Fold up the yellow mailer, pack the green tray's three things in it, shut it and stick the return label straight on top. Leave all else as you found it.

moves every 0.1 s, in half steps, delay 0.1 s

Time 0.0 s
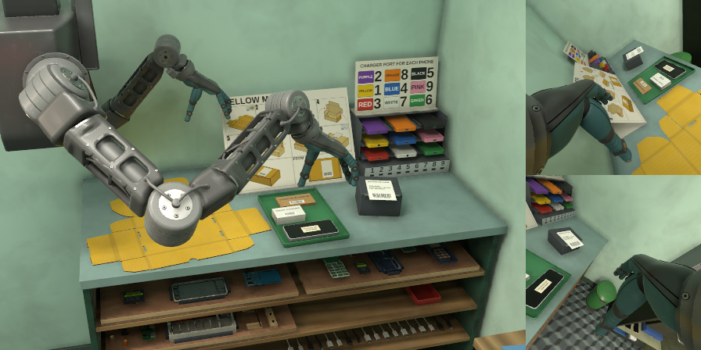C528 R537671571500600500597500524096t515488623i521606624m504606625r487607622e459651497 L462672669501600500403501476096t515512623i521394624m504394625r487393622e375687675

hold
R500498500 L500496500
R500488500e500488500 L500488500e500488500
R500476500e500476500 L500478500e498476499
R500466500e500464500 L500466500e496464500
R500458500e500458500 L500458500e502458501
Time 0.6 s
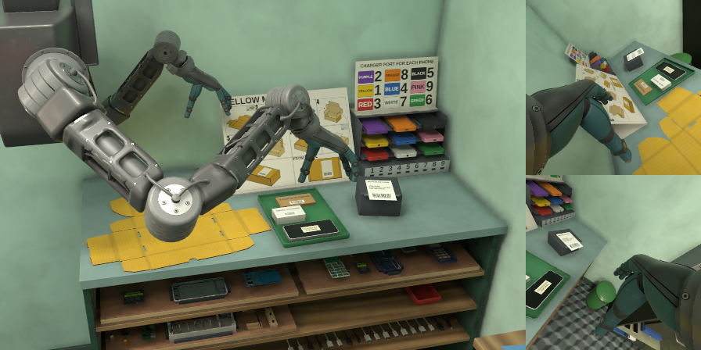C528 R537665571500600500597500524096t515488623i521606624m504606625r487607622e459647497 L462666669501600500403500476096t515512623i521394624m504394625r487393622e375683675

R500448500e502454501 L500448500e509456501
R500448500e502456501 L500450500e509458501
R500454500e502458501 L500454500e504458500
R500460500e500458500 L500458500e502458501
R500458500e500458500 L500458500e500458500
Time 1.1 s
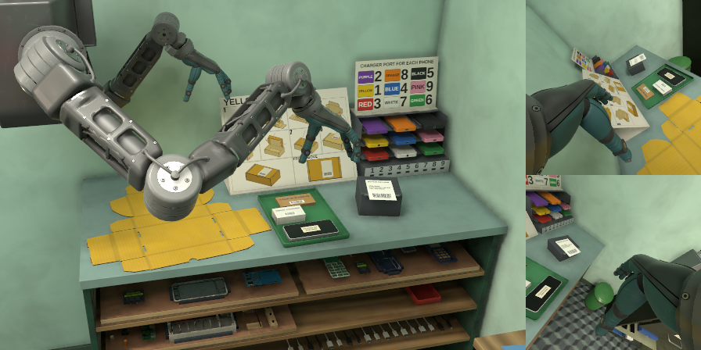C528 R537654571500600500597501524096t515488623i521606624m504606625r487607622e459635497 L462655669500600500403500476096t515512623i521394624m504394625r487393622e376672675

R500456500e500458500 L500458500e500458500
R500460500e500458500 L500460500e498458499
R500460500e500458500 L500460500e500458500
R500458500e500458500 L500458500e502458501
R500460500e500460500 L500460500e500458500
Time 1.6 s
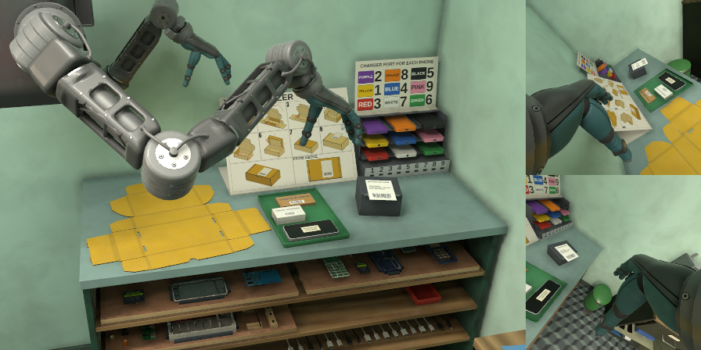C528 R537642571500600500597501524096t515488623i521606624m504606625r487607622e459624497 L462643669500600500403500476096t515512623i521394624m504394625r487393622e376660675

R500462500e500460500 L500460500e498460499
R500462500e500460500 L500462500e498460499
R500458500e500458500 L500458500e500458500
R500458500e500458500 L500458500e500458500
R500460500e500458500 L500460500e500458500
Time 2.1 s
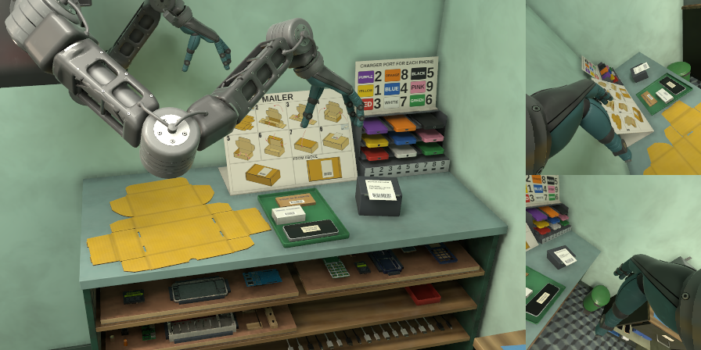C528 R537631571500600500597500524096t515488623i521606624m504606625r487607622e459613497 L462632669501600500403500476096t515512623i521394624m504394625r487393622e376649675

R500460500e500460500 L500460500e500460500
R500462500e499460502 L500462500e497460501
R500470500e497464501 L500470500e487460499
R500484500e497476501 L500484500e487472499
hold
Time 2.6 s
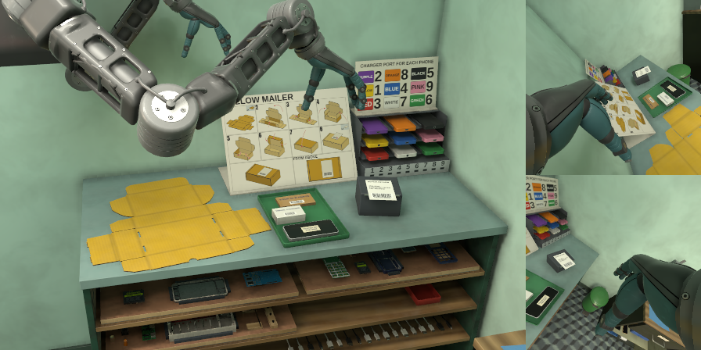C528 R538623571500600500597500524096t515488623i521606624m504606625r487607622e459603497 L462624669501600500403501476096t515512623i521394624m504394625r487393622e374639675

hold
hold
hold
hold
hold
Li498500500m500513500r500505501
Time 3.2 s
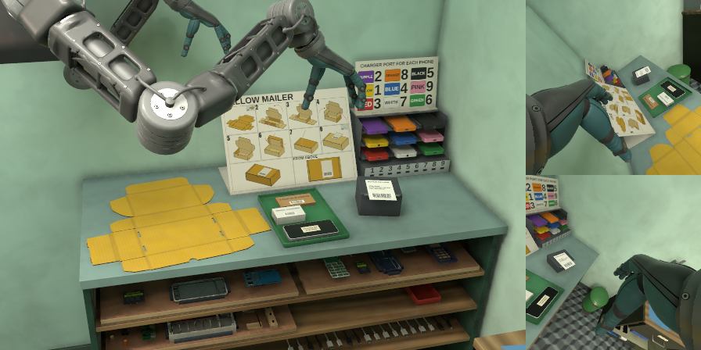C528 R537623571500600500597500524096t515488623i521606624m504606625r487607622e459603497 L462624669501600500403501476096t515512623i521394624m504394625r487393622e374639675

Li496500500m500539491r500528499
Li495500500m501556468r501560478
Lm502545454r502558452
Li498500500m502522461r505533448
Lr502508471
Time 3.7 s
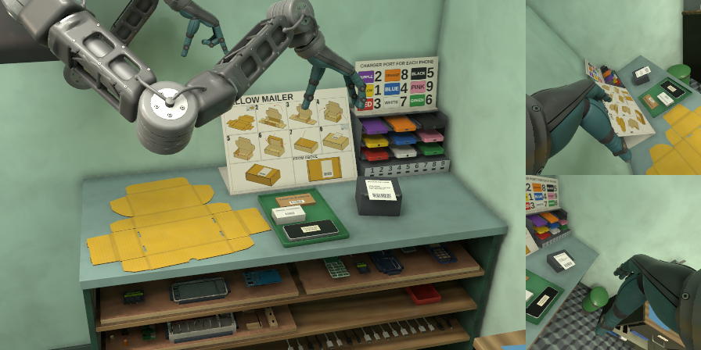C528 R537623571500600500597500524096t515488623i521606624m504606625r487607622e459603497 L462624669501600500403501476072t515512623i516396624m506455581r490460578e374639675

Lr500501491
Lm500500498r500499496
hold
Ri498500500m500487500r500495501
Ri496500500m500461491r500472499
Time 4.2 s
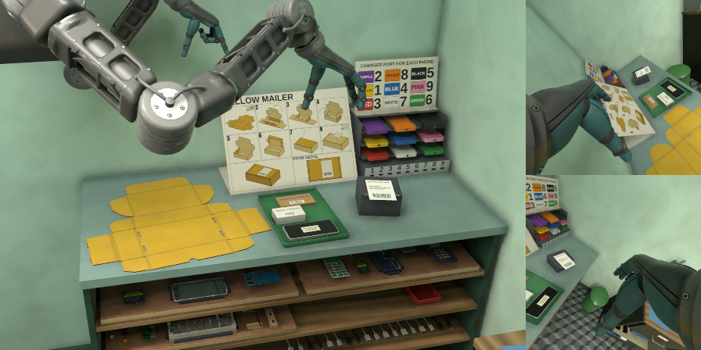C528 R537623571500600500597501524096t515488623i520606624m504598625r487603622e459603497 L462624669501600500403500476072t515512623i515394624m506456575r490459566e374639675

Ri495500500m501444468r501440477
Rm502455454r502442452
Ri498500500m502478461r505468452
Rr502493469
Rr500500489
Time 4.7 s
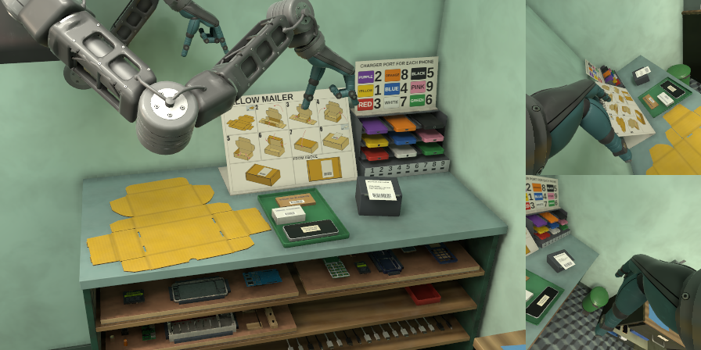C528 R537623571500600500597500524072t515488623i515605624m506544576r490540570e459603497 L462624669501600500403500476072t515512623i515394624m506456575r490459566e374639675

Rm500500498r500500495
hold
L500506500
Rr500500499 L500514500500498500500
L500526500498496499500
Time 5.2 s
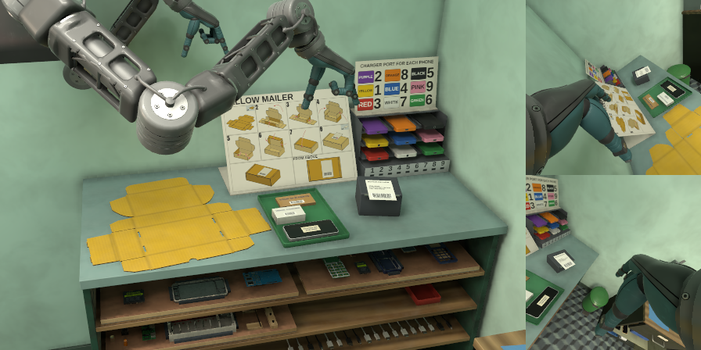C528 R537623571500600500597500524072t515488623i515606624m506544575r490540566e459603497 L462626669500600500403500476072t515512623i515394624m506456575r490459566e373639674

L498538499498494499500
L494550499498494499500
L490560496498494499500e443502474
L486570496500492500500e434500469
L480578495500492500500e426494471
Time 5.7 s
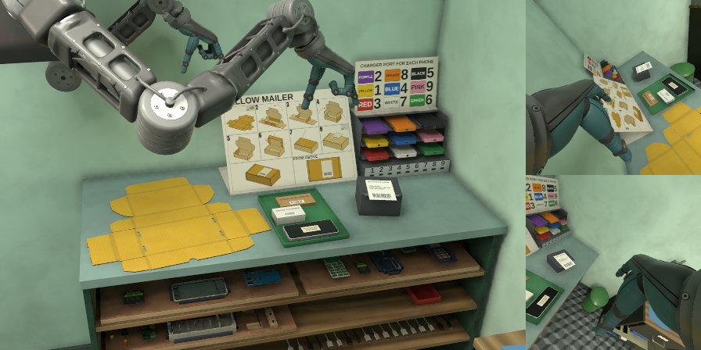C528 R537623571500600500597501524072t515488623i515606624m506544575r490540566e459603497 L460642669501600499405500469072t515512623i515394624m506456575r490459566e360640669

L472584492501492498500e416488472
L461590490503494499500e411482469
L452594487503494499500e408474467
L442592483503496499500e406464466
L434590478503498499500e406458466
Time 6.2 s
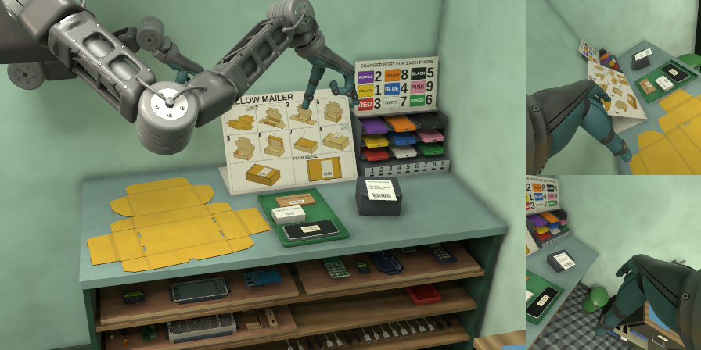C528 R537623571500600500597501524072t515488623i515606624m506544575r490540566e459603497 L448666666501600501407501464072t515512623i515394624m506456575r490459566e337634661

L427586474503502499500e410450466
L420580470503502499500e414446468
L413570466503504499500e420440470
L411562462502506501500e428438472
L412554460499508502500e437436473
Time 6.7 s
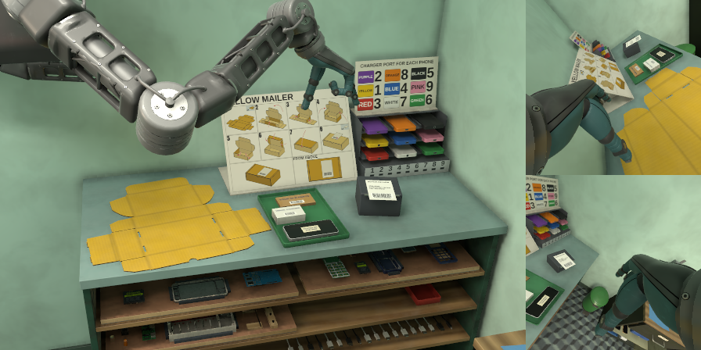C528 R537623571499600500597501524072t515488623i515606624m506544575r490540566e459603497 L426686657501600503405502468072t515512623i515394624m506456575r490459566e315619653

L416544460497508501500e445438475
L421534461497508501500e453440481
L427526462497508501500e460446485
L437520466497508501500e468452487
L448514470497506501500e476462490
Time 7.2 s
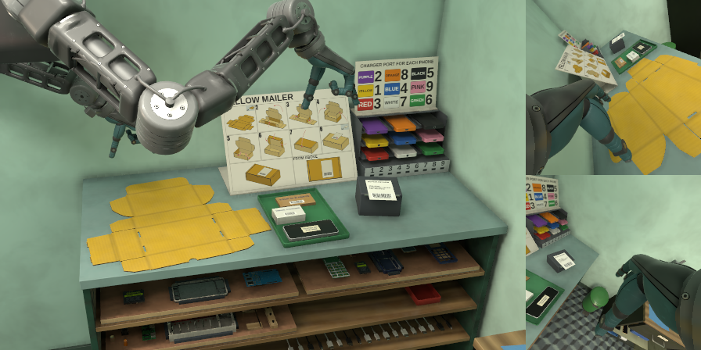C528 R537623571499600500597501524072t515488623i515606624m506544575r490540566e459603497 L406694647500600501403501475072t515512623i515394624m506456575r490459566e303604647

L463508477497504501500
L476506485
L488502493
hold
hold
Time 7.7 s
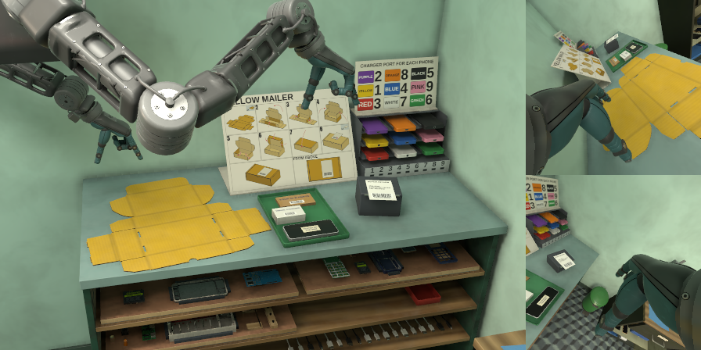C528 R537623571500600500597500524072t515488623i515606624m506544575r490540566e459603497 L402695644500600500403500476072t515512623i515394624m506456575r490459566e300599645

hold
R490516501497492501500t500511501i500489501
R480536502495484504500
R463562503491472506500t500513501i500487500
R450582505490460508500t500510497i499487489
R437596503489452510500t500511490i500486484
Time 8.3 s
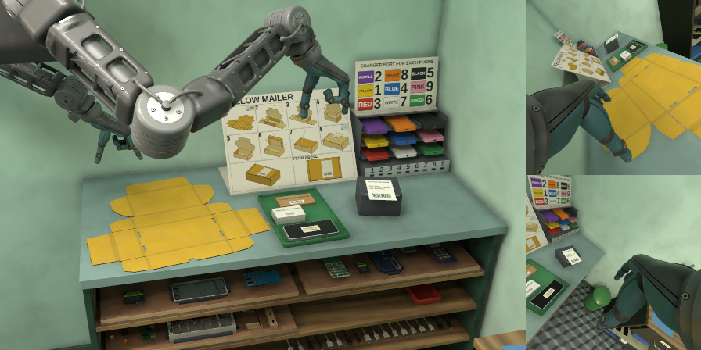C528 R530635571496600494590506542048t515503624i515587623m506544575r490540566e455606494 L402695644500600500403500476072t515512623i515394624m506456575r490459566e300599646

R429600501489450510500t501513483i501490485
R425598501491450511500i501497493
R421596499494452510500t500504492i500499498
R416592495496452510500t499501500i500499499m500500499
R412590495499452509500t500504500i501495498m500500497r500500498
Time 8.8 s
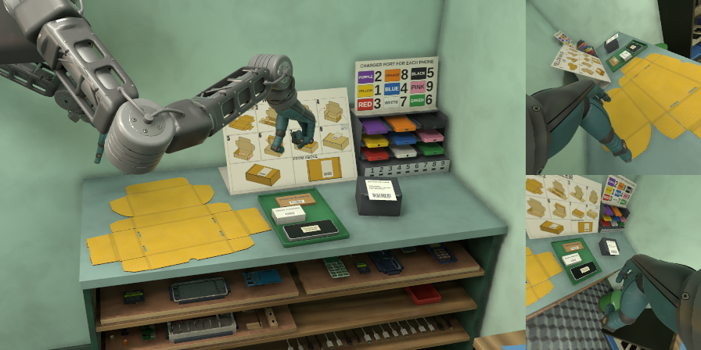C528 R512659571493598484565517574030t516516607i516578608m506544575r490540566e446609486 L402695644500600500403500476072t515512623i515394624m506456575r490459566e300599646

R407584495502454508500t500501500i500499500m500499500r501500500
R404580495503456507500t500500498i500501500m500500501r500500501
R401574493506456506500r500500501e468494471
R398570491507458507500
R395566487510460506500
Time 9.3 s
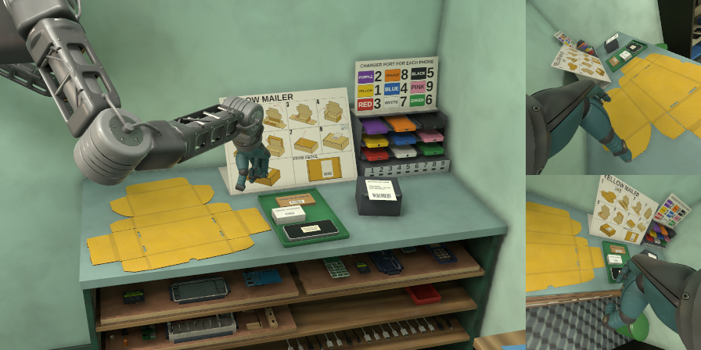C528 R483682569494599484523517596029t516517607i516577607m506544574r490540566e437608479 L402695644500600500403500476072t515512623i515394624m506456575r490459566e300599646

R391562490511460505500
R388556488512462503500
R386550486514464504500
R384546483515468502500
R384540483518470502500
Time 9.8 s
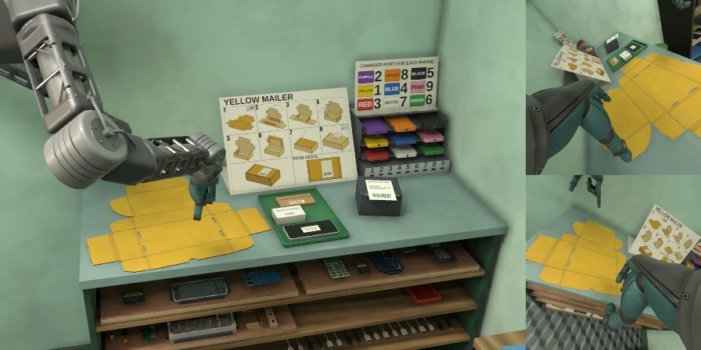C528 R456696566495600493492506599029t516517607i516577607m506544574r490540566e427607472 L402695644500600500403500476072t515512623i515394624m506456575r490459566e300599646

R382534482518470502500
R383528480516472501500
R384522478517476499500
R391516478515480498500
R417510482513486498500
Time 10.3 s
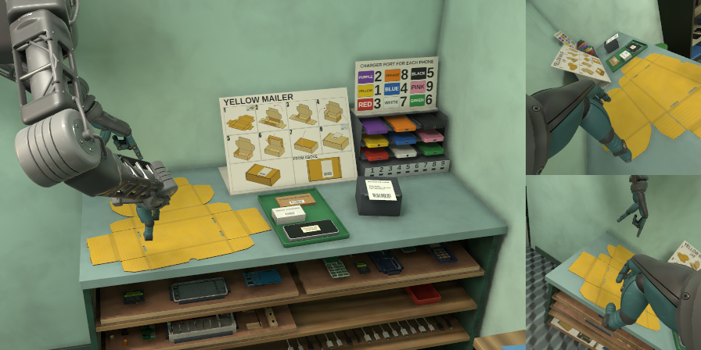C528 R425703562495600508468491594029t516517607i516577607m506544574r490540566e419602467 L402695644500600500403500476072t515512623i515394624m506456575r490459566e300599646

R448506489507490500500
R474502496
hold
R500500500
hold
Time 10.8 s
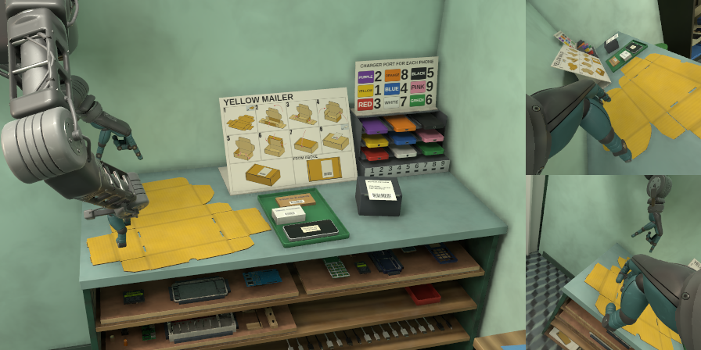C528 R415704560495599512462486592029t516517607i516577607m506544574r490540566e417601465 L402695644500600500403500476072t515512623i515394624m506456575r490459566e300599646

hold
B501500504
B502500510
B504500517
B506500524
B509500531
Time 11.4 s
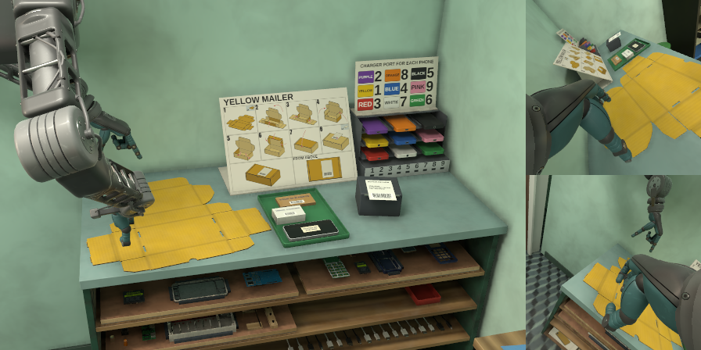C528 R418704562494599512458486590029t516517607i516577607m506544574r490540566e425601468 L401695646500600500404500472072t515512623i515394624m506456575r490459566e299599642

B511499538
B512499544
B514499550
B516498556
B518496562
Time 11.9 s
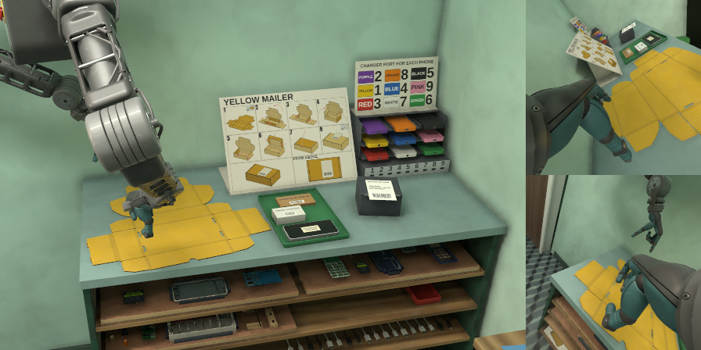C528 R429704571492599511443486581029t516517607i516577607m506544574r490540566e452601479 L398695651500600500410500456072t515512623i515394624m506456575r490459566e299599630

B520495566
B521494570
B523493574
B524491578
B524489581
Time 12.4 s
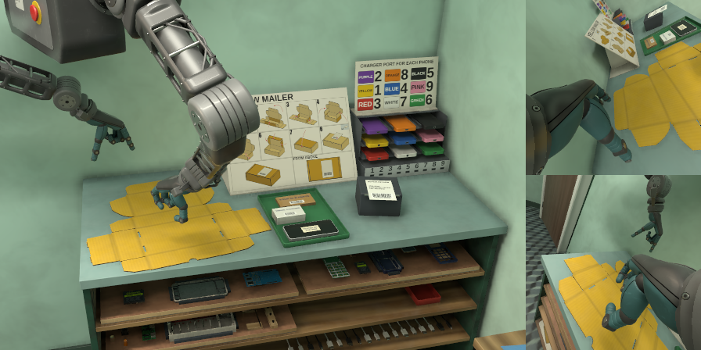C528 R447704589489599508422486561029t516517607i516577607m506544574r490540566e492601504 L394695655500600500427500431072t515512623i515394624m506456575r490459566e304599609

B524487583
B525485584
B524483585
B523481586
B522480586
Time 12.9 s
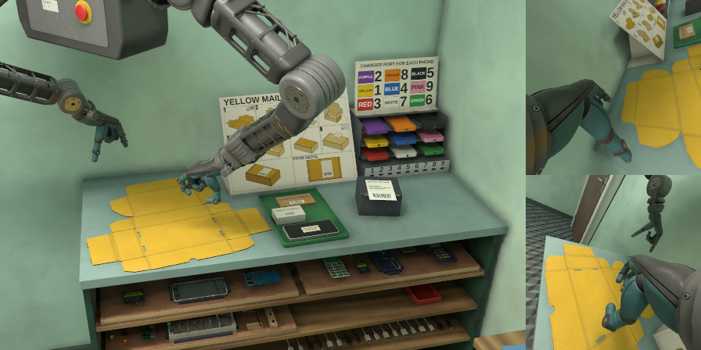C528 R461704606487599505408487537029t516517607i516577607m506544574r490540566e531601542 L392695655500600500449500414072t515512623i515394624m506456575r490459566e320599583

B520479585
B518478583
B516478581
B514478579
B512479576
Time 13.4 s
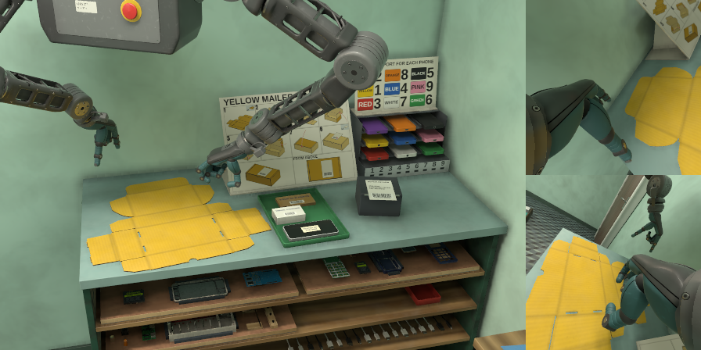C528 R472704624487599501401487507029t516517607i516577607m506544574r490540566e557601584 L390695650500600500478500402072t515512623i515394624m506456575r490459566e344599559

B510480572
B508481568
B507482563
B505484558
B503485552
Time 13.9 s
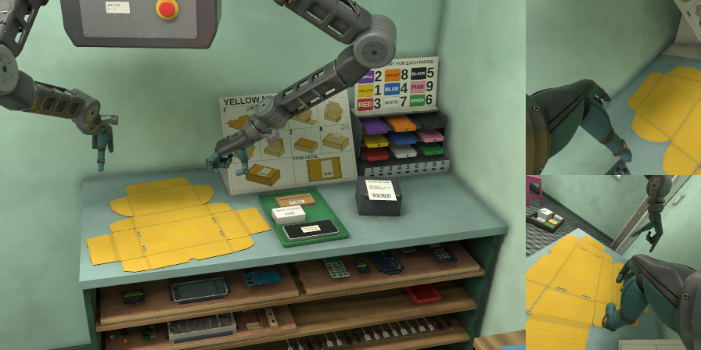C528 R476704638487599497402487482029t516517607i516577607m506544574r490540566e569601620 L391695643500600500503500400072t515512623i515394624m506456575r490459566e368599543

B503487546
B502489540
B501492533
B501494526
B501495520
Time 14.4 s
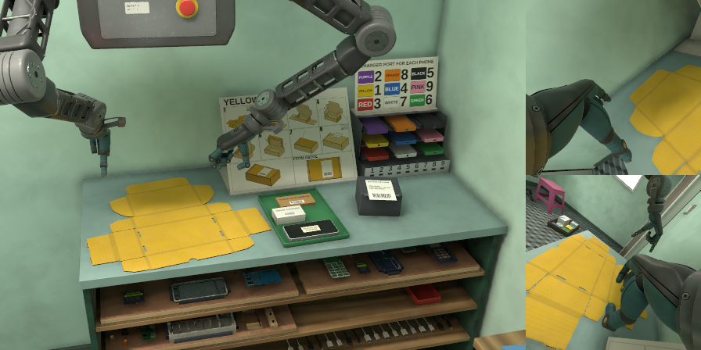C528 R476704644487599495406486468029t516517607i516577607m506544574r490540566e571601640 L391695637500600500517500402072t515512623i515394624m506456575r490459566e382599535

B500496513
hold
hold
L497500501
hold
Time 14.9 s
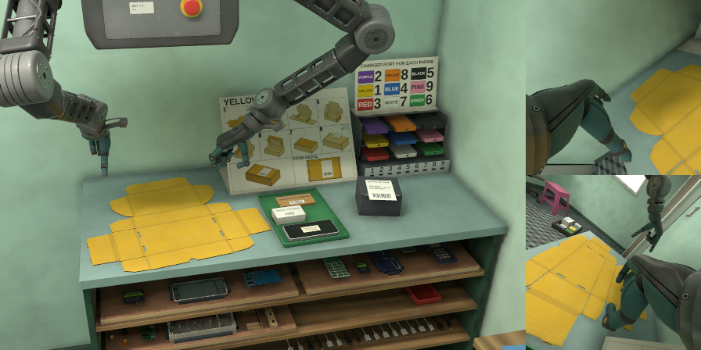C528 R476704645487599495407486467029t516517607i516577607m506544574r490540566e571601643 L391695636500600500519500402072t515512623i515394624m506456575r490459566e385599534

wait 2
E499500
E485500
E462500
E442500
E440500
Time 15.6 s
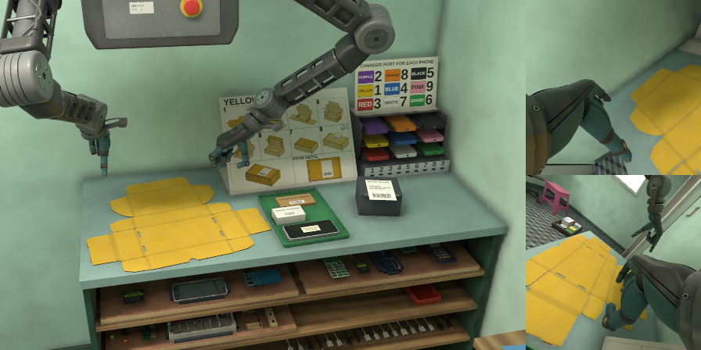C528 R476704645487599495407486467029t516517607i516577607m506544574r490540566e571601643 L391695636500600500519500402072t515512623i515394624m506456575r490459566e385599534

E458500
hold
hold
hold
hold
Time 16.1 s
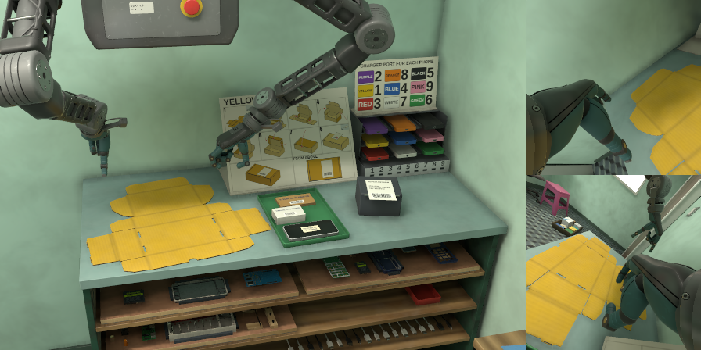C528 R476704645487599495407486467029t516517607i516577607m506544574r490540566e571601643 L391695636500600500519500402072t515512623i515394624m506456575r490459566e385599534

hold
hold
L515500506502504499500t500494502i500506502e483508504
L534502512503512495500t500488501i500511501e461518509
L561502521506520491500t500489501i500512501e440532519
L582502528509528490500t500490499i500511496e442540527
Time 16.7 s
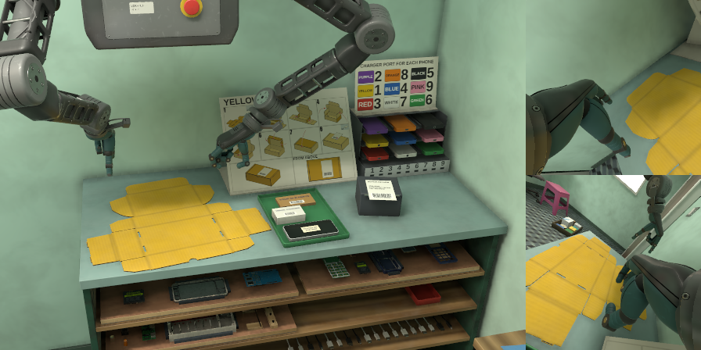C528 R476704645487599495407486467029t516517607i516577607m506544574r490540566e571602643 L401695640504600504508503400054t515501625i515407625m506456575r490459566e378603536

L597504525511534488500t500491494i500512488e451544532
L605504517511540488500t500489488i501513483
L606506505511544490500t500488484i500507489
L605508492508548492500t500495491i500503494
L599514474508552494500t500498496i500499500
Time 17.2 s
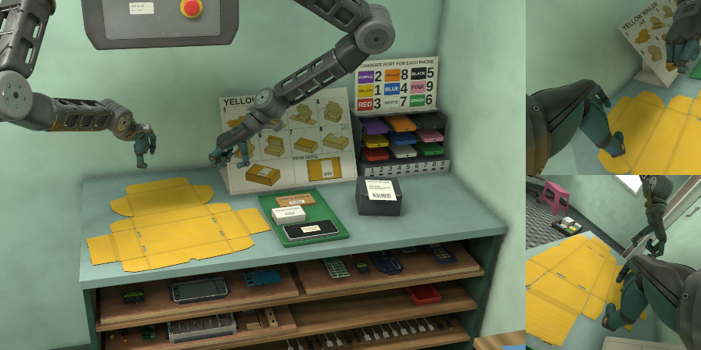C528 R476704645487599495407487467029t516517607i516577607m506544574r490540566e571602643 L426697642514599509475512404032t516485610i516422609m506456575r490459566e366615546

R500506500 L586520457507554496500t500497500i500503499m500500499r500500499
R500522500 L566530440506556499500t500498497i500501499m500500499r500501500
R500542502 L544538428503556503500t500497500i500504499r500500499
R498564501 L518548418503554507500t500493498i501508497m500500497r500500497
R498576501 L496554415502552511500t500500499i500499500m500500501r500500501
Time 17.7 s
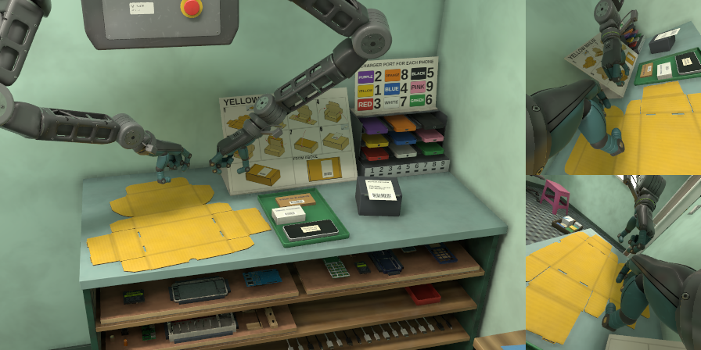C528 R476715645487599495407486467029t516517607i516577607m506544574r490540566e568607642 L442707624514599505428514432023t516480608i517428607m506456572r490460564e351622560

R500566500 L475556414499548512500
R501546502 L457556420497544514500i499495501m500500502r500500502
R501524502 L445554427497538514500
L441548437497534514500
L451536453498524510500
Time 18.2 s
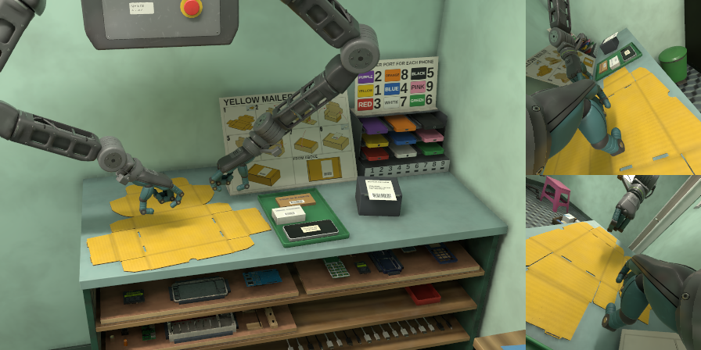C528 R476723646487599495407486467029t516517607i516577607m506544574r490540566e563614640 L429721605502600501408502462029t516483607i516423608m506456574r490460566e336621572

L468524472499514506500
L483512484499508504500
hold
hold
hold
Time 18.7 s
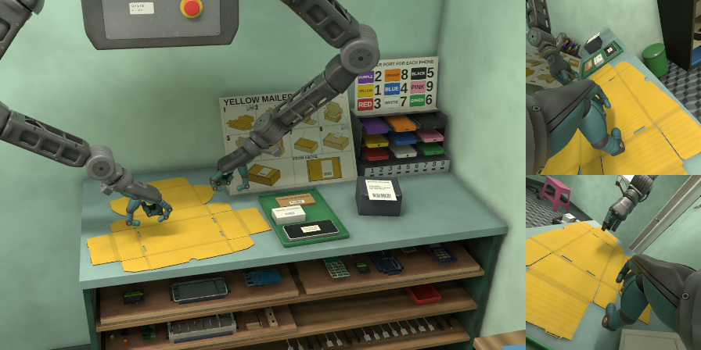C528 R476723646487599495407486467029t516517607i516577607m506544574r490540566e563614640 L426723602500600500406500466029t516483607i516423608m506456574r490460566e334620575

R492514498500498500500 L496514501500498500500
R486532499 L489528502
R482544498500498500500 L487534501
R486546499 L487530501500498500500
R494536499 L494518501
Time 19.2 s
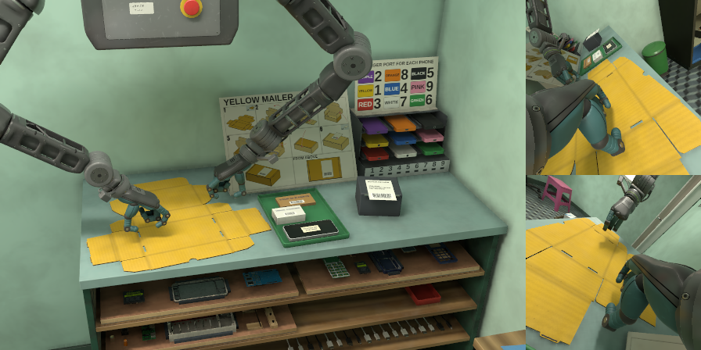C528 R473731645487599495407486465029t516517607i516577607m506544574r490540566e557620639 L424729603500600500406500465029t516483607i516423608m506456574r490460566e335622575

R498524500
R502512500 L500502500
R500504500
hold
hold
R500502500
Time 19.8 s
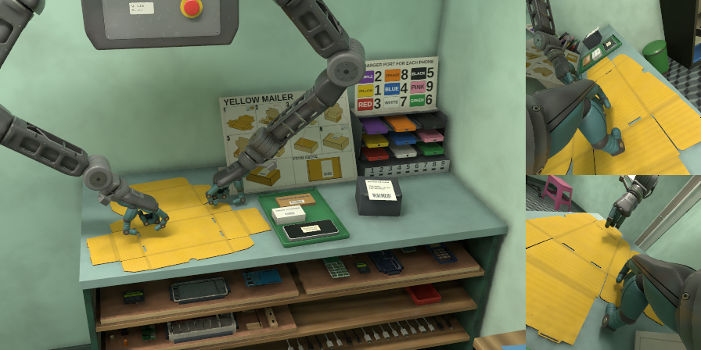C528 R473735645487599495407486465029t516517607i516577607m506544574r490540566e555622638 L423730603500600500406500465029t516483607i516423608m506456574r490460566e336622575

R500504500
R500508500
R500508500
R500508500
R502508500
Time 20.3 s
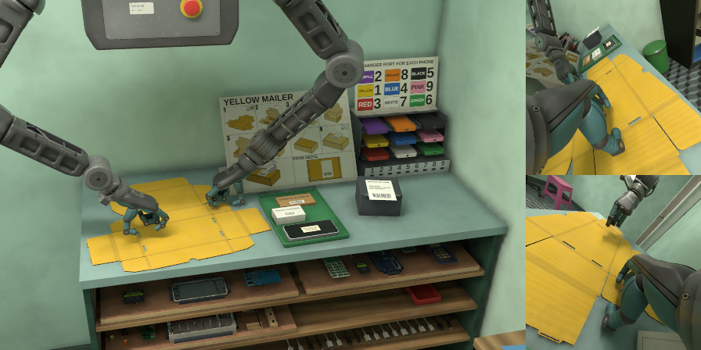C528 R473737645487599495407486465029t516517607i516577607m506544574r490540566e553623638 L423730603500600500406500465029t516483607i516423608m506456574r490460566e336622575

R500508500
R500500500
hold
hold
hold
hold
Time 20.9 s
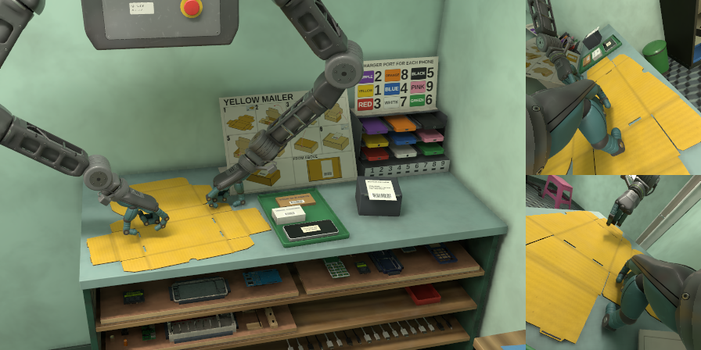C528 R473737645487599495407486465029t516517607i516577607m506544574r490540566e553623638 L423730603500600500406500465029t516483607i516423608m506456574r490460566e336622575

hold
R493500496
R485500494t501499500
R477500492 L500502500
R473500492 L500504500
R472500489 L500508500
R470500489 L498514500
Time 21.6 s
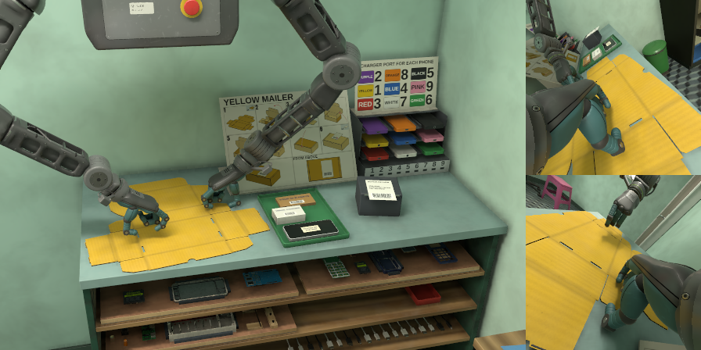C528 R468737644487599495407486465029t517516607i516577607m506544574r490540566e551625638 L424731603500600500406500465029t516483607i516423608m506456574r490460566e336623575

R470502489 L500518500
R472502489 L500518500
R478502491t499500500 L500514500
R481500491 L498510500
R489500495 L498506500
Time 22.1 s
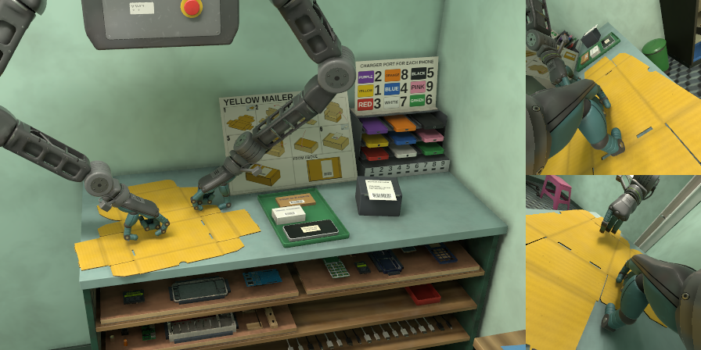C528 R461737641487599495407487465030t516516607i516577607m506544574r490540566e548627638 L423735603500600500406500465029t516483607i516423608m506456574r490460566e338624576

hold
Rt500501500
hold
hold
L500504500
L500510500
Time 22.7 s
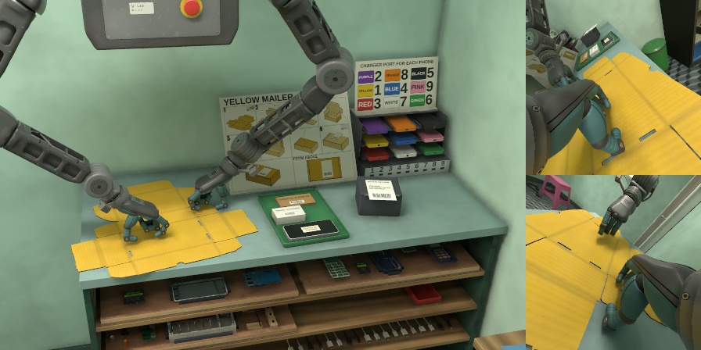C528 R460737641487599495407486465029t516517607i516577607m506544574r490540566e548627638 L423736603500600500406500465029t516483607i516423608m506456574r490460566e338625576

L500514500
L500514500
L500516500
L500516500
L500522500
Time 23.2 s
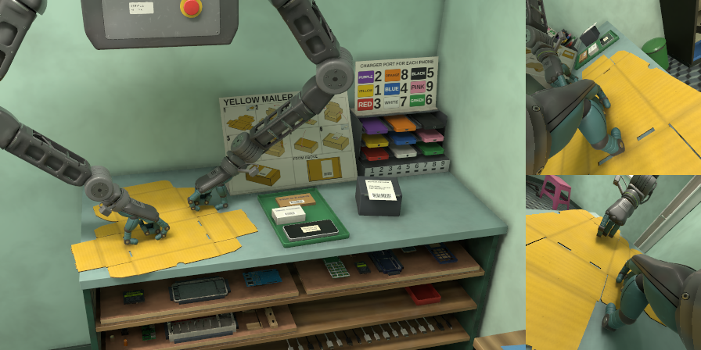C528 R460737641487599495407486465029t516517607i516577607m506544574r490540566e548627638 L423738603500600500406500465028t516483607i516423607m506456574r490460566e340625576

L500526500
L500528500t500501500
Li500500501
L500528500
Lt501502501
Li500500502
Rt500500499
Lt501502501
R499502498 L500530500t501502501
R495500497
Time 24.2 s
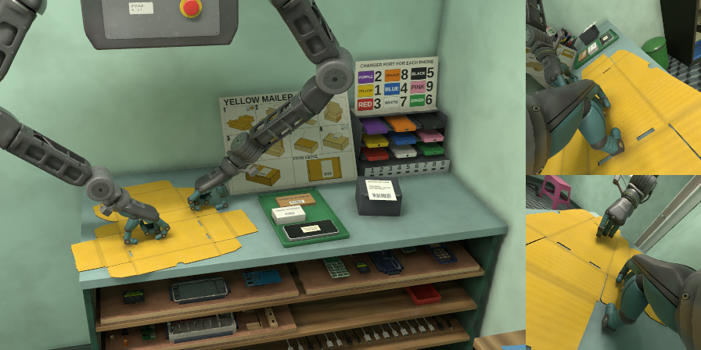C528 R460737641487599495407487465029t516516607i516577607m506544574r490540566e548627638 L423738603499600500407499464028t515483606i516423607m506456574r490460566e340626576

R504500501 Lt501503501
Li499499502
Li499499503
L498530500
Lt502502501i500498503
hold
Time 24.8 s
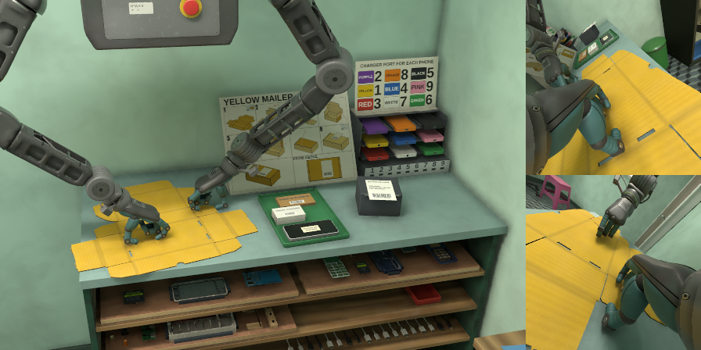C528 R460737641487599495407486465029t516517607i516577607m506544574r490540566e548627638 L424738603500600500407500464029t516484607i516424607m506456574r490460566e340626576

Li499497502
R502500499500496500500
R501498496500492500500 Li499496502
R499492496 L498528500i499496503
R499486498500496502500
R499482498 Lt502502501
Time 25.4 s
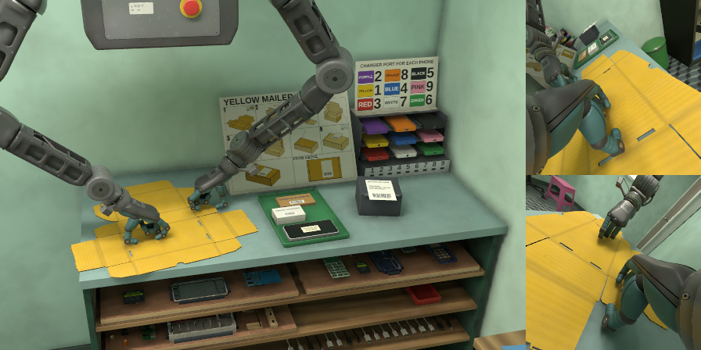C528 R460735640487599495409486462030t516516607i516577607m506544574r490540566e548627639 L424738603499600500406500465029t516484607i516424607m506456574r490460566e340626576

R495480497
R491476496 Li499495503
R487472493
R483470492
R478470489 Li499494503
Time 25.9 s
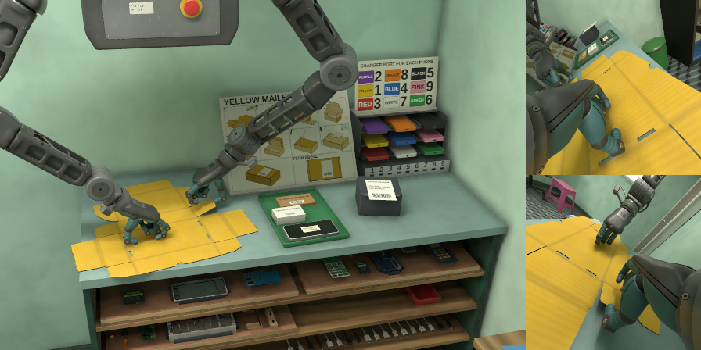C528 R458728640488599495409487461031t516515607i516577607m506544574r490540566e551625640 L424738603500600500406500465029t516484607i516424607m506456574r490460566e340626576

R470474487t499502499
R463478483t499503499 Lt503501501
R450488478
R437498471t499505498 Li499493503
R426510464t498506498
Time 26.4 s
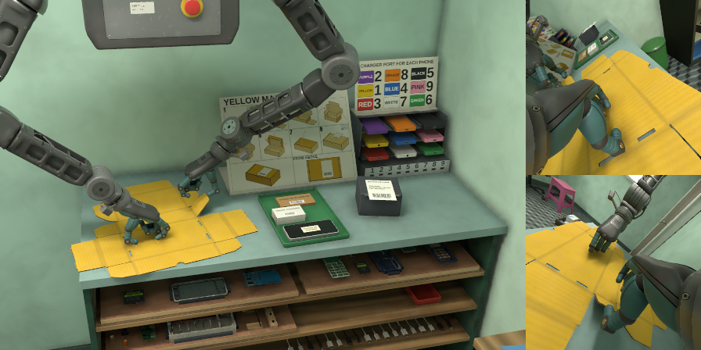C528 R452723638490599496408489462033t518513607i516577607m506544574r490540566e550626638 L424738603499600500406499465029t516485607i516424607m506456574r490460566e340625576

R419526458t497507498 Li499492503
R511506505500500500500t497502500i500501500 L493500496500500500500
Rt499498501
Rt500497501 Lt499500500
Rt501497501 Li500499501
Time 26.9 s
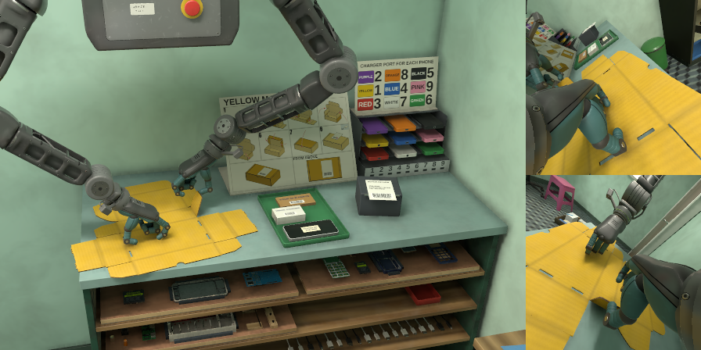C528 R450722637490599497408490462028t515518606i516578607m506544574r490540566e550627637 L424737603500600500406500465032t518484608i515418609m506456574r490460566e339625576

Lt498499499
Li500504499
Rt500499500 Li500504499
Li500504499
L498506500i501504499
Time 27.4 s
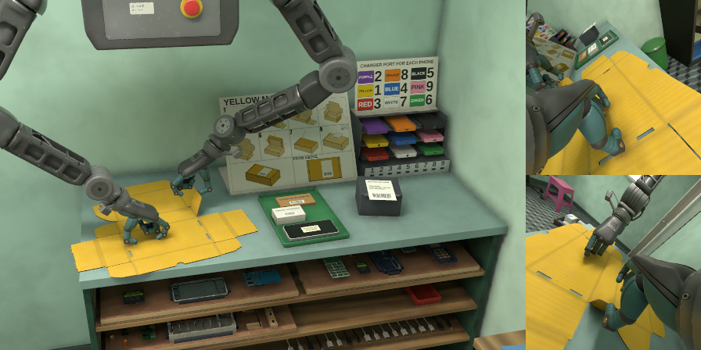C528 R450722637490599496408489462030t516516607i516578607m506544574r490540566e549626637 L423737603499600500406499465031t516483607i515420608m506456574r490460566e339625576

L498510500i500504500
L498514500i500503500
L497518497
L497524497i500503500
L496528499i500503501
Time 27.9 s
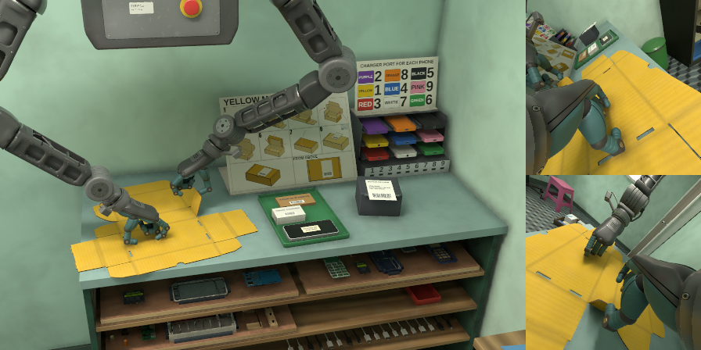C528 R449722637490599496408489462030t516516607i516578607m506544574r490540566e549626637 L423738603500600500406500465029t516483606i516422607m506456574r490460566e340625576

L496530499
L498532500
Lt501502501
Li500502502
hold
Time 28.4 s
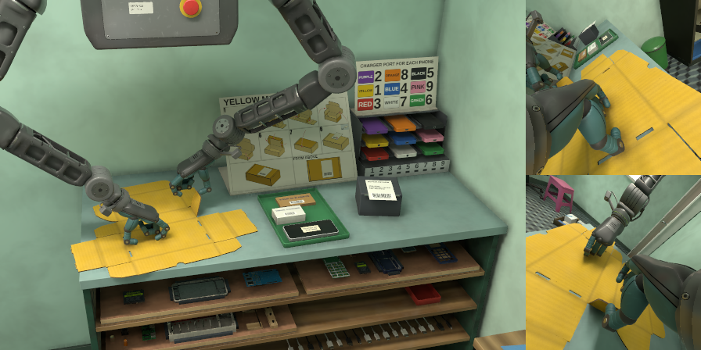C528 R449722637490599496408489462030t516516607i516578607m506544574r490540566e549626637 L423738603499600500407499464029t516483606i516423606m506456574r490460566e340626576

hold
R502508500497498503500
R497516497497498505500 Li500501503
R480516491 L496530499t501502501
R461512482500500502500
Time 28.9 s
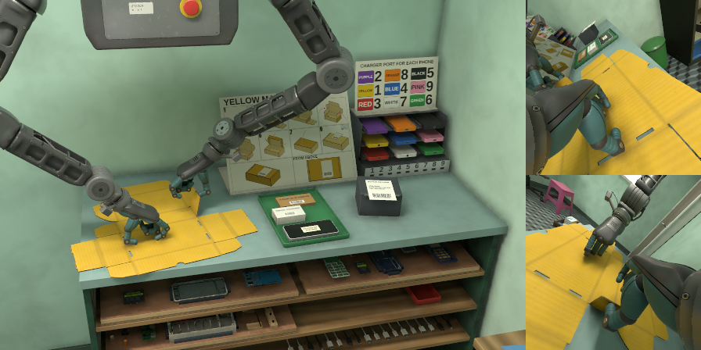C528 R447724636487599495409486461030t516516607i516578607m506544574r490540566e547628638 L423738603499600500407499464029t516484607i516423607m506456574r490460566e340626576

R452512478
R452518478 Li499500503
R458528480
R465536483t501501500
R478538489 Li499499503
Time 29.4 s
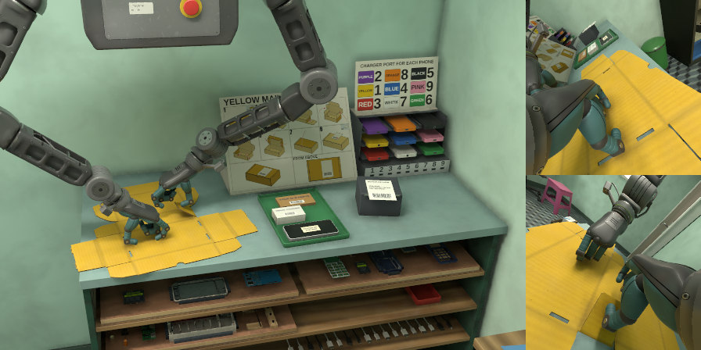C528 R434732630487599495409486461030t516516607i516578607m506544574r490540566e535635635 L423738603499600500407499465029t516484607i516424607m506456574r490460566e340626576

R489534495
R498520500
R504504501
R514486503t499499500 Li499498503
R525466508 Lt502501501
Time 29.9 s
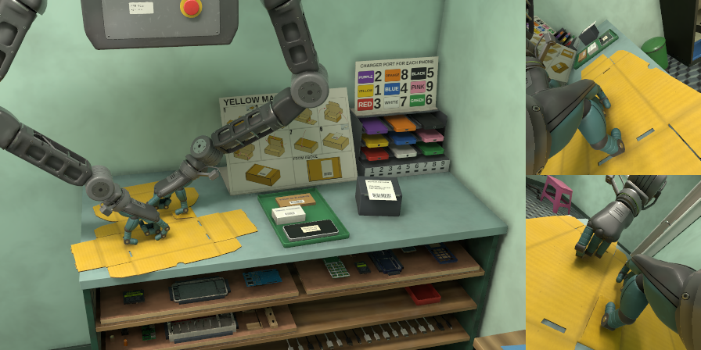C528 R434732630487599495409486461029t517517607i516578607m506544574r490540566e533636635 L423738603499600500407499465029t516484607i516424607m506456574r490460566e340626576

R543454516t499499500 Li499498503
R557452518t499499500
R576454502 Li499497503
R587456480
R595470457
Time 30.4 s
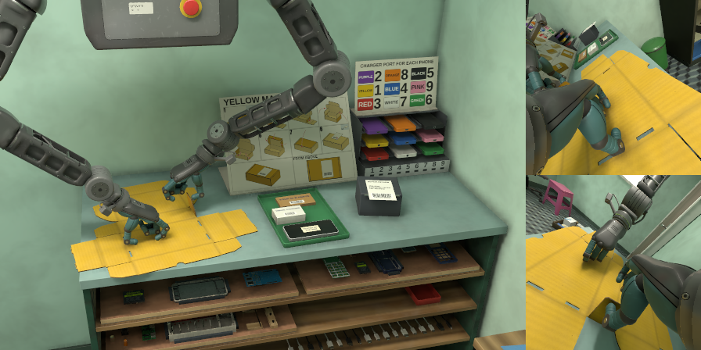C528 R449721630487599495409486461030t516516607i516578607m506544574r490540566e550626636 L423738603499600500406499465029t516483607i516423607m506456574r490460566e340626576

R593486444 Li499497504
R590502431
R585514428
R578524422e524474487 Lt502502501
R568532422e510488492
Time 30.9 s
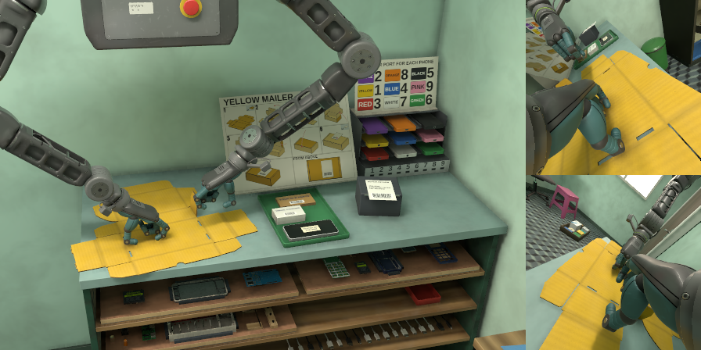C528 R471722613486599495409485461030t515516607i516578607m506544574r490540566e563614633 L423738603500600500406500465029t516483607i516423607m506456574r490460566e340626576

R552542428e495504497 Li499496504
R538550445500498498500e484516482
R522550468e482522465
R511542486
R504524499
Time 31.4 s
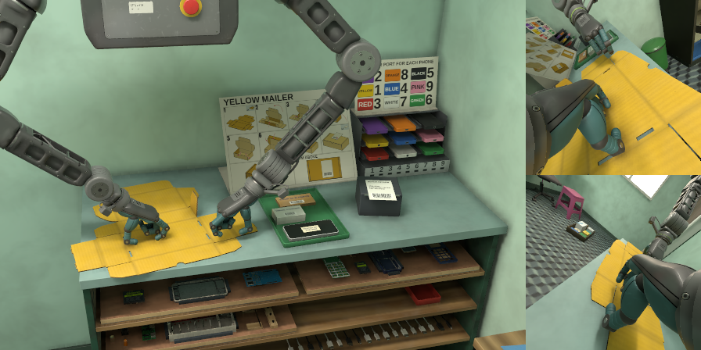C528 R479734600486599494409485461030t515516607i516578607m506544574r490540566e560618626 L423738603500600500406500465029t516483607i516423607m506456574r490460566e340626576

Li499495504
hold
Lt503502501
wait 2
R506500501 Li499494504
R508500502
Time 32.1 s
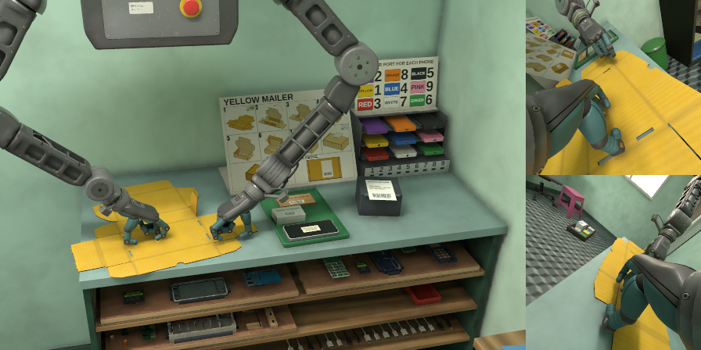C528 R479735600486599494409485461030t515516607i516578607m506544574r490540566e559618626 L423738603500600500406500465029t516483607i516423607m506456574r490460566e340626576

R508500502
hold
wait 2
R504502501 Lt502503501
R504506501 Li498493504
R504508499
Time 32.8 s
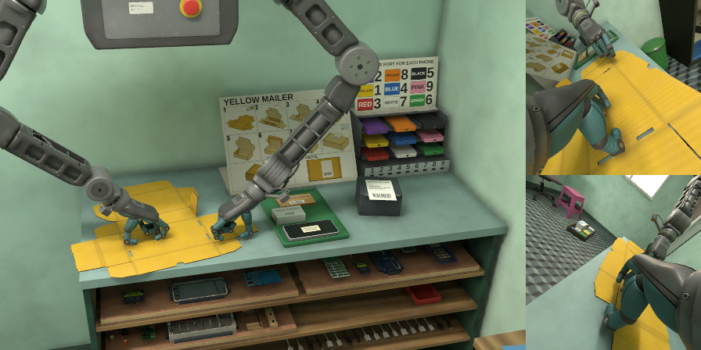C528 R479735601486599494409485461030t515516607i516578607m506544574r490540566e559618625 L423738603500600500406500465029t516483607i516423607m506456574r490460566e340626576

R504508499
R504508499
R504510501
R504500501 Lt501503501
Rt501499500 Li498492504
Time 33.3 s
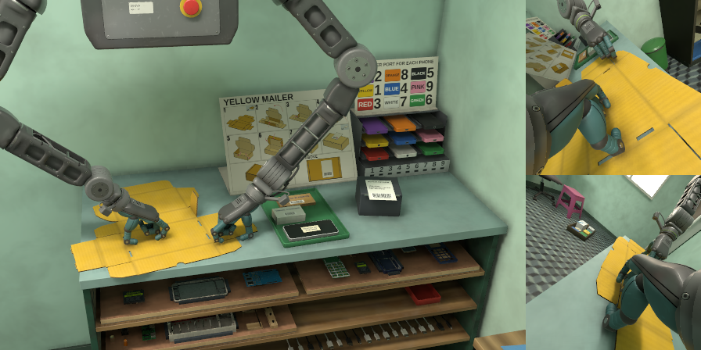C528 R479737600487599495409485461030t515516607i516578607m506544574r490540566e558619624 L423738603500600500406500465029t516483607i516423607m506456574r490460566e340626576

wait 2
Rt501500500
hold
Li498491504
hold
R500500498
R497500497
R495500497
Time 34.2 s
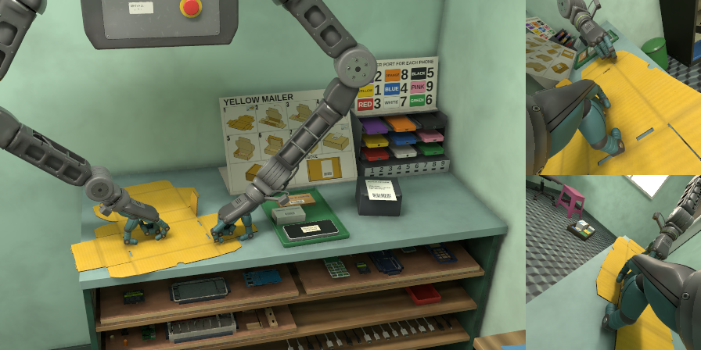C528 R478737600486599494409485461030t516516607i516578607m506544574r490540566e558619624 L423738603500600500406500465029t516483607i516423607m506456574r490460566e340626576

R495500497t501499500 Li498490504
R495500497
R496500499
R494500499
hold
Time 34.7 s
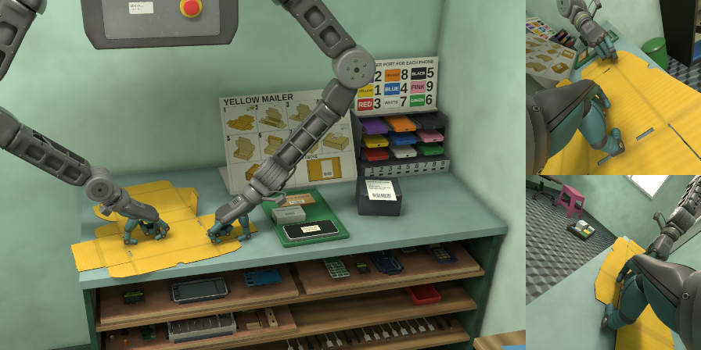C528 R477737599487599495409486461031t517515607i516578607m506544574r490540566e557620625 L423738603500600500406500465029t516483607i516423607m506456574r490460566e340625576

R504500501500500500500t499501500 Lt502503502
hold
Li498489504
hold
Lt501504502
hold
Rt499501500
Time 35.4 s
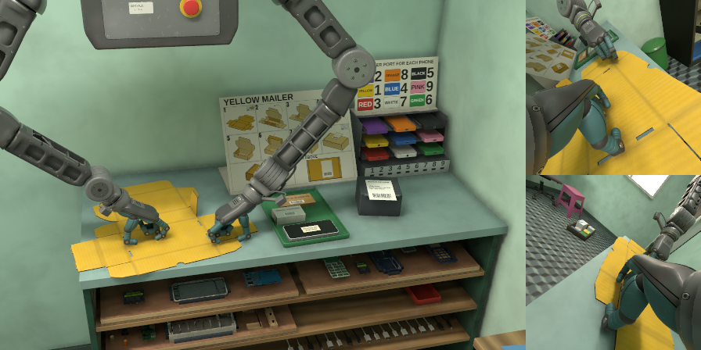C528 R477737599487599495409486461030t516516607i516578607m506544574r490540566e558620625 L423738603500600500406500465029t516483607i516423607m506456574r490460566e340626576

R500500500
R498496500500502498500
R496490499 Lt500504502
R496484499t499501499e506494508 Li498489504
R496480499t498502498e508492500
R493478496500500502500
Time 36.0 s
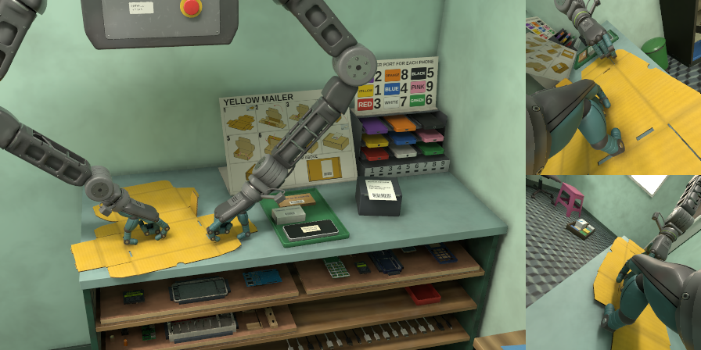C528 R477733599488599495409487462031t516515607i516578607m506544574r490540566e559619627 L423738603500600500407500465029t515483607i516423607m506456574r490460566e340625576

R489474495 Li498488504
R483470494 Lt500504502
R478470491
R472472489t498503498 Lt500504502
R462474485
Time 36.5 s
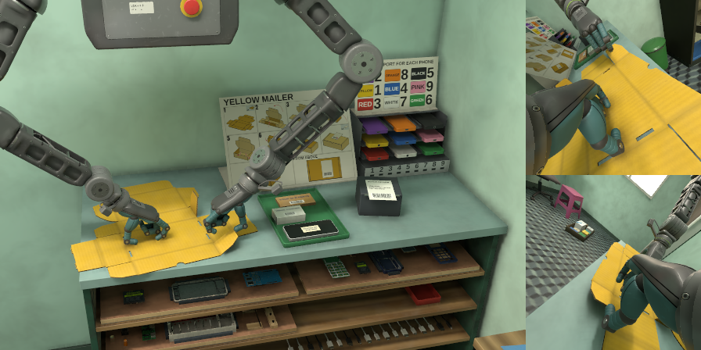C528 R474727598488599495409487462031t516515607i516578607m506544574r490540566e561615621 L423738602499600500407499465030t515484607i516422607m506456574r490460566e340625576

R453476481 L494530501t500504502
R444486476 L494530501
R436500475497500503500t499503498 Lt500503502
R436520476t500501499 Lt500502502i499494503
R445536481500498502500t501497501 Lt501498501i500502501m500500499r500500499
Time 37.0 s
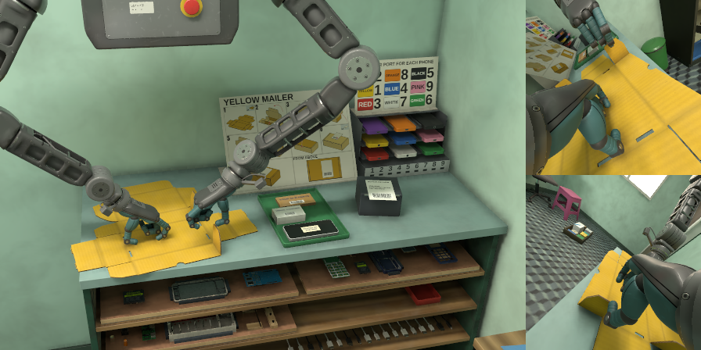C528 R461722592488599495408487462023t515523604i516578607m506544574r490540566e556618608 L423738602500600500407500464030t514484607i516421607m506456574r490460566e340626576

R456544485t501493502 Lt502496500i501506499m500500497r500500497
R459536484t501496501
R470540487t501496501 Lm500500497r500500497
R481540491 Lt502499500i500501501m500500497r500500497
R493528496 Lt501500501i499499502m500500497
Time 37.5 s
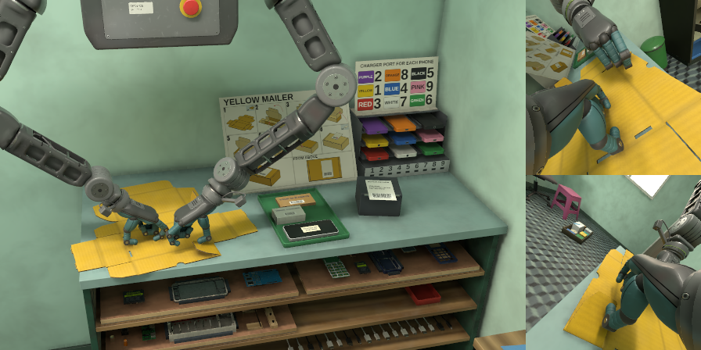C528 R451734589488599495409487461031t516515607i516578607m506544574r490540566e544627608 L423738602498600500406498465025t515481606i517425605m506456570r490460561e340626576

L501530502t501501501r500499498
R508496502 Li499498502m500501500r500499500
R515484506 Lt501502501m500500502r500500502
R530464511
R544448521t500500499 Lm500500502r500500502
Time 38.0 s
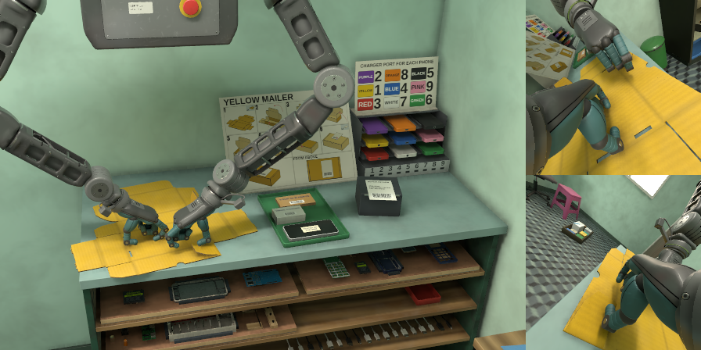C528 R453730589488599495409487461031t516515607i516578607m506544574r490540566e547625608 L423738602498600500406498465025t515481606i517425605m506456570r490459562e340626576

R557448538 Lm500500502r500500502
R561456556t500501500
R557468579
R553482595 Lm500500501
R559500596e531476575 Lr500500501
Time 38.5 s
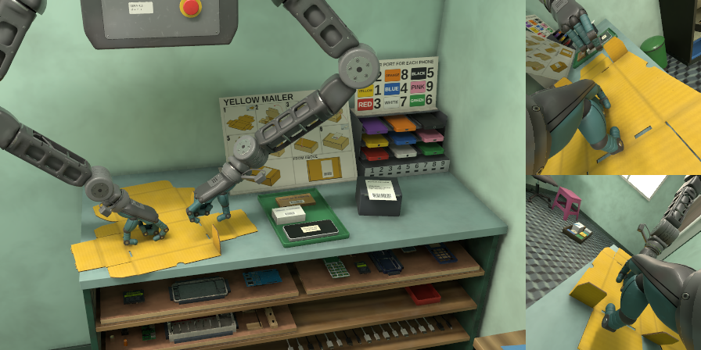C528 R468720608487599495409486461030t516516607i516578607m506544574r490540566e561616621 L423738602498600500406498465025t515481606i517425605m506456572r490459564e340626576

R569514588
R580524579
R581532573500502498500
R567538555
R545542533
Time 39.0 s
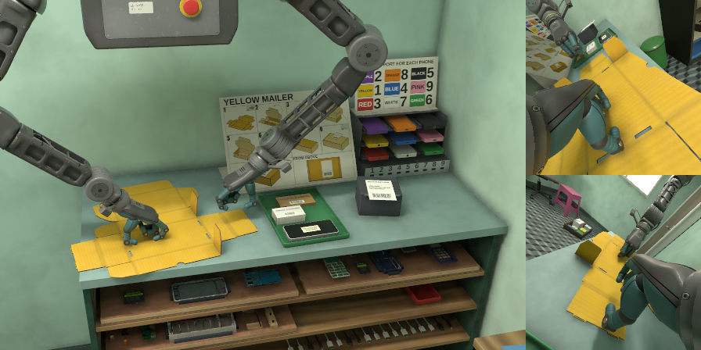C528 R485727625487599494409486462030t516516607i516578607m506544574r490540566e566611633 L423738602498600500406498465025t515481606i517426605m506456573r490459565e340625576

R525542516
R511536505
R505522503
hold
hold
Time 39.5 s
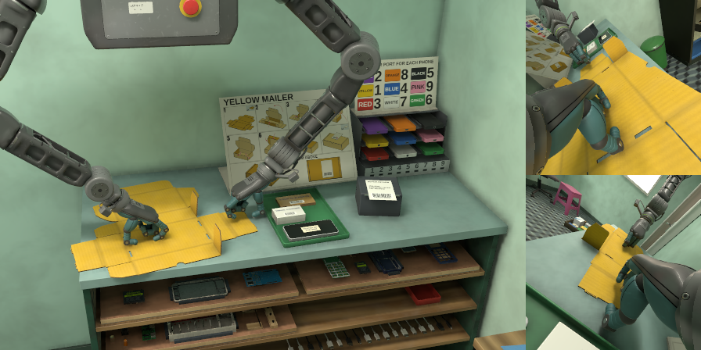C528 R487734627487599494409486462030t516516607i516578607m506544574r490540566e562615630 L423738602498600500406498465025t515481606i517426605m506456573r490459565e340626576

hold
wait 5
R508502502
R508504502
R506506501
R504506501
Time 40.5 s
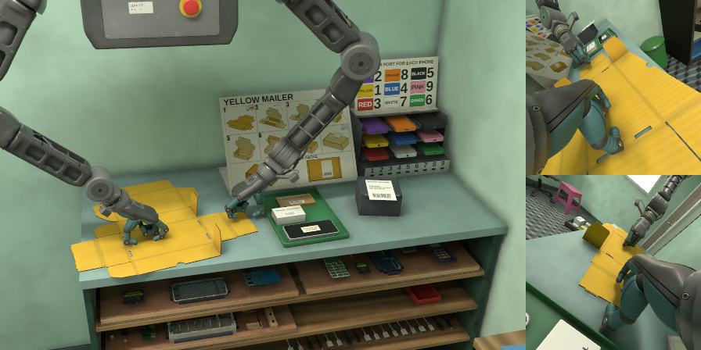C528 R487735627487599494409486462030t516516607i516578607m506544574r490540566e562615630 L423738602498600500406498465025t515481606i517426605m506456573r490459565e340626576

R504508501
R506508501
R506508501
R506506501
R506498501
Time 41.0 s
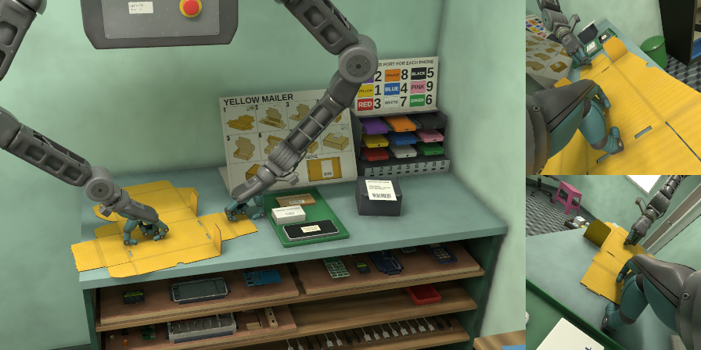C528 R487737627487599494409486462030t516516607i516578607m506544574r490540566e561616630 L423738602498600500406498465025t515481606i517426605m506456573r490459565e340625576

hold
hold
hold
hold
hold
R504500501
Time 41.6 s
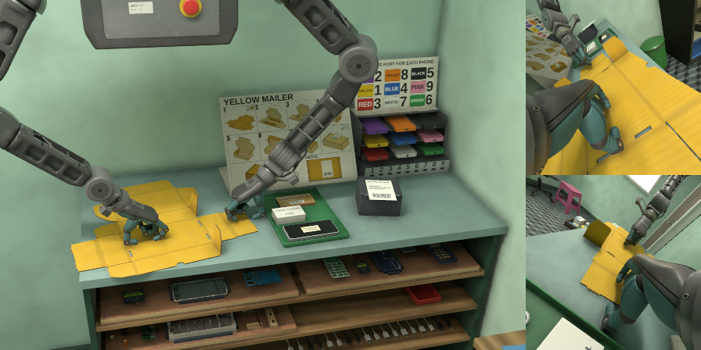C528 R487737627487599494409486462030t516516607i516578607m506544574r490540566e561616630 L423738602498600500406498465025t515481606i517426605m506456573r490459565e340626576

R500500500
R496500499
R496500499
R497500497
R497500497
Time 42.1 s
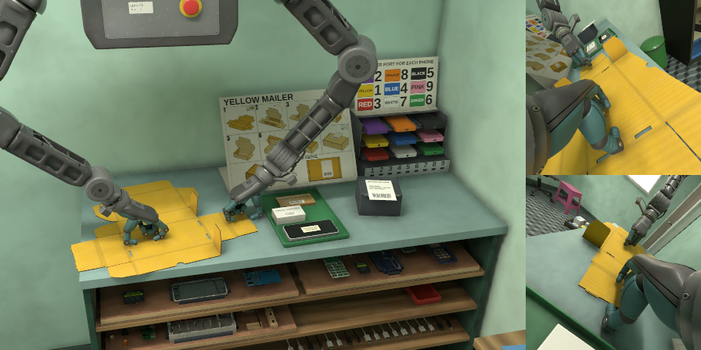C528 R485737627487599494409486462030t516516607i516578607m506544574r490540566e560617630 L423738602498600500406498465025t515481606i517426605m506456573r490459565e340626576

R496500499
R496500499
R496500499
R506500501
R506500501
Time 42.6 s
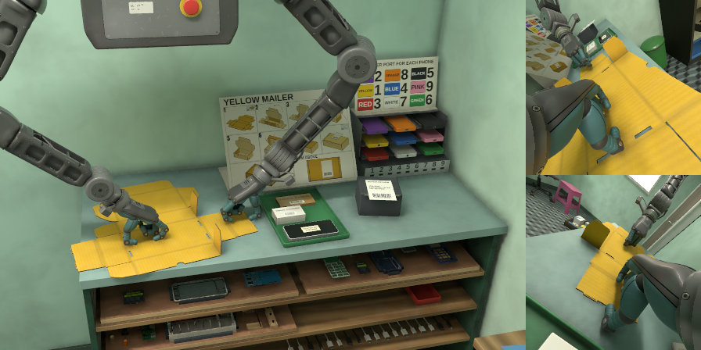C528 R484737626487599495409486462031t516515607i516578607m506544574r490540566e560617630 L423738602498600500406498465025t515481606i517426605m506456573r490459565e340625576

Rt499501499
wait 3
R502498500t500501499
R500496500500498500500
R500490500
R499484498t499501499
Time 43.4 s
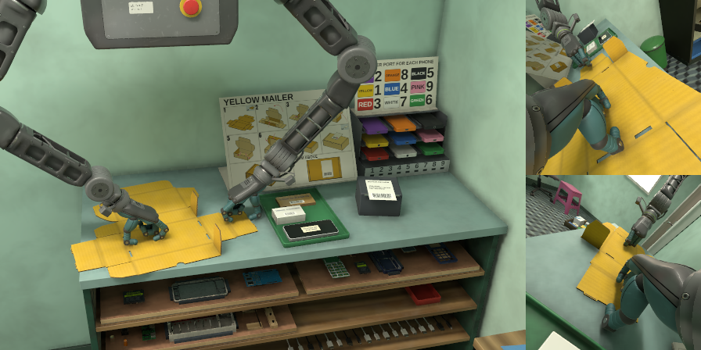C528 R484736626487599494409486461030t517515607i516578607m506544574r490540566e561617630 L423738602498600500406498465025t515481606i517426605m506456573r490459565e340625576

R497480497
R495478497t499502499
R489474495t499502499
R483472492
R478470491
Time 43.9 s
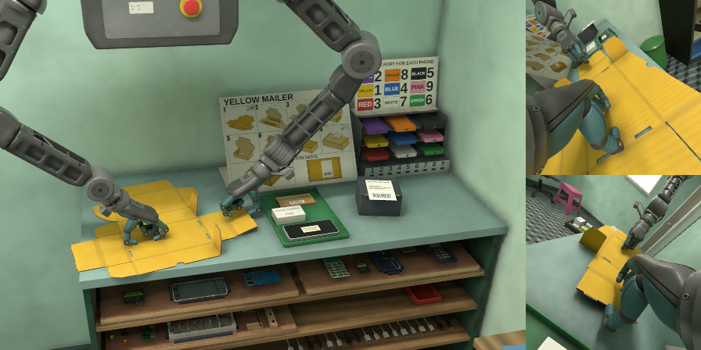C528 R483730626488599495409487461031t517514608i516578607m506544574r490540566e563614632 L423738602498600500406498465025t515481606i517426605m506456573r490459565e340625576

R474472488t498503498
R470476487t498504498 L500528502
R470484487500500502500
R483498494t499504498
R503512503t499504498
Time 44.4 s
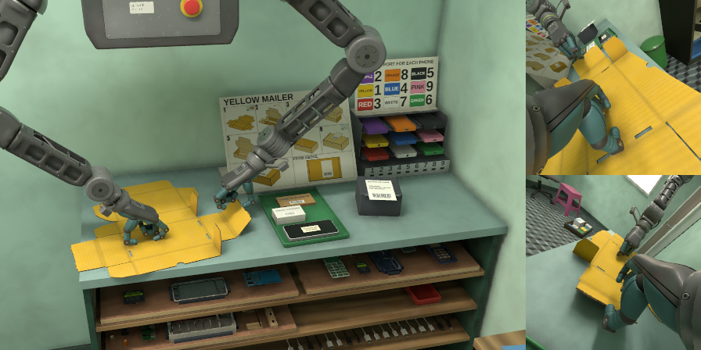C528 R480724624489599495409488461031t516515607i516578607m506544574r490540566e565612633 L423738602498600500406498465025t515481606i517426605m506456573r490459565e340625576

R522528509
R532540514
R526544510
R515542506
R498528500t499499500
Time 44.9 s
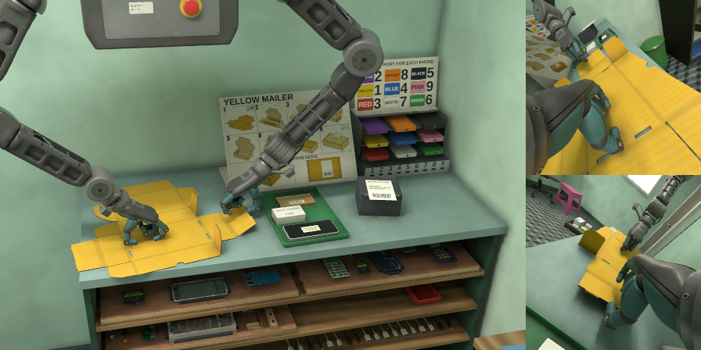C528 R485734626487599495409486461027t515519606i516578607m506544574r490540566e562615630 L423738602498600500406498465025t515481606i517426605m506456573r490459565e340625576

R485510494
R478486491t499500500
R472466487t499501499
R468456486
R465454483t499505497e512484519
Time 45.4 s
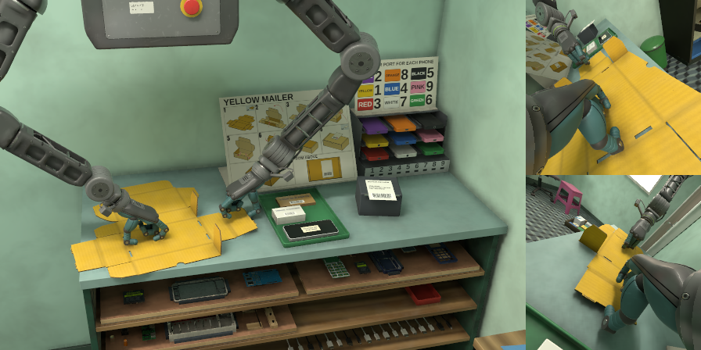C528 R482730625489599495409488461034t516512608i516578607m506544574r490540566e563614632 L423738602498600500406498465025t515481606i517426605m506456573r490459565e340625576

R461456482t499506497
R457458482t499507497
R455462481t498505498
R457464482
R459464482500500502500t501498501
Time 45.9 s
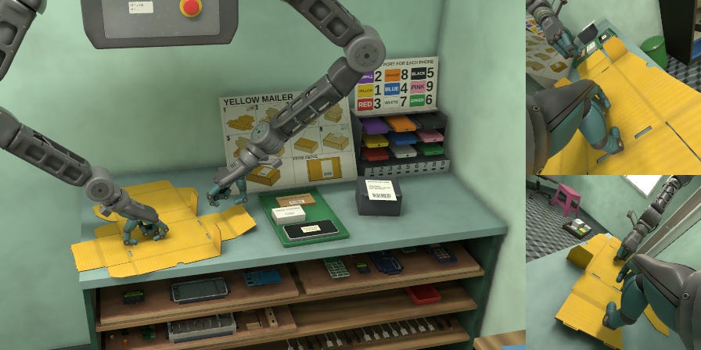C528 R473720621488599495409487461027t515519606i516578607m506544574r490540566e564612633 L423738602498600500406498465025t515481606i517425605m506456573r490459565e340625576

R456466477t501497501
R452472478t501497501
R450478478
R448488477
R450494478
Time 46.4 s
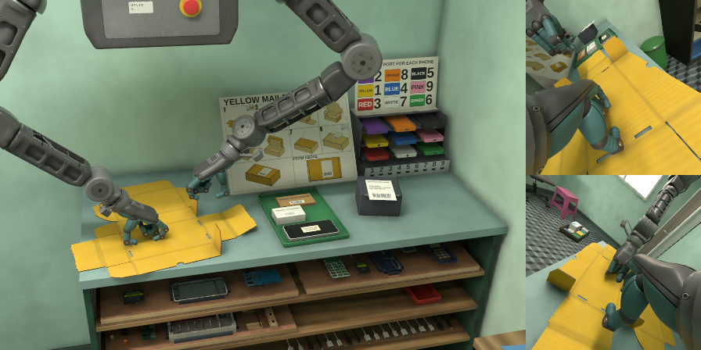C528 R458712615488599495409487461030t516516607i516578607m506544574r490540566e560617625 L423738602498600500406498465025t515481606i517425605m506456573r490459565e340625576

R456500479 L501530502
R467502484
R485502492
R498500500
hold
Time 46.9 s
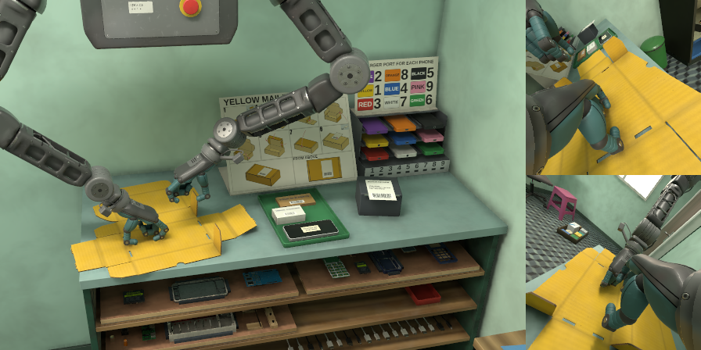C528 R450712611488599495409487461030t516516607i516578607m506544574r490540566e555622621 L423738602498600500406498465025t515481606i517425605m506456573r490459565e341625576

hold
R526500510
R552500523
R580508535
R595516541
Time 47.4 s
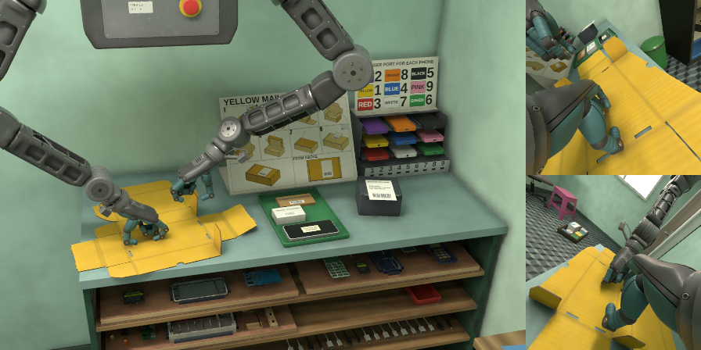C528 R459713615487599495409486461030t516516607i516578607m506544574r490540566e560617626 L423738602498600500406498465025t515481606i517425605m506456573r490459565e341625576

R604520545e542450557
R604520545e535452550
R599524540500500498500e528460538
R590528538e518472519
R558536522
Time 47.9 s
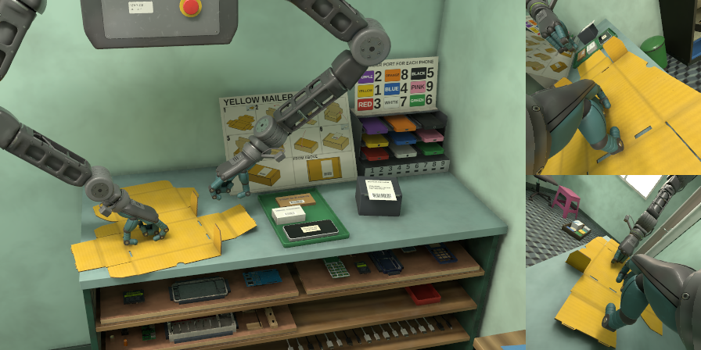C528 R482718625488599495409487461030t516516607i516578607m506544574r490540566e569606637 L423738602498600500406498465025t515481606i517426605m506456573r490459565e340626576

R528546511
R510554502
R508554502
R504548501
R499540498500500498500
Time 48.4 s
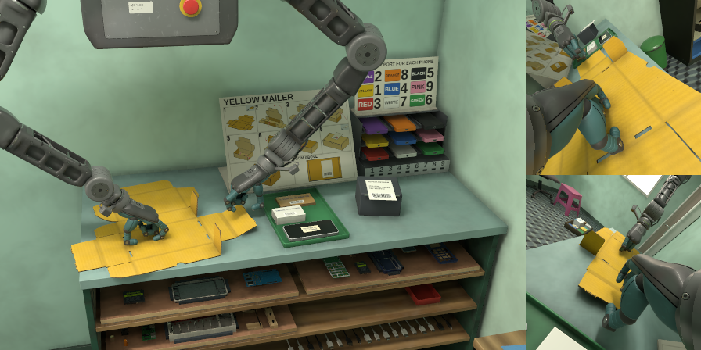C528 R486732627487599495409486461030t516516607i516578607m506544574r490540566e563613633 L423738602498600500406498465025t515481606i517426605m506456573r490459565e341625576

R491522494
R483502492
R481482491
R483466492
R485456494500500500500
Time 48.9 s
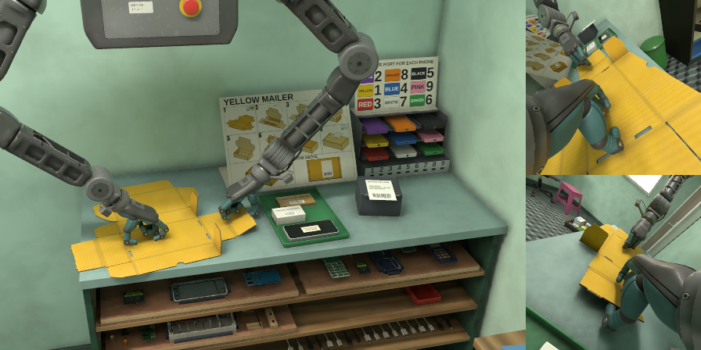C528 R482733625488599495409487461030t516516607i516578607m506544574r490540566e562615634 L423738602498600500406498465025t515481606i517426605m506456573r490459565e341625576

R483454494e515480524
R479456493
R476458490
R469460484500500502500
R465462483
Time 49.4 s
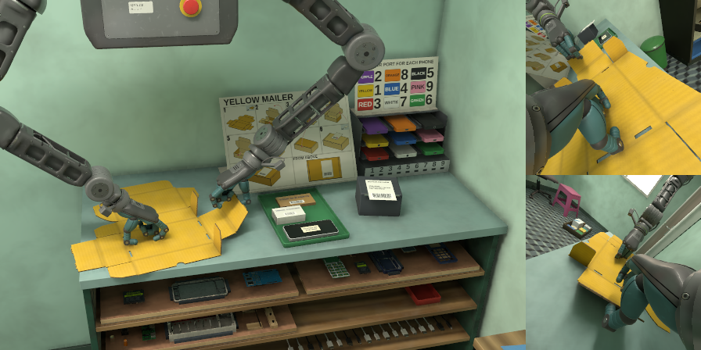C528 R475720622487599495409486461030t516516607i516578607m506544574r490540566e565611637 L423738602498600500406498465025t515481606i517426605m506456573r490459565e341625576

R461466482
R456468479
R452474478
R450480478
R448488477
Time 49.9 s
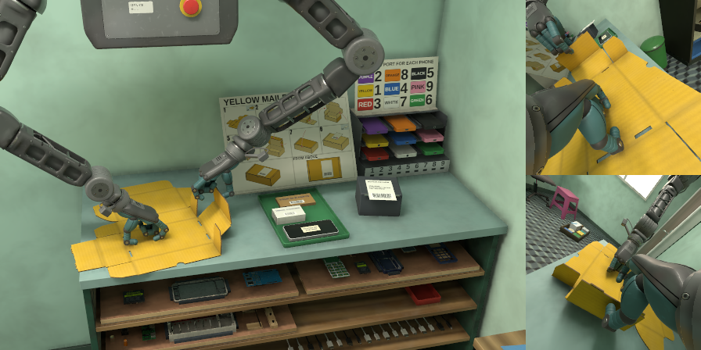C528 R462713616487599495409487461030t516516607i516578607m506544574r490540566e562615630 L423738602498600500406498465025t515481606i517426605m506456573r490459565e341625576

R450496476
R458502480
R468504486
R483504492
hold
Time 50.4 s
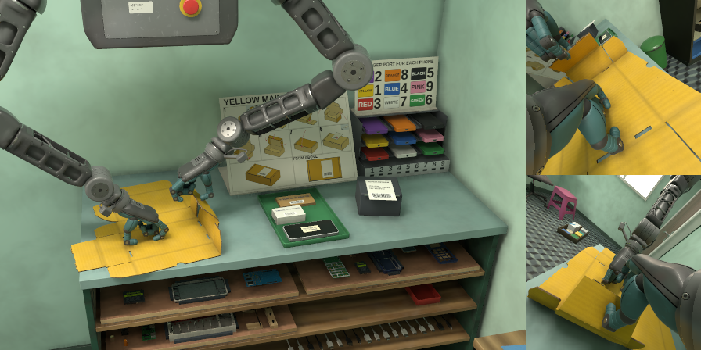C528 R451712612488599495409487461030t516516607i516578607m506544574r490540566e556621623 L423738602498600500406498465025t515481606i517426605m506456573r490459565e341625576

hold
R506500501
Rt501499500
hold
hold
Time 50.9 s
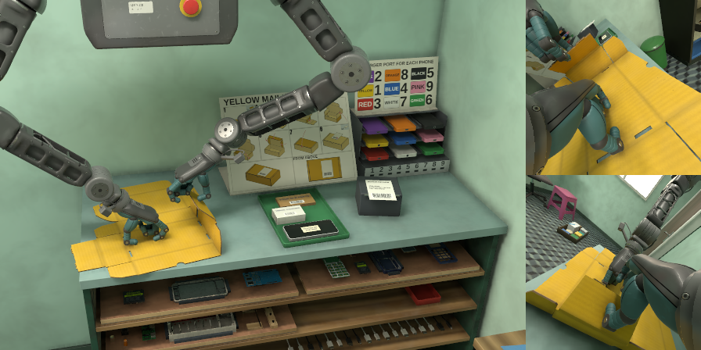C528 R451712612488599495409487461030t516516607i516578607m506544574r490540566e556621623 L423738602498600500406498465025t515481606i517426605m506456573r490459565e341625576

R513496505
R526490510 L500528502
R543478518 L500524502
R554468523 L500518502
R543460518 L498510501
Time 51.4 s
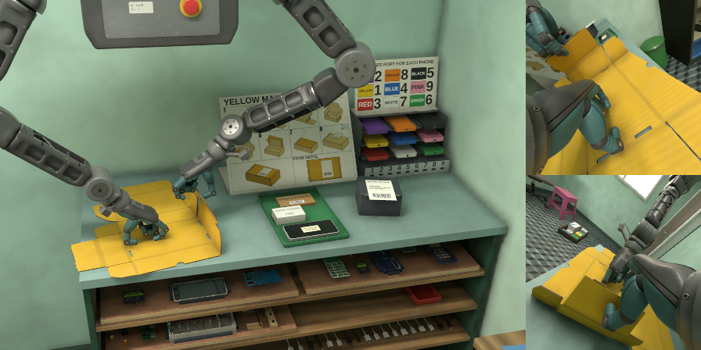C528 R457709614488599495409487461031t517515607i516578607m506544574r490540566e562615627 L423738602498600500406498465025t515481606i517426605m506456573r490459565e340625576

R521458507 L498500500
R482476490t499500500 L496488499
R446504475 L495476497
R433540470501500496500 L486458489t500501500i500499500m500500502r500501501
R441568472502500490500 L481442477500500498500i500499500
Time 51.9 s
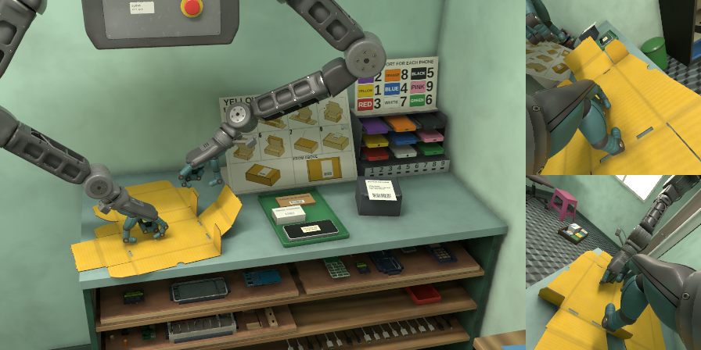C528 R453706612489599496409488461030t516516607i516578607m506544574r490540566e559618623 L421733601499600500406499465028t516483607i516423607m506457573r490460565e336622574

R460590478506500485500 L474448455501498494500t500501500m500500501r500500501
R473600485508498483500 L466466428504496491500
R486598490505500487500 L462482409505496489500
R495588497504500493500 L459488404505496487500
R501566502 L463496413505496489500
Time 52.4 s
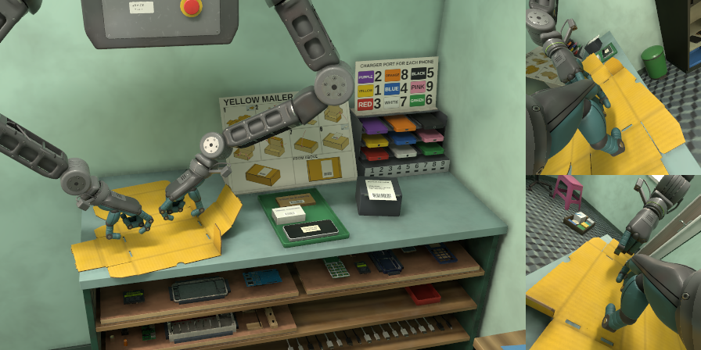C528 R446730609500600500408500461030t516516607i516578607m506544574r490540566e541631617 L412724583507600503408508463029t516483607i516423607m506457574r490460566e334606557

R501542502 L467502422504496491500
R502520500 L479520450
L489538477
R501502502 L499544498
L500536500500500500500
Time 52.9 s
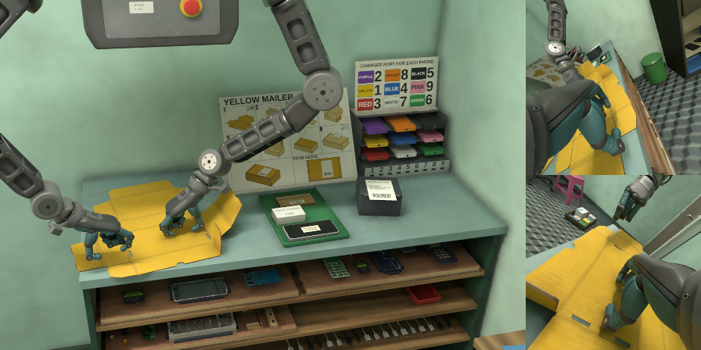C528 R446736609500600500408501460030t516516607i516578607m506544574r490540566e539632619 L407730571511599505409512461029t516483607i516423607m506457574r490460566e341605550

L500520500
L500508500
hold
hold
hold
hold
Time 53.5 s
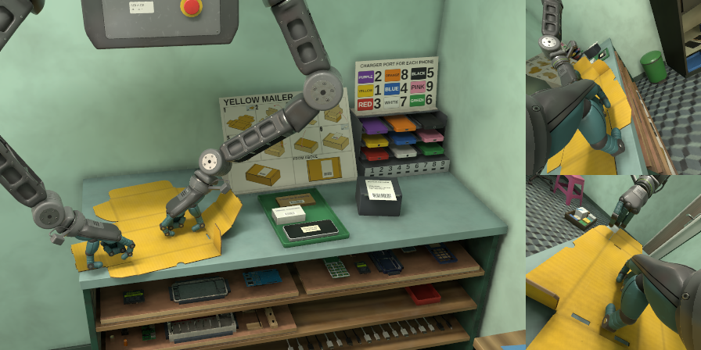C528 R446736609500600500408500460030t516516607i516578607m506544574r490540566e539632619 L407733571511599505409513461029t516483607i516423607m506457574r490460566e342607550

R498500500
R495500497
R495502497
hold
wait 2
R500502500
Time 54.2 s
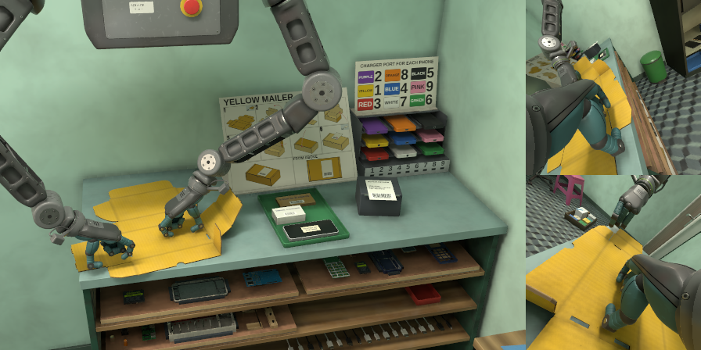C528 R446736609500600500408500461030t516516607i516578607m506544574r490540566e538633619 L407733571511599505409513461029t516483607i516423607m506457574r490460566e342607550

R500508500
R500514500
R500514500
R500520500
R500526500
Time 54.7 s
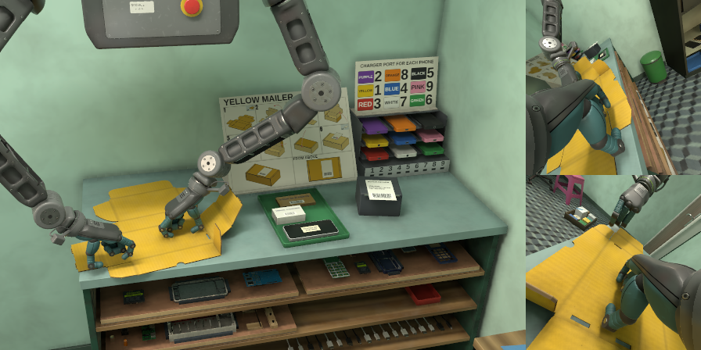C528 R446737609501600501408501461030t516516607i516578607m506544574r490540566e537633619 L408733571511599505409513461029t516483607i516423607m506457574r490460566e342607550

R500528500
hold
R500528500i499499502
hold
hold
Rt501500501 L496506499500500498500
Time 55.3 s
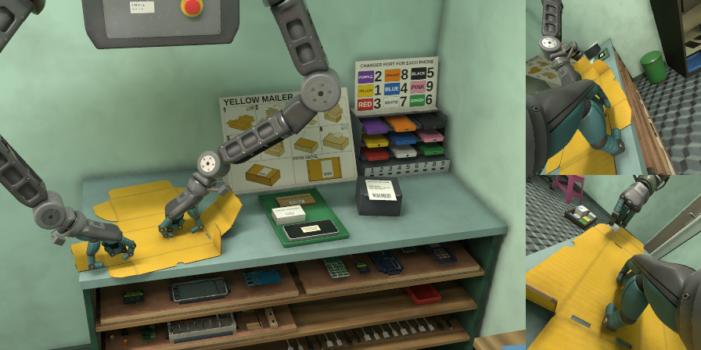C528 R446737609501600501408502461030t515516607i516578606m506544574r490540566e537633618 L408733571511599505409513461029t516483607i516423607m506457574r490460566e342607550

R500530500i499499503 L498514501
R500528500 L498510501499500498500
hold
hold
Ri499499503
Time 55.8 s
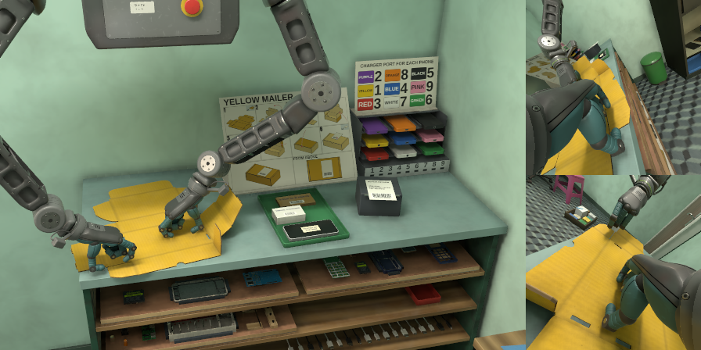C528 R446737609501600501408501461030t516516607i516578607m506544574r490540566e537633618 L408735571513599505409514461029t516483607i516423607m506457574r490460566e343609552

hold
hold
Ri499500503 L494500499
L492498498
L492498500
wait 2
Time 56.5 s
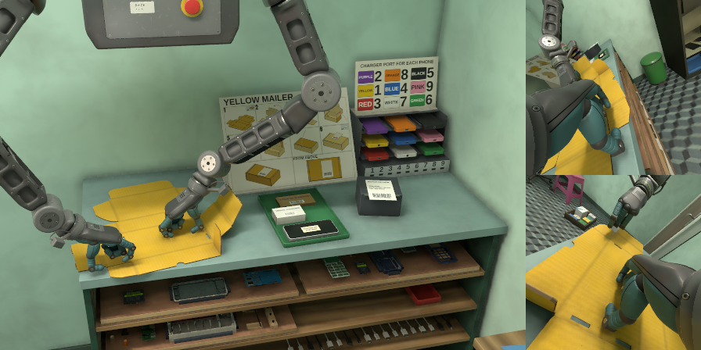C528 R446737609501600501408501461030t516516607i516578607m506544574r490540566e537633619 L408735571513599505409514461029t516483607i516423607m506457574r490460566e342609552

hold
L494500499
Ri499500503 L494504499
Ri499500504 L496508499
L496508499
Rt501501500i499501504 L496508499
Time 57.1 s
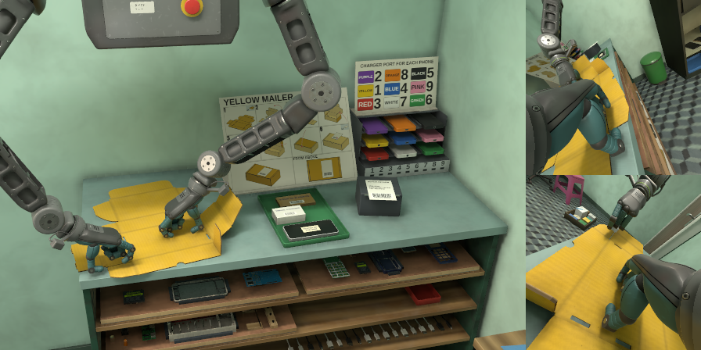C528 R445737609500600500408500461030t516516607i516577607m506544574r490540566e537633619 L407736571513599505409514461029t516483607i516423607m506457574r490460566e343610552

L496508501
L498510501
L496510501
Ri499504504 L496508499
L496500501
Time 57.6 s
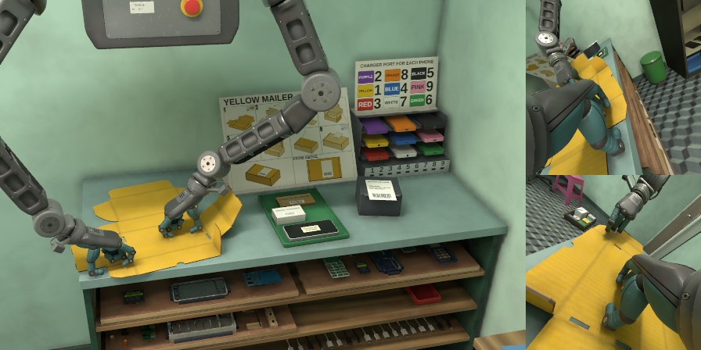C528 R445737608500600500408500461028t516517607i516576607m506544574r490540566e537633619 L407738571513599505409514461028t516483606i516423607m506457574r490460566e344611552

hold
Ri498505504
Rt500499501i498506504
hold
Rt500498501i498507504
hold
R504530501i498508504 L500500500
Rt500497501 L503500503
Ri498509504 L507500504
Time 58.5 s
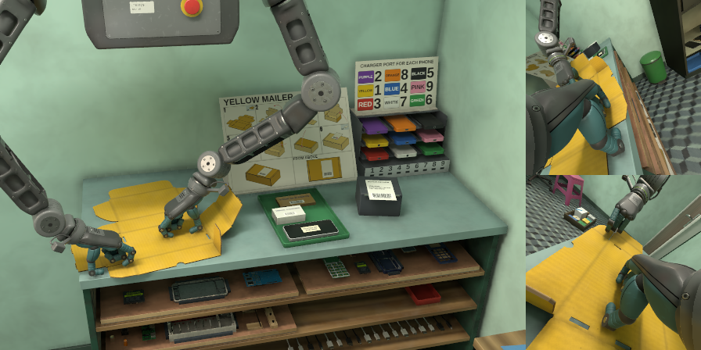C528 R445737608500600500408500461028t516517607i516576607m506544574r490540566e537633619 L408738571513599505409514461029t516483607i516423607m506457574r490460566e344611553

L505500503
Ri498510504 L505500503
Rt501496501 L507500504
Ri498511504 L507500504
L505500503t501501500
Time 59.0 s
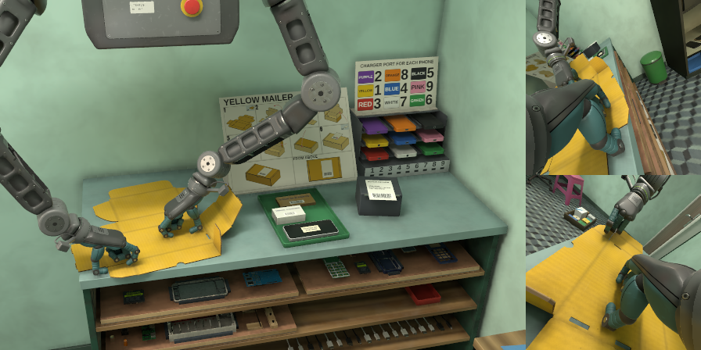C528 R445737608500600500408500461028t516517606i516576607m506544574r490540566e537633619 L410738572513599505409514461029t516484607i516423607m506457574r490460566e345612553

Rt500496501
Ri497512504 L501500502
Ri497513503
Rt500495501 Lt500499500
Ri497514503
Ri497512504 L501500502
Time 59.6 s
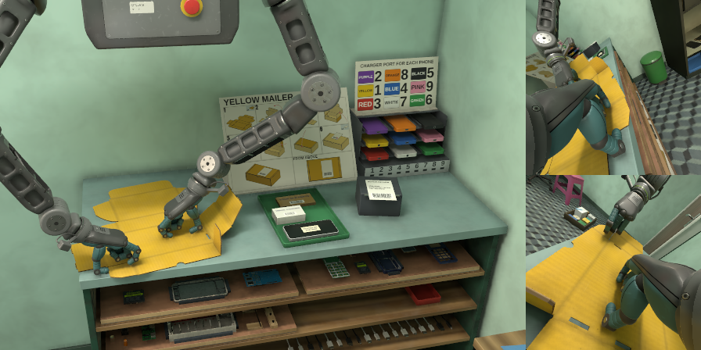C528 R445737608500600500408500461030t516516607i516579607m506544574r490540566e537633619 L411738572513599505409514461030t516485607i516423607m506457574r490460566e345612553

L503498503
L505492503t500498499
Ri498510504 L505486503
L505482503
L507480504
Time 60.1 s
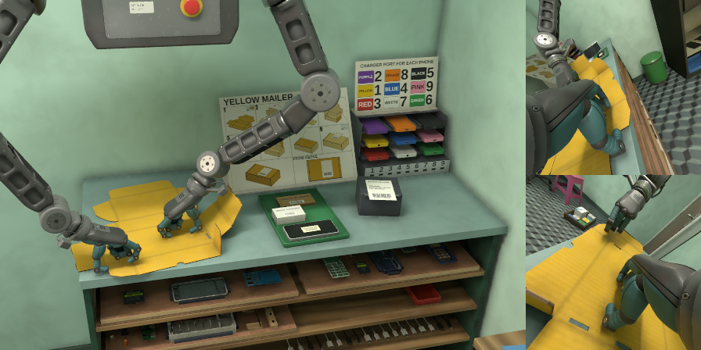C528 R445737608500600500408500461030t516516607i516579607m506544574r490540566e537633619 L411735572513599505409513461030t517485608i516423607m506457574r490460566e344610552

L511478507t499497498
Rt501495502i498509505 L515474508
L520472509502500499500t499496498
L524472512t499496498
L529474515
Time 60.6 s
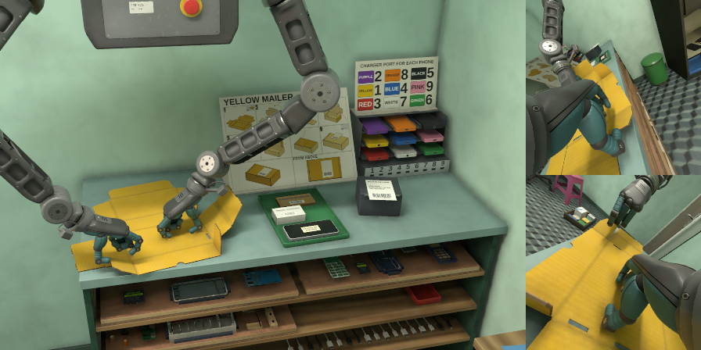C528 R444737608500600500408500461031t516515607i516578608m506544574r490540566e537633619 L413729573512599505409513461029t516484607i516423607m506457574r490460566e341606551

Rt500497501 L537476519
L546480523
L553486527
R510530502 L557504528
Rt500498501 L553522527
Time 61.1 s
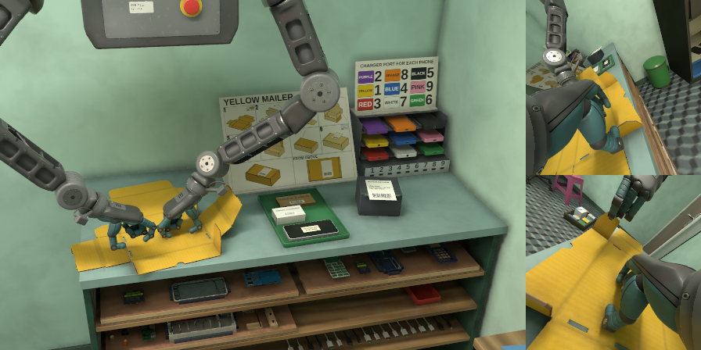C528 R445737608500600500408500461031t516515607i516578608m506544574r490540566e537633619 L424723578513599505409514461023t515478604i516423607m506457574r490460566e342607550

L544534523t501505502
Ri498510504 L538538521t501508502
L540534520t501505501
Rt499498501 L533536516t500503501
L522536509
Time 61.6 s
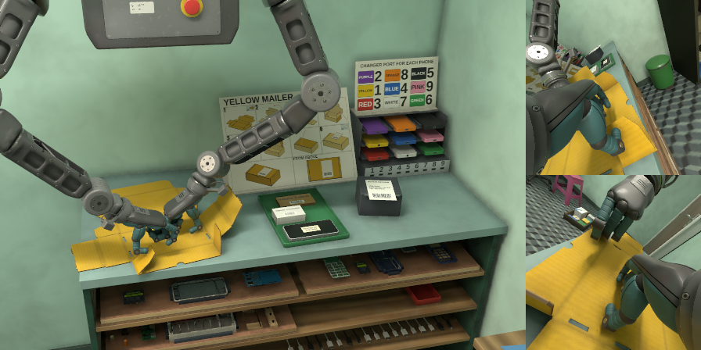C528 R445737608500600500408500461031t516516607i516579608m506544574r490540566e537633619 L436732583513599505409514461030t516484607i516423607m506457574r490460566e352618555

L511532505t500501500
Ri498509504 L503520503
R506532501 L500508502
Lt501500500
Ri498508504
hold
Lt501500500
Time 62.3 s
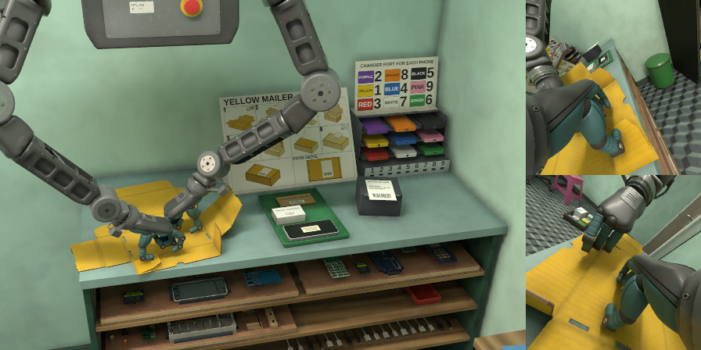C528 R445737608499600500408500461031t516516607i516579608m506544574r490540566e537633619 L437735583513599505409514461030t515484607i516423607m506457574r490460566e355620556

Rt498498501 L500504502t501496499i500505500
L494494501t501495499
L488482497i501505500
L479470493500500500500t501496500i501505500
Ri498507503 L474466488500500502500i501505500
L471474485499500504500i500505500
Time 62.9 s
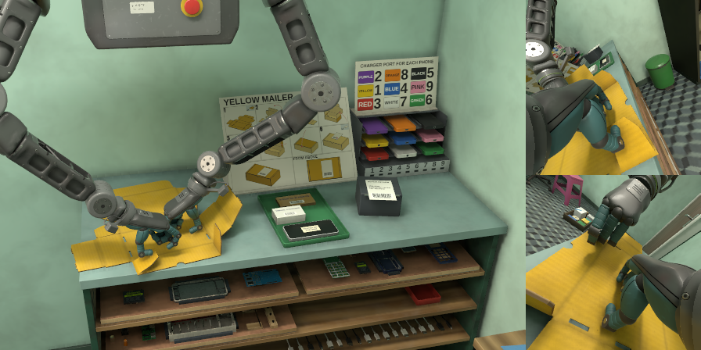C528 R445737608499600500408499461031t516516607i516579608m506544574r490540566e537633619 L434730582512599505409513461020t517478606i517431607m506457574r490460566e350616554

L471486483499500506500t500498500i500505500
L473492485496500507500t500496500i500505500
L473494483496500507500t500496500i500505500
Ri499506504 L473492483499500506500t501496500i501505500
Rt498498501 L472494481498500508500t501496500i501505500
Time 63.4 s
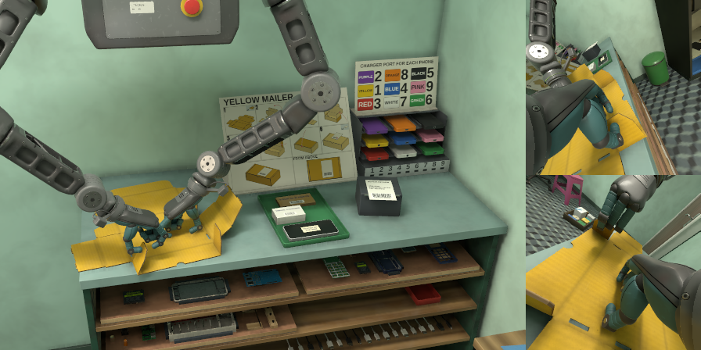C528 R445737608500600500408500461031t516516607i516579607m506544574r490540566e537633619 L427727577507600503408508461011t517473606i518438608m506457574r490460566e347611551

L471494483496500507500t501496500i501505500
Ri499505504 L473494483497500505500t500496500i500505500
L473494485499500506500t500496500i500505500
L477494486499500506500t500496500i501505500
Rt497498502 L485496492499500504500t500496500i501505500
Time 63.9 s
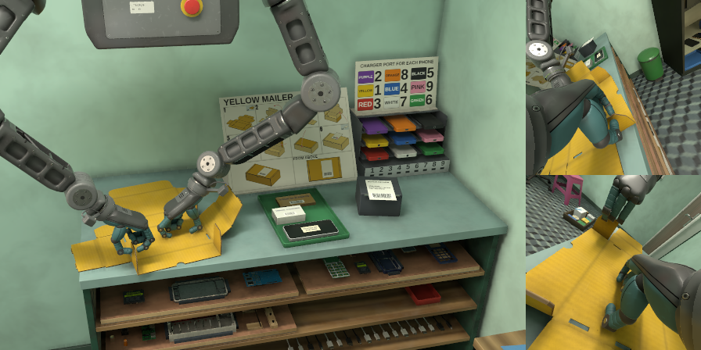C528 R445737608500600500408500461031t516516607i516579607m506544574r490540566e537633619 L421726573501600500408501461001t518467606i519446608m506457574r490460566e344606548

Lt500496500
Lt500496500
Ri499504504 Lt500501500
Lt500497498i500505497m500500499r500500499
Lt501492495i502509494m500500497r500500497
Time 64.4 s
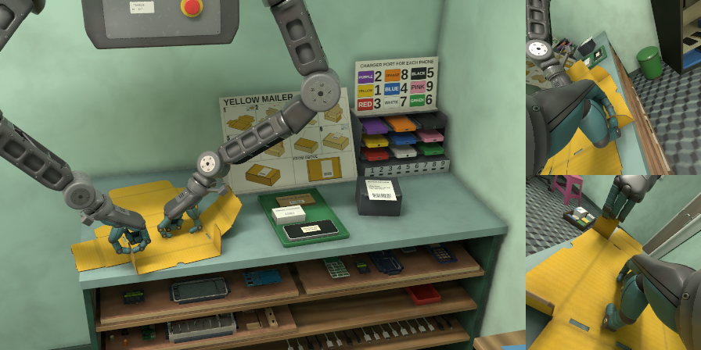C528 R445737608500600500408500461031t515516607i516579607m506544574r490540566e537633619 L420725572501600500408501461000t518465607i519449608m506457574r490460566e344606548

Lt501488493i502511492
Lm500500497r500500497
L496500499t502488494i503512492m500500497r500500497
Ri499503504 L496500499t501488494m500500497r500500497
L492496506m500500497r500500497
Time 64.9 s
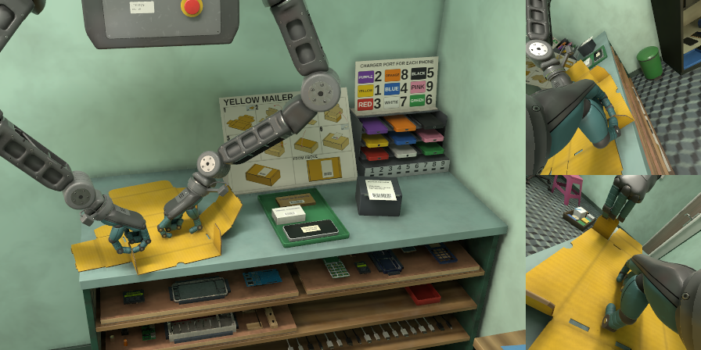C528 R445737608500600500408500461031t515516607i516579607m506544574r490540566e537633619 L420725573501600500408501461000t518463606i519449608m506457569r490460561e344606548

L488492518m500500497r500500497
L483492529500500502500
L481492537m500500497r500499498
Ri499503504 L480496542
L477500544
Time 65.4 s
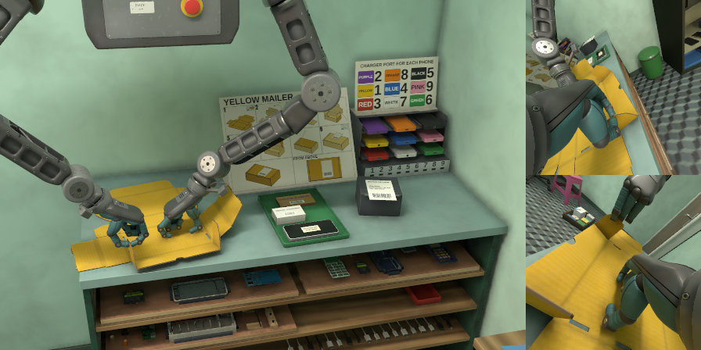C528 R445737608499600500408500462031t515516607i516579608m506544574r490540566e537633619 L418723579501600500408501461000t518463606i519449608m507456565r490459557e338607553

Ri499502504 L475508543m500499498r500499499
L475514545
L475520543
L478526540r499499499
L480530534
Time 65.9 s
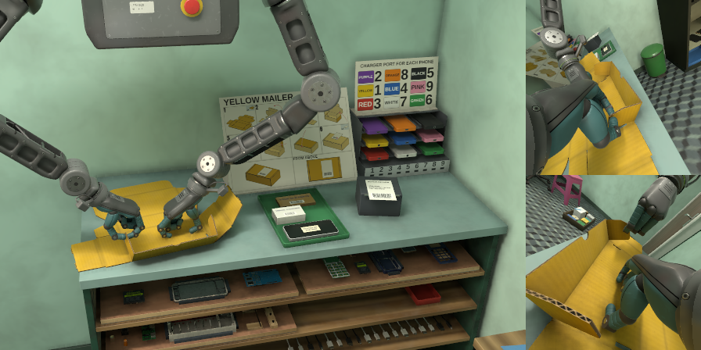C528 R445737608500600500408500462031t515515607i516578608m506544574r490540566e537633619 L414725588501600500408501461000t518464606i519450607m507455563r490457556e333610561

Ri499502503 L483532529
L485530521
L489524514
L492514506
hold
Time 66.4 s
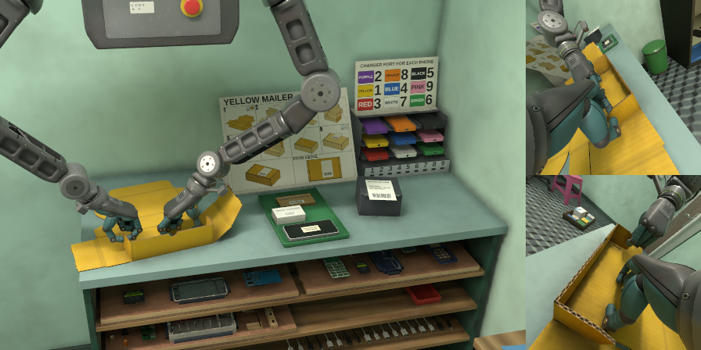C528 R445737608500600500408500462031t515515607i516578608m506544574r490540566e537633618 L412731593501600500408501461000t518464606i519450607m507455563r489457556e333614566

hold
Lt500491495i502509495
L496502501t500497498i501503498
Lt500501500i500499500
L496498501t500503500i499497500
Rt497499502 L494494507t500506502i499495501
L491486512t498517500i497479500m500500502r500502504
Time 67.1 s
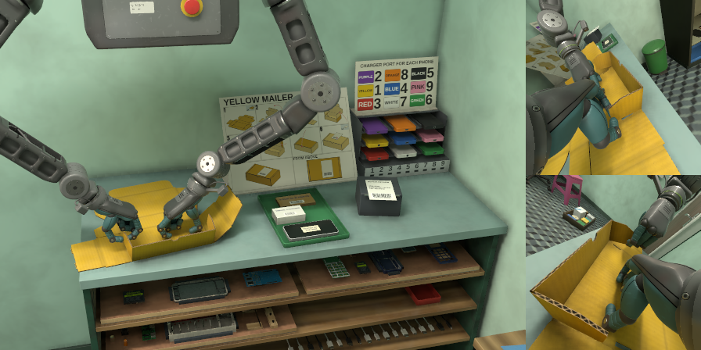C528 R445737608500600500408500462031t515516607i516579608m506544574r490540566e537633618 L411730594501600500408501461003t518469607i519445608m507455563r489457556e332614566

L486480517t497518502i497478500m500501507r500501505
L474476512501500496500t498511500i498481499m500501509r501501505
L444476493505500487500t499504500i499492500m500501507r501501506
L415482467507500479500m500500505
Ri500501503 L402500452506500483500r500501504
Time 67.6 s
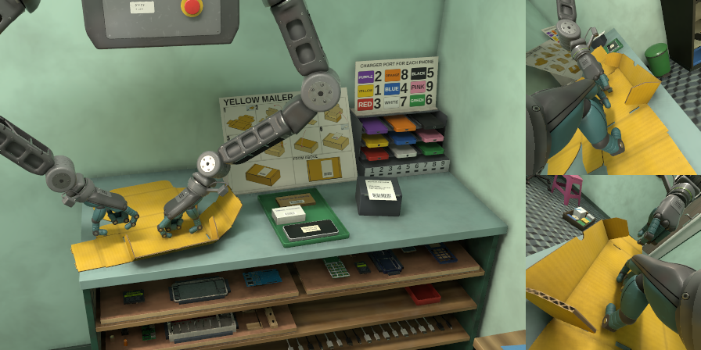C528 R445737608500600500408500462031t515516607i516579608m506544574r490540566e537633619 L398724592511599504408511462028t516483607i516423608m507457573r490459565e324605567

L404520454504500491500
L422536463
L444542474
Ri500501503 L472540487
Ri500500503 L489534495500500500500
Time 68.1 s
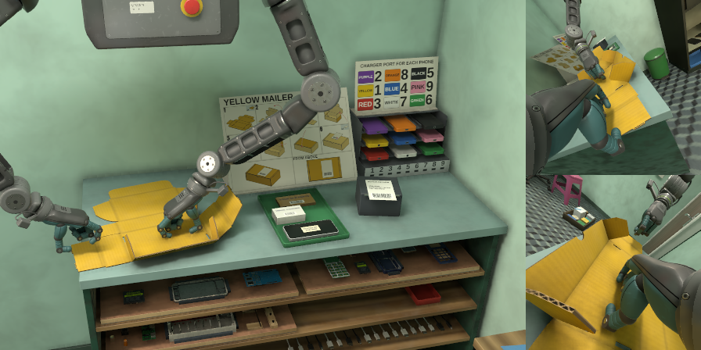C528 R445737608500600500408500462031t515516607i516579607m506544574r490540566e537633618 L384733585513599505409514462028t516483607i516423608m507457574r490460566e325605565

L498522501
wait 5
Rt498499502
hold
hold
L498502500
Ri500499502 L498506500
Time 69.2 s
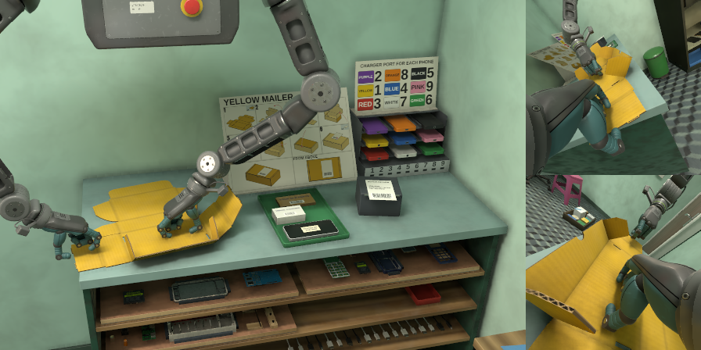C528 R445737608500600500408500461031t516516607i516579607m506544574r490540566e537633618 L384735585513599505409514462028t516483607i516423608m507457574r490460566e326607565

L498508501
L498508501
L498506501
L498506500
L498508500
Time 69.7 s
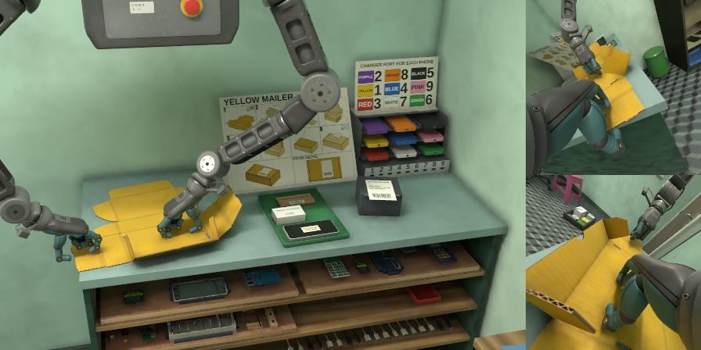C528 R445737608500600500408500461031t516516607i516579607m506544574r490540566e537633618 L384738585513599505409514462028t516483607i516423608m507457574r490460566e328608566

L498508501
Rt498500502 L498508501
Ri500498503 L498508501
L498500500
L496498499i500499501
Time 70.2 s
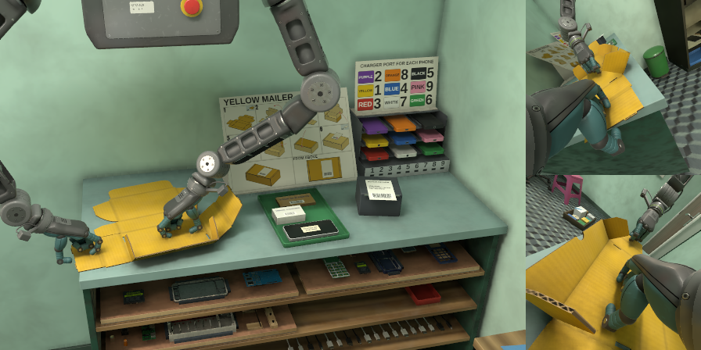C528 R445737608500600500408500462031t516516607i516579607m506544574r490540566e537633618 L384739585514599505409515461028t516483607i516424607m507457574r490460566e328610566

hold
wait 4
L500500502
L501500502
L505500503
L505500503
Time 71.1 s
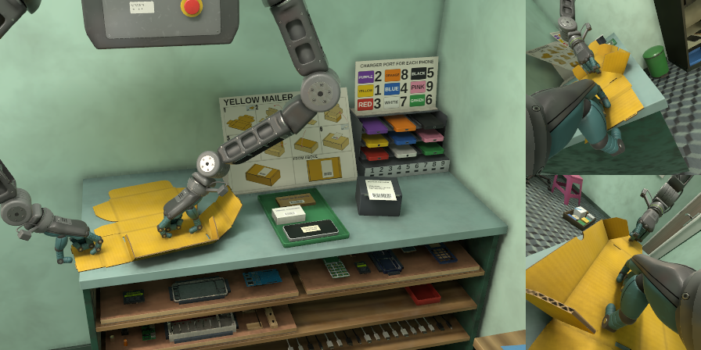C528 R445737608500600500408500461031t516516607i516578607m506544574r490540566e537633618 L385739585513599505409514462028t516483607i516423608m507457574r490460566e329610566

Ri500498502 L505500503i499499500
L505500503
L507500504
L507500504
L507500504t500500499
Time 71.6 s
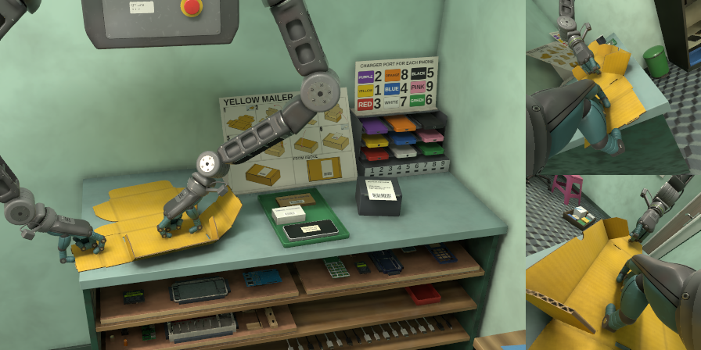C528 R445737608500600500408500461031t516515607i516578607m506544574r490540566e537633618 L386739586513599505409514462030t516484607i516422607m507457574r490460566e329610566

Rt498501502 L498500501t500500501i500501500
Lt500497500i500503499m500500499r500500499
Ri500497502 Lt500496500i501505499m500500497r500500497
hold
Lt500495499i500503500m500500497r500500497
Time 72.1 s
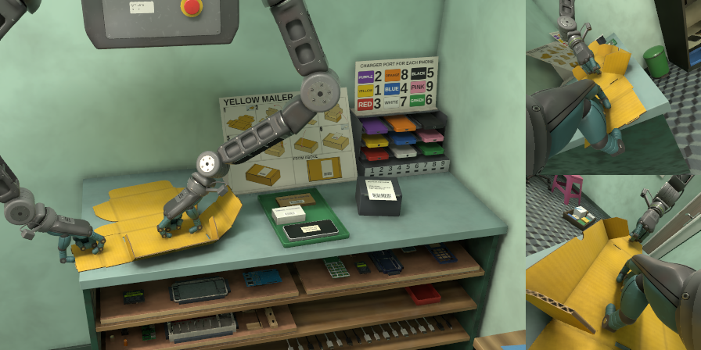C528 R445737608500600500408500462031t516515607i516578607m506544574r490540566e537633618 L386739586513599505409514462027t516483608i517427607m507457571r490460563e329610566

Lt500495498i500502500m500500497r500500497
Lt500501499i499495501m500500504r500500503
L505498503
L507498504i499494501
L505492503i500498500
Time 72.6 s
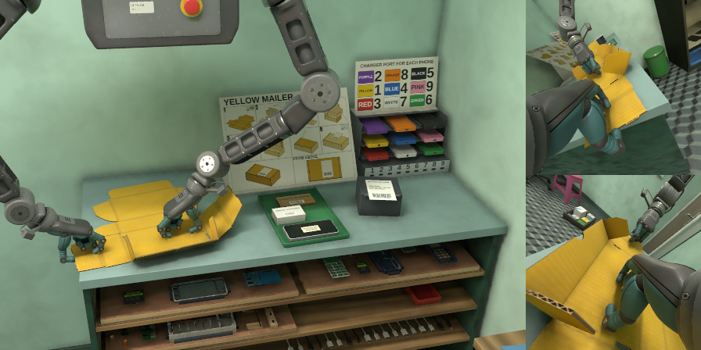C528 R445737608500600500408500461031t516515607i516578607m506544574r490540566e537633618 L386739586513599505409514462031t516485607i516422608m507457575r490460566e329610566

Rt498502502 L505484503
L505480503i500501500
L505480503502498500500t500498499
L509480506
L511476507500500500500
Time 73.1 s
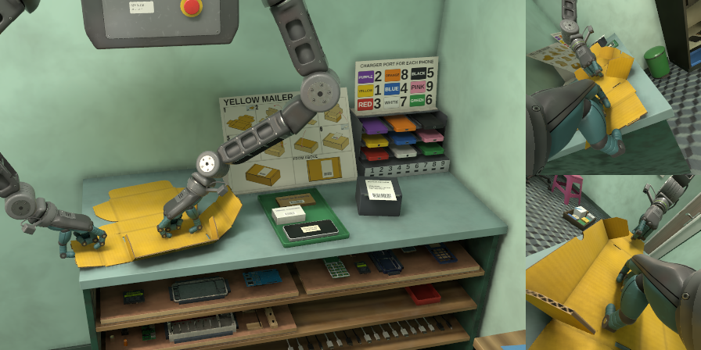C528 R445737608500600500408500462031t516515607i516578607m506544574r490540566e537633618 L387734586512599506409514461030t516485607i516423608m507457575r490460566e327607564

L516472510
L522470509t499497499
L526472512
R508530502 L527476515
Rt498503502 L527484515
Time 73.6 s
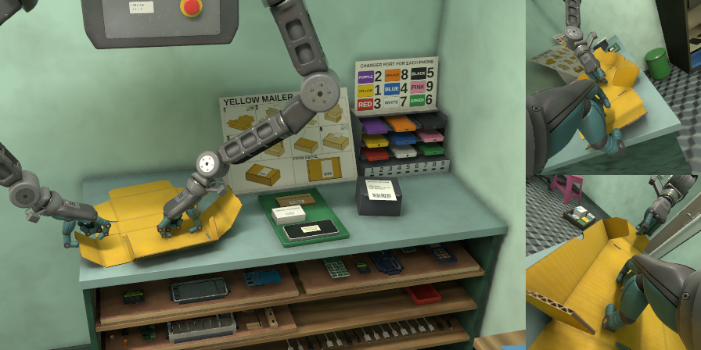C528 R445737608500600501408500462031t516515607i516578607m506544574r490540566e537633618 L391727588512599505409513461030t516484607i516423608m507457575r490460566e324603564

L520494511
L496510501
L473526492
L466540488
L470546489
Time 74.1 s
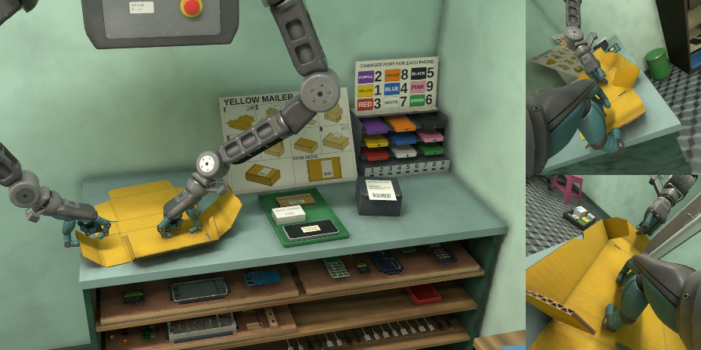C528 R445737608500600500408500462031t516515607i516578607m506544574r490540566e537633618 L388730586513599505409514461028t516483606i516423608m507457575r490460566e325604564

L484540496
Rt498504501 L501528502
L515508508t500501500
L524490512
L529470515
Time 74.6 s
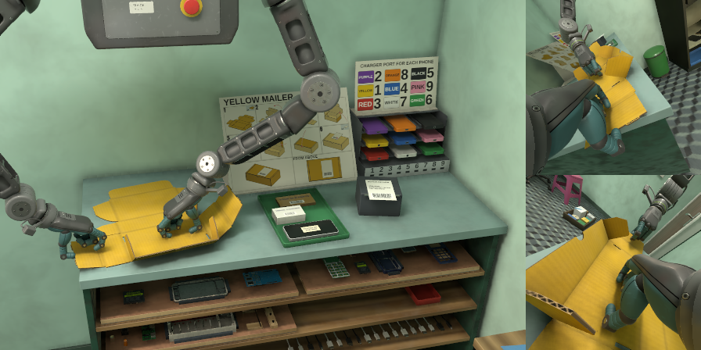C528 R444737608500600500408500462030t515516607i516578607m506544574r490540566e537633618 L387735586512599505409513461031t516485607i516423608m507457575r490460566e327608565

L534456514
L537452517t499496499
Rt499503502i500499503 L539456518t499495499
Ri500500503 L539460519t499495498
L539462519
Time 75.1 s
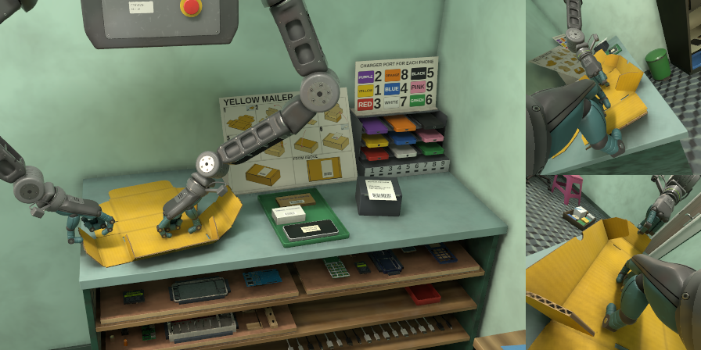C528 R444737608500600500408500461029t515517607i516577607m506544574r490540566e537633618 L394724589512599505409513461029t516483607i516423608m507457575r490460566e323602564

L540462520
R510530502i500500503 L544464521
L550468522
Rt499502502 L552472525t500501500
Ri500500503 L554478525
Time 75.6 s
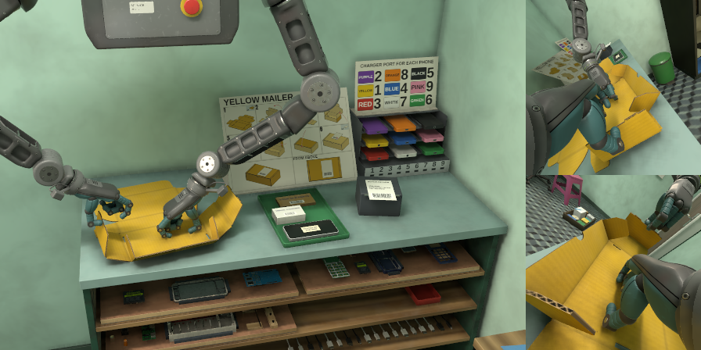C528 R444737608499600500408500461029t515517607i516578607m506544574r490540566e537633619 L407715594513599505409514461027t516482606i516423608m507457575r490460566e323602564

Rt499501502 L554486525
R510530502 L556496526t500501500
Ri500501503 L550500522
L524498512
Rt499500503 L490492498
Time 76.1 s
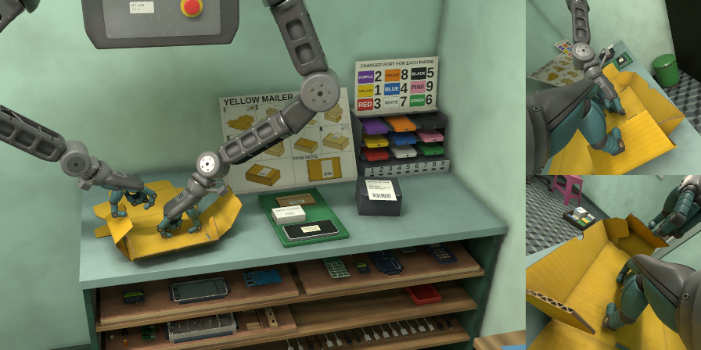C528 R444737608499600500408499461029t515517607i516578607m506544574r490540566e537633619 L419713600513599505409514461028t516483606i516423608m507457575r490460566e327608567

R510532502 L455484483t500501500
Rt498499503 L432478474
L413476467t499501500
L405480475
Rt498498503 L412490508
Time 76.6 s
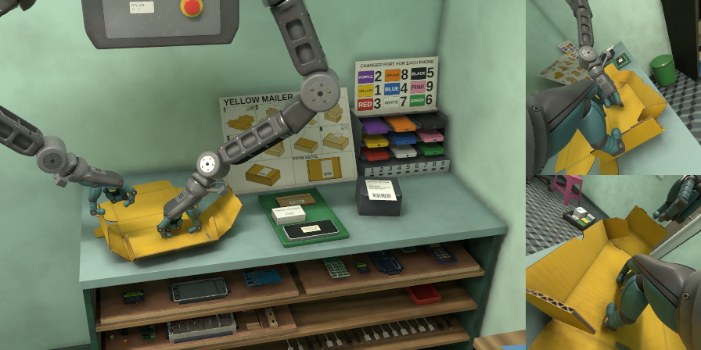C528 R444737608499600500408500461029t515517607i516578607m506544574r490540566e537633619 L399707593513599505409514462029t515484607i516423608m507457575r490460566e318594564

L429502547
L445514575t501500500
L460530583
Rt498497503i500501504 L483562572
L501588549
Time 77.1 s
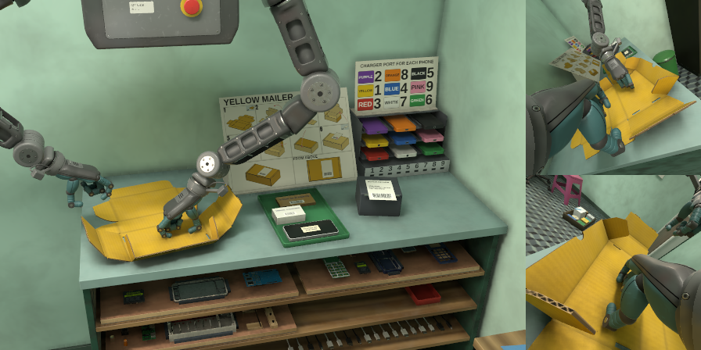C528 R444737608500600500408500461029t515517607i516578607m506544574r490540566e537633618 L389714610513599506409514461029t516484607i516423608m507457575r490460566e312597579

R510532502 L508598527
L502592511
L500572500
Rt498496504i499502504 L498548500
L498522500
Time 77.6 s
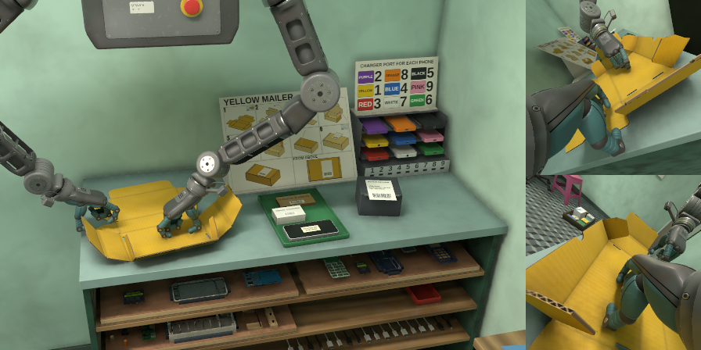C528 R444737608499600500408500461029t515517607i516577607m506544574r490540566e537633619 L390735614513599505409514461029t516484607i516423608m507457575r490460566e321613583

L498506500
hold
Ri500503504 L498500501
hold
Rt498496503 L498504501
Ri500504503 L498508500
Ri499504503 L500510500
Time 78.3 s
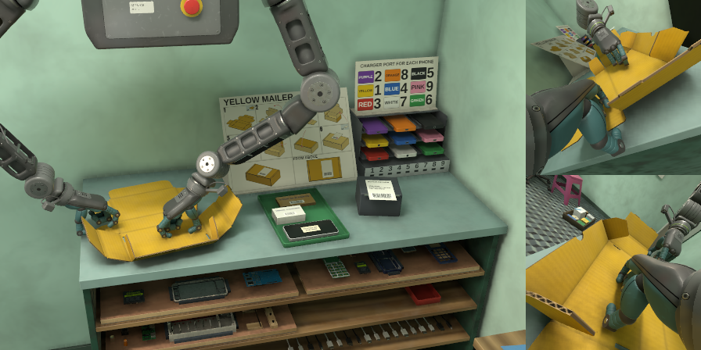C528 R444737608500600500408500461029t515517607i516577607m506544574r490540566e537633619 L390737614513599505409514461029t516484607i516423608m507457575r490460566e322614583

Rt498495503 L500508502
Ri499505504 L500508502
L500500502
hold
hold
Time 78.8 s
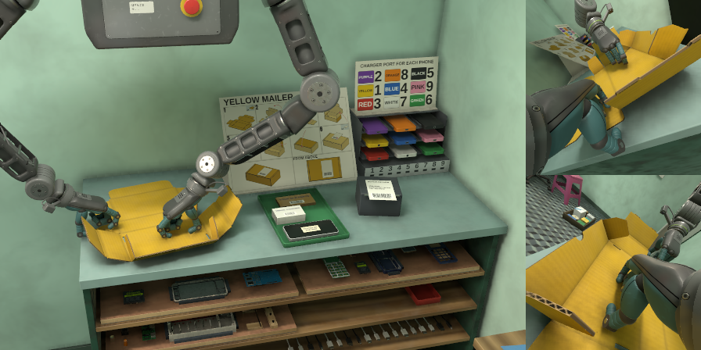C528 R444737608500600500408500461029t515516607i516577607m506544574r490540566e537633618 L390737614513599505409514461029t516484607i516423608m507457575r490460566e323614583

hold
Ri499506503
Lt499500500
hold
Ri499506503 L501500502
Rt498494503 L503500503
L505500505
Ri499507503 L507500506
L507500506
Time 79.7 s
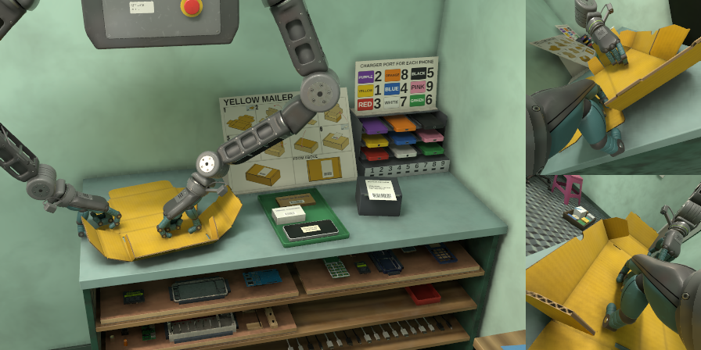C528 R444737608500600501408500461029t515517607i516578607m506544574r490540566e537633618 L391737614513599505409514461029t515484607i516423608m507457575r490460566e323615584

Rt498493503i499507504 L505500503t501500500
L505500503
L505500503
L505500503
Rt498493503 L507500504
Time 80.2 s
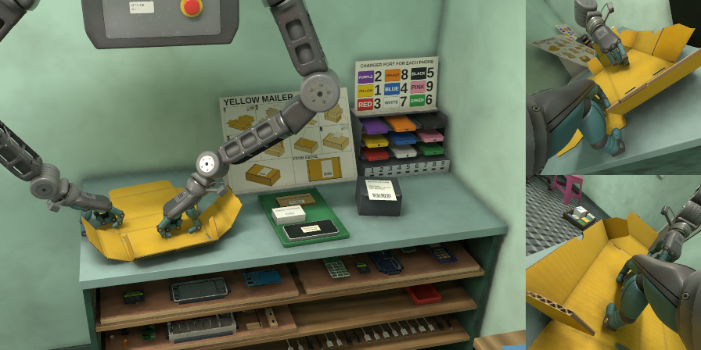C528 R444737608500600501408500461029t515517607i516577607m506544574r490540566e537633618 L393737615513599505409514461030t516484607i516423608m507457575r490460566e324615584

L500500502
Rt498493503
Ri499508504
Rt498492503 Lt499499500
hold
Ri499509503
R512532503 Lt500498499
Rt497492502 L501500502
L503498503
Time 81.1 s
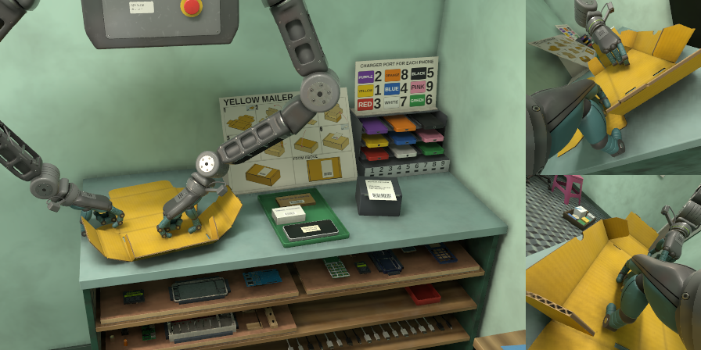C528 R444737608500600501408500461029t514517608i516578608m506544574r490540566e537633618 L392737615513599505409514461029t516484607i516423608m507457575r490460566e323615584

L505490503t499499499
L505484503
L507482504
Rt498491501 L509482504
L511478507
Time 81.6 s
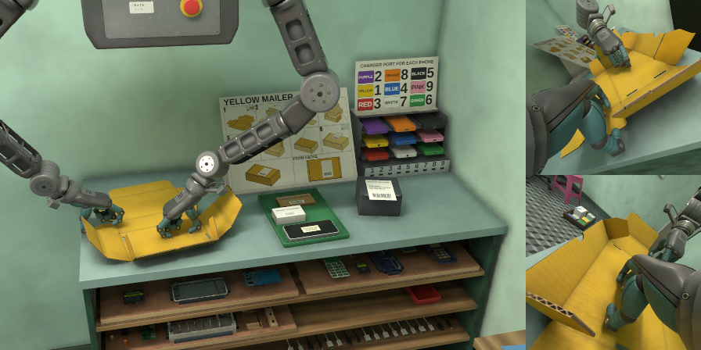C528 R444737608500600501408500461030t514516608i516578608m506544574r490540566e537633618 L393734615513599505409514461029t516484607i516423608m507457575r490460566e322613584

Rt499492501 L515474508
L520472511
Rt500492501 L524474512t499498499
L529474515
Rt501493501 L535476517
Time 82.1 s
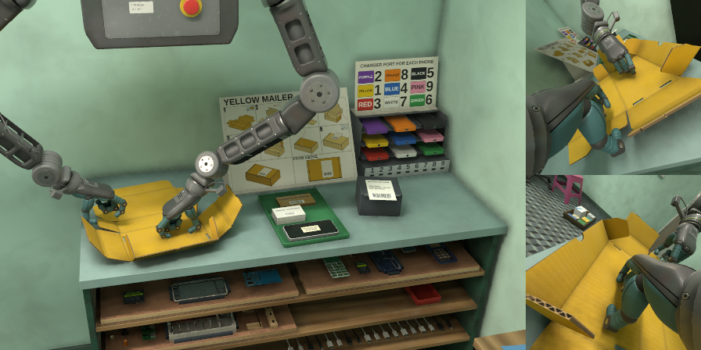C528 R444737608500600501408501461031t514515608i516578608m506544574r490540566e537633618 L396726616512599505409513461030t516484607i516423608m507457575r490460566e319610585

R513532507i499507503 L544480521
L554488525
Rt502494500 L561504529
Rt502495500 L559524528
R515530506t502495500 L547538526t501503501
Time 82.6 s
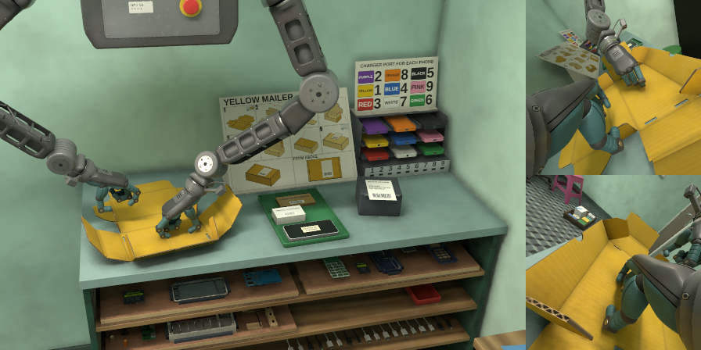C528 R444737608500600501408501461032t514515607i516579608m506544574r490540566e536633618 L410722622513599505409514461021t515476604i516423608m507457575r490460566e321614589

Rt502495500 L539544519t501508502
R513530505i498505503 L540536520t501504501
L535536517t501503501
Rt503495500 L522536509
R513532505i498504503 L513530507
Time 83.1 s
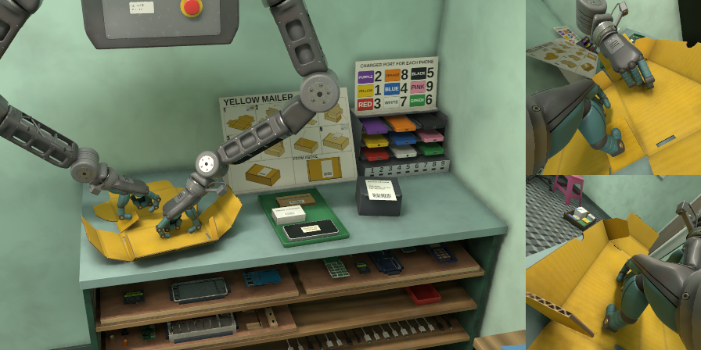C528 R444737608500600500408500461031t514515607i516580607m506544574r490540566e537633618 L419733626513599505409514461030t516485607i516423608m507457575r490460566e331624593

L505518503
Rt504496500i499503503
L501508502
Lt501500500
Ri498503503 Lt501499500
hold
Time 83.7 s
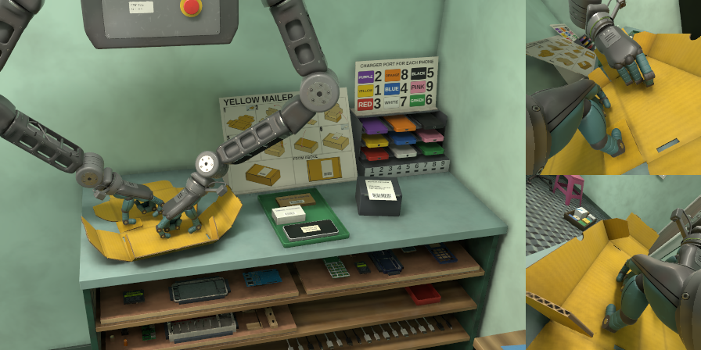C528 R444737608500600500408500460032t515515607i516579607m506544574r490540566e537633619 L419735626512599505409513461029t516484607i516423608m507457575r490460566e332625594

Rt504497500i498502503 L501504502t501495499i501505500
L496492501t500495500
L490478498t500494500i500505500
Rt505497500i498501503 L479468493500500502500i500505500
L473468492i500505500
Ri498500503 L471478493499500504500i500505500
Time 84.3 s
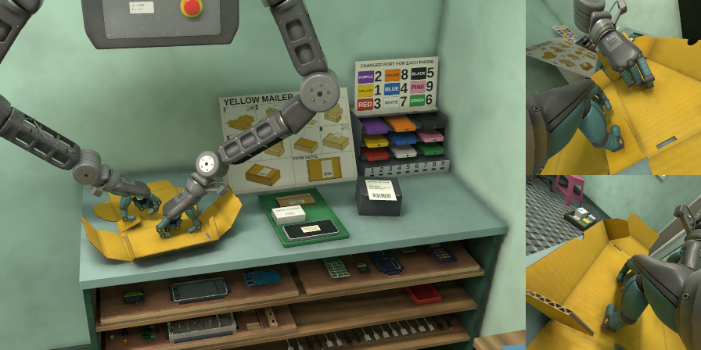C528 R444737608499600500408500460031t515516607i516580607m506544574r490540566e537633619 L416730625512599505409513461019t517477607i517430608m507457575r490460566e327621593

L469488493499500506500t501497500i501505500
Ri498500503 L471494493496500507500i501505500
L469494493496500507500t501496500i501505500
Ri498499503 L469494493498500508500t500496500i500505500
L471494491498500508500t500496500i500505500
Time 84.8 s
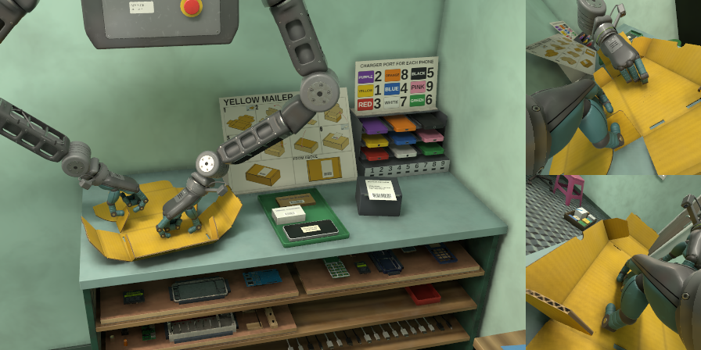C528 R444737608499600500408500460031t516516607i516579607m506544574r490540566e537633619 L408727623506600503408507461011t518474607i518438608m507457575r490460566e321616593

L471496491496500507500t500496500i500505500
L471494493497500505500t500496500i501505500
Ri499498503 L473496494497500505500t500496500i501505500
L481496495t500496500i501505500
L490498498500500502500t500496500i500505500
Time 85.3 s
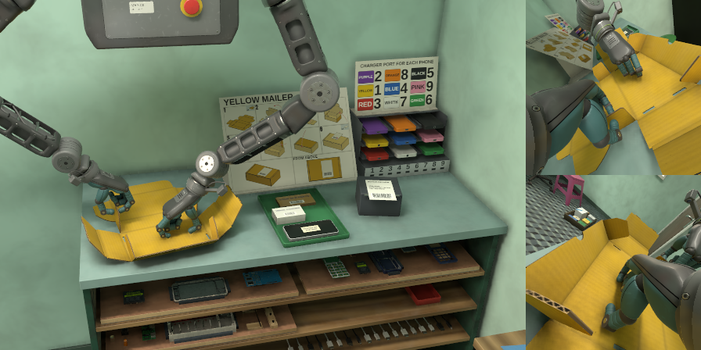C528 R444737608499600500408499460031t516516607i516579608m506544574r490540566e537633619 L400725621500600500408500461000t517467607i519446608m507457575r490460566e318612593

Lt500496500
Rt504498500 Lt500496499
Ri499498503 Lt501498498i501503498m500500499
Lt501494496i502507495m500500497r500500498
Rt503498500 Lt502490493i503511492r500500497
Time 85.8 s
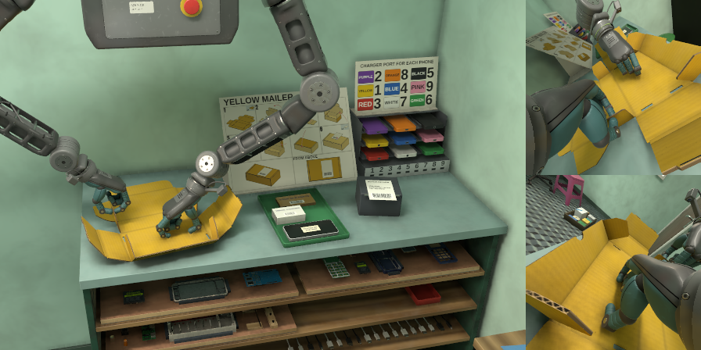C528 R444737608499600500408499460031t516516607i516579608m506544574r490540566e537633619 L399725620500600500408500461000t518464606i520449608m507457573r490460565e318612593

Lt501489493i501512492m500500497
Ri499497503 Lt501488493m500500497r500500497
Li502512492m500500497r500500497
L499498496501500502500m500500497
L505494487505500503500m500500497r500500497
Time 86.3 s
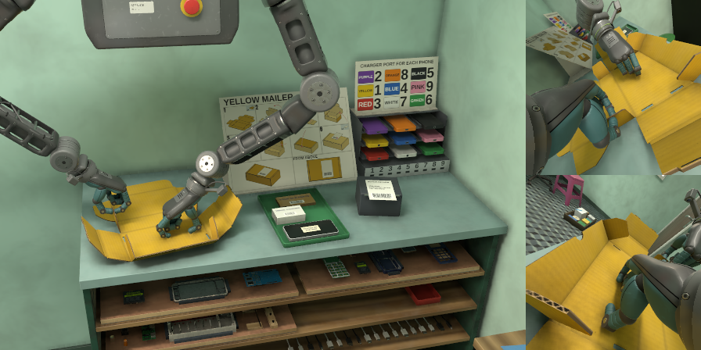C528 R444737608499600500408499460031t516516607i516579608m506544574r490540566e537633619 L400725620500600500408500461000t518463606i520449608m507456569r490460561e318612592

Ri499497502 L512490474507500504500
Rt502498500 L517488465509500504500m500500497r500499497
L518490459513500505500
L521494454515500506500
Rt501498500 L522500452515500506500m500499498r500499499
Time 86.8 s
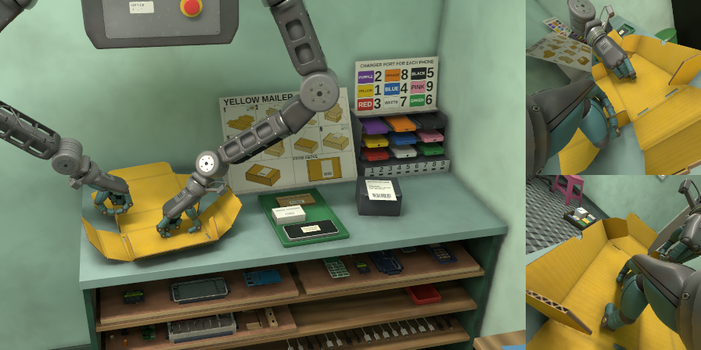C528 R444737609499600500408500460030t517516607i516578608m506544574r490540566e537633619 L403723614496599511408500461000t517463606i520449608m507456565r490459557e323611577

L521506454513500505500
L521512456513500507500
L520518460513500507500t502489494r500499499
Rt500498500 L518524459509500504500
Ri499499502 L515528462
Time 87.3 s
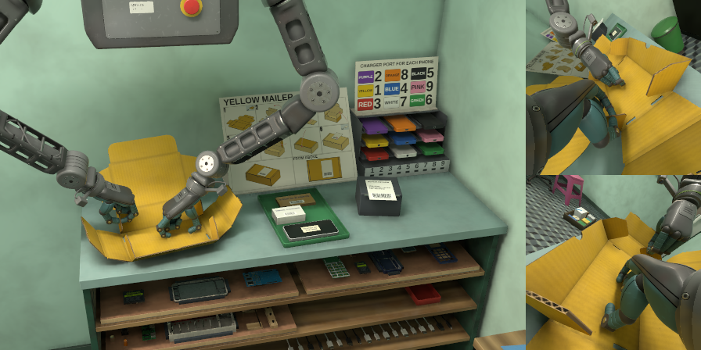C528 R444737608499600500408500461030t517516607i516578607m506544574r490540566e537633619 L407727605491597523408501461000t517463606i520449608m507455563r490457556e339610556

L513530470498500501500
L509528478494500499500
Rt500498500 L506522485493500496500
L503512488
L499506494
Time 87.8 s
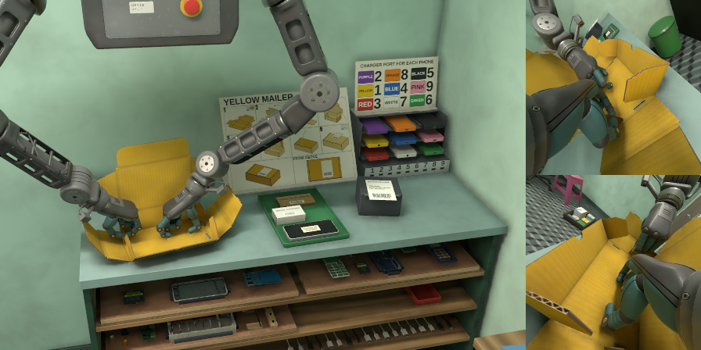C528 R444737608500600500408500461030t517516607i516578607m506544574r490540566e537633619 L409732600492598520408501461000t517463606i520449608m507455562r490457556e344612554

hold
hold
Rt499498500 L501506496t503486492i503514489
L501510496t503484491i503516488
L501516496t504484490
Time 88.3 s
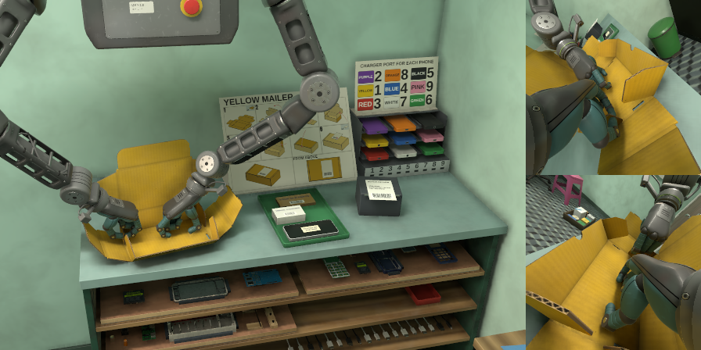C528 R444737608500600500408500461030t516516607i516578607m506544574r490540566e537633619 L409732600492598520408500461000t517463606i519450608m507455562r490457556e345613554

L499516498t504483490i504516487
Rt499497500 L499518498t503483490
hold
L497520497
hold
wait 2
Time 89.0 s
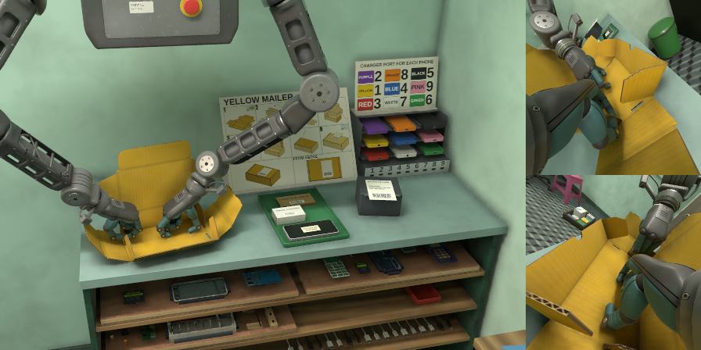C528 R444737608500600500408500461030t516516607i516578607m506544574r490540566e537633619 L410733600492598520408501461000t516464605i519450607m507454560r490457555e345613554

R512528501
R510522500 L497520497
R510514500
R508506502t498498500
R506496501i499500502
R502486500
R498464500t501501500
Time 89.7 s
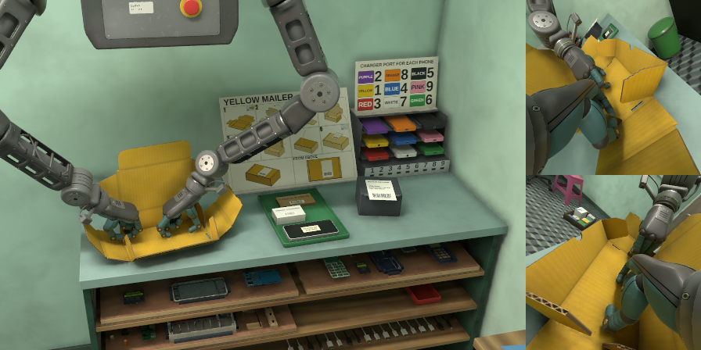C528 R444736609500600500408500461031t515514607i516578609m506544574r490540566e538633618 L410733600492598520408500461000t516464605i519450607m507454560r490457555e345613554

R499440498i500500499
R504420499i500500498
R511408496 L497522497
R532412497500500498500t500501500
R555426495501500494500
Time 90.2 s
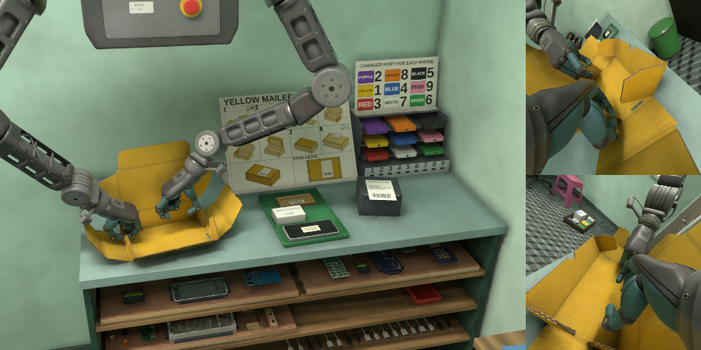C528 R445717609500600501408500461030t516515607i516577608m506544574r490540566e548626615 L410733600492598520408501461000t516464605i519450607m507454560r490457555e346613554

R576450493505500487500
R589470490509500480500
R595484490510500474500
R595490490511500472500
R580492492509500478500
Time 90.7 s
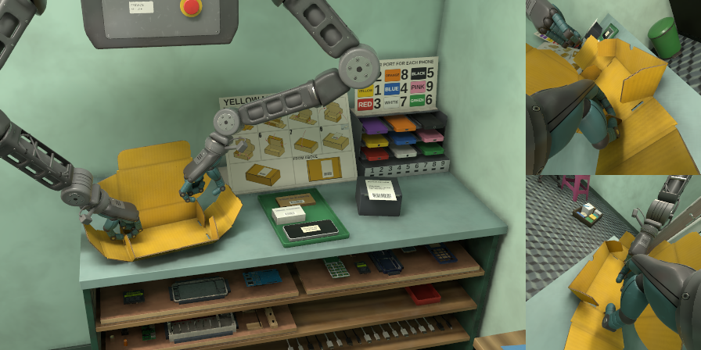C528 R470706607519598508410521462029t516516607i516577608m506544574r490540566e562612611 L410733600492598520408501461000t516464605i519450607m507454560r490457555e346613554

R557494493508500483500
R532498497
R511500496501500496500
hold
hold
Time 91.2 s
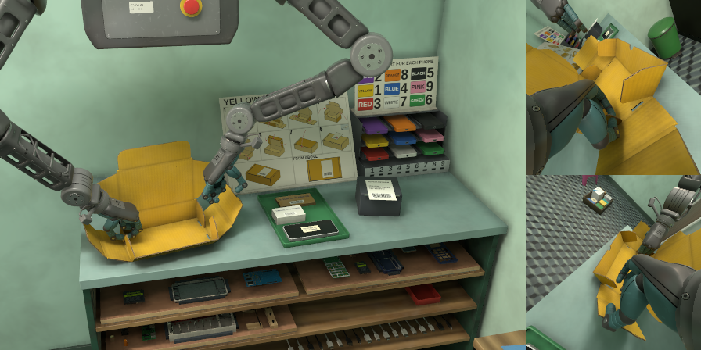C528 R478705606527596511412529463029t516516607i516577608m506544574r490540566e565608611 L410733600492598520408501461000t516464605i519450607m507454560r490457555e346613554

hold
hold
R502500499
R504500499
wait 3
Rt504502501i500503501m500500501
Rt528516503i500519506m499501516r500499507
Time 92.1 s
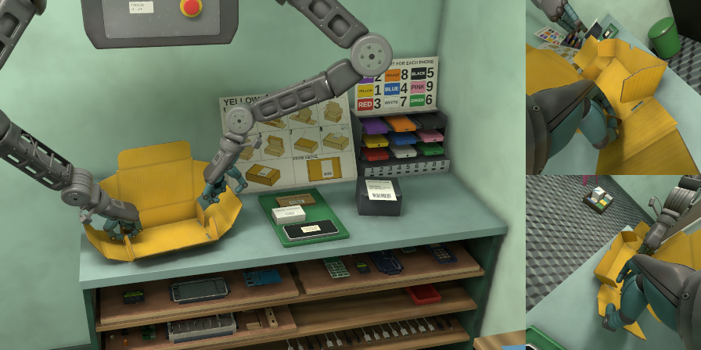C528 R478705606527596511412529463030t516516608i516578608m506544575r490540566e565608611 L410733600492598520408501461000t516464605i520450607m507454560r490457555e346613554

Rt547536496i504543503m498526544r498508533
Rt548554482i506551494m497578544r495550553
Rt524562469i508542485m499599514r492594531
Rt495554469i508522487m500581482r492594495
Rt485534479i505510492m501538477r498556476
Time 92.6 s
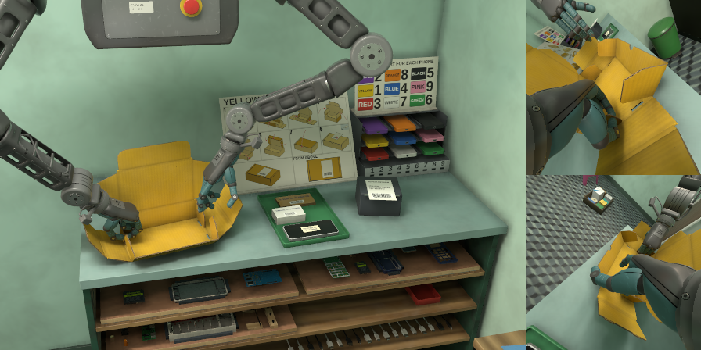C528 R478705606527596511412529463039t573579588i523637603m503631620r483610620e565608611 L410733600492598520408501461000t516464605i520450607m507454560r490457555e346613554

R502500499t489515491i502500499m501511489
Rt496504498i499483511m500493505r502501499
Rt502497503i498459514m500467516r502480513
Rt504495504i498451504m500447512r503455515
Rt504495504i498461495m501448501r504445504
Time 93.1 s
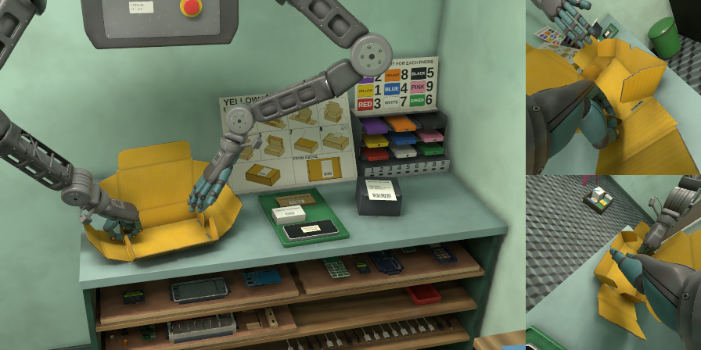C528 R478705606527596511412529463004t560601576i524611613m504629617r483630609e565608611 L410733600492598520408501461000t516464605i520450607m507454560r490457555e346613554

Rt504496502i499480494r503459494
Rt502498501i500491497r501480493
Rt501498502m500494497r500493496
hold
R504508491
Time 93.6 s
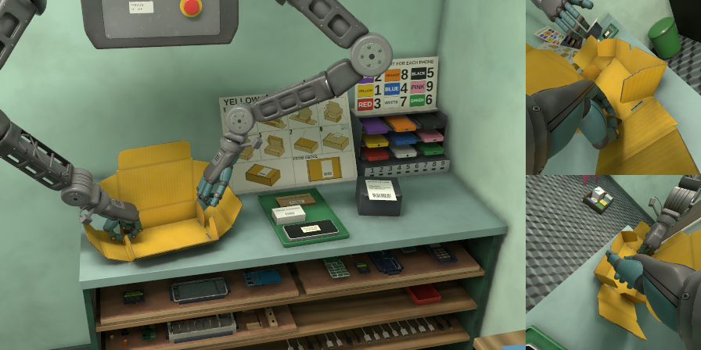C528 R478705606527596511412529463000t565596579i523580605m505585612r487579606e565608611 L410733600492598520408501461000t516464605i520450607m507454560r490457555e346613554

R509522478
R513536470500498500500
R512546474
R505544489
R499532506
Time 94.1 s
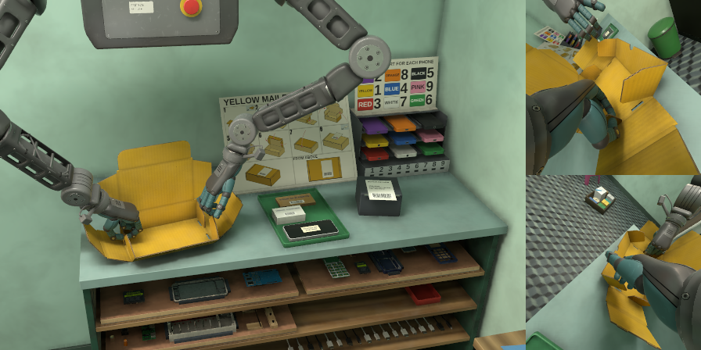C528 R480714601527596512412529462000t564595580i523580605m505584612r487578605e563610608 L410733600492598520408501461000t516464605i520450607m507454560r490457555e346613554

R493518521
R491510531
R490512535500500498500m500503501
R490514535e484518506
R490516533m499504502
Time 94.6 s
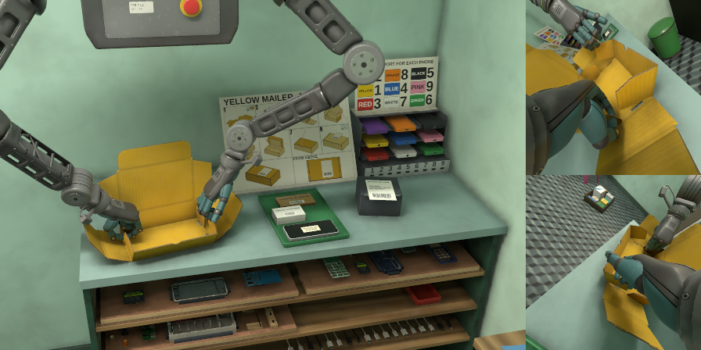C528 R477717607526596511412528462000t564595580i523580605m505581610r487578605e560614611 L410733600492598520408500461000t516465605i520450607m507454560r490457555e346613554

R493520531m499504502
R493520531m500504502
R493520529m500504502
R492520527
R494520525m500503502
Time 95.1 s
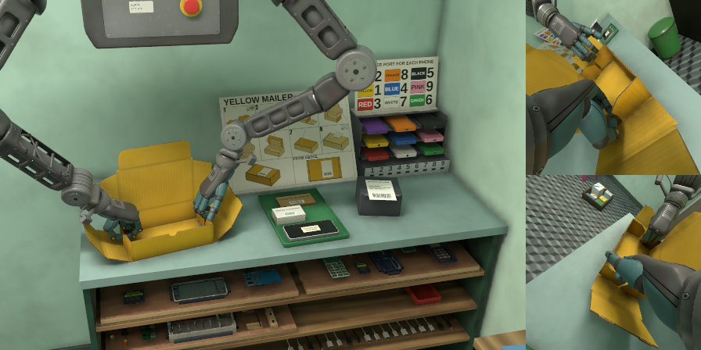C528 R474721615526596511412528462000t564595580i524580605m505585611r487578605e556619614 L410733600492598520408500461000t516465605i520450607m507454560r490457555e346613554

R497520522
R499522520i499502502m500501501
R502522519i499504503
Ri499504503m500501500
R506516508m500501500r499502502
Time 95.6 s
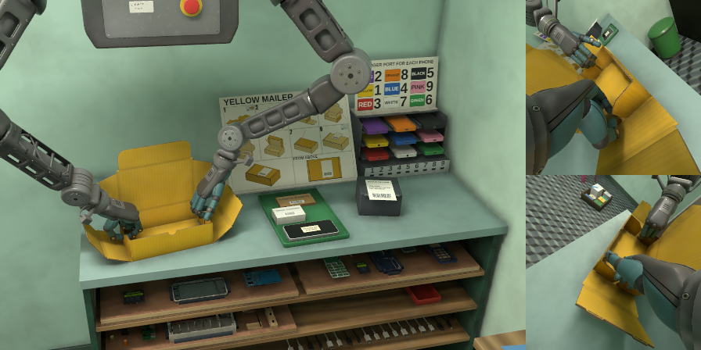C528 R472723618524596510412526461000t564595580i523578603m505584612r488577604e555620616 L410733600492598520408500461000t516465605i520450607m507454560r490457555e346613554

Ri500505503m500501499
Rr498502503 L497520497
Rr498503503
Ri501505503r498503503 L497518497t502491496i502508495m500500502
Rr497503503 L497514497t500500499i500501500m500500501
Rm499501500r497503504 L498508500t500502500i500498500
Ri502505503 L498500500t500505502i499496501
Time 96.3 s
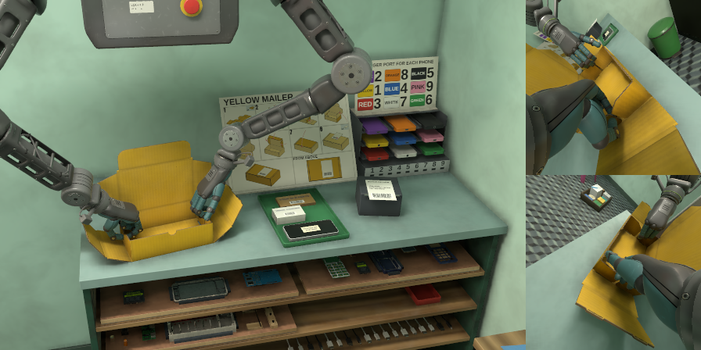C528 R472723618523597511411526461000t564595580i522580605m505584611r488577605e555620616 L410733600492598520408500461000t516465605i519450607m507454560r490457555e345613554

Rr497503503 L498492501t500511500i498484500m500500502r500502502
Rm500501500r497504503 L497488503500500500500t500514500i498482500m500500506r500501505
Rr497504503 L499480504t500508501i498486500m500501508r500501506
R509516506i503503501 L500470500t501500501m500503509r500501506
Ri503502501 L499450496499500498500m499502507r500501505
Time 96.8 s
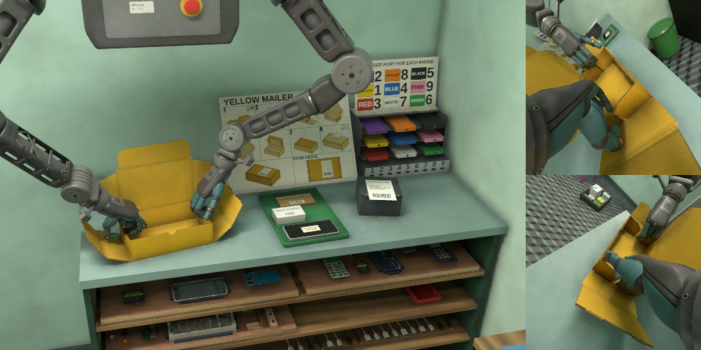C528 R472723618523597511411525462000t564595580i523582606m504584611r487577606e555620616 L410729600492598519408500461020t516478607i517431607m507456569r490459562e341611555

R507516506r497504503 L496426491495500495500m499501505r500501504
R507514506i502501501r497505502 L491412486491500487500
R507514506504502491500m501500500 L485412478485500478500
R507514506i501501501r497505502 L485426478484500474500r500500501
R505514505502500492500i501501501m500499500 L486444480487500478500
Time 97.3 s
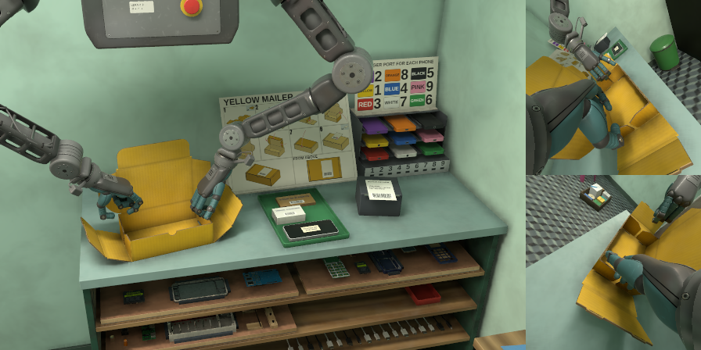C528 R472723618524596512411526463000t564595580i524581605m505585611r486578606e556620616 L408709595503599511408507461017t517476607i517430607m506457574r490460565e323598561

Ri501501501 L493466488491500486500
L497486497
Ri500500501r498504502
hold
Rr499504502
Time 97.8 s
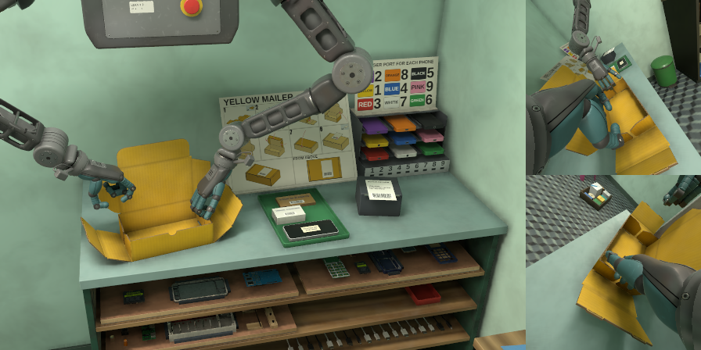C528 R472723618524596512411526462000t564595580i523580605m505584611r486579606e556620616 L408703593512599506409513460017t517475607i517430607m506457574r490460566e319594563

hold
hold
Rr499503502 L500502502
Ri500502501
hold
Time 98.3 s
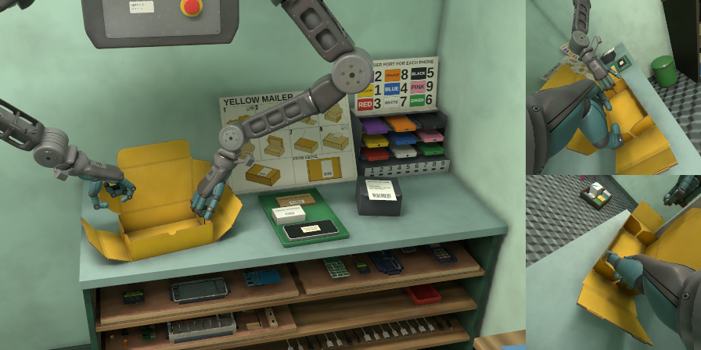C528 R472723618524596512411527462000t564595580i523580605m505584611r487579606e556620616 L408703593512599506409513460017t517475607i517430607m506457574r490460566e319594563

R505512505 L500500500
hold
Ri501502501
hold
R505514505r499502501
Ri501502501
Ri501503501
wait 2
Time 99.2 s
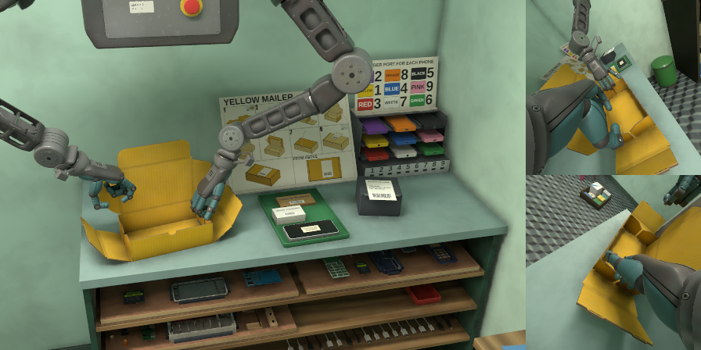C528 R472723618524596512411527462000t564595580i523580605m505584611r487578606e555620616 L408703593512599506409513460017t517475607i517430607m506457574r490460566e319594563

R505514505
hold
Lt500501501i500499502m500500501
Lt501506508i500492511m500499512
Ri501502501r498503502 Lt502519516i502479517m499490532
Lt499529515i502470513m499462546
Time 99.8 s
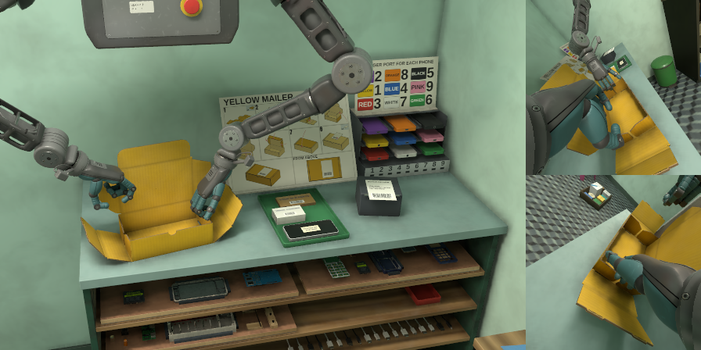C528 R472723618524596512411526462000t564595580i523581605m505584611r487578605e555620616 L408703593512599506409513460024t518479612i517424616m506457582r490460566e319594563

Rr498503503 Lt498529508i505475505m501441537
Ri501501502 Lt499517501i506487500m501456518
Lt498507499m501475502
Rr498504502 Lt499502499i502499500m501489499
Rr498504502
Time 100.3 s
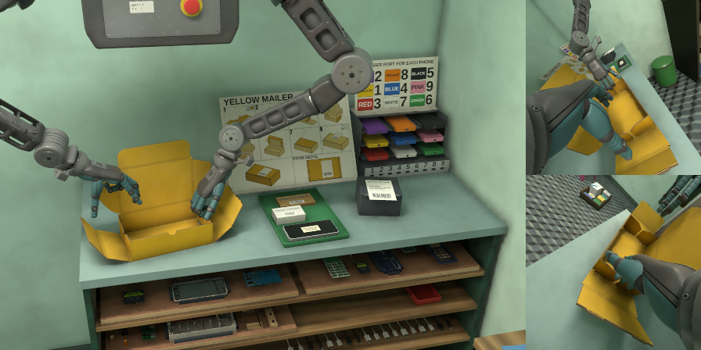C528 R472723618524596512411526462000t564595580i523580605m505584611r487577606e555620616 L408703593512599506409513460096t516511623i523396625m506399626r490460566e319594563

hold
Rr498504502 L494502499500500498500t499486502i500511501m500512500
L487504495t499485502m500512500
Ri502503501 L476506490500500498500i500513500m500511500
Rr498504502 L461508482501500496500i500511500m500512500
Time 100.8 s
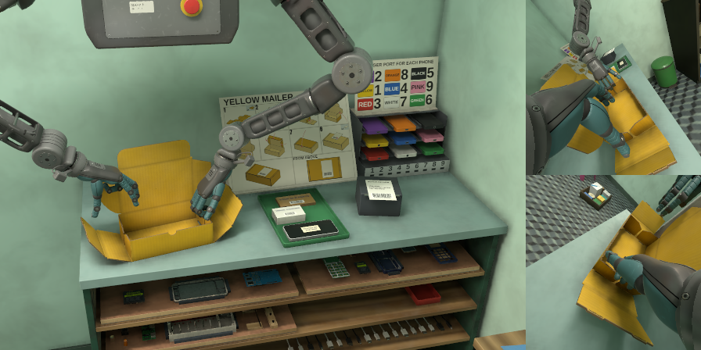C528 R472723618524596512411526462000t564595580i523580605m505584611r487578606e555620616 L406704592513599506409515461080t514500625i523405626m507405625r490460566e320592561

L450510476501500494500i500511500m500512500
L445510472503500495500t500498498i500512500m500512500
Ri501502502r498504502 L442512474503500495500t500493499i500504500m500505500
L442512474501500494500t500491500i500505500m500505500e500482490
L442512476501500494500t500495500i500501500m500501500e486488509
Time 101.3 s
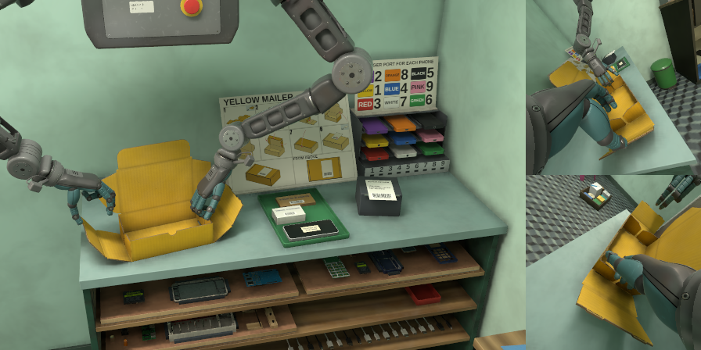C528 R472723618523596512411526462000t564595580i523580605m505584611r487578606e555620616 L393706586518598508410520461057t515492625i523420626m506420626r490460566e323586553

L442512476503500497500t501494500i500506500m500506499r500500499e482492516
L442514474503500497500t500497500i500501500m500501500r500501500e487494511
L446514475503500495500t500496500r500501500e491500510
L456516479504500493500m500499500r500500501e493508513
L470520487502500490500e496520516
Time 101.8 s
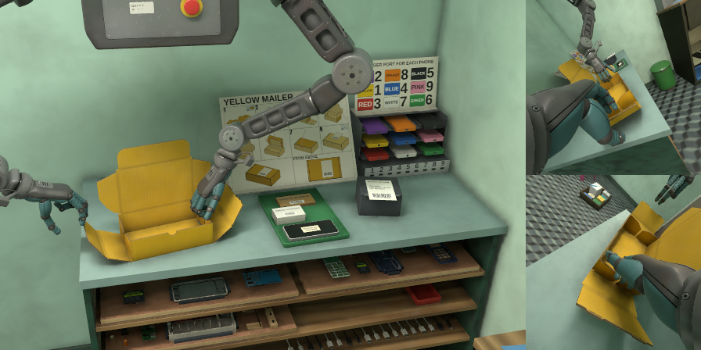C528 R472723618523596512411526462000t564595580i523580605m505584611r487578606e556620616 L377710579524596511411527462047t515484625i523423626m507423625r490460566e319585557

L485526492502500490500e503530513
L498530500505500489500e513538507
Ri500503501 L503532503505500489500e520542503
L505532503505500489500e522544503
L509528504505500489500
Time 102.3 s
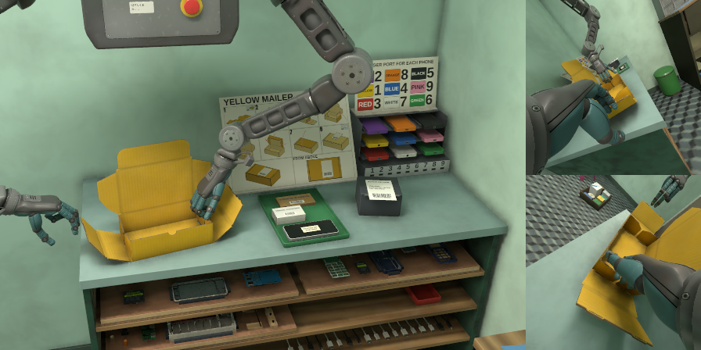C528 R472723618524596512411526462000t564595580i523581605m505584611r487578606e556620616 L377718578534593515415537463046t515484625i523423626m506423625r490460567e323595559

Rr497504502 L517524508504500491500
L526516512501500494500
Ri501502502 L537508517501500496500
L546496521
Ri502501502r498503502 L552488523
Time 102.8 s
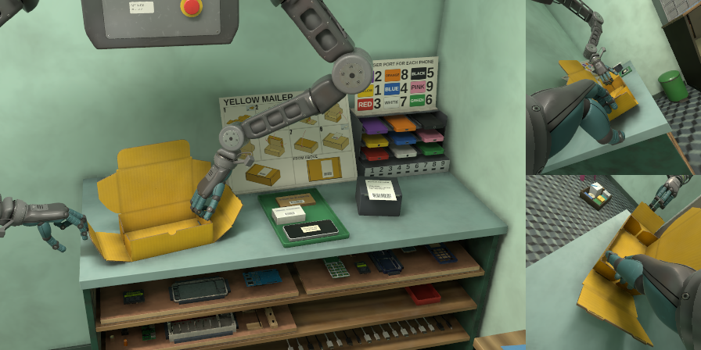C528 R472723618523596512411526462000t564595580i522581605m505584611r486578606e556620616 L384721581540590517417543464046t515484625i523423626m506424625r490460567e327601559

L550482522m500499501
L548476522
L548474522m500499501
R507514506r499504502 L550478524m500499500
Ri501502501 L552482525
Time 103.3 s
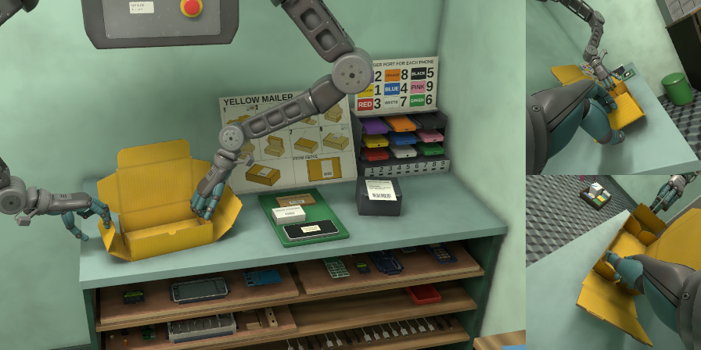C528 R472723618523597512411526462000t564595580i523580605m505584611r486578606e556620616 L397715587539590517417543464046t515484625i523423626m506423626r490460567e327600558

L554488525500500502500
Ri501503501 L550498524499500506500
L546510521498500510500m500501500
L539518518496500509500m500501500
L528518513496500507500m500501500
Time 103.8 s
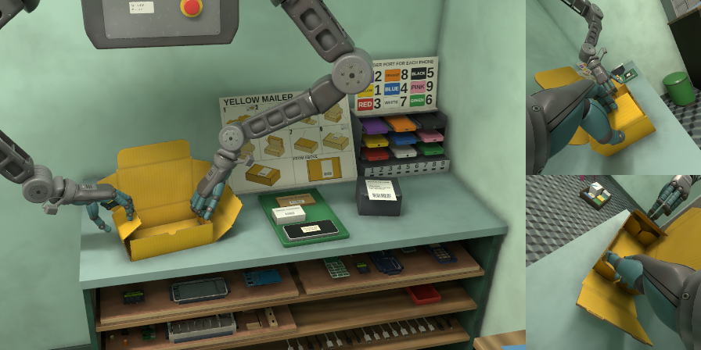C528 R472723618524596512411526462000t564595580i523581605m505584611r487579606e556620616 L411715593534593515415537463046t515484625i523423626m506423625r490460567e330604559

Ri501502501r498503503 L513512507499502506500m500499500
Lm500499500
L498502500500500502500m500501500
Lm500501500
hold
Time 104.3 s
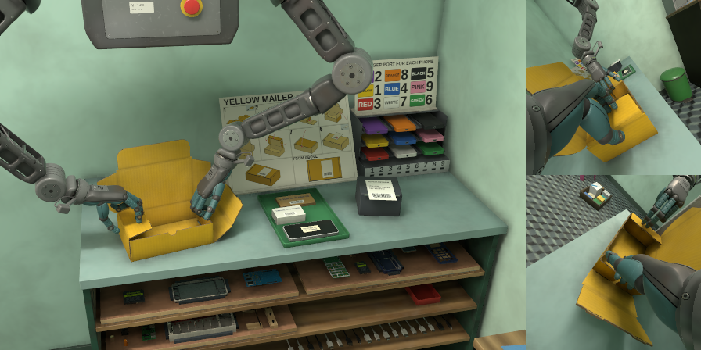C528 R472723618524596512411526462000t564595580i523581605m505584611r487578606e556620616 L413717594532594514414535463047t515484625i523423626m506422625r490460567e331606559

L502506500497500503500t500495500i500505500m500505500
L503512503493500511500
Ri501501501r498504502 L505518503492500517500t500495500i500505500
L501522502493500519500t500495500i500506500m500505500
L501522502494500517500t500495500i500506500m500505500
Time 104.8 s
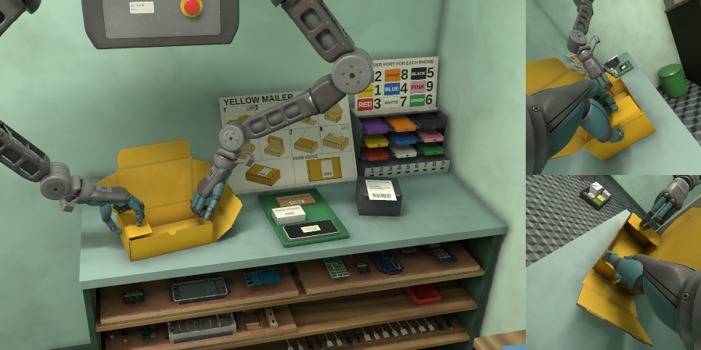C528 R472723618524596512411526462000t564595580i523580605m505584611r487578606e556620616 L414720594524597510411526462037t515479625i523428626m506425625r490460567e331608561

L500520502492500517500t500495500i500506500m500505500
L498518500492502517500t500495500i500499500m500505500
Rr498504501 L496516499494502517500t500500499i500498500m500505500
L494514499495500513500m500502500
L494510499496500509500t500492498i500506499m500502499r500500498
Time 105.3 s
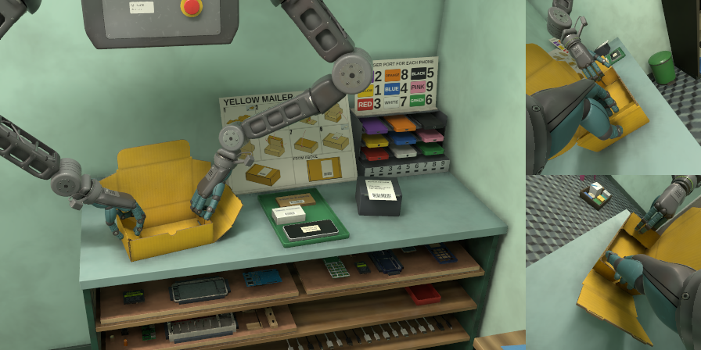C528 R472723618524596512411526462000t564595580i523580605m505584611r487578606e556620616 L413724594510599504409510461027t515474624i524430626m506432625r490460567e330611565

L492508498496500509500m500502499r500500497
L492506498498500508500
Ri501502502 L490506498499500506500r500499498
Rr499502502 L489506495499500506500t500499500i499505499
L488504497497500505500
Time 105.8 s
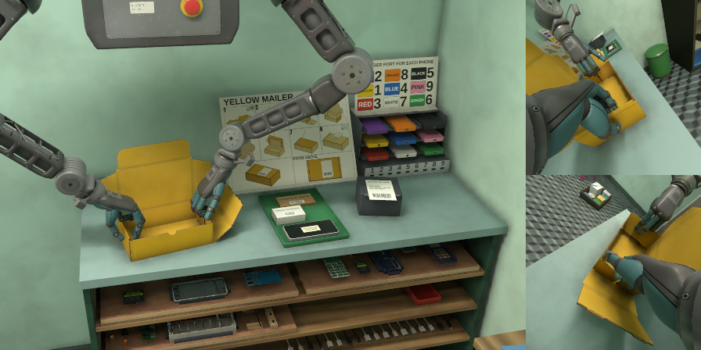C528 R472723618524596512411527462000t564595580i523580605m505584611r487579606e556620616 L412726593503600501408503460019t515466623i524432626m507432625r490459563e330611566

L490504498i499505499r500500499
Ri500503502 L490506498499500504500
hold
hold
L496500499500500500500t500498500
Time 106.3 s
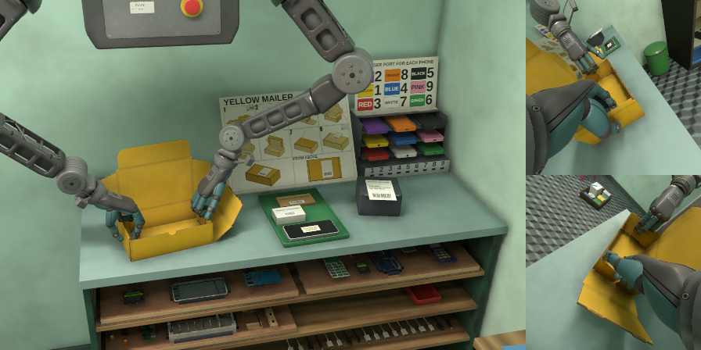C528 R472723618524596512411527462000t564595580i523580605m505584611r487578606e556620616 L412726593501600500408501460019t515466623i524432626m507432625r490459562e330612567

Lt501497499i499506498m500503499r500500499
Lt501496499i499507499m500505499
Lr500500499
Lt500496499i500508499r500500499
Lt500495499m499505499
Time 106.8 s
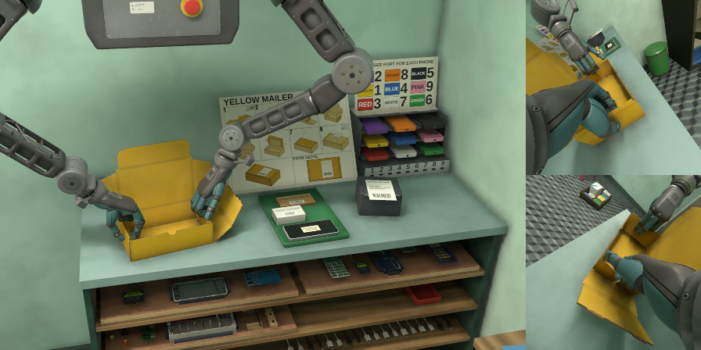C528 R472723618524596512411527462000t564595580i523580605m505584611r487578606e556620616 L412726593502600500408502460015t516464623i524434626m507433625r490459561e330612567

Ri501503501 L490502498t500494498i499508497r500499499
L484504496t500493497i499509497m499506498r500499499
L482504496t501492497
Rr499502502 L485504494499502506500i499510497m500507497r500500499
Lt501492497i498511497m500508497r500500499
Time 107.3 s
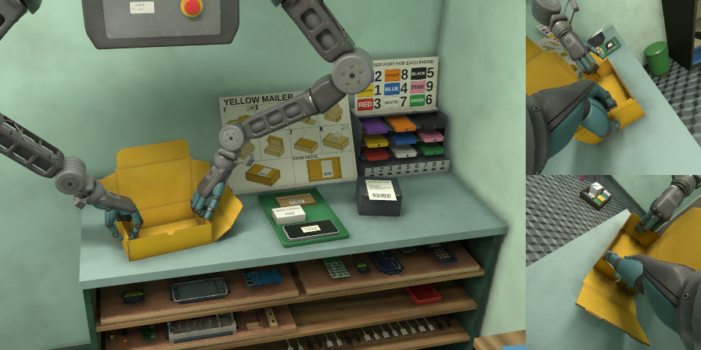C528 R472723619524596512411526462000t564595580i523582605m505584611r487580606e555620616 L411726593500600500408500460013t516462622i524434625m506434625r490458559e329611567

Lt501492497r500500498
Ri501501501 Lt501490497i498512497m500508497
Rr499500502 Lm500509497
Ri501500502 Lt502489496i498513497r500499499
Lt502488495i498514496m499510496
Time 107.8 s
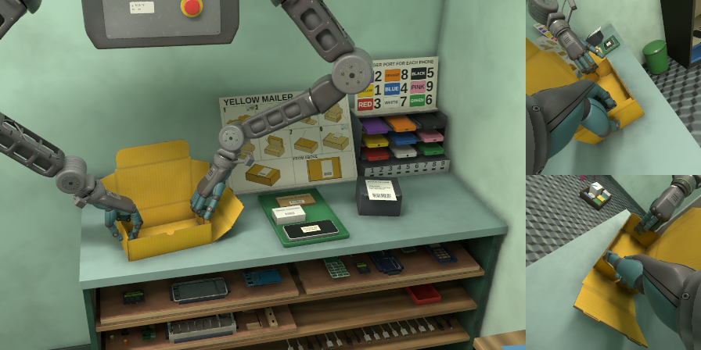C528 R472723619523596512411526462000t564595580i523581605m505584611r487579606e555620616 L411726593500600500408500460012t516461622i523434626m506434625r490458558e329611567

Lt502487495m499511496
Rr498500502 Li499515495r500500499
Ri501501501
L491506496t502484493i498516495m500512495
L491514496t502483493
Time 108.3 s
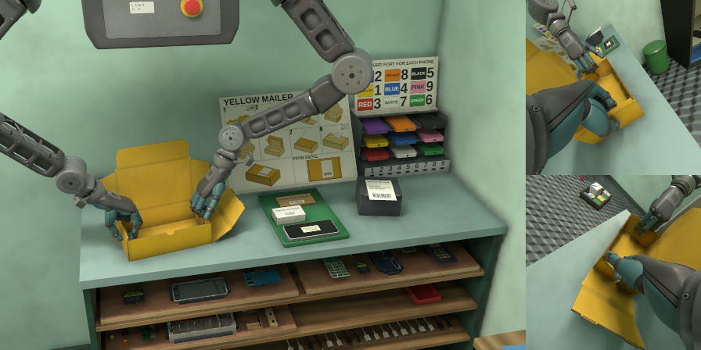C528 R472723618523596512411526462000t564595580i523581605m505584611r487578606e555620616 L411726593500600500408500460011t516461622i524435625m506435624r490457556e329612567

Rr499500501 L493520496t502482492i497516494m500513495
L493528496i498516494
Ri501501500 L493536496
L493540496t503482492i499512497m499508497
L491544496
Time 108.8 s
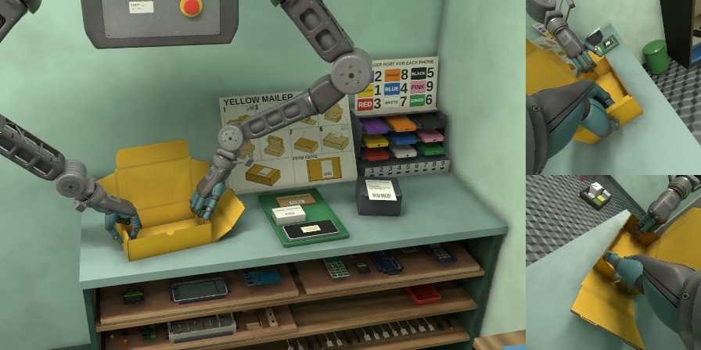C528 R471723618523596512411526462000t564595580i523579605m505584611r487577606e555620616 L411729593501600501408501461004t515461622i523443623m506442621r490457555e331613567

Ri500502501r498502501 L489548495i499507498
L489546495
hold
Ri501503502 L487542493
Rr499502502
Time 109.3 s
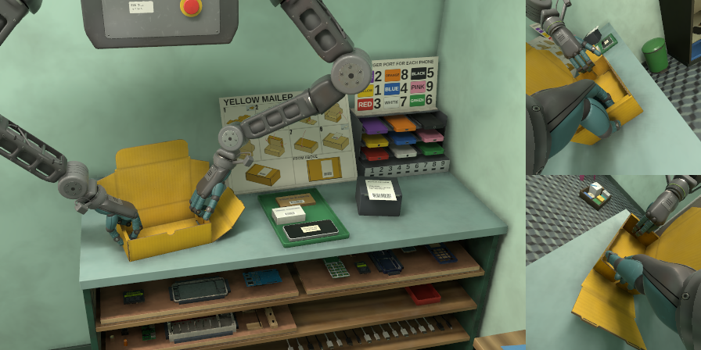C528 R471723619523596512411526462000t564595580i522579604m505584611r486578605e555620616 L411730594499600502408500462004t516463622i523444623m505444621r490457553e332614567

hold
Ri502503502r499503502
hold
Ri502503502 L487540495t501487496i499503499m500501500r500500501
Rr500502502 L487536495t500499500i500501500m500501500
L489530495t500502500i500498500m500498500
Ri502503502 L489520495t500501499i500497500m500497500r500500501
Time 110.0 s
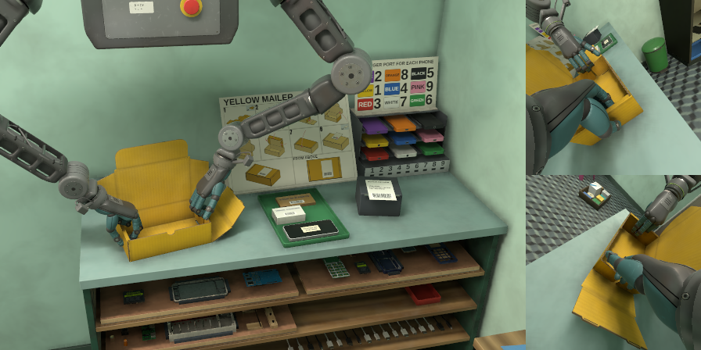C528 R471723619523597512411526463000t564595580i523581605m505584611r487579606e555620616 L411730594499600502408500462007t516466623i523444623m505444621r490457552e332614567

L489510495i500497500m500498500
L490500498i500499500m500501500
L492480498m500501500
R508512500r499500501 L496452501r500500501
R506508499i501502501r499500501 L510430502499498498500
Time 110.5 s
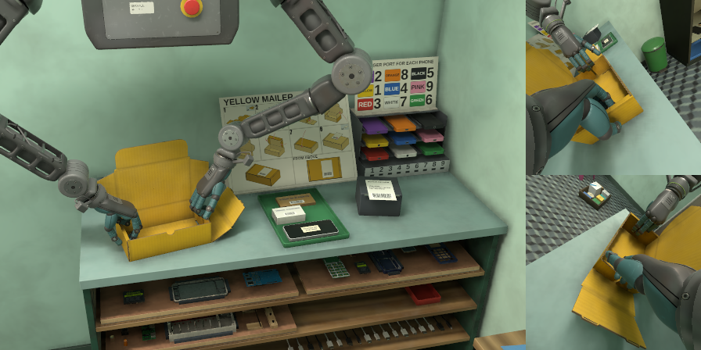C528 R472723619524596512411527463000t564595580i523581605m505584611r487579606e555620616 L411725594499600500408499461011t517466622i523440623m505441622r490457554e329611568

R501498496 L530424503i500502500m500503499
R497478495498500500500r499501501 L553440509500498498500
R497448497494500509500i501501500 L574474518
R499430504491498519500i500498499r500499499 L580510527t500499500
R495434505488498526500i499498499 L564540524
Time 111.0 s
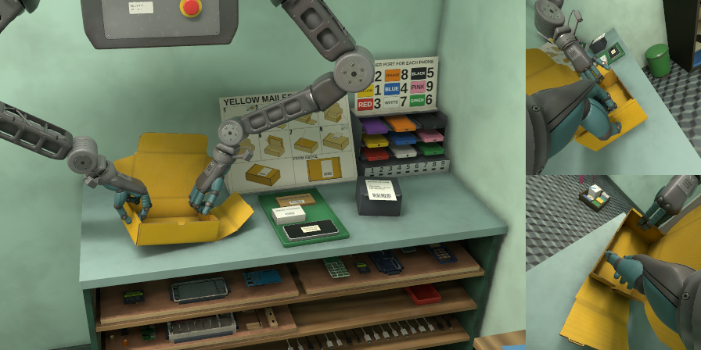C528 R471715618520598509410522462000t564595580i524583606m505584611r486579607e561616619 L423714596500600500408500460009t516467622i523442623m505443621r490457554e332614567

R489450504487498528500i499498499 L538560515
R489466504488498524500r501500499 L515570506
R495480503492500515500 L504568501
R498492501496500507500 L500556500m500499500
L498544500t500499500
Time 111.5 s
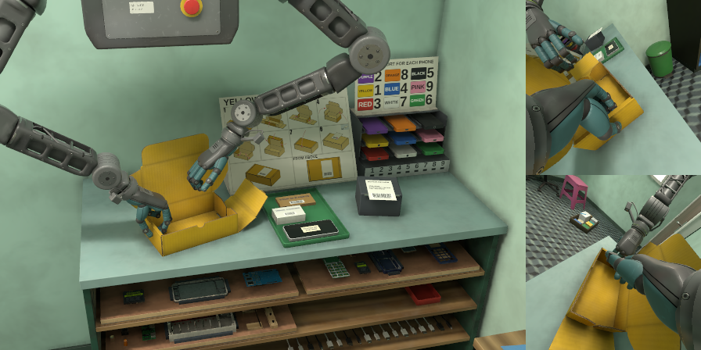C528 R469705619501600501409501459000t564595580i523580605m505584611r487578606e566610626 L430730599500600500408500460009t516467622i523442624m505443621r490457554e342623570

L496536499
L491540496t499495499r500500502
R500500500 L495534497t499493499r500500502
L492528498t499492498i501494502r500500501
Lt500490497i501492503r500500501
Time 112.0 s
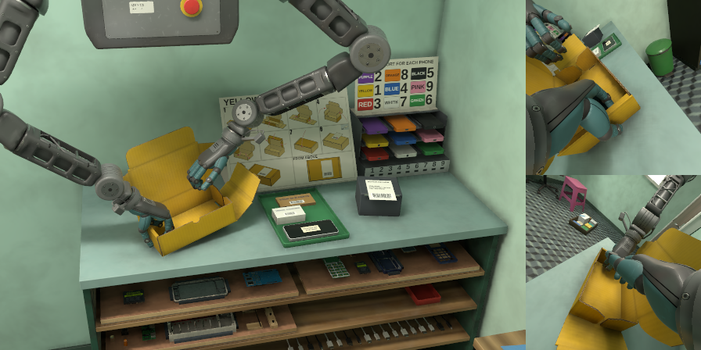C528 R469705619500600500409500459000t564595580i523580605m505584611r487578605e566610627 L431734599500600500408500460010t516472624i522448620m505444620r490457553e345625570

Lt500489497i502490504
Lt500488497i502489505m500498502
Li502488505m500497502r500501501
Lt500486497i502487506m500497503
Lt500486496i502485506
Lt500485495i503484506r500501500
R500498500 Lt500484495i503483507m500496503
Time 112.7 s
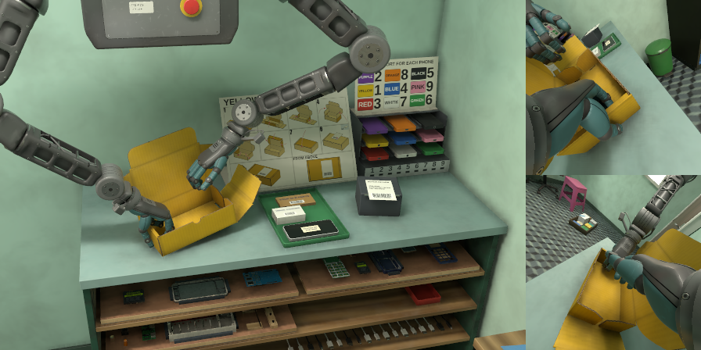C528 R468705619500600500409500459000t564595580i523580605m505584611r487578605e566610626 L431734599500600500408500460010t516471623i522447620m505444620r490457554e345625571

Lt500483495i503482507
Lt500482494i503480507
Li504479507
Lt501481494i504477507m500495503r500502499
Rt506493504i500502505m500501501 Lt500481493i504476507
Rt512466522i500509515m500505505r500492497 Lt500480493i505475507
Rt497435538i500520518m501511510r501475487 Li505474507m500495503r500502498
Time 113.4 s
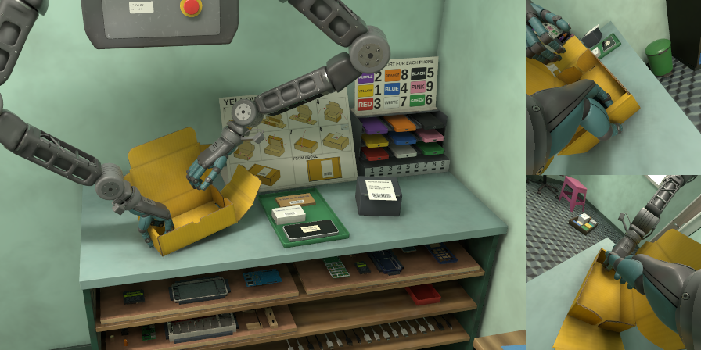C528 R468705619500600500409500459000t568591583i523582608m505585612r487578605e566610626 L431734599500600500408500460010t516470623i522447621m505444621r490457555e345625571

Rt461413539i501526510m501517511r502466471 Lt500479493i505473507
Rt446430523i500511505m501516508r503472467 Li505472507m500494503
R502500500t454455505i500500502r502487476 Lt501478492i505471507
Rt477478497i500498501 Li506471507r500502497
Rt490490497r500499496 Li506470507
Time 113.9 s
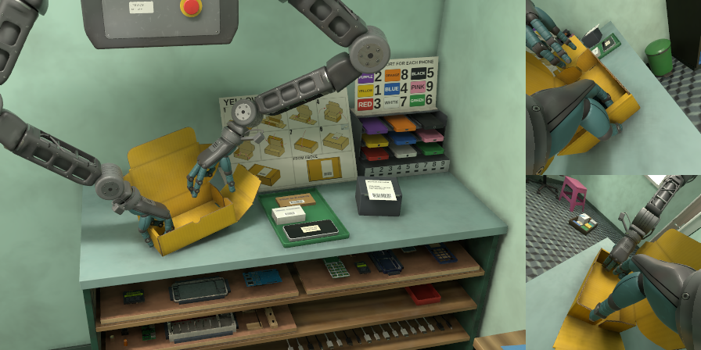C528 R468705619500600500409500459096t522494625i524604625m506606625r490541569e566610626 L431734599500600500408500460010t516470623i522447621m505443621r490457555e345625571

Rr500500498 Lt500477491i506469506
Rt498504501i500496501m501494501 Li506468506
R511502505500500502500t499516501i500488500m501487500 Lm500494503r500502496
R522504511497500503500m500488500 Lt500477491i507468506
R540506522497498505500t500511500i500493499m500488500 Lt501476491
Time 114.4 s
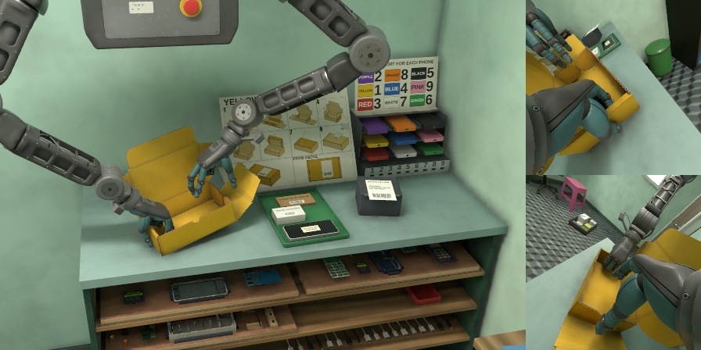C528 R470705620499600499409499459077t515501625i524592626m507595625r490540566e567608628 L431734599500600500408500461010t516469623i522446620m505443620r490457554e345625571

R552506531496496507500t500511499i500491499m500488500 L492526498i507468507
R563510538496496509500t500513500i500488500m500488500 Li507468507m500495505r500503496
R566512540495496511500t500506500i500488500m500489500 Lt500475490
R568512541494496509500t500504500i500495500m500495500e517462533
R569510539494496509500i500499500m500499500
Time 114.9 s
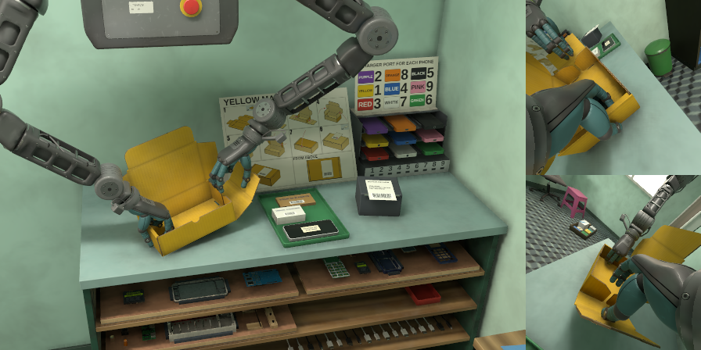C528 R485708629491599495411489455050t515514624i524579625m506579625r490540566e573598640 L431734599500600500408500461010t516469623i522446621m505443620r490457554e344625571

R567510537493496511500t500510499i500496500m500496499r500500498 Lt500474489i507467506
R566512540495494511500t501518497i499491499m500491498r500500497
R565510538495494511500t501518497i499490499m500490498r500500497 Lt500473489
R562510535495496511500t499491501i500502500m500503501r500500502 Lm500495505
R553514529493496511500t499482503 Lt500473488i507466506
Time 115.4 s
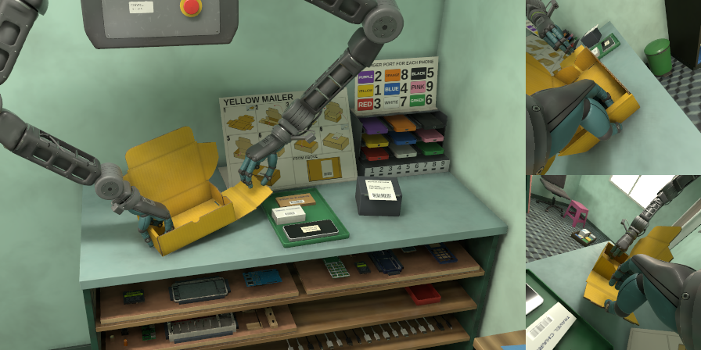C528 R501710639480597489415477453026t516530622i523571625m506571624r490540564e575594641 L431734599500600500408500461010t516469623i522445621m505443620r490457554e344625571

R538520521493496511500t499485502 Lt500472488r501502496
R518524510493498511500t500496500
R506528501494500509500 Lt500472487
R499530496494500509500t500501500 Lt500471487m500495506
R497532495495500511500
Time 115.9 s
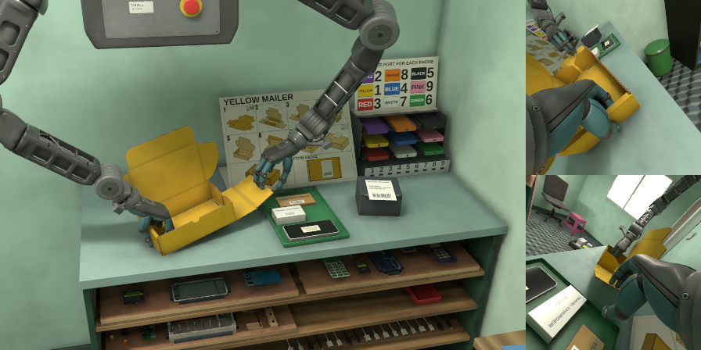C528 R505717641471594483419466453046t515516624i523577625m506578625r490540566e571601639 L431734599500600500408500461010t517468623i522445621m505443620r490457554e344625572

R495530495495500511500 Lt500471486
R492526492494500509500 Li507466506
R480516487495500505500 Lt500470486i506466506
R472506481497500503500 Lm500493506
R462496477 Lt500470485m500492505
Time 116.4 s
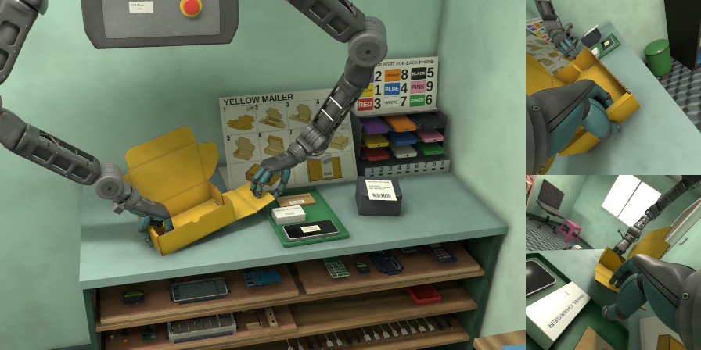C528 R501722639464591479421458455046t515516624i523577625m506578625r490540566e566609637 L431734599500600500408500461009t517468623i522445621m505444621r490457554e344625572

R457490473e500500500 Lt500469485r500503495
R455484473e503496503
R457480473 Li506466506
R457476473 Lm500492506
R457474473 Lm500491506
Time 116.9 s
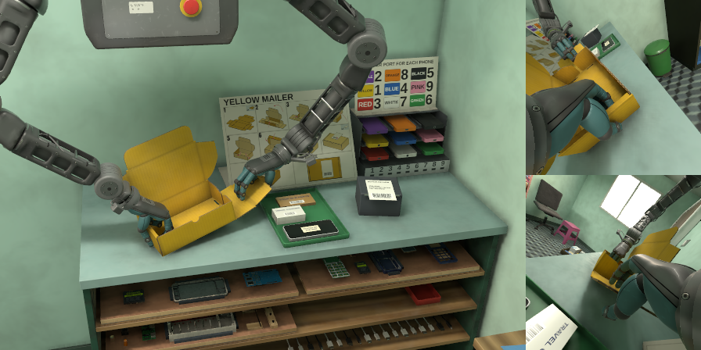C528 R489718632463591479422458455046t515516624i523577625m506578625r490541566e567609637 L431734599500600500408500461009t516468623i522445621m505444621r490457553e344625571

R455476473 Lr500502496
R454480470
R446488467500500500500t500507500
R443496464500500500500t501511500 Lm501490506
R457506475503500495500t500504500i500498500m500498500 Lt500470486m501490506
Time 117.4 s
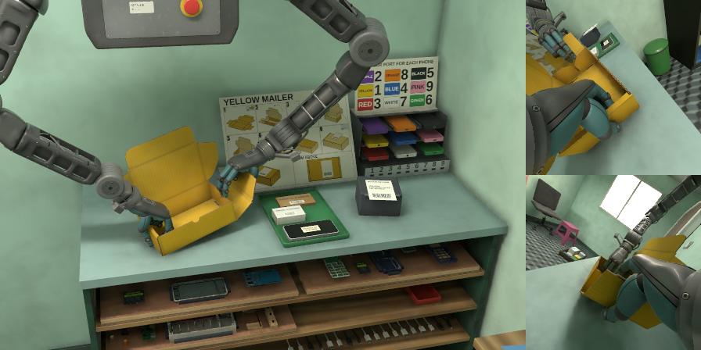C528 R477713625464591479421459454047t515515624i523577625m506578625r490541566e566610636 L431734599499600500408499461009t516468623i522444621m505444621r490457553e344625571

R462514477504500491500t501507499i500496500m500495499r500500497e482520508
R466516480504500493500t501513499i500495500m500494499e482520508 Lt499470486r501502497
R473516483503500497500t501520498i500495499m500494498r500500497e485518505 Lm500488506
R482512488502500500500m500497499r500500497 Li506465506
Rt499505500i500506500m500506501r500500502 Lm500487505
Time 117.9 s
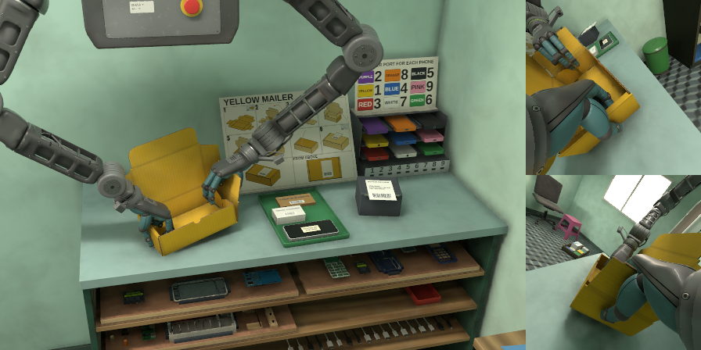C528 R470716621471594483418466453044t516512624i523571625m506571624r490541563e563613638 L431734599497600498408496462009t517469623i522445621m505445621r490457553e344626573

Rt499505500i500507501
R499500496500500500500t499506500r500499503 L499500496500500500500t498470487m501486505r501502498
Rt499509500r500499503
Rt499510500r500498503
Lt498474488m500493503
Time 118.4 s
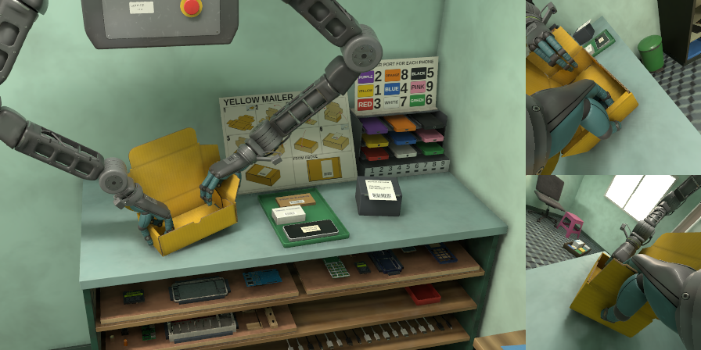C528 R470716621472595484418468452051t515511625i523577625m506577625r490541567e563613639 L430733599493600497407493464013t516466623i523439623m506438623r490457553e343626575

Rt500512499 Lt499474488i505472503m500495502
Rt500513499 L504508501t499475488i504474503m500497501
Rt500514499r501498501 Li504476503m500498501r500502499
Rt500515499 Li504477503m500499500
R497506493497502503500t500516498r501498500 Lt499476489i503478504m500501500
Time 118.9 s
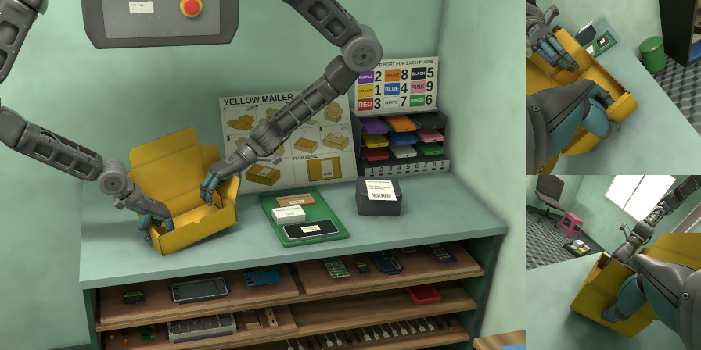C528 R470716621472595484418468452051t515511625i523577625m506577625r490541567e563613639 L430733599494600497407494464014t515466623i524437624m506437623r490458552e343626574

R494508490497502505500t500517498 Lt500476489i503479504m500502500r500502500
R492506490t500518498 Li503479504m500503499
Rt501519498 Li503479504m500504498
R496502493t501521498r500498499 Lt500476489i503480504m500504498
Rt501522498 Li503480503r501501501
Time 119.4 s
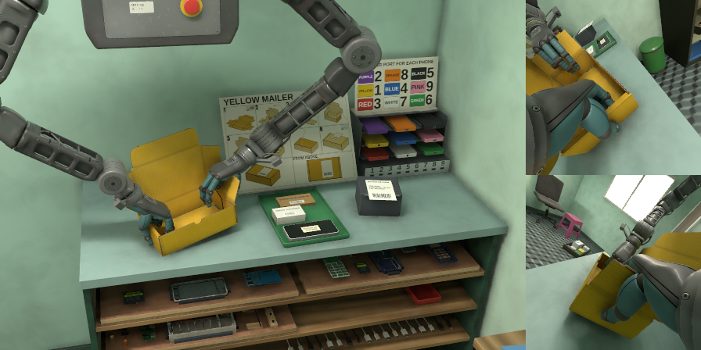C528 R470717621472594483418467452052t514511624i523577625m506577625r490541567e563614638 L431733599495600497407494464012t515467623i523439624m506442622r490458552e343626574

Rt501516499i500507500m500507500 Li503481503
R496498493t501510500i500512500m500512500 Lt501476488
R496492493t501508500 Li502482503
R495480495t501508500r500498498 Lr500501502
R497468495t501508500 Lt501476489i502483503
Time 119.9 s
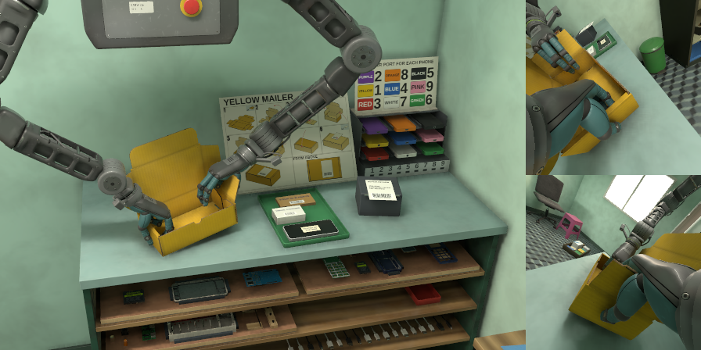C528 R469715620471594483419467453066t514508625i523589625m506589625r490540567e563613638 L430733598495600497407495463011t515466622i523438624m506443621r490458552e343626574

R500456498t501508500 Li502485503
R505450503 Li502487503r500500502
R522450511496500507500t501508500 Lt502478490i502488503
R540456522490500514500 Li502489503
R557474528487500521500t501504500 Li502490503
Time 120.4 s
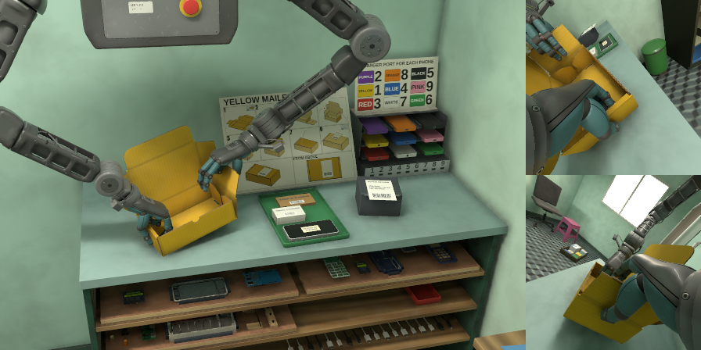C528 R473703622466592480420461454062t515512625i523589625m506589625r490539565e570604639 L430733598497600498407496463011t515465622i523437624m506443621r490457553e343625573

R562490533483500529500t501501500r500501500 Lt502479491i502491503
R557512530482500533500t500498500r500501501 Li502492502r500500502
R547530528482500533500t500494500 Lt502479491i502492502
R534542520482502531500t499493500 Li501493502
R527548517485502529500t499494499 Li501494502
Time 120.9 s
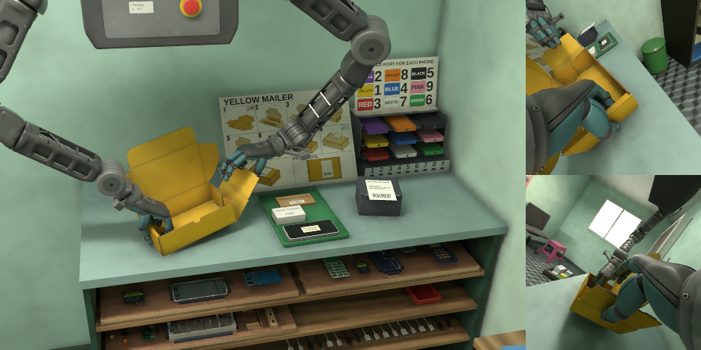C528 R485707629440572466438431464067t515507625i523589625m506589625r490540566e566610635 L430733598496600498407495463011t515466622i524438625m506443621r490457553e343625573

R519554509489500522500 Lt502479492i501495502
R511558507490498514500t500498500e432568490
R504560499494498509500r500500501e429564487 Lt502479492i501496501
R496558493495500505500r500500502 Li500498500
R486548489495498503500r500500503 Lt501476490i499504498
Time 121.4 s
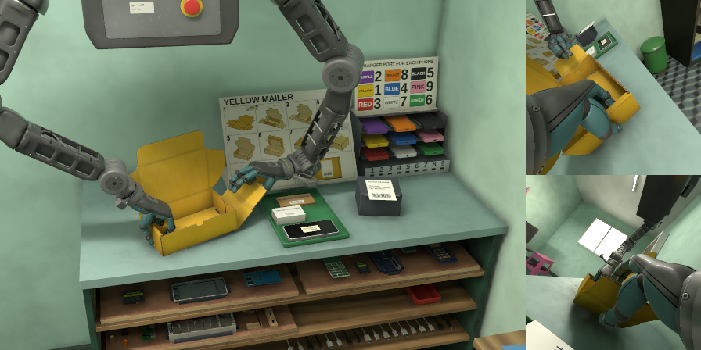C528 R487719631431562462446422469070t515504625i523589625m506589625r490540563e549627633 L432732599494600498407494463017t517470624i524434626m506443621r490456554e343626574

R477538482 Li499506498r501501501
R467524474498498500500r501498506 Lt501473489i499506498
R458516467498498500500r501498508
R461504474r500500505 Lt500476490r500501501
R473494483r500501501
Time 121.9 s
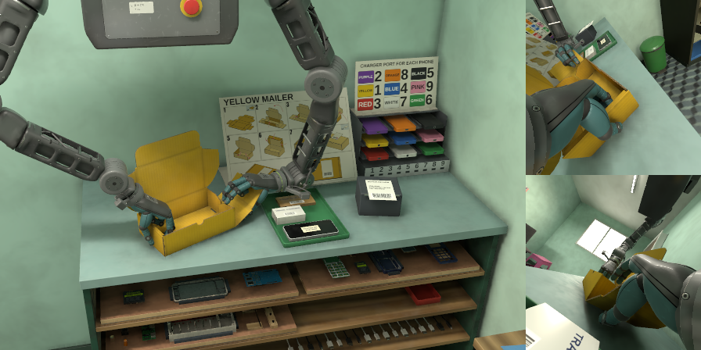C528 R480724627431561461447420470070t515504625i523589625m506589625r490540567e542631633 L431733599494600498407494463012t518469623i523441623m506443621r491457554e343626573

R473488483 Lt499474489
R475482484501500496500r500500499 Lt499473489
R473482483503500495500 Lt499473488
R473480483504498491500 Lt499472488
R473480483505498489500t500503500
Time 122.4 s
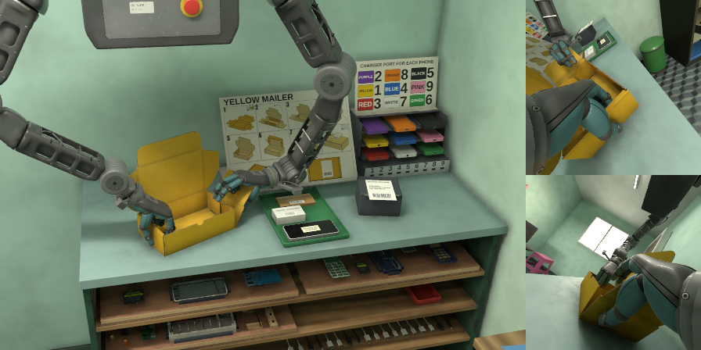C528 R474718623435566463443425467074t514500624i523589625m506589625r490540567e549627629 L431733599494600497407493464011t517468623i523442623m506443621r490457554e343626574

R471482483505500487500 Lr500502501
R469488482507500487500t501507500 Lt499473488
R467490482507500489500t502509500e516486500 Lt498473488
R471492483504500491500t503511500r500499499
R475492486501500494500t503513501 Lr500501502
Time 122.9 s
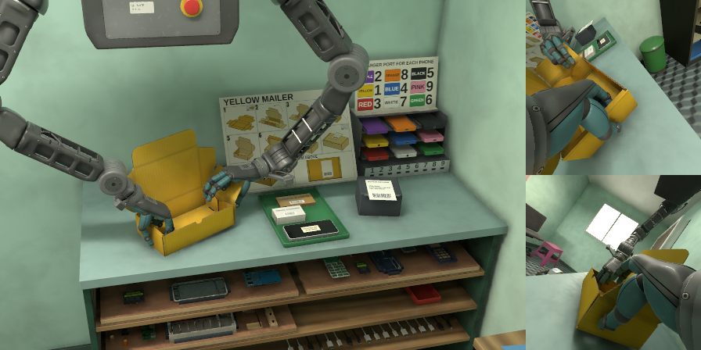C528 R470716621444576468434435461077t513497624i523589625m506589625r490542567e556621628 L431733598494600497407494463010t517467622i523442623m506443621r490457553e343626573

Rt504514500r500498498
R484498490t504516500 Lt499474489
Rt505518500
Rt505519500r500497498
Rt505520500 Lt498474489
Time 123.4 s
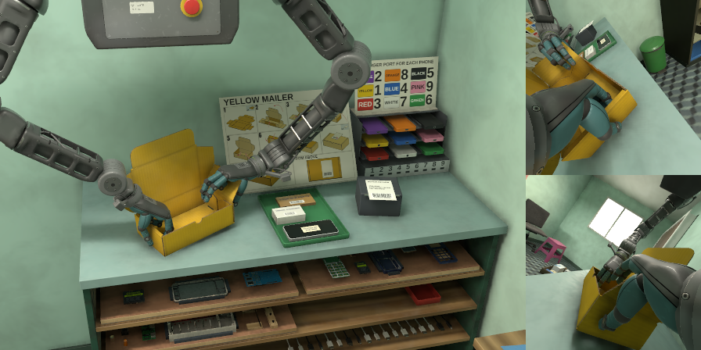C528 R469716620445578469433437460077t513497624i523589625m506589625r490542567e556621628 L430733598494600498407494463010t516467622i523442623m506443621r490458553e343625573

Rt504512501i500495500m500495500 Lr500500503
R486500490498502501500t503508501i500499500m500498500r500498499 Lt498475490
R486502490499502496500t502512501i500497500m500497500r500499498
R488504491502502490500r500499497
R491504494505500489500
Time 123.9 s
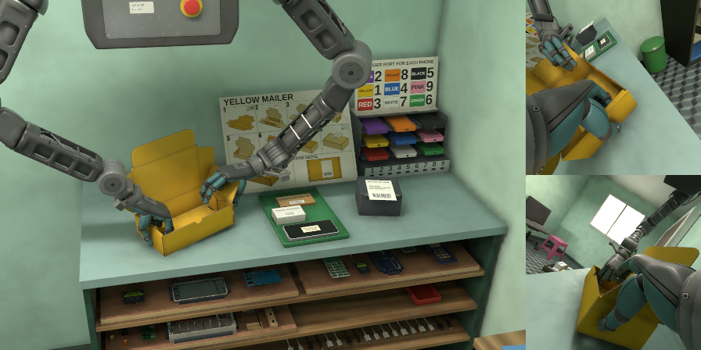C528 R469717620451583472429444458074t512497624i523585625m506586625r490542566e557620628 L431733598495600498407494463010t516467623i523442623m506443621r490457553e343625573

R491504494505500487500r500499497
R493504494505502487500
R493504496505502487500
R495506497506500485500t503511501
R495506497507500487500 Lr500500503
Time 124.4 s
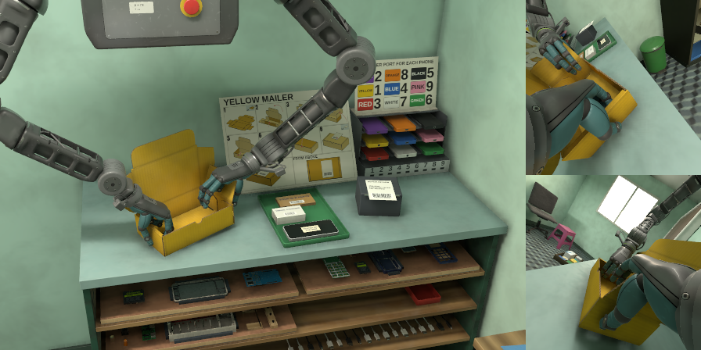C528 R469719620463590479422457454071t512499624i523585625m506585625r490541563e560618630 L431733598495600498407494463010t516467623i523442623m506443621r490457553e343625573

R496504499507502489500
R496502499502502492500t504511501i500499500m500499500r500500499 Lt498475490
Rt504512501
Rt504513501i500498500m500498500r500500498
Rt504514501i500498500
Rt504515501i500498500m500498500
Rt504516501i500498500m500498500
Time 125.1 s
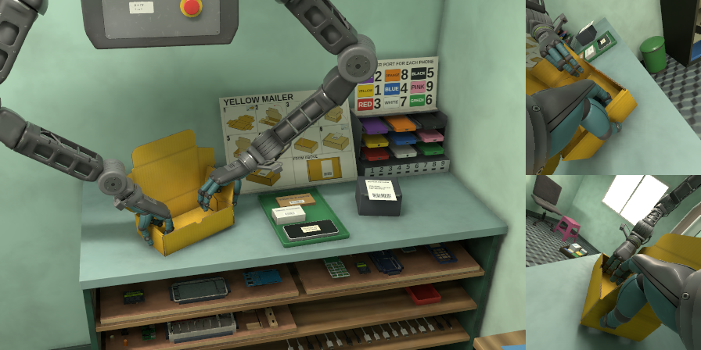C528 R469720620467593481420462454067t512501624i523583625m506583625r490542562e560617631 L431733598494600498407494463010t516467623i523442623m506443621r490457553e343625573

Rt504517500i500498500r500500499
R495496497501500496500t504517500i500498500m500498499r500500497
R493492494507500487500t504518500i500498500m500498499 Lr501500503
R491496494509502481500t504519500i500498500m500498499
R493506496509502481500t504519500i500498500m500498500r500500498
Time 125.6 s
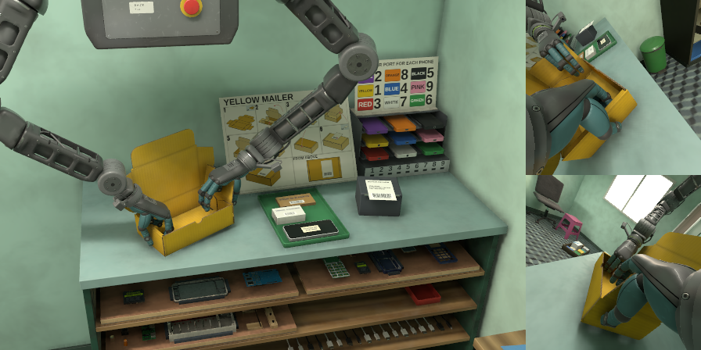C528 R469719620473595485418469452061t512504624i523580625m506581624r490542559e561616634 L430733598495600498407494463009t516466623i523442623m506443621r490457553e343625573

R493514496508502483500t504520500i500498500m500498500
R491516496508502485500t504520499i500498500m500498500e488510516 Lt497476490
R491514496505502487500t504520499i500498500m500498500r500500499
R490510498505502487500t505521499i500498500 Lt497475489r500501502
R493508496503502488500t505522499i500498500m500498500r500501499
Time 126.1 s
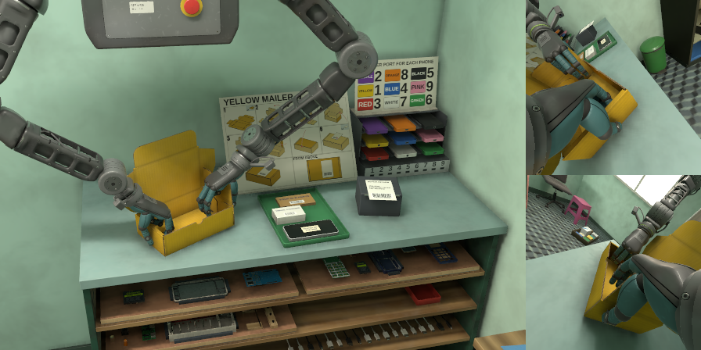C528 R470724620488599494414487450054t511508625i523577625m506578624r490542557e560617636 L431733598495600497407494463010t517467623i523442623m506443621r490457554e343626573

R492506498502502490500i500498500r500501499
R494506499502502492500
R494504499499502494500t505519498r500500499
R496502499499502496500
R496502499499502496500 Lt497473488r500501501
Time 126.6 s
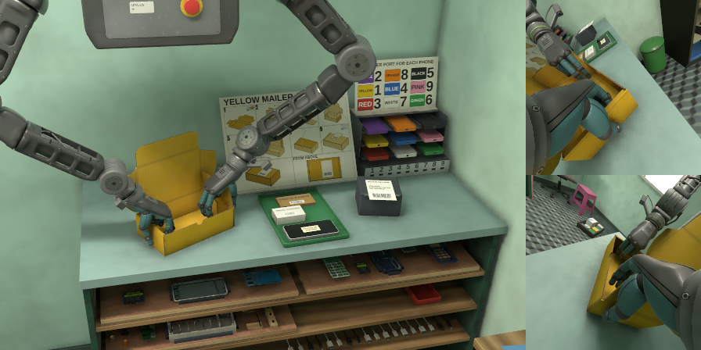C528 R471726621496600499414496449047t511513625i523575625m506576624r490543556e559618633 L431732598494600497407494463011t517468623i523442623m506443621r490457554e343626574

R498504500499502496500
R496504499499502496500
R496504499 Lr501501501
R496504499
hold
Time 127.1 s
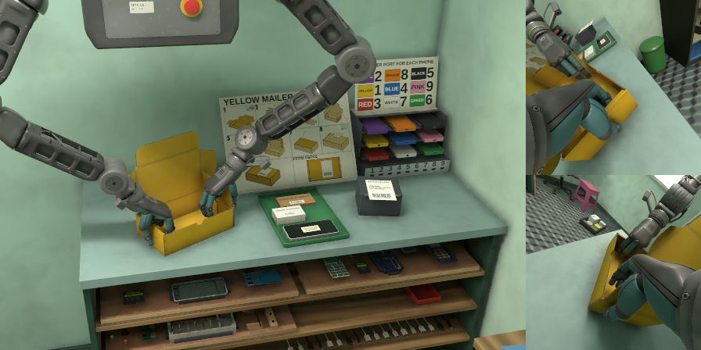C528 R472726621499600501414499449045t511515625i523575625m506576624r490543556e559618632 L431733598494600497407493463011t517468623i523442623m506443621r490457554e343626574

Lt497472487r501501500
hold
Lt496472487
Lr501502500
hold
hold
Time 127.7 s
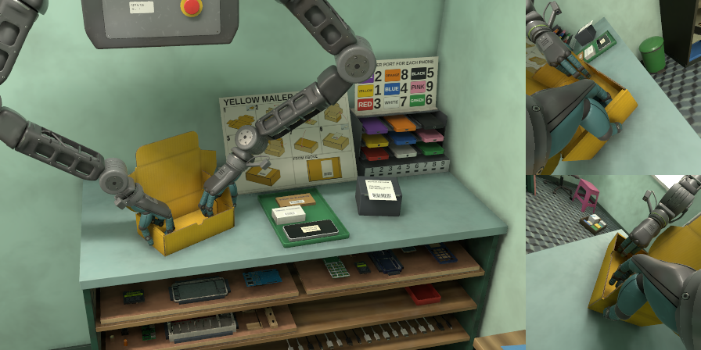C528 R472726621499600501414500449045t511516625i523575625m506576624r490543556e559618632 L431733598494600496407493464011t517468623i523442623m506443621r490457554e343626574

R496510499t505517498i499498500m500498500
R496518499t505519497i499497499m500497499
R496528499t505520497
R498538500496502499500
R498548500
R495554497 Lt496471487
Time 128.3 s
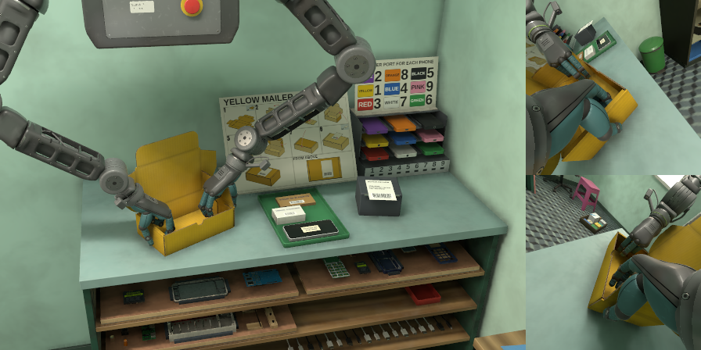C528 R472728622501600503414502449047t511511624i522572624m506573623r490543556e558619631 L431733598494600496407493464012t516469623i523442623m506443621r490457553e343626574

R494500499500500500500 L494500499500500500500r500501501
Rt506523500i501501501m500501501r500499502
Rt503506501i501504501m500503502r500499505 Lt496473488
Rt502499500i501505501m500504502r501496507
Rt502499500r500498507
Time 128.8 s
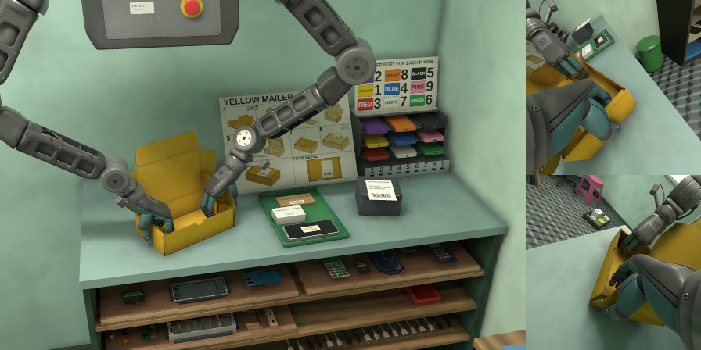C528 R472727622502600505414505448046t513515625i523575625m506576625r490541560e559619631 L431733598492600495407491465010t516467622i523442623m506443621r490457554e342626576

Rt503501500r500499505 Lt496474488
Rt503504500m500501500r500501503
Rt503503500i500497500m500498500 Lr501502499
R500502502495504503500t502502500i500495500m500495500r500500501 Lt496474489
R501494504490504506500i500494500
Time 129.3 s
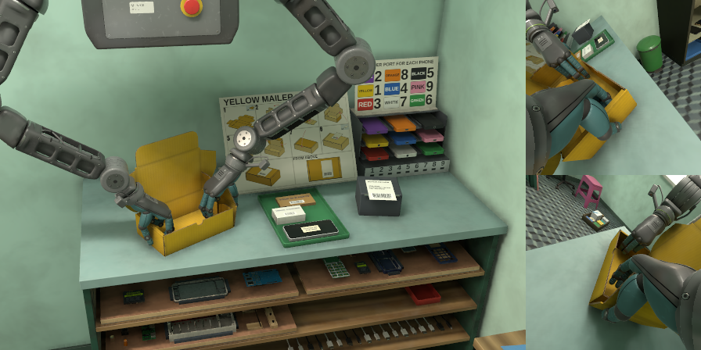C528 R472727622501600504414503449050t513511624i523576626m506576625r490540566e559619631 L431733598492600495407491465010t516467623i523442623m506443621r490457554e342626576

R503492507490504506500t501502500i500494500m500495500
R503494505493504503500i500494500m500495500 L500502502t496475489
R501496502t501501500i500494500m500495500
R500498502498502501500i500494500m500495500
Ri500494500m500495500
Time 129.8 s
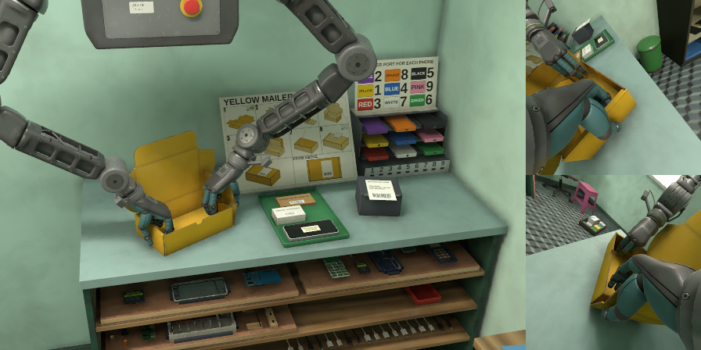C528 R473725622499600498413499450040t514512624i523566626m506568625r490540566e560617634 L430733598492600495407491465009t516466623i523441623m506443621r490457554e342626576

Ri500494500m500495500
R500506500i500494500m500495500
R500516500i500494500m500495500 Lt496476490
R498522500i500494499m500495500
R498526500i500493499m500495500
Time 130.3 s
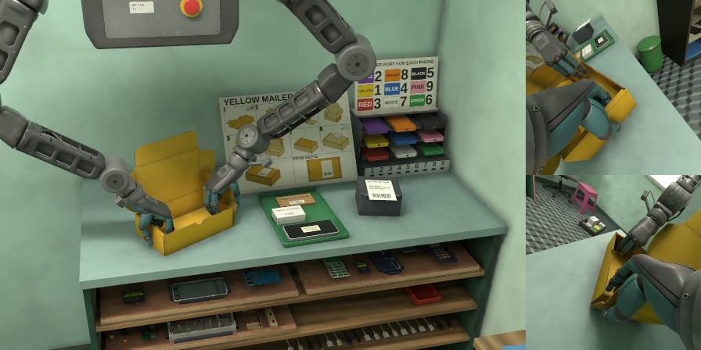C528 R473727622499600498414498450034t514510624i523557626m506560625r490540566e559618635 L431733598492600495407491465010t516467623i523441623m506443621r490457554e342626576

R499532498m500495500
R497538495t501506501m500495500
R492540492t501506501m500495500
R483534484t502512501m500498499 Lt497476489
R478528480t503527499i498493497m499494496r500500498
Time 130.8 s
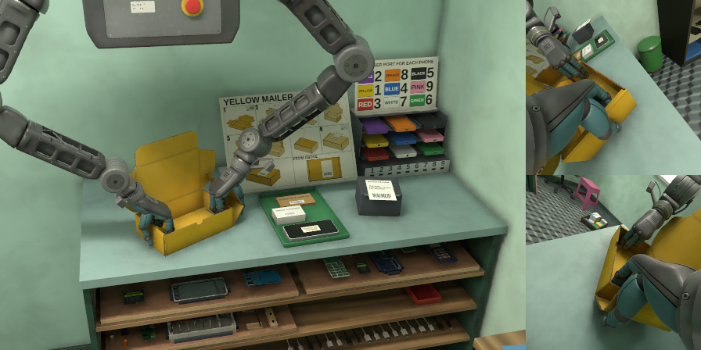C528 R475731625501600500414501449040t513499624i524552625m506555626r490540566e558619635 L431733598492600495407491464010t516467623i523442623m506443621r490457553e342626575

Rt504541495i497487494m499488492r500500497
Rt504546493i496485493m499486491r500500497 Lt497475489r501501500
R491502496500500500500r500500497 L491500496500500500500
Rm498487493r500500497
hold
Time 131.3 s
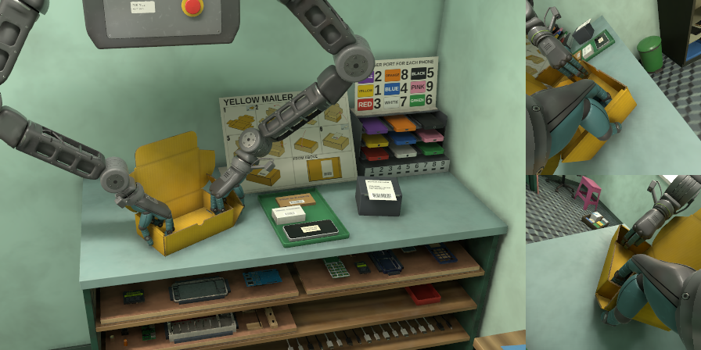C528 R475729625502600502415503448024t514512623i523551625m507552624r490540561e558619635 L430733598491599494407489465010t516466622i523441623m506443621r490457553e342627576

Rr500501497 Lt497476490
hold
hold
Rr500501498
R496510499497504503500 Li500502499
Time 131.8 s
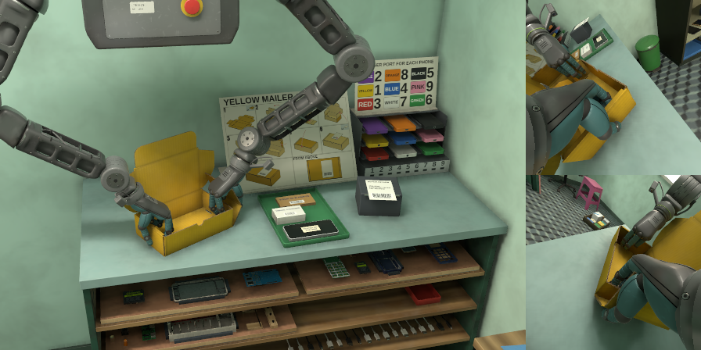C528 R475729625502600502415503448024t514512623i523550625m504552624r490542558e558619635 L430733598491599494407489465009t516466623i523441623m506443621r490457553e342626576

R500504500495506505500 Lr500501500
R501500502495506505500r500501499 Lt498477490
R503500503495506503500 Li499503499
R505500503497506503500t503528495i497486493m501487492r500501499
Lt498478491
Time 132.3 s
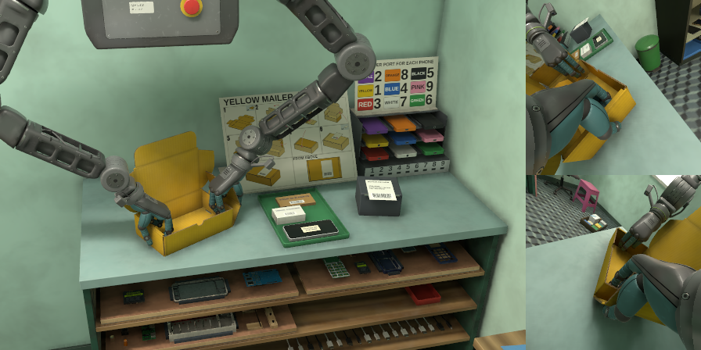C528 R475728625499600500414499450017t514519623i522550625m505552624r490543556e560617636 L430732598491599494407489466009t516466622i523441623m506443621r490457553e342626576

hold
Rt502523495i500485492m498486491
R505510503 Lt498479491
R505518503 Li500504500
R506526501i497487494 Li500504499
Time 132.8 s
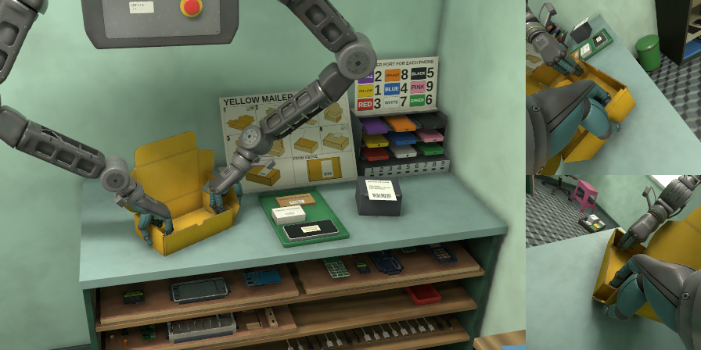C528 R474728625498600500413498450016t515519623i523549624m507551624r490543556e560617636 L430732598490599494407489466009t516466623i523441623m506443621r490457554e342626576

R508536502t503526494i497489495m498490494 Li500504499
R508542502
R508544502 Lt498480491
R508544502
R496500499500500500500 L496500499500500500500
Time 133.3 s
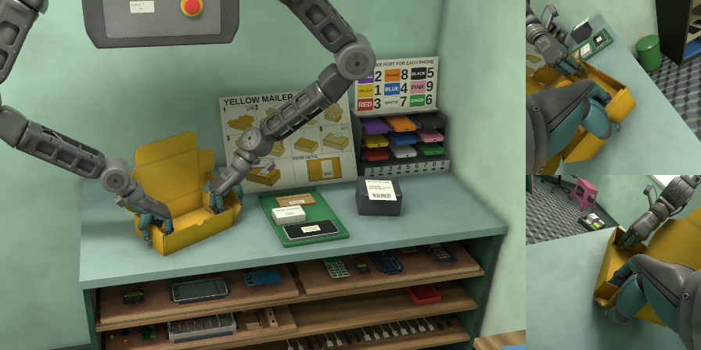C528 R475729625498600501413499450023t514514623i526550625m507552623r490543556e559618636 L430733598491599494407489465009t516466622i523442623m506443621r490457553e342626576

hold
Rt502527495i494487494m498488493 Lt498480492
Ri495490494m499490494 Lt498481492
hold
Ri496489494
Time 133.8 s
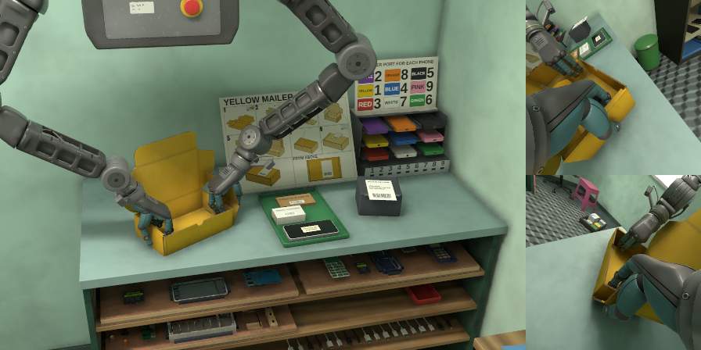C528 R474727625499600501414499450015t515519623i524549624m508551623r490543556e560617636 L430733597489599493407488466008t516465622i523441624m506443621r490457553e342627577

R500508502t502525494i496489495 Li499504498
R500502502496502499500 Lt498482493r501502501
R500496502
R499496504496504499500 L498500500
R499496504496504499500 Lt498483493
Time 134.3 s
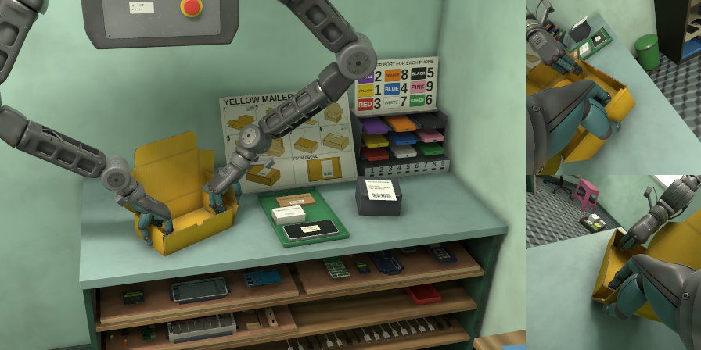C528 R474726625499600500413499450012t515522623i522547624m508550623r490544556e560617636 L430732598489599493407488466008t516465622i523441623m506443621r490457553e342627577

R501498504 Lr500501500
hold
hold
R501504502 Lt499484494
R501512502
R501520504 Lt499485494
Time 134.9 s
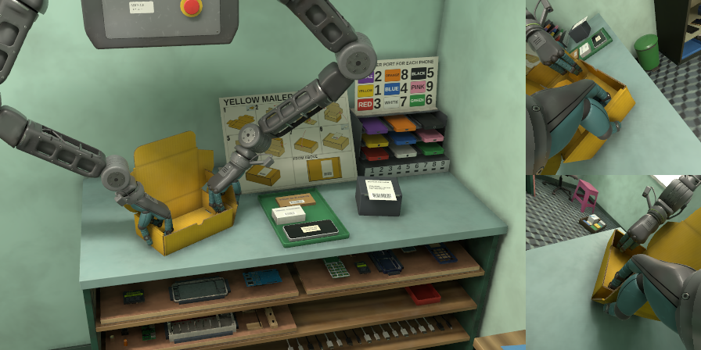C528 R474727624499600500413499450012t514522623i522547623m508549623r490544556e560617636 L430733598489599493407488466009t516465622i522441623m506443621r490457553e342627577

R501528504
R501536504 Li500505499
R501540504 Lt499485494
R501540504
Lt499485494
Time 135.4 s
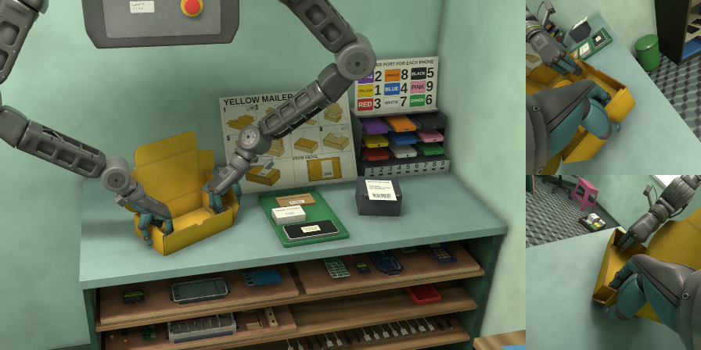C528 R474728625499600501413500450016t513516623i522547623m508548621r490544556e559618636 L430733598490599493407488466009t516466623i523442623m506443621r490457553e342626577

Li500504498
R501536502
hold
Li499504498r500501501
hold
R501532502
R503526503 Lt500485494i499504499r501501501
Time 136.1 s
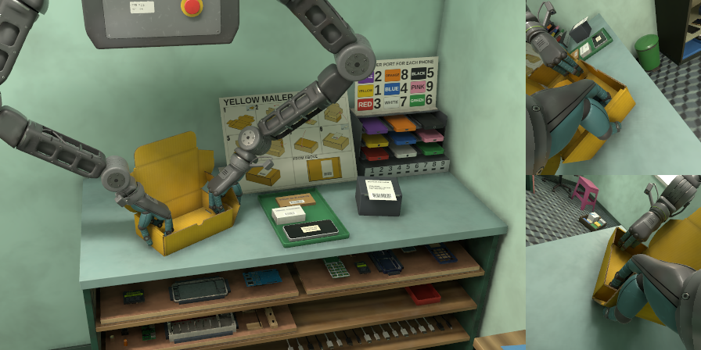C528 R474728625500600501413500450017t513515622i522547623m508549621r490544556e559618635 L430733598490599494407488466009t516466622i523442623m506443621r490457553e342626576

R503516505
R503506505
R505500505
R503498505 Lt499486495
R503500505
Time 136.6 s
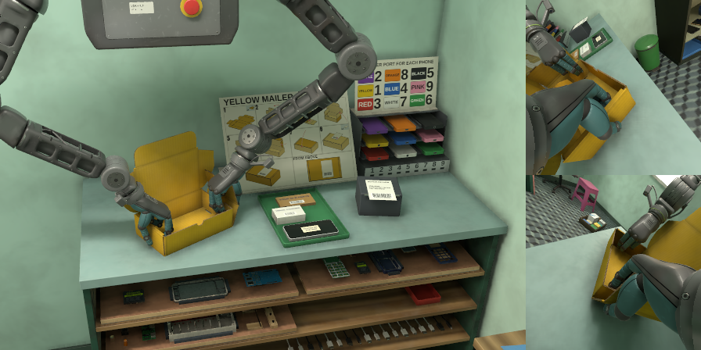C528 R474727625499600500413499450012t514522623i522548624m508550623r490544556e560617636 L430732598490599493407488466009t516465622i523441623m506443621r490457554e342627577

Lr500501501
hold
R503502503
R503504503 Lt500487494
R503510503 Lt500487495
R503518503 Lt500488495i500505498
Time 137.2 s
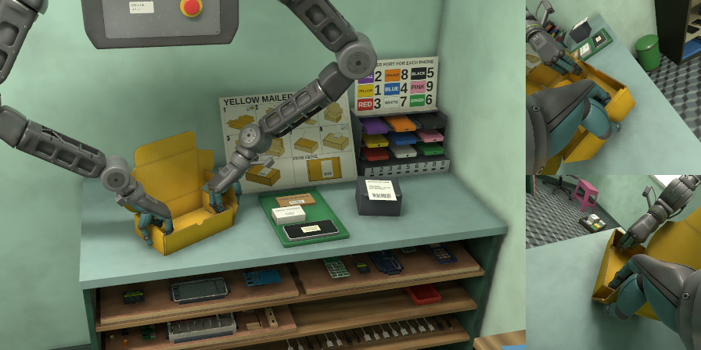C528 R474727625499600500413499450012t514522623i522548624m508550623r490544556e560617636 L430732597490599494407488466009t516465622i523441623m506443621r490457554e342626576

R503526505
R503532503
R503534503 Li499505498
R503536503
hold
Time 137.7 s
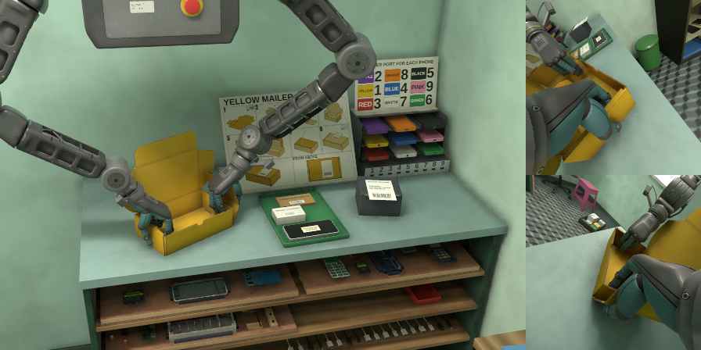C528 R474727625499600501413499450015t514519623i522548624m508550622r490544556e559618636 L430732598490599494407488466009t516466622i523442623m506443621r490457553e342626576

hold
Lr500501501
hold
Lt499488495
hold
R503530503
R503524503
R503514503
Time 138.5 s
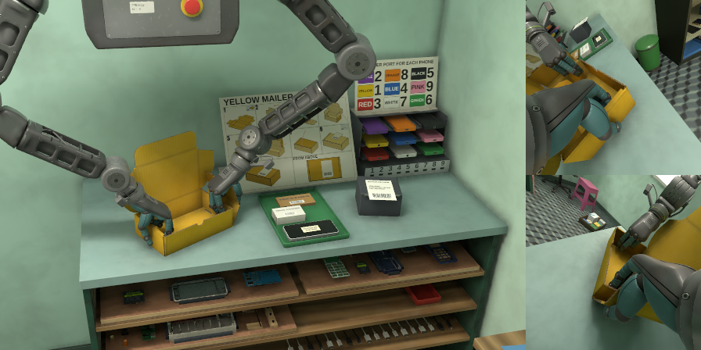C528 R474728625499600501413500450015t513518622i522548624m508550622r490544556e559618636 L430733597490599494407488466009t516466622i523442623m506443621r490457553e342626576

R503504505
R503498505
R503498505
R503498503 Lt499488496i499505499
hold
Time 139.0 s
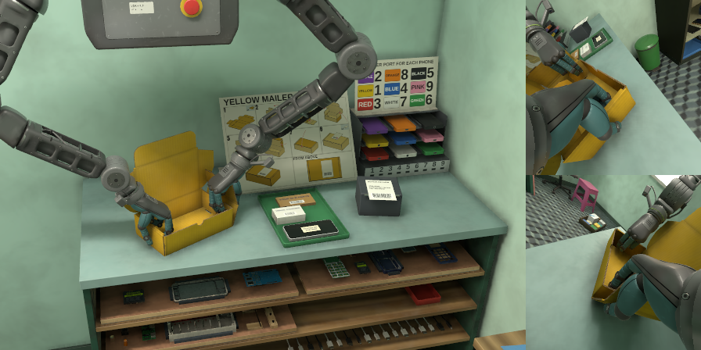C528 R474726625499600500413499450012t514522623i523548624m508551623r490544556e560617636 L430732598490599494407488466009t516466622i523441623m506443621r490457554e342627576

Rt503521495i497488494m497490494
Li500505498r501501500
R503504503
R503510505
R503518505
R503526505
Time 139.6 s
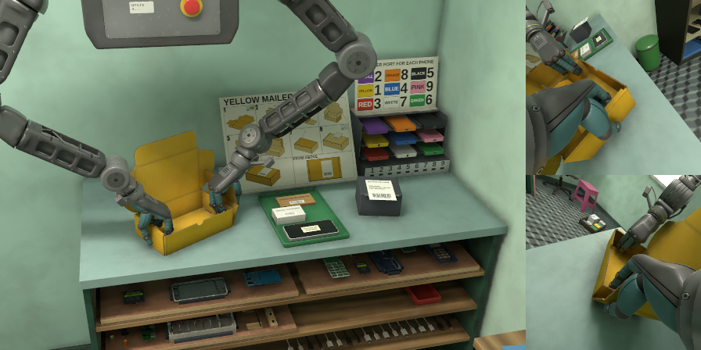C528 R474727625499600500413499450012t514522623i521548624m508550623r490544556e560617636 L430732598490599493407488466009t516466622i523442623m506443621r490457553e342626577

R503532505
R503534505
R503536505
hold
Li499504498
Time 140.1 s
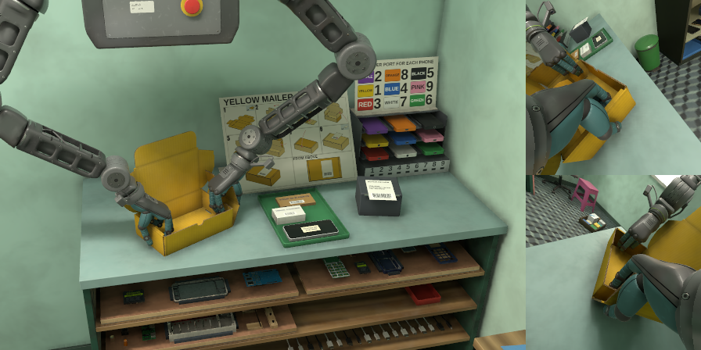C528 R474727625499600501413499450015t513518623i521548624m508550622r490544556e559617636 L430733598490599493407488466009t516466622i523442623m506443621r490457553e342626577

Lr500501501
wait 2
R503530505t502517497i499493496m498494497
Rt501504500i500498500m499499500
R503526505t500499500i500502500m500501500 Lt500488496
R500518502t501500500i500502500m501502500
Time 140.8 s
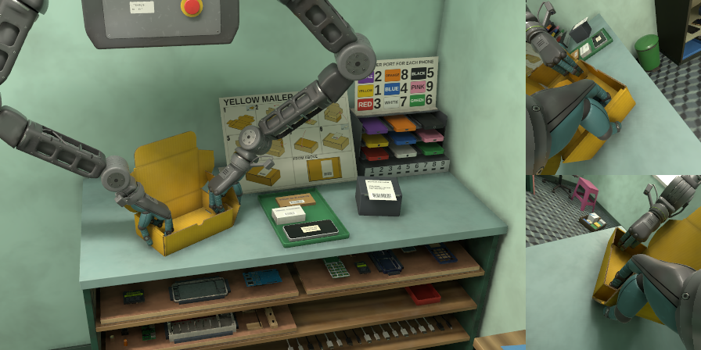C528 R475728625500600501413500450024t513513623i522551625m508553623r490544556e559618636 L430733598490599494407488466009t516466622i523442623m506443621r490457553e342627576

R496512499t501499500i500506499m501506499r500499501
R495508497t502488500i501532500m501525500r500498505
R493504496t503483501i501539499m500532501r500497506
R491496496t504482500i501528499m498525501r500498507
R496492501t503488499i500509499m498511501r500499505 Li500504499
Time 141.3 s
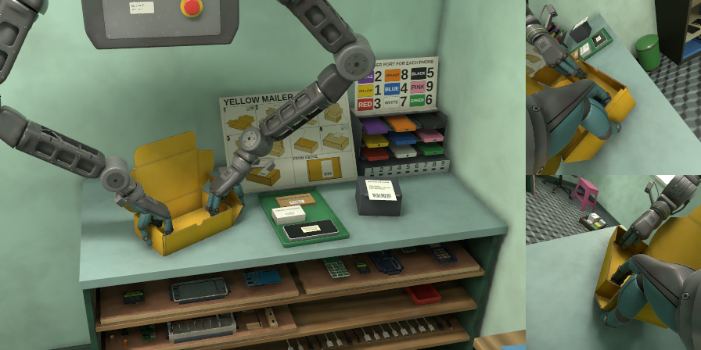C528 R474729625499600499413499450078t515494624i523588625m509585624r490540562e559618637 L429732597490599494407488466009t516466623i523442623m506443621r490457553e342626576

R498488501t502495499i500499501m498503501r500500504
R500478502t501499500
R501466502t500502501
R505456505t500504501
R506448508t500506501 Lr500500501
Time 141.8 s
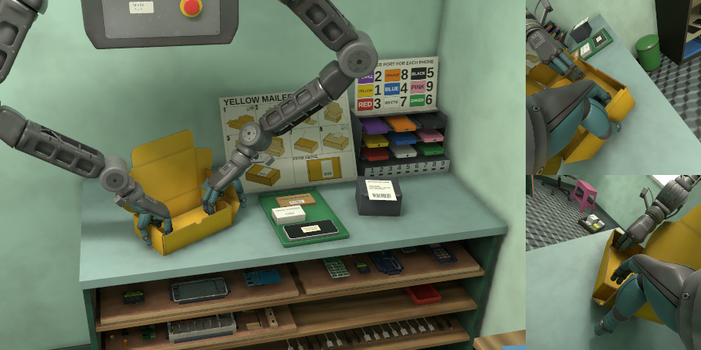C528 R475722625499600499413499451083t516490623i523588626m507588625r490541566e562614637 L430732598491599494407489465008t517465622i523441623m506443621r490458554e342626576

R513444513t499506501 Lr500499500
R520440519t499505501r500498501 Lt499490496
R525432524t499504501
R525426526r500497500 Li499507498
R521430525500502500500t500503501
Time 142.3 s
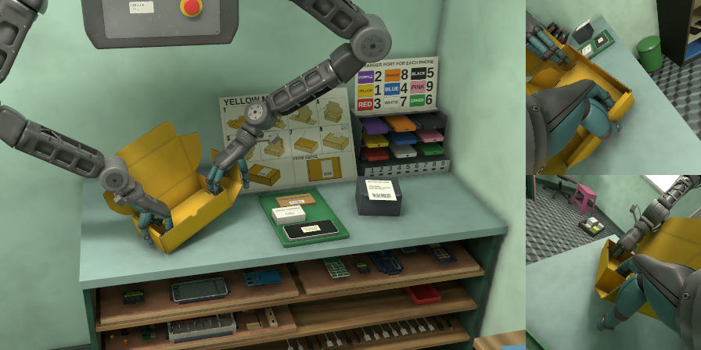C528 R479706629499600499413499450077t515496624i523588625m507588625r490543568e571602640 L431731599493600495407492465011t517464622i523437624m506441622r490457554e342626576

R517444523t500510501i500492500m499495499r500497498 Lt499492497i499513497m500504498
R512466517t501524501i499483501m499489499r500498496 Li499516496m500507497
Rt502535498i499482499m499483497r500500497 Lt500494498i498511496
R500500500t502529496m500489498r500500497 Lm500501500
Rt499488499i501510500m500510502r500499502 Lt500494498i499509497
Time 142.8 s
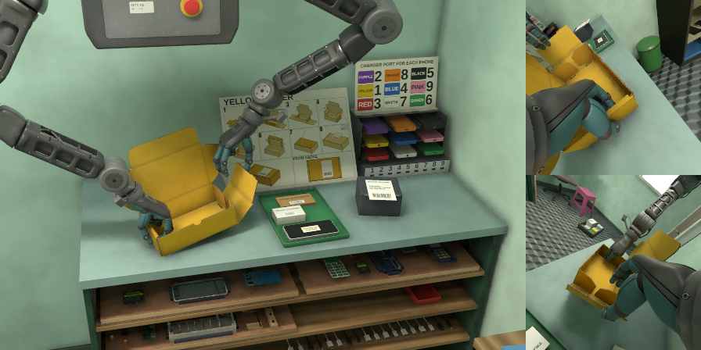C528 R482697632499600499413499451028t517529624i523572625m506573623r490541564e574595642 L430732598491599494407490465007t515464621i522442623m506443621r490457554e342626576

hold
Lm499500500
Ri500504500 Lt501494499i499508497
R498502500
hold
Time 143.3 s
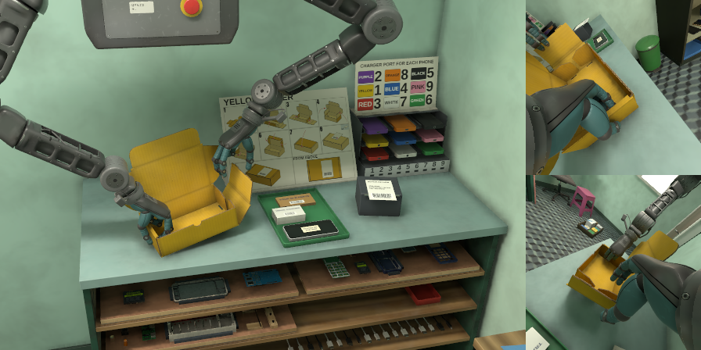C528 R482697632499600499413499451065t515507625i524587625m506587626r490540566e574595642 L430732597491599494407489465007t516465622i523443623m505443621r490457553e342626576

Lt501494498i499507497m501500500
Li499506497
Lr499501501
L498502500500500502500t502494498i499505497
hold
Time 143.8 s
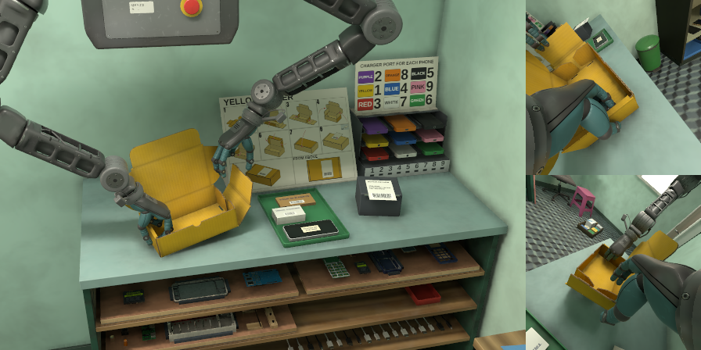C528 R482697632499600499413499451066t515506625i524587626m506587626r490540566e574595642 L430732597490599494407489465007t516466622i523443623m506443621r490457554e342626576

L501502502497500505500
L501502502496500509500i499504498
L503504503496500509500r501500500
L503504503493500511500t501494499
L501504504493500511500i500503499
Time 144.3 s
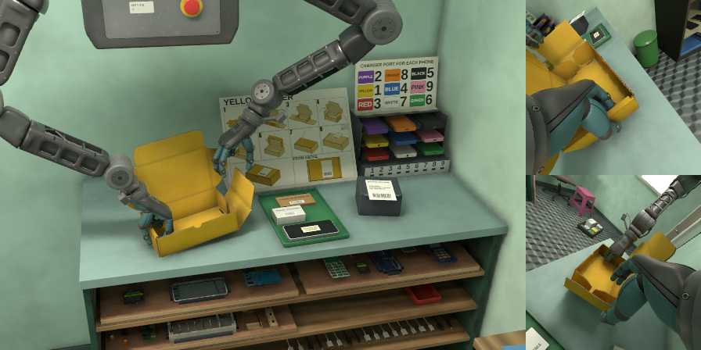C528 R482697632499600499413499451066t515506625i524587626m506587626r490540566e574595642 L430732598482598490408480466007t517466622i522443622m506443621r490457553e344628577

L497502505496502509500
L486502507496504507500i500502500
L473504510497504503500t500495498
L464504512500506502500r500500501
L460504511500508500500i500502500
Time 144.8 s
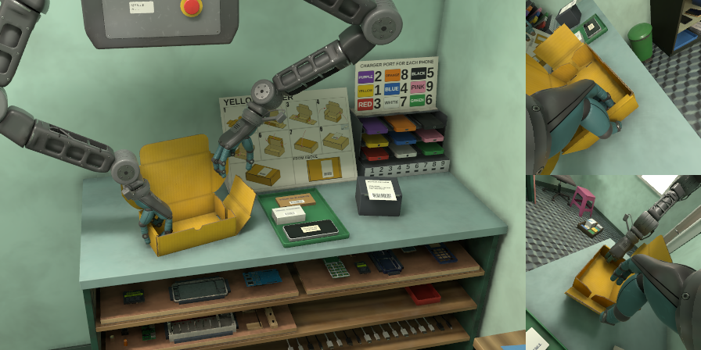C528 R482697632499600499413499451066t515506625i524587626m506587626r490540566e574595642 L427732599477597488408474469007t517465622i523443623m506443621r490457553e342628580

L460504513500508500500
L458504513500508500500r500501501
L458504513500508500500
L458504513500508500500i499502500
L466504513500506500500t499496499i499501500
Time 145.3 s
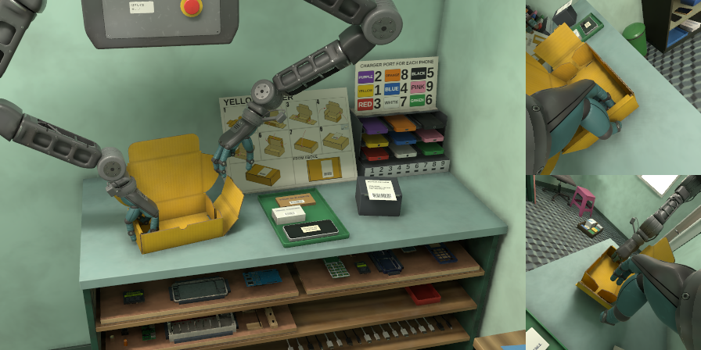C528 R482697632499600499413499451066t515506625i524587626m506587626r490540566e574595642 L417732602476596490406474476008t517465622i523443623m506443621r490457553e335625585

L474504506498504500500
L485504505
L491504502i500501499
Lt499496498
Li501501499
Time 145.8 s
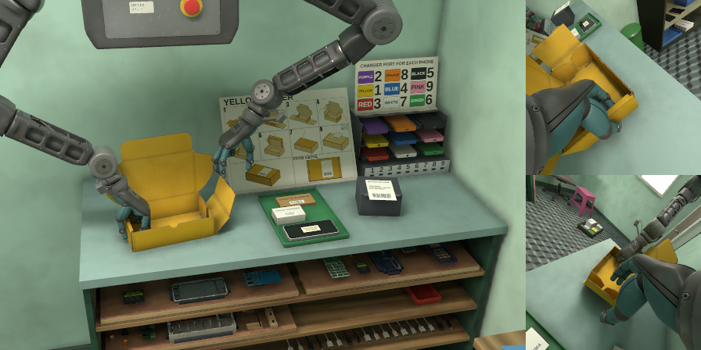C528 R482697632499600499413499451066t515506625i524587626m506587626r490540566e574595642 L413732604476596490406474479008t517465622i522442623m506443621r490457554e332624587

Lr500500501
Lt498497499
hold
Lt498513501i501486501m500485502r500502505
L496500499t497519502i502481502m500481503r499502510
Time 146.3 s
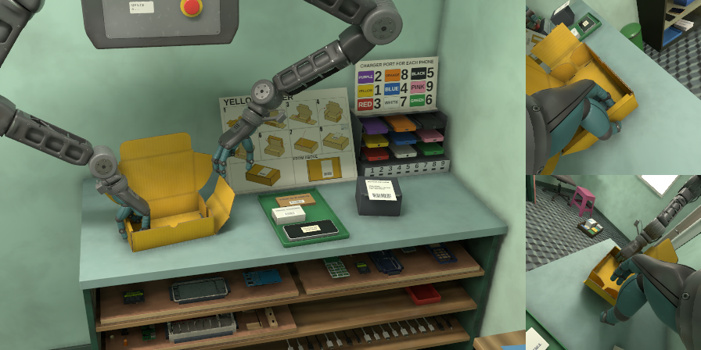C528 R482697632499600499413499451066t515506625i524587626m506587626r490540566e574595642 L413733604476596490406474478009t517466622i523441623m506443621r490457554e332624587

L498498500t498521502i500481502m500483503r499502510
L499496498t500510501i500484502m500490502
L500498498i500486502m501492503r500500507
R502500500 L502498500i500488501m501493502r500500507
L502498500i501489501m501493502r501500504
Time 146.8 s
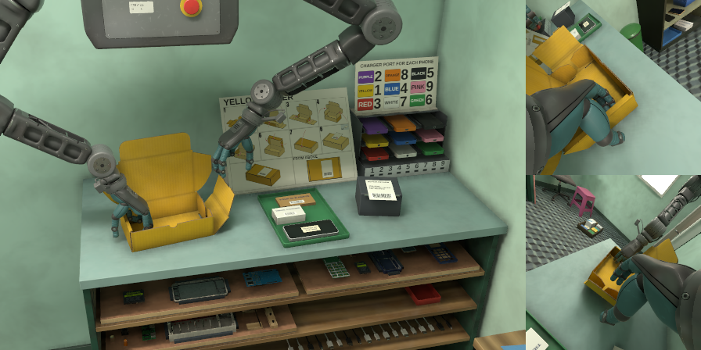C528 R482697632499600499413499451066t515506625i524587626m506587626r490540566e574595642 L412731604476596490406474479048t515485624i523422625m506423625r489460569e331623587

L502498500r501500498
L502496500
Li500497500r500500497
L502498499i500503500m500499500
L500498498i500507500m500502500
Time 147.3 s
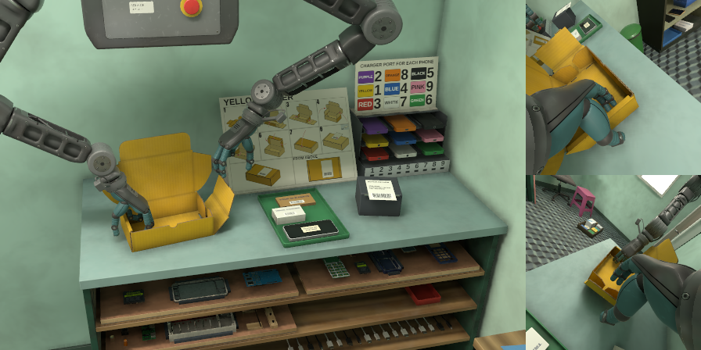C528 R482697632499600499413499451066t515506625i524587626m506587626r490540566e574595642 L412730604476596490406474478054t515485624i524415626m507418626r490460566e331623587

Li500507500m500503499
Lm500503499
hold
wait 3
L502498500
hold
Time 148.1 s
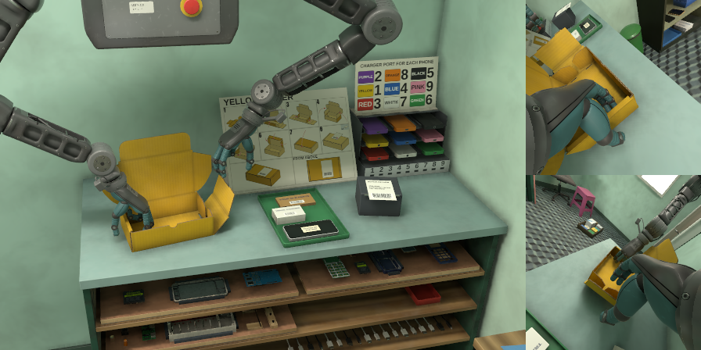C528 R482697632499600499413499451066t515506625i524587626m506587626r490540566e574595642 L412730604476596490406474479049t515485624i524421626m507421625r490460566e331623587

hold
hold
L502484500503496495500t500489501i500512500m500512500
L504464501507492487500
L505442497509488480500t500490500i500506500m500507500
L509432498512486474500i500503500m500504500
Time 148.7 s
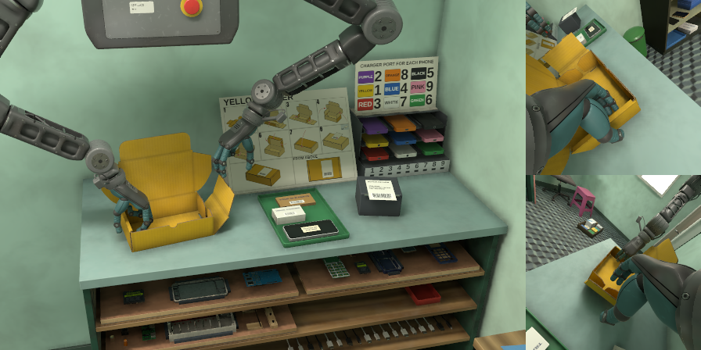C528 R482697632499600499413499451066t515506625i524587626m506587626r490540566e574595642 L413723604485599493405483473028t515475625i524432626m507432625r490460566e327618583

L520436501512486476500i500503499
L536450503511488480500t501494499i499506499m499505499r500500498
L561474512507492487500t501488497i499507498m499507498r500500497
L578502519503496495500t500501500i500499500m500499500r500500501
L567534520r500500502
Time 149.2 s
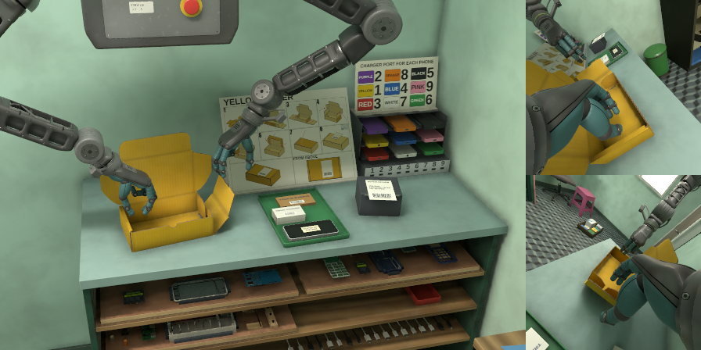C528 R482697632499600499413499451066t515506625i524587626m506587626r490540566e574595642 L424713605500600500407499464013t516466623i523438624m506438624r490460564e330617576

L544556515t499507502
L519570507
L506570501
L500560498
L498548500
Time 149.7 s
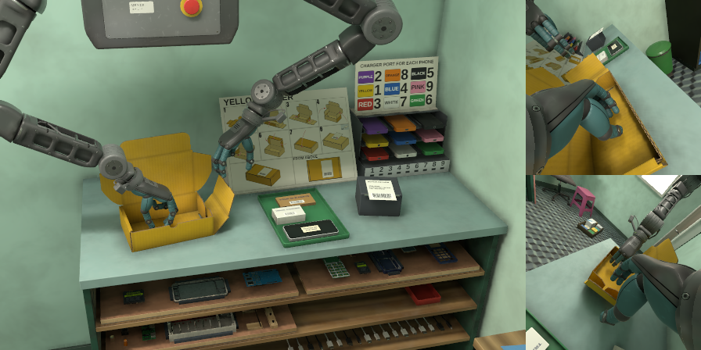C528 R482697632499600499413499451066t515506625i524587626m506587626r490540566e574595642 L432730608499600500407500464024t515473625i524434625m506434625r490460566e341627578

L500536500
L500528500
L498526500
L496532501t501497499
Lt502496500
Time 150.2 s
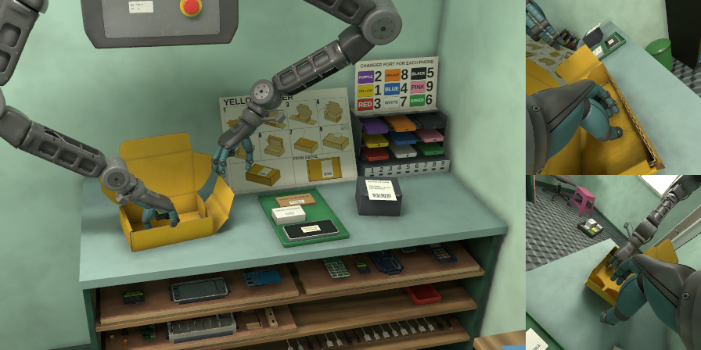C528 R482697632499600499413499451066t515506625i524587626m506587626r490540566e574595642 L433733608499600499407499463027t514476624i524434625m506434625r490460566e344628579

Lt502493499m500501500r500500499
Lt502488499i500502500m500502500r500500498
Lt502482497i499505499m500505499r500500497
Rt500505500i500495500m500495500 Lt503478495i499506499m500506498r500500497
R506500501500500502500i500490500 Lt503480495r500500497
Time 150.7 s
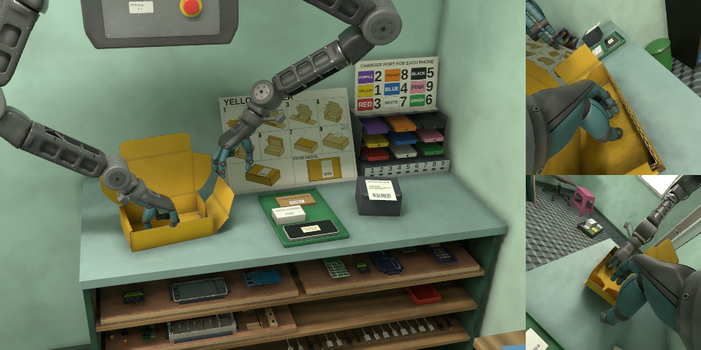C528 R482697632499600499413499451064t515507625i524586626m506586626r490540566e574596642 L432733608499600499407498463022t514475624i523437624m506439623r490459564e343628579

R509502504499502504500i500496500m500495500 Lt503483496i500503499m500501499r500500497
R515504506497504505500t500504500i500495500m500495500 L498530501503500497500t502487498i500501500m500498501r500500497
R519506505496504507500t500504500m500495500 Lt502489498r500500497
R523508506496504509500t500504500 Lt502491499i500499500m500497501r500499497
R525510508496506509500t500501500 Lt502492500i500499501r500499497
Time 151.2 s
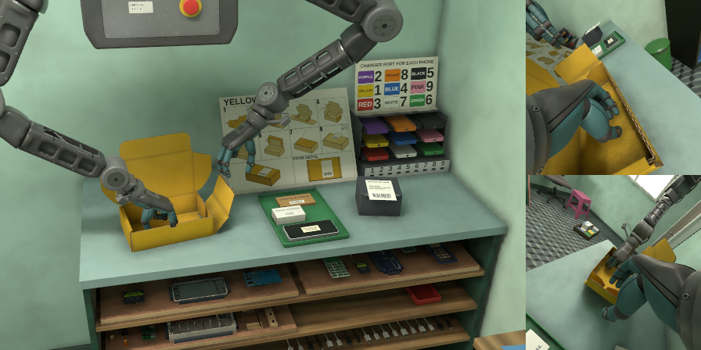C528 R484699633493600496412492453049t515514625i524578626m506578626r490540566e575593643 L432733608499600499407498463020t514474623i523439624m506439624r490459559e343628579

R523510508496506509500t500505499i500497499m500497499r500500499 Lt502493500i500498501
R523510508496506509500t500502500i500499500m500500499r501500500 Lt502492500r500499499
R525512508496506509500t500501500
R525512506496504509500i500501500 Lt502493500m500499501r500499501
R523510506496504509500r499500500 Lr500500501
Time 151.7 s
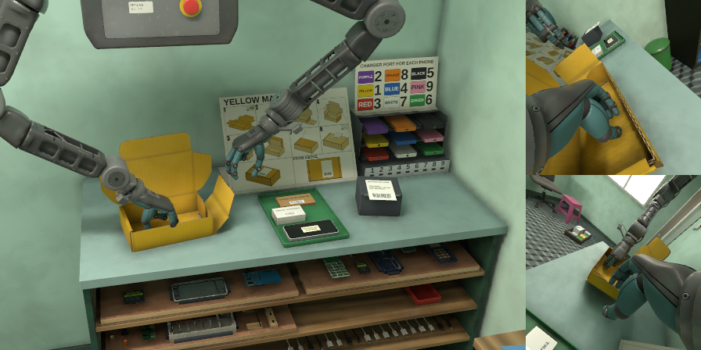C528 R489702634483598492411481459045t515517624i524577625m506577625r491540566e576591642 L432733608498600499407498463021t513474624i523439624m506437624r490458557e343628579

R521510505496506509500r499500500 Lt502494500i501497501r500500502
R518516504496504509500 Lt502495500m500498501r500501502
R512520503495502511500
R505522503495502511500 Lt502495500i500496501r500501502
R502526500495502511500 Lt502496500
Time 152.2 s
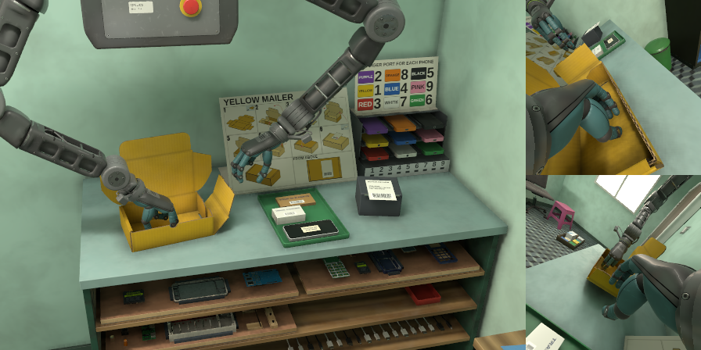C528 R491706635473596488412470463045t515517624i524577625m506577625r490540566e575595639 L432733608498600499407498463021t514474624i523439624m506437624r490459560e343628579

R499530498495500511500 Lr500500502
R499530498495500511500 Lr500500502
R497530497495500511500 Lt502495500
R495532497496500509500 Lt502494500i501497501
R489532493497500505500 Lr500500499
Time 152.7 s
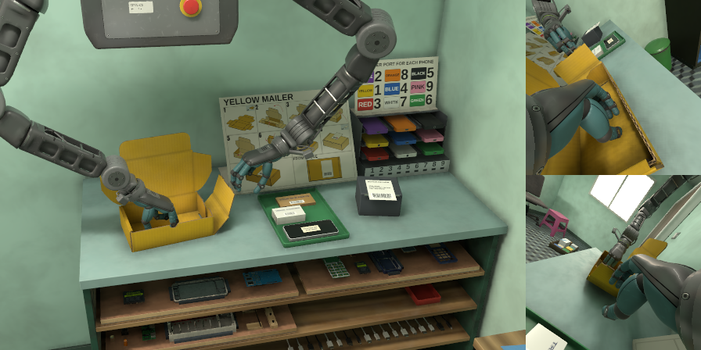C528 R489716634462591484416459465045t515517624i524577625m506577625r490540566e570605635 L432733608499600499407498463022t514475624i523438624m506437624r490459562e343628579

R481528491499500504500
R474516490e483522502 Lr500500498
R466502486
R461486482
R456478479
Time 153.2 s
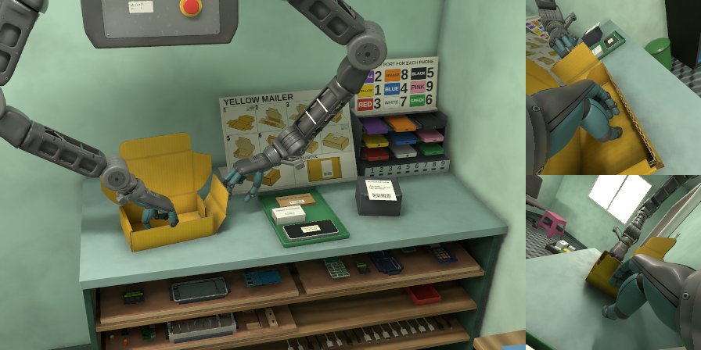C528 R480717630461591484417457465045t515517624i524577625m506577625r490540566e566610634 L432733608499600499407498463022t514475624i523438624m506437624r490459560e343628579

R455476481m501500501
R455478481
R454486479500500498500
R452494478501500496500m500501500
R455506481501500494500 Lr500500501
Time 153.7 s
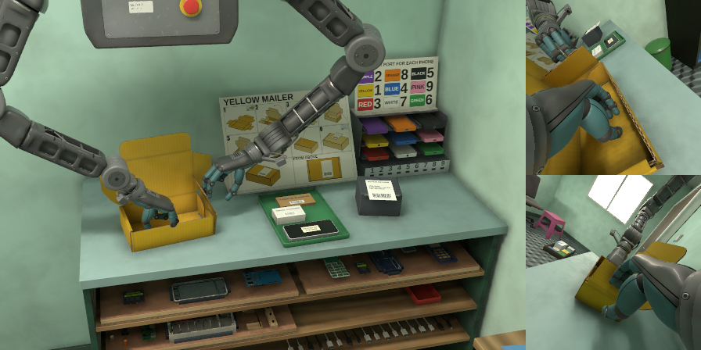C528 R466713624463591484416460465045t515517624i524576625m507577625r490540566e564612635 L432733608499600499407498463022t514475624i523438624m506437624r490459560e343628579

R461514484504500491500e477522519
R472516489504500491500i500502501e480518522
R483512494504500493500
R495510497
Ri500502500m500502500
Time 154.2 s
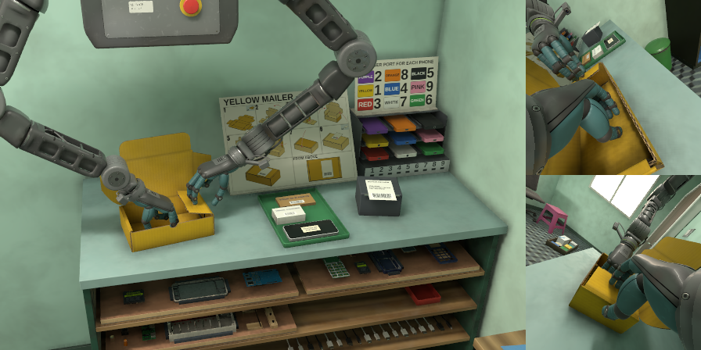C528 R460716622468594487414465463045t515517624i524577626m507577625r490540566e560616639 L432733608499600499407498463022t514475624i523438624m506437624r490459561e343628579

hold
hold
R502508499502500490500t500505500i500495500m500496501
R500516498506502483500
R500520498507502481500t500505500i500495500m500495500e484506541
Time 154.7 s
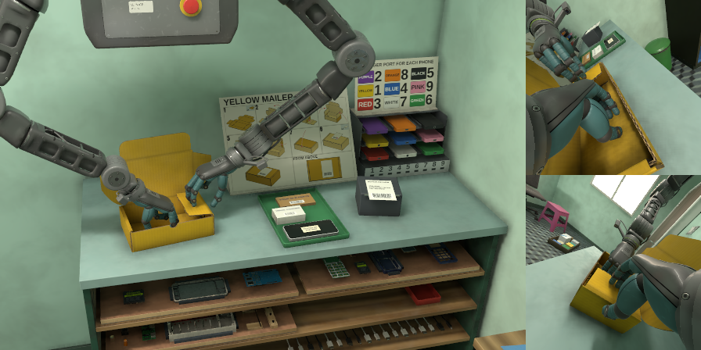C528 R460718621474596489412471463040t515520624i524574626m507577626r490540566e558617643 L432733608499600499407498463022t514475624i523438624m506437624r490459561e343628579

R502520500506500483500t500504500i500494500m500494500e483508529
R500516498506498485500t500504500i500494500m500494500e486510507
R502516500506500485500t500504500i500494500m500498500e491512486
R506516499506500485500t500504500i500501500m500501500e495512470
R510516502508500485500t501507499i500496499m500496499r500500499e498512465
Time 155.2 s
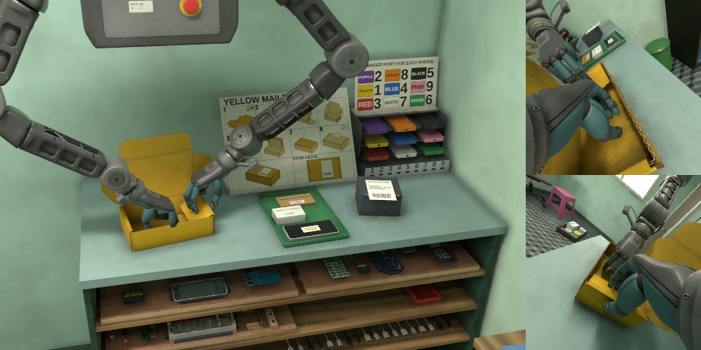C528 R460723621488599494409487462030t515525625i524568626m507572626r490540566e555619643 L432733608499600499407498463022t514475624i523438624m506437624r490459561e344628579

R510512502505500487500r500501498
R512510503505500489500r500500497
R514510503504500491500t500502499r500500498
R514510503504500493500r500500498 Lt501495500
R516508504501500494500
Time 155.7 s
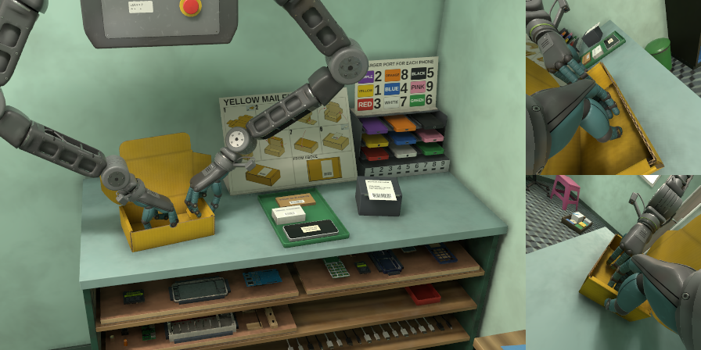C528 R461725622497600499408496462022t516531623i524567625m507568625r490540563e555621637 L432733608499600499407499463022t514475624i523438624m506437624r490459561e343628579

R516506504501500494500
R513506505501500494500
hold
R510504502t500502499i499496499m500498499
R506500501500500500500t500505499i499494499m499495499r500501499 L506500501500500500500
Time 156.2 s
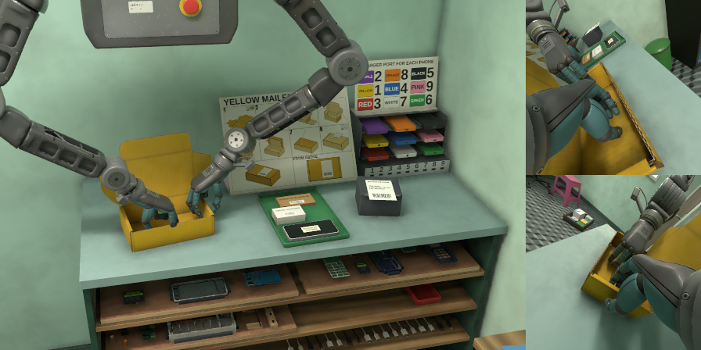C528 R462725623499600499407498462021t516531623i524567625m507568625r490541562e555621637 L432733608499600499407499463022t514475624i523438624m506437624r490459561e343628579

Rt500506499i499493499
Rt500505499m500495499r500501498 Lt501497500
Rt501508498i500494499m500495499
Rt501510497i500493498
Rt501512497i499493498m500495498r500500499 Lt500504500i500498500m500498500r500501505
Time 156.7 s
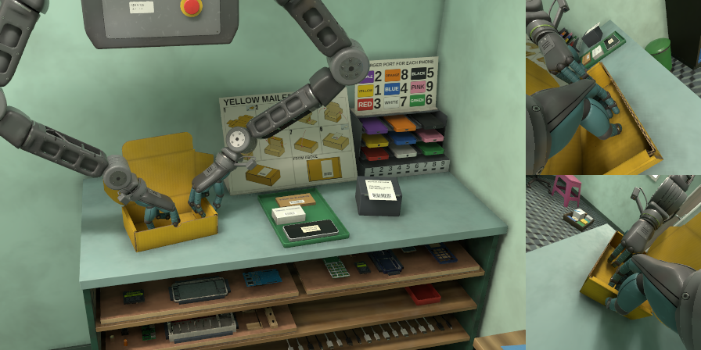C528 R463725623499600499407499462015t515533623i524562625m506563625r490542560e555621637 L433733608499600499407499463019t515469624i524436625m506436625r490459561e343628579

Rt501513496i499493498m500495498r500500499
Rt501514496i499492498m500494498 Lm500498501
R498502500500500498500t502515495i499491498m500493498r500500499 Li500498501m500498501
R498506500502498499500t502516495r500500498
R499506498502498499500t502518494i498489497m499492497r500501498
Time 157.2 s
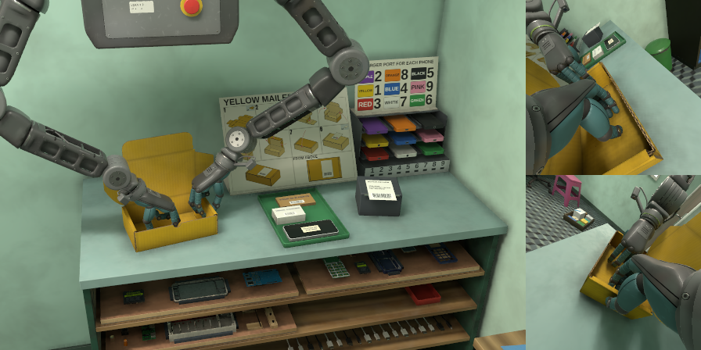C528 R463725623499600500408499462013t516534623i524561625m507562624r490542558e555621636 L433733608499600499407499463024t515473624i524434626m506434625r490460566e343628579

R500506500t502519493 Li500499500
Rt502521492i498489496m499492497
hold
Rt503523491m500492497r500500499
hold
Ri499488496m500491497
R500510500t503526489i498487495m499490496
R502518500t503527488i498486495
R502526500t503528488m499489495
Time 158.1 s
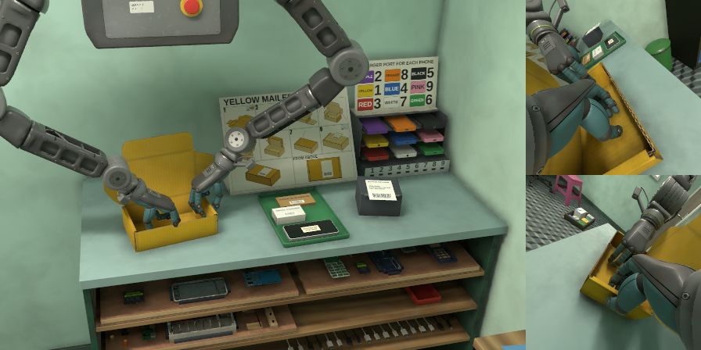C528 R463726623499600500408499462013t515533623i523561625m506562624r490543556e555622636 L433733608499600499407499463024t515473624i524434625m506434625r490460566e343628579

R502536500t503527489i498486495m500488495
R504546501
R505552503 Lm500498501
R507552504
R511548505 Li500499500
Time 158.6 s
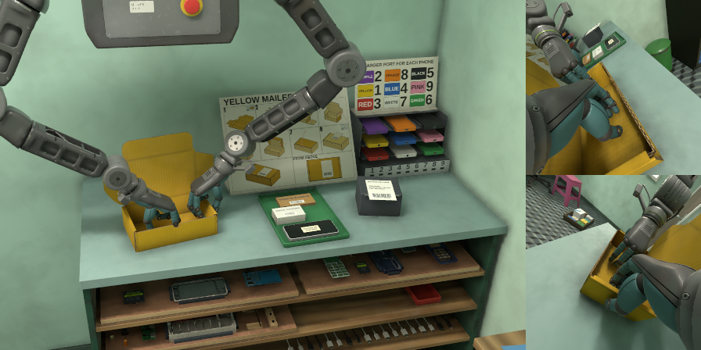C528 R461729622498600499408498462017t515528624i523559624m506561623r490543556e552623637 L433733608499600499407499463024t515473624i524434625m506434625r490460566e344628579

hold
hold
hold
R514530503t504534487
R513520505
R514508503
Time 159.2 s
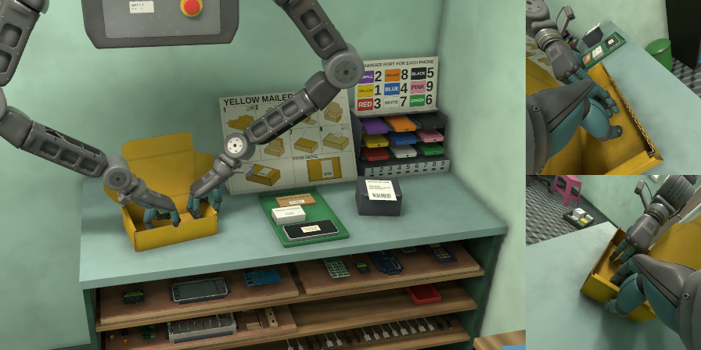C528 R461729622499600499408498462017t515529624i523560624m506562624r490543556e552624637 L433733608499600499407499463025t515473624i524433625m506433625r490460566e344628579

R514498503i498486495m499488495
R510492502 Li500501500
R505488503
hold
R501496502
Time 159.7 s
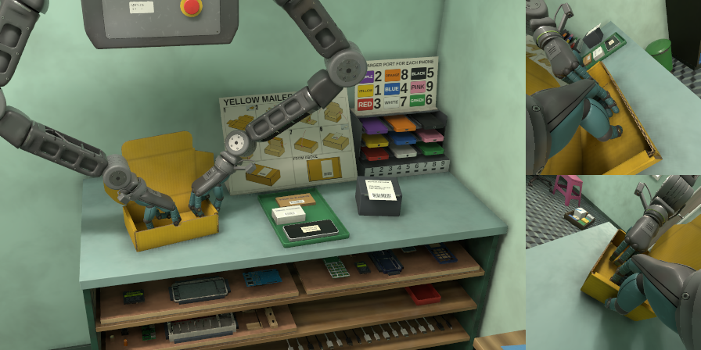C528 R463728623500600500408500462015t515531624i524561625m506561624r490543556e554622637 L434732608500600499407499463025t515473624i524434625m506433625r490460566e343628579

hold
hold
R502504500 Lm500500501
R502510500
R502516500
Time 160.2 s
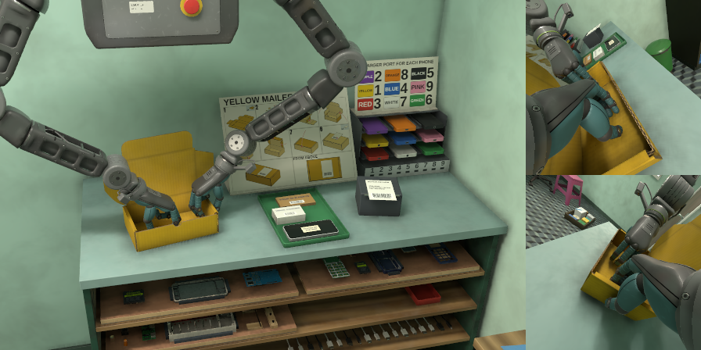C528 R463729623500600500408500462014t515531624i524560625m506561624r490543556e554623637 L433733608499600499407499463025t515473624i524434625m506432626r490460566e343628579

R501522502
R501526502 Lm500502500
R501534502
R503538503 Lm501501500
R505540503
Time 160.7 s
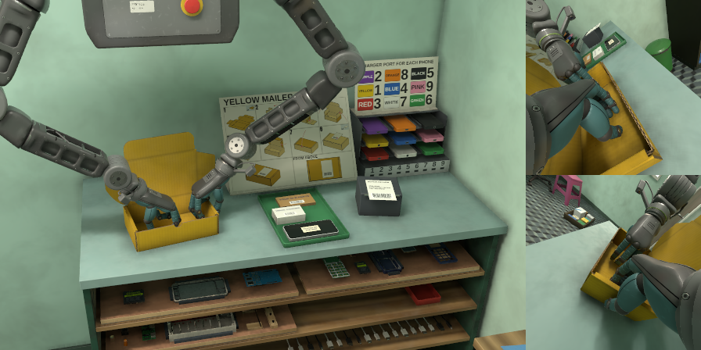C528 R462730623499600500408499462014t515529624i524558623m506559622r490543554e552623637 L434733608499600499407499463024t515473624i524434625m507434625r490460566e344628579

R505540503
hold
hold
R507530504
R507520504 Lm500499500
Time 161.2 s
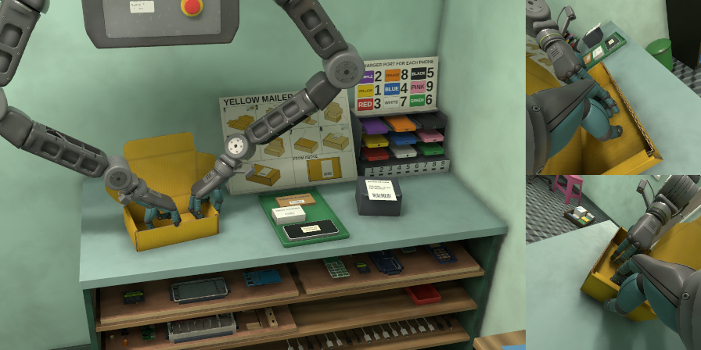C528 R462730623499600501408500462015t515529624i524558624m506559622r490543554e552624636 L434733608499600499407499463024t515473624i524434625m507434625r490460566e344628579

R509510504 Lm499499500
R509500504
R507498504
hold
R502504500
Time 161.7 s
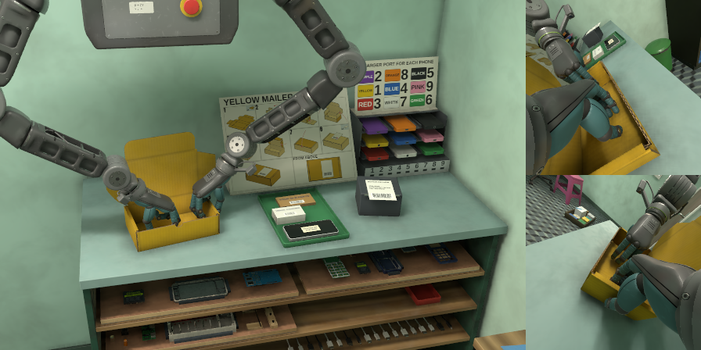C528 R463729623500600500408500462014t515531624i524559624m506560623r490543555e553623637 L433733608499600499407499463025t515473624i524434625m506433625r490460566e343628579

R500510500 Lm500501501
R500520500
R502528500
R504532501
R504536501
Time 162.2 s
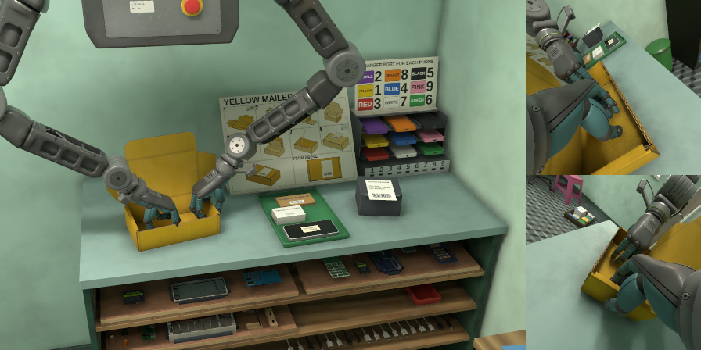C528 R463730623499600501408500461014t515529624i524557624m506558622r490543553e553623637 L433733608499600499407499463024t515473624i524434625m506435625r490460566e344628579

Lm501499500
hold
Lm501498500
Lm500498501
Lm500498501
Lm500498501
Lm500497501
R506526501
R508518502
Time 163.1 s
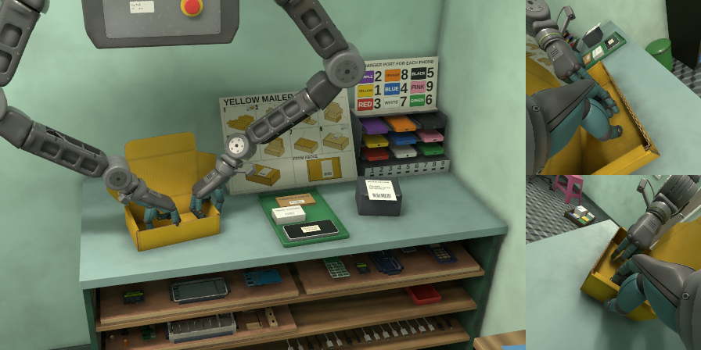C528 R463730623500600501408500462014t515529624i524558624m506559622r490543554e553623637 L433733608499600499407499463024t515473624i524434625m506434625r490460566e344628579

R508508502
R508500502
R506498501
hold
R502504500 Lm500500501
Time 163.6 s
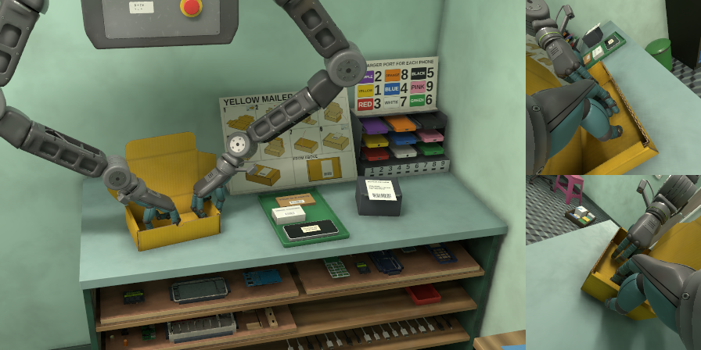C528 R464729623500600501408500461013t515531624i524559624m506559623r490543555e554622637 L433733608499600499407499463025t515473624i524434625m507432626r490460566e343628579

R500512500
R502522500 Lm500501500
R502530500
R504534501 Lm500501500
R504536501
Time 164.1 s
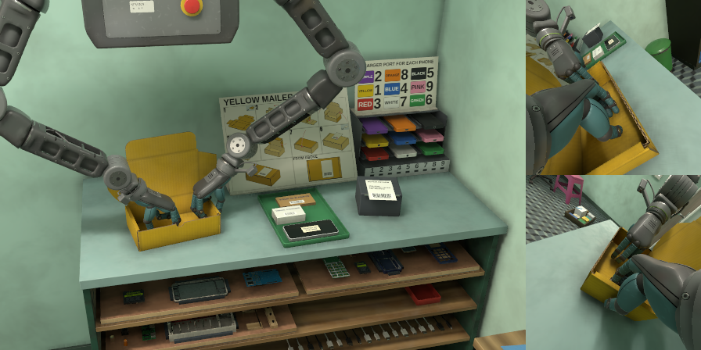C528 R463730623499600501408500461013t516529624i523557623m506558622r490543553e553623637 L433733608499600499407499463025t515473624i524434625m506433625r490460566e344628579

R506536501
R506536501
hold
hold
R506528501
R506518501
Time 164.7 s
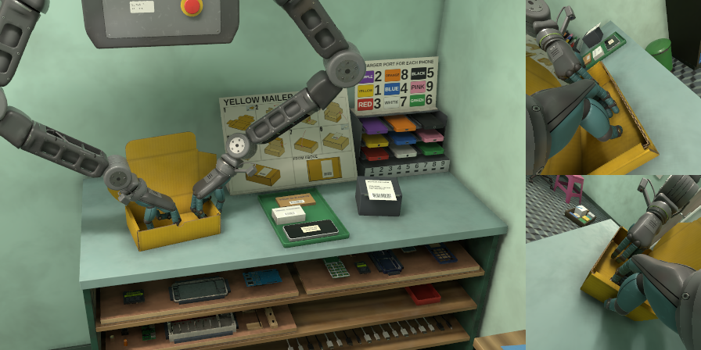C528 R463730623500600502408501461013t516529624i523557623m506558622r490543553e553623637 L434733608499600499407499463024t515473624i524434625m506434625r490460566e344628579

R506508501
R506500501
R504498501
hold
R502504500
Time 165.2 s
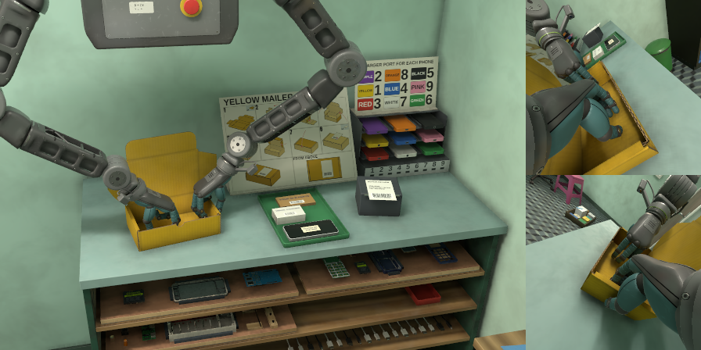C528 R464729623500600501408500461012t515531624i524558624m506558623r490543555e554622637 L433733608499600499407499463025t515473624i524434625m506433626r490460566e343628579

R502510500 Lm500501500
R502520500
R502530500
R504534501
R506536501
hold
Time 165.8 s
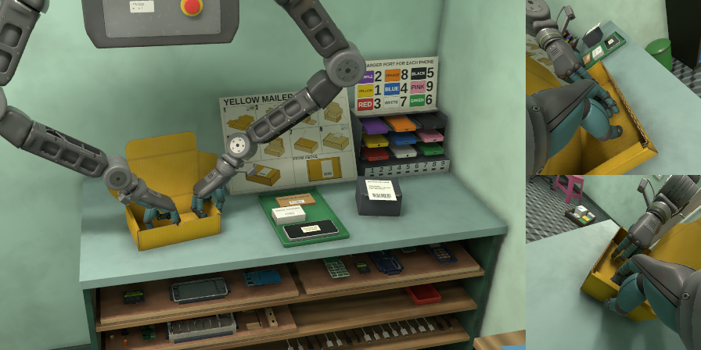C528 R463730623500600502408500461012t516529624i523556623m506557622r490543553e553623637 L433733608499600499407499463024t515473624i524434625m506434625r490460566e344628579

hold
hold
R506526501
R506518501
R506508501
R506500501 Lm500499501
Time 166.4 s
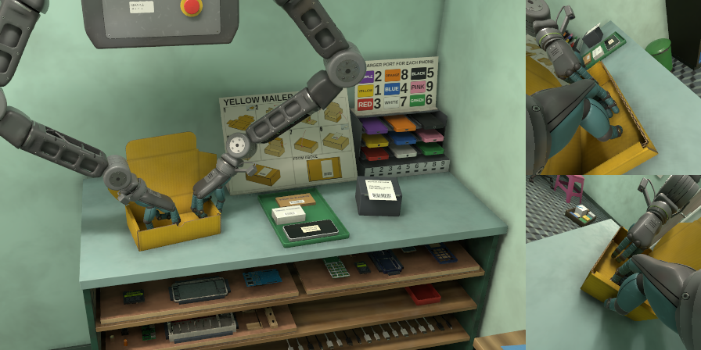C528 R464730623500600501408501461012t515530624i523557624m506558623r490543554e554623637 L433733608499600499407499463024t515473624i524434625m506434625r490460566e343628579

R504498501
hold
R502506500
R500512500
R502522500
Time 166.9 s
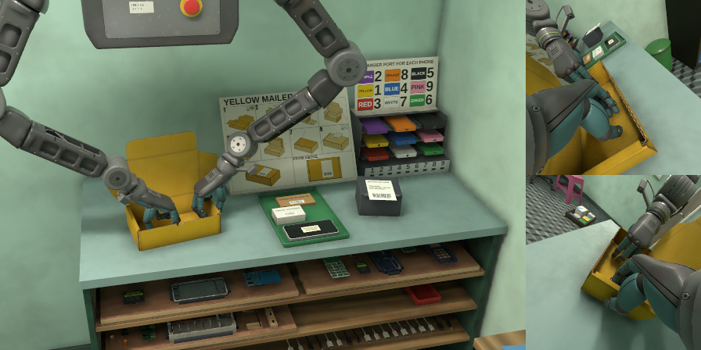C528 R464730624500600501408500461012t515531624i523558624m506558623r490543555e554622637 L433733608499600499407499463025t515473624i524434625m506433626r490460566e343628579

R502530500
R504534501
R506536499 Lm500499500
R506536499 Lm500499500
hold
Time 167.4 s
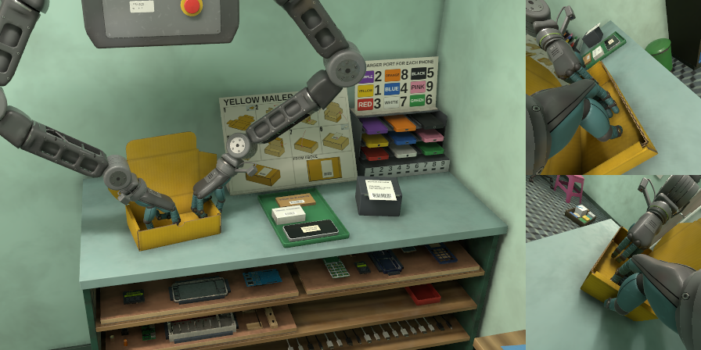C528 R464730624500600502408501461012t516529624i523556623m506557622r490543553e553623637 L433733608499600499407499463024t515473624i524434625m506434625r490460566e344628579

hold
L496504499
L496510499
L496516499
L494522499t500499501
L494526499i501498501m500497501
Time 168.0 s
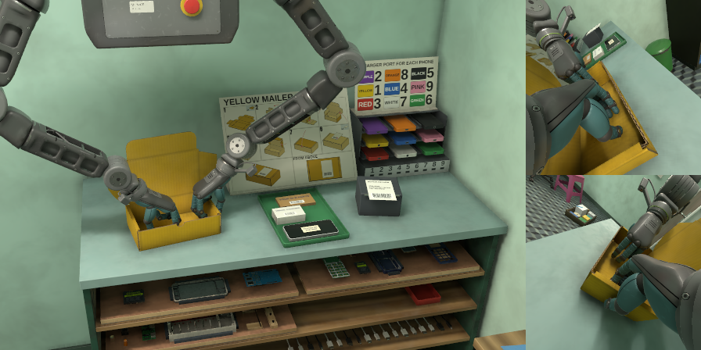C528 R463730624500600502408501461012t516529624i523556623m506556622r490543553e553623637 L434733608500600499407499463024t515474624i523435625m506435624r490460566e344628579

L492530498
hold
Lt501497501i501496502m501496502
hold
Lt501496500i501495501
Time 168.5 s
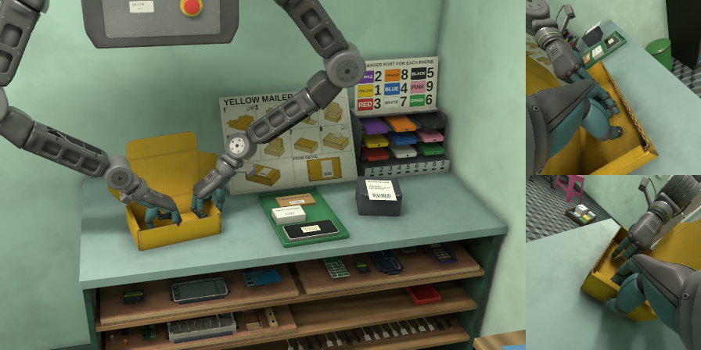C528 R463730624500600502408501461012t516529624i523556623m506556621r490543552e553623637 L434733608499600498407498463024t515474625i523436625m506434625r490460566e344629580

Li501494501
Lt501496500i501493501m500496502
Lt501496500
R506530501 Lt501495500i501493501
R504524501
R502516500 Li501493501
R500506500
R498500500494500507500 Lt501495499
R498498501493500513500
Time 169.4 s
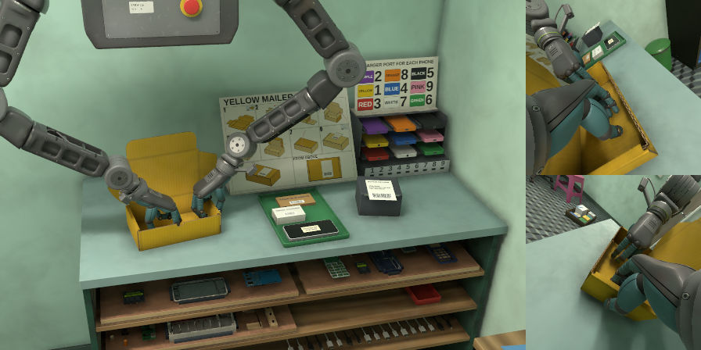C528 R464730623499600501408500461012t515530624i523557624m506557622r490543554e554622638 L434733608499600499407498463025t515473625i524433625m506433625r490460566e344629579

R500496502490500516500e499490549
R498494501489502520500t503532486r500500501 Li501495502
R501498504490502516500m500494497e489488563 Lm501497503
R503500505493502513500t504534486i498492497e498494518 L494532499t501494500
R503500505493504511500
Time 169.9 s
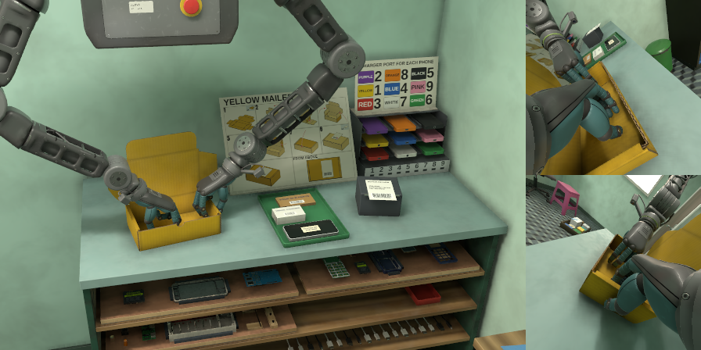C528 R464729623486599495409485460012t516528625i523555623m506555622r490544556e554620648 L434733608500600499407500463025t515473624i524433626m506434625r490460566e344628579

L494534499i501495501
Lt501494499i501496501
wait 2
Lm500496502
hold
R501500504 Li500496501
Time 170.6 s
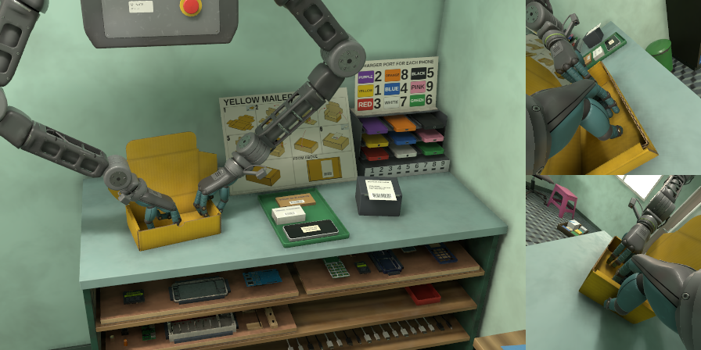C528 R464729623483598494410482461012t516528625i522555624m506556622r490545556e554620648 L434733608500600499407500463025t515473625i524433626m506434625r490460566e344628579

Rt503534485
hold
Rt501518495i500496499m500497499r500499500 Lt502493498
R500500502t500500501i500499500m500499500r500500501
Rt500498500i500502500m500502500r500500501
R500498500496502499500t500496500i500504500m500504500r500500501e501502494 Lt502492499
R500496498499500496500t500496499i500508500m500508501r500499502e500500500
R499492498500500492500t500498499i501508501m500508502r500498503e500500502 Lt502491499
R499490498502500490500t500501499i501506501m500506502r500497506e501498502
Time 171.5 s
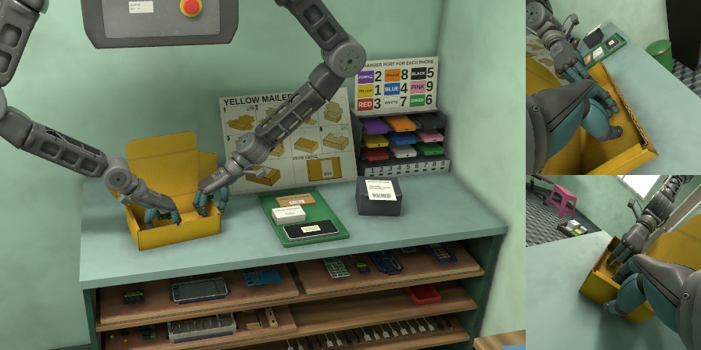C528 R464728623485599494409484461024t515523625i523562624m506562623r490544558e554620648 L434733608500600499407500463025t515474624i524434626m506434625r490460566e344628579

R499490498502500490500t500503500i501504501e505500487
R502492500505502489500m500502501r500499505e507502469 Lt502491499i501496501
R504496499r500499503e506502473
Re503500488
hold
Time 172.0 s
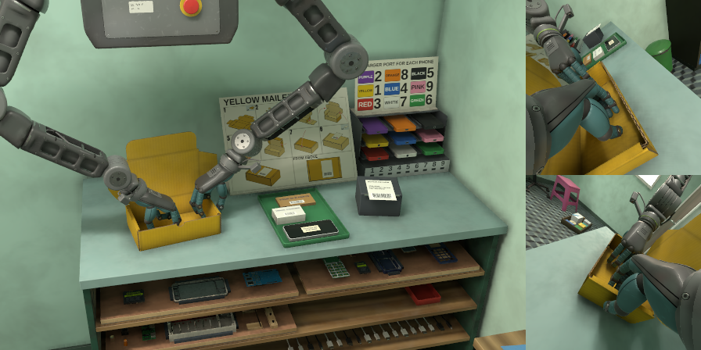C528 R464726623493600498408493462027t515525625i524567625m506567625r490541565e555620643 L434733608500600499407500463025t515473624i524433626m506434625r490460566e344629579

Rr500500501 Lt502491498i500496500
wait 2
R504500501 L494534499t502491499m500496503
R506498501
Li500498501
Lt502491499m500497503
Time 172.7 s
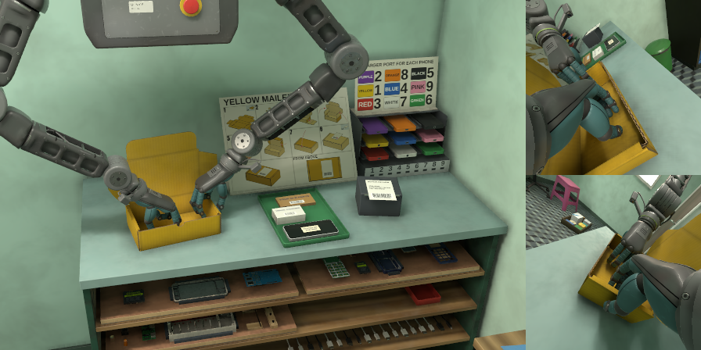C528 R464726623493600498408493462026t516526625i524567625m506567625r490541566e556619643 L434733608499600499407499464025t515473624i524432625m506433625r490460566e344628579

hold
Li501499501
Rt499506500i500495500m500495500
Lt503490498
Rt500506500i500495500m500495500
Rt500500499i500495500m500495500
Ri500495500m500495500 L492534498
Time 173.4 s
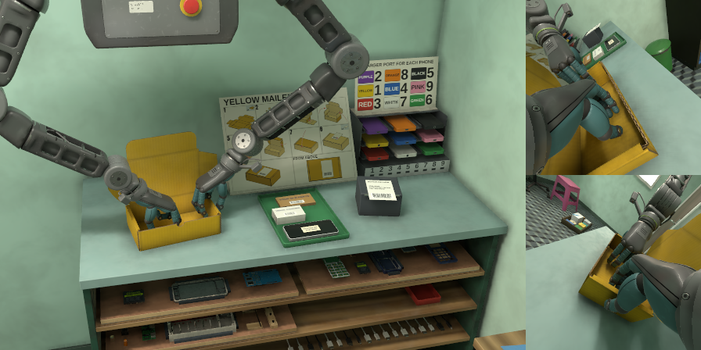C528 R464726623493600498408493462017t515529625i524562625m506562625r490541566e556619643 L434733608500600499407499463025t515474625i524433625m506434625r490460566e344628579

Ri500495500m500495500
Ri500495500m500495500 Lt503489498
Ri500495500m500495500
Rt500501500i500494500m500499500 Li500499501
Rt501511498i499495498m499496498r500500499
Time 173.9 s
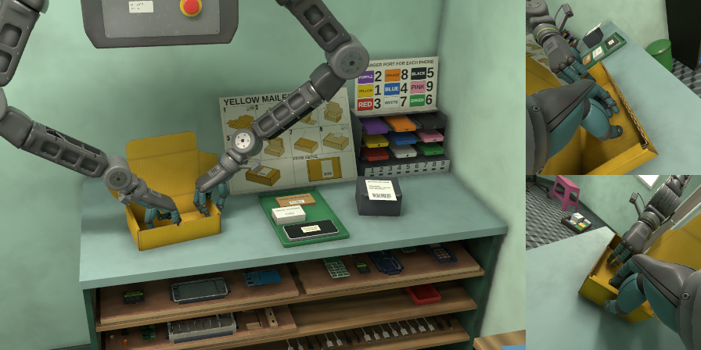C528 R464726623493600498408493462013t515527624i524555626m507555626r490541566e556619643 L434733608500600499407500463025t515473625i524433626m506434625r490460566e344628579

Rt502524492i497491495m499490494r500500497 Lt503489498m501496503
Rt504534486i496486492m499485491
Rt504532487r500500497 Lt503489498i501499500
R502500499i496485493m498485492r500500497
Ri497487495m496488494 Lt502490498m500494503
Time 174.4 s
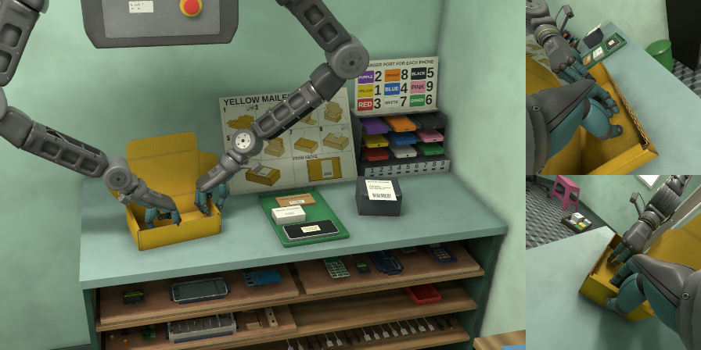C528 R465727624494600498408493462004t515533623i523551624m508552623r490541563e556619644 L434733608500600499407500463023t516472624i524434626m507435625r490460566e344628579

R500498500500500502500t504529488r500501497
R500496502497500505500
R502496500496500507500t504530487i496489495r500501497
R500496500496500507500 Lt501491498i500499500
R500496500498500508500r500501497 Lm500494503
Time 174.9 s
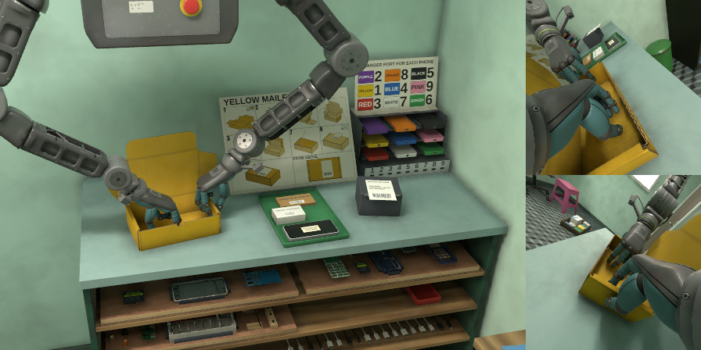C528 R465726623490599496408489462004t515532624i524550625m502551624r490542558e555618649 L434733608500600499407500463023t516472624i524434625m507434625r490460566e344628579

R498494500498500508500i496488494m503488493
R498494501496500507500
R500496502497500505500 Lt501492498m500494503
Rt503530487m497490495 Li500499501
R500496500
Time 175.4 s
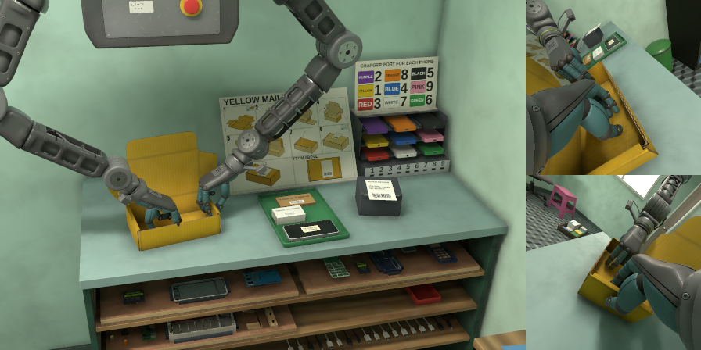C528 R465726623485599494409483461004t515532623i522551625m509551624r490543556e551617660 L434733608500600499407500463023t515472624i524433625m506434625r490460566e344628579

L492532498t501492499
Rm498488493 Lm500493503
R495494497
R493496496501500496500 Lt501493499
R498498500504500493500e530512408
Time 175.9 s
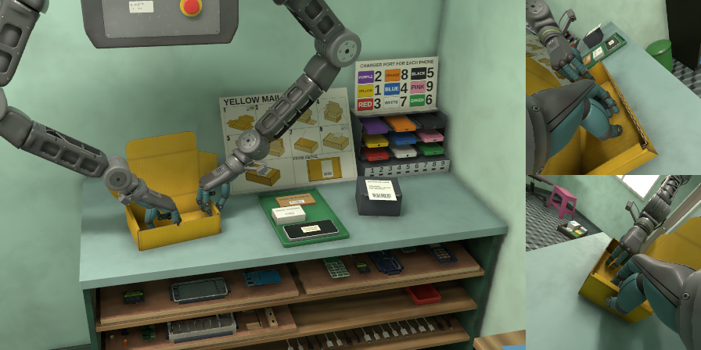C528 R465726623485599493409484461004t514532623i522551624m502551624r490543556e553618655 L434733608500600499407500463023t515472624i523434625m506434625r490460566e344628579

R500500498505500487500e523512411
R504504501508500485500
R506508501508500485500 Lm501493504
R508516502505500487500 Lt501494499m501493503
R508524502t503530487m503488493
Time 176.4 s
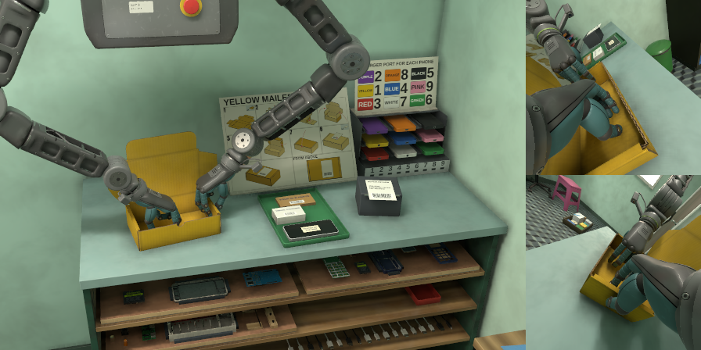C528 R465727623497600499408497461003t514532623i522550624m502551624r490543556e556620639 L434733608500600499407500463023t515472624i524434625m506434625r490460566e344628579

R510532502 Lt501494499
R512540503t505530487i498488494
R512544503 Lt501494499
R510536502
R512534501 Lt501495499
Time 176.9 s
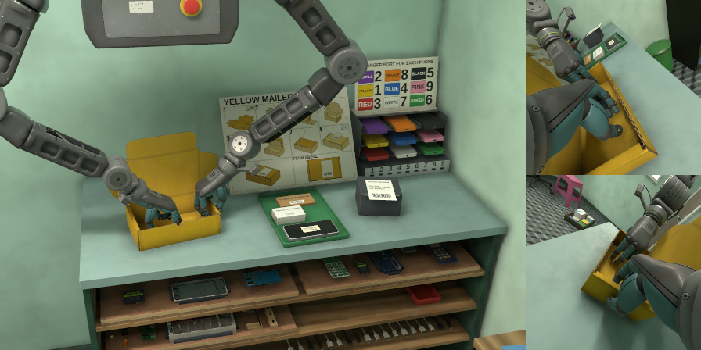C528 R464730623497600500408498461003t514531623i523549624m503550622r490543554e554622639 L434733608500600499407500463023t515472624i524434625m506434625r490460566e344628579

Lm501492503
R512532501 Lm501492504
hold
Lt501495500
Lm501491504
hold
R512530501t502518494i498494497m501494497r500500501
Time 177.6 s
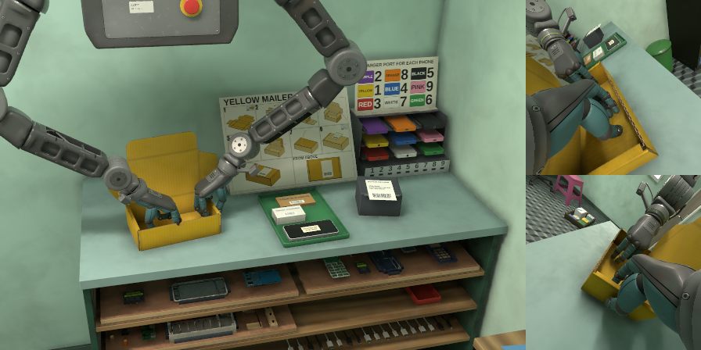C528 R464730623498600501408498461004t514531623i523549623m503549622r490543554e554622638 L434733608500600499407500463023t515472624i524434625m506434625r490460566e344629579

R512526501t500502500i500499500m500499500
R510522500t500498500i500502500m500502500 Li501498500m501490503
R510516502t500497499i501504500m499504500r500500501
R510508502t500494499i501511500m499513501r500499502 Lt500496500
R510504502t501488500i501520502m500519503r500498507 Lt500497500m501491504
R508496502t501490501i500518502m502517503r500498513 Lt500498500
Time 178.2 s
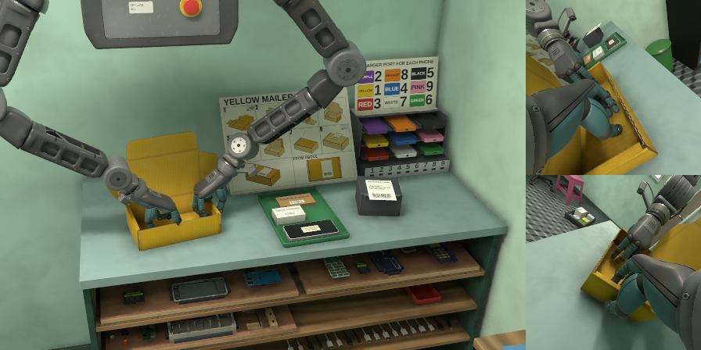C528 R464730623498600501408499461018t514524623i524557624m502558623r490543553e554622638 L434733608500600499407499463023t516471624i524432625m507433625r490460566e344629579

R506488501t501497501i500512501m502511502 Li500500501
R504478501t500502500m503505500r500500513 Lt500499500m500492504
R502466499t500503500i500502500m502502500r500501509 Li500500501
R502464499r500500502 Lt500499500
Rr500500497 Lt500499500
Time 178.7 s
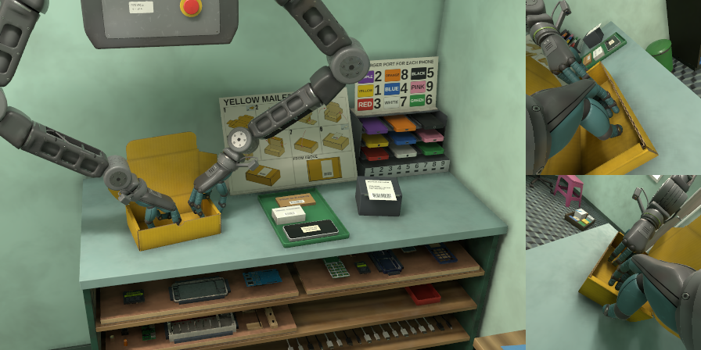C528 R464723623499600499408498461038t515520624i524573625m506573625r490541570e557619638 L434733608500600499407500463023t515472624i524434626m506434625r490460566e344629579

R501496502 Li500499500
hold
Lt500499500m501490504
R504494501t500505500i500495500m500495500
R504482501500500502500
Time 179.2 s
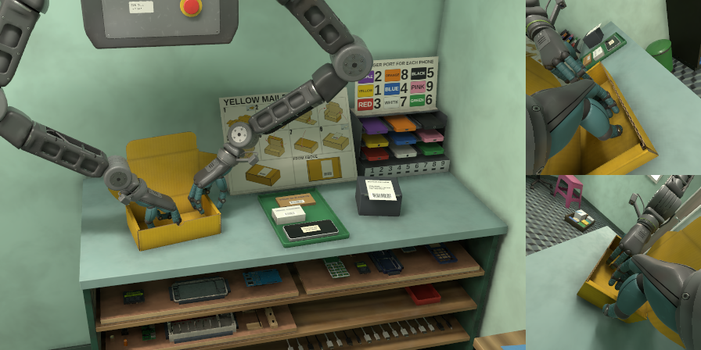C528 R464722623499600499408498461036t515521624i524572625m506572625r490541567e558619638 L434733608500600499407500463023t515472624i524434625m506434625r490460566e344629579

R507472504499502506500i500495500m500495500
R512464511497504514500t500503500i500496500m500496500
R517468516494504517500t500503500
R515482516494502515500t500503500 Lt500500501m501489504
R509494513497502512500t500503500i500498500m500498500r500500499
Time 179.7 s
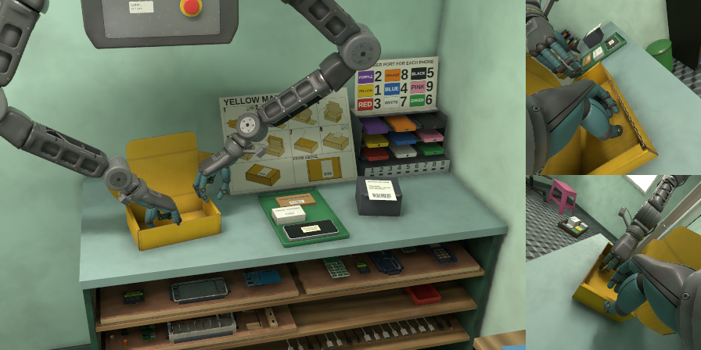C528 R466714626487599496408486463023t515527624i524565625m506565625r490541567e563612645 L434733608500600499407500463023t515472624i524434625m506434625r490460566e344629579

R508496508498502510500i499500500m501500500e501488529
R512498509496502509500t500504499i499498499m500498499e501486531
R514500511496502507500t500500501i500501500m500501500e500488525 Lt499501500
R514500511498502508500t500499500e504490509
R512498509498502510500e510494486
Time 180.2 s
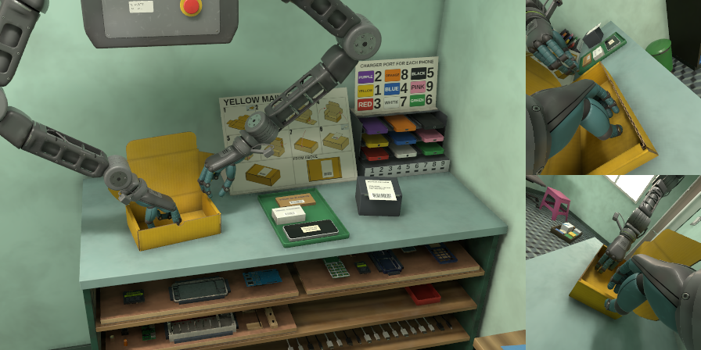C528 R468713628478597493409477465022t515528624i524565625m506565625r490541566e563608651 L434733608500600499407500463023t515472624i524434625m506434625r490460566e344628579

R517496514494502515500e517498455
R521494517493504521500e518498441 Lt499501501m500488504
R524494520492504525500
R525492526491506531500
R528490531490506535500e498512448 Lm501488504
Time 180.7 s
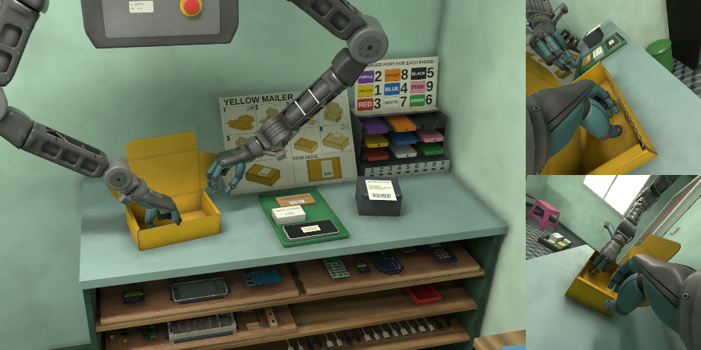C528 R472711633459590488414457471023t515528624i524565625m506565625r490541566e567608639 L434733608500600499407500463023t515472624i523434625m506434625r490460566e344628579

R529490532489506537500e492520449
R530492530489508537500e482528455 Lt500502501
R528492529489508537500e474534461
R525492535490506533500e466538469
R512494544489504528500e461542482 Lt499503501
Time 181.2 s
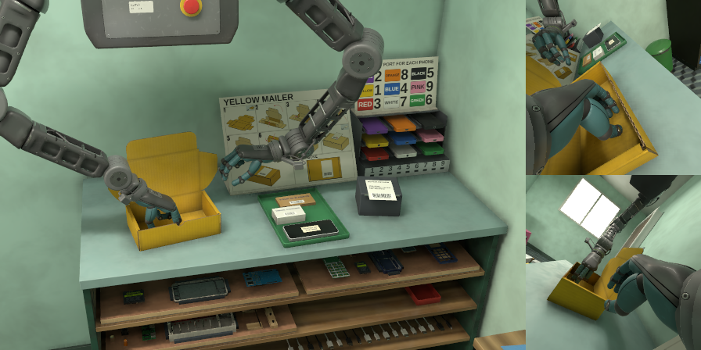C528 R478708642431570484432429482023t515528624i524565625m506565625r490541566e562615627 L434733608500600499407499463023t515472624i524434625m506434625r490460566e344629579

R494496550491504520500e458542496
R471498555495502513500e455542500
R456500547499502506500 Lm501488504
R457500518500504502500
R471500485500506498500 Lt500504501
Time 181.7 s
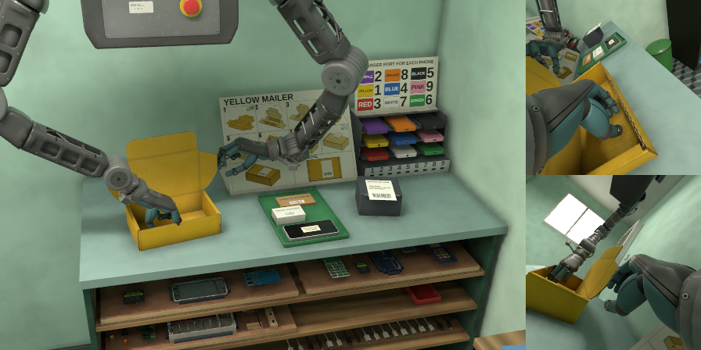C528 R470707652423561483440421487023t515528624i524565625m506565625r490541566e552624627 L434733608500600499407499463023t515472624i524434625m506434625r490460566e344629579

R494500455500510498500e500494449
R510500441500516500500e501488426
R510500432500522500500e497486411 Lm501487504
R499500436500524500500e484488404
R482500436500526500500e472490403 Lt499504501
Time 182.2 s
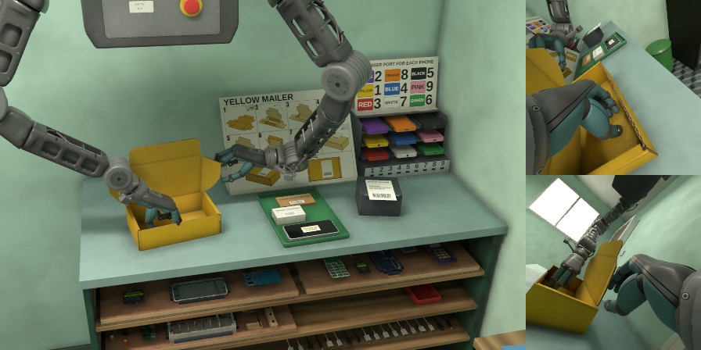C528 R470707638421562497438421498021t515528624i523563625m506565625r490541566e551622608 L434733608500600499407499463023t515472624i524434625m506434625r490460566e344629579

R466500445500528500500i501503501e458492408
R452500460500530500500i501504501e446494415
R444500476500532500500e443498429 Lt499505501
R437500495502532500500i501504501e435502437
R440502508502532500500i501501501e425504443
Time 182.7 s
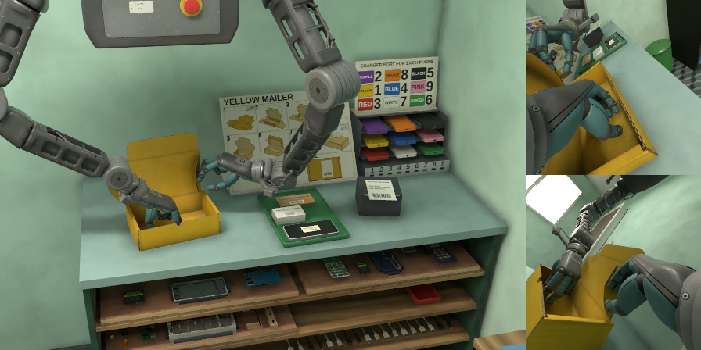C528 R457706633424561520441421516022t515528624i524567626m506564625r490541566e537621587 L434733608500600499407499463023t515473624i524434625m506434625r490460566e344629579

R449502517500526500500i500499500e436504460
R462502520500520498500e456504479 Lm501486505
R480500516m501503501 Li501499501
R495500505m501504502
R516500494500492500500m500505502 Li501498501
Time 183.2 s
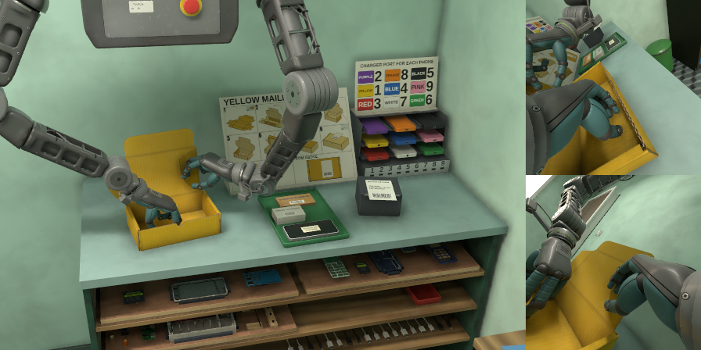C528 R451707636427562528442421522022t515528624i524566626m507564625r490541566e528621581 L434733608500600499407500463023t515473624i524435625m506434625r490460566e344628579

R533498483500482500500
R553498484500472500500
R563498493500468500500
R570498508500466498500 L492528498t499505501
R568498516499468496500m500499500 L492522498m501485505
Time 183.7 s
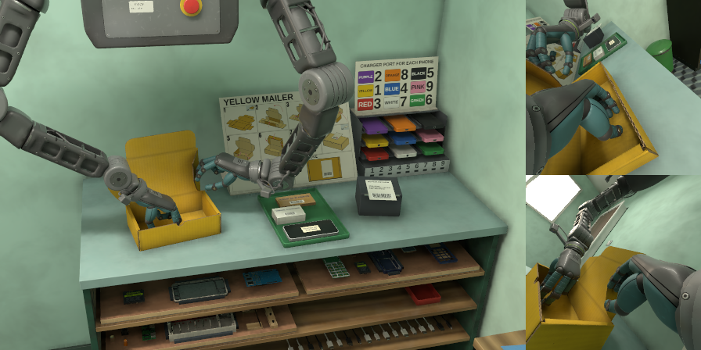C528 R464706633422562511438422508024t515528624i524566626m506568626r490541566e540620589 L434733608500600499407500463023t515472624i524434626m506434625r490460566e344628579

R555494509499470487500e559486545 L494512499i500497501
R537488492500472482500m500498500 L494494499m501485504
R521484474502474476500m500499500 L493470496t500502500
R509484463502476474500 L492446492t500497499i500501499
R500488459503476472500 L481424483500500498500i500502499m499508498
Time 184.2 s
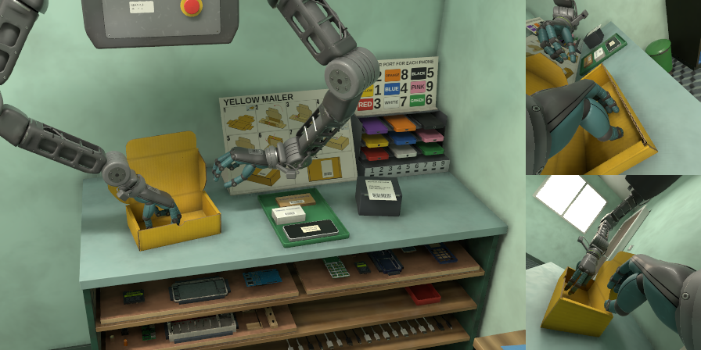C528 R473704627437577491424436488023t515528624i524566626m506566626r490541566e555613596 L432725607499600499407499463034t515475625i524432626m507420629r490460566e340625577

R488492462505478470500 L467414476501498494500t501497499m499513496
R472496469507482469500 L448416469505496489500m499512497
R457500473508486467500 L436430468509492481500t500499500m500506498
R447504479508488467500 L429450471512490474500
R445506483510488467500 L431466479513490470500
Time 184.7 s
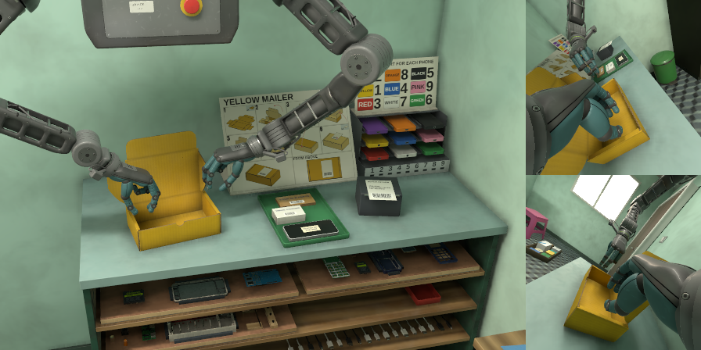C528 R465704620465593489411463472023t515528624i524566626m506566626r490541566e561609601 L417706600515599507410516459025t515473624i524433626m507434625r490460566e325606566

R443510482512490468500 L437484489516492467500
R439518479512490468500e459542492 L444496501518494467500
R438534477512490468500 L449504508518492467500
R439552479512492468500 L451508515518492467500
R449566480508494473500 L453508516519492465500
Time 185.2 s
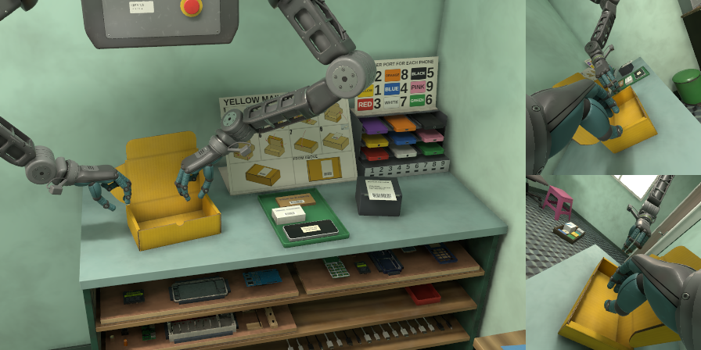C528 R451711615491600497408491463023t515528624i524566626m506566626r490541566e547620597 L405705601540589522421545458025t515473624i524433626m507434625r490460566e326597556

R464574485507496481500 L453508518519492465500
R484576496 L455508518518492467500
R496572499503500497500 L457508518518492469500
R504560501e474518512 L459508525517494471500
R502548500500500500500e479514511 L460508538514496475500
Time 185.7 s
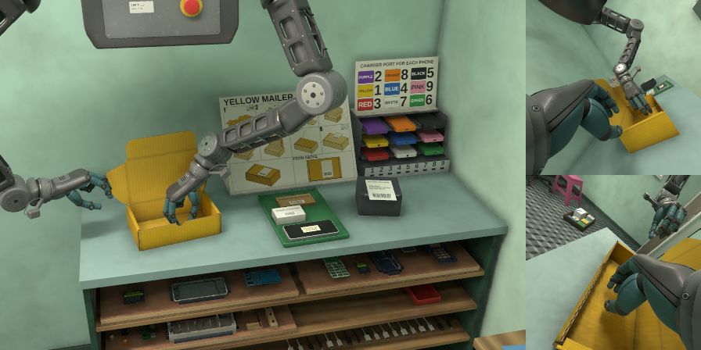C528 R447730614501600500408501461023t515528624i524566626m506566626r490541566e534628598 L394706607561569539441573464025t515473624i524433626m507434625r490460566e332607559

R500536500 L466506558509496481500
R501526502m500500499 L471504569504498491500
R505530503t500501501 L479502561
R505532503t500502500i499500500m500499500 L484502543
Rt500507499i499498500m500497500r500500498 L491500522
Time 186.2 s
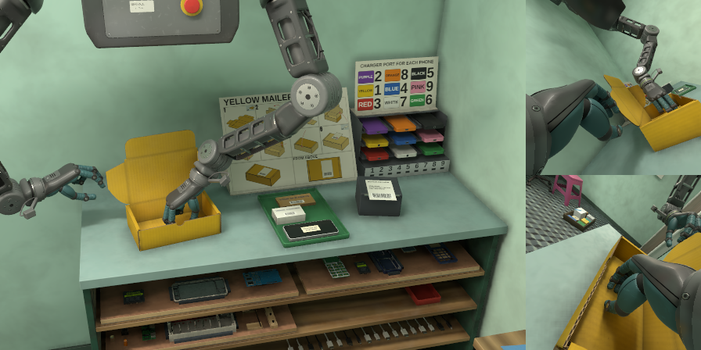C528 R446732613500600499408500461022t515527624i524563625m506564625r490541566e532629599 L388706622567561543449579467025t515473624i524433626m507434625r490460566e332613567

Rt501511497i499496499m500495498r500500497
R507532504t501512497i499496499
Rt501512498r500500497
Rm500499500r500500497
Rt501514497i499494499m500499500
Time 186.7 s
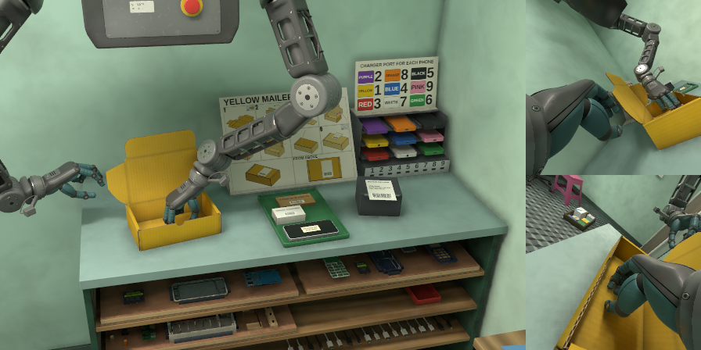C528 R446733613501600499408500461019t515528623i524564624m506559623r490541561e532629599 L387706622566561543448579467025t515473624i524433626m507434625r490460566e332614567

Rr500501497 L496498501
Rt501513497
Ri499495499r500501497 L496498501
Rt501512498
hold
Rt501511498i499495500m500501501r500501499 Li500501500m500501500
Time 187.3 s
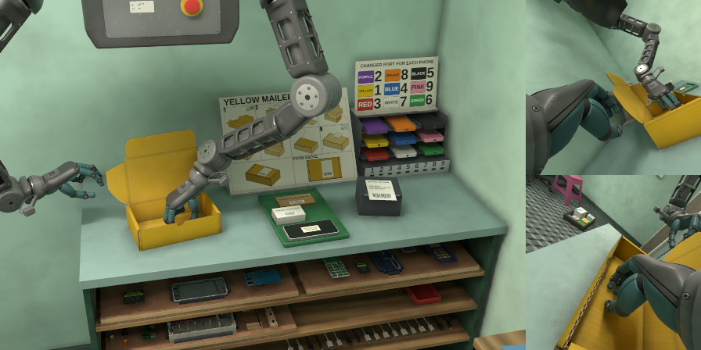C528 R446733613501600499408500461019t515528623i524564624m506559623r490542557e532629599 L387706622566561543448579467024t515473624i524434626m507434625r490460566e332613567

L505500503500498500500t500498500i500502500m500502500
Rr500501499 L519504509t501493499i499504499m500504499r500500498
Rt501510498i499496500 L532504504500496500500t500498500i500502500m500502500r499500500
Rt501509499i499497500m500501500 L538504495502494500500t500501500i500499500m500499500r500500501
Rt501508499i499498500 L539502476500488500500r500500501
Rt501507499m500502500 L534498459500484500500
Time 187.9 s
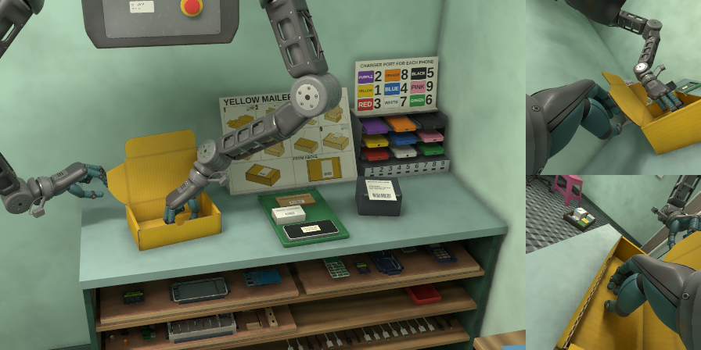C528 R446733613500600499408500461020t515527624i524563624m506560624r490543556e532629599 L394707622565561546450579465020t515471624i523436625m507436625r490460566e336615564

L537496449500480500500i501498500
Rr500500501 L544494455500476500500i501498500
Rt501508499 L551494469500474502500
Rt501510499i499497500m500498500 L557496485500472502500i501497501
Rt501511498 L558496506500470500500
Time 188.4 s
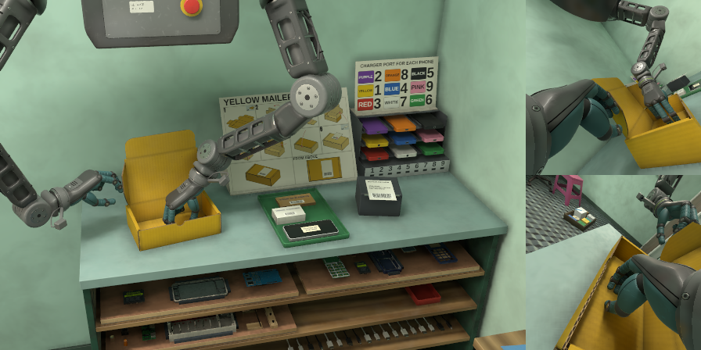C528 R446733613501600499408500461021t515527623i524563624m506562624r490543557e532629599 L405706613554562558458579455021t515472624i523436625m507435625r490460566e349613552

Rr500500499 L556498524500470500500
L548500538502468500500
Rt501509499m500501500 L536500548502468500500
Rt501508499i500498500 L523502551500472500500i499500500
Rt501507499 L511502548500478502500i500501500
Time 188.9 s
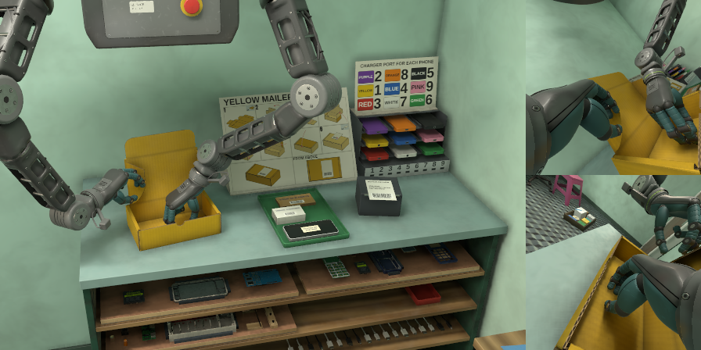C528 R446733613501600499408500461020t515527624i523563624m506560624r490543556e532629599 L416706621536561571473579445021t515472624i524433626m506437624r490460566e366616548

Rm500501500 L504502536500486502500m500496502
Rr500500501 L500500518i500501500
L497500497500502500500m500495502
Rt500508499 L493498476500510500500
Rm500499500 L484498457500522500500m500495502
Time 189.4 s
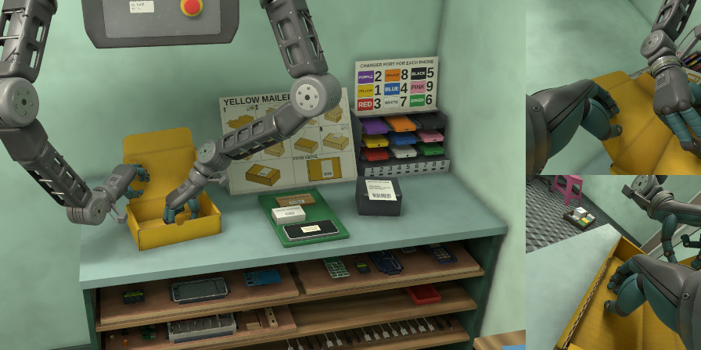C528 R446733613501600499408500461020t515527624i524563624m506562624r490543557e532629599 L417706624531561572476579444022t515472624i524434626m507434625r490460566e368616548

Rt500509499i499497500r500500499 L471498448500530500500
L454500450500532500500
L439500461500532500500m499500500
Rt500508499 L438500475500526500500
Rt500507499i499498500m500501500 L448500486500518500500m500502499
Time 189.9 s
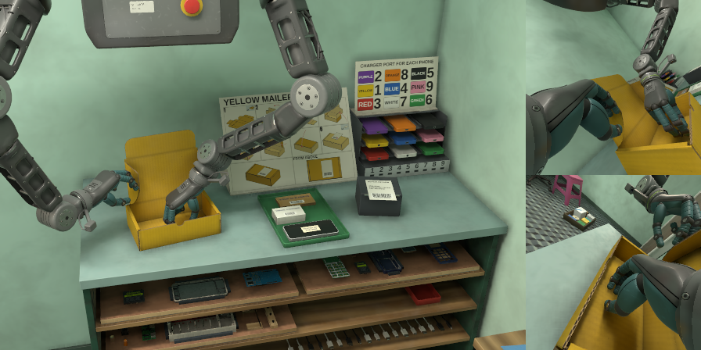C528 R446732613501600499408500461020t515527624i524563625m506561624r490543556e532629599 L406706613549561562461579452024t515472624i524434626m506432626r490460566e350613551

Rt500506499r500500501 L469502491500510500500m501502499
Rt500505499i500499500m500502500 L486500497500504500500
Rr500499502
Rt501506499 Lm500501500
Rt501510499i499497500m500498500 L498500501
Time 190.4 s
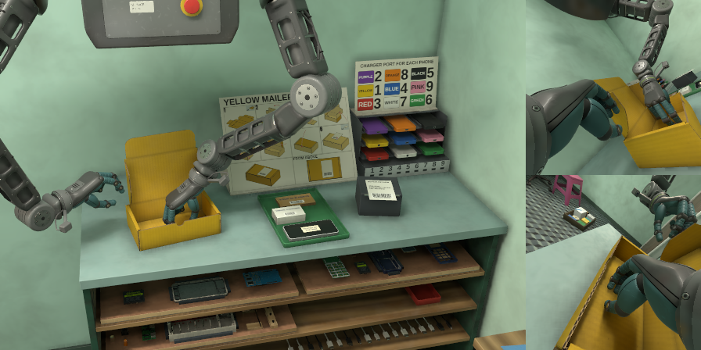C528 R446733613501600499408500461021t515527623i524563624m506563624r490542558e532629599 L403706611552561559459579454022t515472624i524434626m507434626r490460566e347612552

Rt501513498i499496500m500497500r500501499
Rt501514497i499495499m500496499
Rt501513497i499495499m500498499 L498502501
Rt501510498i499496500m500501500r500500499
Rt500508499i499497500
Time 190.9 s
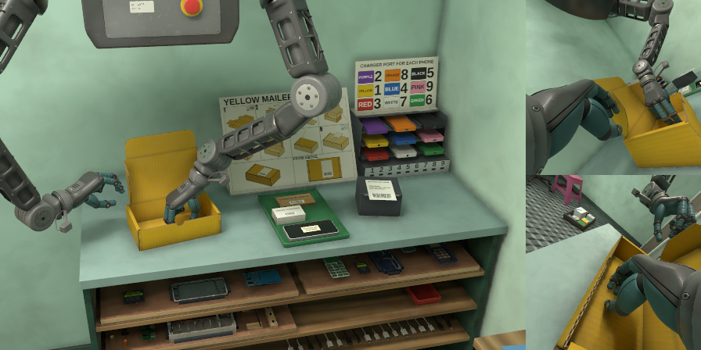C528 R446733613500600499408500461019t515528624i524564624m506560623r490543556e532629599 L403706611552561559459579454022t515472624i524434626m507435626r490460566e347612552

Rt500507499m500502501
Rt500507499
Rt500506499i500499500m500502501 L495500497
R506526501t500497501i500507502m500510502r500499503 L485500484
R506518501t500482502i501520502m500522502r500497506 L474500471498498500500
R506504501t500474501i502528501m500528501r500499507 L468496462493494496500
R508484500t500470500i501530501m500524501r500499506 L472492462487488493500
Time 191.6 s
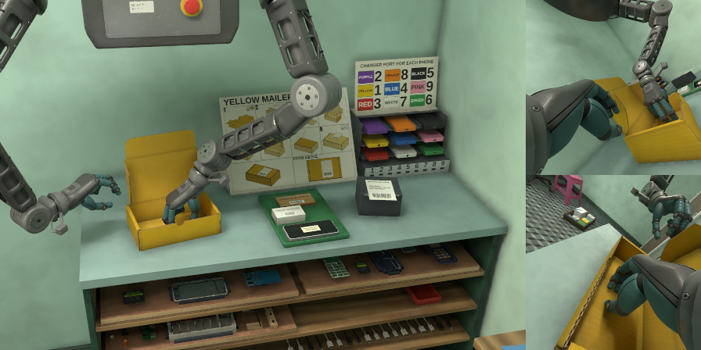C528 R446732614501600500408500461045t515516625i524574626m506579625r490541561e533629599 L398706606552562559461578451022t515472624i524434626m507435626r490460566e346610551

R513454499t500478498i500527498m500521499r500500505 L484486474480478491500
R520428501t500493499i498509499m500508499r500499503 L499484485472472489500
R536420504500506502500t499500500i499500500m500502500e555456476 L508484494468470486500
R549422512499512504500t500503501e563446478 L509482498468468486500e523460462
R564434517499522506500i500497500m500498500 L509482498470468487500
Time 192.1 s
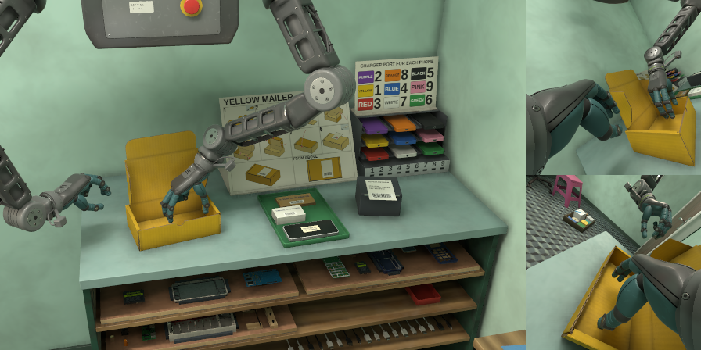C528 R454715615499600500406499465081t515499624i524595625m506595625r490540566e545620594 L396702602545571554484566427022t515472624i524434626m507435626r490460566e348600542

R575450522498532508500 L509482498470468487500
R581464521498540508500i500499500m500499500 L506482501468468488500e487464487
R582474519500544508500 L504482499468468488500e453472507
R577488512501544506500 L503482497468468486500e442482521
R575500504500544502500 L505484497468468486500e450484521
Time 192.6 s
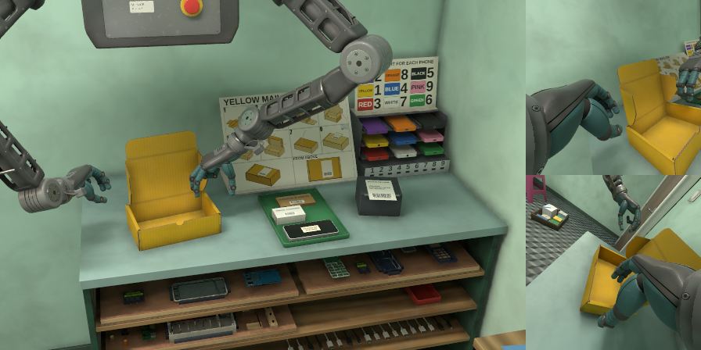C528 R474706619492600500400492500079t515500625i524594625m506594625r490540566e564600594 L398697601541580545516542411022t515472624i524434626m507435626r490460566e343592540

R573506495499544498500 L505484497468470488500e458486519
R572510492499544498500 L503486497472472489500e468488515
R570512492499546498500 L501490496478478491500e479492511
R569512494500544498500 L502494500485484494500e488496507
R568512490499544496500e527476535 L500498500
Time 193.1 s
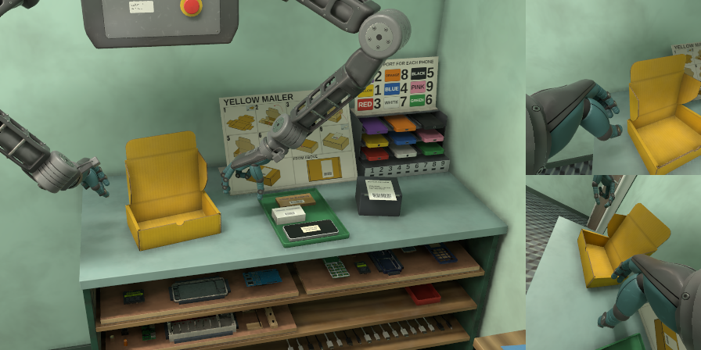C528 R491708618493600501407494537079t515500625i524594625m506594625r490540566e570589594 L399694600540585535538519409022t515472624i524434626m507435626r490460566e335589544

R572512492499544496500e531484553 L500500500498498500500
R574514493499544496500e523490549
R570512492500544498500e516494537
R570512492499544496500e510496527
R569512494499544496500e507500522
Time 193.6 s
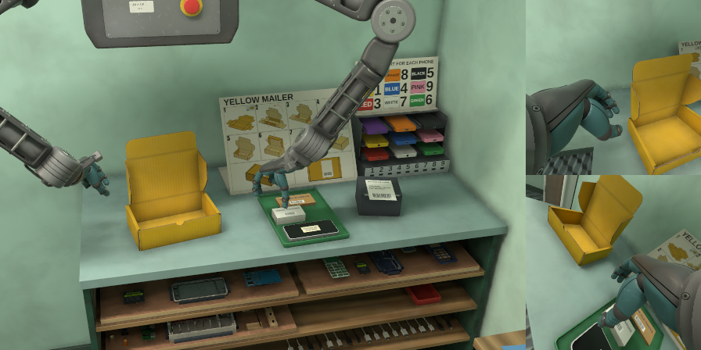C528 R510711615496600501430496571079t515500625i524594625m506594625r490540566e576586606 L399694600540585534540517410022t515472624i524434626m507435626r490460566e335589544

R569510494499544498500e505502522
R570510492499544498500e504504519
R568510491499542496500e502506517
R559510494501538496500e501508515
R544508496500530498500e501506513
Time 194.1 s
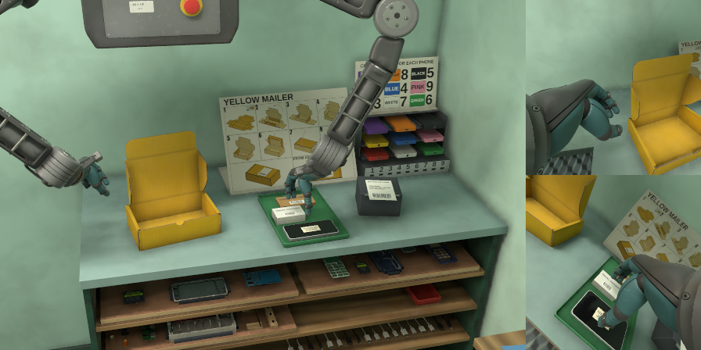C528 R528714613499600500463499593079t515500625i524594625m506594625r490540566e577586611 L399694600540585534540517410022t515472624i524434626m507435626r490460566e335589544

R530506497500520498500e501504506
R515502497
hold
hold
hold
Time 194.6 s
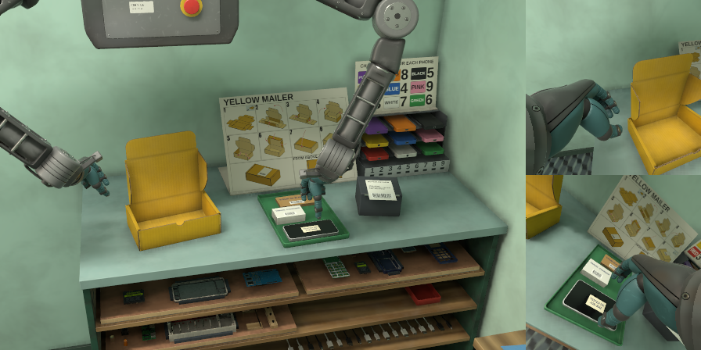C528 R534715613500600501475499597079t515500625i524594625m506594625r490540566e577587612 L399694600540585534540517410022t515472624i524434626m507435626r490460566e335589544

hold
hold
R498502500 L502500500
R496502501
L502500499
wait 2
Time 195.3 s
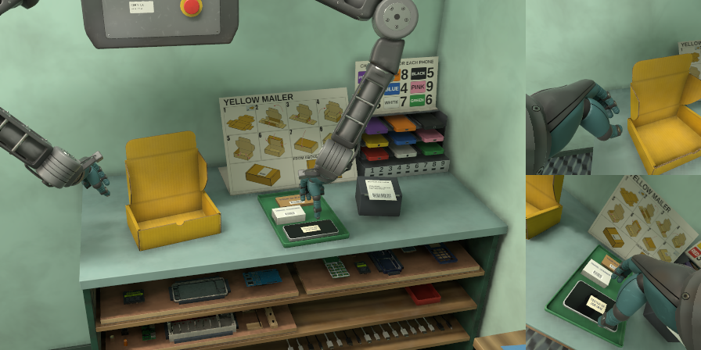C528 R533715613501600501475500597079t515500625i524594625m506594625r490540566e577587612 L400694600540585534540517410022t515472624i524434626m507435626r490460566e335589544

R500504498i500498500m500499500
R502524499t500502500m500498500e493520503
R504544499498498500500t500509501i500494501m500495500r500500498e486536499
R504552501t500502500i500498500m500498500r501500500e481538491
R502544499t500509500i500495500m500495500r500500498
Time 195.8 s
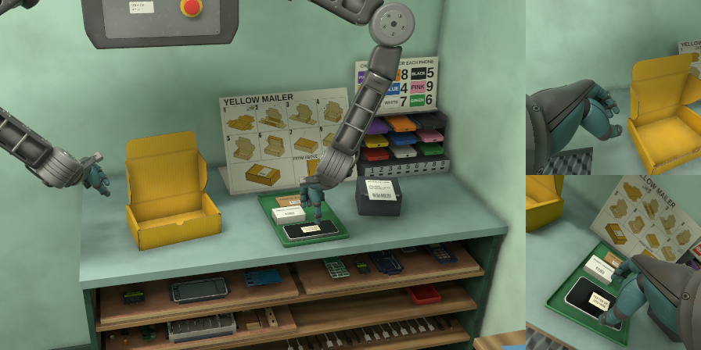C528 R534724613501600500474500596070t515505625i524589626m506590625r490540565e574593611 L400694600540585534540518410022t515472624i524434626m507435626r490460566e335589544

R500526498t500498500i500501500m500499500r500500501
Rt500497499i500503500m500501500
Rm500503500
hold
hold
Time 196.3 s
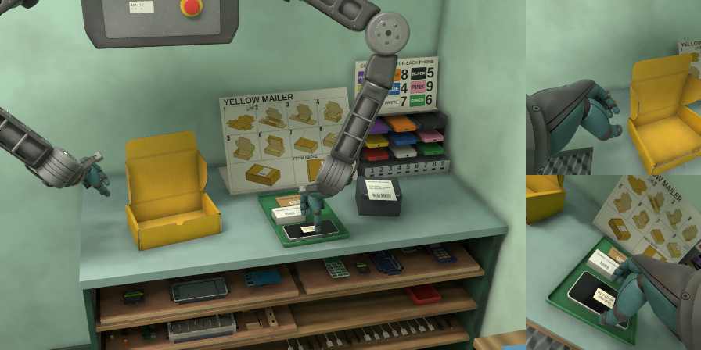C528 R534726613501600500474500596074t515503624i524591625m506591625r490540566e573596610 L400694600540585534540517410022t515472624i524434626m507435626r490460566e335589544

hold
R500502500
R500506500
R500508500
R500508500
R500508500
R500510500
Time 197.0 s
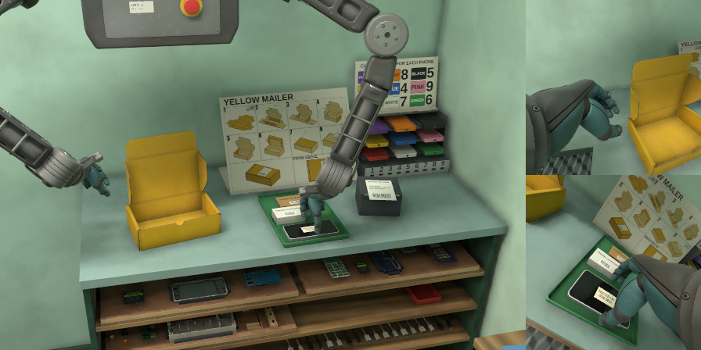C528 R534728613501600500474500596074t515503624i524591625m506591625r490540566e572597609 L400694600540585534540517410022t515472624i524434626m507435626r490460566e335589544

R500510500
R500510500
R500508502
R500508502
R502508500
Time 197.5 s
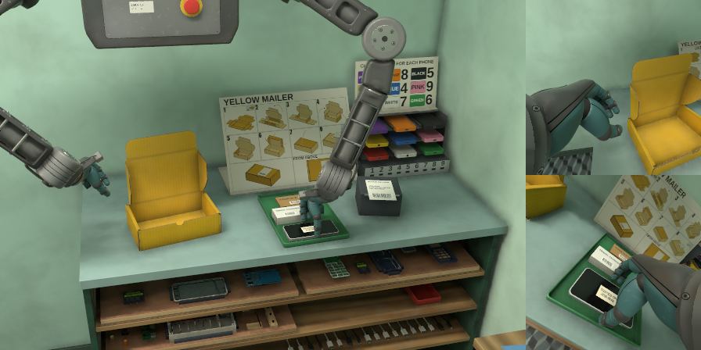C528 R534730613501600500474500596074t515503624i524591625m506591625r490540566e570599608 L400694600540585534540517410022t515472624i524434626m507435626r490460566e335589544

R500510498
R500510498
R499510498
R500510498
R500510500t500497500
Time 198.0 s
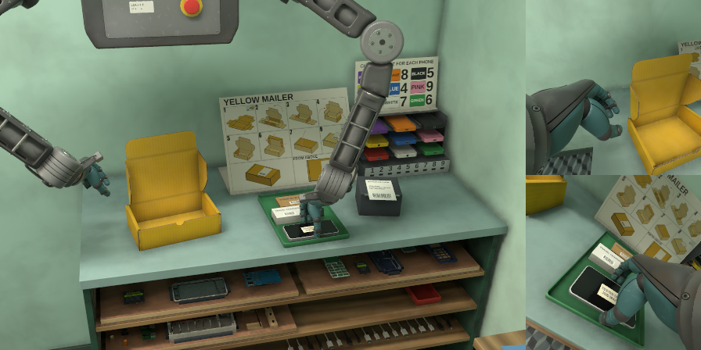C528 R534732613501600500474500596072t515505624i524591625m506591625r490540566e569601608 L400694600540585534540517410022t515472624i524434626m507435626r490460566e335589544

R500506500
Rt499496500
R500500498
hold
hold
Rt500496500
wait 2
Rt500502500i500495500m500495501
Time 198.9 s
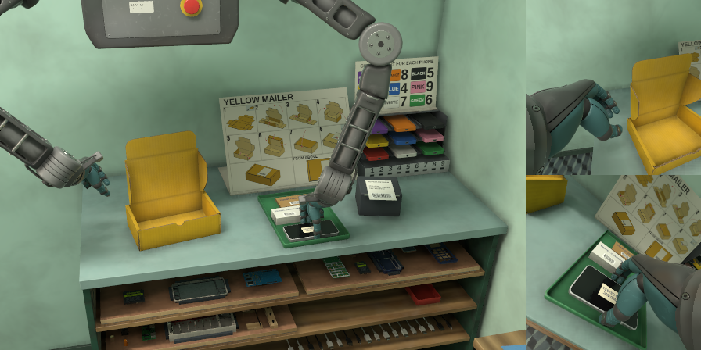C528 R534733613501600500474500596074t515502625i524591625m506591625r490540566e569601608 L400694600540585534540518410022t515472624i524434626m507435626r490460566e335589544

Rm500495500
hold
Rt500502500i500501500m500495500
Rt500504500i500497500m500497500
Rt501518500i500491500m500492499r500500498
Rt502530497i499485499m500486497r500500497
Rt502533496i499484499m500484497r500500497
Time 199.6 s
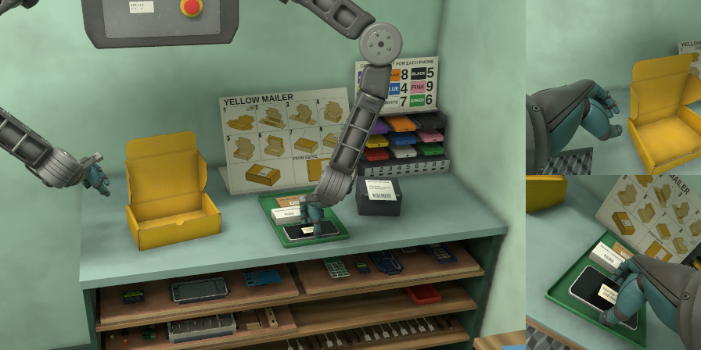C528 R534733612501600500474500596065t515506625i524586625m506586625r490540564e569601608 L400694599540585534540517410022t515472624i524434626m507435626r490460566e335589544

Rt502534495i499483499m500483497r500500497
Ri499482499m500482497r500500497
Rr500500497
Rr500500497
hold
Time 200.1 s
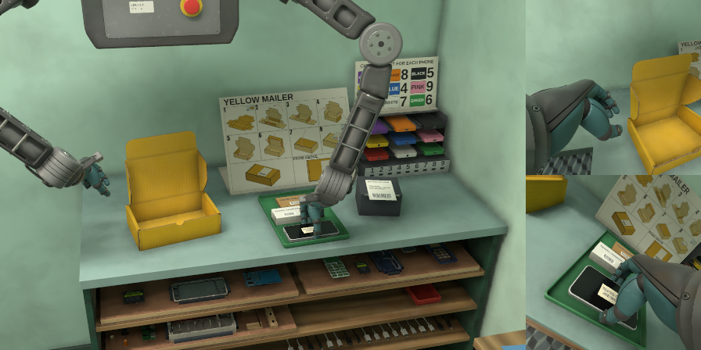C528 R534733613501600500474500596064t515506625i524585626m507585625r490540559e569601608 L400694600540585534540517410022t515472624i524434626m507435626r490460566e335589544

Rr500501497
R500498500
R500494500
R500480500i498483498r500501499
R500462500
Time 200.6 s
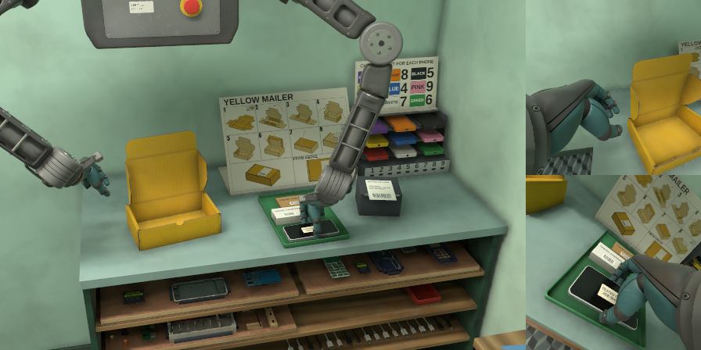C528 R534730613501600500474500596064t515506625i524585626m507585625r490542556e570600608 L400694599540585534540517410022t515472624i524434626m507435626r490460566e335589544

R496444501500498500500
R487430503t502534494r500501499
R465434508500496500500
R437452514500494500500
R413470520502492500500
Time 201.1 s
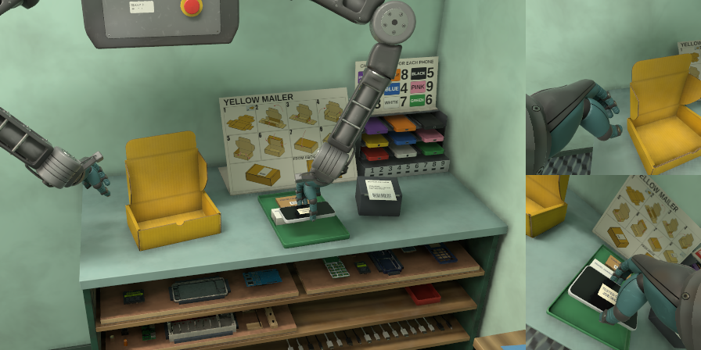C528 R524715615501600500470500595064t516506625i523585626m507585625r490543555e576590612 L400694600540585534540517410022t515472624i524434626m507435626r490460566e335589544

R400482523500492500500
R393490526500490502500
R391492527500490502500
R392490524500490500500
R393490518500492500500
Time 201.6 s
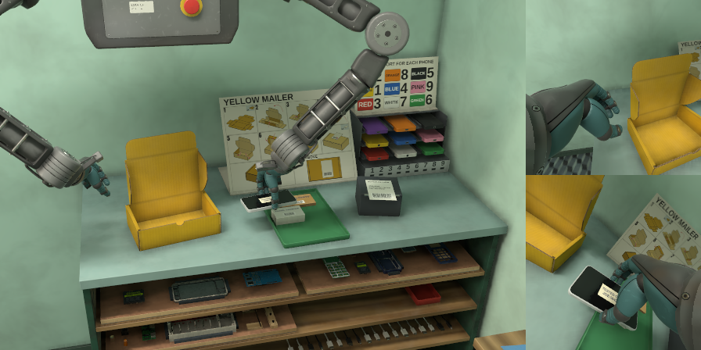C528 R499712621500600500463500593064t516506625i523585626m507585625r490543555e571598607 L400694600540585534540518410022t515472624i524434626m507435626r490460566e335589544

R394492504500494500500
R397496486500496500500e452552468
R396498469e445550462
R399500459500498502500
R398500455
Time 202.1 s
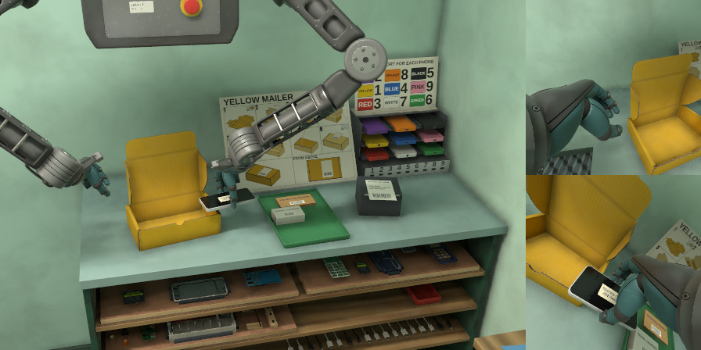C528 R470711617500600501459500591064t516506625i523585626m507585625r490543555e557611597 L400694600540585534540518410022t515472624i524434626m507435626r490460566e335589544

R398500461498500500500
R398502478
R400506499
R414520516
R435540522
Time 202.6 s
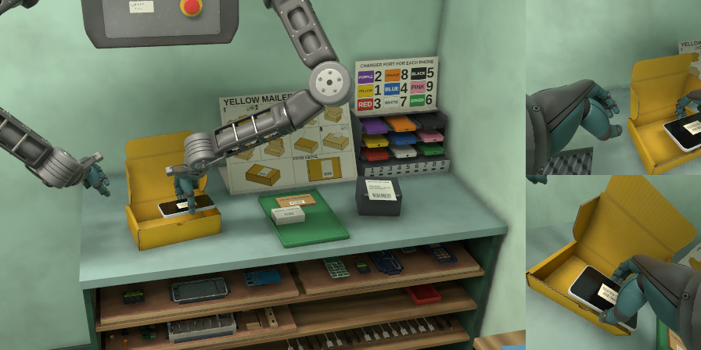C528 R443714614500600500459500591064t516506625i523585626m507585625r490543555e536622589 L400694600540585534540518410022t515472624i524434626m507435626r490460566e335589544

R460560519
R483572512
R496568507
R501554502
R502534500
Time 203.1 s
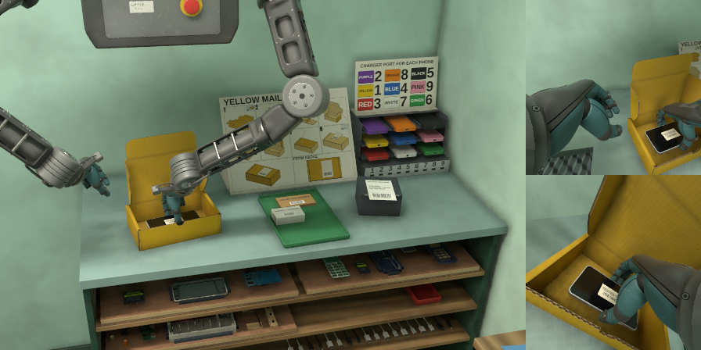C528 R439731617500600500459500591064t516506625i523585626m507585625r490543555e525629593 L400694600540585534540517410022t515472624i524434626m507435626r490460566e335589544

R502520500
R500510500
R500504500500500500500
hold
hold
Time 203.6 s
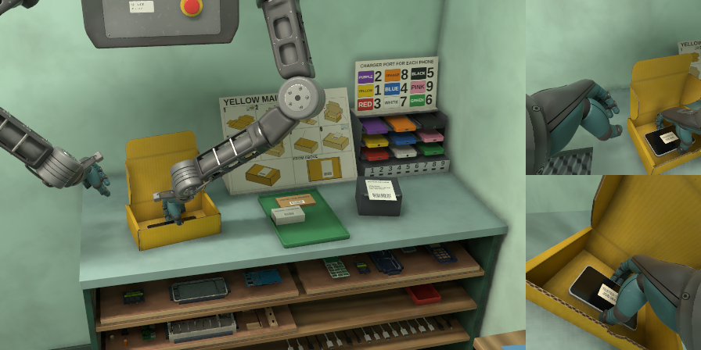C528 R439732617500600501459499591064t516506624i523584625m506585625r490543555e524630593 L400694599540585534540517410022t515472624i524434626m507435626r490460566e335589544

R500498500500500500500
hold
hold
R500500500
R500502500t500521499i500491500m499490499
Rt500504500i500498500m500498500
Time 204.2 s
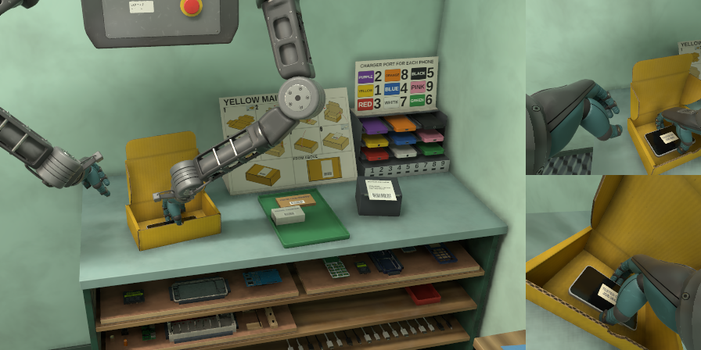C528 R439732617499600501459499591065t515505625i523585626m506585625r490543555e524630593 L400694599540585534540517410022t515472624i524434626m507435626r490460566e335589544

R500504500499500498500t500498500i500502500m500502500
Rt500497500i500504500m500504500
Rt500494500i500509500m500509500r500499502
R502504500i500511500m500510500r500499505
Rt500498500i500511500m500509500r500498507
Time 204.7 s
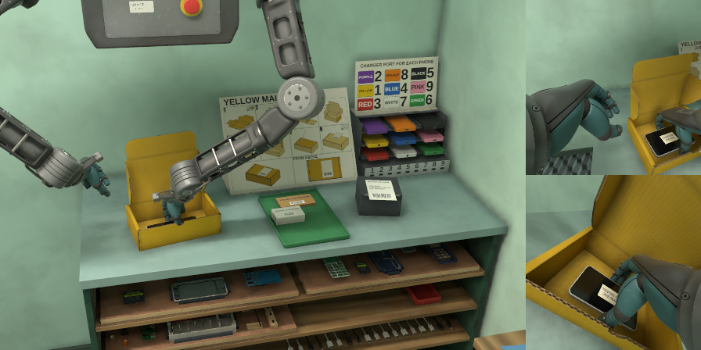C528 R438732616500600501459499591079t515498624i523592626m506592625r490542558e523630593 L400694599540585534540517410022t515472624i524434626m507435626r490460566e335589544

Rt500501500i500507499m500506500r500498506
Ri501500500m500506500r500499505
Ri500497500
R501500502t500501500r500500502
R501490502i500498500
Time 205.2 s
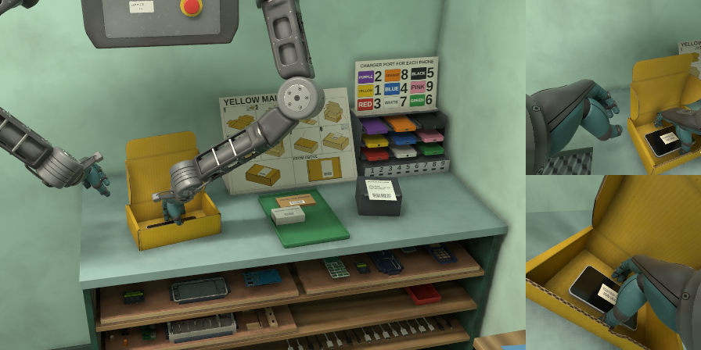C528 R439732616500600501459500591082t515499624i524595625m506597625r490540565e523630593 L400694599540585534540517410022t515472624i524434626m507435626r490460566e335589544

R500472500m500501501r500500501
R501446496m500497500
R506426493m500496500
R517420488
R537430482m500498500
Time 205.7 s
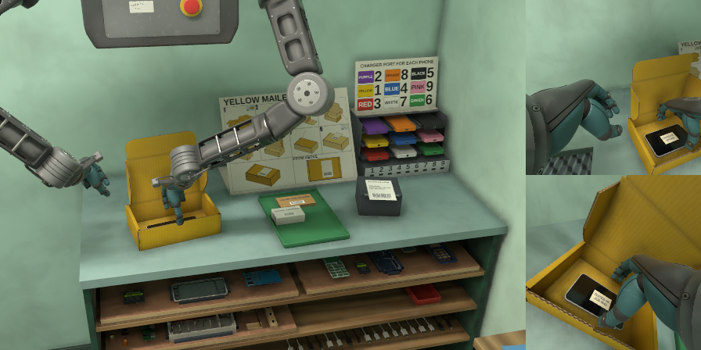C528 R441715615500600500460500591080t515500624i524594625m506595625r490540566e531625589 L400694600540585534540517410022t515472624i524434626m507435626r490460566e335589544

R563454476
R586476484
R597490498
R601496516
R601498532
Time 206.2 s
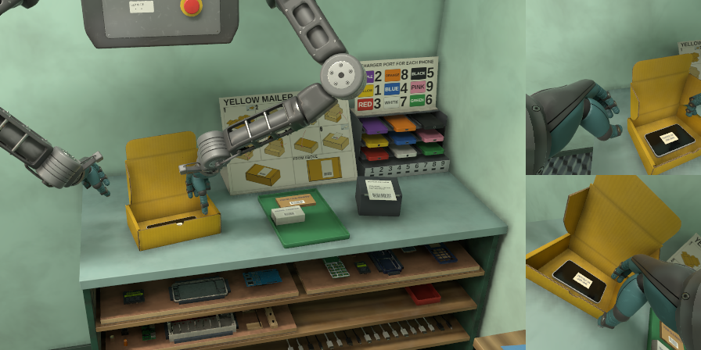C528 R465711614501600500460500591079t515500624i524594625m506594625r490540566e551613591 L400694599540585534540517410022t515472624i524434626m507435626r490460566e335589544

R600500544
R599502550e566460559
R597504552500504500500
R593506557502506500500
R591508559500508500500
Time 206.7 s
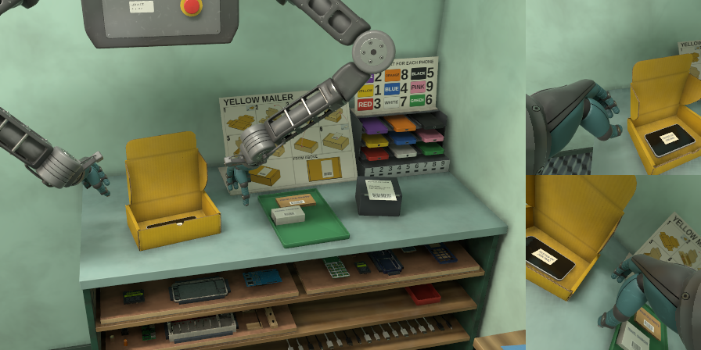C528 R491712628500600500462500593079t515500624i524594625m506594625r490540566e567602605 L400694599540585534540517410022t515472624i524434626m507435626r490460566e335589544

R590510563500508500500
R588510564502510500500
R589510564502510500500
R588510562500510500500
R584510561500508500500
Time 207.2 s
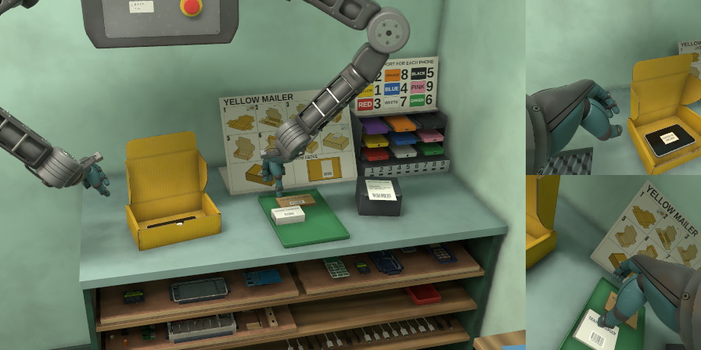C528 R515715644500600500470500596079t515500624i524594625m506594625r490540566e575593618 L400694600540585534540517410022t515472624i524434626m507435626r490460566e335589544

R572510552500508498500
R553506537500506498500
R532504522500504500500
R516502510
hold
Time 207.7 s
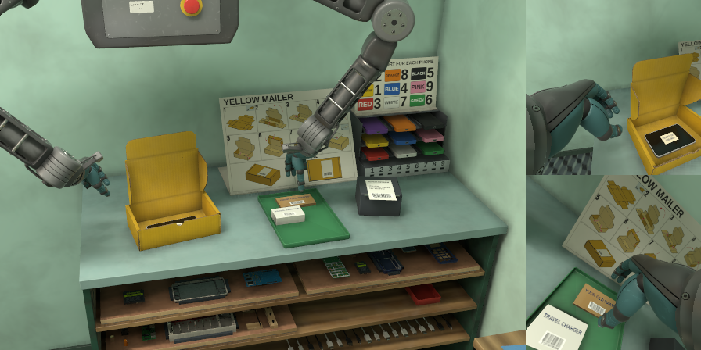C528 R525716652500600500474500597079t515500624i524594625m506594625r490540566e578589623 L400694600540585534540517410022t515472624i524434626m507435626r490460566e335589544

hold
hold
R502524500t500505500i500495500m500495500
R506546501500498500500
R504552501t500505500i500495500m500495500
R503544503t500505500i500495500m500495500
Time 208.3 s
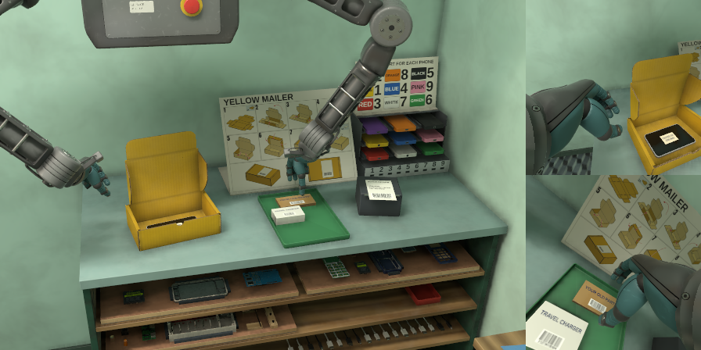C528 R526724652500600500473500596070t515504624i524589625m506589625r490540566e575595620 L400694599540585534540517410022t515472624i524434626m507435626r490460566e335589544

R501526502t500503500i500498500m500498500
R500508500t500513500i500494500m500494500r500500498
Rt500504500i500497500m500498500r500500499
Rt500511499i500493500m500493499r500500498
Rt499495500i500502500m500501500r500500501
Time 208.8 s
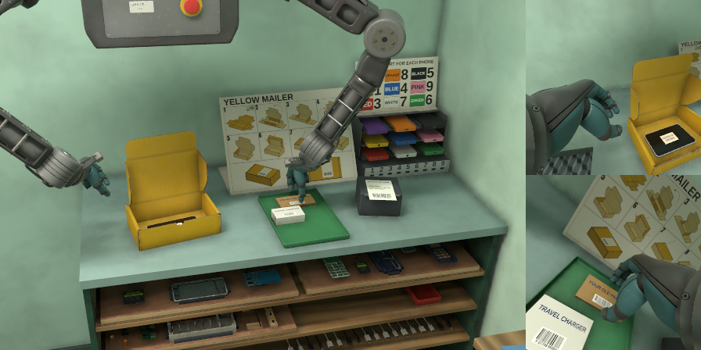C528 R526727652500600500473500596055t515513625i524583625m506584625r490540565e573598618 L400694600540585534540517410022t515472624i524434626m507435626r490460566e335589544

hold
Rr500500502
R502500500t500497500i500501500
Rm500501500
hold
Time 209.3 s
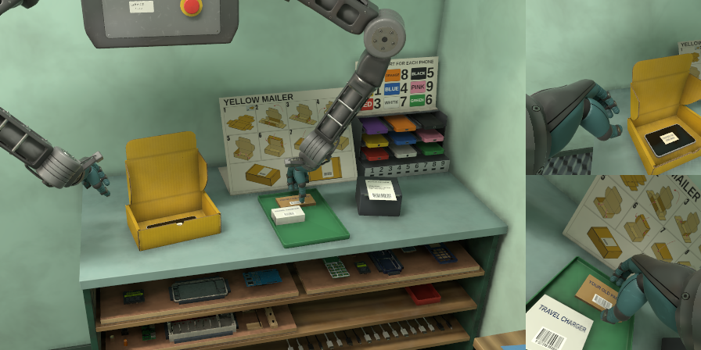C528 R526727652500600500473500596061t515509625i524585625m506585625r490540566e573598619 L400694600540585534540517410022t515472624i524434626m507435626r490460566e335589544

hold
R500502500
R500504500
R500508500
R500510500
R500510500
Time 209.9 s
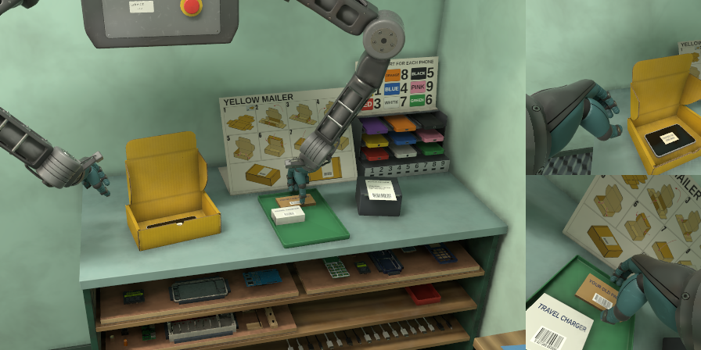C528 R526728652500600500473500596061t515509625i524585625m506585625r490540566e572599618 L400694600540585534540517410022t515472624i524434626m507435626r490460566e335589544

R500508500
R500508500
R500508500
R500510500
R500510500
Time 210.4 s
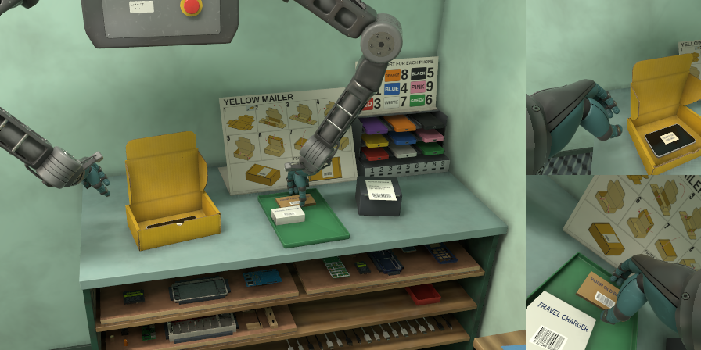C528 R526731652500600500473500596061t515509625i524585625m506585625r490540566e571601617 L400694600540585534540517410022t515472624i524434626m507435626r490460566e335589544

R500508500
R500508500
R500508500
R500508500
R500510500
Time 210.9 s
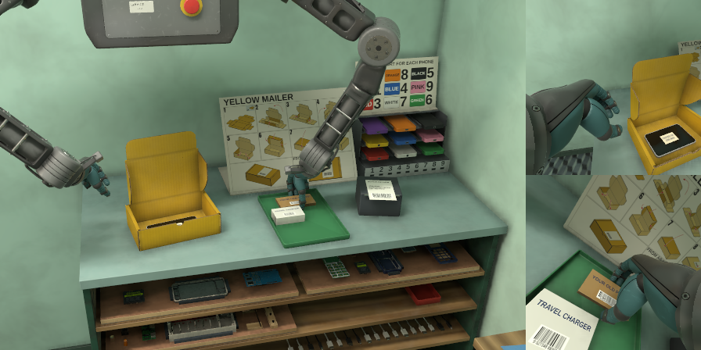C528 R526733652500600500473500596062t515508624i524585625m506585625r490540566e570603617 L400694600540585534540517410022t515472624i524434626m507435626r490460566e335589544

R500500500
hold
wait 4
Rt500502500i500498500m500498500
Rt500505500i500495500m500495500
R500500498
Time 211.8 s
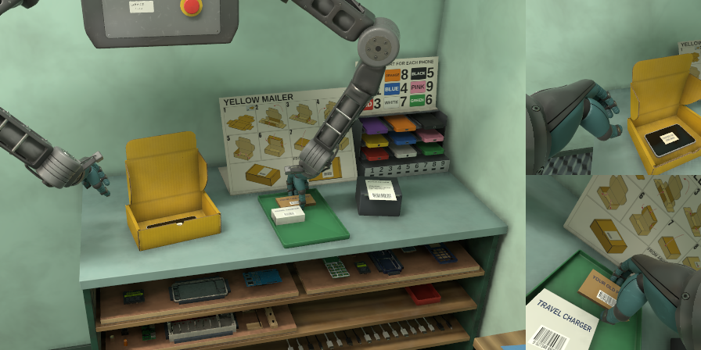C528 R526733652500600500473500596060t515509624i524584625m506584625r490540566e570603617 L400694600540585534540517410022t515472624i524434626m507435626r490460566e335589544

Rt500504500i500495500m500495500
Rt500499500i500495500m500495500
Rt500502500i500499500m500499500
Rt501517498i499494499m500495498r500500498
Rt502530494i499489498m500490497r500500497
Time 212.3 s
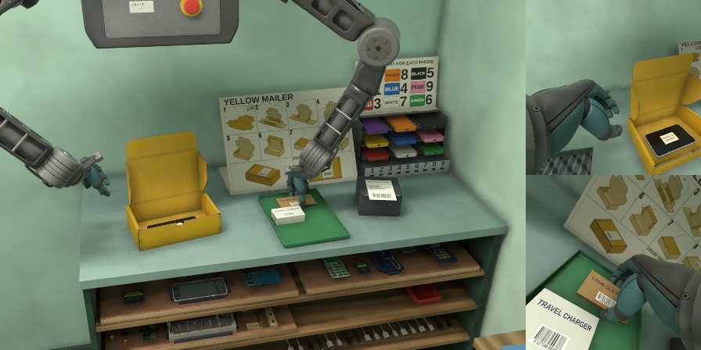C528 R526733652500600500473500596054t515511625i524579625m506579625r490540566e570603617 L400694600540585534540517410022t515472624i524434626m507435626r490460566e335589544

Rt503534492i499485497m500485496r500500497
Ri499484497r500500497
Rt503533492i498481497m499482496r500500497
Rr500500497
Rr500500497
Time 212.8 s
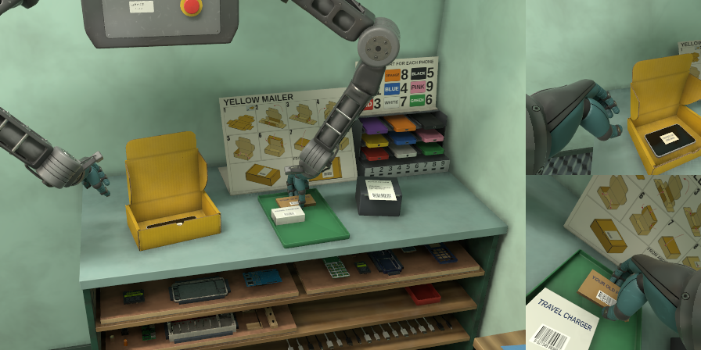C528 R526733652500600500473500596049t515515624i524579625m506579625r490540561e570603617 L400694600540585534540517410022t515472624i524434626m507435626r490460566e335589544

hold
Rr500501497
R500498500
R500492500
R500478500i499483497r500501499
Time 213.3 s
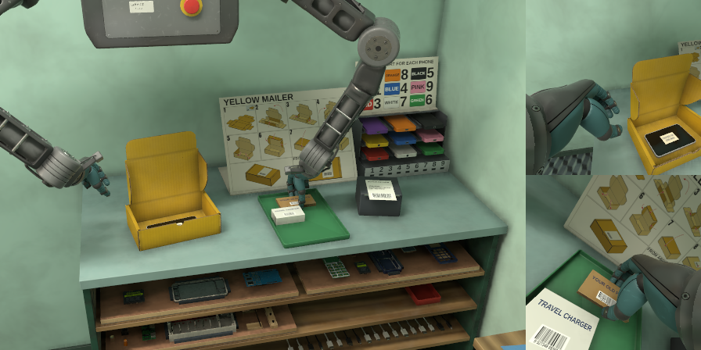C528 R526732652500600500473500596049t515514624i523578625m506578625r490541557e571602617 L400694599540585534540517410022t515472624i524434626m507435626r490460566e335589544

R500464500
R496448499
R489434493500498500500t502534491r500501499
R470436480500496500500
R449452465500494500500
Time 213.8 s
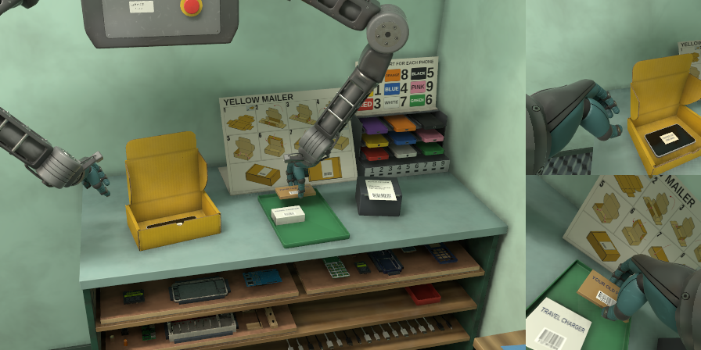C528 R525720651500600500472500596049t515514624i524578625m506578625r490543556e576591621 L400694600540585534540517410022t515472624i524434626m507435626r490460566e335589544

R428470450500492500500
R416484439500492500500
R411490436500490500500
R409492435500490500500
R408492437500490500500
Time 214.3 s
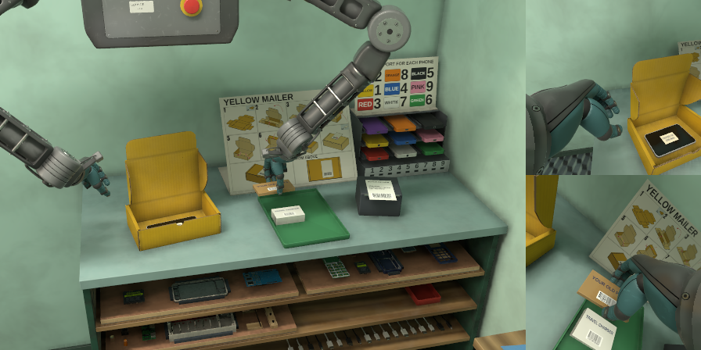C528 R504713637501600500465500594049t515514624i524578625m506579625r490543556e572597612 L400694599540585534540517410022t515472624i524434626m507435626r490460566e335589544

R408492437500490502500
R407494441498492501500
R406496447
R401498450500498500500
R399500451
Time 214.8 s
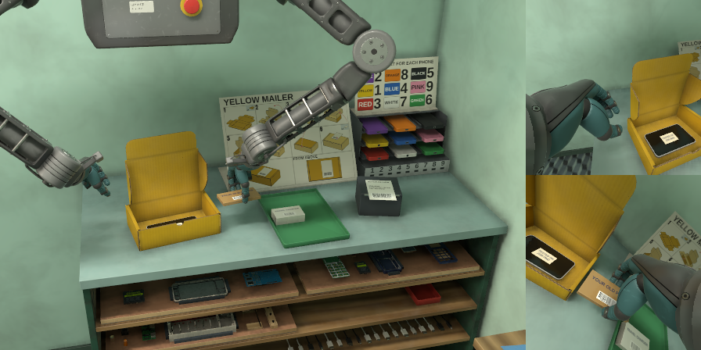C528 R476711620500600500459500591049t515514624i524578625m506579625r490543556e560608599 L400694600540585534540517410022t515472624i524434626m507435626r490460566e335589544

R399502457
R400502464
R400502478
R400506495
R413520512
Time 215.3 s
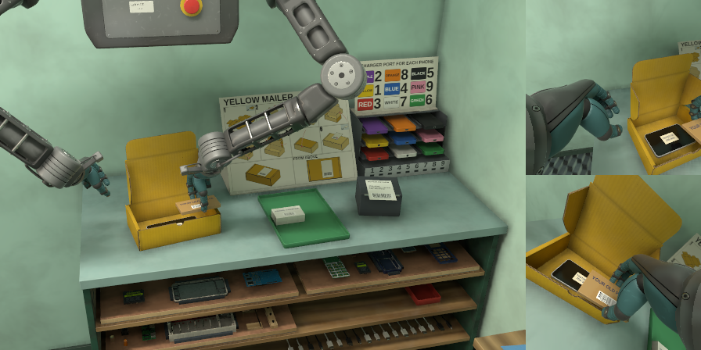C528 R452711612500600501459500591049t515514624i524578625m506578625r490543556e541619588 L400694599540585534540517410022t515472624i524434626m507435626r490460566e335589544

R433538523
R460554521
R482566514
R495562505
R500548502
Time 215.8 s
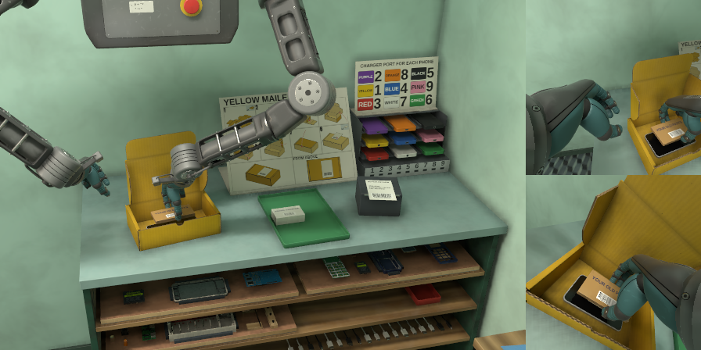C528 R439724617500600501459500591049t515514624i524578625m506579625r490543556e527628591 L400694600540585534540518410022t515472624i524434626m507435626r490460566e335589544

R502530500
R502516499
R500508500
R500504500
hold
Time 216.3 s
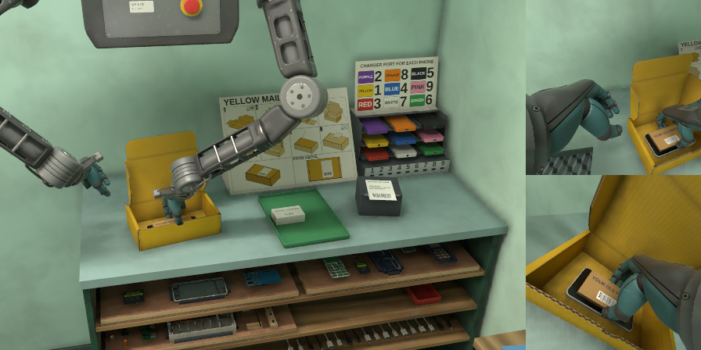C528 R439730617500600500459500591049t514514624i524578625m506578625r490543556e525629592 L400694600540585534540517410022t515472624i524434626m507435626r490460566e335589544

hold
R500500500
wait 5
R500500500
hold
Rt502529493i499485497m500486496
R500502500t501512499i500494500m500494499
R500504500t500499500i500501500m500501500
Rt500498500i500503500m500503500
Rt500496500i500505500m500505500
Rt500492500i500509500m500510501r500499504
Rt501493500i500506500m500511501r500499505
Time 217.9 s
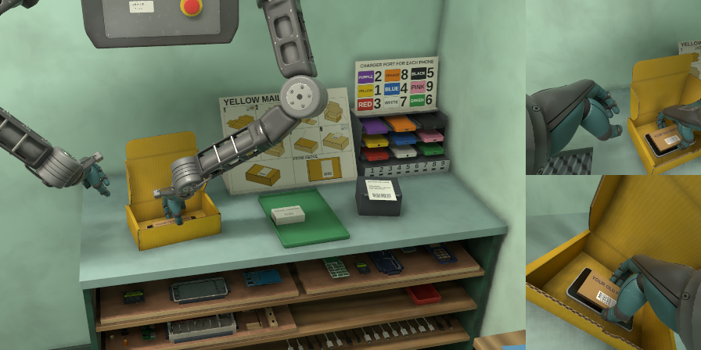C528 R439730617500600501459499591057t514510624i524583625m506581625r490543556e525629592 L400694599540585534540517410022t515472624i524434626m507435626r490460566e335589544

Rt501497500i500502500m500505500r500499506
Rt500501500m500499500r500499505
Rt500502500m500497500r500499505
Rr500499504
hold
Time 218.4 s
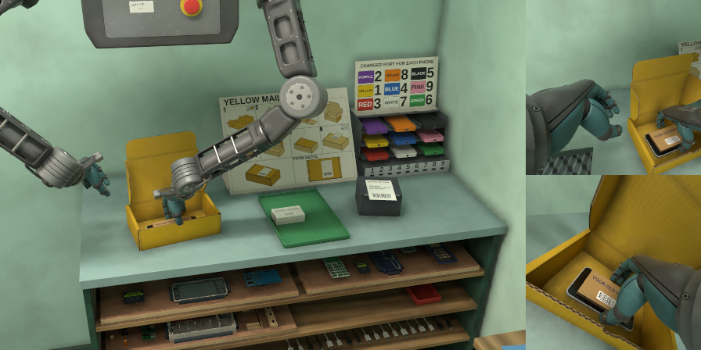C528 R439730617500600500459500591066t515506624i524587625m506587626r490541565e525629592 L400694600540585534540517410022t515472624i524434626m507435626r490460566e335589544

R500498500
R500484500
R500466498
R503442495
R511422490
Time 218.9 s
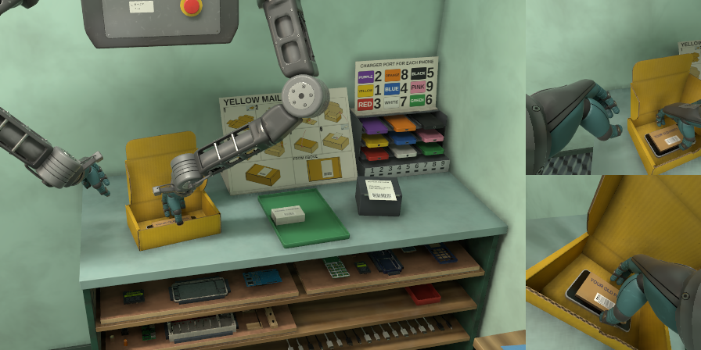C528 R439723616500600500459500591066t515506624i524587625m506587626r490540566e528627590 L400694600540585534540517410022t515472624i524434626m507435626r490460566e335589544

R531426483
R557446475
R583470481
R598488495
R603496514
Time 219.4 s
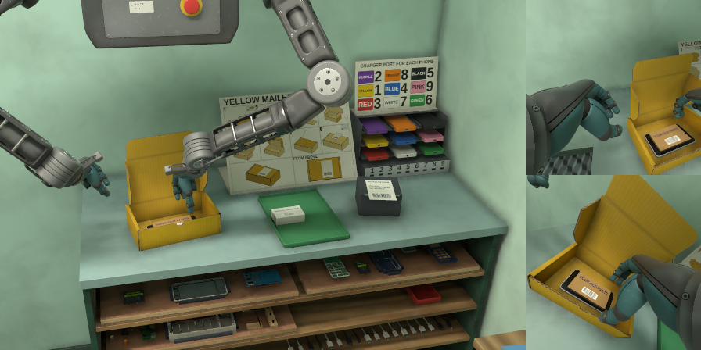C528 R453711612500600500459500591066t515506624i524587625m506587626r490540566e546616589 L400694599540585534540517410022t515472624i524434626m507435626r490460566e335589544

R604500531
R603500541
R602500545500502500500
R603504541500504500500
R605508535500508500500
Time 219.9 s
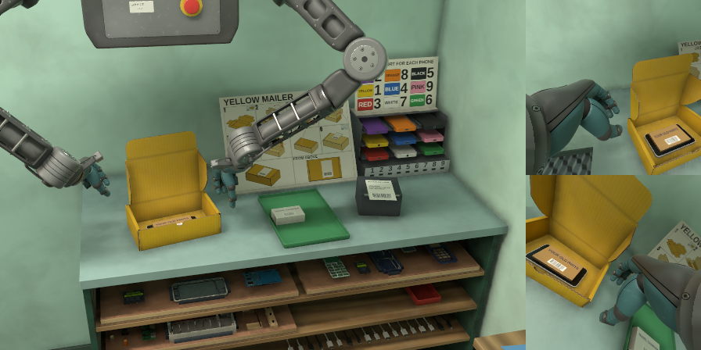C528 R484711622500600500460500592066t515506624i524587625m506587626r490540566e564604601 L400694600540585534540517410022t515472624i524434626m507435626r490460566e335589544

R606512529500510498500
R607514525502512499500
R605514527502512500500
R601512524500512500500
R580510519500510500500
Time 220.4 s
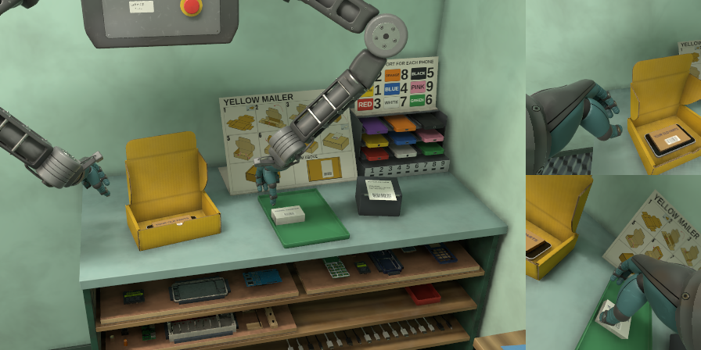C528 R512714629500600500470500595066t515506624i524587625m506587626r490540566e574593611 L400694600540585534540517410022t515472624i524434626m507435626r490460566e335589544

R554506513500508500500
R527504506
R512502503
hold
hold
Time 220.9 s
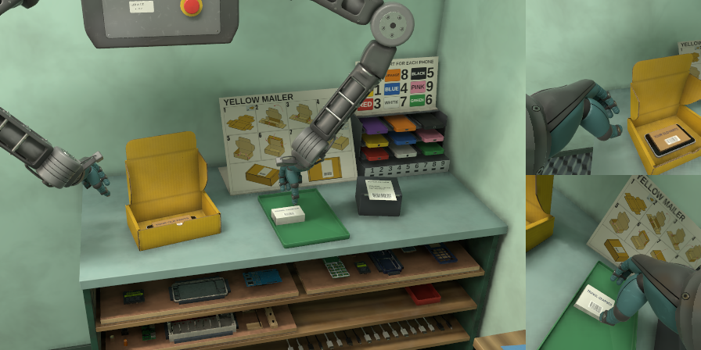C528 R520716631500600500473500596066t515506624i524587625m506587626r490540566e576591613 L400694600540585534540517410022t515472624i524434626m507435626r490460566e335589544

R502516499t500502500i500499500m500499500
R504534499t500507500i500497500m500496499r500500499
R504548499t500503500i500499500m500498500r500500499
R504554499t500508500i500495500m500496500r500500498
R502546499t500498500i500501500m500501500r500500501
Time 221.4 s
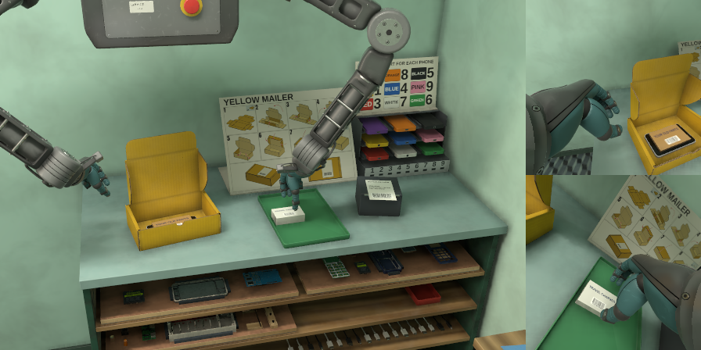C528 R521725630500600500473500596058t515511625i524584625m506584625r490540565e572597610 L400694600540585534540517410022t515472624i524434626m507435626r490460566e335589544

R500532498t500497500i500501500
R500516500
hold
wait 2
R502502500
R502506500
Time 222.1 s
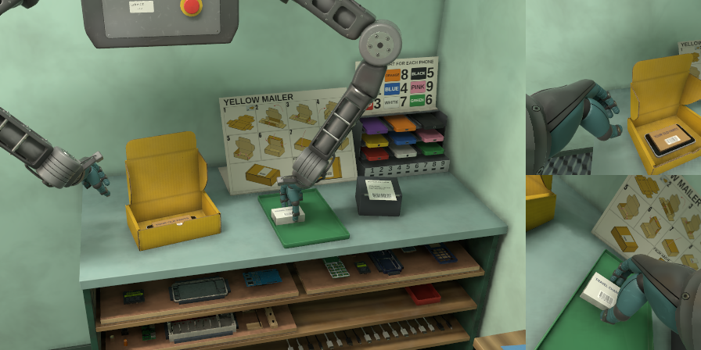C528 R521729630500600500473500596061t515509625i524585625m506585625r490540566e569601609 L400694600540585534540517410022t515472624i524434626m507435626r490460566e335589544

R500508500
R500510502
R500510502
R500508500
R500508498
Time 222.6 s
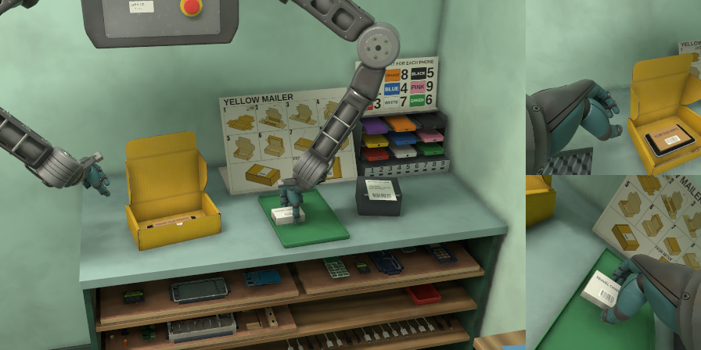C528 R521732630500600500473500596061t515509625i524585625m506585625r490540566e568602608 L400694600540585534540518410022t515472624i524434626m507435626r490460566e335589544

R500510500
R500510500
R500510500
R500500500
hold
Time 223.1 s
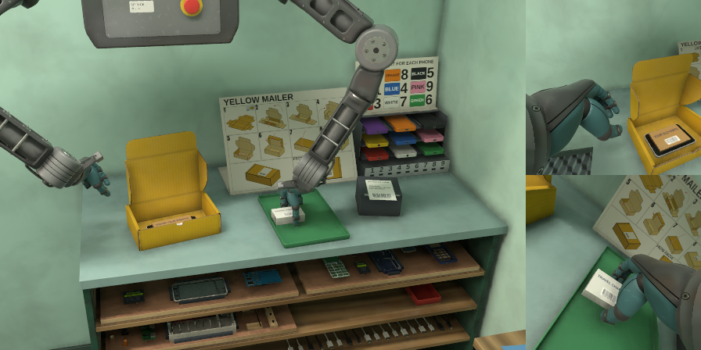C528 R521733630500600500473500596062t515508624i524585625m506585625r490540566e568603608 L400694600540585534540517410022t515472624i524434626m507435626r490460566e335589544

hold
hold
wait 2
Rt500505500i500495500m500495500
hold
Rt500505500m500495500
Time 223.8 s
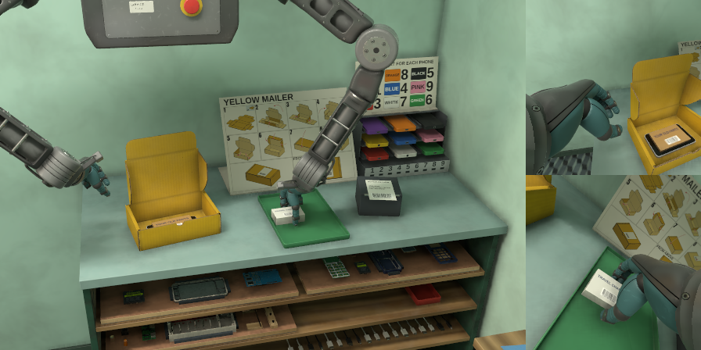C528 R521733631500600500473500596054t515512624i524581625m506581625r490540566e568603608 L400694600540585534540517410022t515472624i524434626m507435626r490460566e335589544

Rt500504500i500495500m500495500
Rt500504500i500495500m500495500
Rt500504500i500495500m500495500
Rt500499500i500495500m500501500
Rt500507499i499497499m500497499r500500499
Rt501520497i499492499m500491498r500500497
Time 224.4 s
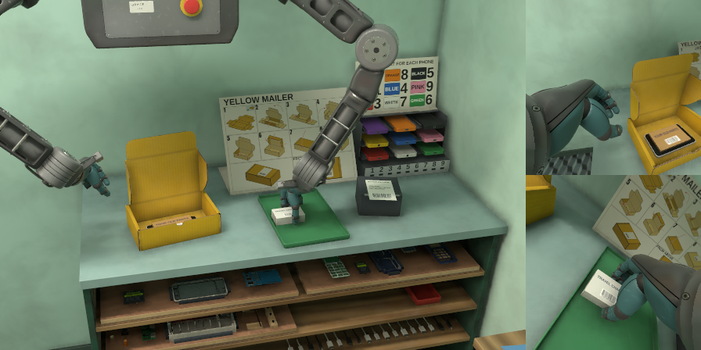C528 R521733631500600500473500596050t515513625i524577625m506578625r490540566e568603608 L400694600540585534540517410022t515472624i524434626m507435626r490460566e335589544

Rt502532492i498486497m500485496
Rt503533492i499484497m500485496r500500497
Rt503533491i498482496m500483495r500500497
Rm499482495
Rr500500497
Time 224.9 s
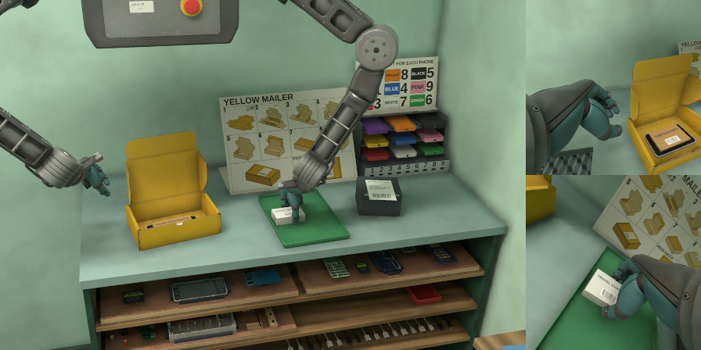C528 R521733630500600500473500596046t515516624i524577625m506577625r490541561e568603608 L400694600540585534540517410022t515472624i524434626m507435626r490460566e335589544

Ri499482497
Rm500483495r500501497
R500498500
R500496498
R500486500t502533491r500501498
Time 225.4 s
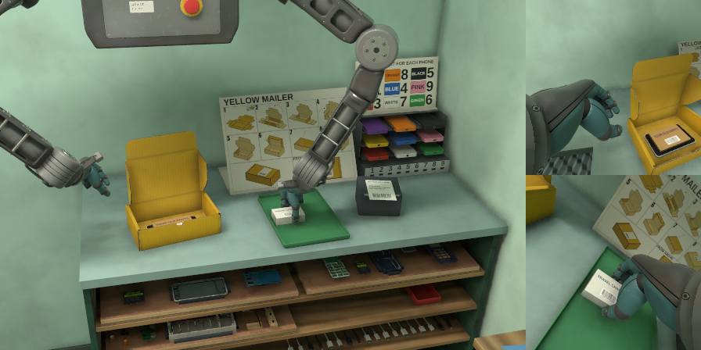C528 R521733630500600500473500596046t515516624i524577625m506577625r490541558e568603608 L400694600540585534540517410022t515472624i524434626m507435626r490460566e335589544

R500472500
R498454500
R492436498
R476432496500498500500
R452442493500494500500
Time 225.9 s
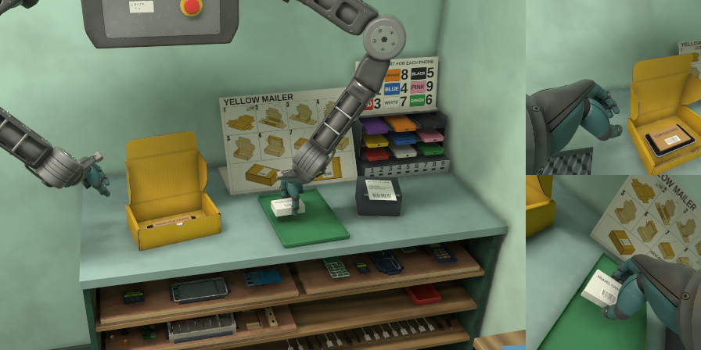C528 R520721630500600500473500596046t515516624i524577625m506577625r490542556e574594611 L400694599540585534540517410022t515472624i524434626m507435626r490460566e335589544

R427460489500490500500
R408476482500488500500
R397484482500488500500
R392488478500488500500
R395490475500488500500
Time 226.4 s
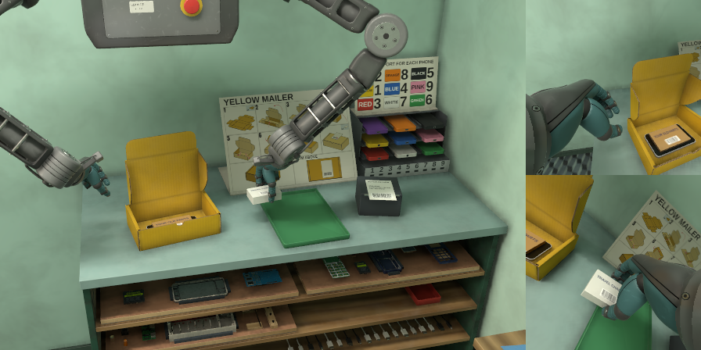C528 R498712626500600500464500593046t515516624i524577625m506577625r490542556e569599604 L400694600540585534540518410022t515472624i524434626m507435626r490460566e335589544

R397494467500492500500
R400498462500496500500
R401500458
R401500458
R401500460
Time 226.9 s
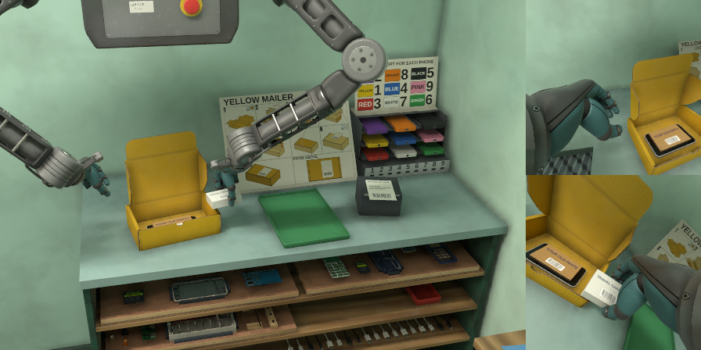C528 R470711617501600500459500591046t515516624i524577625m506577625r490542556e554611592 L400694600540585534540518410022t515472624i524434626m507435626r490460566e335589544

R400502472
R400504489
R410512507498500501500
R425526521
R447542522
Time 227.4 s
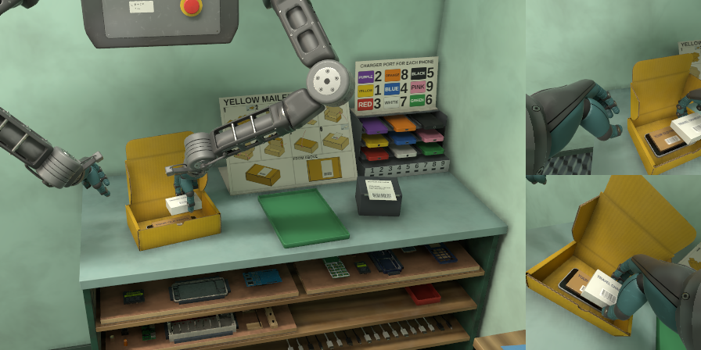C528 R445713614500600500459500591046t515516624i524577625m506577625r490542556e534621586 L400694599540585534540518410022t515472624i524434626m507435626r490460566e335589544

R472554516
R490556508
R499546504
R502532500
R502518500
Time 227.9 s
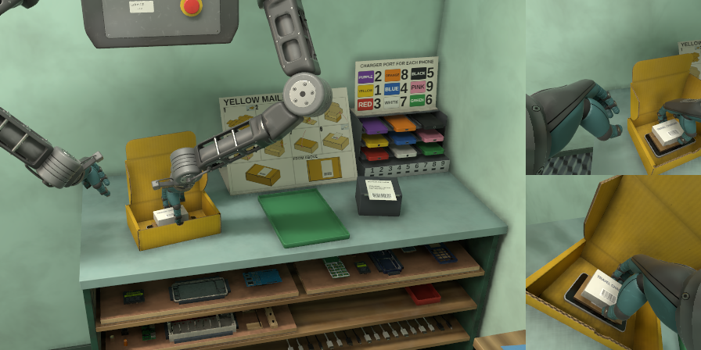C528 R439726617500600500459500591046t515516624i524577625m506577625r490542556e526627589 L400694600540585534540518410022t515472624i524434626m507435626r490460566e335589544

R500508500
R500504500
Rt504534491r500501500
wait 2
R500500500500500500500
hold
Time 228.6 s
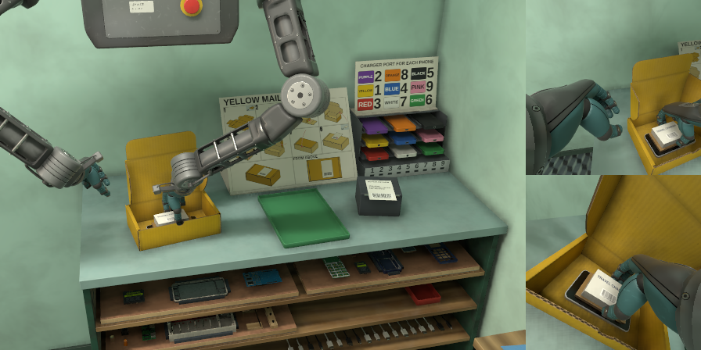C528 R439727617500600500459500591046t515516624i524576625m506576625r490543556e526627589 L400694600540585534540517410022t515472624i524434626m507435626r490460566e335589544

hold
hold
R500500500
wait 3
Rt502524495i498488498m499488497 Lt500501501i500499500m500499500
R500502500t500507499i500496499m500496499
R500504498t500499500i500501500m500501500 Lt500501500
R500504498500500498500t500497500i500503500m500504500
Rt500495500i500505500m500505500
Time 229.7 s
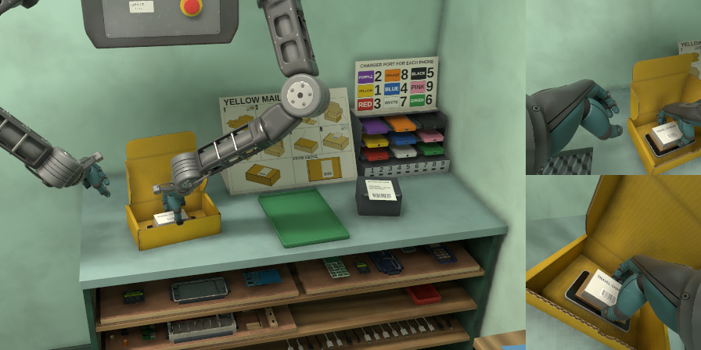C528 R439727617500600500459500591049t515513624i524578625m506578625r490543556e525627589 L400694600540585534540517410024t515473625i524434626m507434626r490460566e335589544

Rt500490500i500511500m500511500r500498504
Rt500494500i500508500m500507500r500497506
Rt500498500i500503500m500503500r500497507
Rr500499506
hold
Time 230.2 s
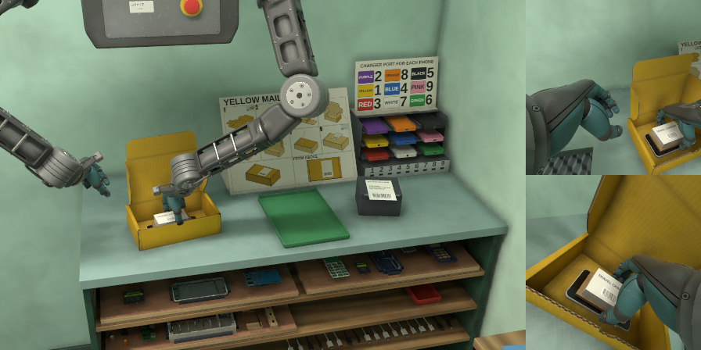C528 R439728617500600500459500591066t515506624i524587625m506587625r490540563e525627589 L400694600540585534540517410024t515473624i524434626m507434626r490460566e335589544

Rt500501500
Rr500500501
R500494500
R500480500
R502460500
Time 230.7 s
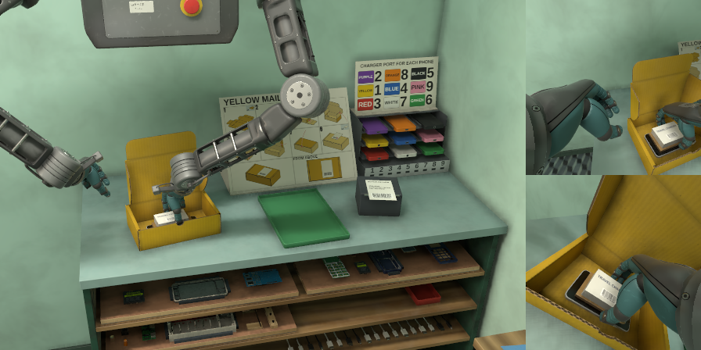C528 R439726617500600500459500591064t515507624i524586625m506586625r490540566e526627589 L400694600540585534540517410024t515473624i524434626m507434626r490460566e335589544

R506430501 L502498500e494504507
R510406502 L503494503499500504500e490502508
R519390509 L507480512500498510500e495502505
R525384514 L514462520500494518500e501496496
R534384520 L522446528498492526500e511494490
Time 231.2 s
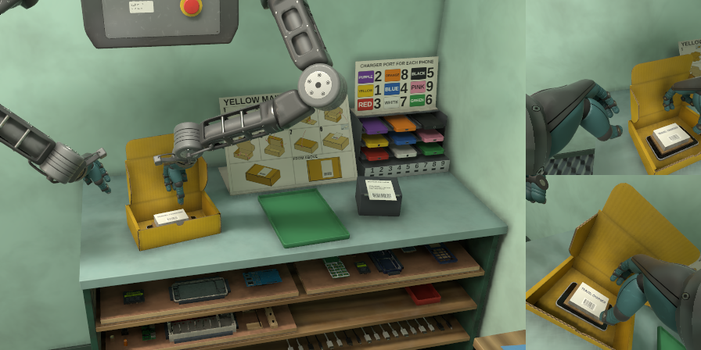C528 R444698619500600500459500591064t515507624i524586625m506586625r490540566e538618584 L401688603530589535540521411024t515473624i524434626m507434626r490460566e334589545

R539388526500498500500 L527434533498492533500e515498487
R542392531498500500500 L530430540498492534500e526510488
R538400538497500497500 L533432545498492534500e533526489
R525416549491500496500 L543440553498492533500e546550497
R512436560483500492500 L553452564497492528500e560572506
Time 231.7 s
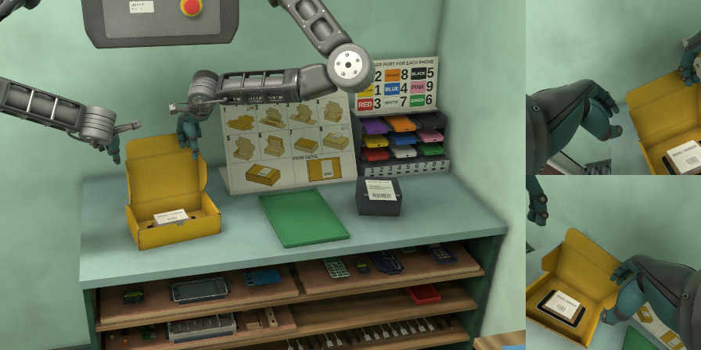C528 R453672629502600495459506591064t515507624i524586625m506586625r490540566e551609585 L410671614500594533540531414024t515473624i524434626m507434626r490460566e342594542

R498456569476500488500 L562466574497494522500e572590519
R484474568472500487500 L565476573498496518500e577592531
R481486555478500491500 L552484558499496514500e568568524
R487490536485500492500 L536490537500498508500
R496496516 L519496515499500504500
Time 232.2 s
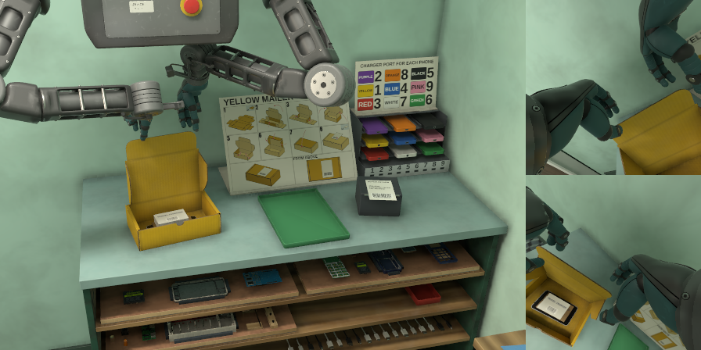C528 R451666643511597477460526588064t515507624i524586625m506586625r490540566e537622589 L423666629486594532539534415024t515473624i524434626m507434626r490460566e360613547

hold
hold
hold
R500500500
Rt500501500i500499500m500499500
Rt500505500i500495500m500495500 L500506502
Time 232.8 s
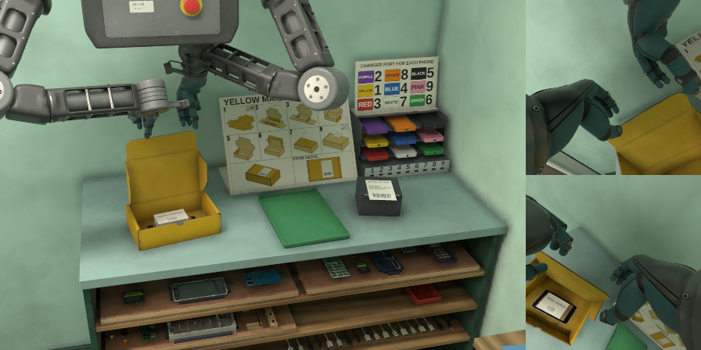C528 R451666643511597477460526588064t515507624i524586625m506586625r490540566e536623589 L423666629486594531539534414024t515473624i524434626m507434626r490460566e361613547

L501516504498502500500
Rt500505500i500495500m500495500 L500528508498504500500
Rt500504500i500495500m500495500 L497536512
Rt500504500 L495534511
Ri499498500m500499500 L496526507
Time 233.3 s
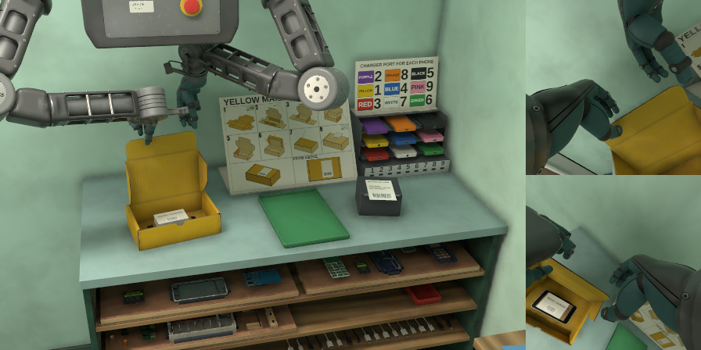C528 R451666643511597477461526588049t515514624i524578625m506578625r490540566e536623589 L422673631486594531537534413024t515473624i524434626m507434626r490460566e361615549

Rt500510499i499495499m500495499r500500498 L499514504
Rt500503500i500498500m500498500r500501500
Rt500499500i500501500m500500501r500500501 L500500502
Rr500500501
Rm500502500
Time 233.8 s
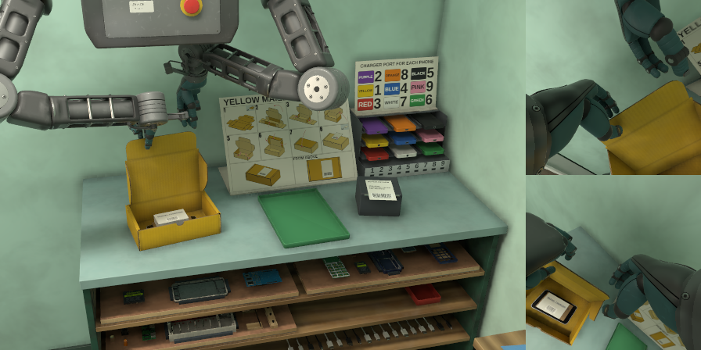C528 R451666643511597477461526588046t515516624i523577625m506577626r490540566e536623589 L422675632487594531537533413024t515473624i524434626m507434626r490460566e361616550

hold
Lt500495500i500506500m500506500
hold
Lt500495500i500506500m500506500
Lt500496500i500506499m500506499
Lt500496500i500506500m500506500
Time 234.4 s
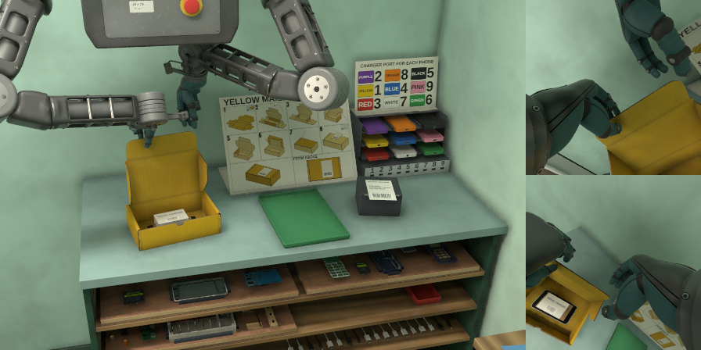C528 R451666643511597477461526588046t515516624i523577625m506578625r490540566e536623589 L422675632487594531537533413010t515467624i524442625m507442625r490460566e361616550

Lt500496500i500506500m500506500
Lt500496500i500505500m500505500
Lt500495500i500505500m500505500
Lt500499500i500502500m500501500
Lt501488495i498506497m499506496r500500499
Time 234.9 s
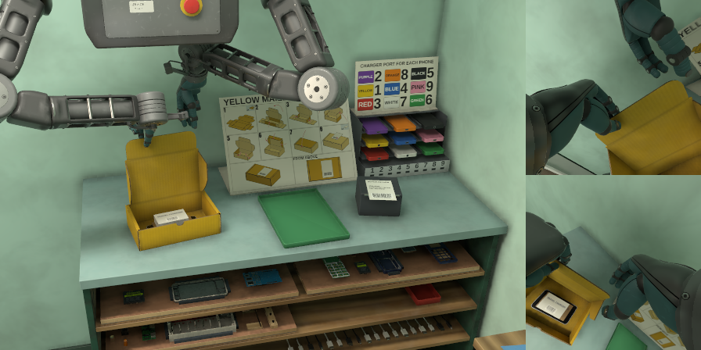C528 R451666643511597477461526588046t515516624i523577625m506578625r490540566e536623589 L422675632487594531537533413002t515464625i525447627m507448626r490460566e361616550

Lt503476489i496513493m498511493r500500497
Lt504467484i496514493m498513492
Li497512493r500500497
Li497513493m499514492r500500497
Li497514493
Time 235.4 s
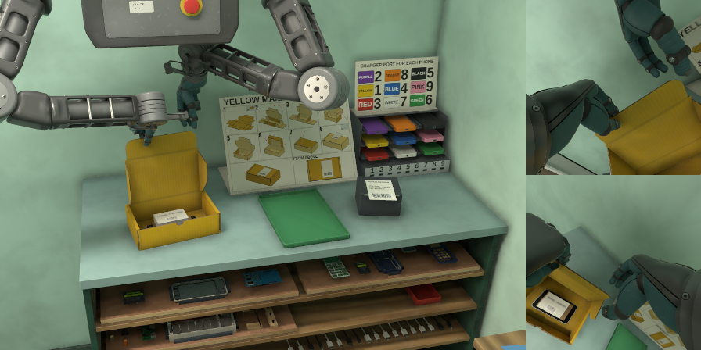C528 R451666643511597477461526588046t515516624i523577625m506578625r490540566e536623589 L422675632487594530537533413000t515461623i523449625m508449624r490460562e361616550

L503500497502500500500r500500497
L504500491506500501500
L509500480510500502500r500499497
L513502470513500505500
L514504466517500506500
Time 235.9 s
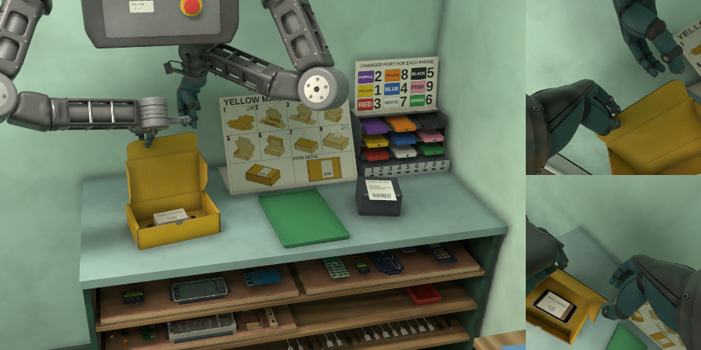C528 R451666643511597477461526588046t515516624i523577625m506578625r490540566e536623589 L424675628484592536537540416000t516462624i527450625m505449624r490459558e362616549

R498502500 L513508470520502509500r500499498
R492506498498500500500 L510510476526502512500
R481514495496500499500 L509514481532500514500
R455534491492502498500 L505522487534500514500
R435552489488504497500 L503528495536502515500i492515493r500499500e522532530
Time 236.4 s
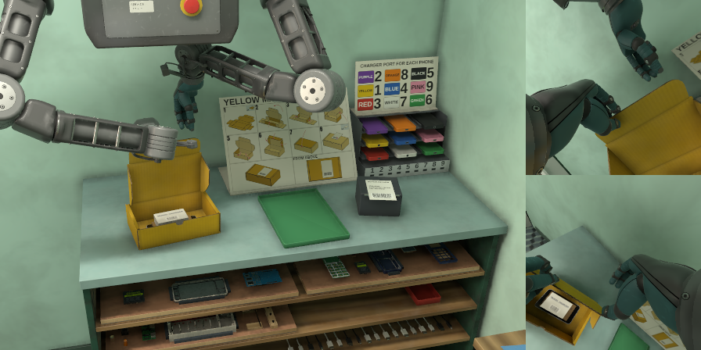C528 R444671641512595472462530587046t515516624i523577625m506578625r490540566e530625589 L426677622474575560530566431000t516460623i527449625m505448625r490458556e366619551

R439558490490504498500 L500538502536502515500i493513494
R458554494494502499500 L498546508534500514500
R480548497496500499500 L495550511528500513500
R494538501 L494548517522500511500
R500526500 L493538519514500510500
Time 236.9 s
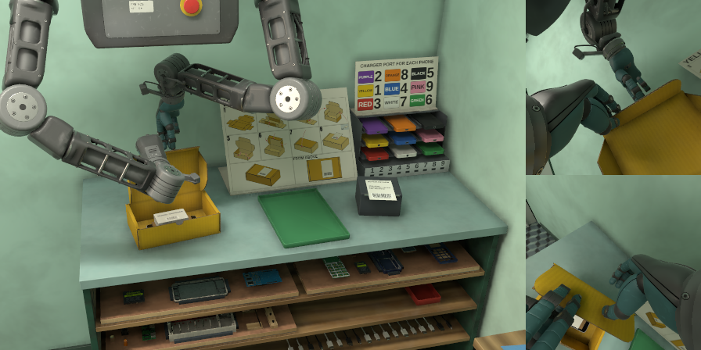C528 R436683640513594468463535586044t515518624i523577625m506578625r490540566e520630591 L426684624467554578522584451000t515460623i528447626m505447625r490457556e374627559

R503518497 L494526515507500506500
L496516509501500502500i492514494m500516492
Rt500497501
L497510503496500499500
Rt499496501
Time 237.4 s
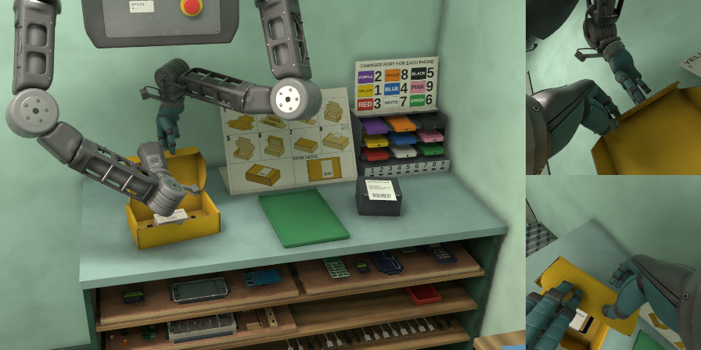C528 R436685640513594468463535586045t516518624i523577625m506578625r490540566e520630591 L426686626466548581519588456000t513461623i522447626m503446626r490457556e377629562

hold
Rt499497500 L500500500500500500500
hold
hold
Lt506469484m502515492
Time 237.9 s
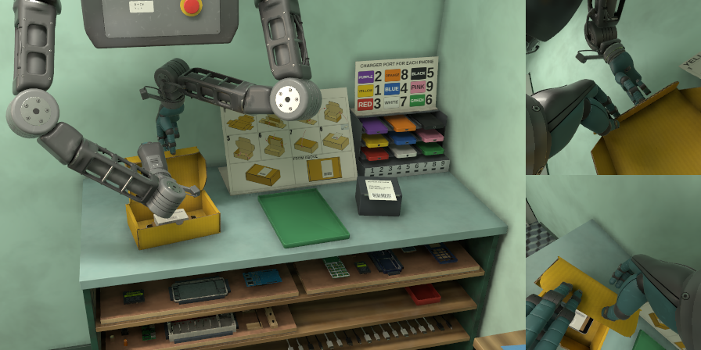C528 R436685640513594467463535586048t515514625i523577625m506578625r490540566e520630591 L426686625466547582518588457000t513461623i522447626m503446626r490457556e377629562

L500500500500500500500
Rt500501500
hold
Rt500503500 Li499513494m496516491
Rt500504500 Lt504473488i499512495m496516492
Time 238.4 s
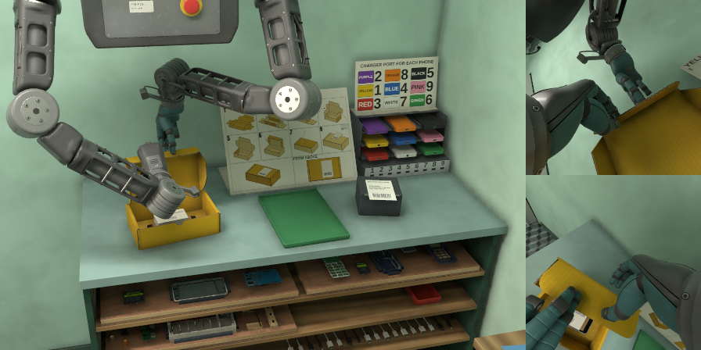C528 R436685640513594467463535586050t515513625i523577625m506578625r490540566e520630591 L426686625466546582518589458000t513461623i523448626m506447626r490457556e377629562

Lt502487495i499505498m499507497
R504506499t501505499 Lt501500500i498500500m504500500
R504508499 Lt501502500i498497500m504497500
Rt501505499 Lt500503500i499495500m502494500
R502506500t500505500 Lt501511500i500487501m501487500r500501503
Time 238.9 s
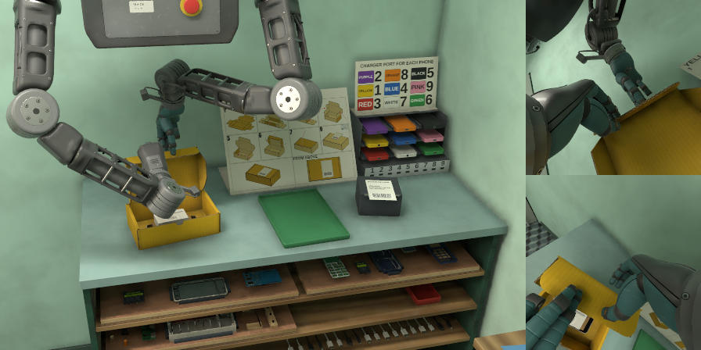C528 R436686639513594467463535586049t515514624i523577625m506578625r490540566e520630591 L426686625466547582518589457008t513466624i522444626m509443625r490457556e377629562

R502506500t500506500 Lt502514500i501486500m500488500r500501505
R502506500 L496504499496498499500t502511500m498490500r500501505
R502506500t500507500 L491510494494498499500t501502500i501496499m498496500r500501505
R502508500t500507500 L487508478495498497500m498499500r500501505
R502512500t500507500 L483504461r500501504e499480469
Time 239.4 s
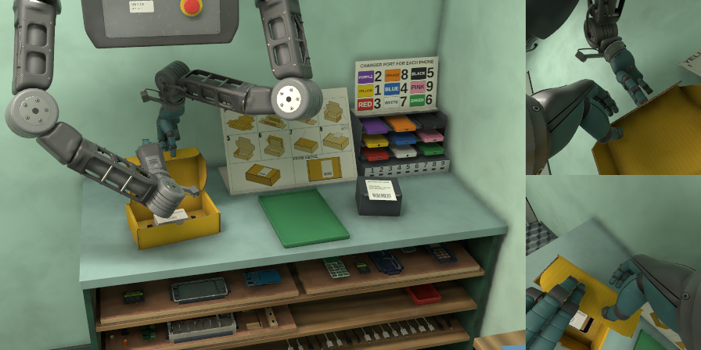C528 R436687639513594467463535586047t515515624i523577625m506578625r490540566e521630591 L424687622466550580520587455029t515476624i523432625m507432626r490459564e376628561

R502514499t500507500 L470500446493502496500e481468458
R502514499 L455498438488506491500t500499500
R500512500 L440498441483510486500
R502510500 L439496444481510485500
R502508500t500505499 L456496461486506489500
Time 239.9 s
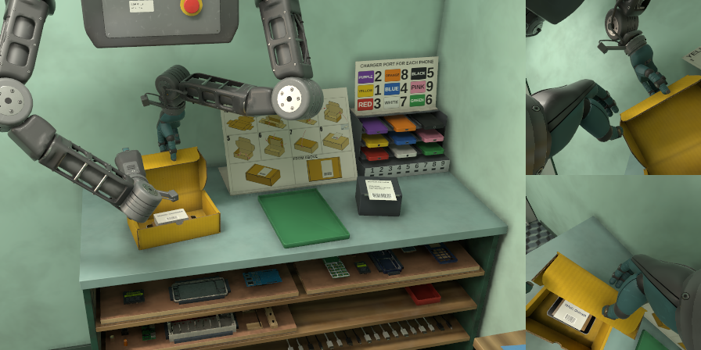C528 R436689639513594467463535586045t515517625i523577625m506578625r490540566e521630592 L412687608476561575524579443028t515475624i523432625m507432626r490460566e362618551

L481500485493502494500
hold
Rt501504500 L502500500
Rt501503500
L500500500
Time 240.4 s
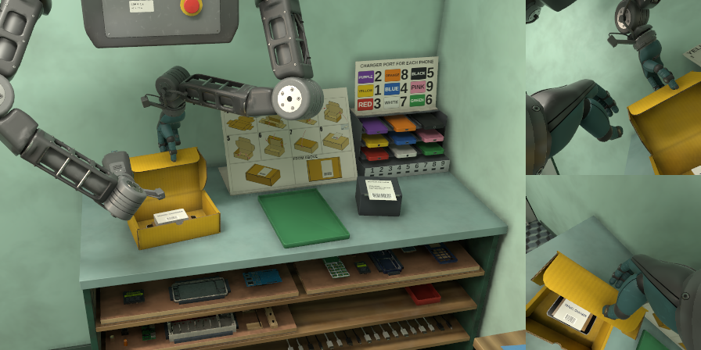C528 R436690639513594467463535586045t515518624i523577625m506578625r490540566e521630592 L410687606478564573526576441028t515475624i523432625m507432626r490460566e359616550

Rt500501500i500492500m500492500 L494500499498502500500
R502502499502500500500t500501500i500488500m500488500 L478500489493504494500
R503502495t500502500i500498500m500498500 L462500477487506487500
R506504491504500501500t500509499m500502499r500500499 L455502473479510476500
R506504491r500500498 L458504478474512471500
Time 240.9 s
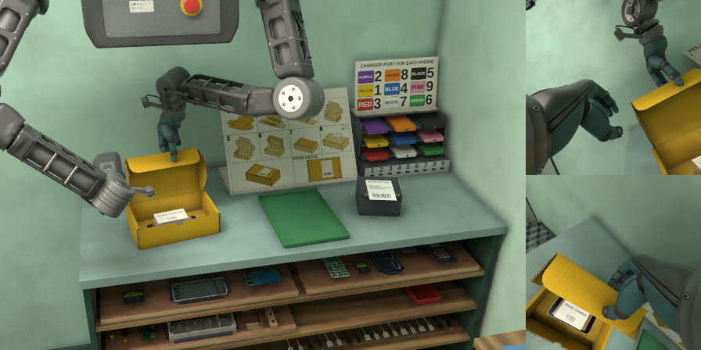C528 R437690637512594469463534587039t515518624i523573625m506572625r490540565e522629591 L403688601491575566531565431028t515475624i523432625m507432626r490460566e349610549

R507504489r500500498 L472508489473512467500
R507504489502500500500m500501500r500500498 L485512501475510465500
R507504489504500501500 L491514504475510465500e440480529
R507504487506500501500 L491514502475510465500
R508504485508500502500 L489514504475510465500
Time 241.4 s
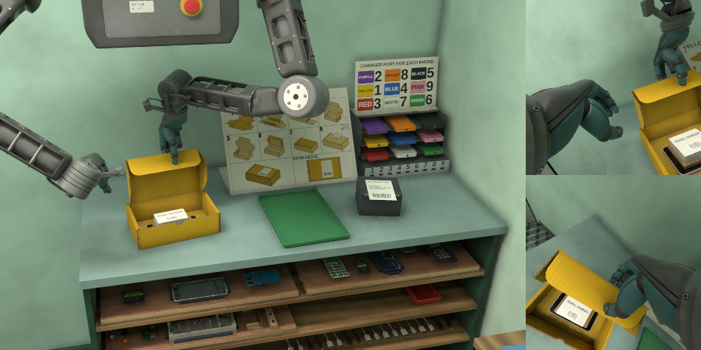C528 R438691635512595471463532587036t515522624i523574625m506573624r490540563e525628589 L401691600520585549539539416028t515475624i523432625m507432626r490460566e332603555

R513506480513500505500 L491514502477510468500
R515508471524500510500 L493512503481508475500
R521512462534500514500 L495510503486506482500
R523516456541500516500t500502500
R523520456543500518500t500504500i500497500m500497500
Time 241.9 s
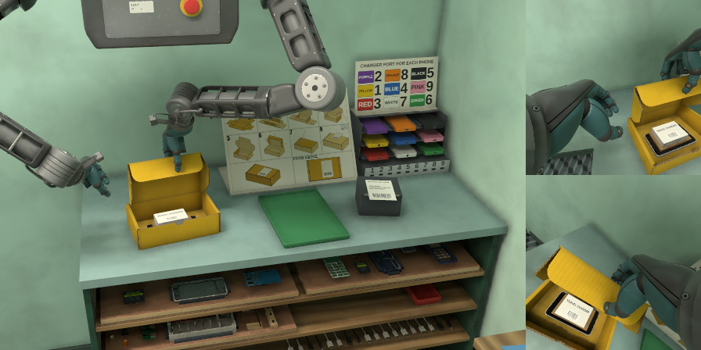C528 R441693628503600493462507592035t516524623i523574625m506574625r490540563e536620585 L400694600540585534539517410028t515475624i523432625m507432626r490460566e323598561

R521522456543498518500
R520526458545498519500
R520530460545500519500i500497499
R519534463543500518500
R516536467543498518500t499504499i500496499m500496499
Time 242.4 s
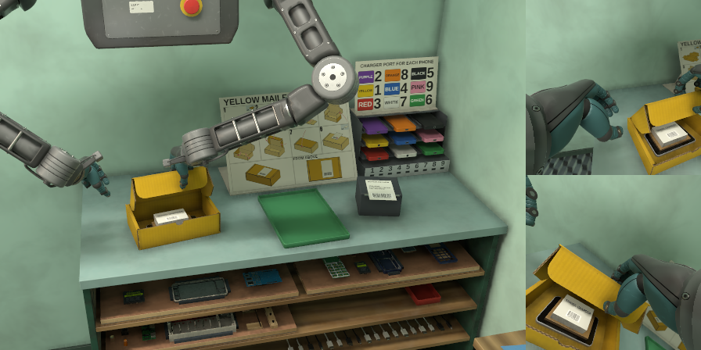C528 R446700617485593535464462585033t516525624i524573625m506573625r490540563e541617586 L400694600540585534539518410028t515475624i523432625m507432626r490460566e323598561

R515540471545498519500
R515542473543500518500
R511540478541500518500
R508534483532500514500
R507524489522498509500
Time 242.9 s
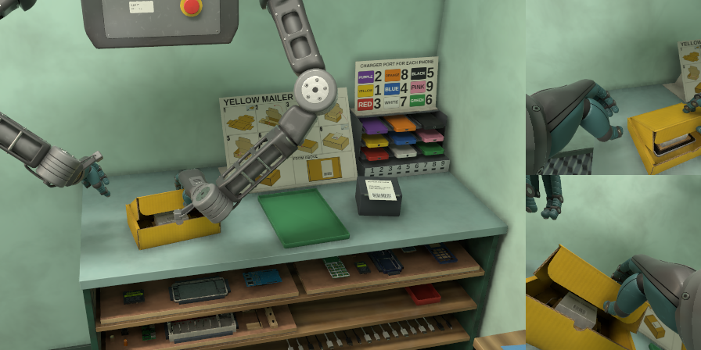C528 R448709612474574562472433568032t516525623i524572625m506572625r490540563e528626589 L400694600540585534539518410028t515475624i523432625m507432626r490460566e323598561

R503512497511500505500
R502504500
R502500500500500500500
hold
Rt499503500i499498500m500498500
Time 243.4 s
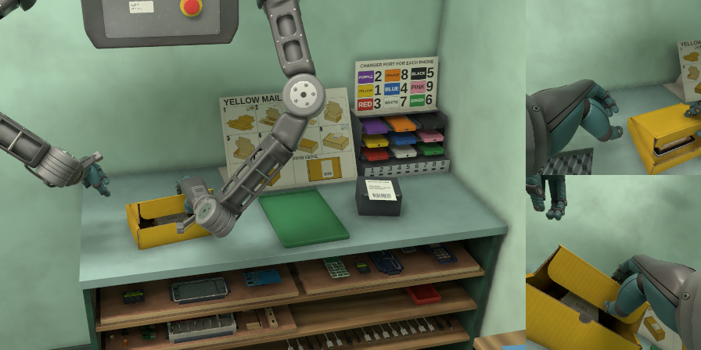C528 R448710611472570565473429565032t516525623i524572625m506572625r490540563e525628590 L400694600540585534539518410028t515475624i523432625m507432626r490460566e323598561

R502502500496500499500t500501500i500499500m500499500
R501504502495500497500t500501500i500499500m500499500
R501506502491500496500t500501500i500499500m500499500
R500510502483502492500t500501500
R500512500474502490500e525488498
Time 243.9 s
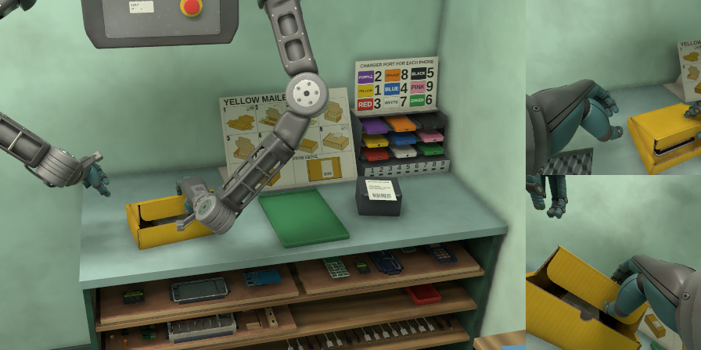C528 R448711611475576560471435570036t516523624i524574625m507573625r490540563e528626589 L400694600540585534539518410028t515475624i523432625m507432626r490460566e323598561

R500510498468500486500t500503499
R503508497463500483500t500505499m500498499
R503504497459500482500
R501502496457500484500t500506499i500498499m500497499
R501502496457500484500t500505499m500496499
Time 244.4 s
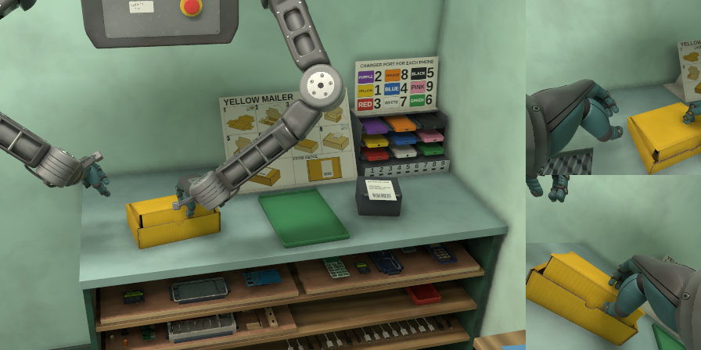C528 R449713609489596526463471588032t516526623i524572625m507574625r490540563e536620585 L400694600540585534539518410028t515475624i523432625m507432626r490460566e323598561

R501502496457500482500t500502499i500498499e509476478
R500506498459500482500t500499500i500499500m499496499
R500512498463500483500
R500516498466500486500t500498501
R499518498478500491500m500501500
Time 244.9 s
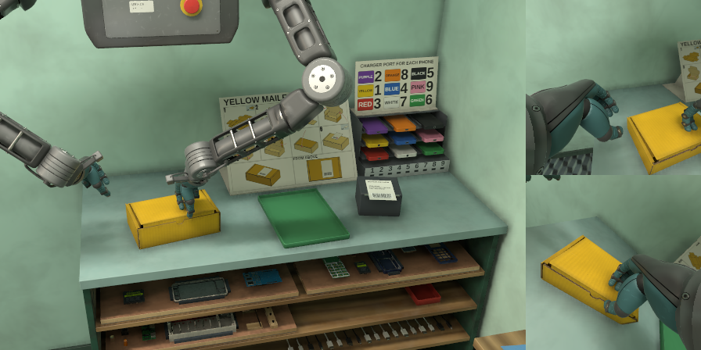C528 R450715607502600495461505592030t516526623i524572625m506570624r490540563e536616580 L400694600540585534539518410028t515475624i523432625m507432626r490460566e323598561

R500516500489500495500m501501501
Ri500499501
R500504498498500500500
hold
hold
R503484497t499498500r500500503
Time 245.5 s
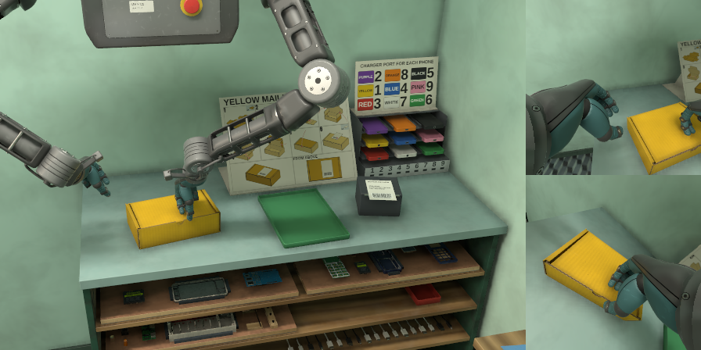C528 R449717608503600491461510592030t516525624i524570625m507571625r490540563e535617580 L400694600540585534539518410028t515475624i523432625m507432626r490460566e323598561

R505460497
R511438505t499498501
R520430511
R526436512
R524450510e539482516
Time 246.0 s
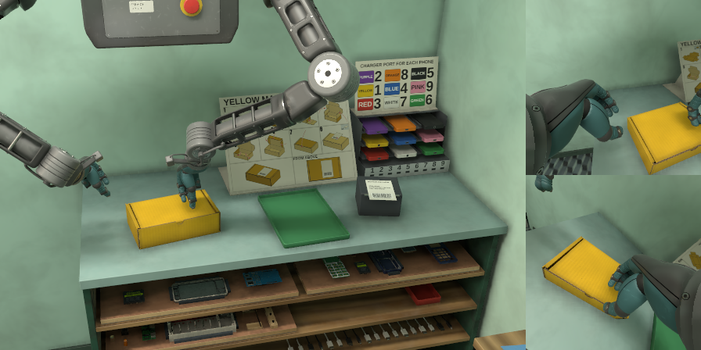C528 R453704609503599490461510592033t515523625i524571626m507571625r490540566e543610579 L400694600540585534539518410028t515475624i523432625m507432626r490460566e323598561

R515474506
R505492503 L500500500
hold
hold
hold
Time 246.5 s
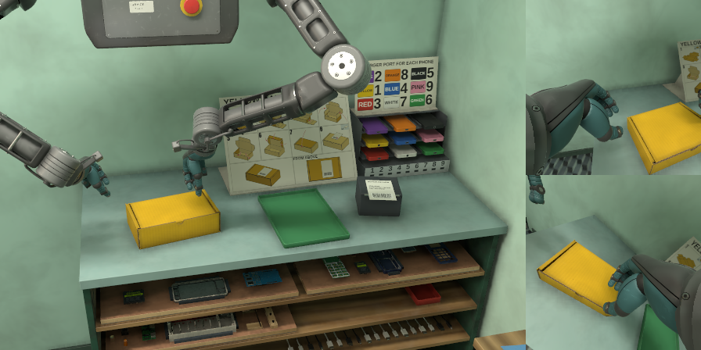C528 R456699610504599490461510592033t515523625i524571626m507571625r490540566e547609581 L400694600540585534539518410028t515475624i523432625m507432626r490460566e323598561

hold
R500500502502500500500
R501500504504498501500
R503502507508496502500
R504502509511496505500
R506500510513496505500
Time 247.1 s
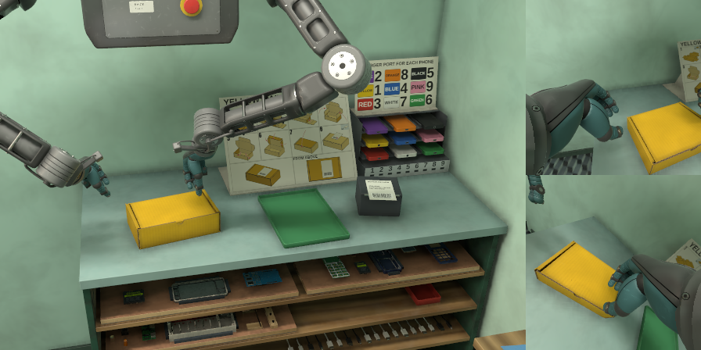C528 R456699611503600495460506591033t515523625i524571626m507571625r490540566e548609582 L400694600540585534539518410028t515475624i523432625m507432626r490460566e323598561

R506500510513494505500
R504500511515492508500
R504498511518490510500
R504498507518488510500
R503498503518484510500e517494514
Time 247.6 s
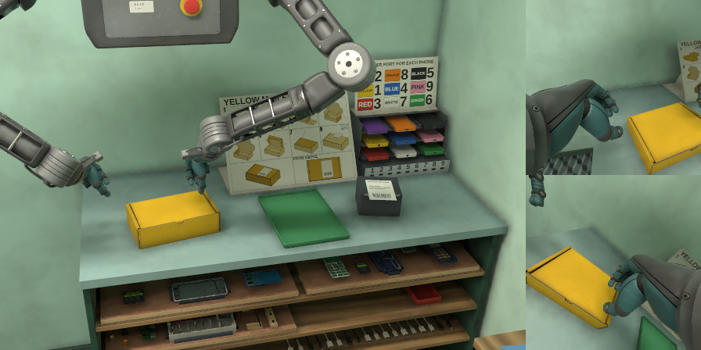C528 R457698614495600509454490588033t515523625i524571626m507571625r490540566e552608586 L400694600540585534539518410028t515475624i523432625m507432626r490460566e323598561

R500498500518482512500
R501496494517478514500e521494517
R503498486517474516500e522492520
R504498476515470516500e522490520
R505502468511466515500e523490524
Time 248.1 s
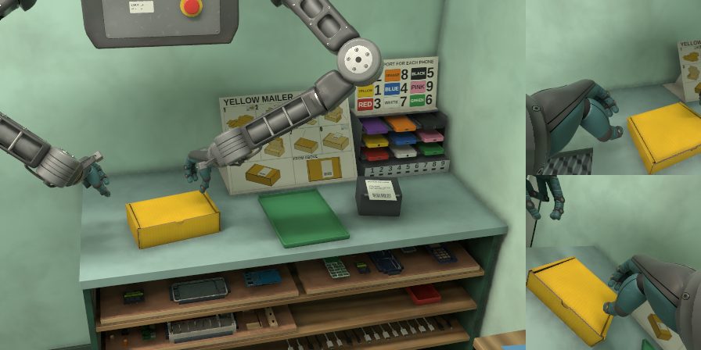C528 R457698612478595522438469572033t515523625i524571626m507571625r490540566e557606591 L400694600540585534539518410028t515475624i523432625m507432626r490460566e323598561

R511504462507464514500e525492526
R518508451505460512500e526490529
R526512441502458509500e526488531
R537518433499454506500e526486531
R550524428496452501500e526486531
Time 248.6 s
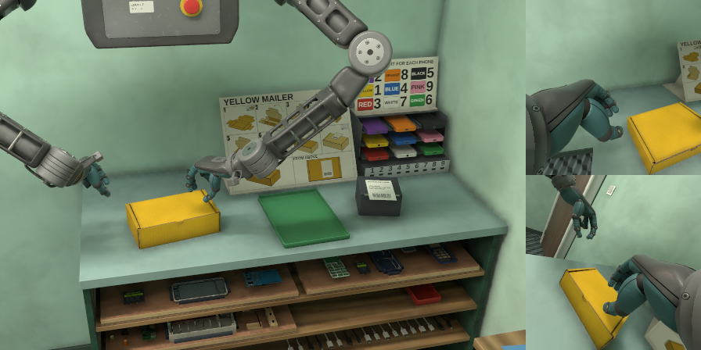C528 R461700599464592517421460547033t515523625i524571626m507571625r490540566e564603598 L400694600540585534539518410028t515475624i523432625m507432626r490460566e323598561

R563528427493452496500e525484533
R577532426492450492500e525484535
R596536426491450487500e525482535
R611538430490452481500e523480534
R628540436491450475500e522478536
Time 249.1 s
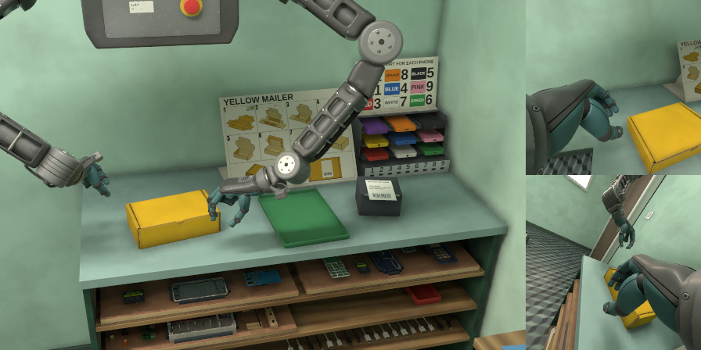C528 R482709578468595494405469509033t515523625i524571626m507571625r490540566e570598606 L400694600540585534539518410028t515475624i523432625m507432626r490460566e323598561

R662542442499440469500e525474543
R728540447516416459500
R795528461530386454500
R791510487532380454500
R716500508527404457500
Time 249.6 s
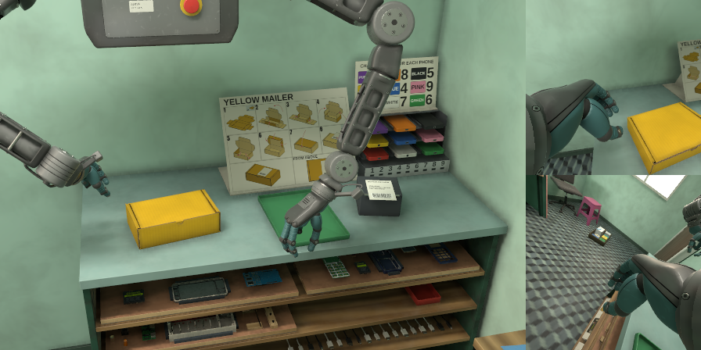C528 R550718566513599503429511430033t515523625i524571626m507571625r490540566e578588620 L400694600540585534539518410028t515475624i523432625m507432626r490460566e323598561

R635498514526430461500e506488516
R591496522527444465500e502496509
R576492536528450470500e501500504
R567486547529454472500e500500502
R553482552531456474500e500500502
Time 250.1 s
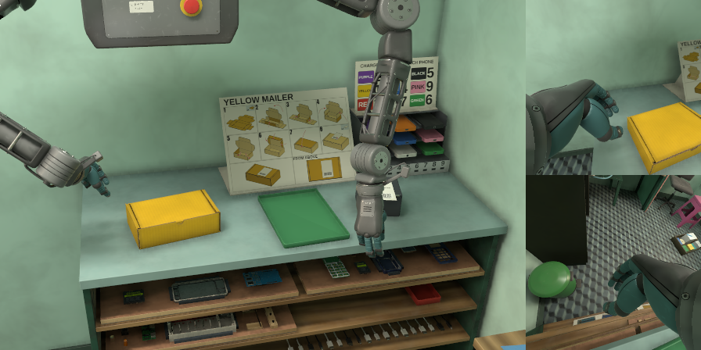C528 R577717574530588536477543413033t515523625i524571626m507571625r490540566e579586623 L400694600540585534539518410028t515475624i523432625m507432626r490460566e323598561

R543482560534460477500e498504500
R537486568541468483500e497510497
R530492573545478490500e495512495
R520496571546484499500e494516492
R511496564542488504500
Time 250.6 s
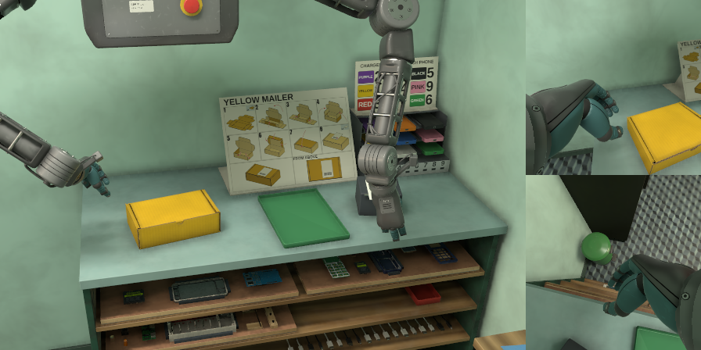C528 R588712596526560576510576436033t515523625i524571626m507571625r490540566e578588622 L400694600540585534539518410028t515475624i523432625m507432626r490460566e323598561

R503494558537488509500
R496494550532490512500
R494492544530490513500
R491492537526492512500
R489492530521492513500e496512501
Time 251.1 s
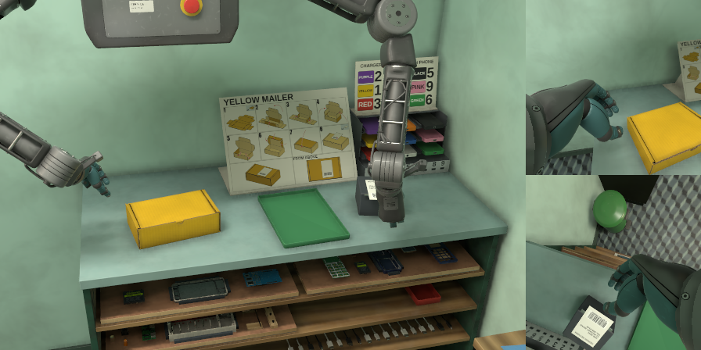C528 R587709609514539591507591460033t515523625i524571626m507571625r490540566e577591620 L400694600540585534539518410028t515475624i523432625m507432626r490460566e323598561

R490492524518492512500e495512503
R491492520514494510500
R492494515511496507500
R494498509507498506500
R497498503503498503500
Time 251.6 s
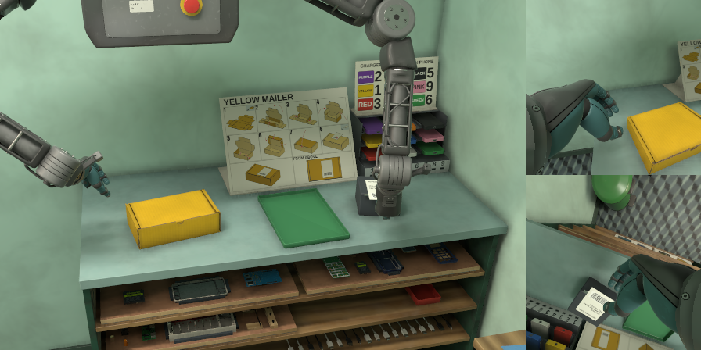C528 R584707615506526596499596474033t515523625i524571626m507571625r490540566e576593620 L400694600540585534539518410028t515475624i523432625m507432626r490460566e323598561

hold
R500500500
hold
hold
R500524502t500506500i500494500m499496501
R500546510500498502500
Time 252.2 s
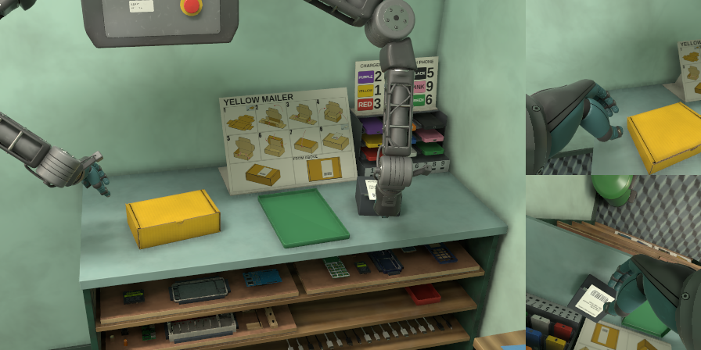C528 R584708615506526596499597474031t515524625i524569626m507570625r490540566e575594620 L400694600540585534539518410028t515475624i523432625m507432626r490460566e323598561

R499552529t500506499i500494499m500495500
R505544548500498500500m500498499
R504526550t500508498i499496499m500496498r500500499
R502510542t500502500i500499500m500498500r500500499
R502500527500500500500t501507498i499497499m500496499r500500498
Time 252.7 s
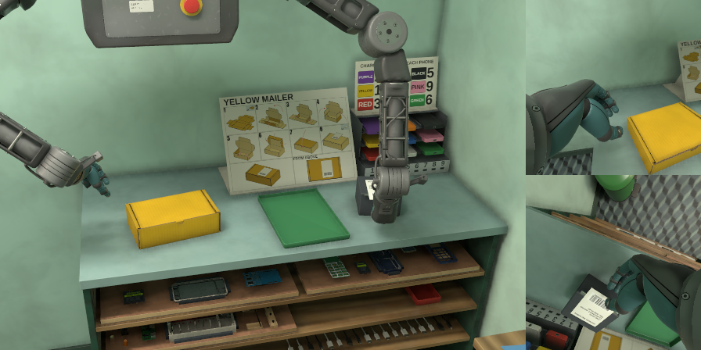C528 R584718625504526597499597474014t515534623i523562625m506564624r490540565e573599621 L400694600540585534539518410028t515475624i523432625m507432626r490460566e323598561

R501500521t501511496i499494498m500494498r500500497
R500500510t500496501i500501501m500500501r500500501
hold
Rt499491503
hold
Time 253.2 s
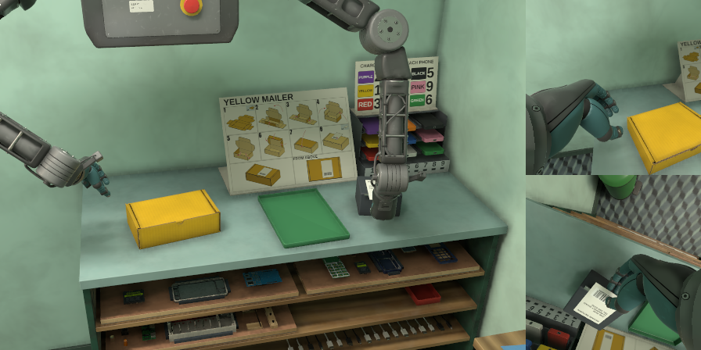C528 R585718628504526597499597474017t515531624i523563626m506563626r490540566e573598622 L400694600540585534539518410028t515475624i523432625m507432626r490460566e323598561

R500500500i500501500
R501502504
R500504508
hold
hold
R500500500
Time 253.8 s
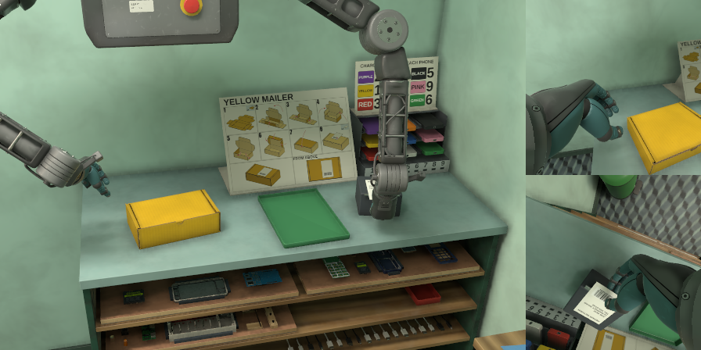C528 R585718629504526597499597474018t515530624i523563625m506563626r490540566e573598622 L400694600540585534539518410028t515475624i523432625m507432626r490460566e323598561

hold
Rt500505500i500495500m500495500
hold
Rt500505500i500494500m500494500
Rt500505500i500494500m500494500
Rt500505500i500494500m500494500
Rt500505500i500494500m500494500
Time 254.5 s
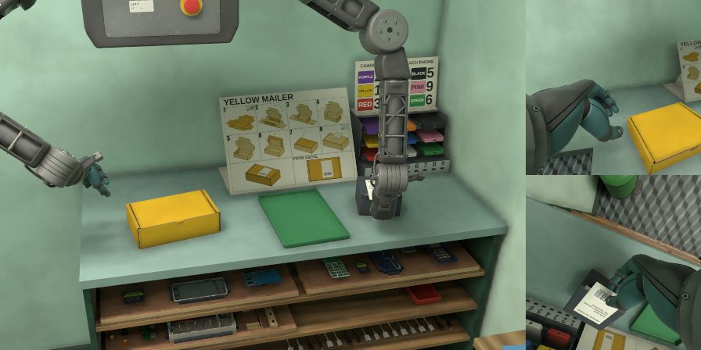C528 R585718629504526597499597474002t515538625i524555626m506554626r490540566e573598622 L400694600540585534539518410028t515475624i523432625m507432626r490460566e323598561

Rt500505500
Rt500504498i500497498m500498498
Rt501511495i499495497m499495496r500500498
R500500502t502517493i498493496m499492495r500500497
hold
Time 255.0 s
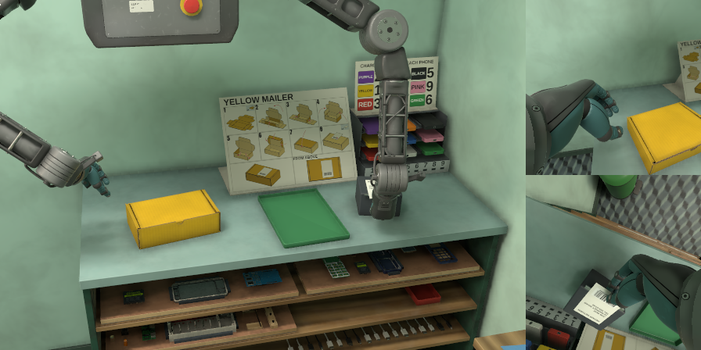C528 R585718629504526597499597474000t515541624i524552625m506552625r490540564e573598622 L400694600540585534539518410028t515475624i523432625m507432626r490460566e323598561

Ri498493497r500500497
Rr500500497
hold
Rr500500497
R500496498
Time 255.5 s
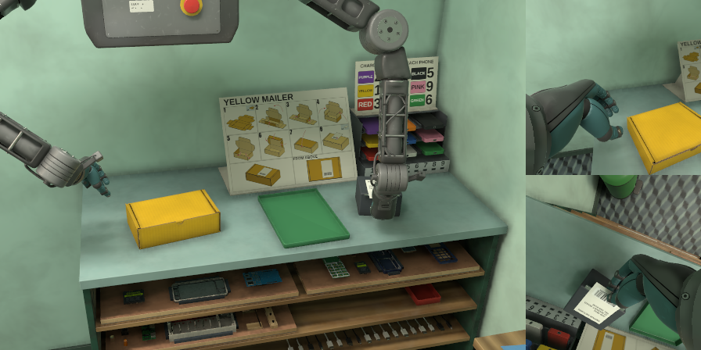C528 R585718629504526597499597474000t515541624i524552625m506552625r490540560e573598622 L400694600540585534539518410028t515475624i523432625m507432626r490460566e323598561

R499490496
R499482494r500501498
R498474489
R500468484
R500464484r500501499
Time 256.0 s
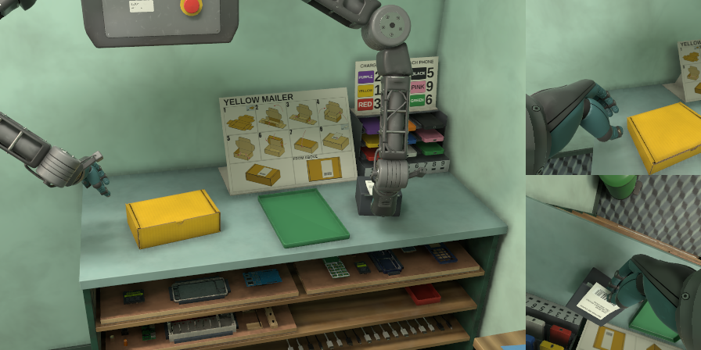C528 R584714628504526597499597474000t515541624i524552625m506551625r490541557e575594624 L400694600540585534539518410028t515475624i523432625m507432626r490460566e323598561

R499458477
R499452469
R499450463
R497454462
R498472475
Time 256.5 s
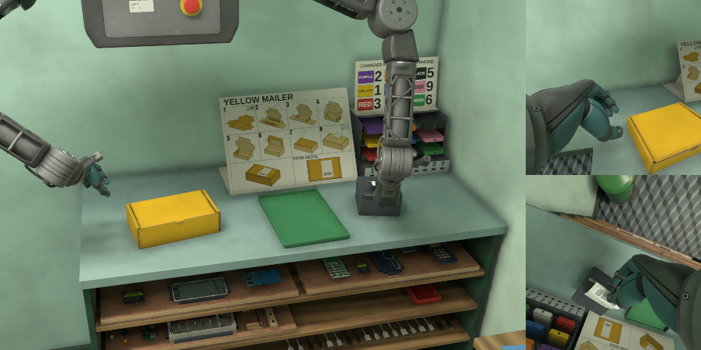C528 R584702620504526596499597474000t515541624i524552625m506551625r490542556e579586625 L400694600540585534539518410028t515475624i523432625m507432626r490460566e323598561

hold
R500500500
hold
hold
hold
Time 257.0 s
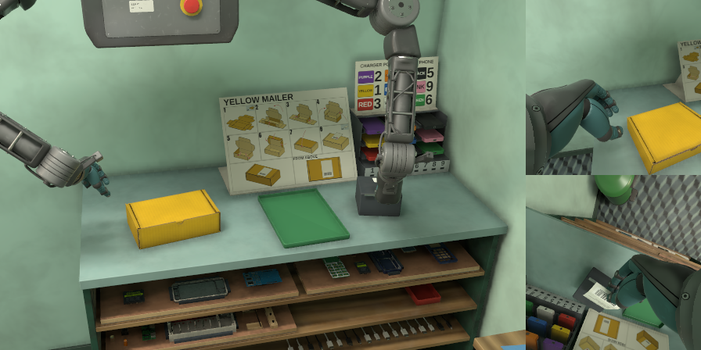C528 R584699618504526597499597474000t515541624i524552625m506551625r490542556e579586625 L400694600540585534539518410028t515475624i523432625m507432626r490460566e323598561

R482500500500498500500 L501500502501506502500t500496500i501504500m500506500
R459498499500496500500 L504502507501514504500
R429498497500494500500 L507502514502522509500t500496500i500504500m500506499
R404498496500490502500 L508502516503530513500t500496500i500504500m500506499
R388496496500488502500 L510502519505534515500i500504500m500505500
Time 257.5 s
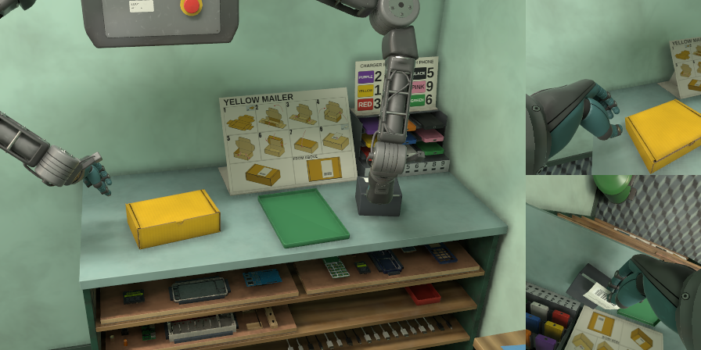C528 R570699617499526597500597474000t515541624i524552625m506551625r490542556e578587624 L401694603539587529524521405017t515470624i524437625m507439625r490460566e321598563

R380496496500488500500 L512504519505536515500t500497500i500504500m500504500
R380496496502488500500 L511504521505538515500t500496500i500505500m500505500
R380494496502488500500 L512504519505538515500t500496500i500505500m500505500
R378494496500488500500 L512504519504538517500t500496500i500505500m500505500
R380496496500488500500e483536486 L514504520504538517500t500496500i500505500m500504500
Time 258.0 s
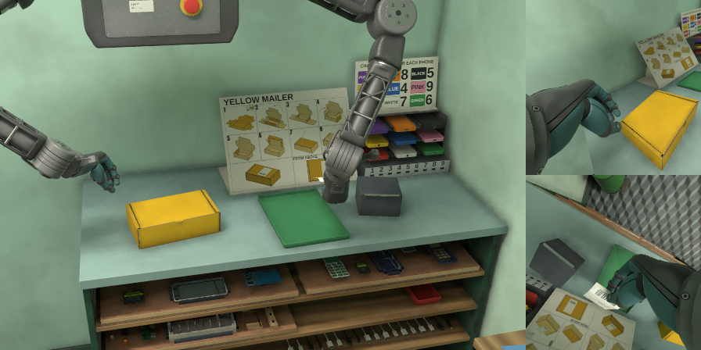C528 R541697616491526596502597475000t515541624i524552625m506551625r490542556e576592620 L404696607534592521490526404005t515465624i524444625m507446625r490460566e318597568

R380498496500488502500 L513504522505538515500t499496500i500505500
R380500496501488502500 L517506525505538515500t499496500i500504500
R380504494502488500500 L524510528505536515500t500496500
R380510496500488500500 L535514533505536515500t500499500m499501500e509526514
R382514496500488500500 L544520541504538517500t501491497i498505498m499505498r500500499e517540516
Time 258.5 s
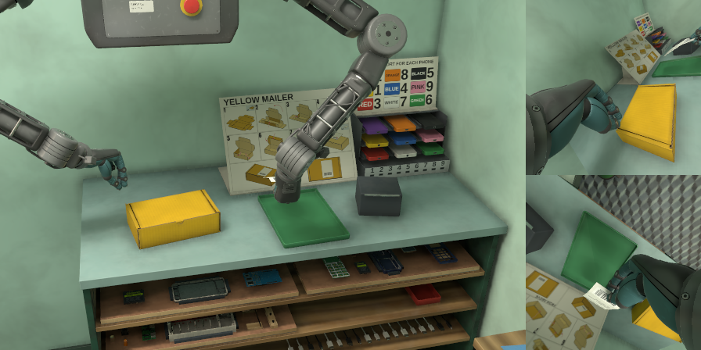C528 R505698615479525594505597475000t515541624i524552625m506551625r490542556e568605614 L410698614525596514451525416000t515460625i524449626m507449626r490460566e318600572

R382516496500488500500 L549522547504538517500t502480492i497510496m499510495r500500497e521548524
R380518496500488500500 L551520545503536515500t503478490i497511495m499510494e519552542
R380518496500488502500 L546520542503534513500t501488496i498506498m499505497r500500497
R381516498500488502500 L533516533504526511500t500498499i499501499m499501499r500500497
R384516497498490500500 L522510520502518509500t500500499i499500500m500499500
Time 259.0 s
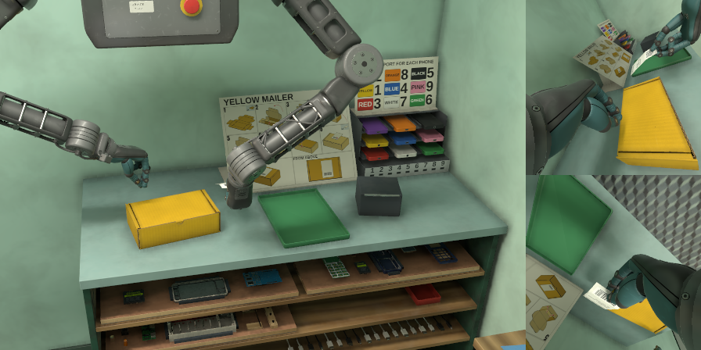C528 R473702614469525592508597476000t515541624i524552625m506551625r490542556e552620606 L422703626515598512426519436000t515457624i524450625m506451625r490459561e322613583

R386516494498490500500 L511506507r500500497
R394516495500490500500 L501502502m500501500r500499498
R420512497500492500500 Lr500499500
R447508500498494500500
R475504500 Lt500497500i500502499
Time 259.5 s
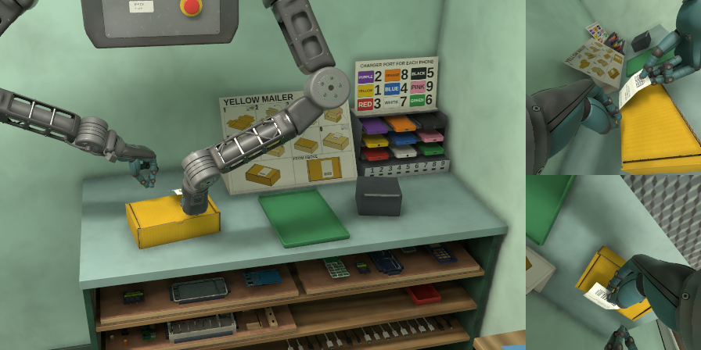C528 R449705613463525589510597477000t515541624i524552625m506551625r490542556e536629601 L423704627514598511423518439000t515459623i524450625m506450625r490459559e322614586

hold
hold
L500500500500502500500
hold
hold
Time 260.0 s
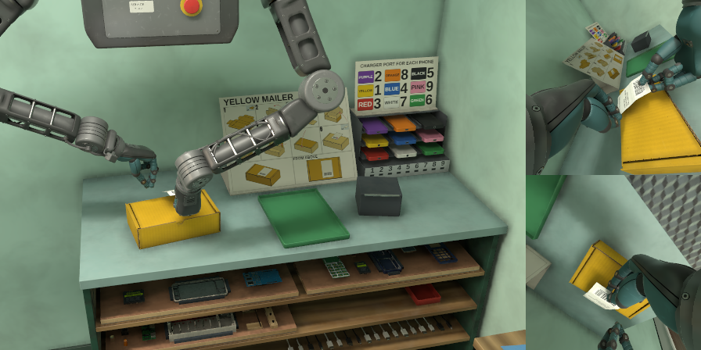C528 R448705613462526589510597476000t515541624i524552625m506551625r490542556e535629601 L423704627514598511423518439000t515458624i524450625m506450625r490458560e322614586

R501504494 L512502503
R502508490496500499500 L525506506
R502512490491500496500 L543508510r500500501
R500514492487500495500 L551510512
R497514497483502494500e498504508 L554512513500502500500
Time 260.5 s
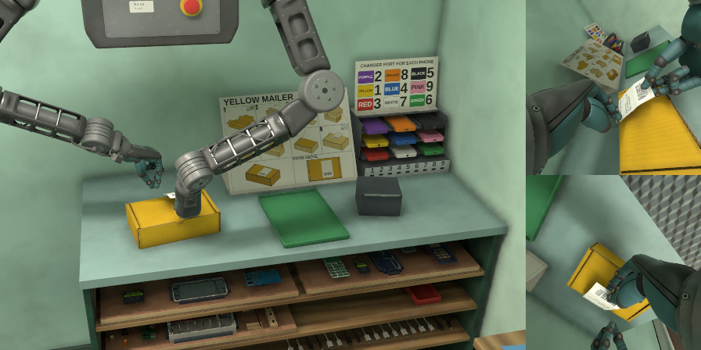C528 R448707612463530588512595472000t515541624i524552625m506551625r490542556e535629600 L430705628514598511423518439000t515458624i524450625m506450625r490458560e327620589

R498512501480500491500e500504510 L550514514
R498508508483500492500 L541518510
R499506504489500495500 L527526506
R498504501494500499500 L518530504m500502499
L513528505
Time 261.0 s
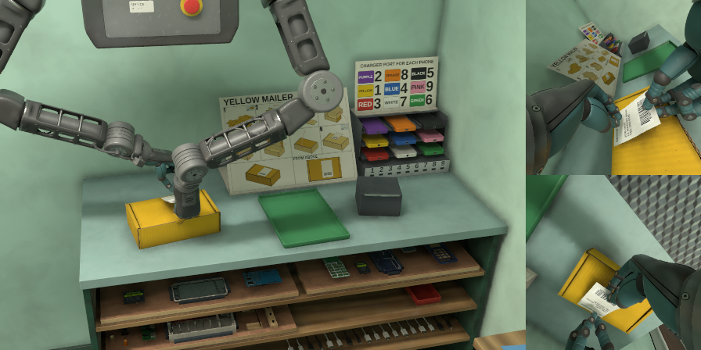C528 R447711612465544583517590459000t515541624i524552625m506551625r490542556e535629602 L440711631514598511422517440000t515458624i524450625m506450625r490458561e336627592

L510524502
L504522499
L502518499e513506491
L500516498
L500512498
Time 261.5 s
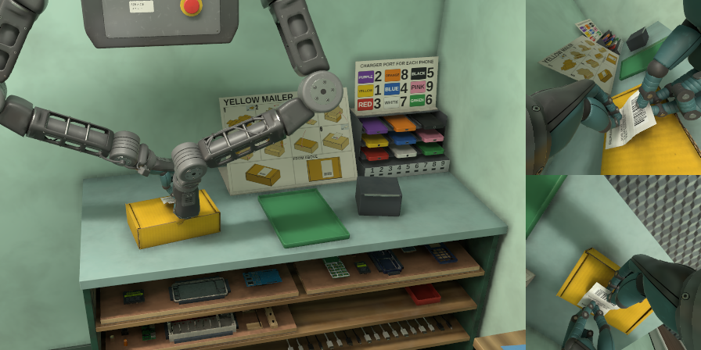C528 R447711612465545582517590459000t515541624i524552625m506551625r490542556e535630602 L442717631514598511422518440000t515458624i524450625m506450625r490458561e340629591

L498512500t501493498i498504499m500504498
Lt503482492i497510496m499509495
L500510500t504472485i495515493m499514491r500500498
Lt504472485m499514491
Rt501516494m500493497r500501499 Lt504475487m500514493r500499497
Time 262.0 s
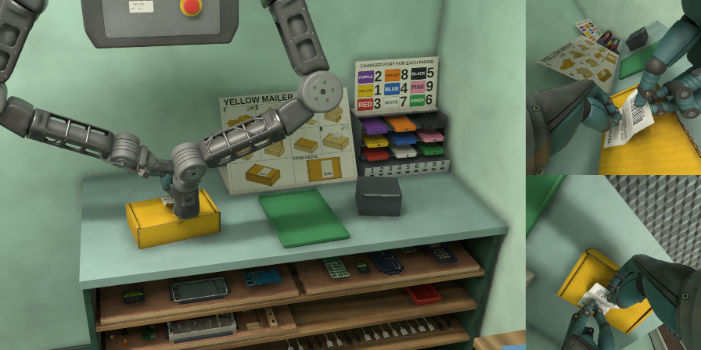C528 R447711612465545582517589459000t515541624i524552625m506551625r490542556e535630602 L443717632514598511422518440000t516451621i526453624m505453623r490458560e340630591

Lt502486493i495508496m500508496
L497510493t501491496i495506498m500505498
L497514493t500496498i496503499m500502499
L497514495t500501500i498501499m501500500r500501501
L499514496t500503501i499501499m501497501r500501503
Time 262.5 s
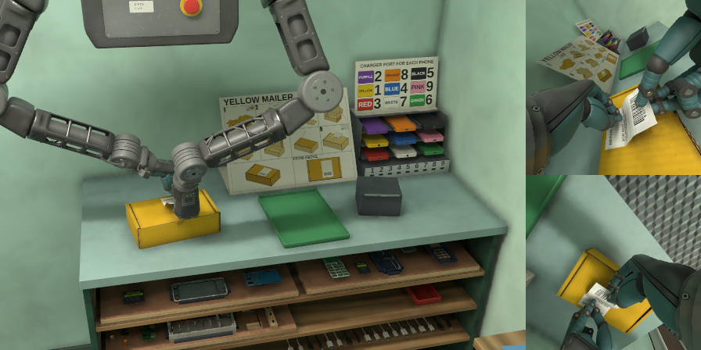C528 R447711612465545582517590459000t515541624i524552625m507552625r490543555e535629602 L443718632515598511422518440000t515451621i524452625m505456622r490457557e340630591

L497514495t500503501i500499500m501496502
Lt500498500i498502499m500498501
L497516495t500497499i498503498m500499501
Lt501496499
Lt501495498i498504498m500500501
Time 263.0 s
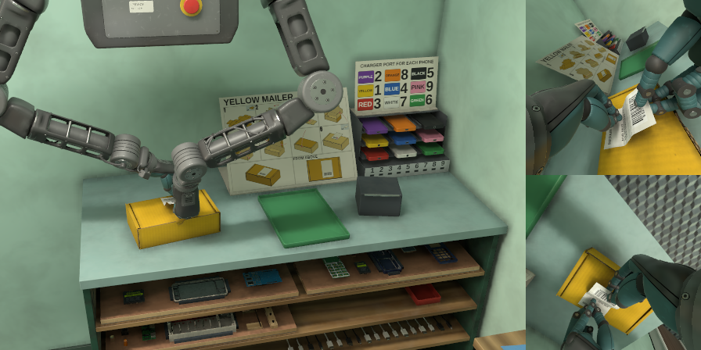C528 R447711612465544582517590459000t515541624i524552625m507552625r490543555e535629602 L443718631515598511422519440000t515451621i524452625m505455622r490458560e340630590

Lt501494498i498505498m500501500
Lt501493497
Lt502492496i498506497m500502499
Rt501512495i498494498m499495497 Lt502491496r500500499
Rt500504498i499498499m500498499 Lt502490496i497507497m500503499
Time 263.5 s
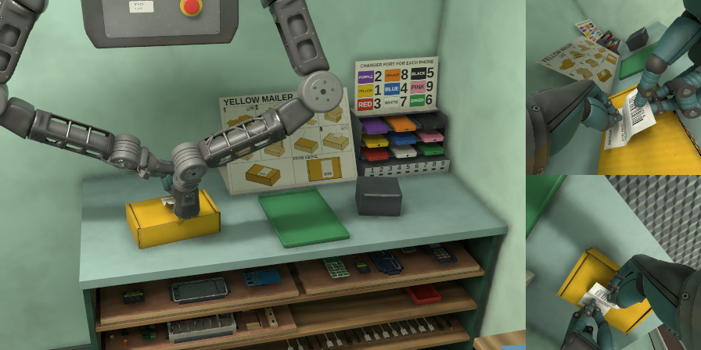C528 R447711612465544582517590459000t515541624i524552625m507552625r490543555e535630602 L443718632515598511422519440000t515451621i524453625m505456622r490458560e340630590

R502500500t500499500i500501500m500501500 Lt502488495
Rt500497500i501503500m500503500 Li497507496r500500499
Rt500495500i501505500m500506500 Lt502487494i497508496m500504498
Rt500491500i501509500m500511500r500498504 Lt502486494
Rt500494500i500507500m500511500r500499505 Lt503485493i497509496m500505498
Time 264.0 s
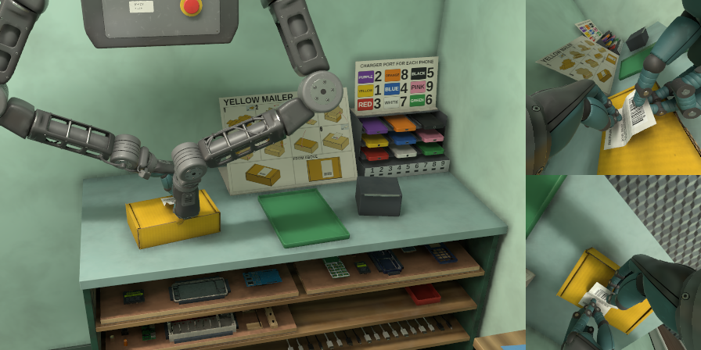C528 R447711612465545582517590459007t515535624i525558625m507557625r490543556e535629602 L443718631515598511422519440000t515450621i523452625m505456622r490458559e340630590

Ri499504500m499509500r500499505 Lt503484492i497510495m500505497r500499499
Ri499501500m499506500r500499506 Lt503486493i497509496m500505498
Rm499502501r500499505 Lt503485492i497509495m501505497
Rm500497501r500499504 Lt504483490i496511494m501506496r500500499
R500500500m500496501 L493516496t504482490m501507496
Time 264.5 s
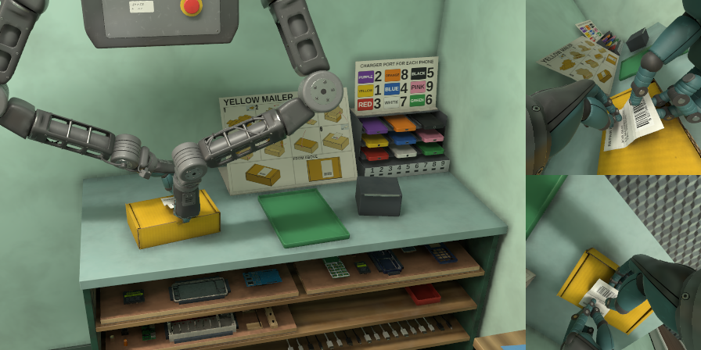C528 R447711612465545582517590459017t515532624i524562625m506566625r490541564e535629602 L443718632515598511422519440000t515448620i523453624m504456622r490457558e341630590

Ri500500501m501496500 Lt503482490i496512494m500507496r500500499
Lt504481489i496513494
R501498496 Lt504481489r500499499
R502498490 L493518496t504484491i497511495m500502500r500499498
R507498481i500501500 Lt501493496i497505498m500499501r500499498
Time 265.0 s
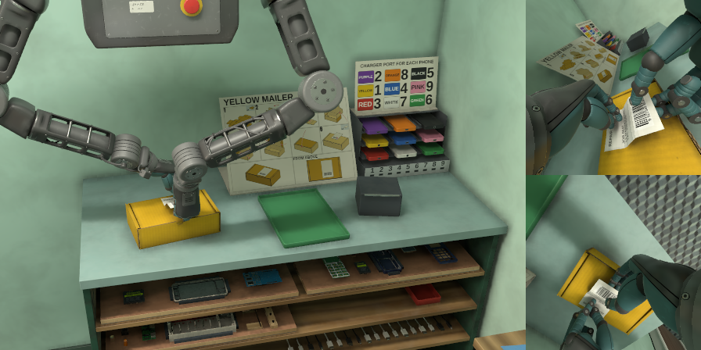C528 R448710612465544582517590459015t515532624i524562626m507562626r490540566e535629602 L443718632515598511422519440000t516446620i525455624m505459620r490457556e341630591

R508496477 Lt499501500i498500501m500496504r500499498
R511496472498500500500i500500499m499499499 Lt498509503i500496502m500492506r500499498
R513498462 Lt498508502m500492505r500501501
R515498454i500498499 Lt498508502r500502503
R515496456m500497498 L494516501t497507501i501498500m499491505r500502505
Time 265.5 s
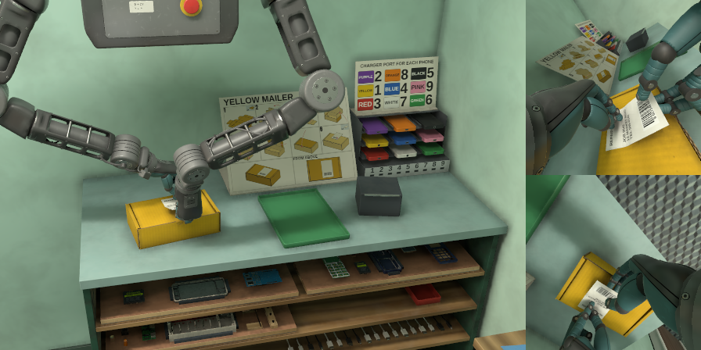C528 R450710606465544583517590459017t515532624i524564626m506564627r490540566e536628600 L444718631516598510422519440000t516449620i525452625m505460620r490457555e341630590

R513496464i499497499 L491516502m499491506r500501504
R508498475m500496497 Lt496507501i501498501
Li501497501r500500502
R500500502i500500501m500500501 Lt496507501i502497501
Rm500501501 Lm498490507
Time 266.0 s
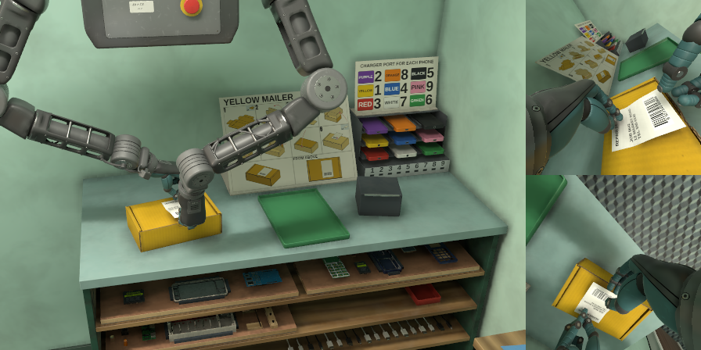C528 R452710602465545582517589458014t515532624i523561625m506561624r490540566e537627598 L444718631516598510422519440000t516450619i526453625m505461619r490458560e341630590

Lt495507501
Li502496501
R501504496504500501500
R505510489511498505500
R509516480519496509500 Lt494507502
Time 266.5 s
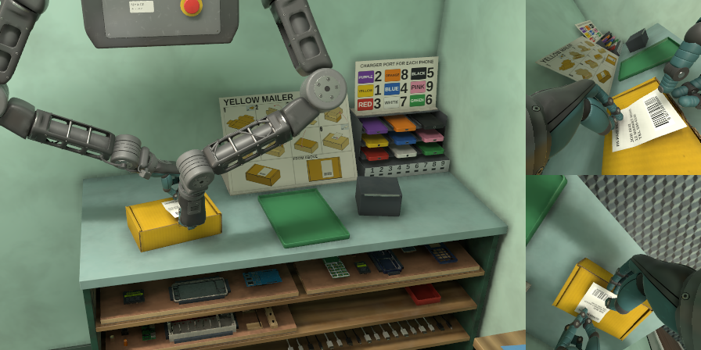C528 R452711601464541584516591462015t515532624i523561626m506561625r490540566e536627598 L443717631516598511422519440000t516451618i526452625m505462620r490458561e341630590

R512520474524496510500
R509526480522498509500 Li502496502
R502532490513498507500 Lm497489507
R500532502505498503500 Lt494508501
R498528508 Li502496501
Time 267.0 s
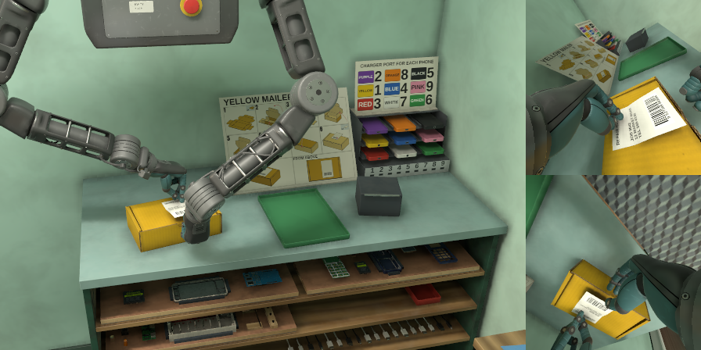C528 R453717597460525588510597477015t515532624i523561626m506562625r490540566e530630597 L443718631516598510422519440000t516451618i527452625m505462620r490458560e340630590

R497520512
R495512513
hold
R499502504
hold
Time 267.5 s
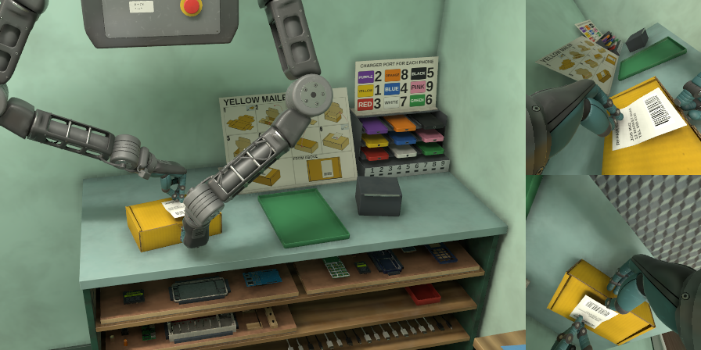C528 R452720599460525588510597477015t515532624i523561626m506562625r490540566e528631598 L443718631516598511422519440000t516452617i527452625m505463619r490458560e340630590

hold
hold
L497514497
L500512490
L505510479
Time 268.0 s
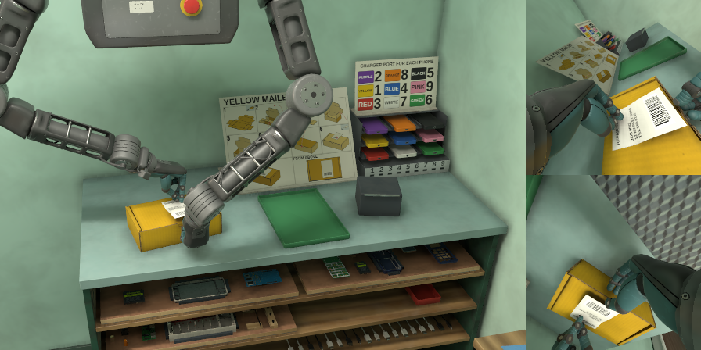C528 R452720600460525588510597477015t515532624i523561626m506562625r490540566e528631598 L443718630515598511422519440000t516452617i526452625m505463619r490458560e341630590

L509508469m496488508
L513508464
L512508466i502496501
L510508467
L510508465
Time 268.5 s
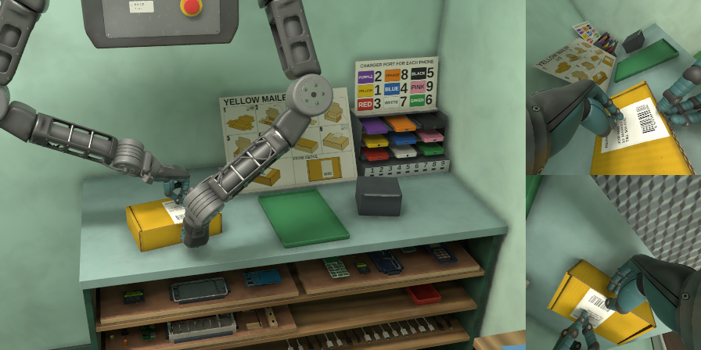C528 R452720600460525588510597477015t515532624i523561626m506562625r490540566e528631598 L446718624514598511422518440000t515452617i527451625m504460622r490458561e343630585

L512508466
L513508464
R500500498 L513508464
L512506466
L511506470
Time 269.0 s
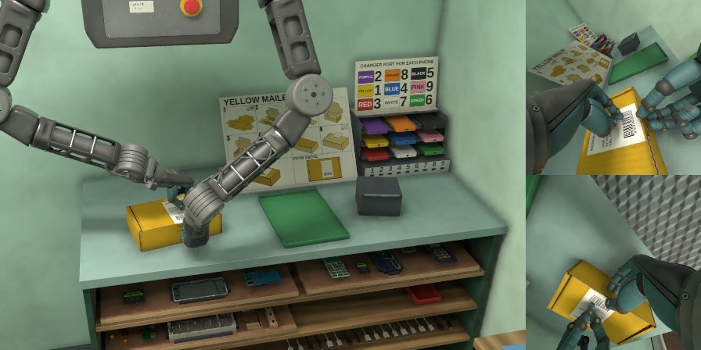C528 R452720600460525588510597477015t515532624i523561626m506562625r490540566e528631598 L450718615514598511422518440000t515452617i527451625m504458623r490458561e346630580

L511506472
L508506477
hold
hold
hold
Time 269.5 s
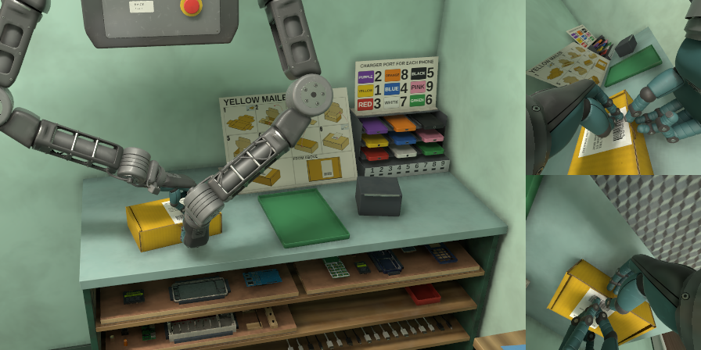C528 R452720600460525588510597477015t515532624i523561626m506562625r490540566e528631598 L451718612514598511422518440000t515453617i527451625m503457623r490458561e348630578

R504498493t500488500i500513499m500513500 L499490496t495509503i502494502m498492504
R508492485 L495474497t494518504i503486503m498484505r500500502
R517482481t500490500 L478456497500502498500t495527504i502478504m499475503r500501505
R526470484 L454452495502506499500t499523502i500479502m501476500
R539454491 L425462488502508499500t502514501i498485499m502485499r500501503
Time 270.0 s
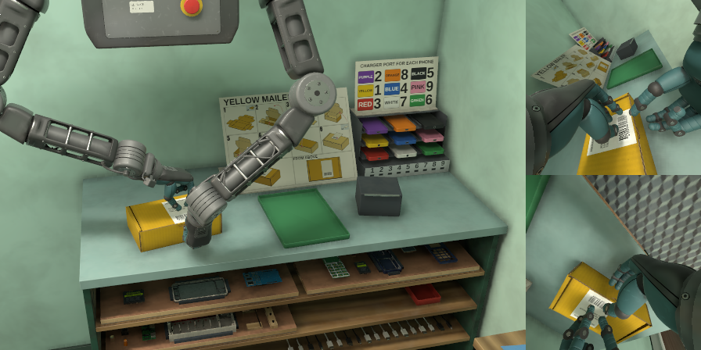C528 R456717596460526588510597477039t515520624i523574625m506574625r490540566e532629597 L446710611514598511421518441030t509477622i529432629m502432628r490459565e340626579

R549440501 L406476482500510498500i498491499m502493499
R560436516 L394484477500512498500t502501501i498495498m502498499e419430495
R566438526 L392486478500514498500t502499501i498497499e426424491
R568448533 L396488477500514498500t502499501i498501498m501500499
R568458535 L404488481500512498500m501500499
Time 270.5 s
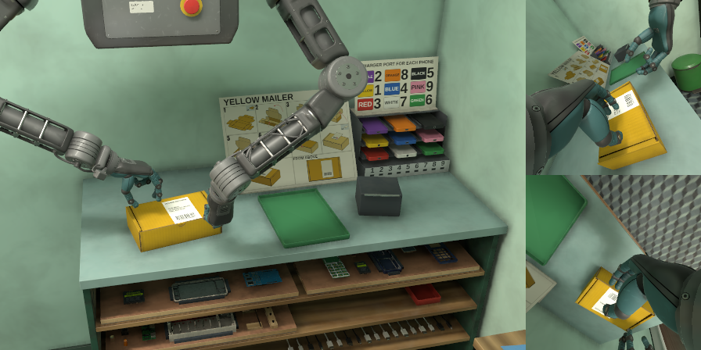C528 R474700602460526588510596476040t515520624i523574625m506574625r490540566e552619602 L417705605517598510415520452042t513482623i525425627m505426626r490460566e319607578

R567466539 L408490480500510498500t501499501e451432507
R565470538 L408490480500510498500t501499501m501500500e449436533
R557474536 L419492485500510500500e456448545
R541482526 L439492490500508500500
R525490514 L465496492t501500500i499501499
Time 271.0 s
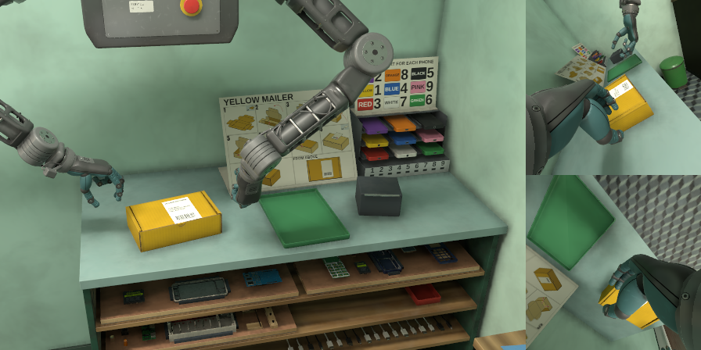C528 R487693610460526588510597476040t515520624i523574625m506574625r490540566e565609612 L398702601519598509411521459041t514481624i525425626m506425626r490460566e308592584

R511496505
L499500498
hold
L500500500
hold
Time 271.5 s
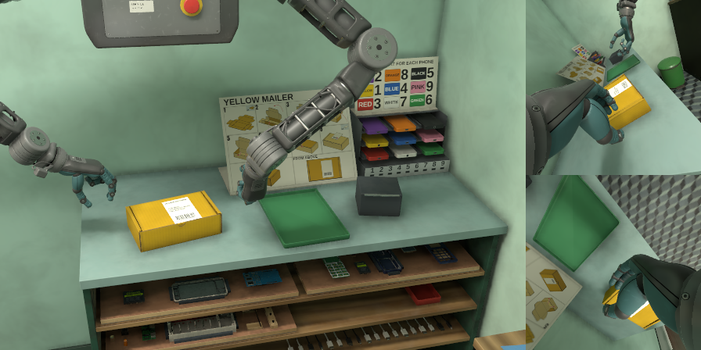C528 R489693610460525588510597477040t515520624i523574625m506574625r490540566e566608612 L396702600519598509411521460040t515481624i524426625m506426626r490460566e307591585

hold
hold
hold
hold
hold
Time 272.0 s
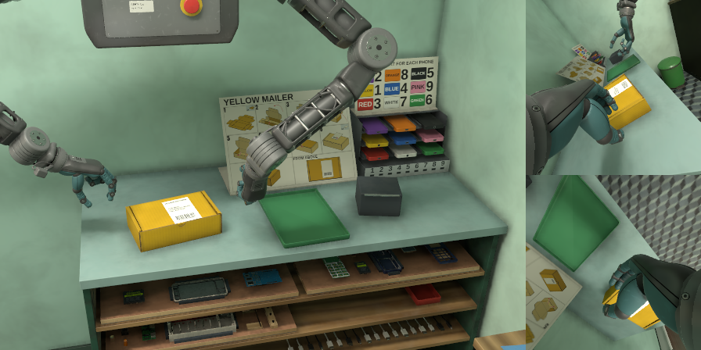C528 R489693610460525588510597477040t515520624i523574625m506574625r490540566e566608612 L396702600519598509411521459040t515481624i524426625m506426626r490460566e307591585

done
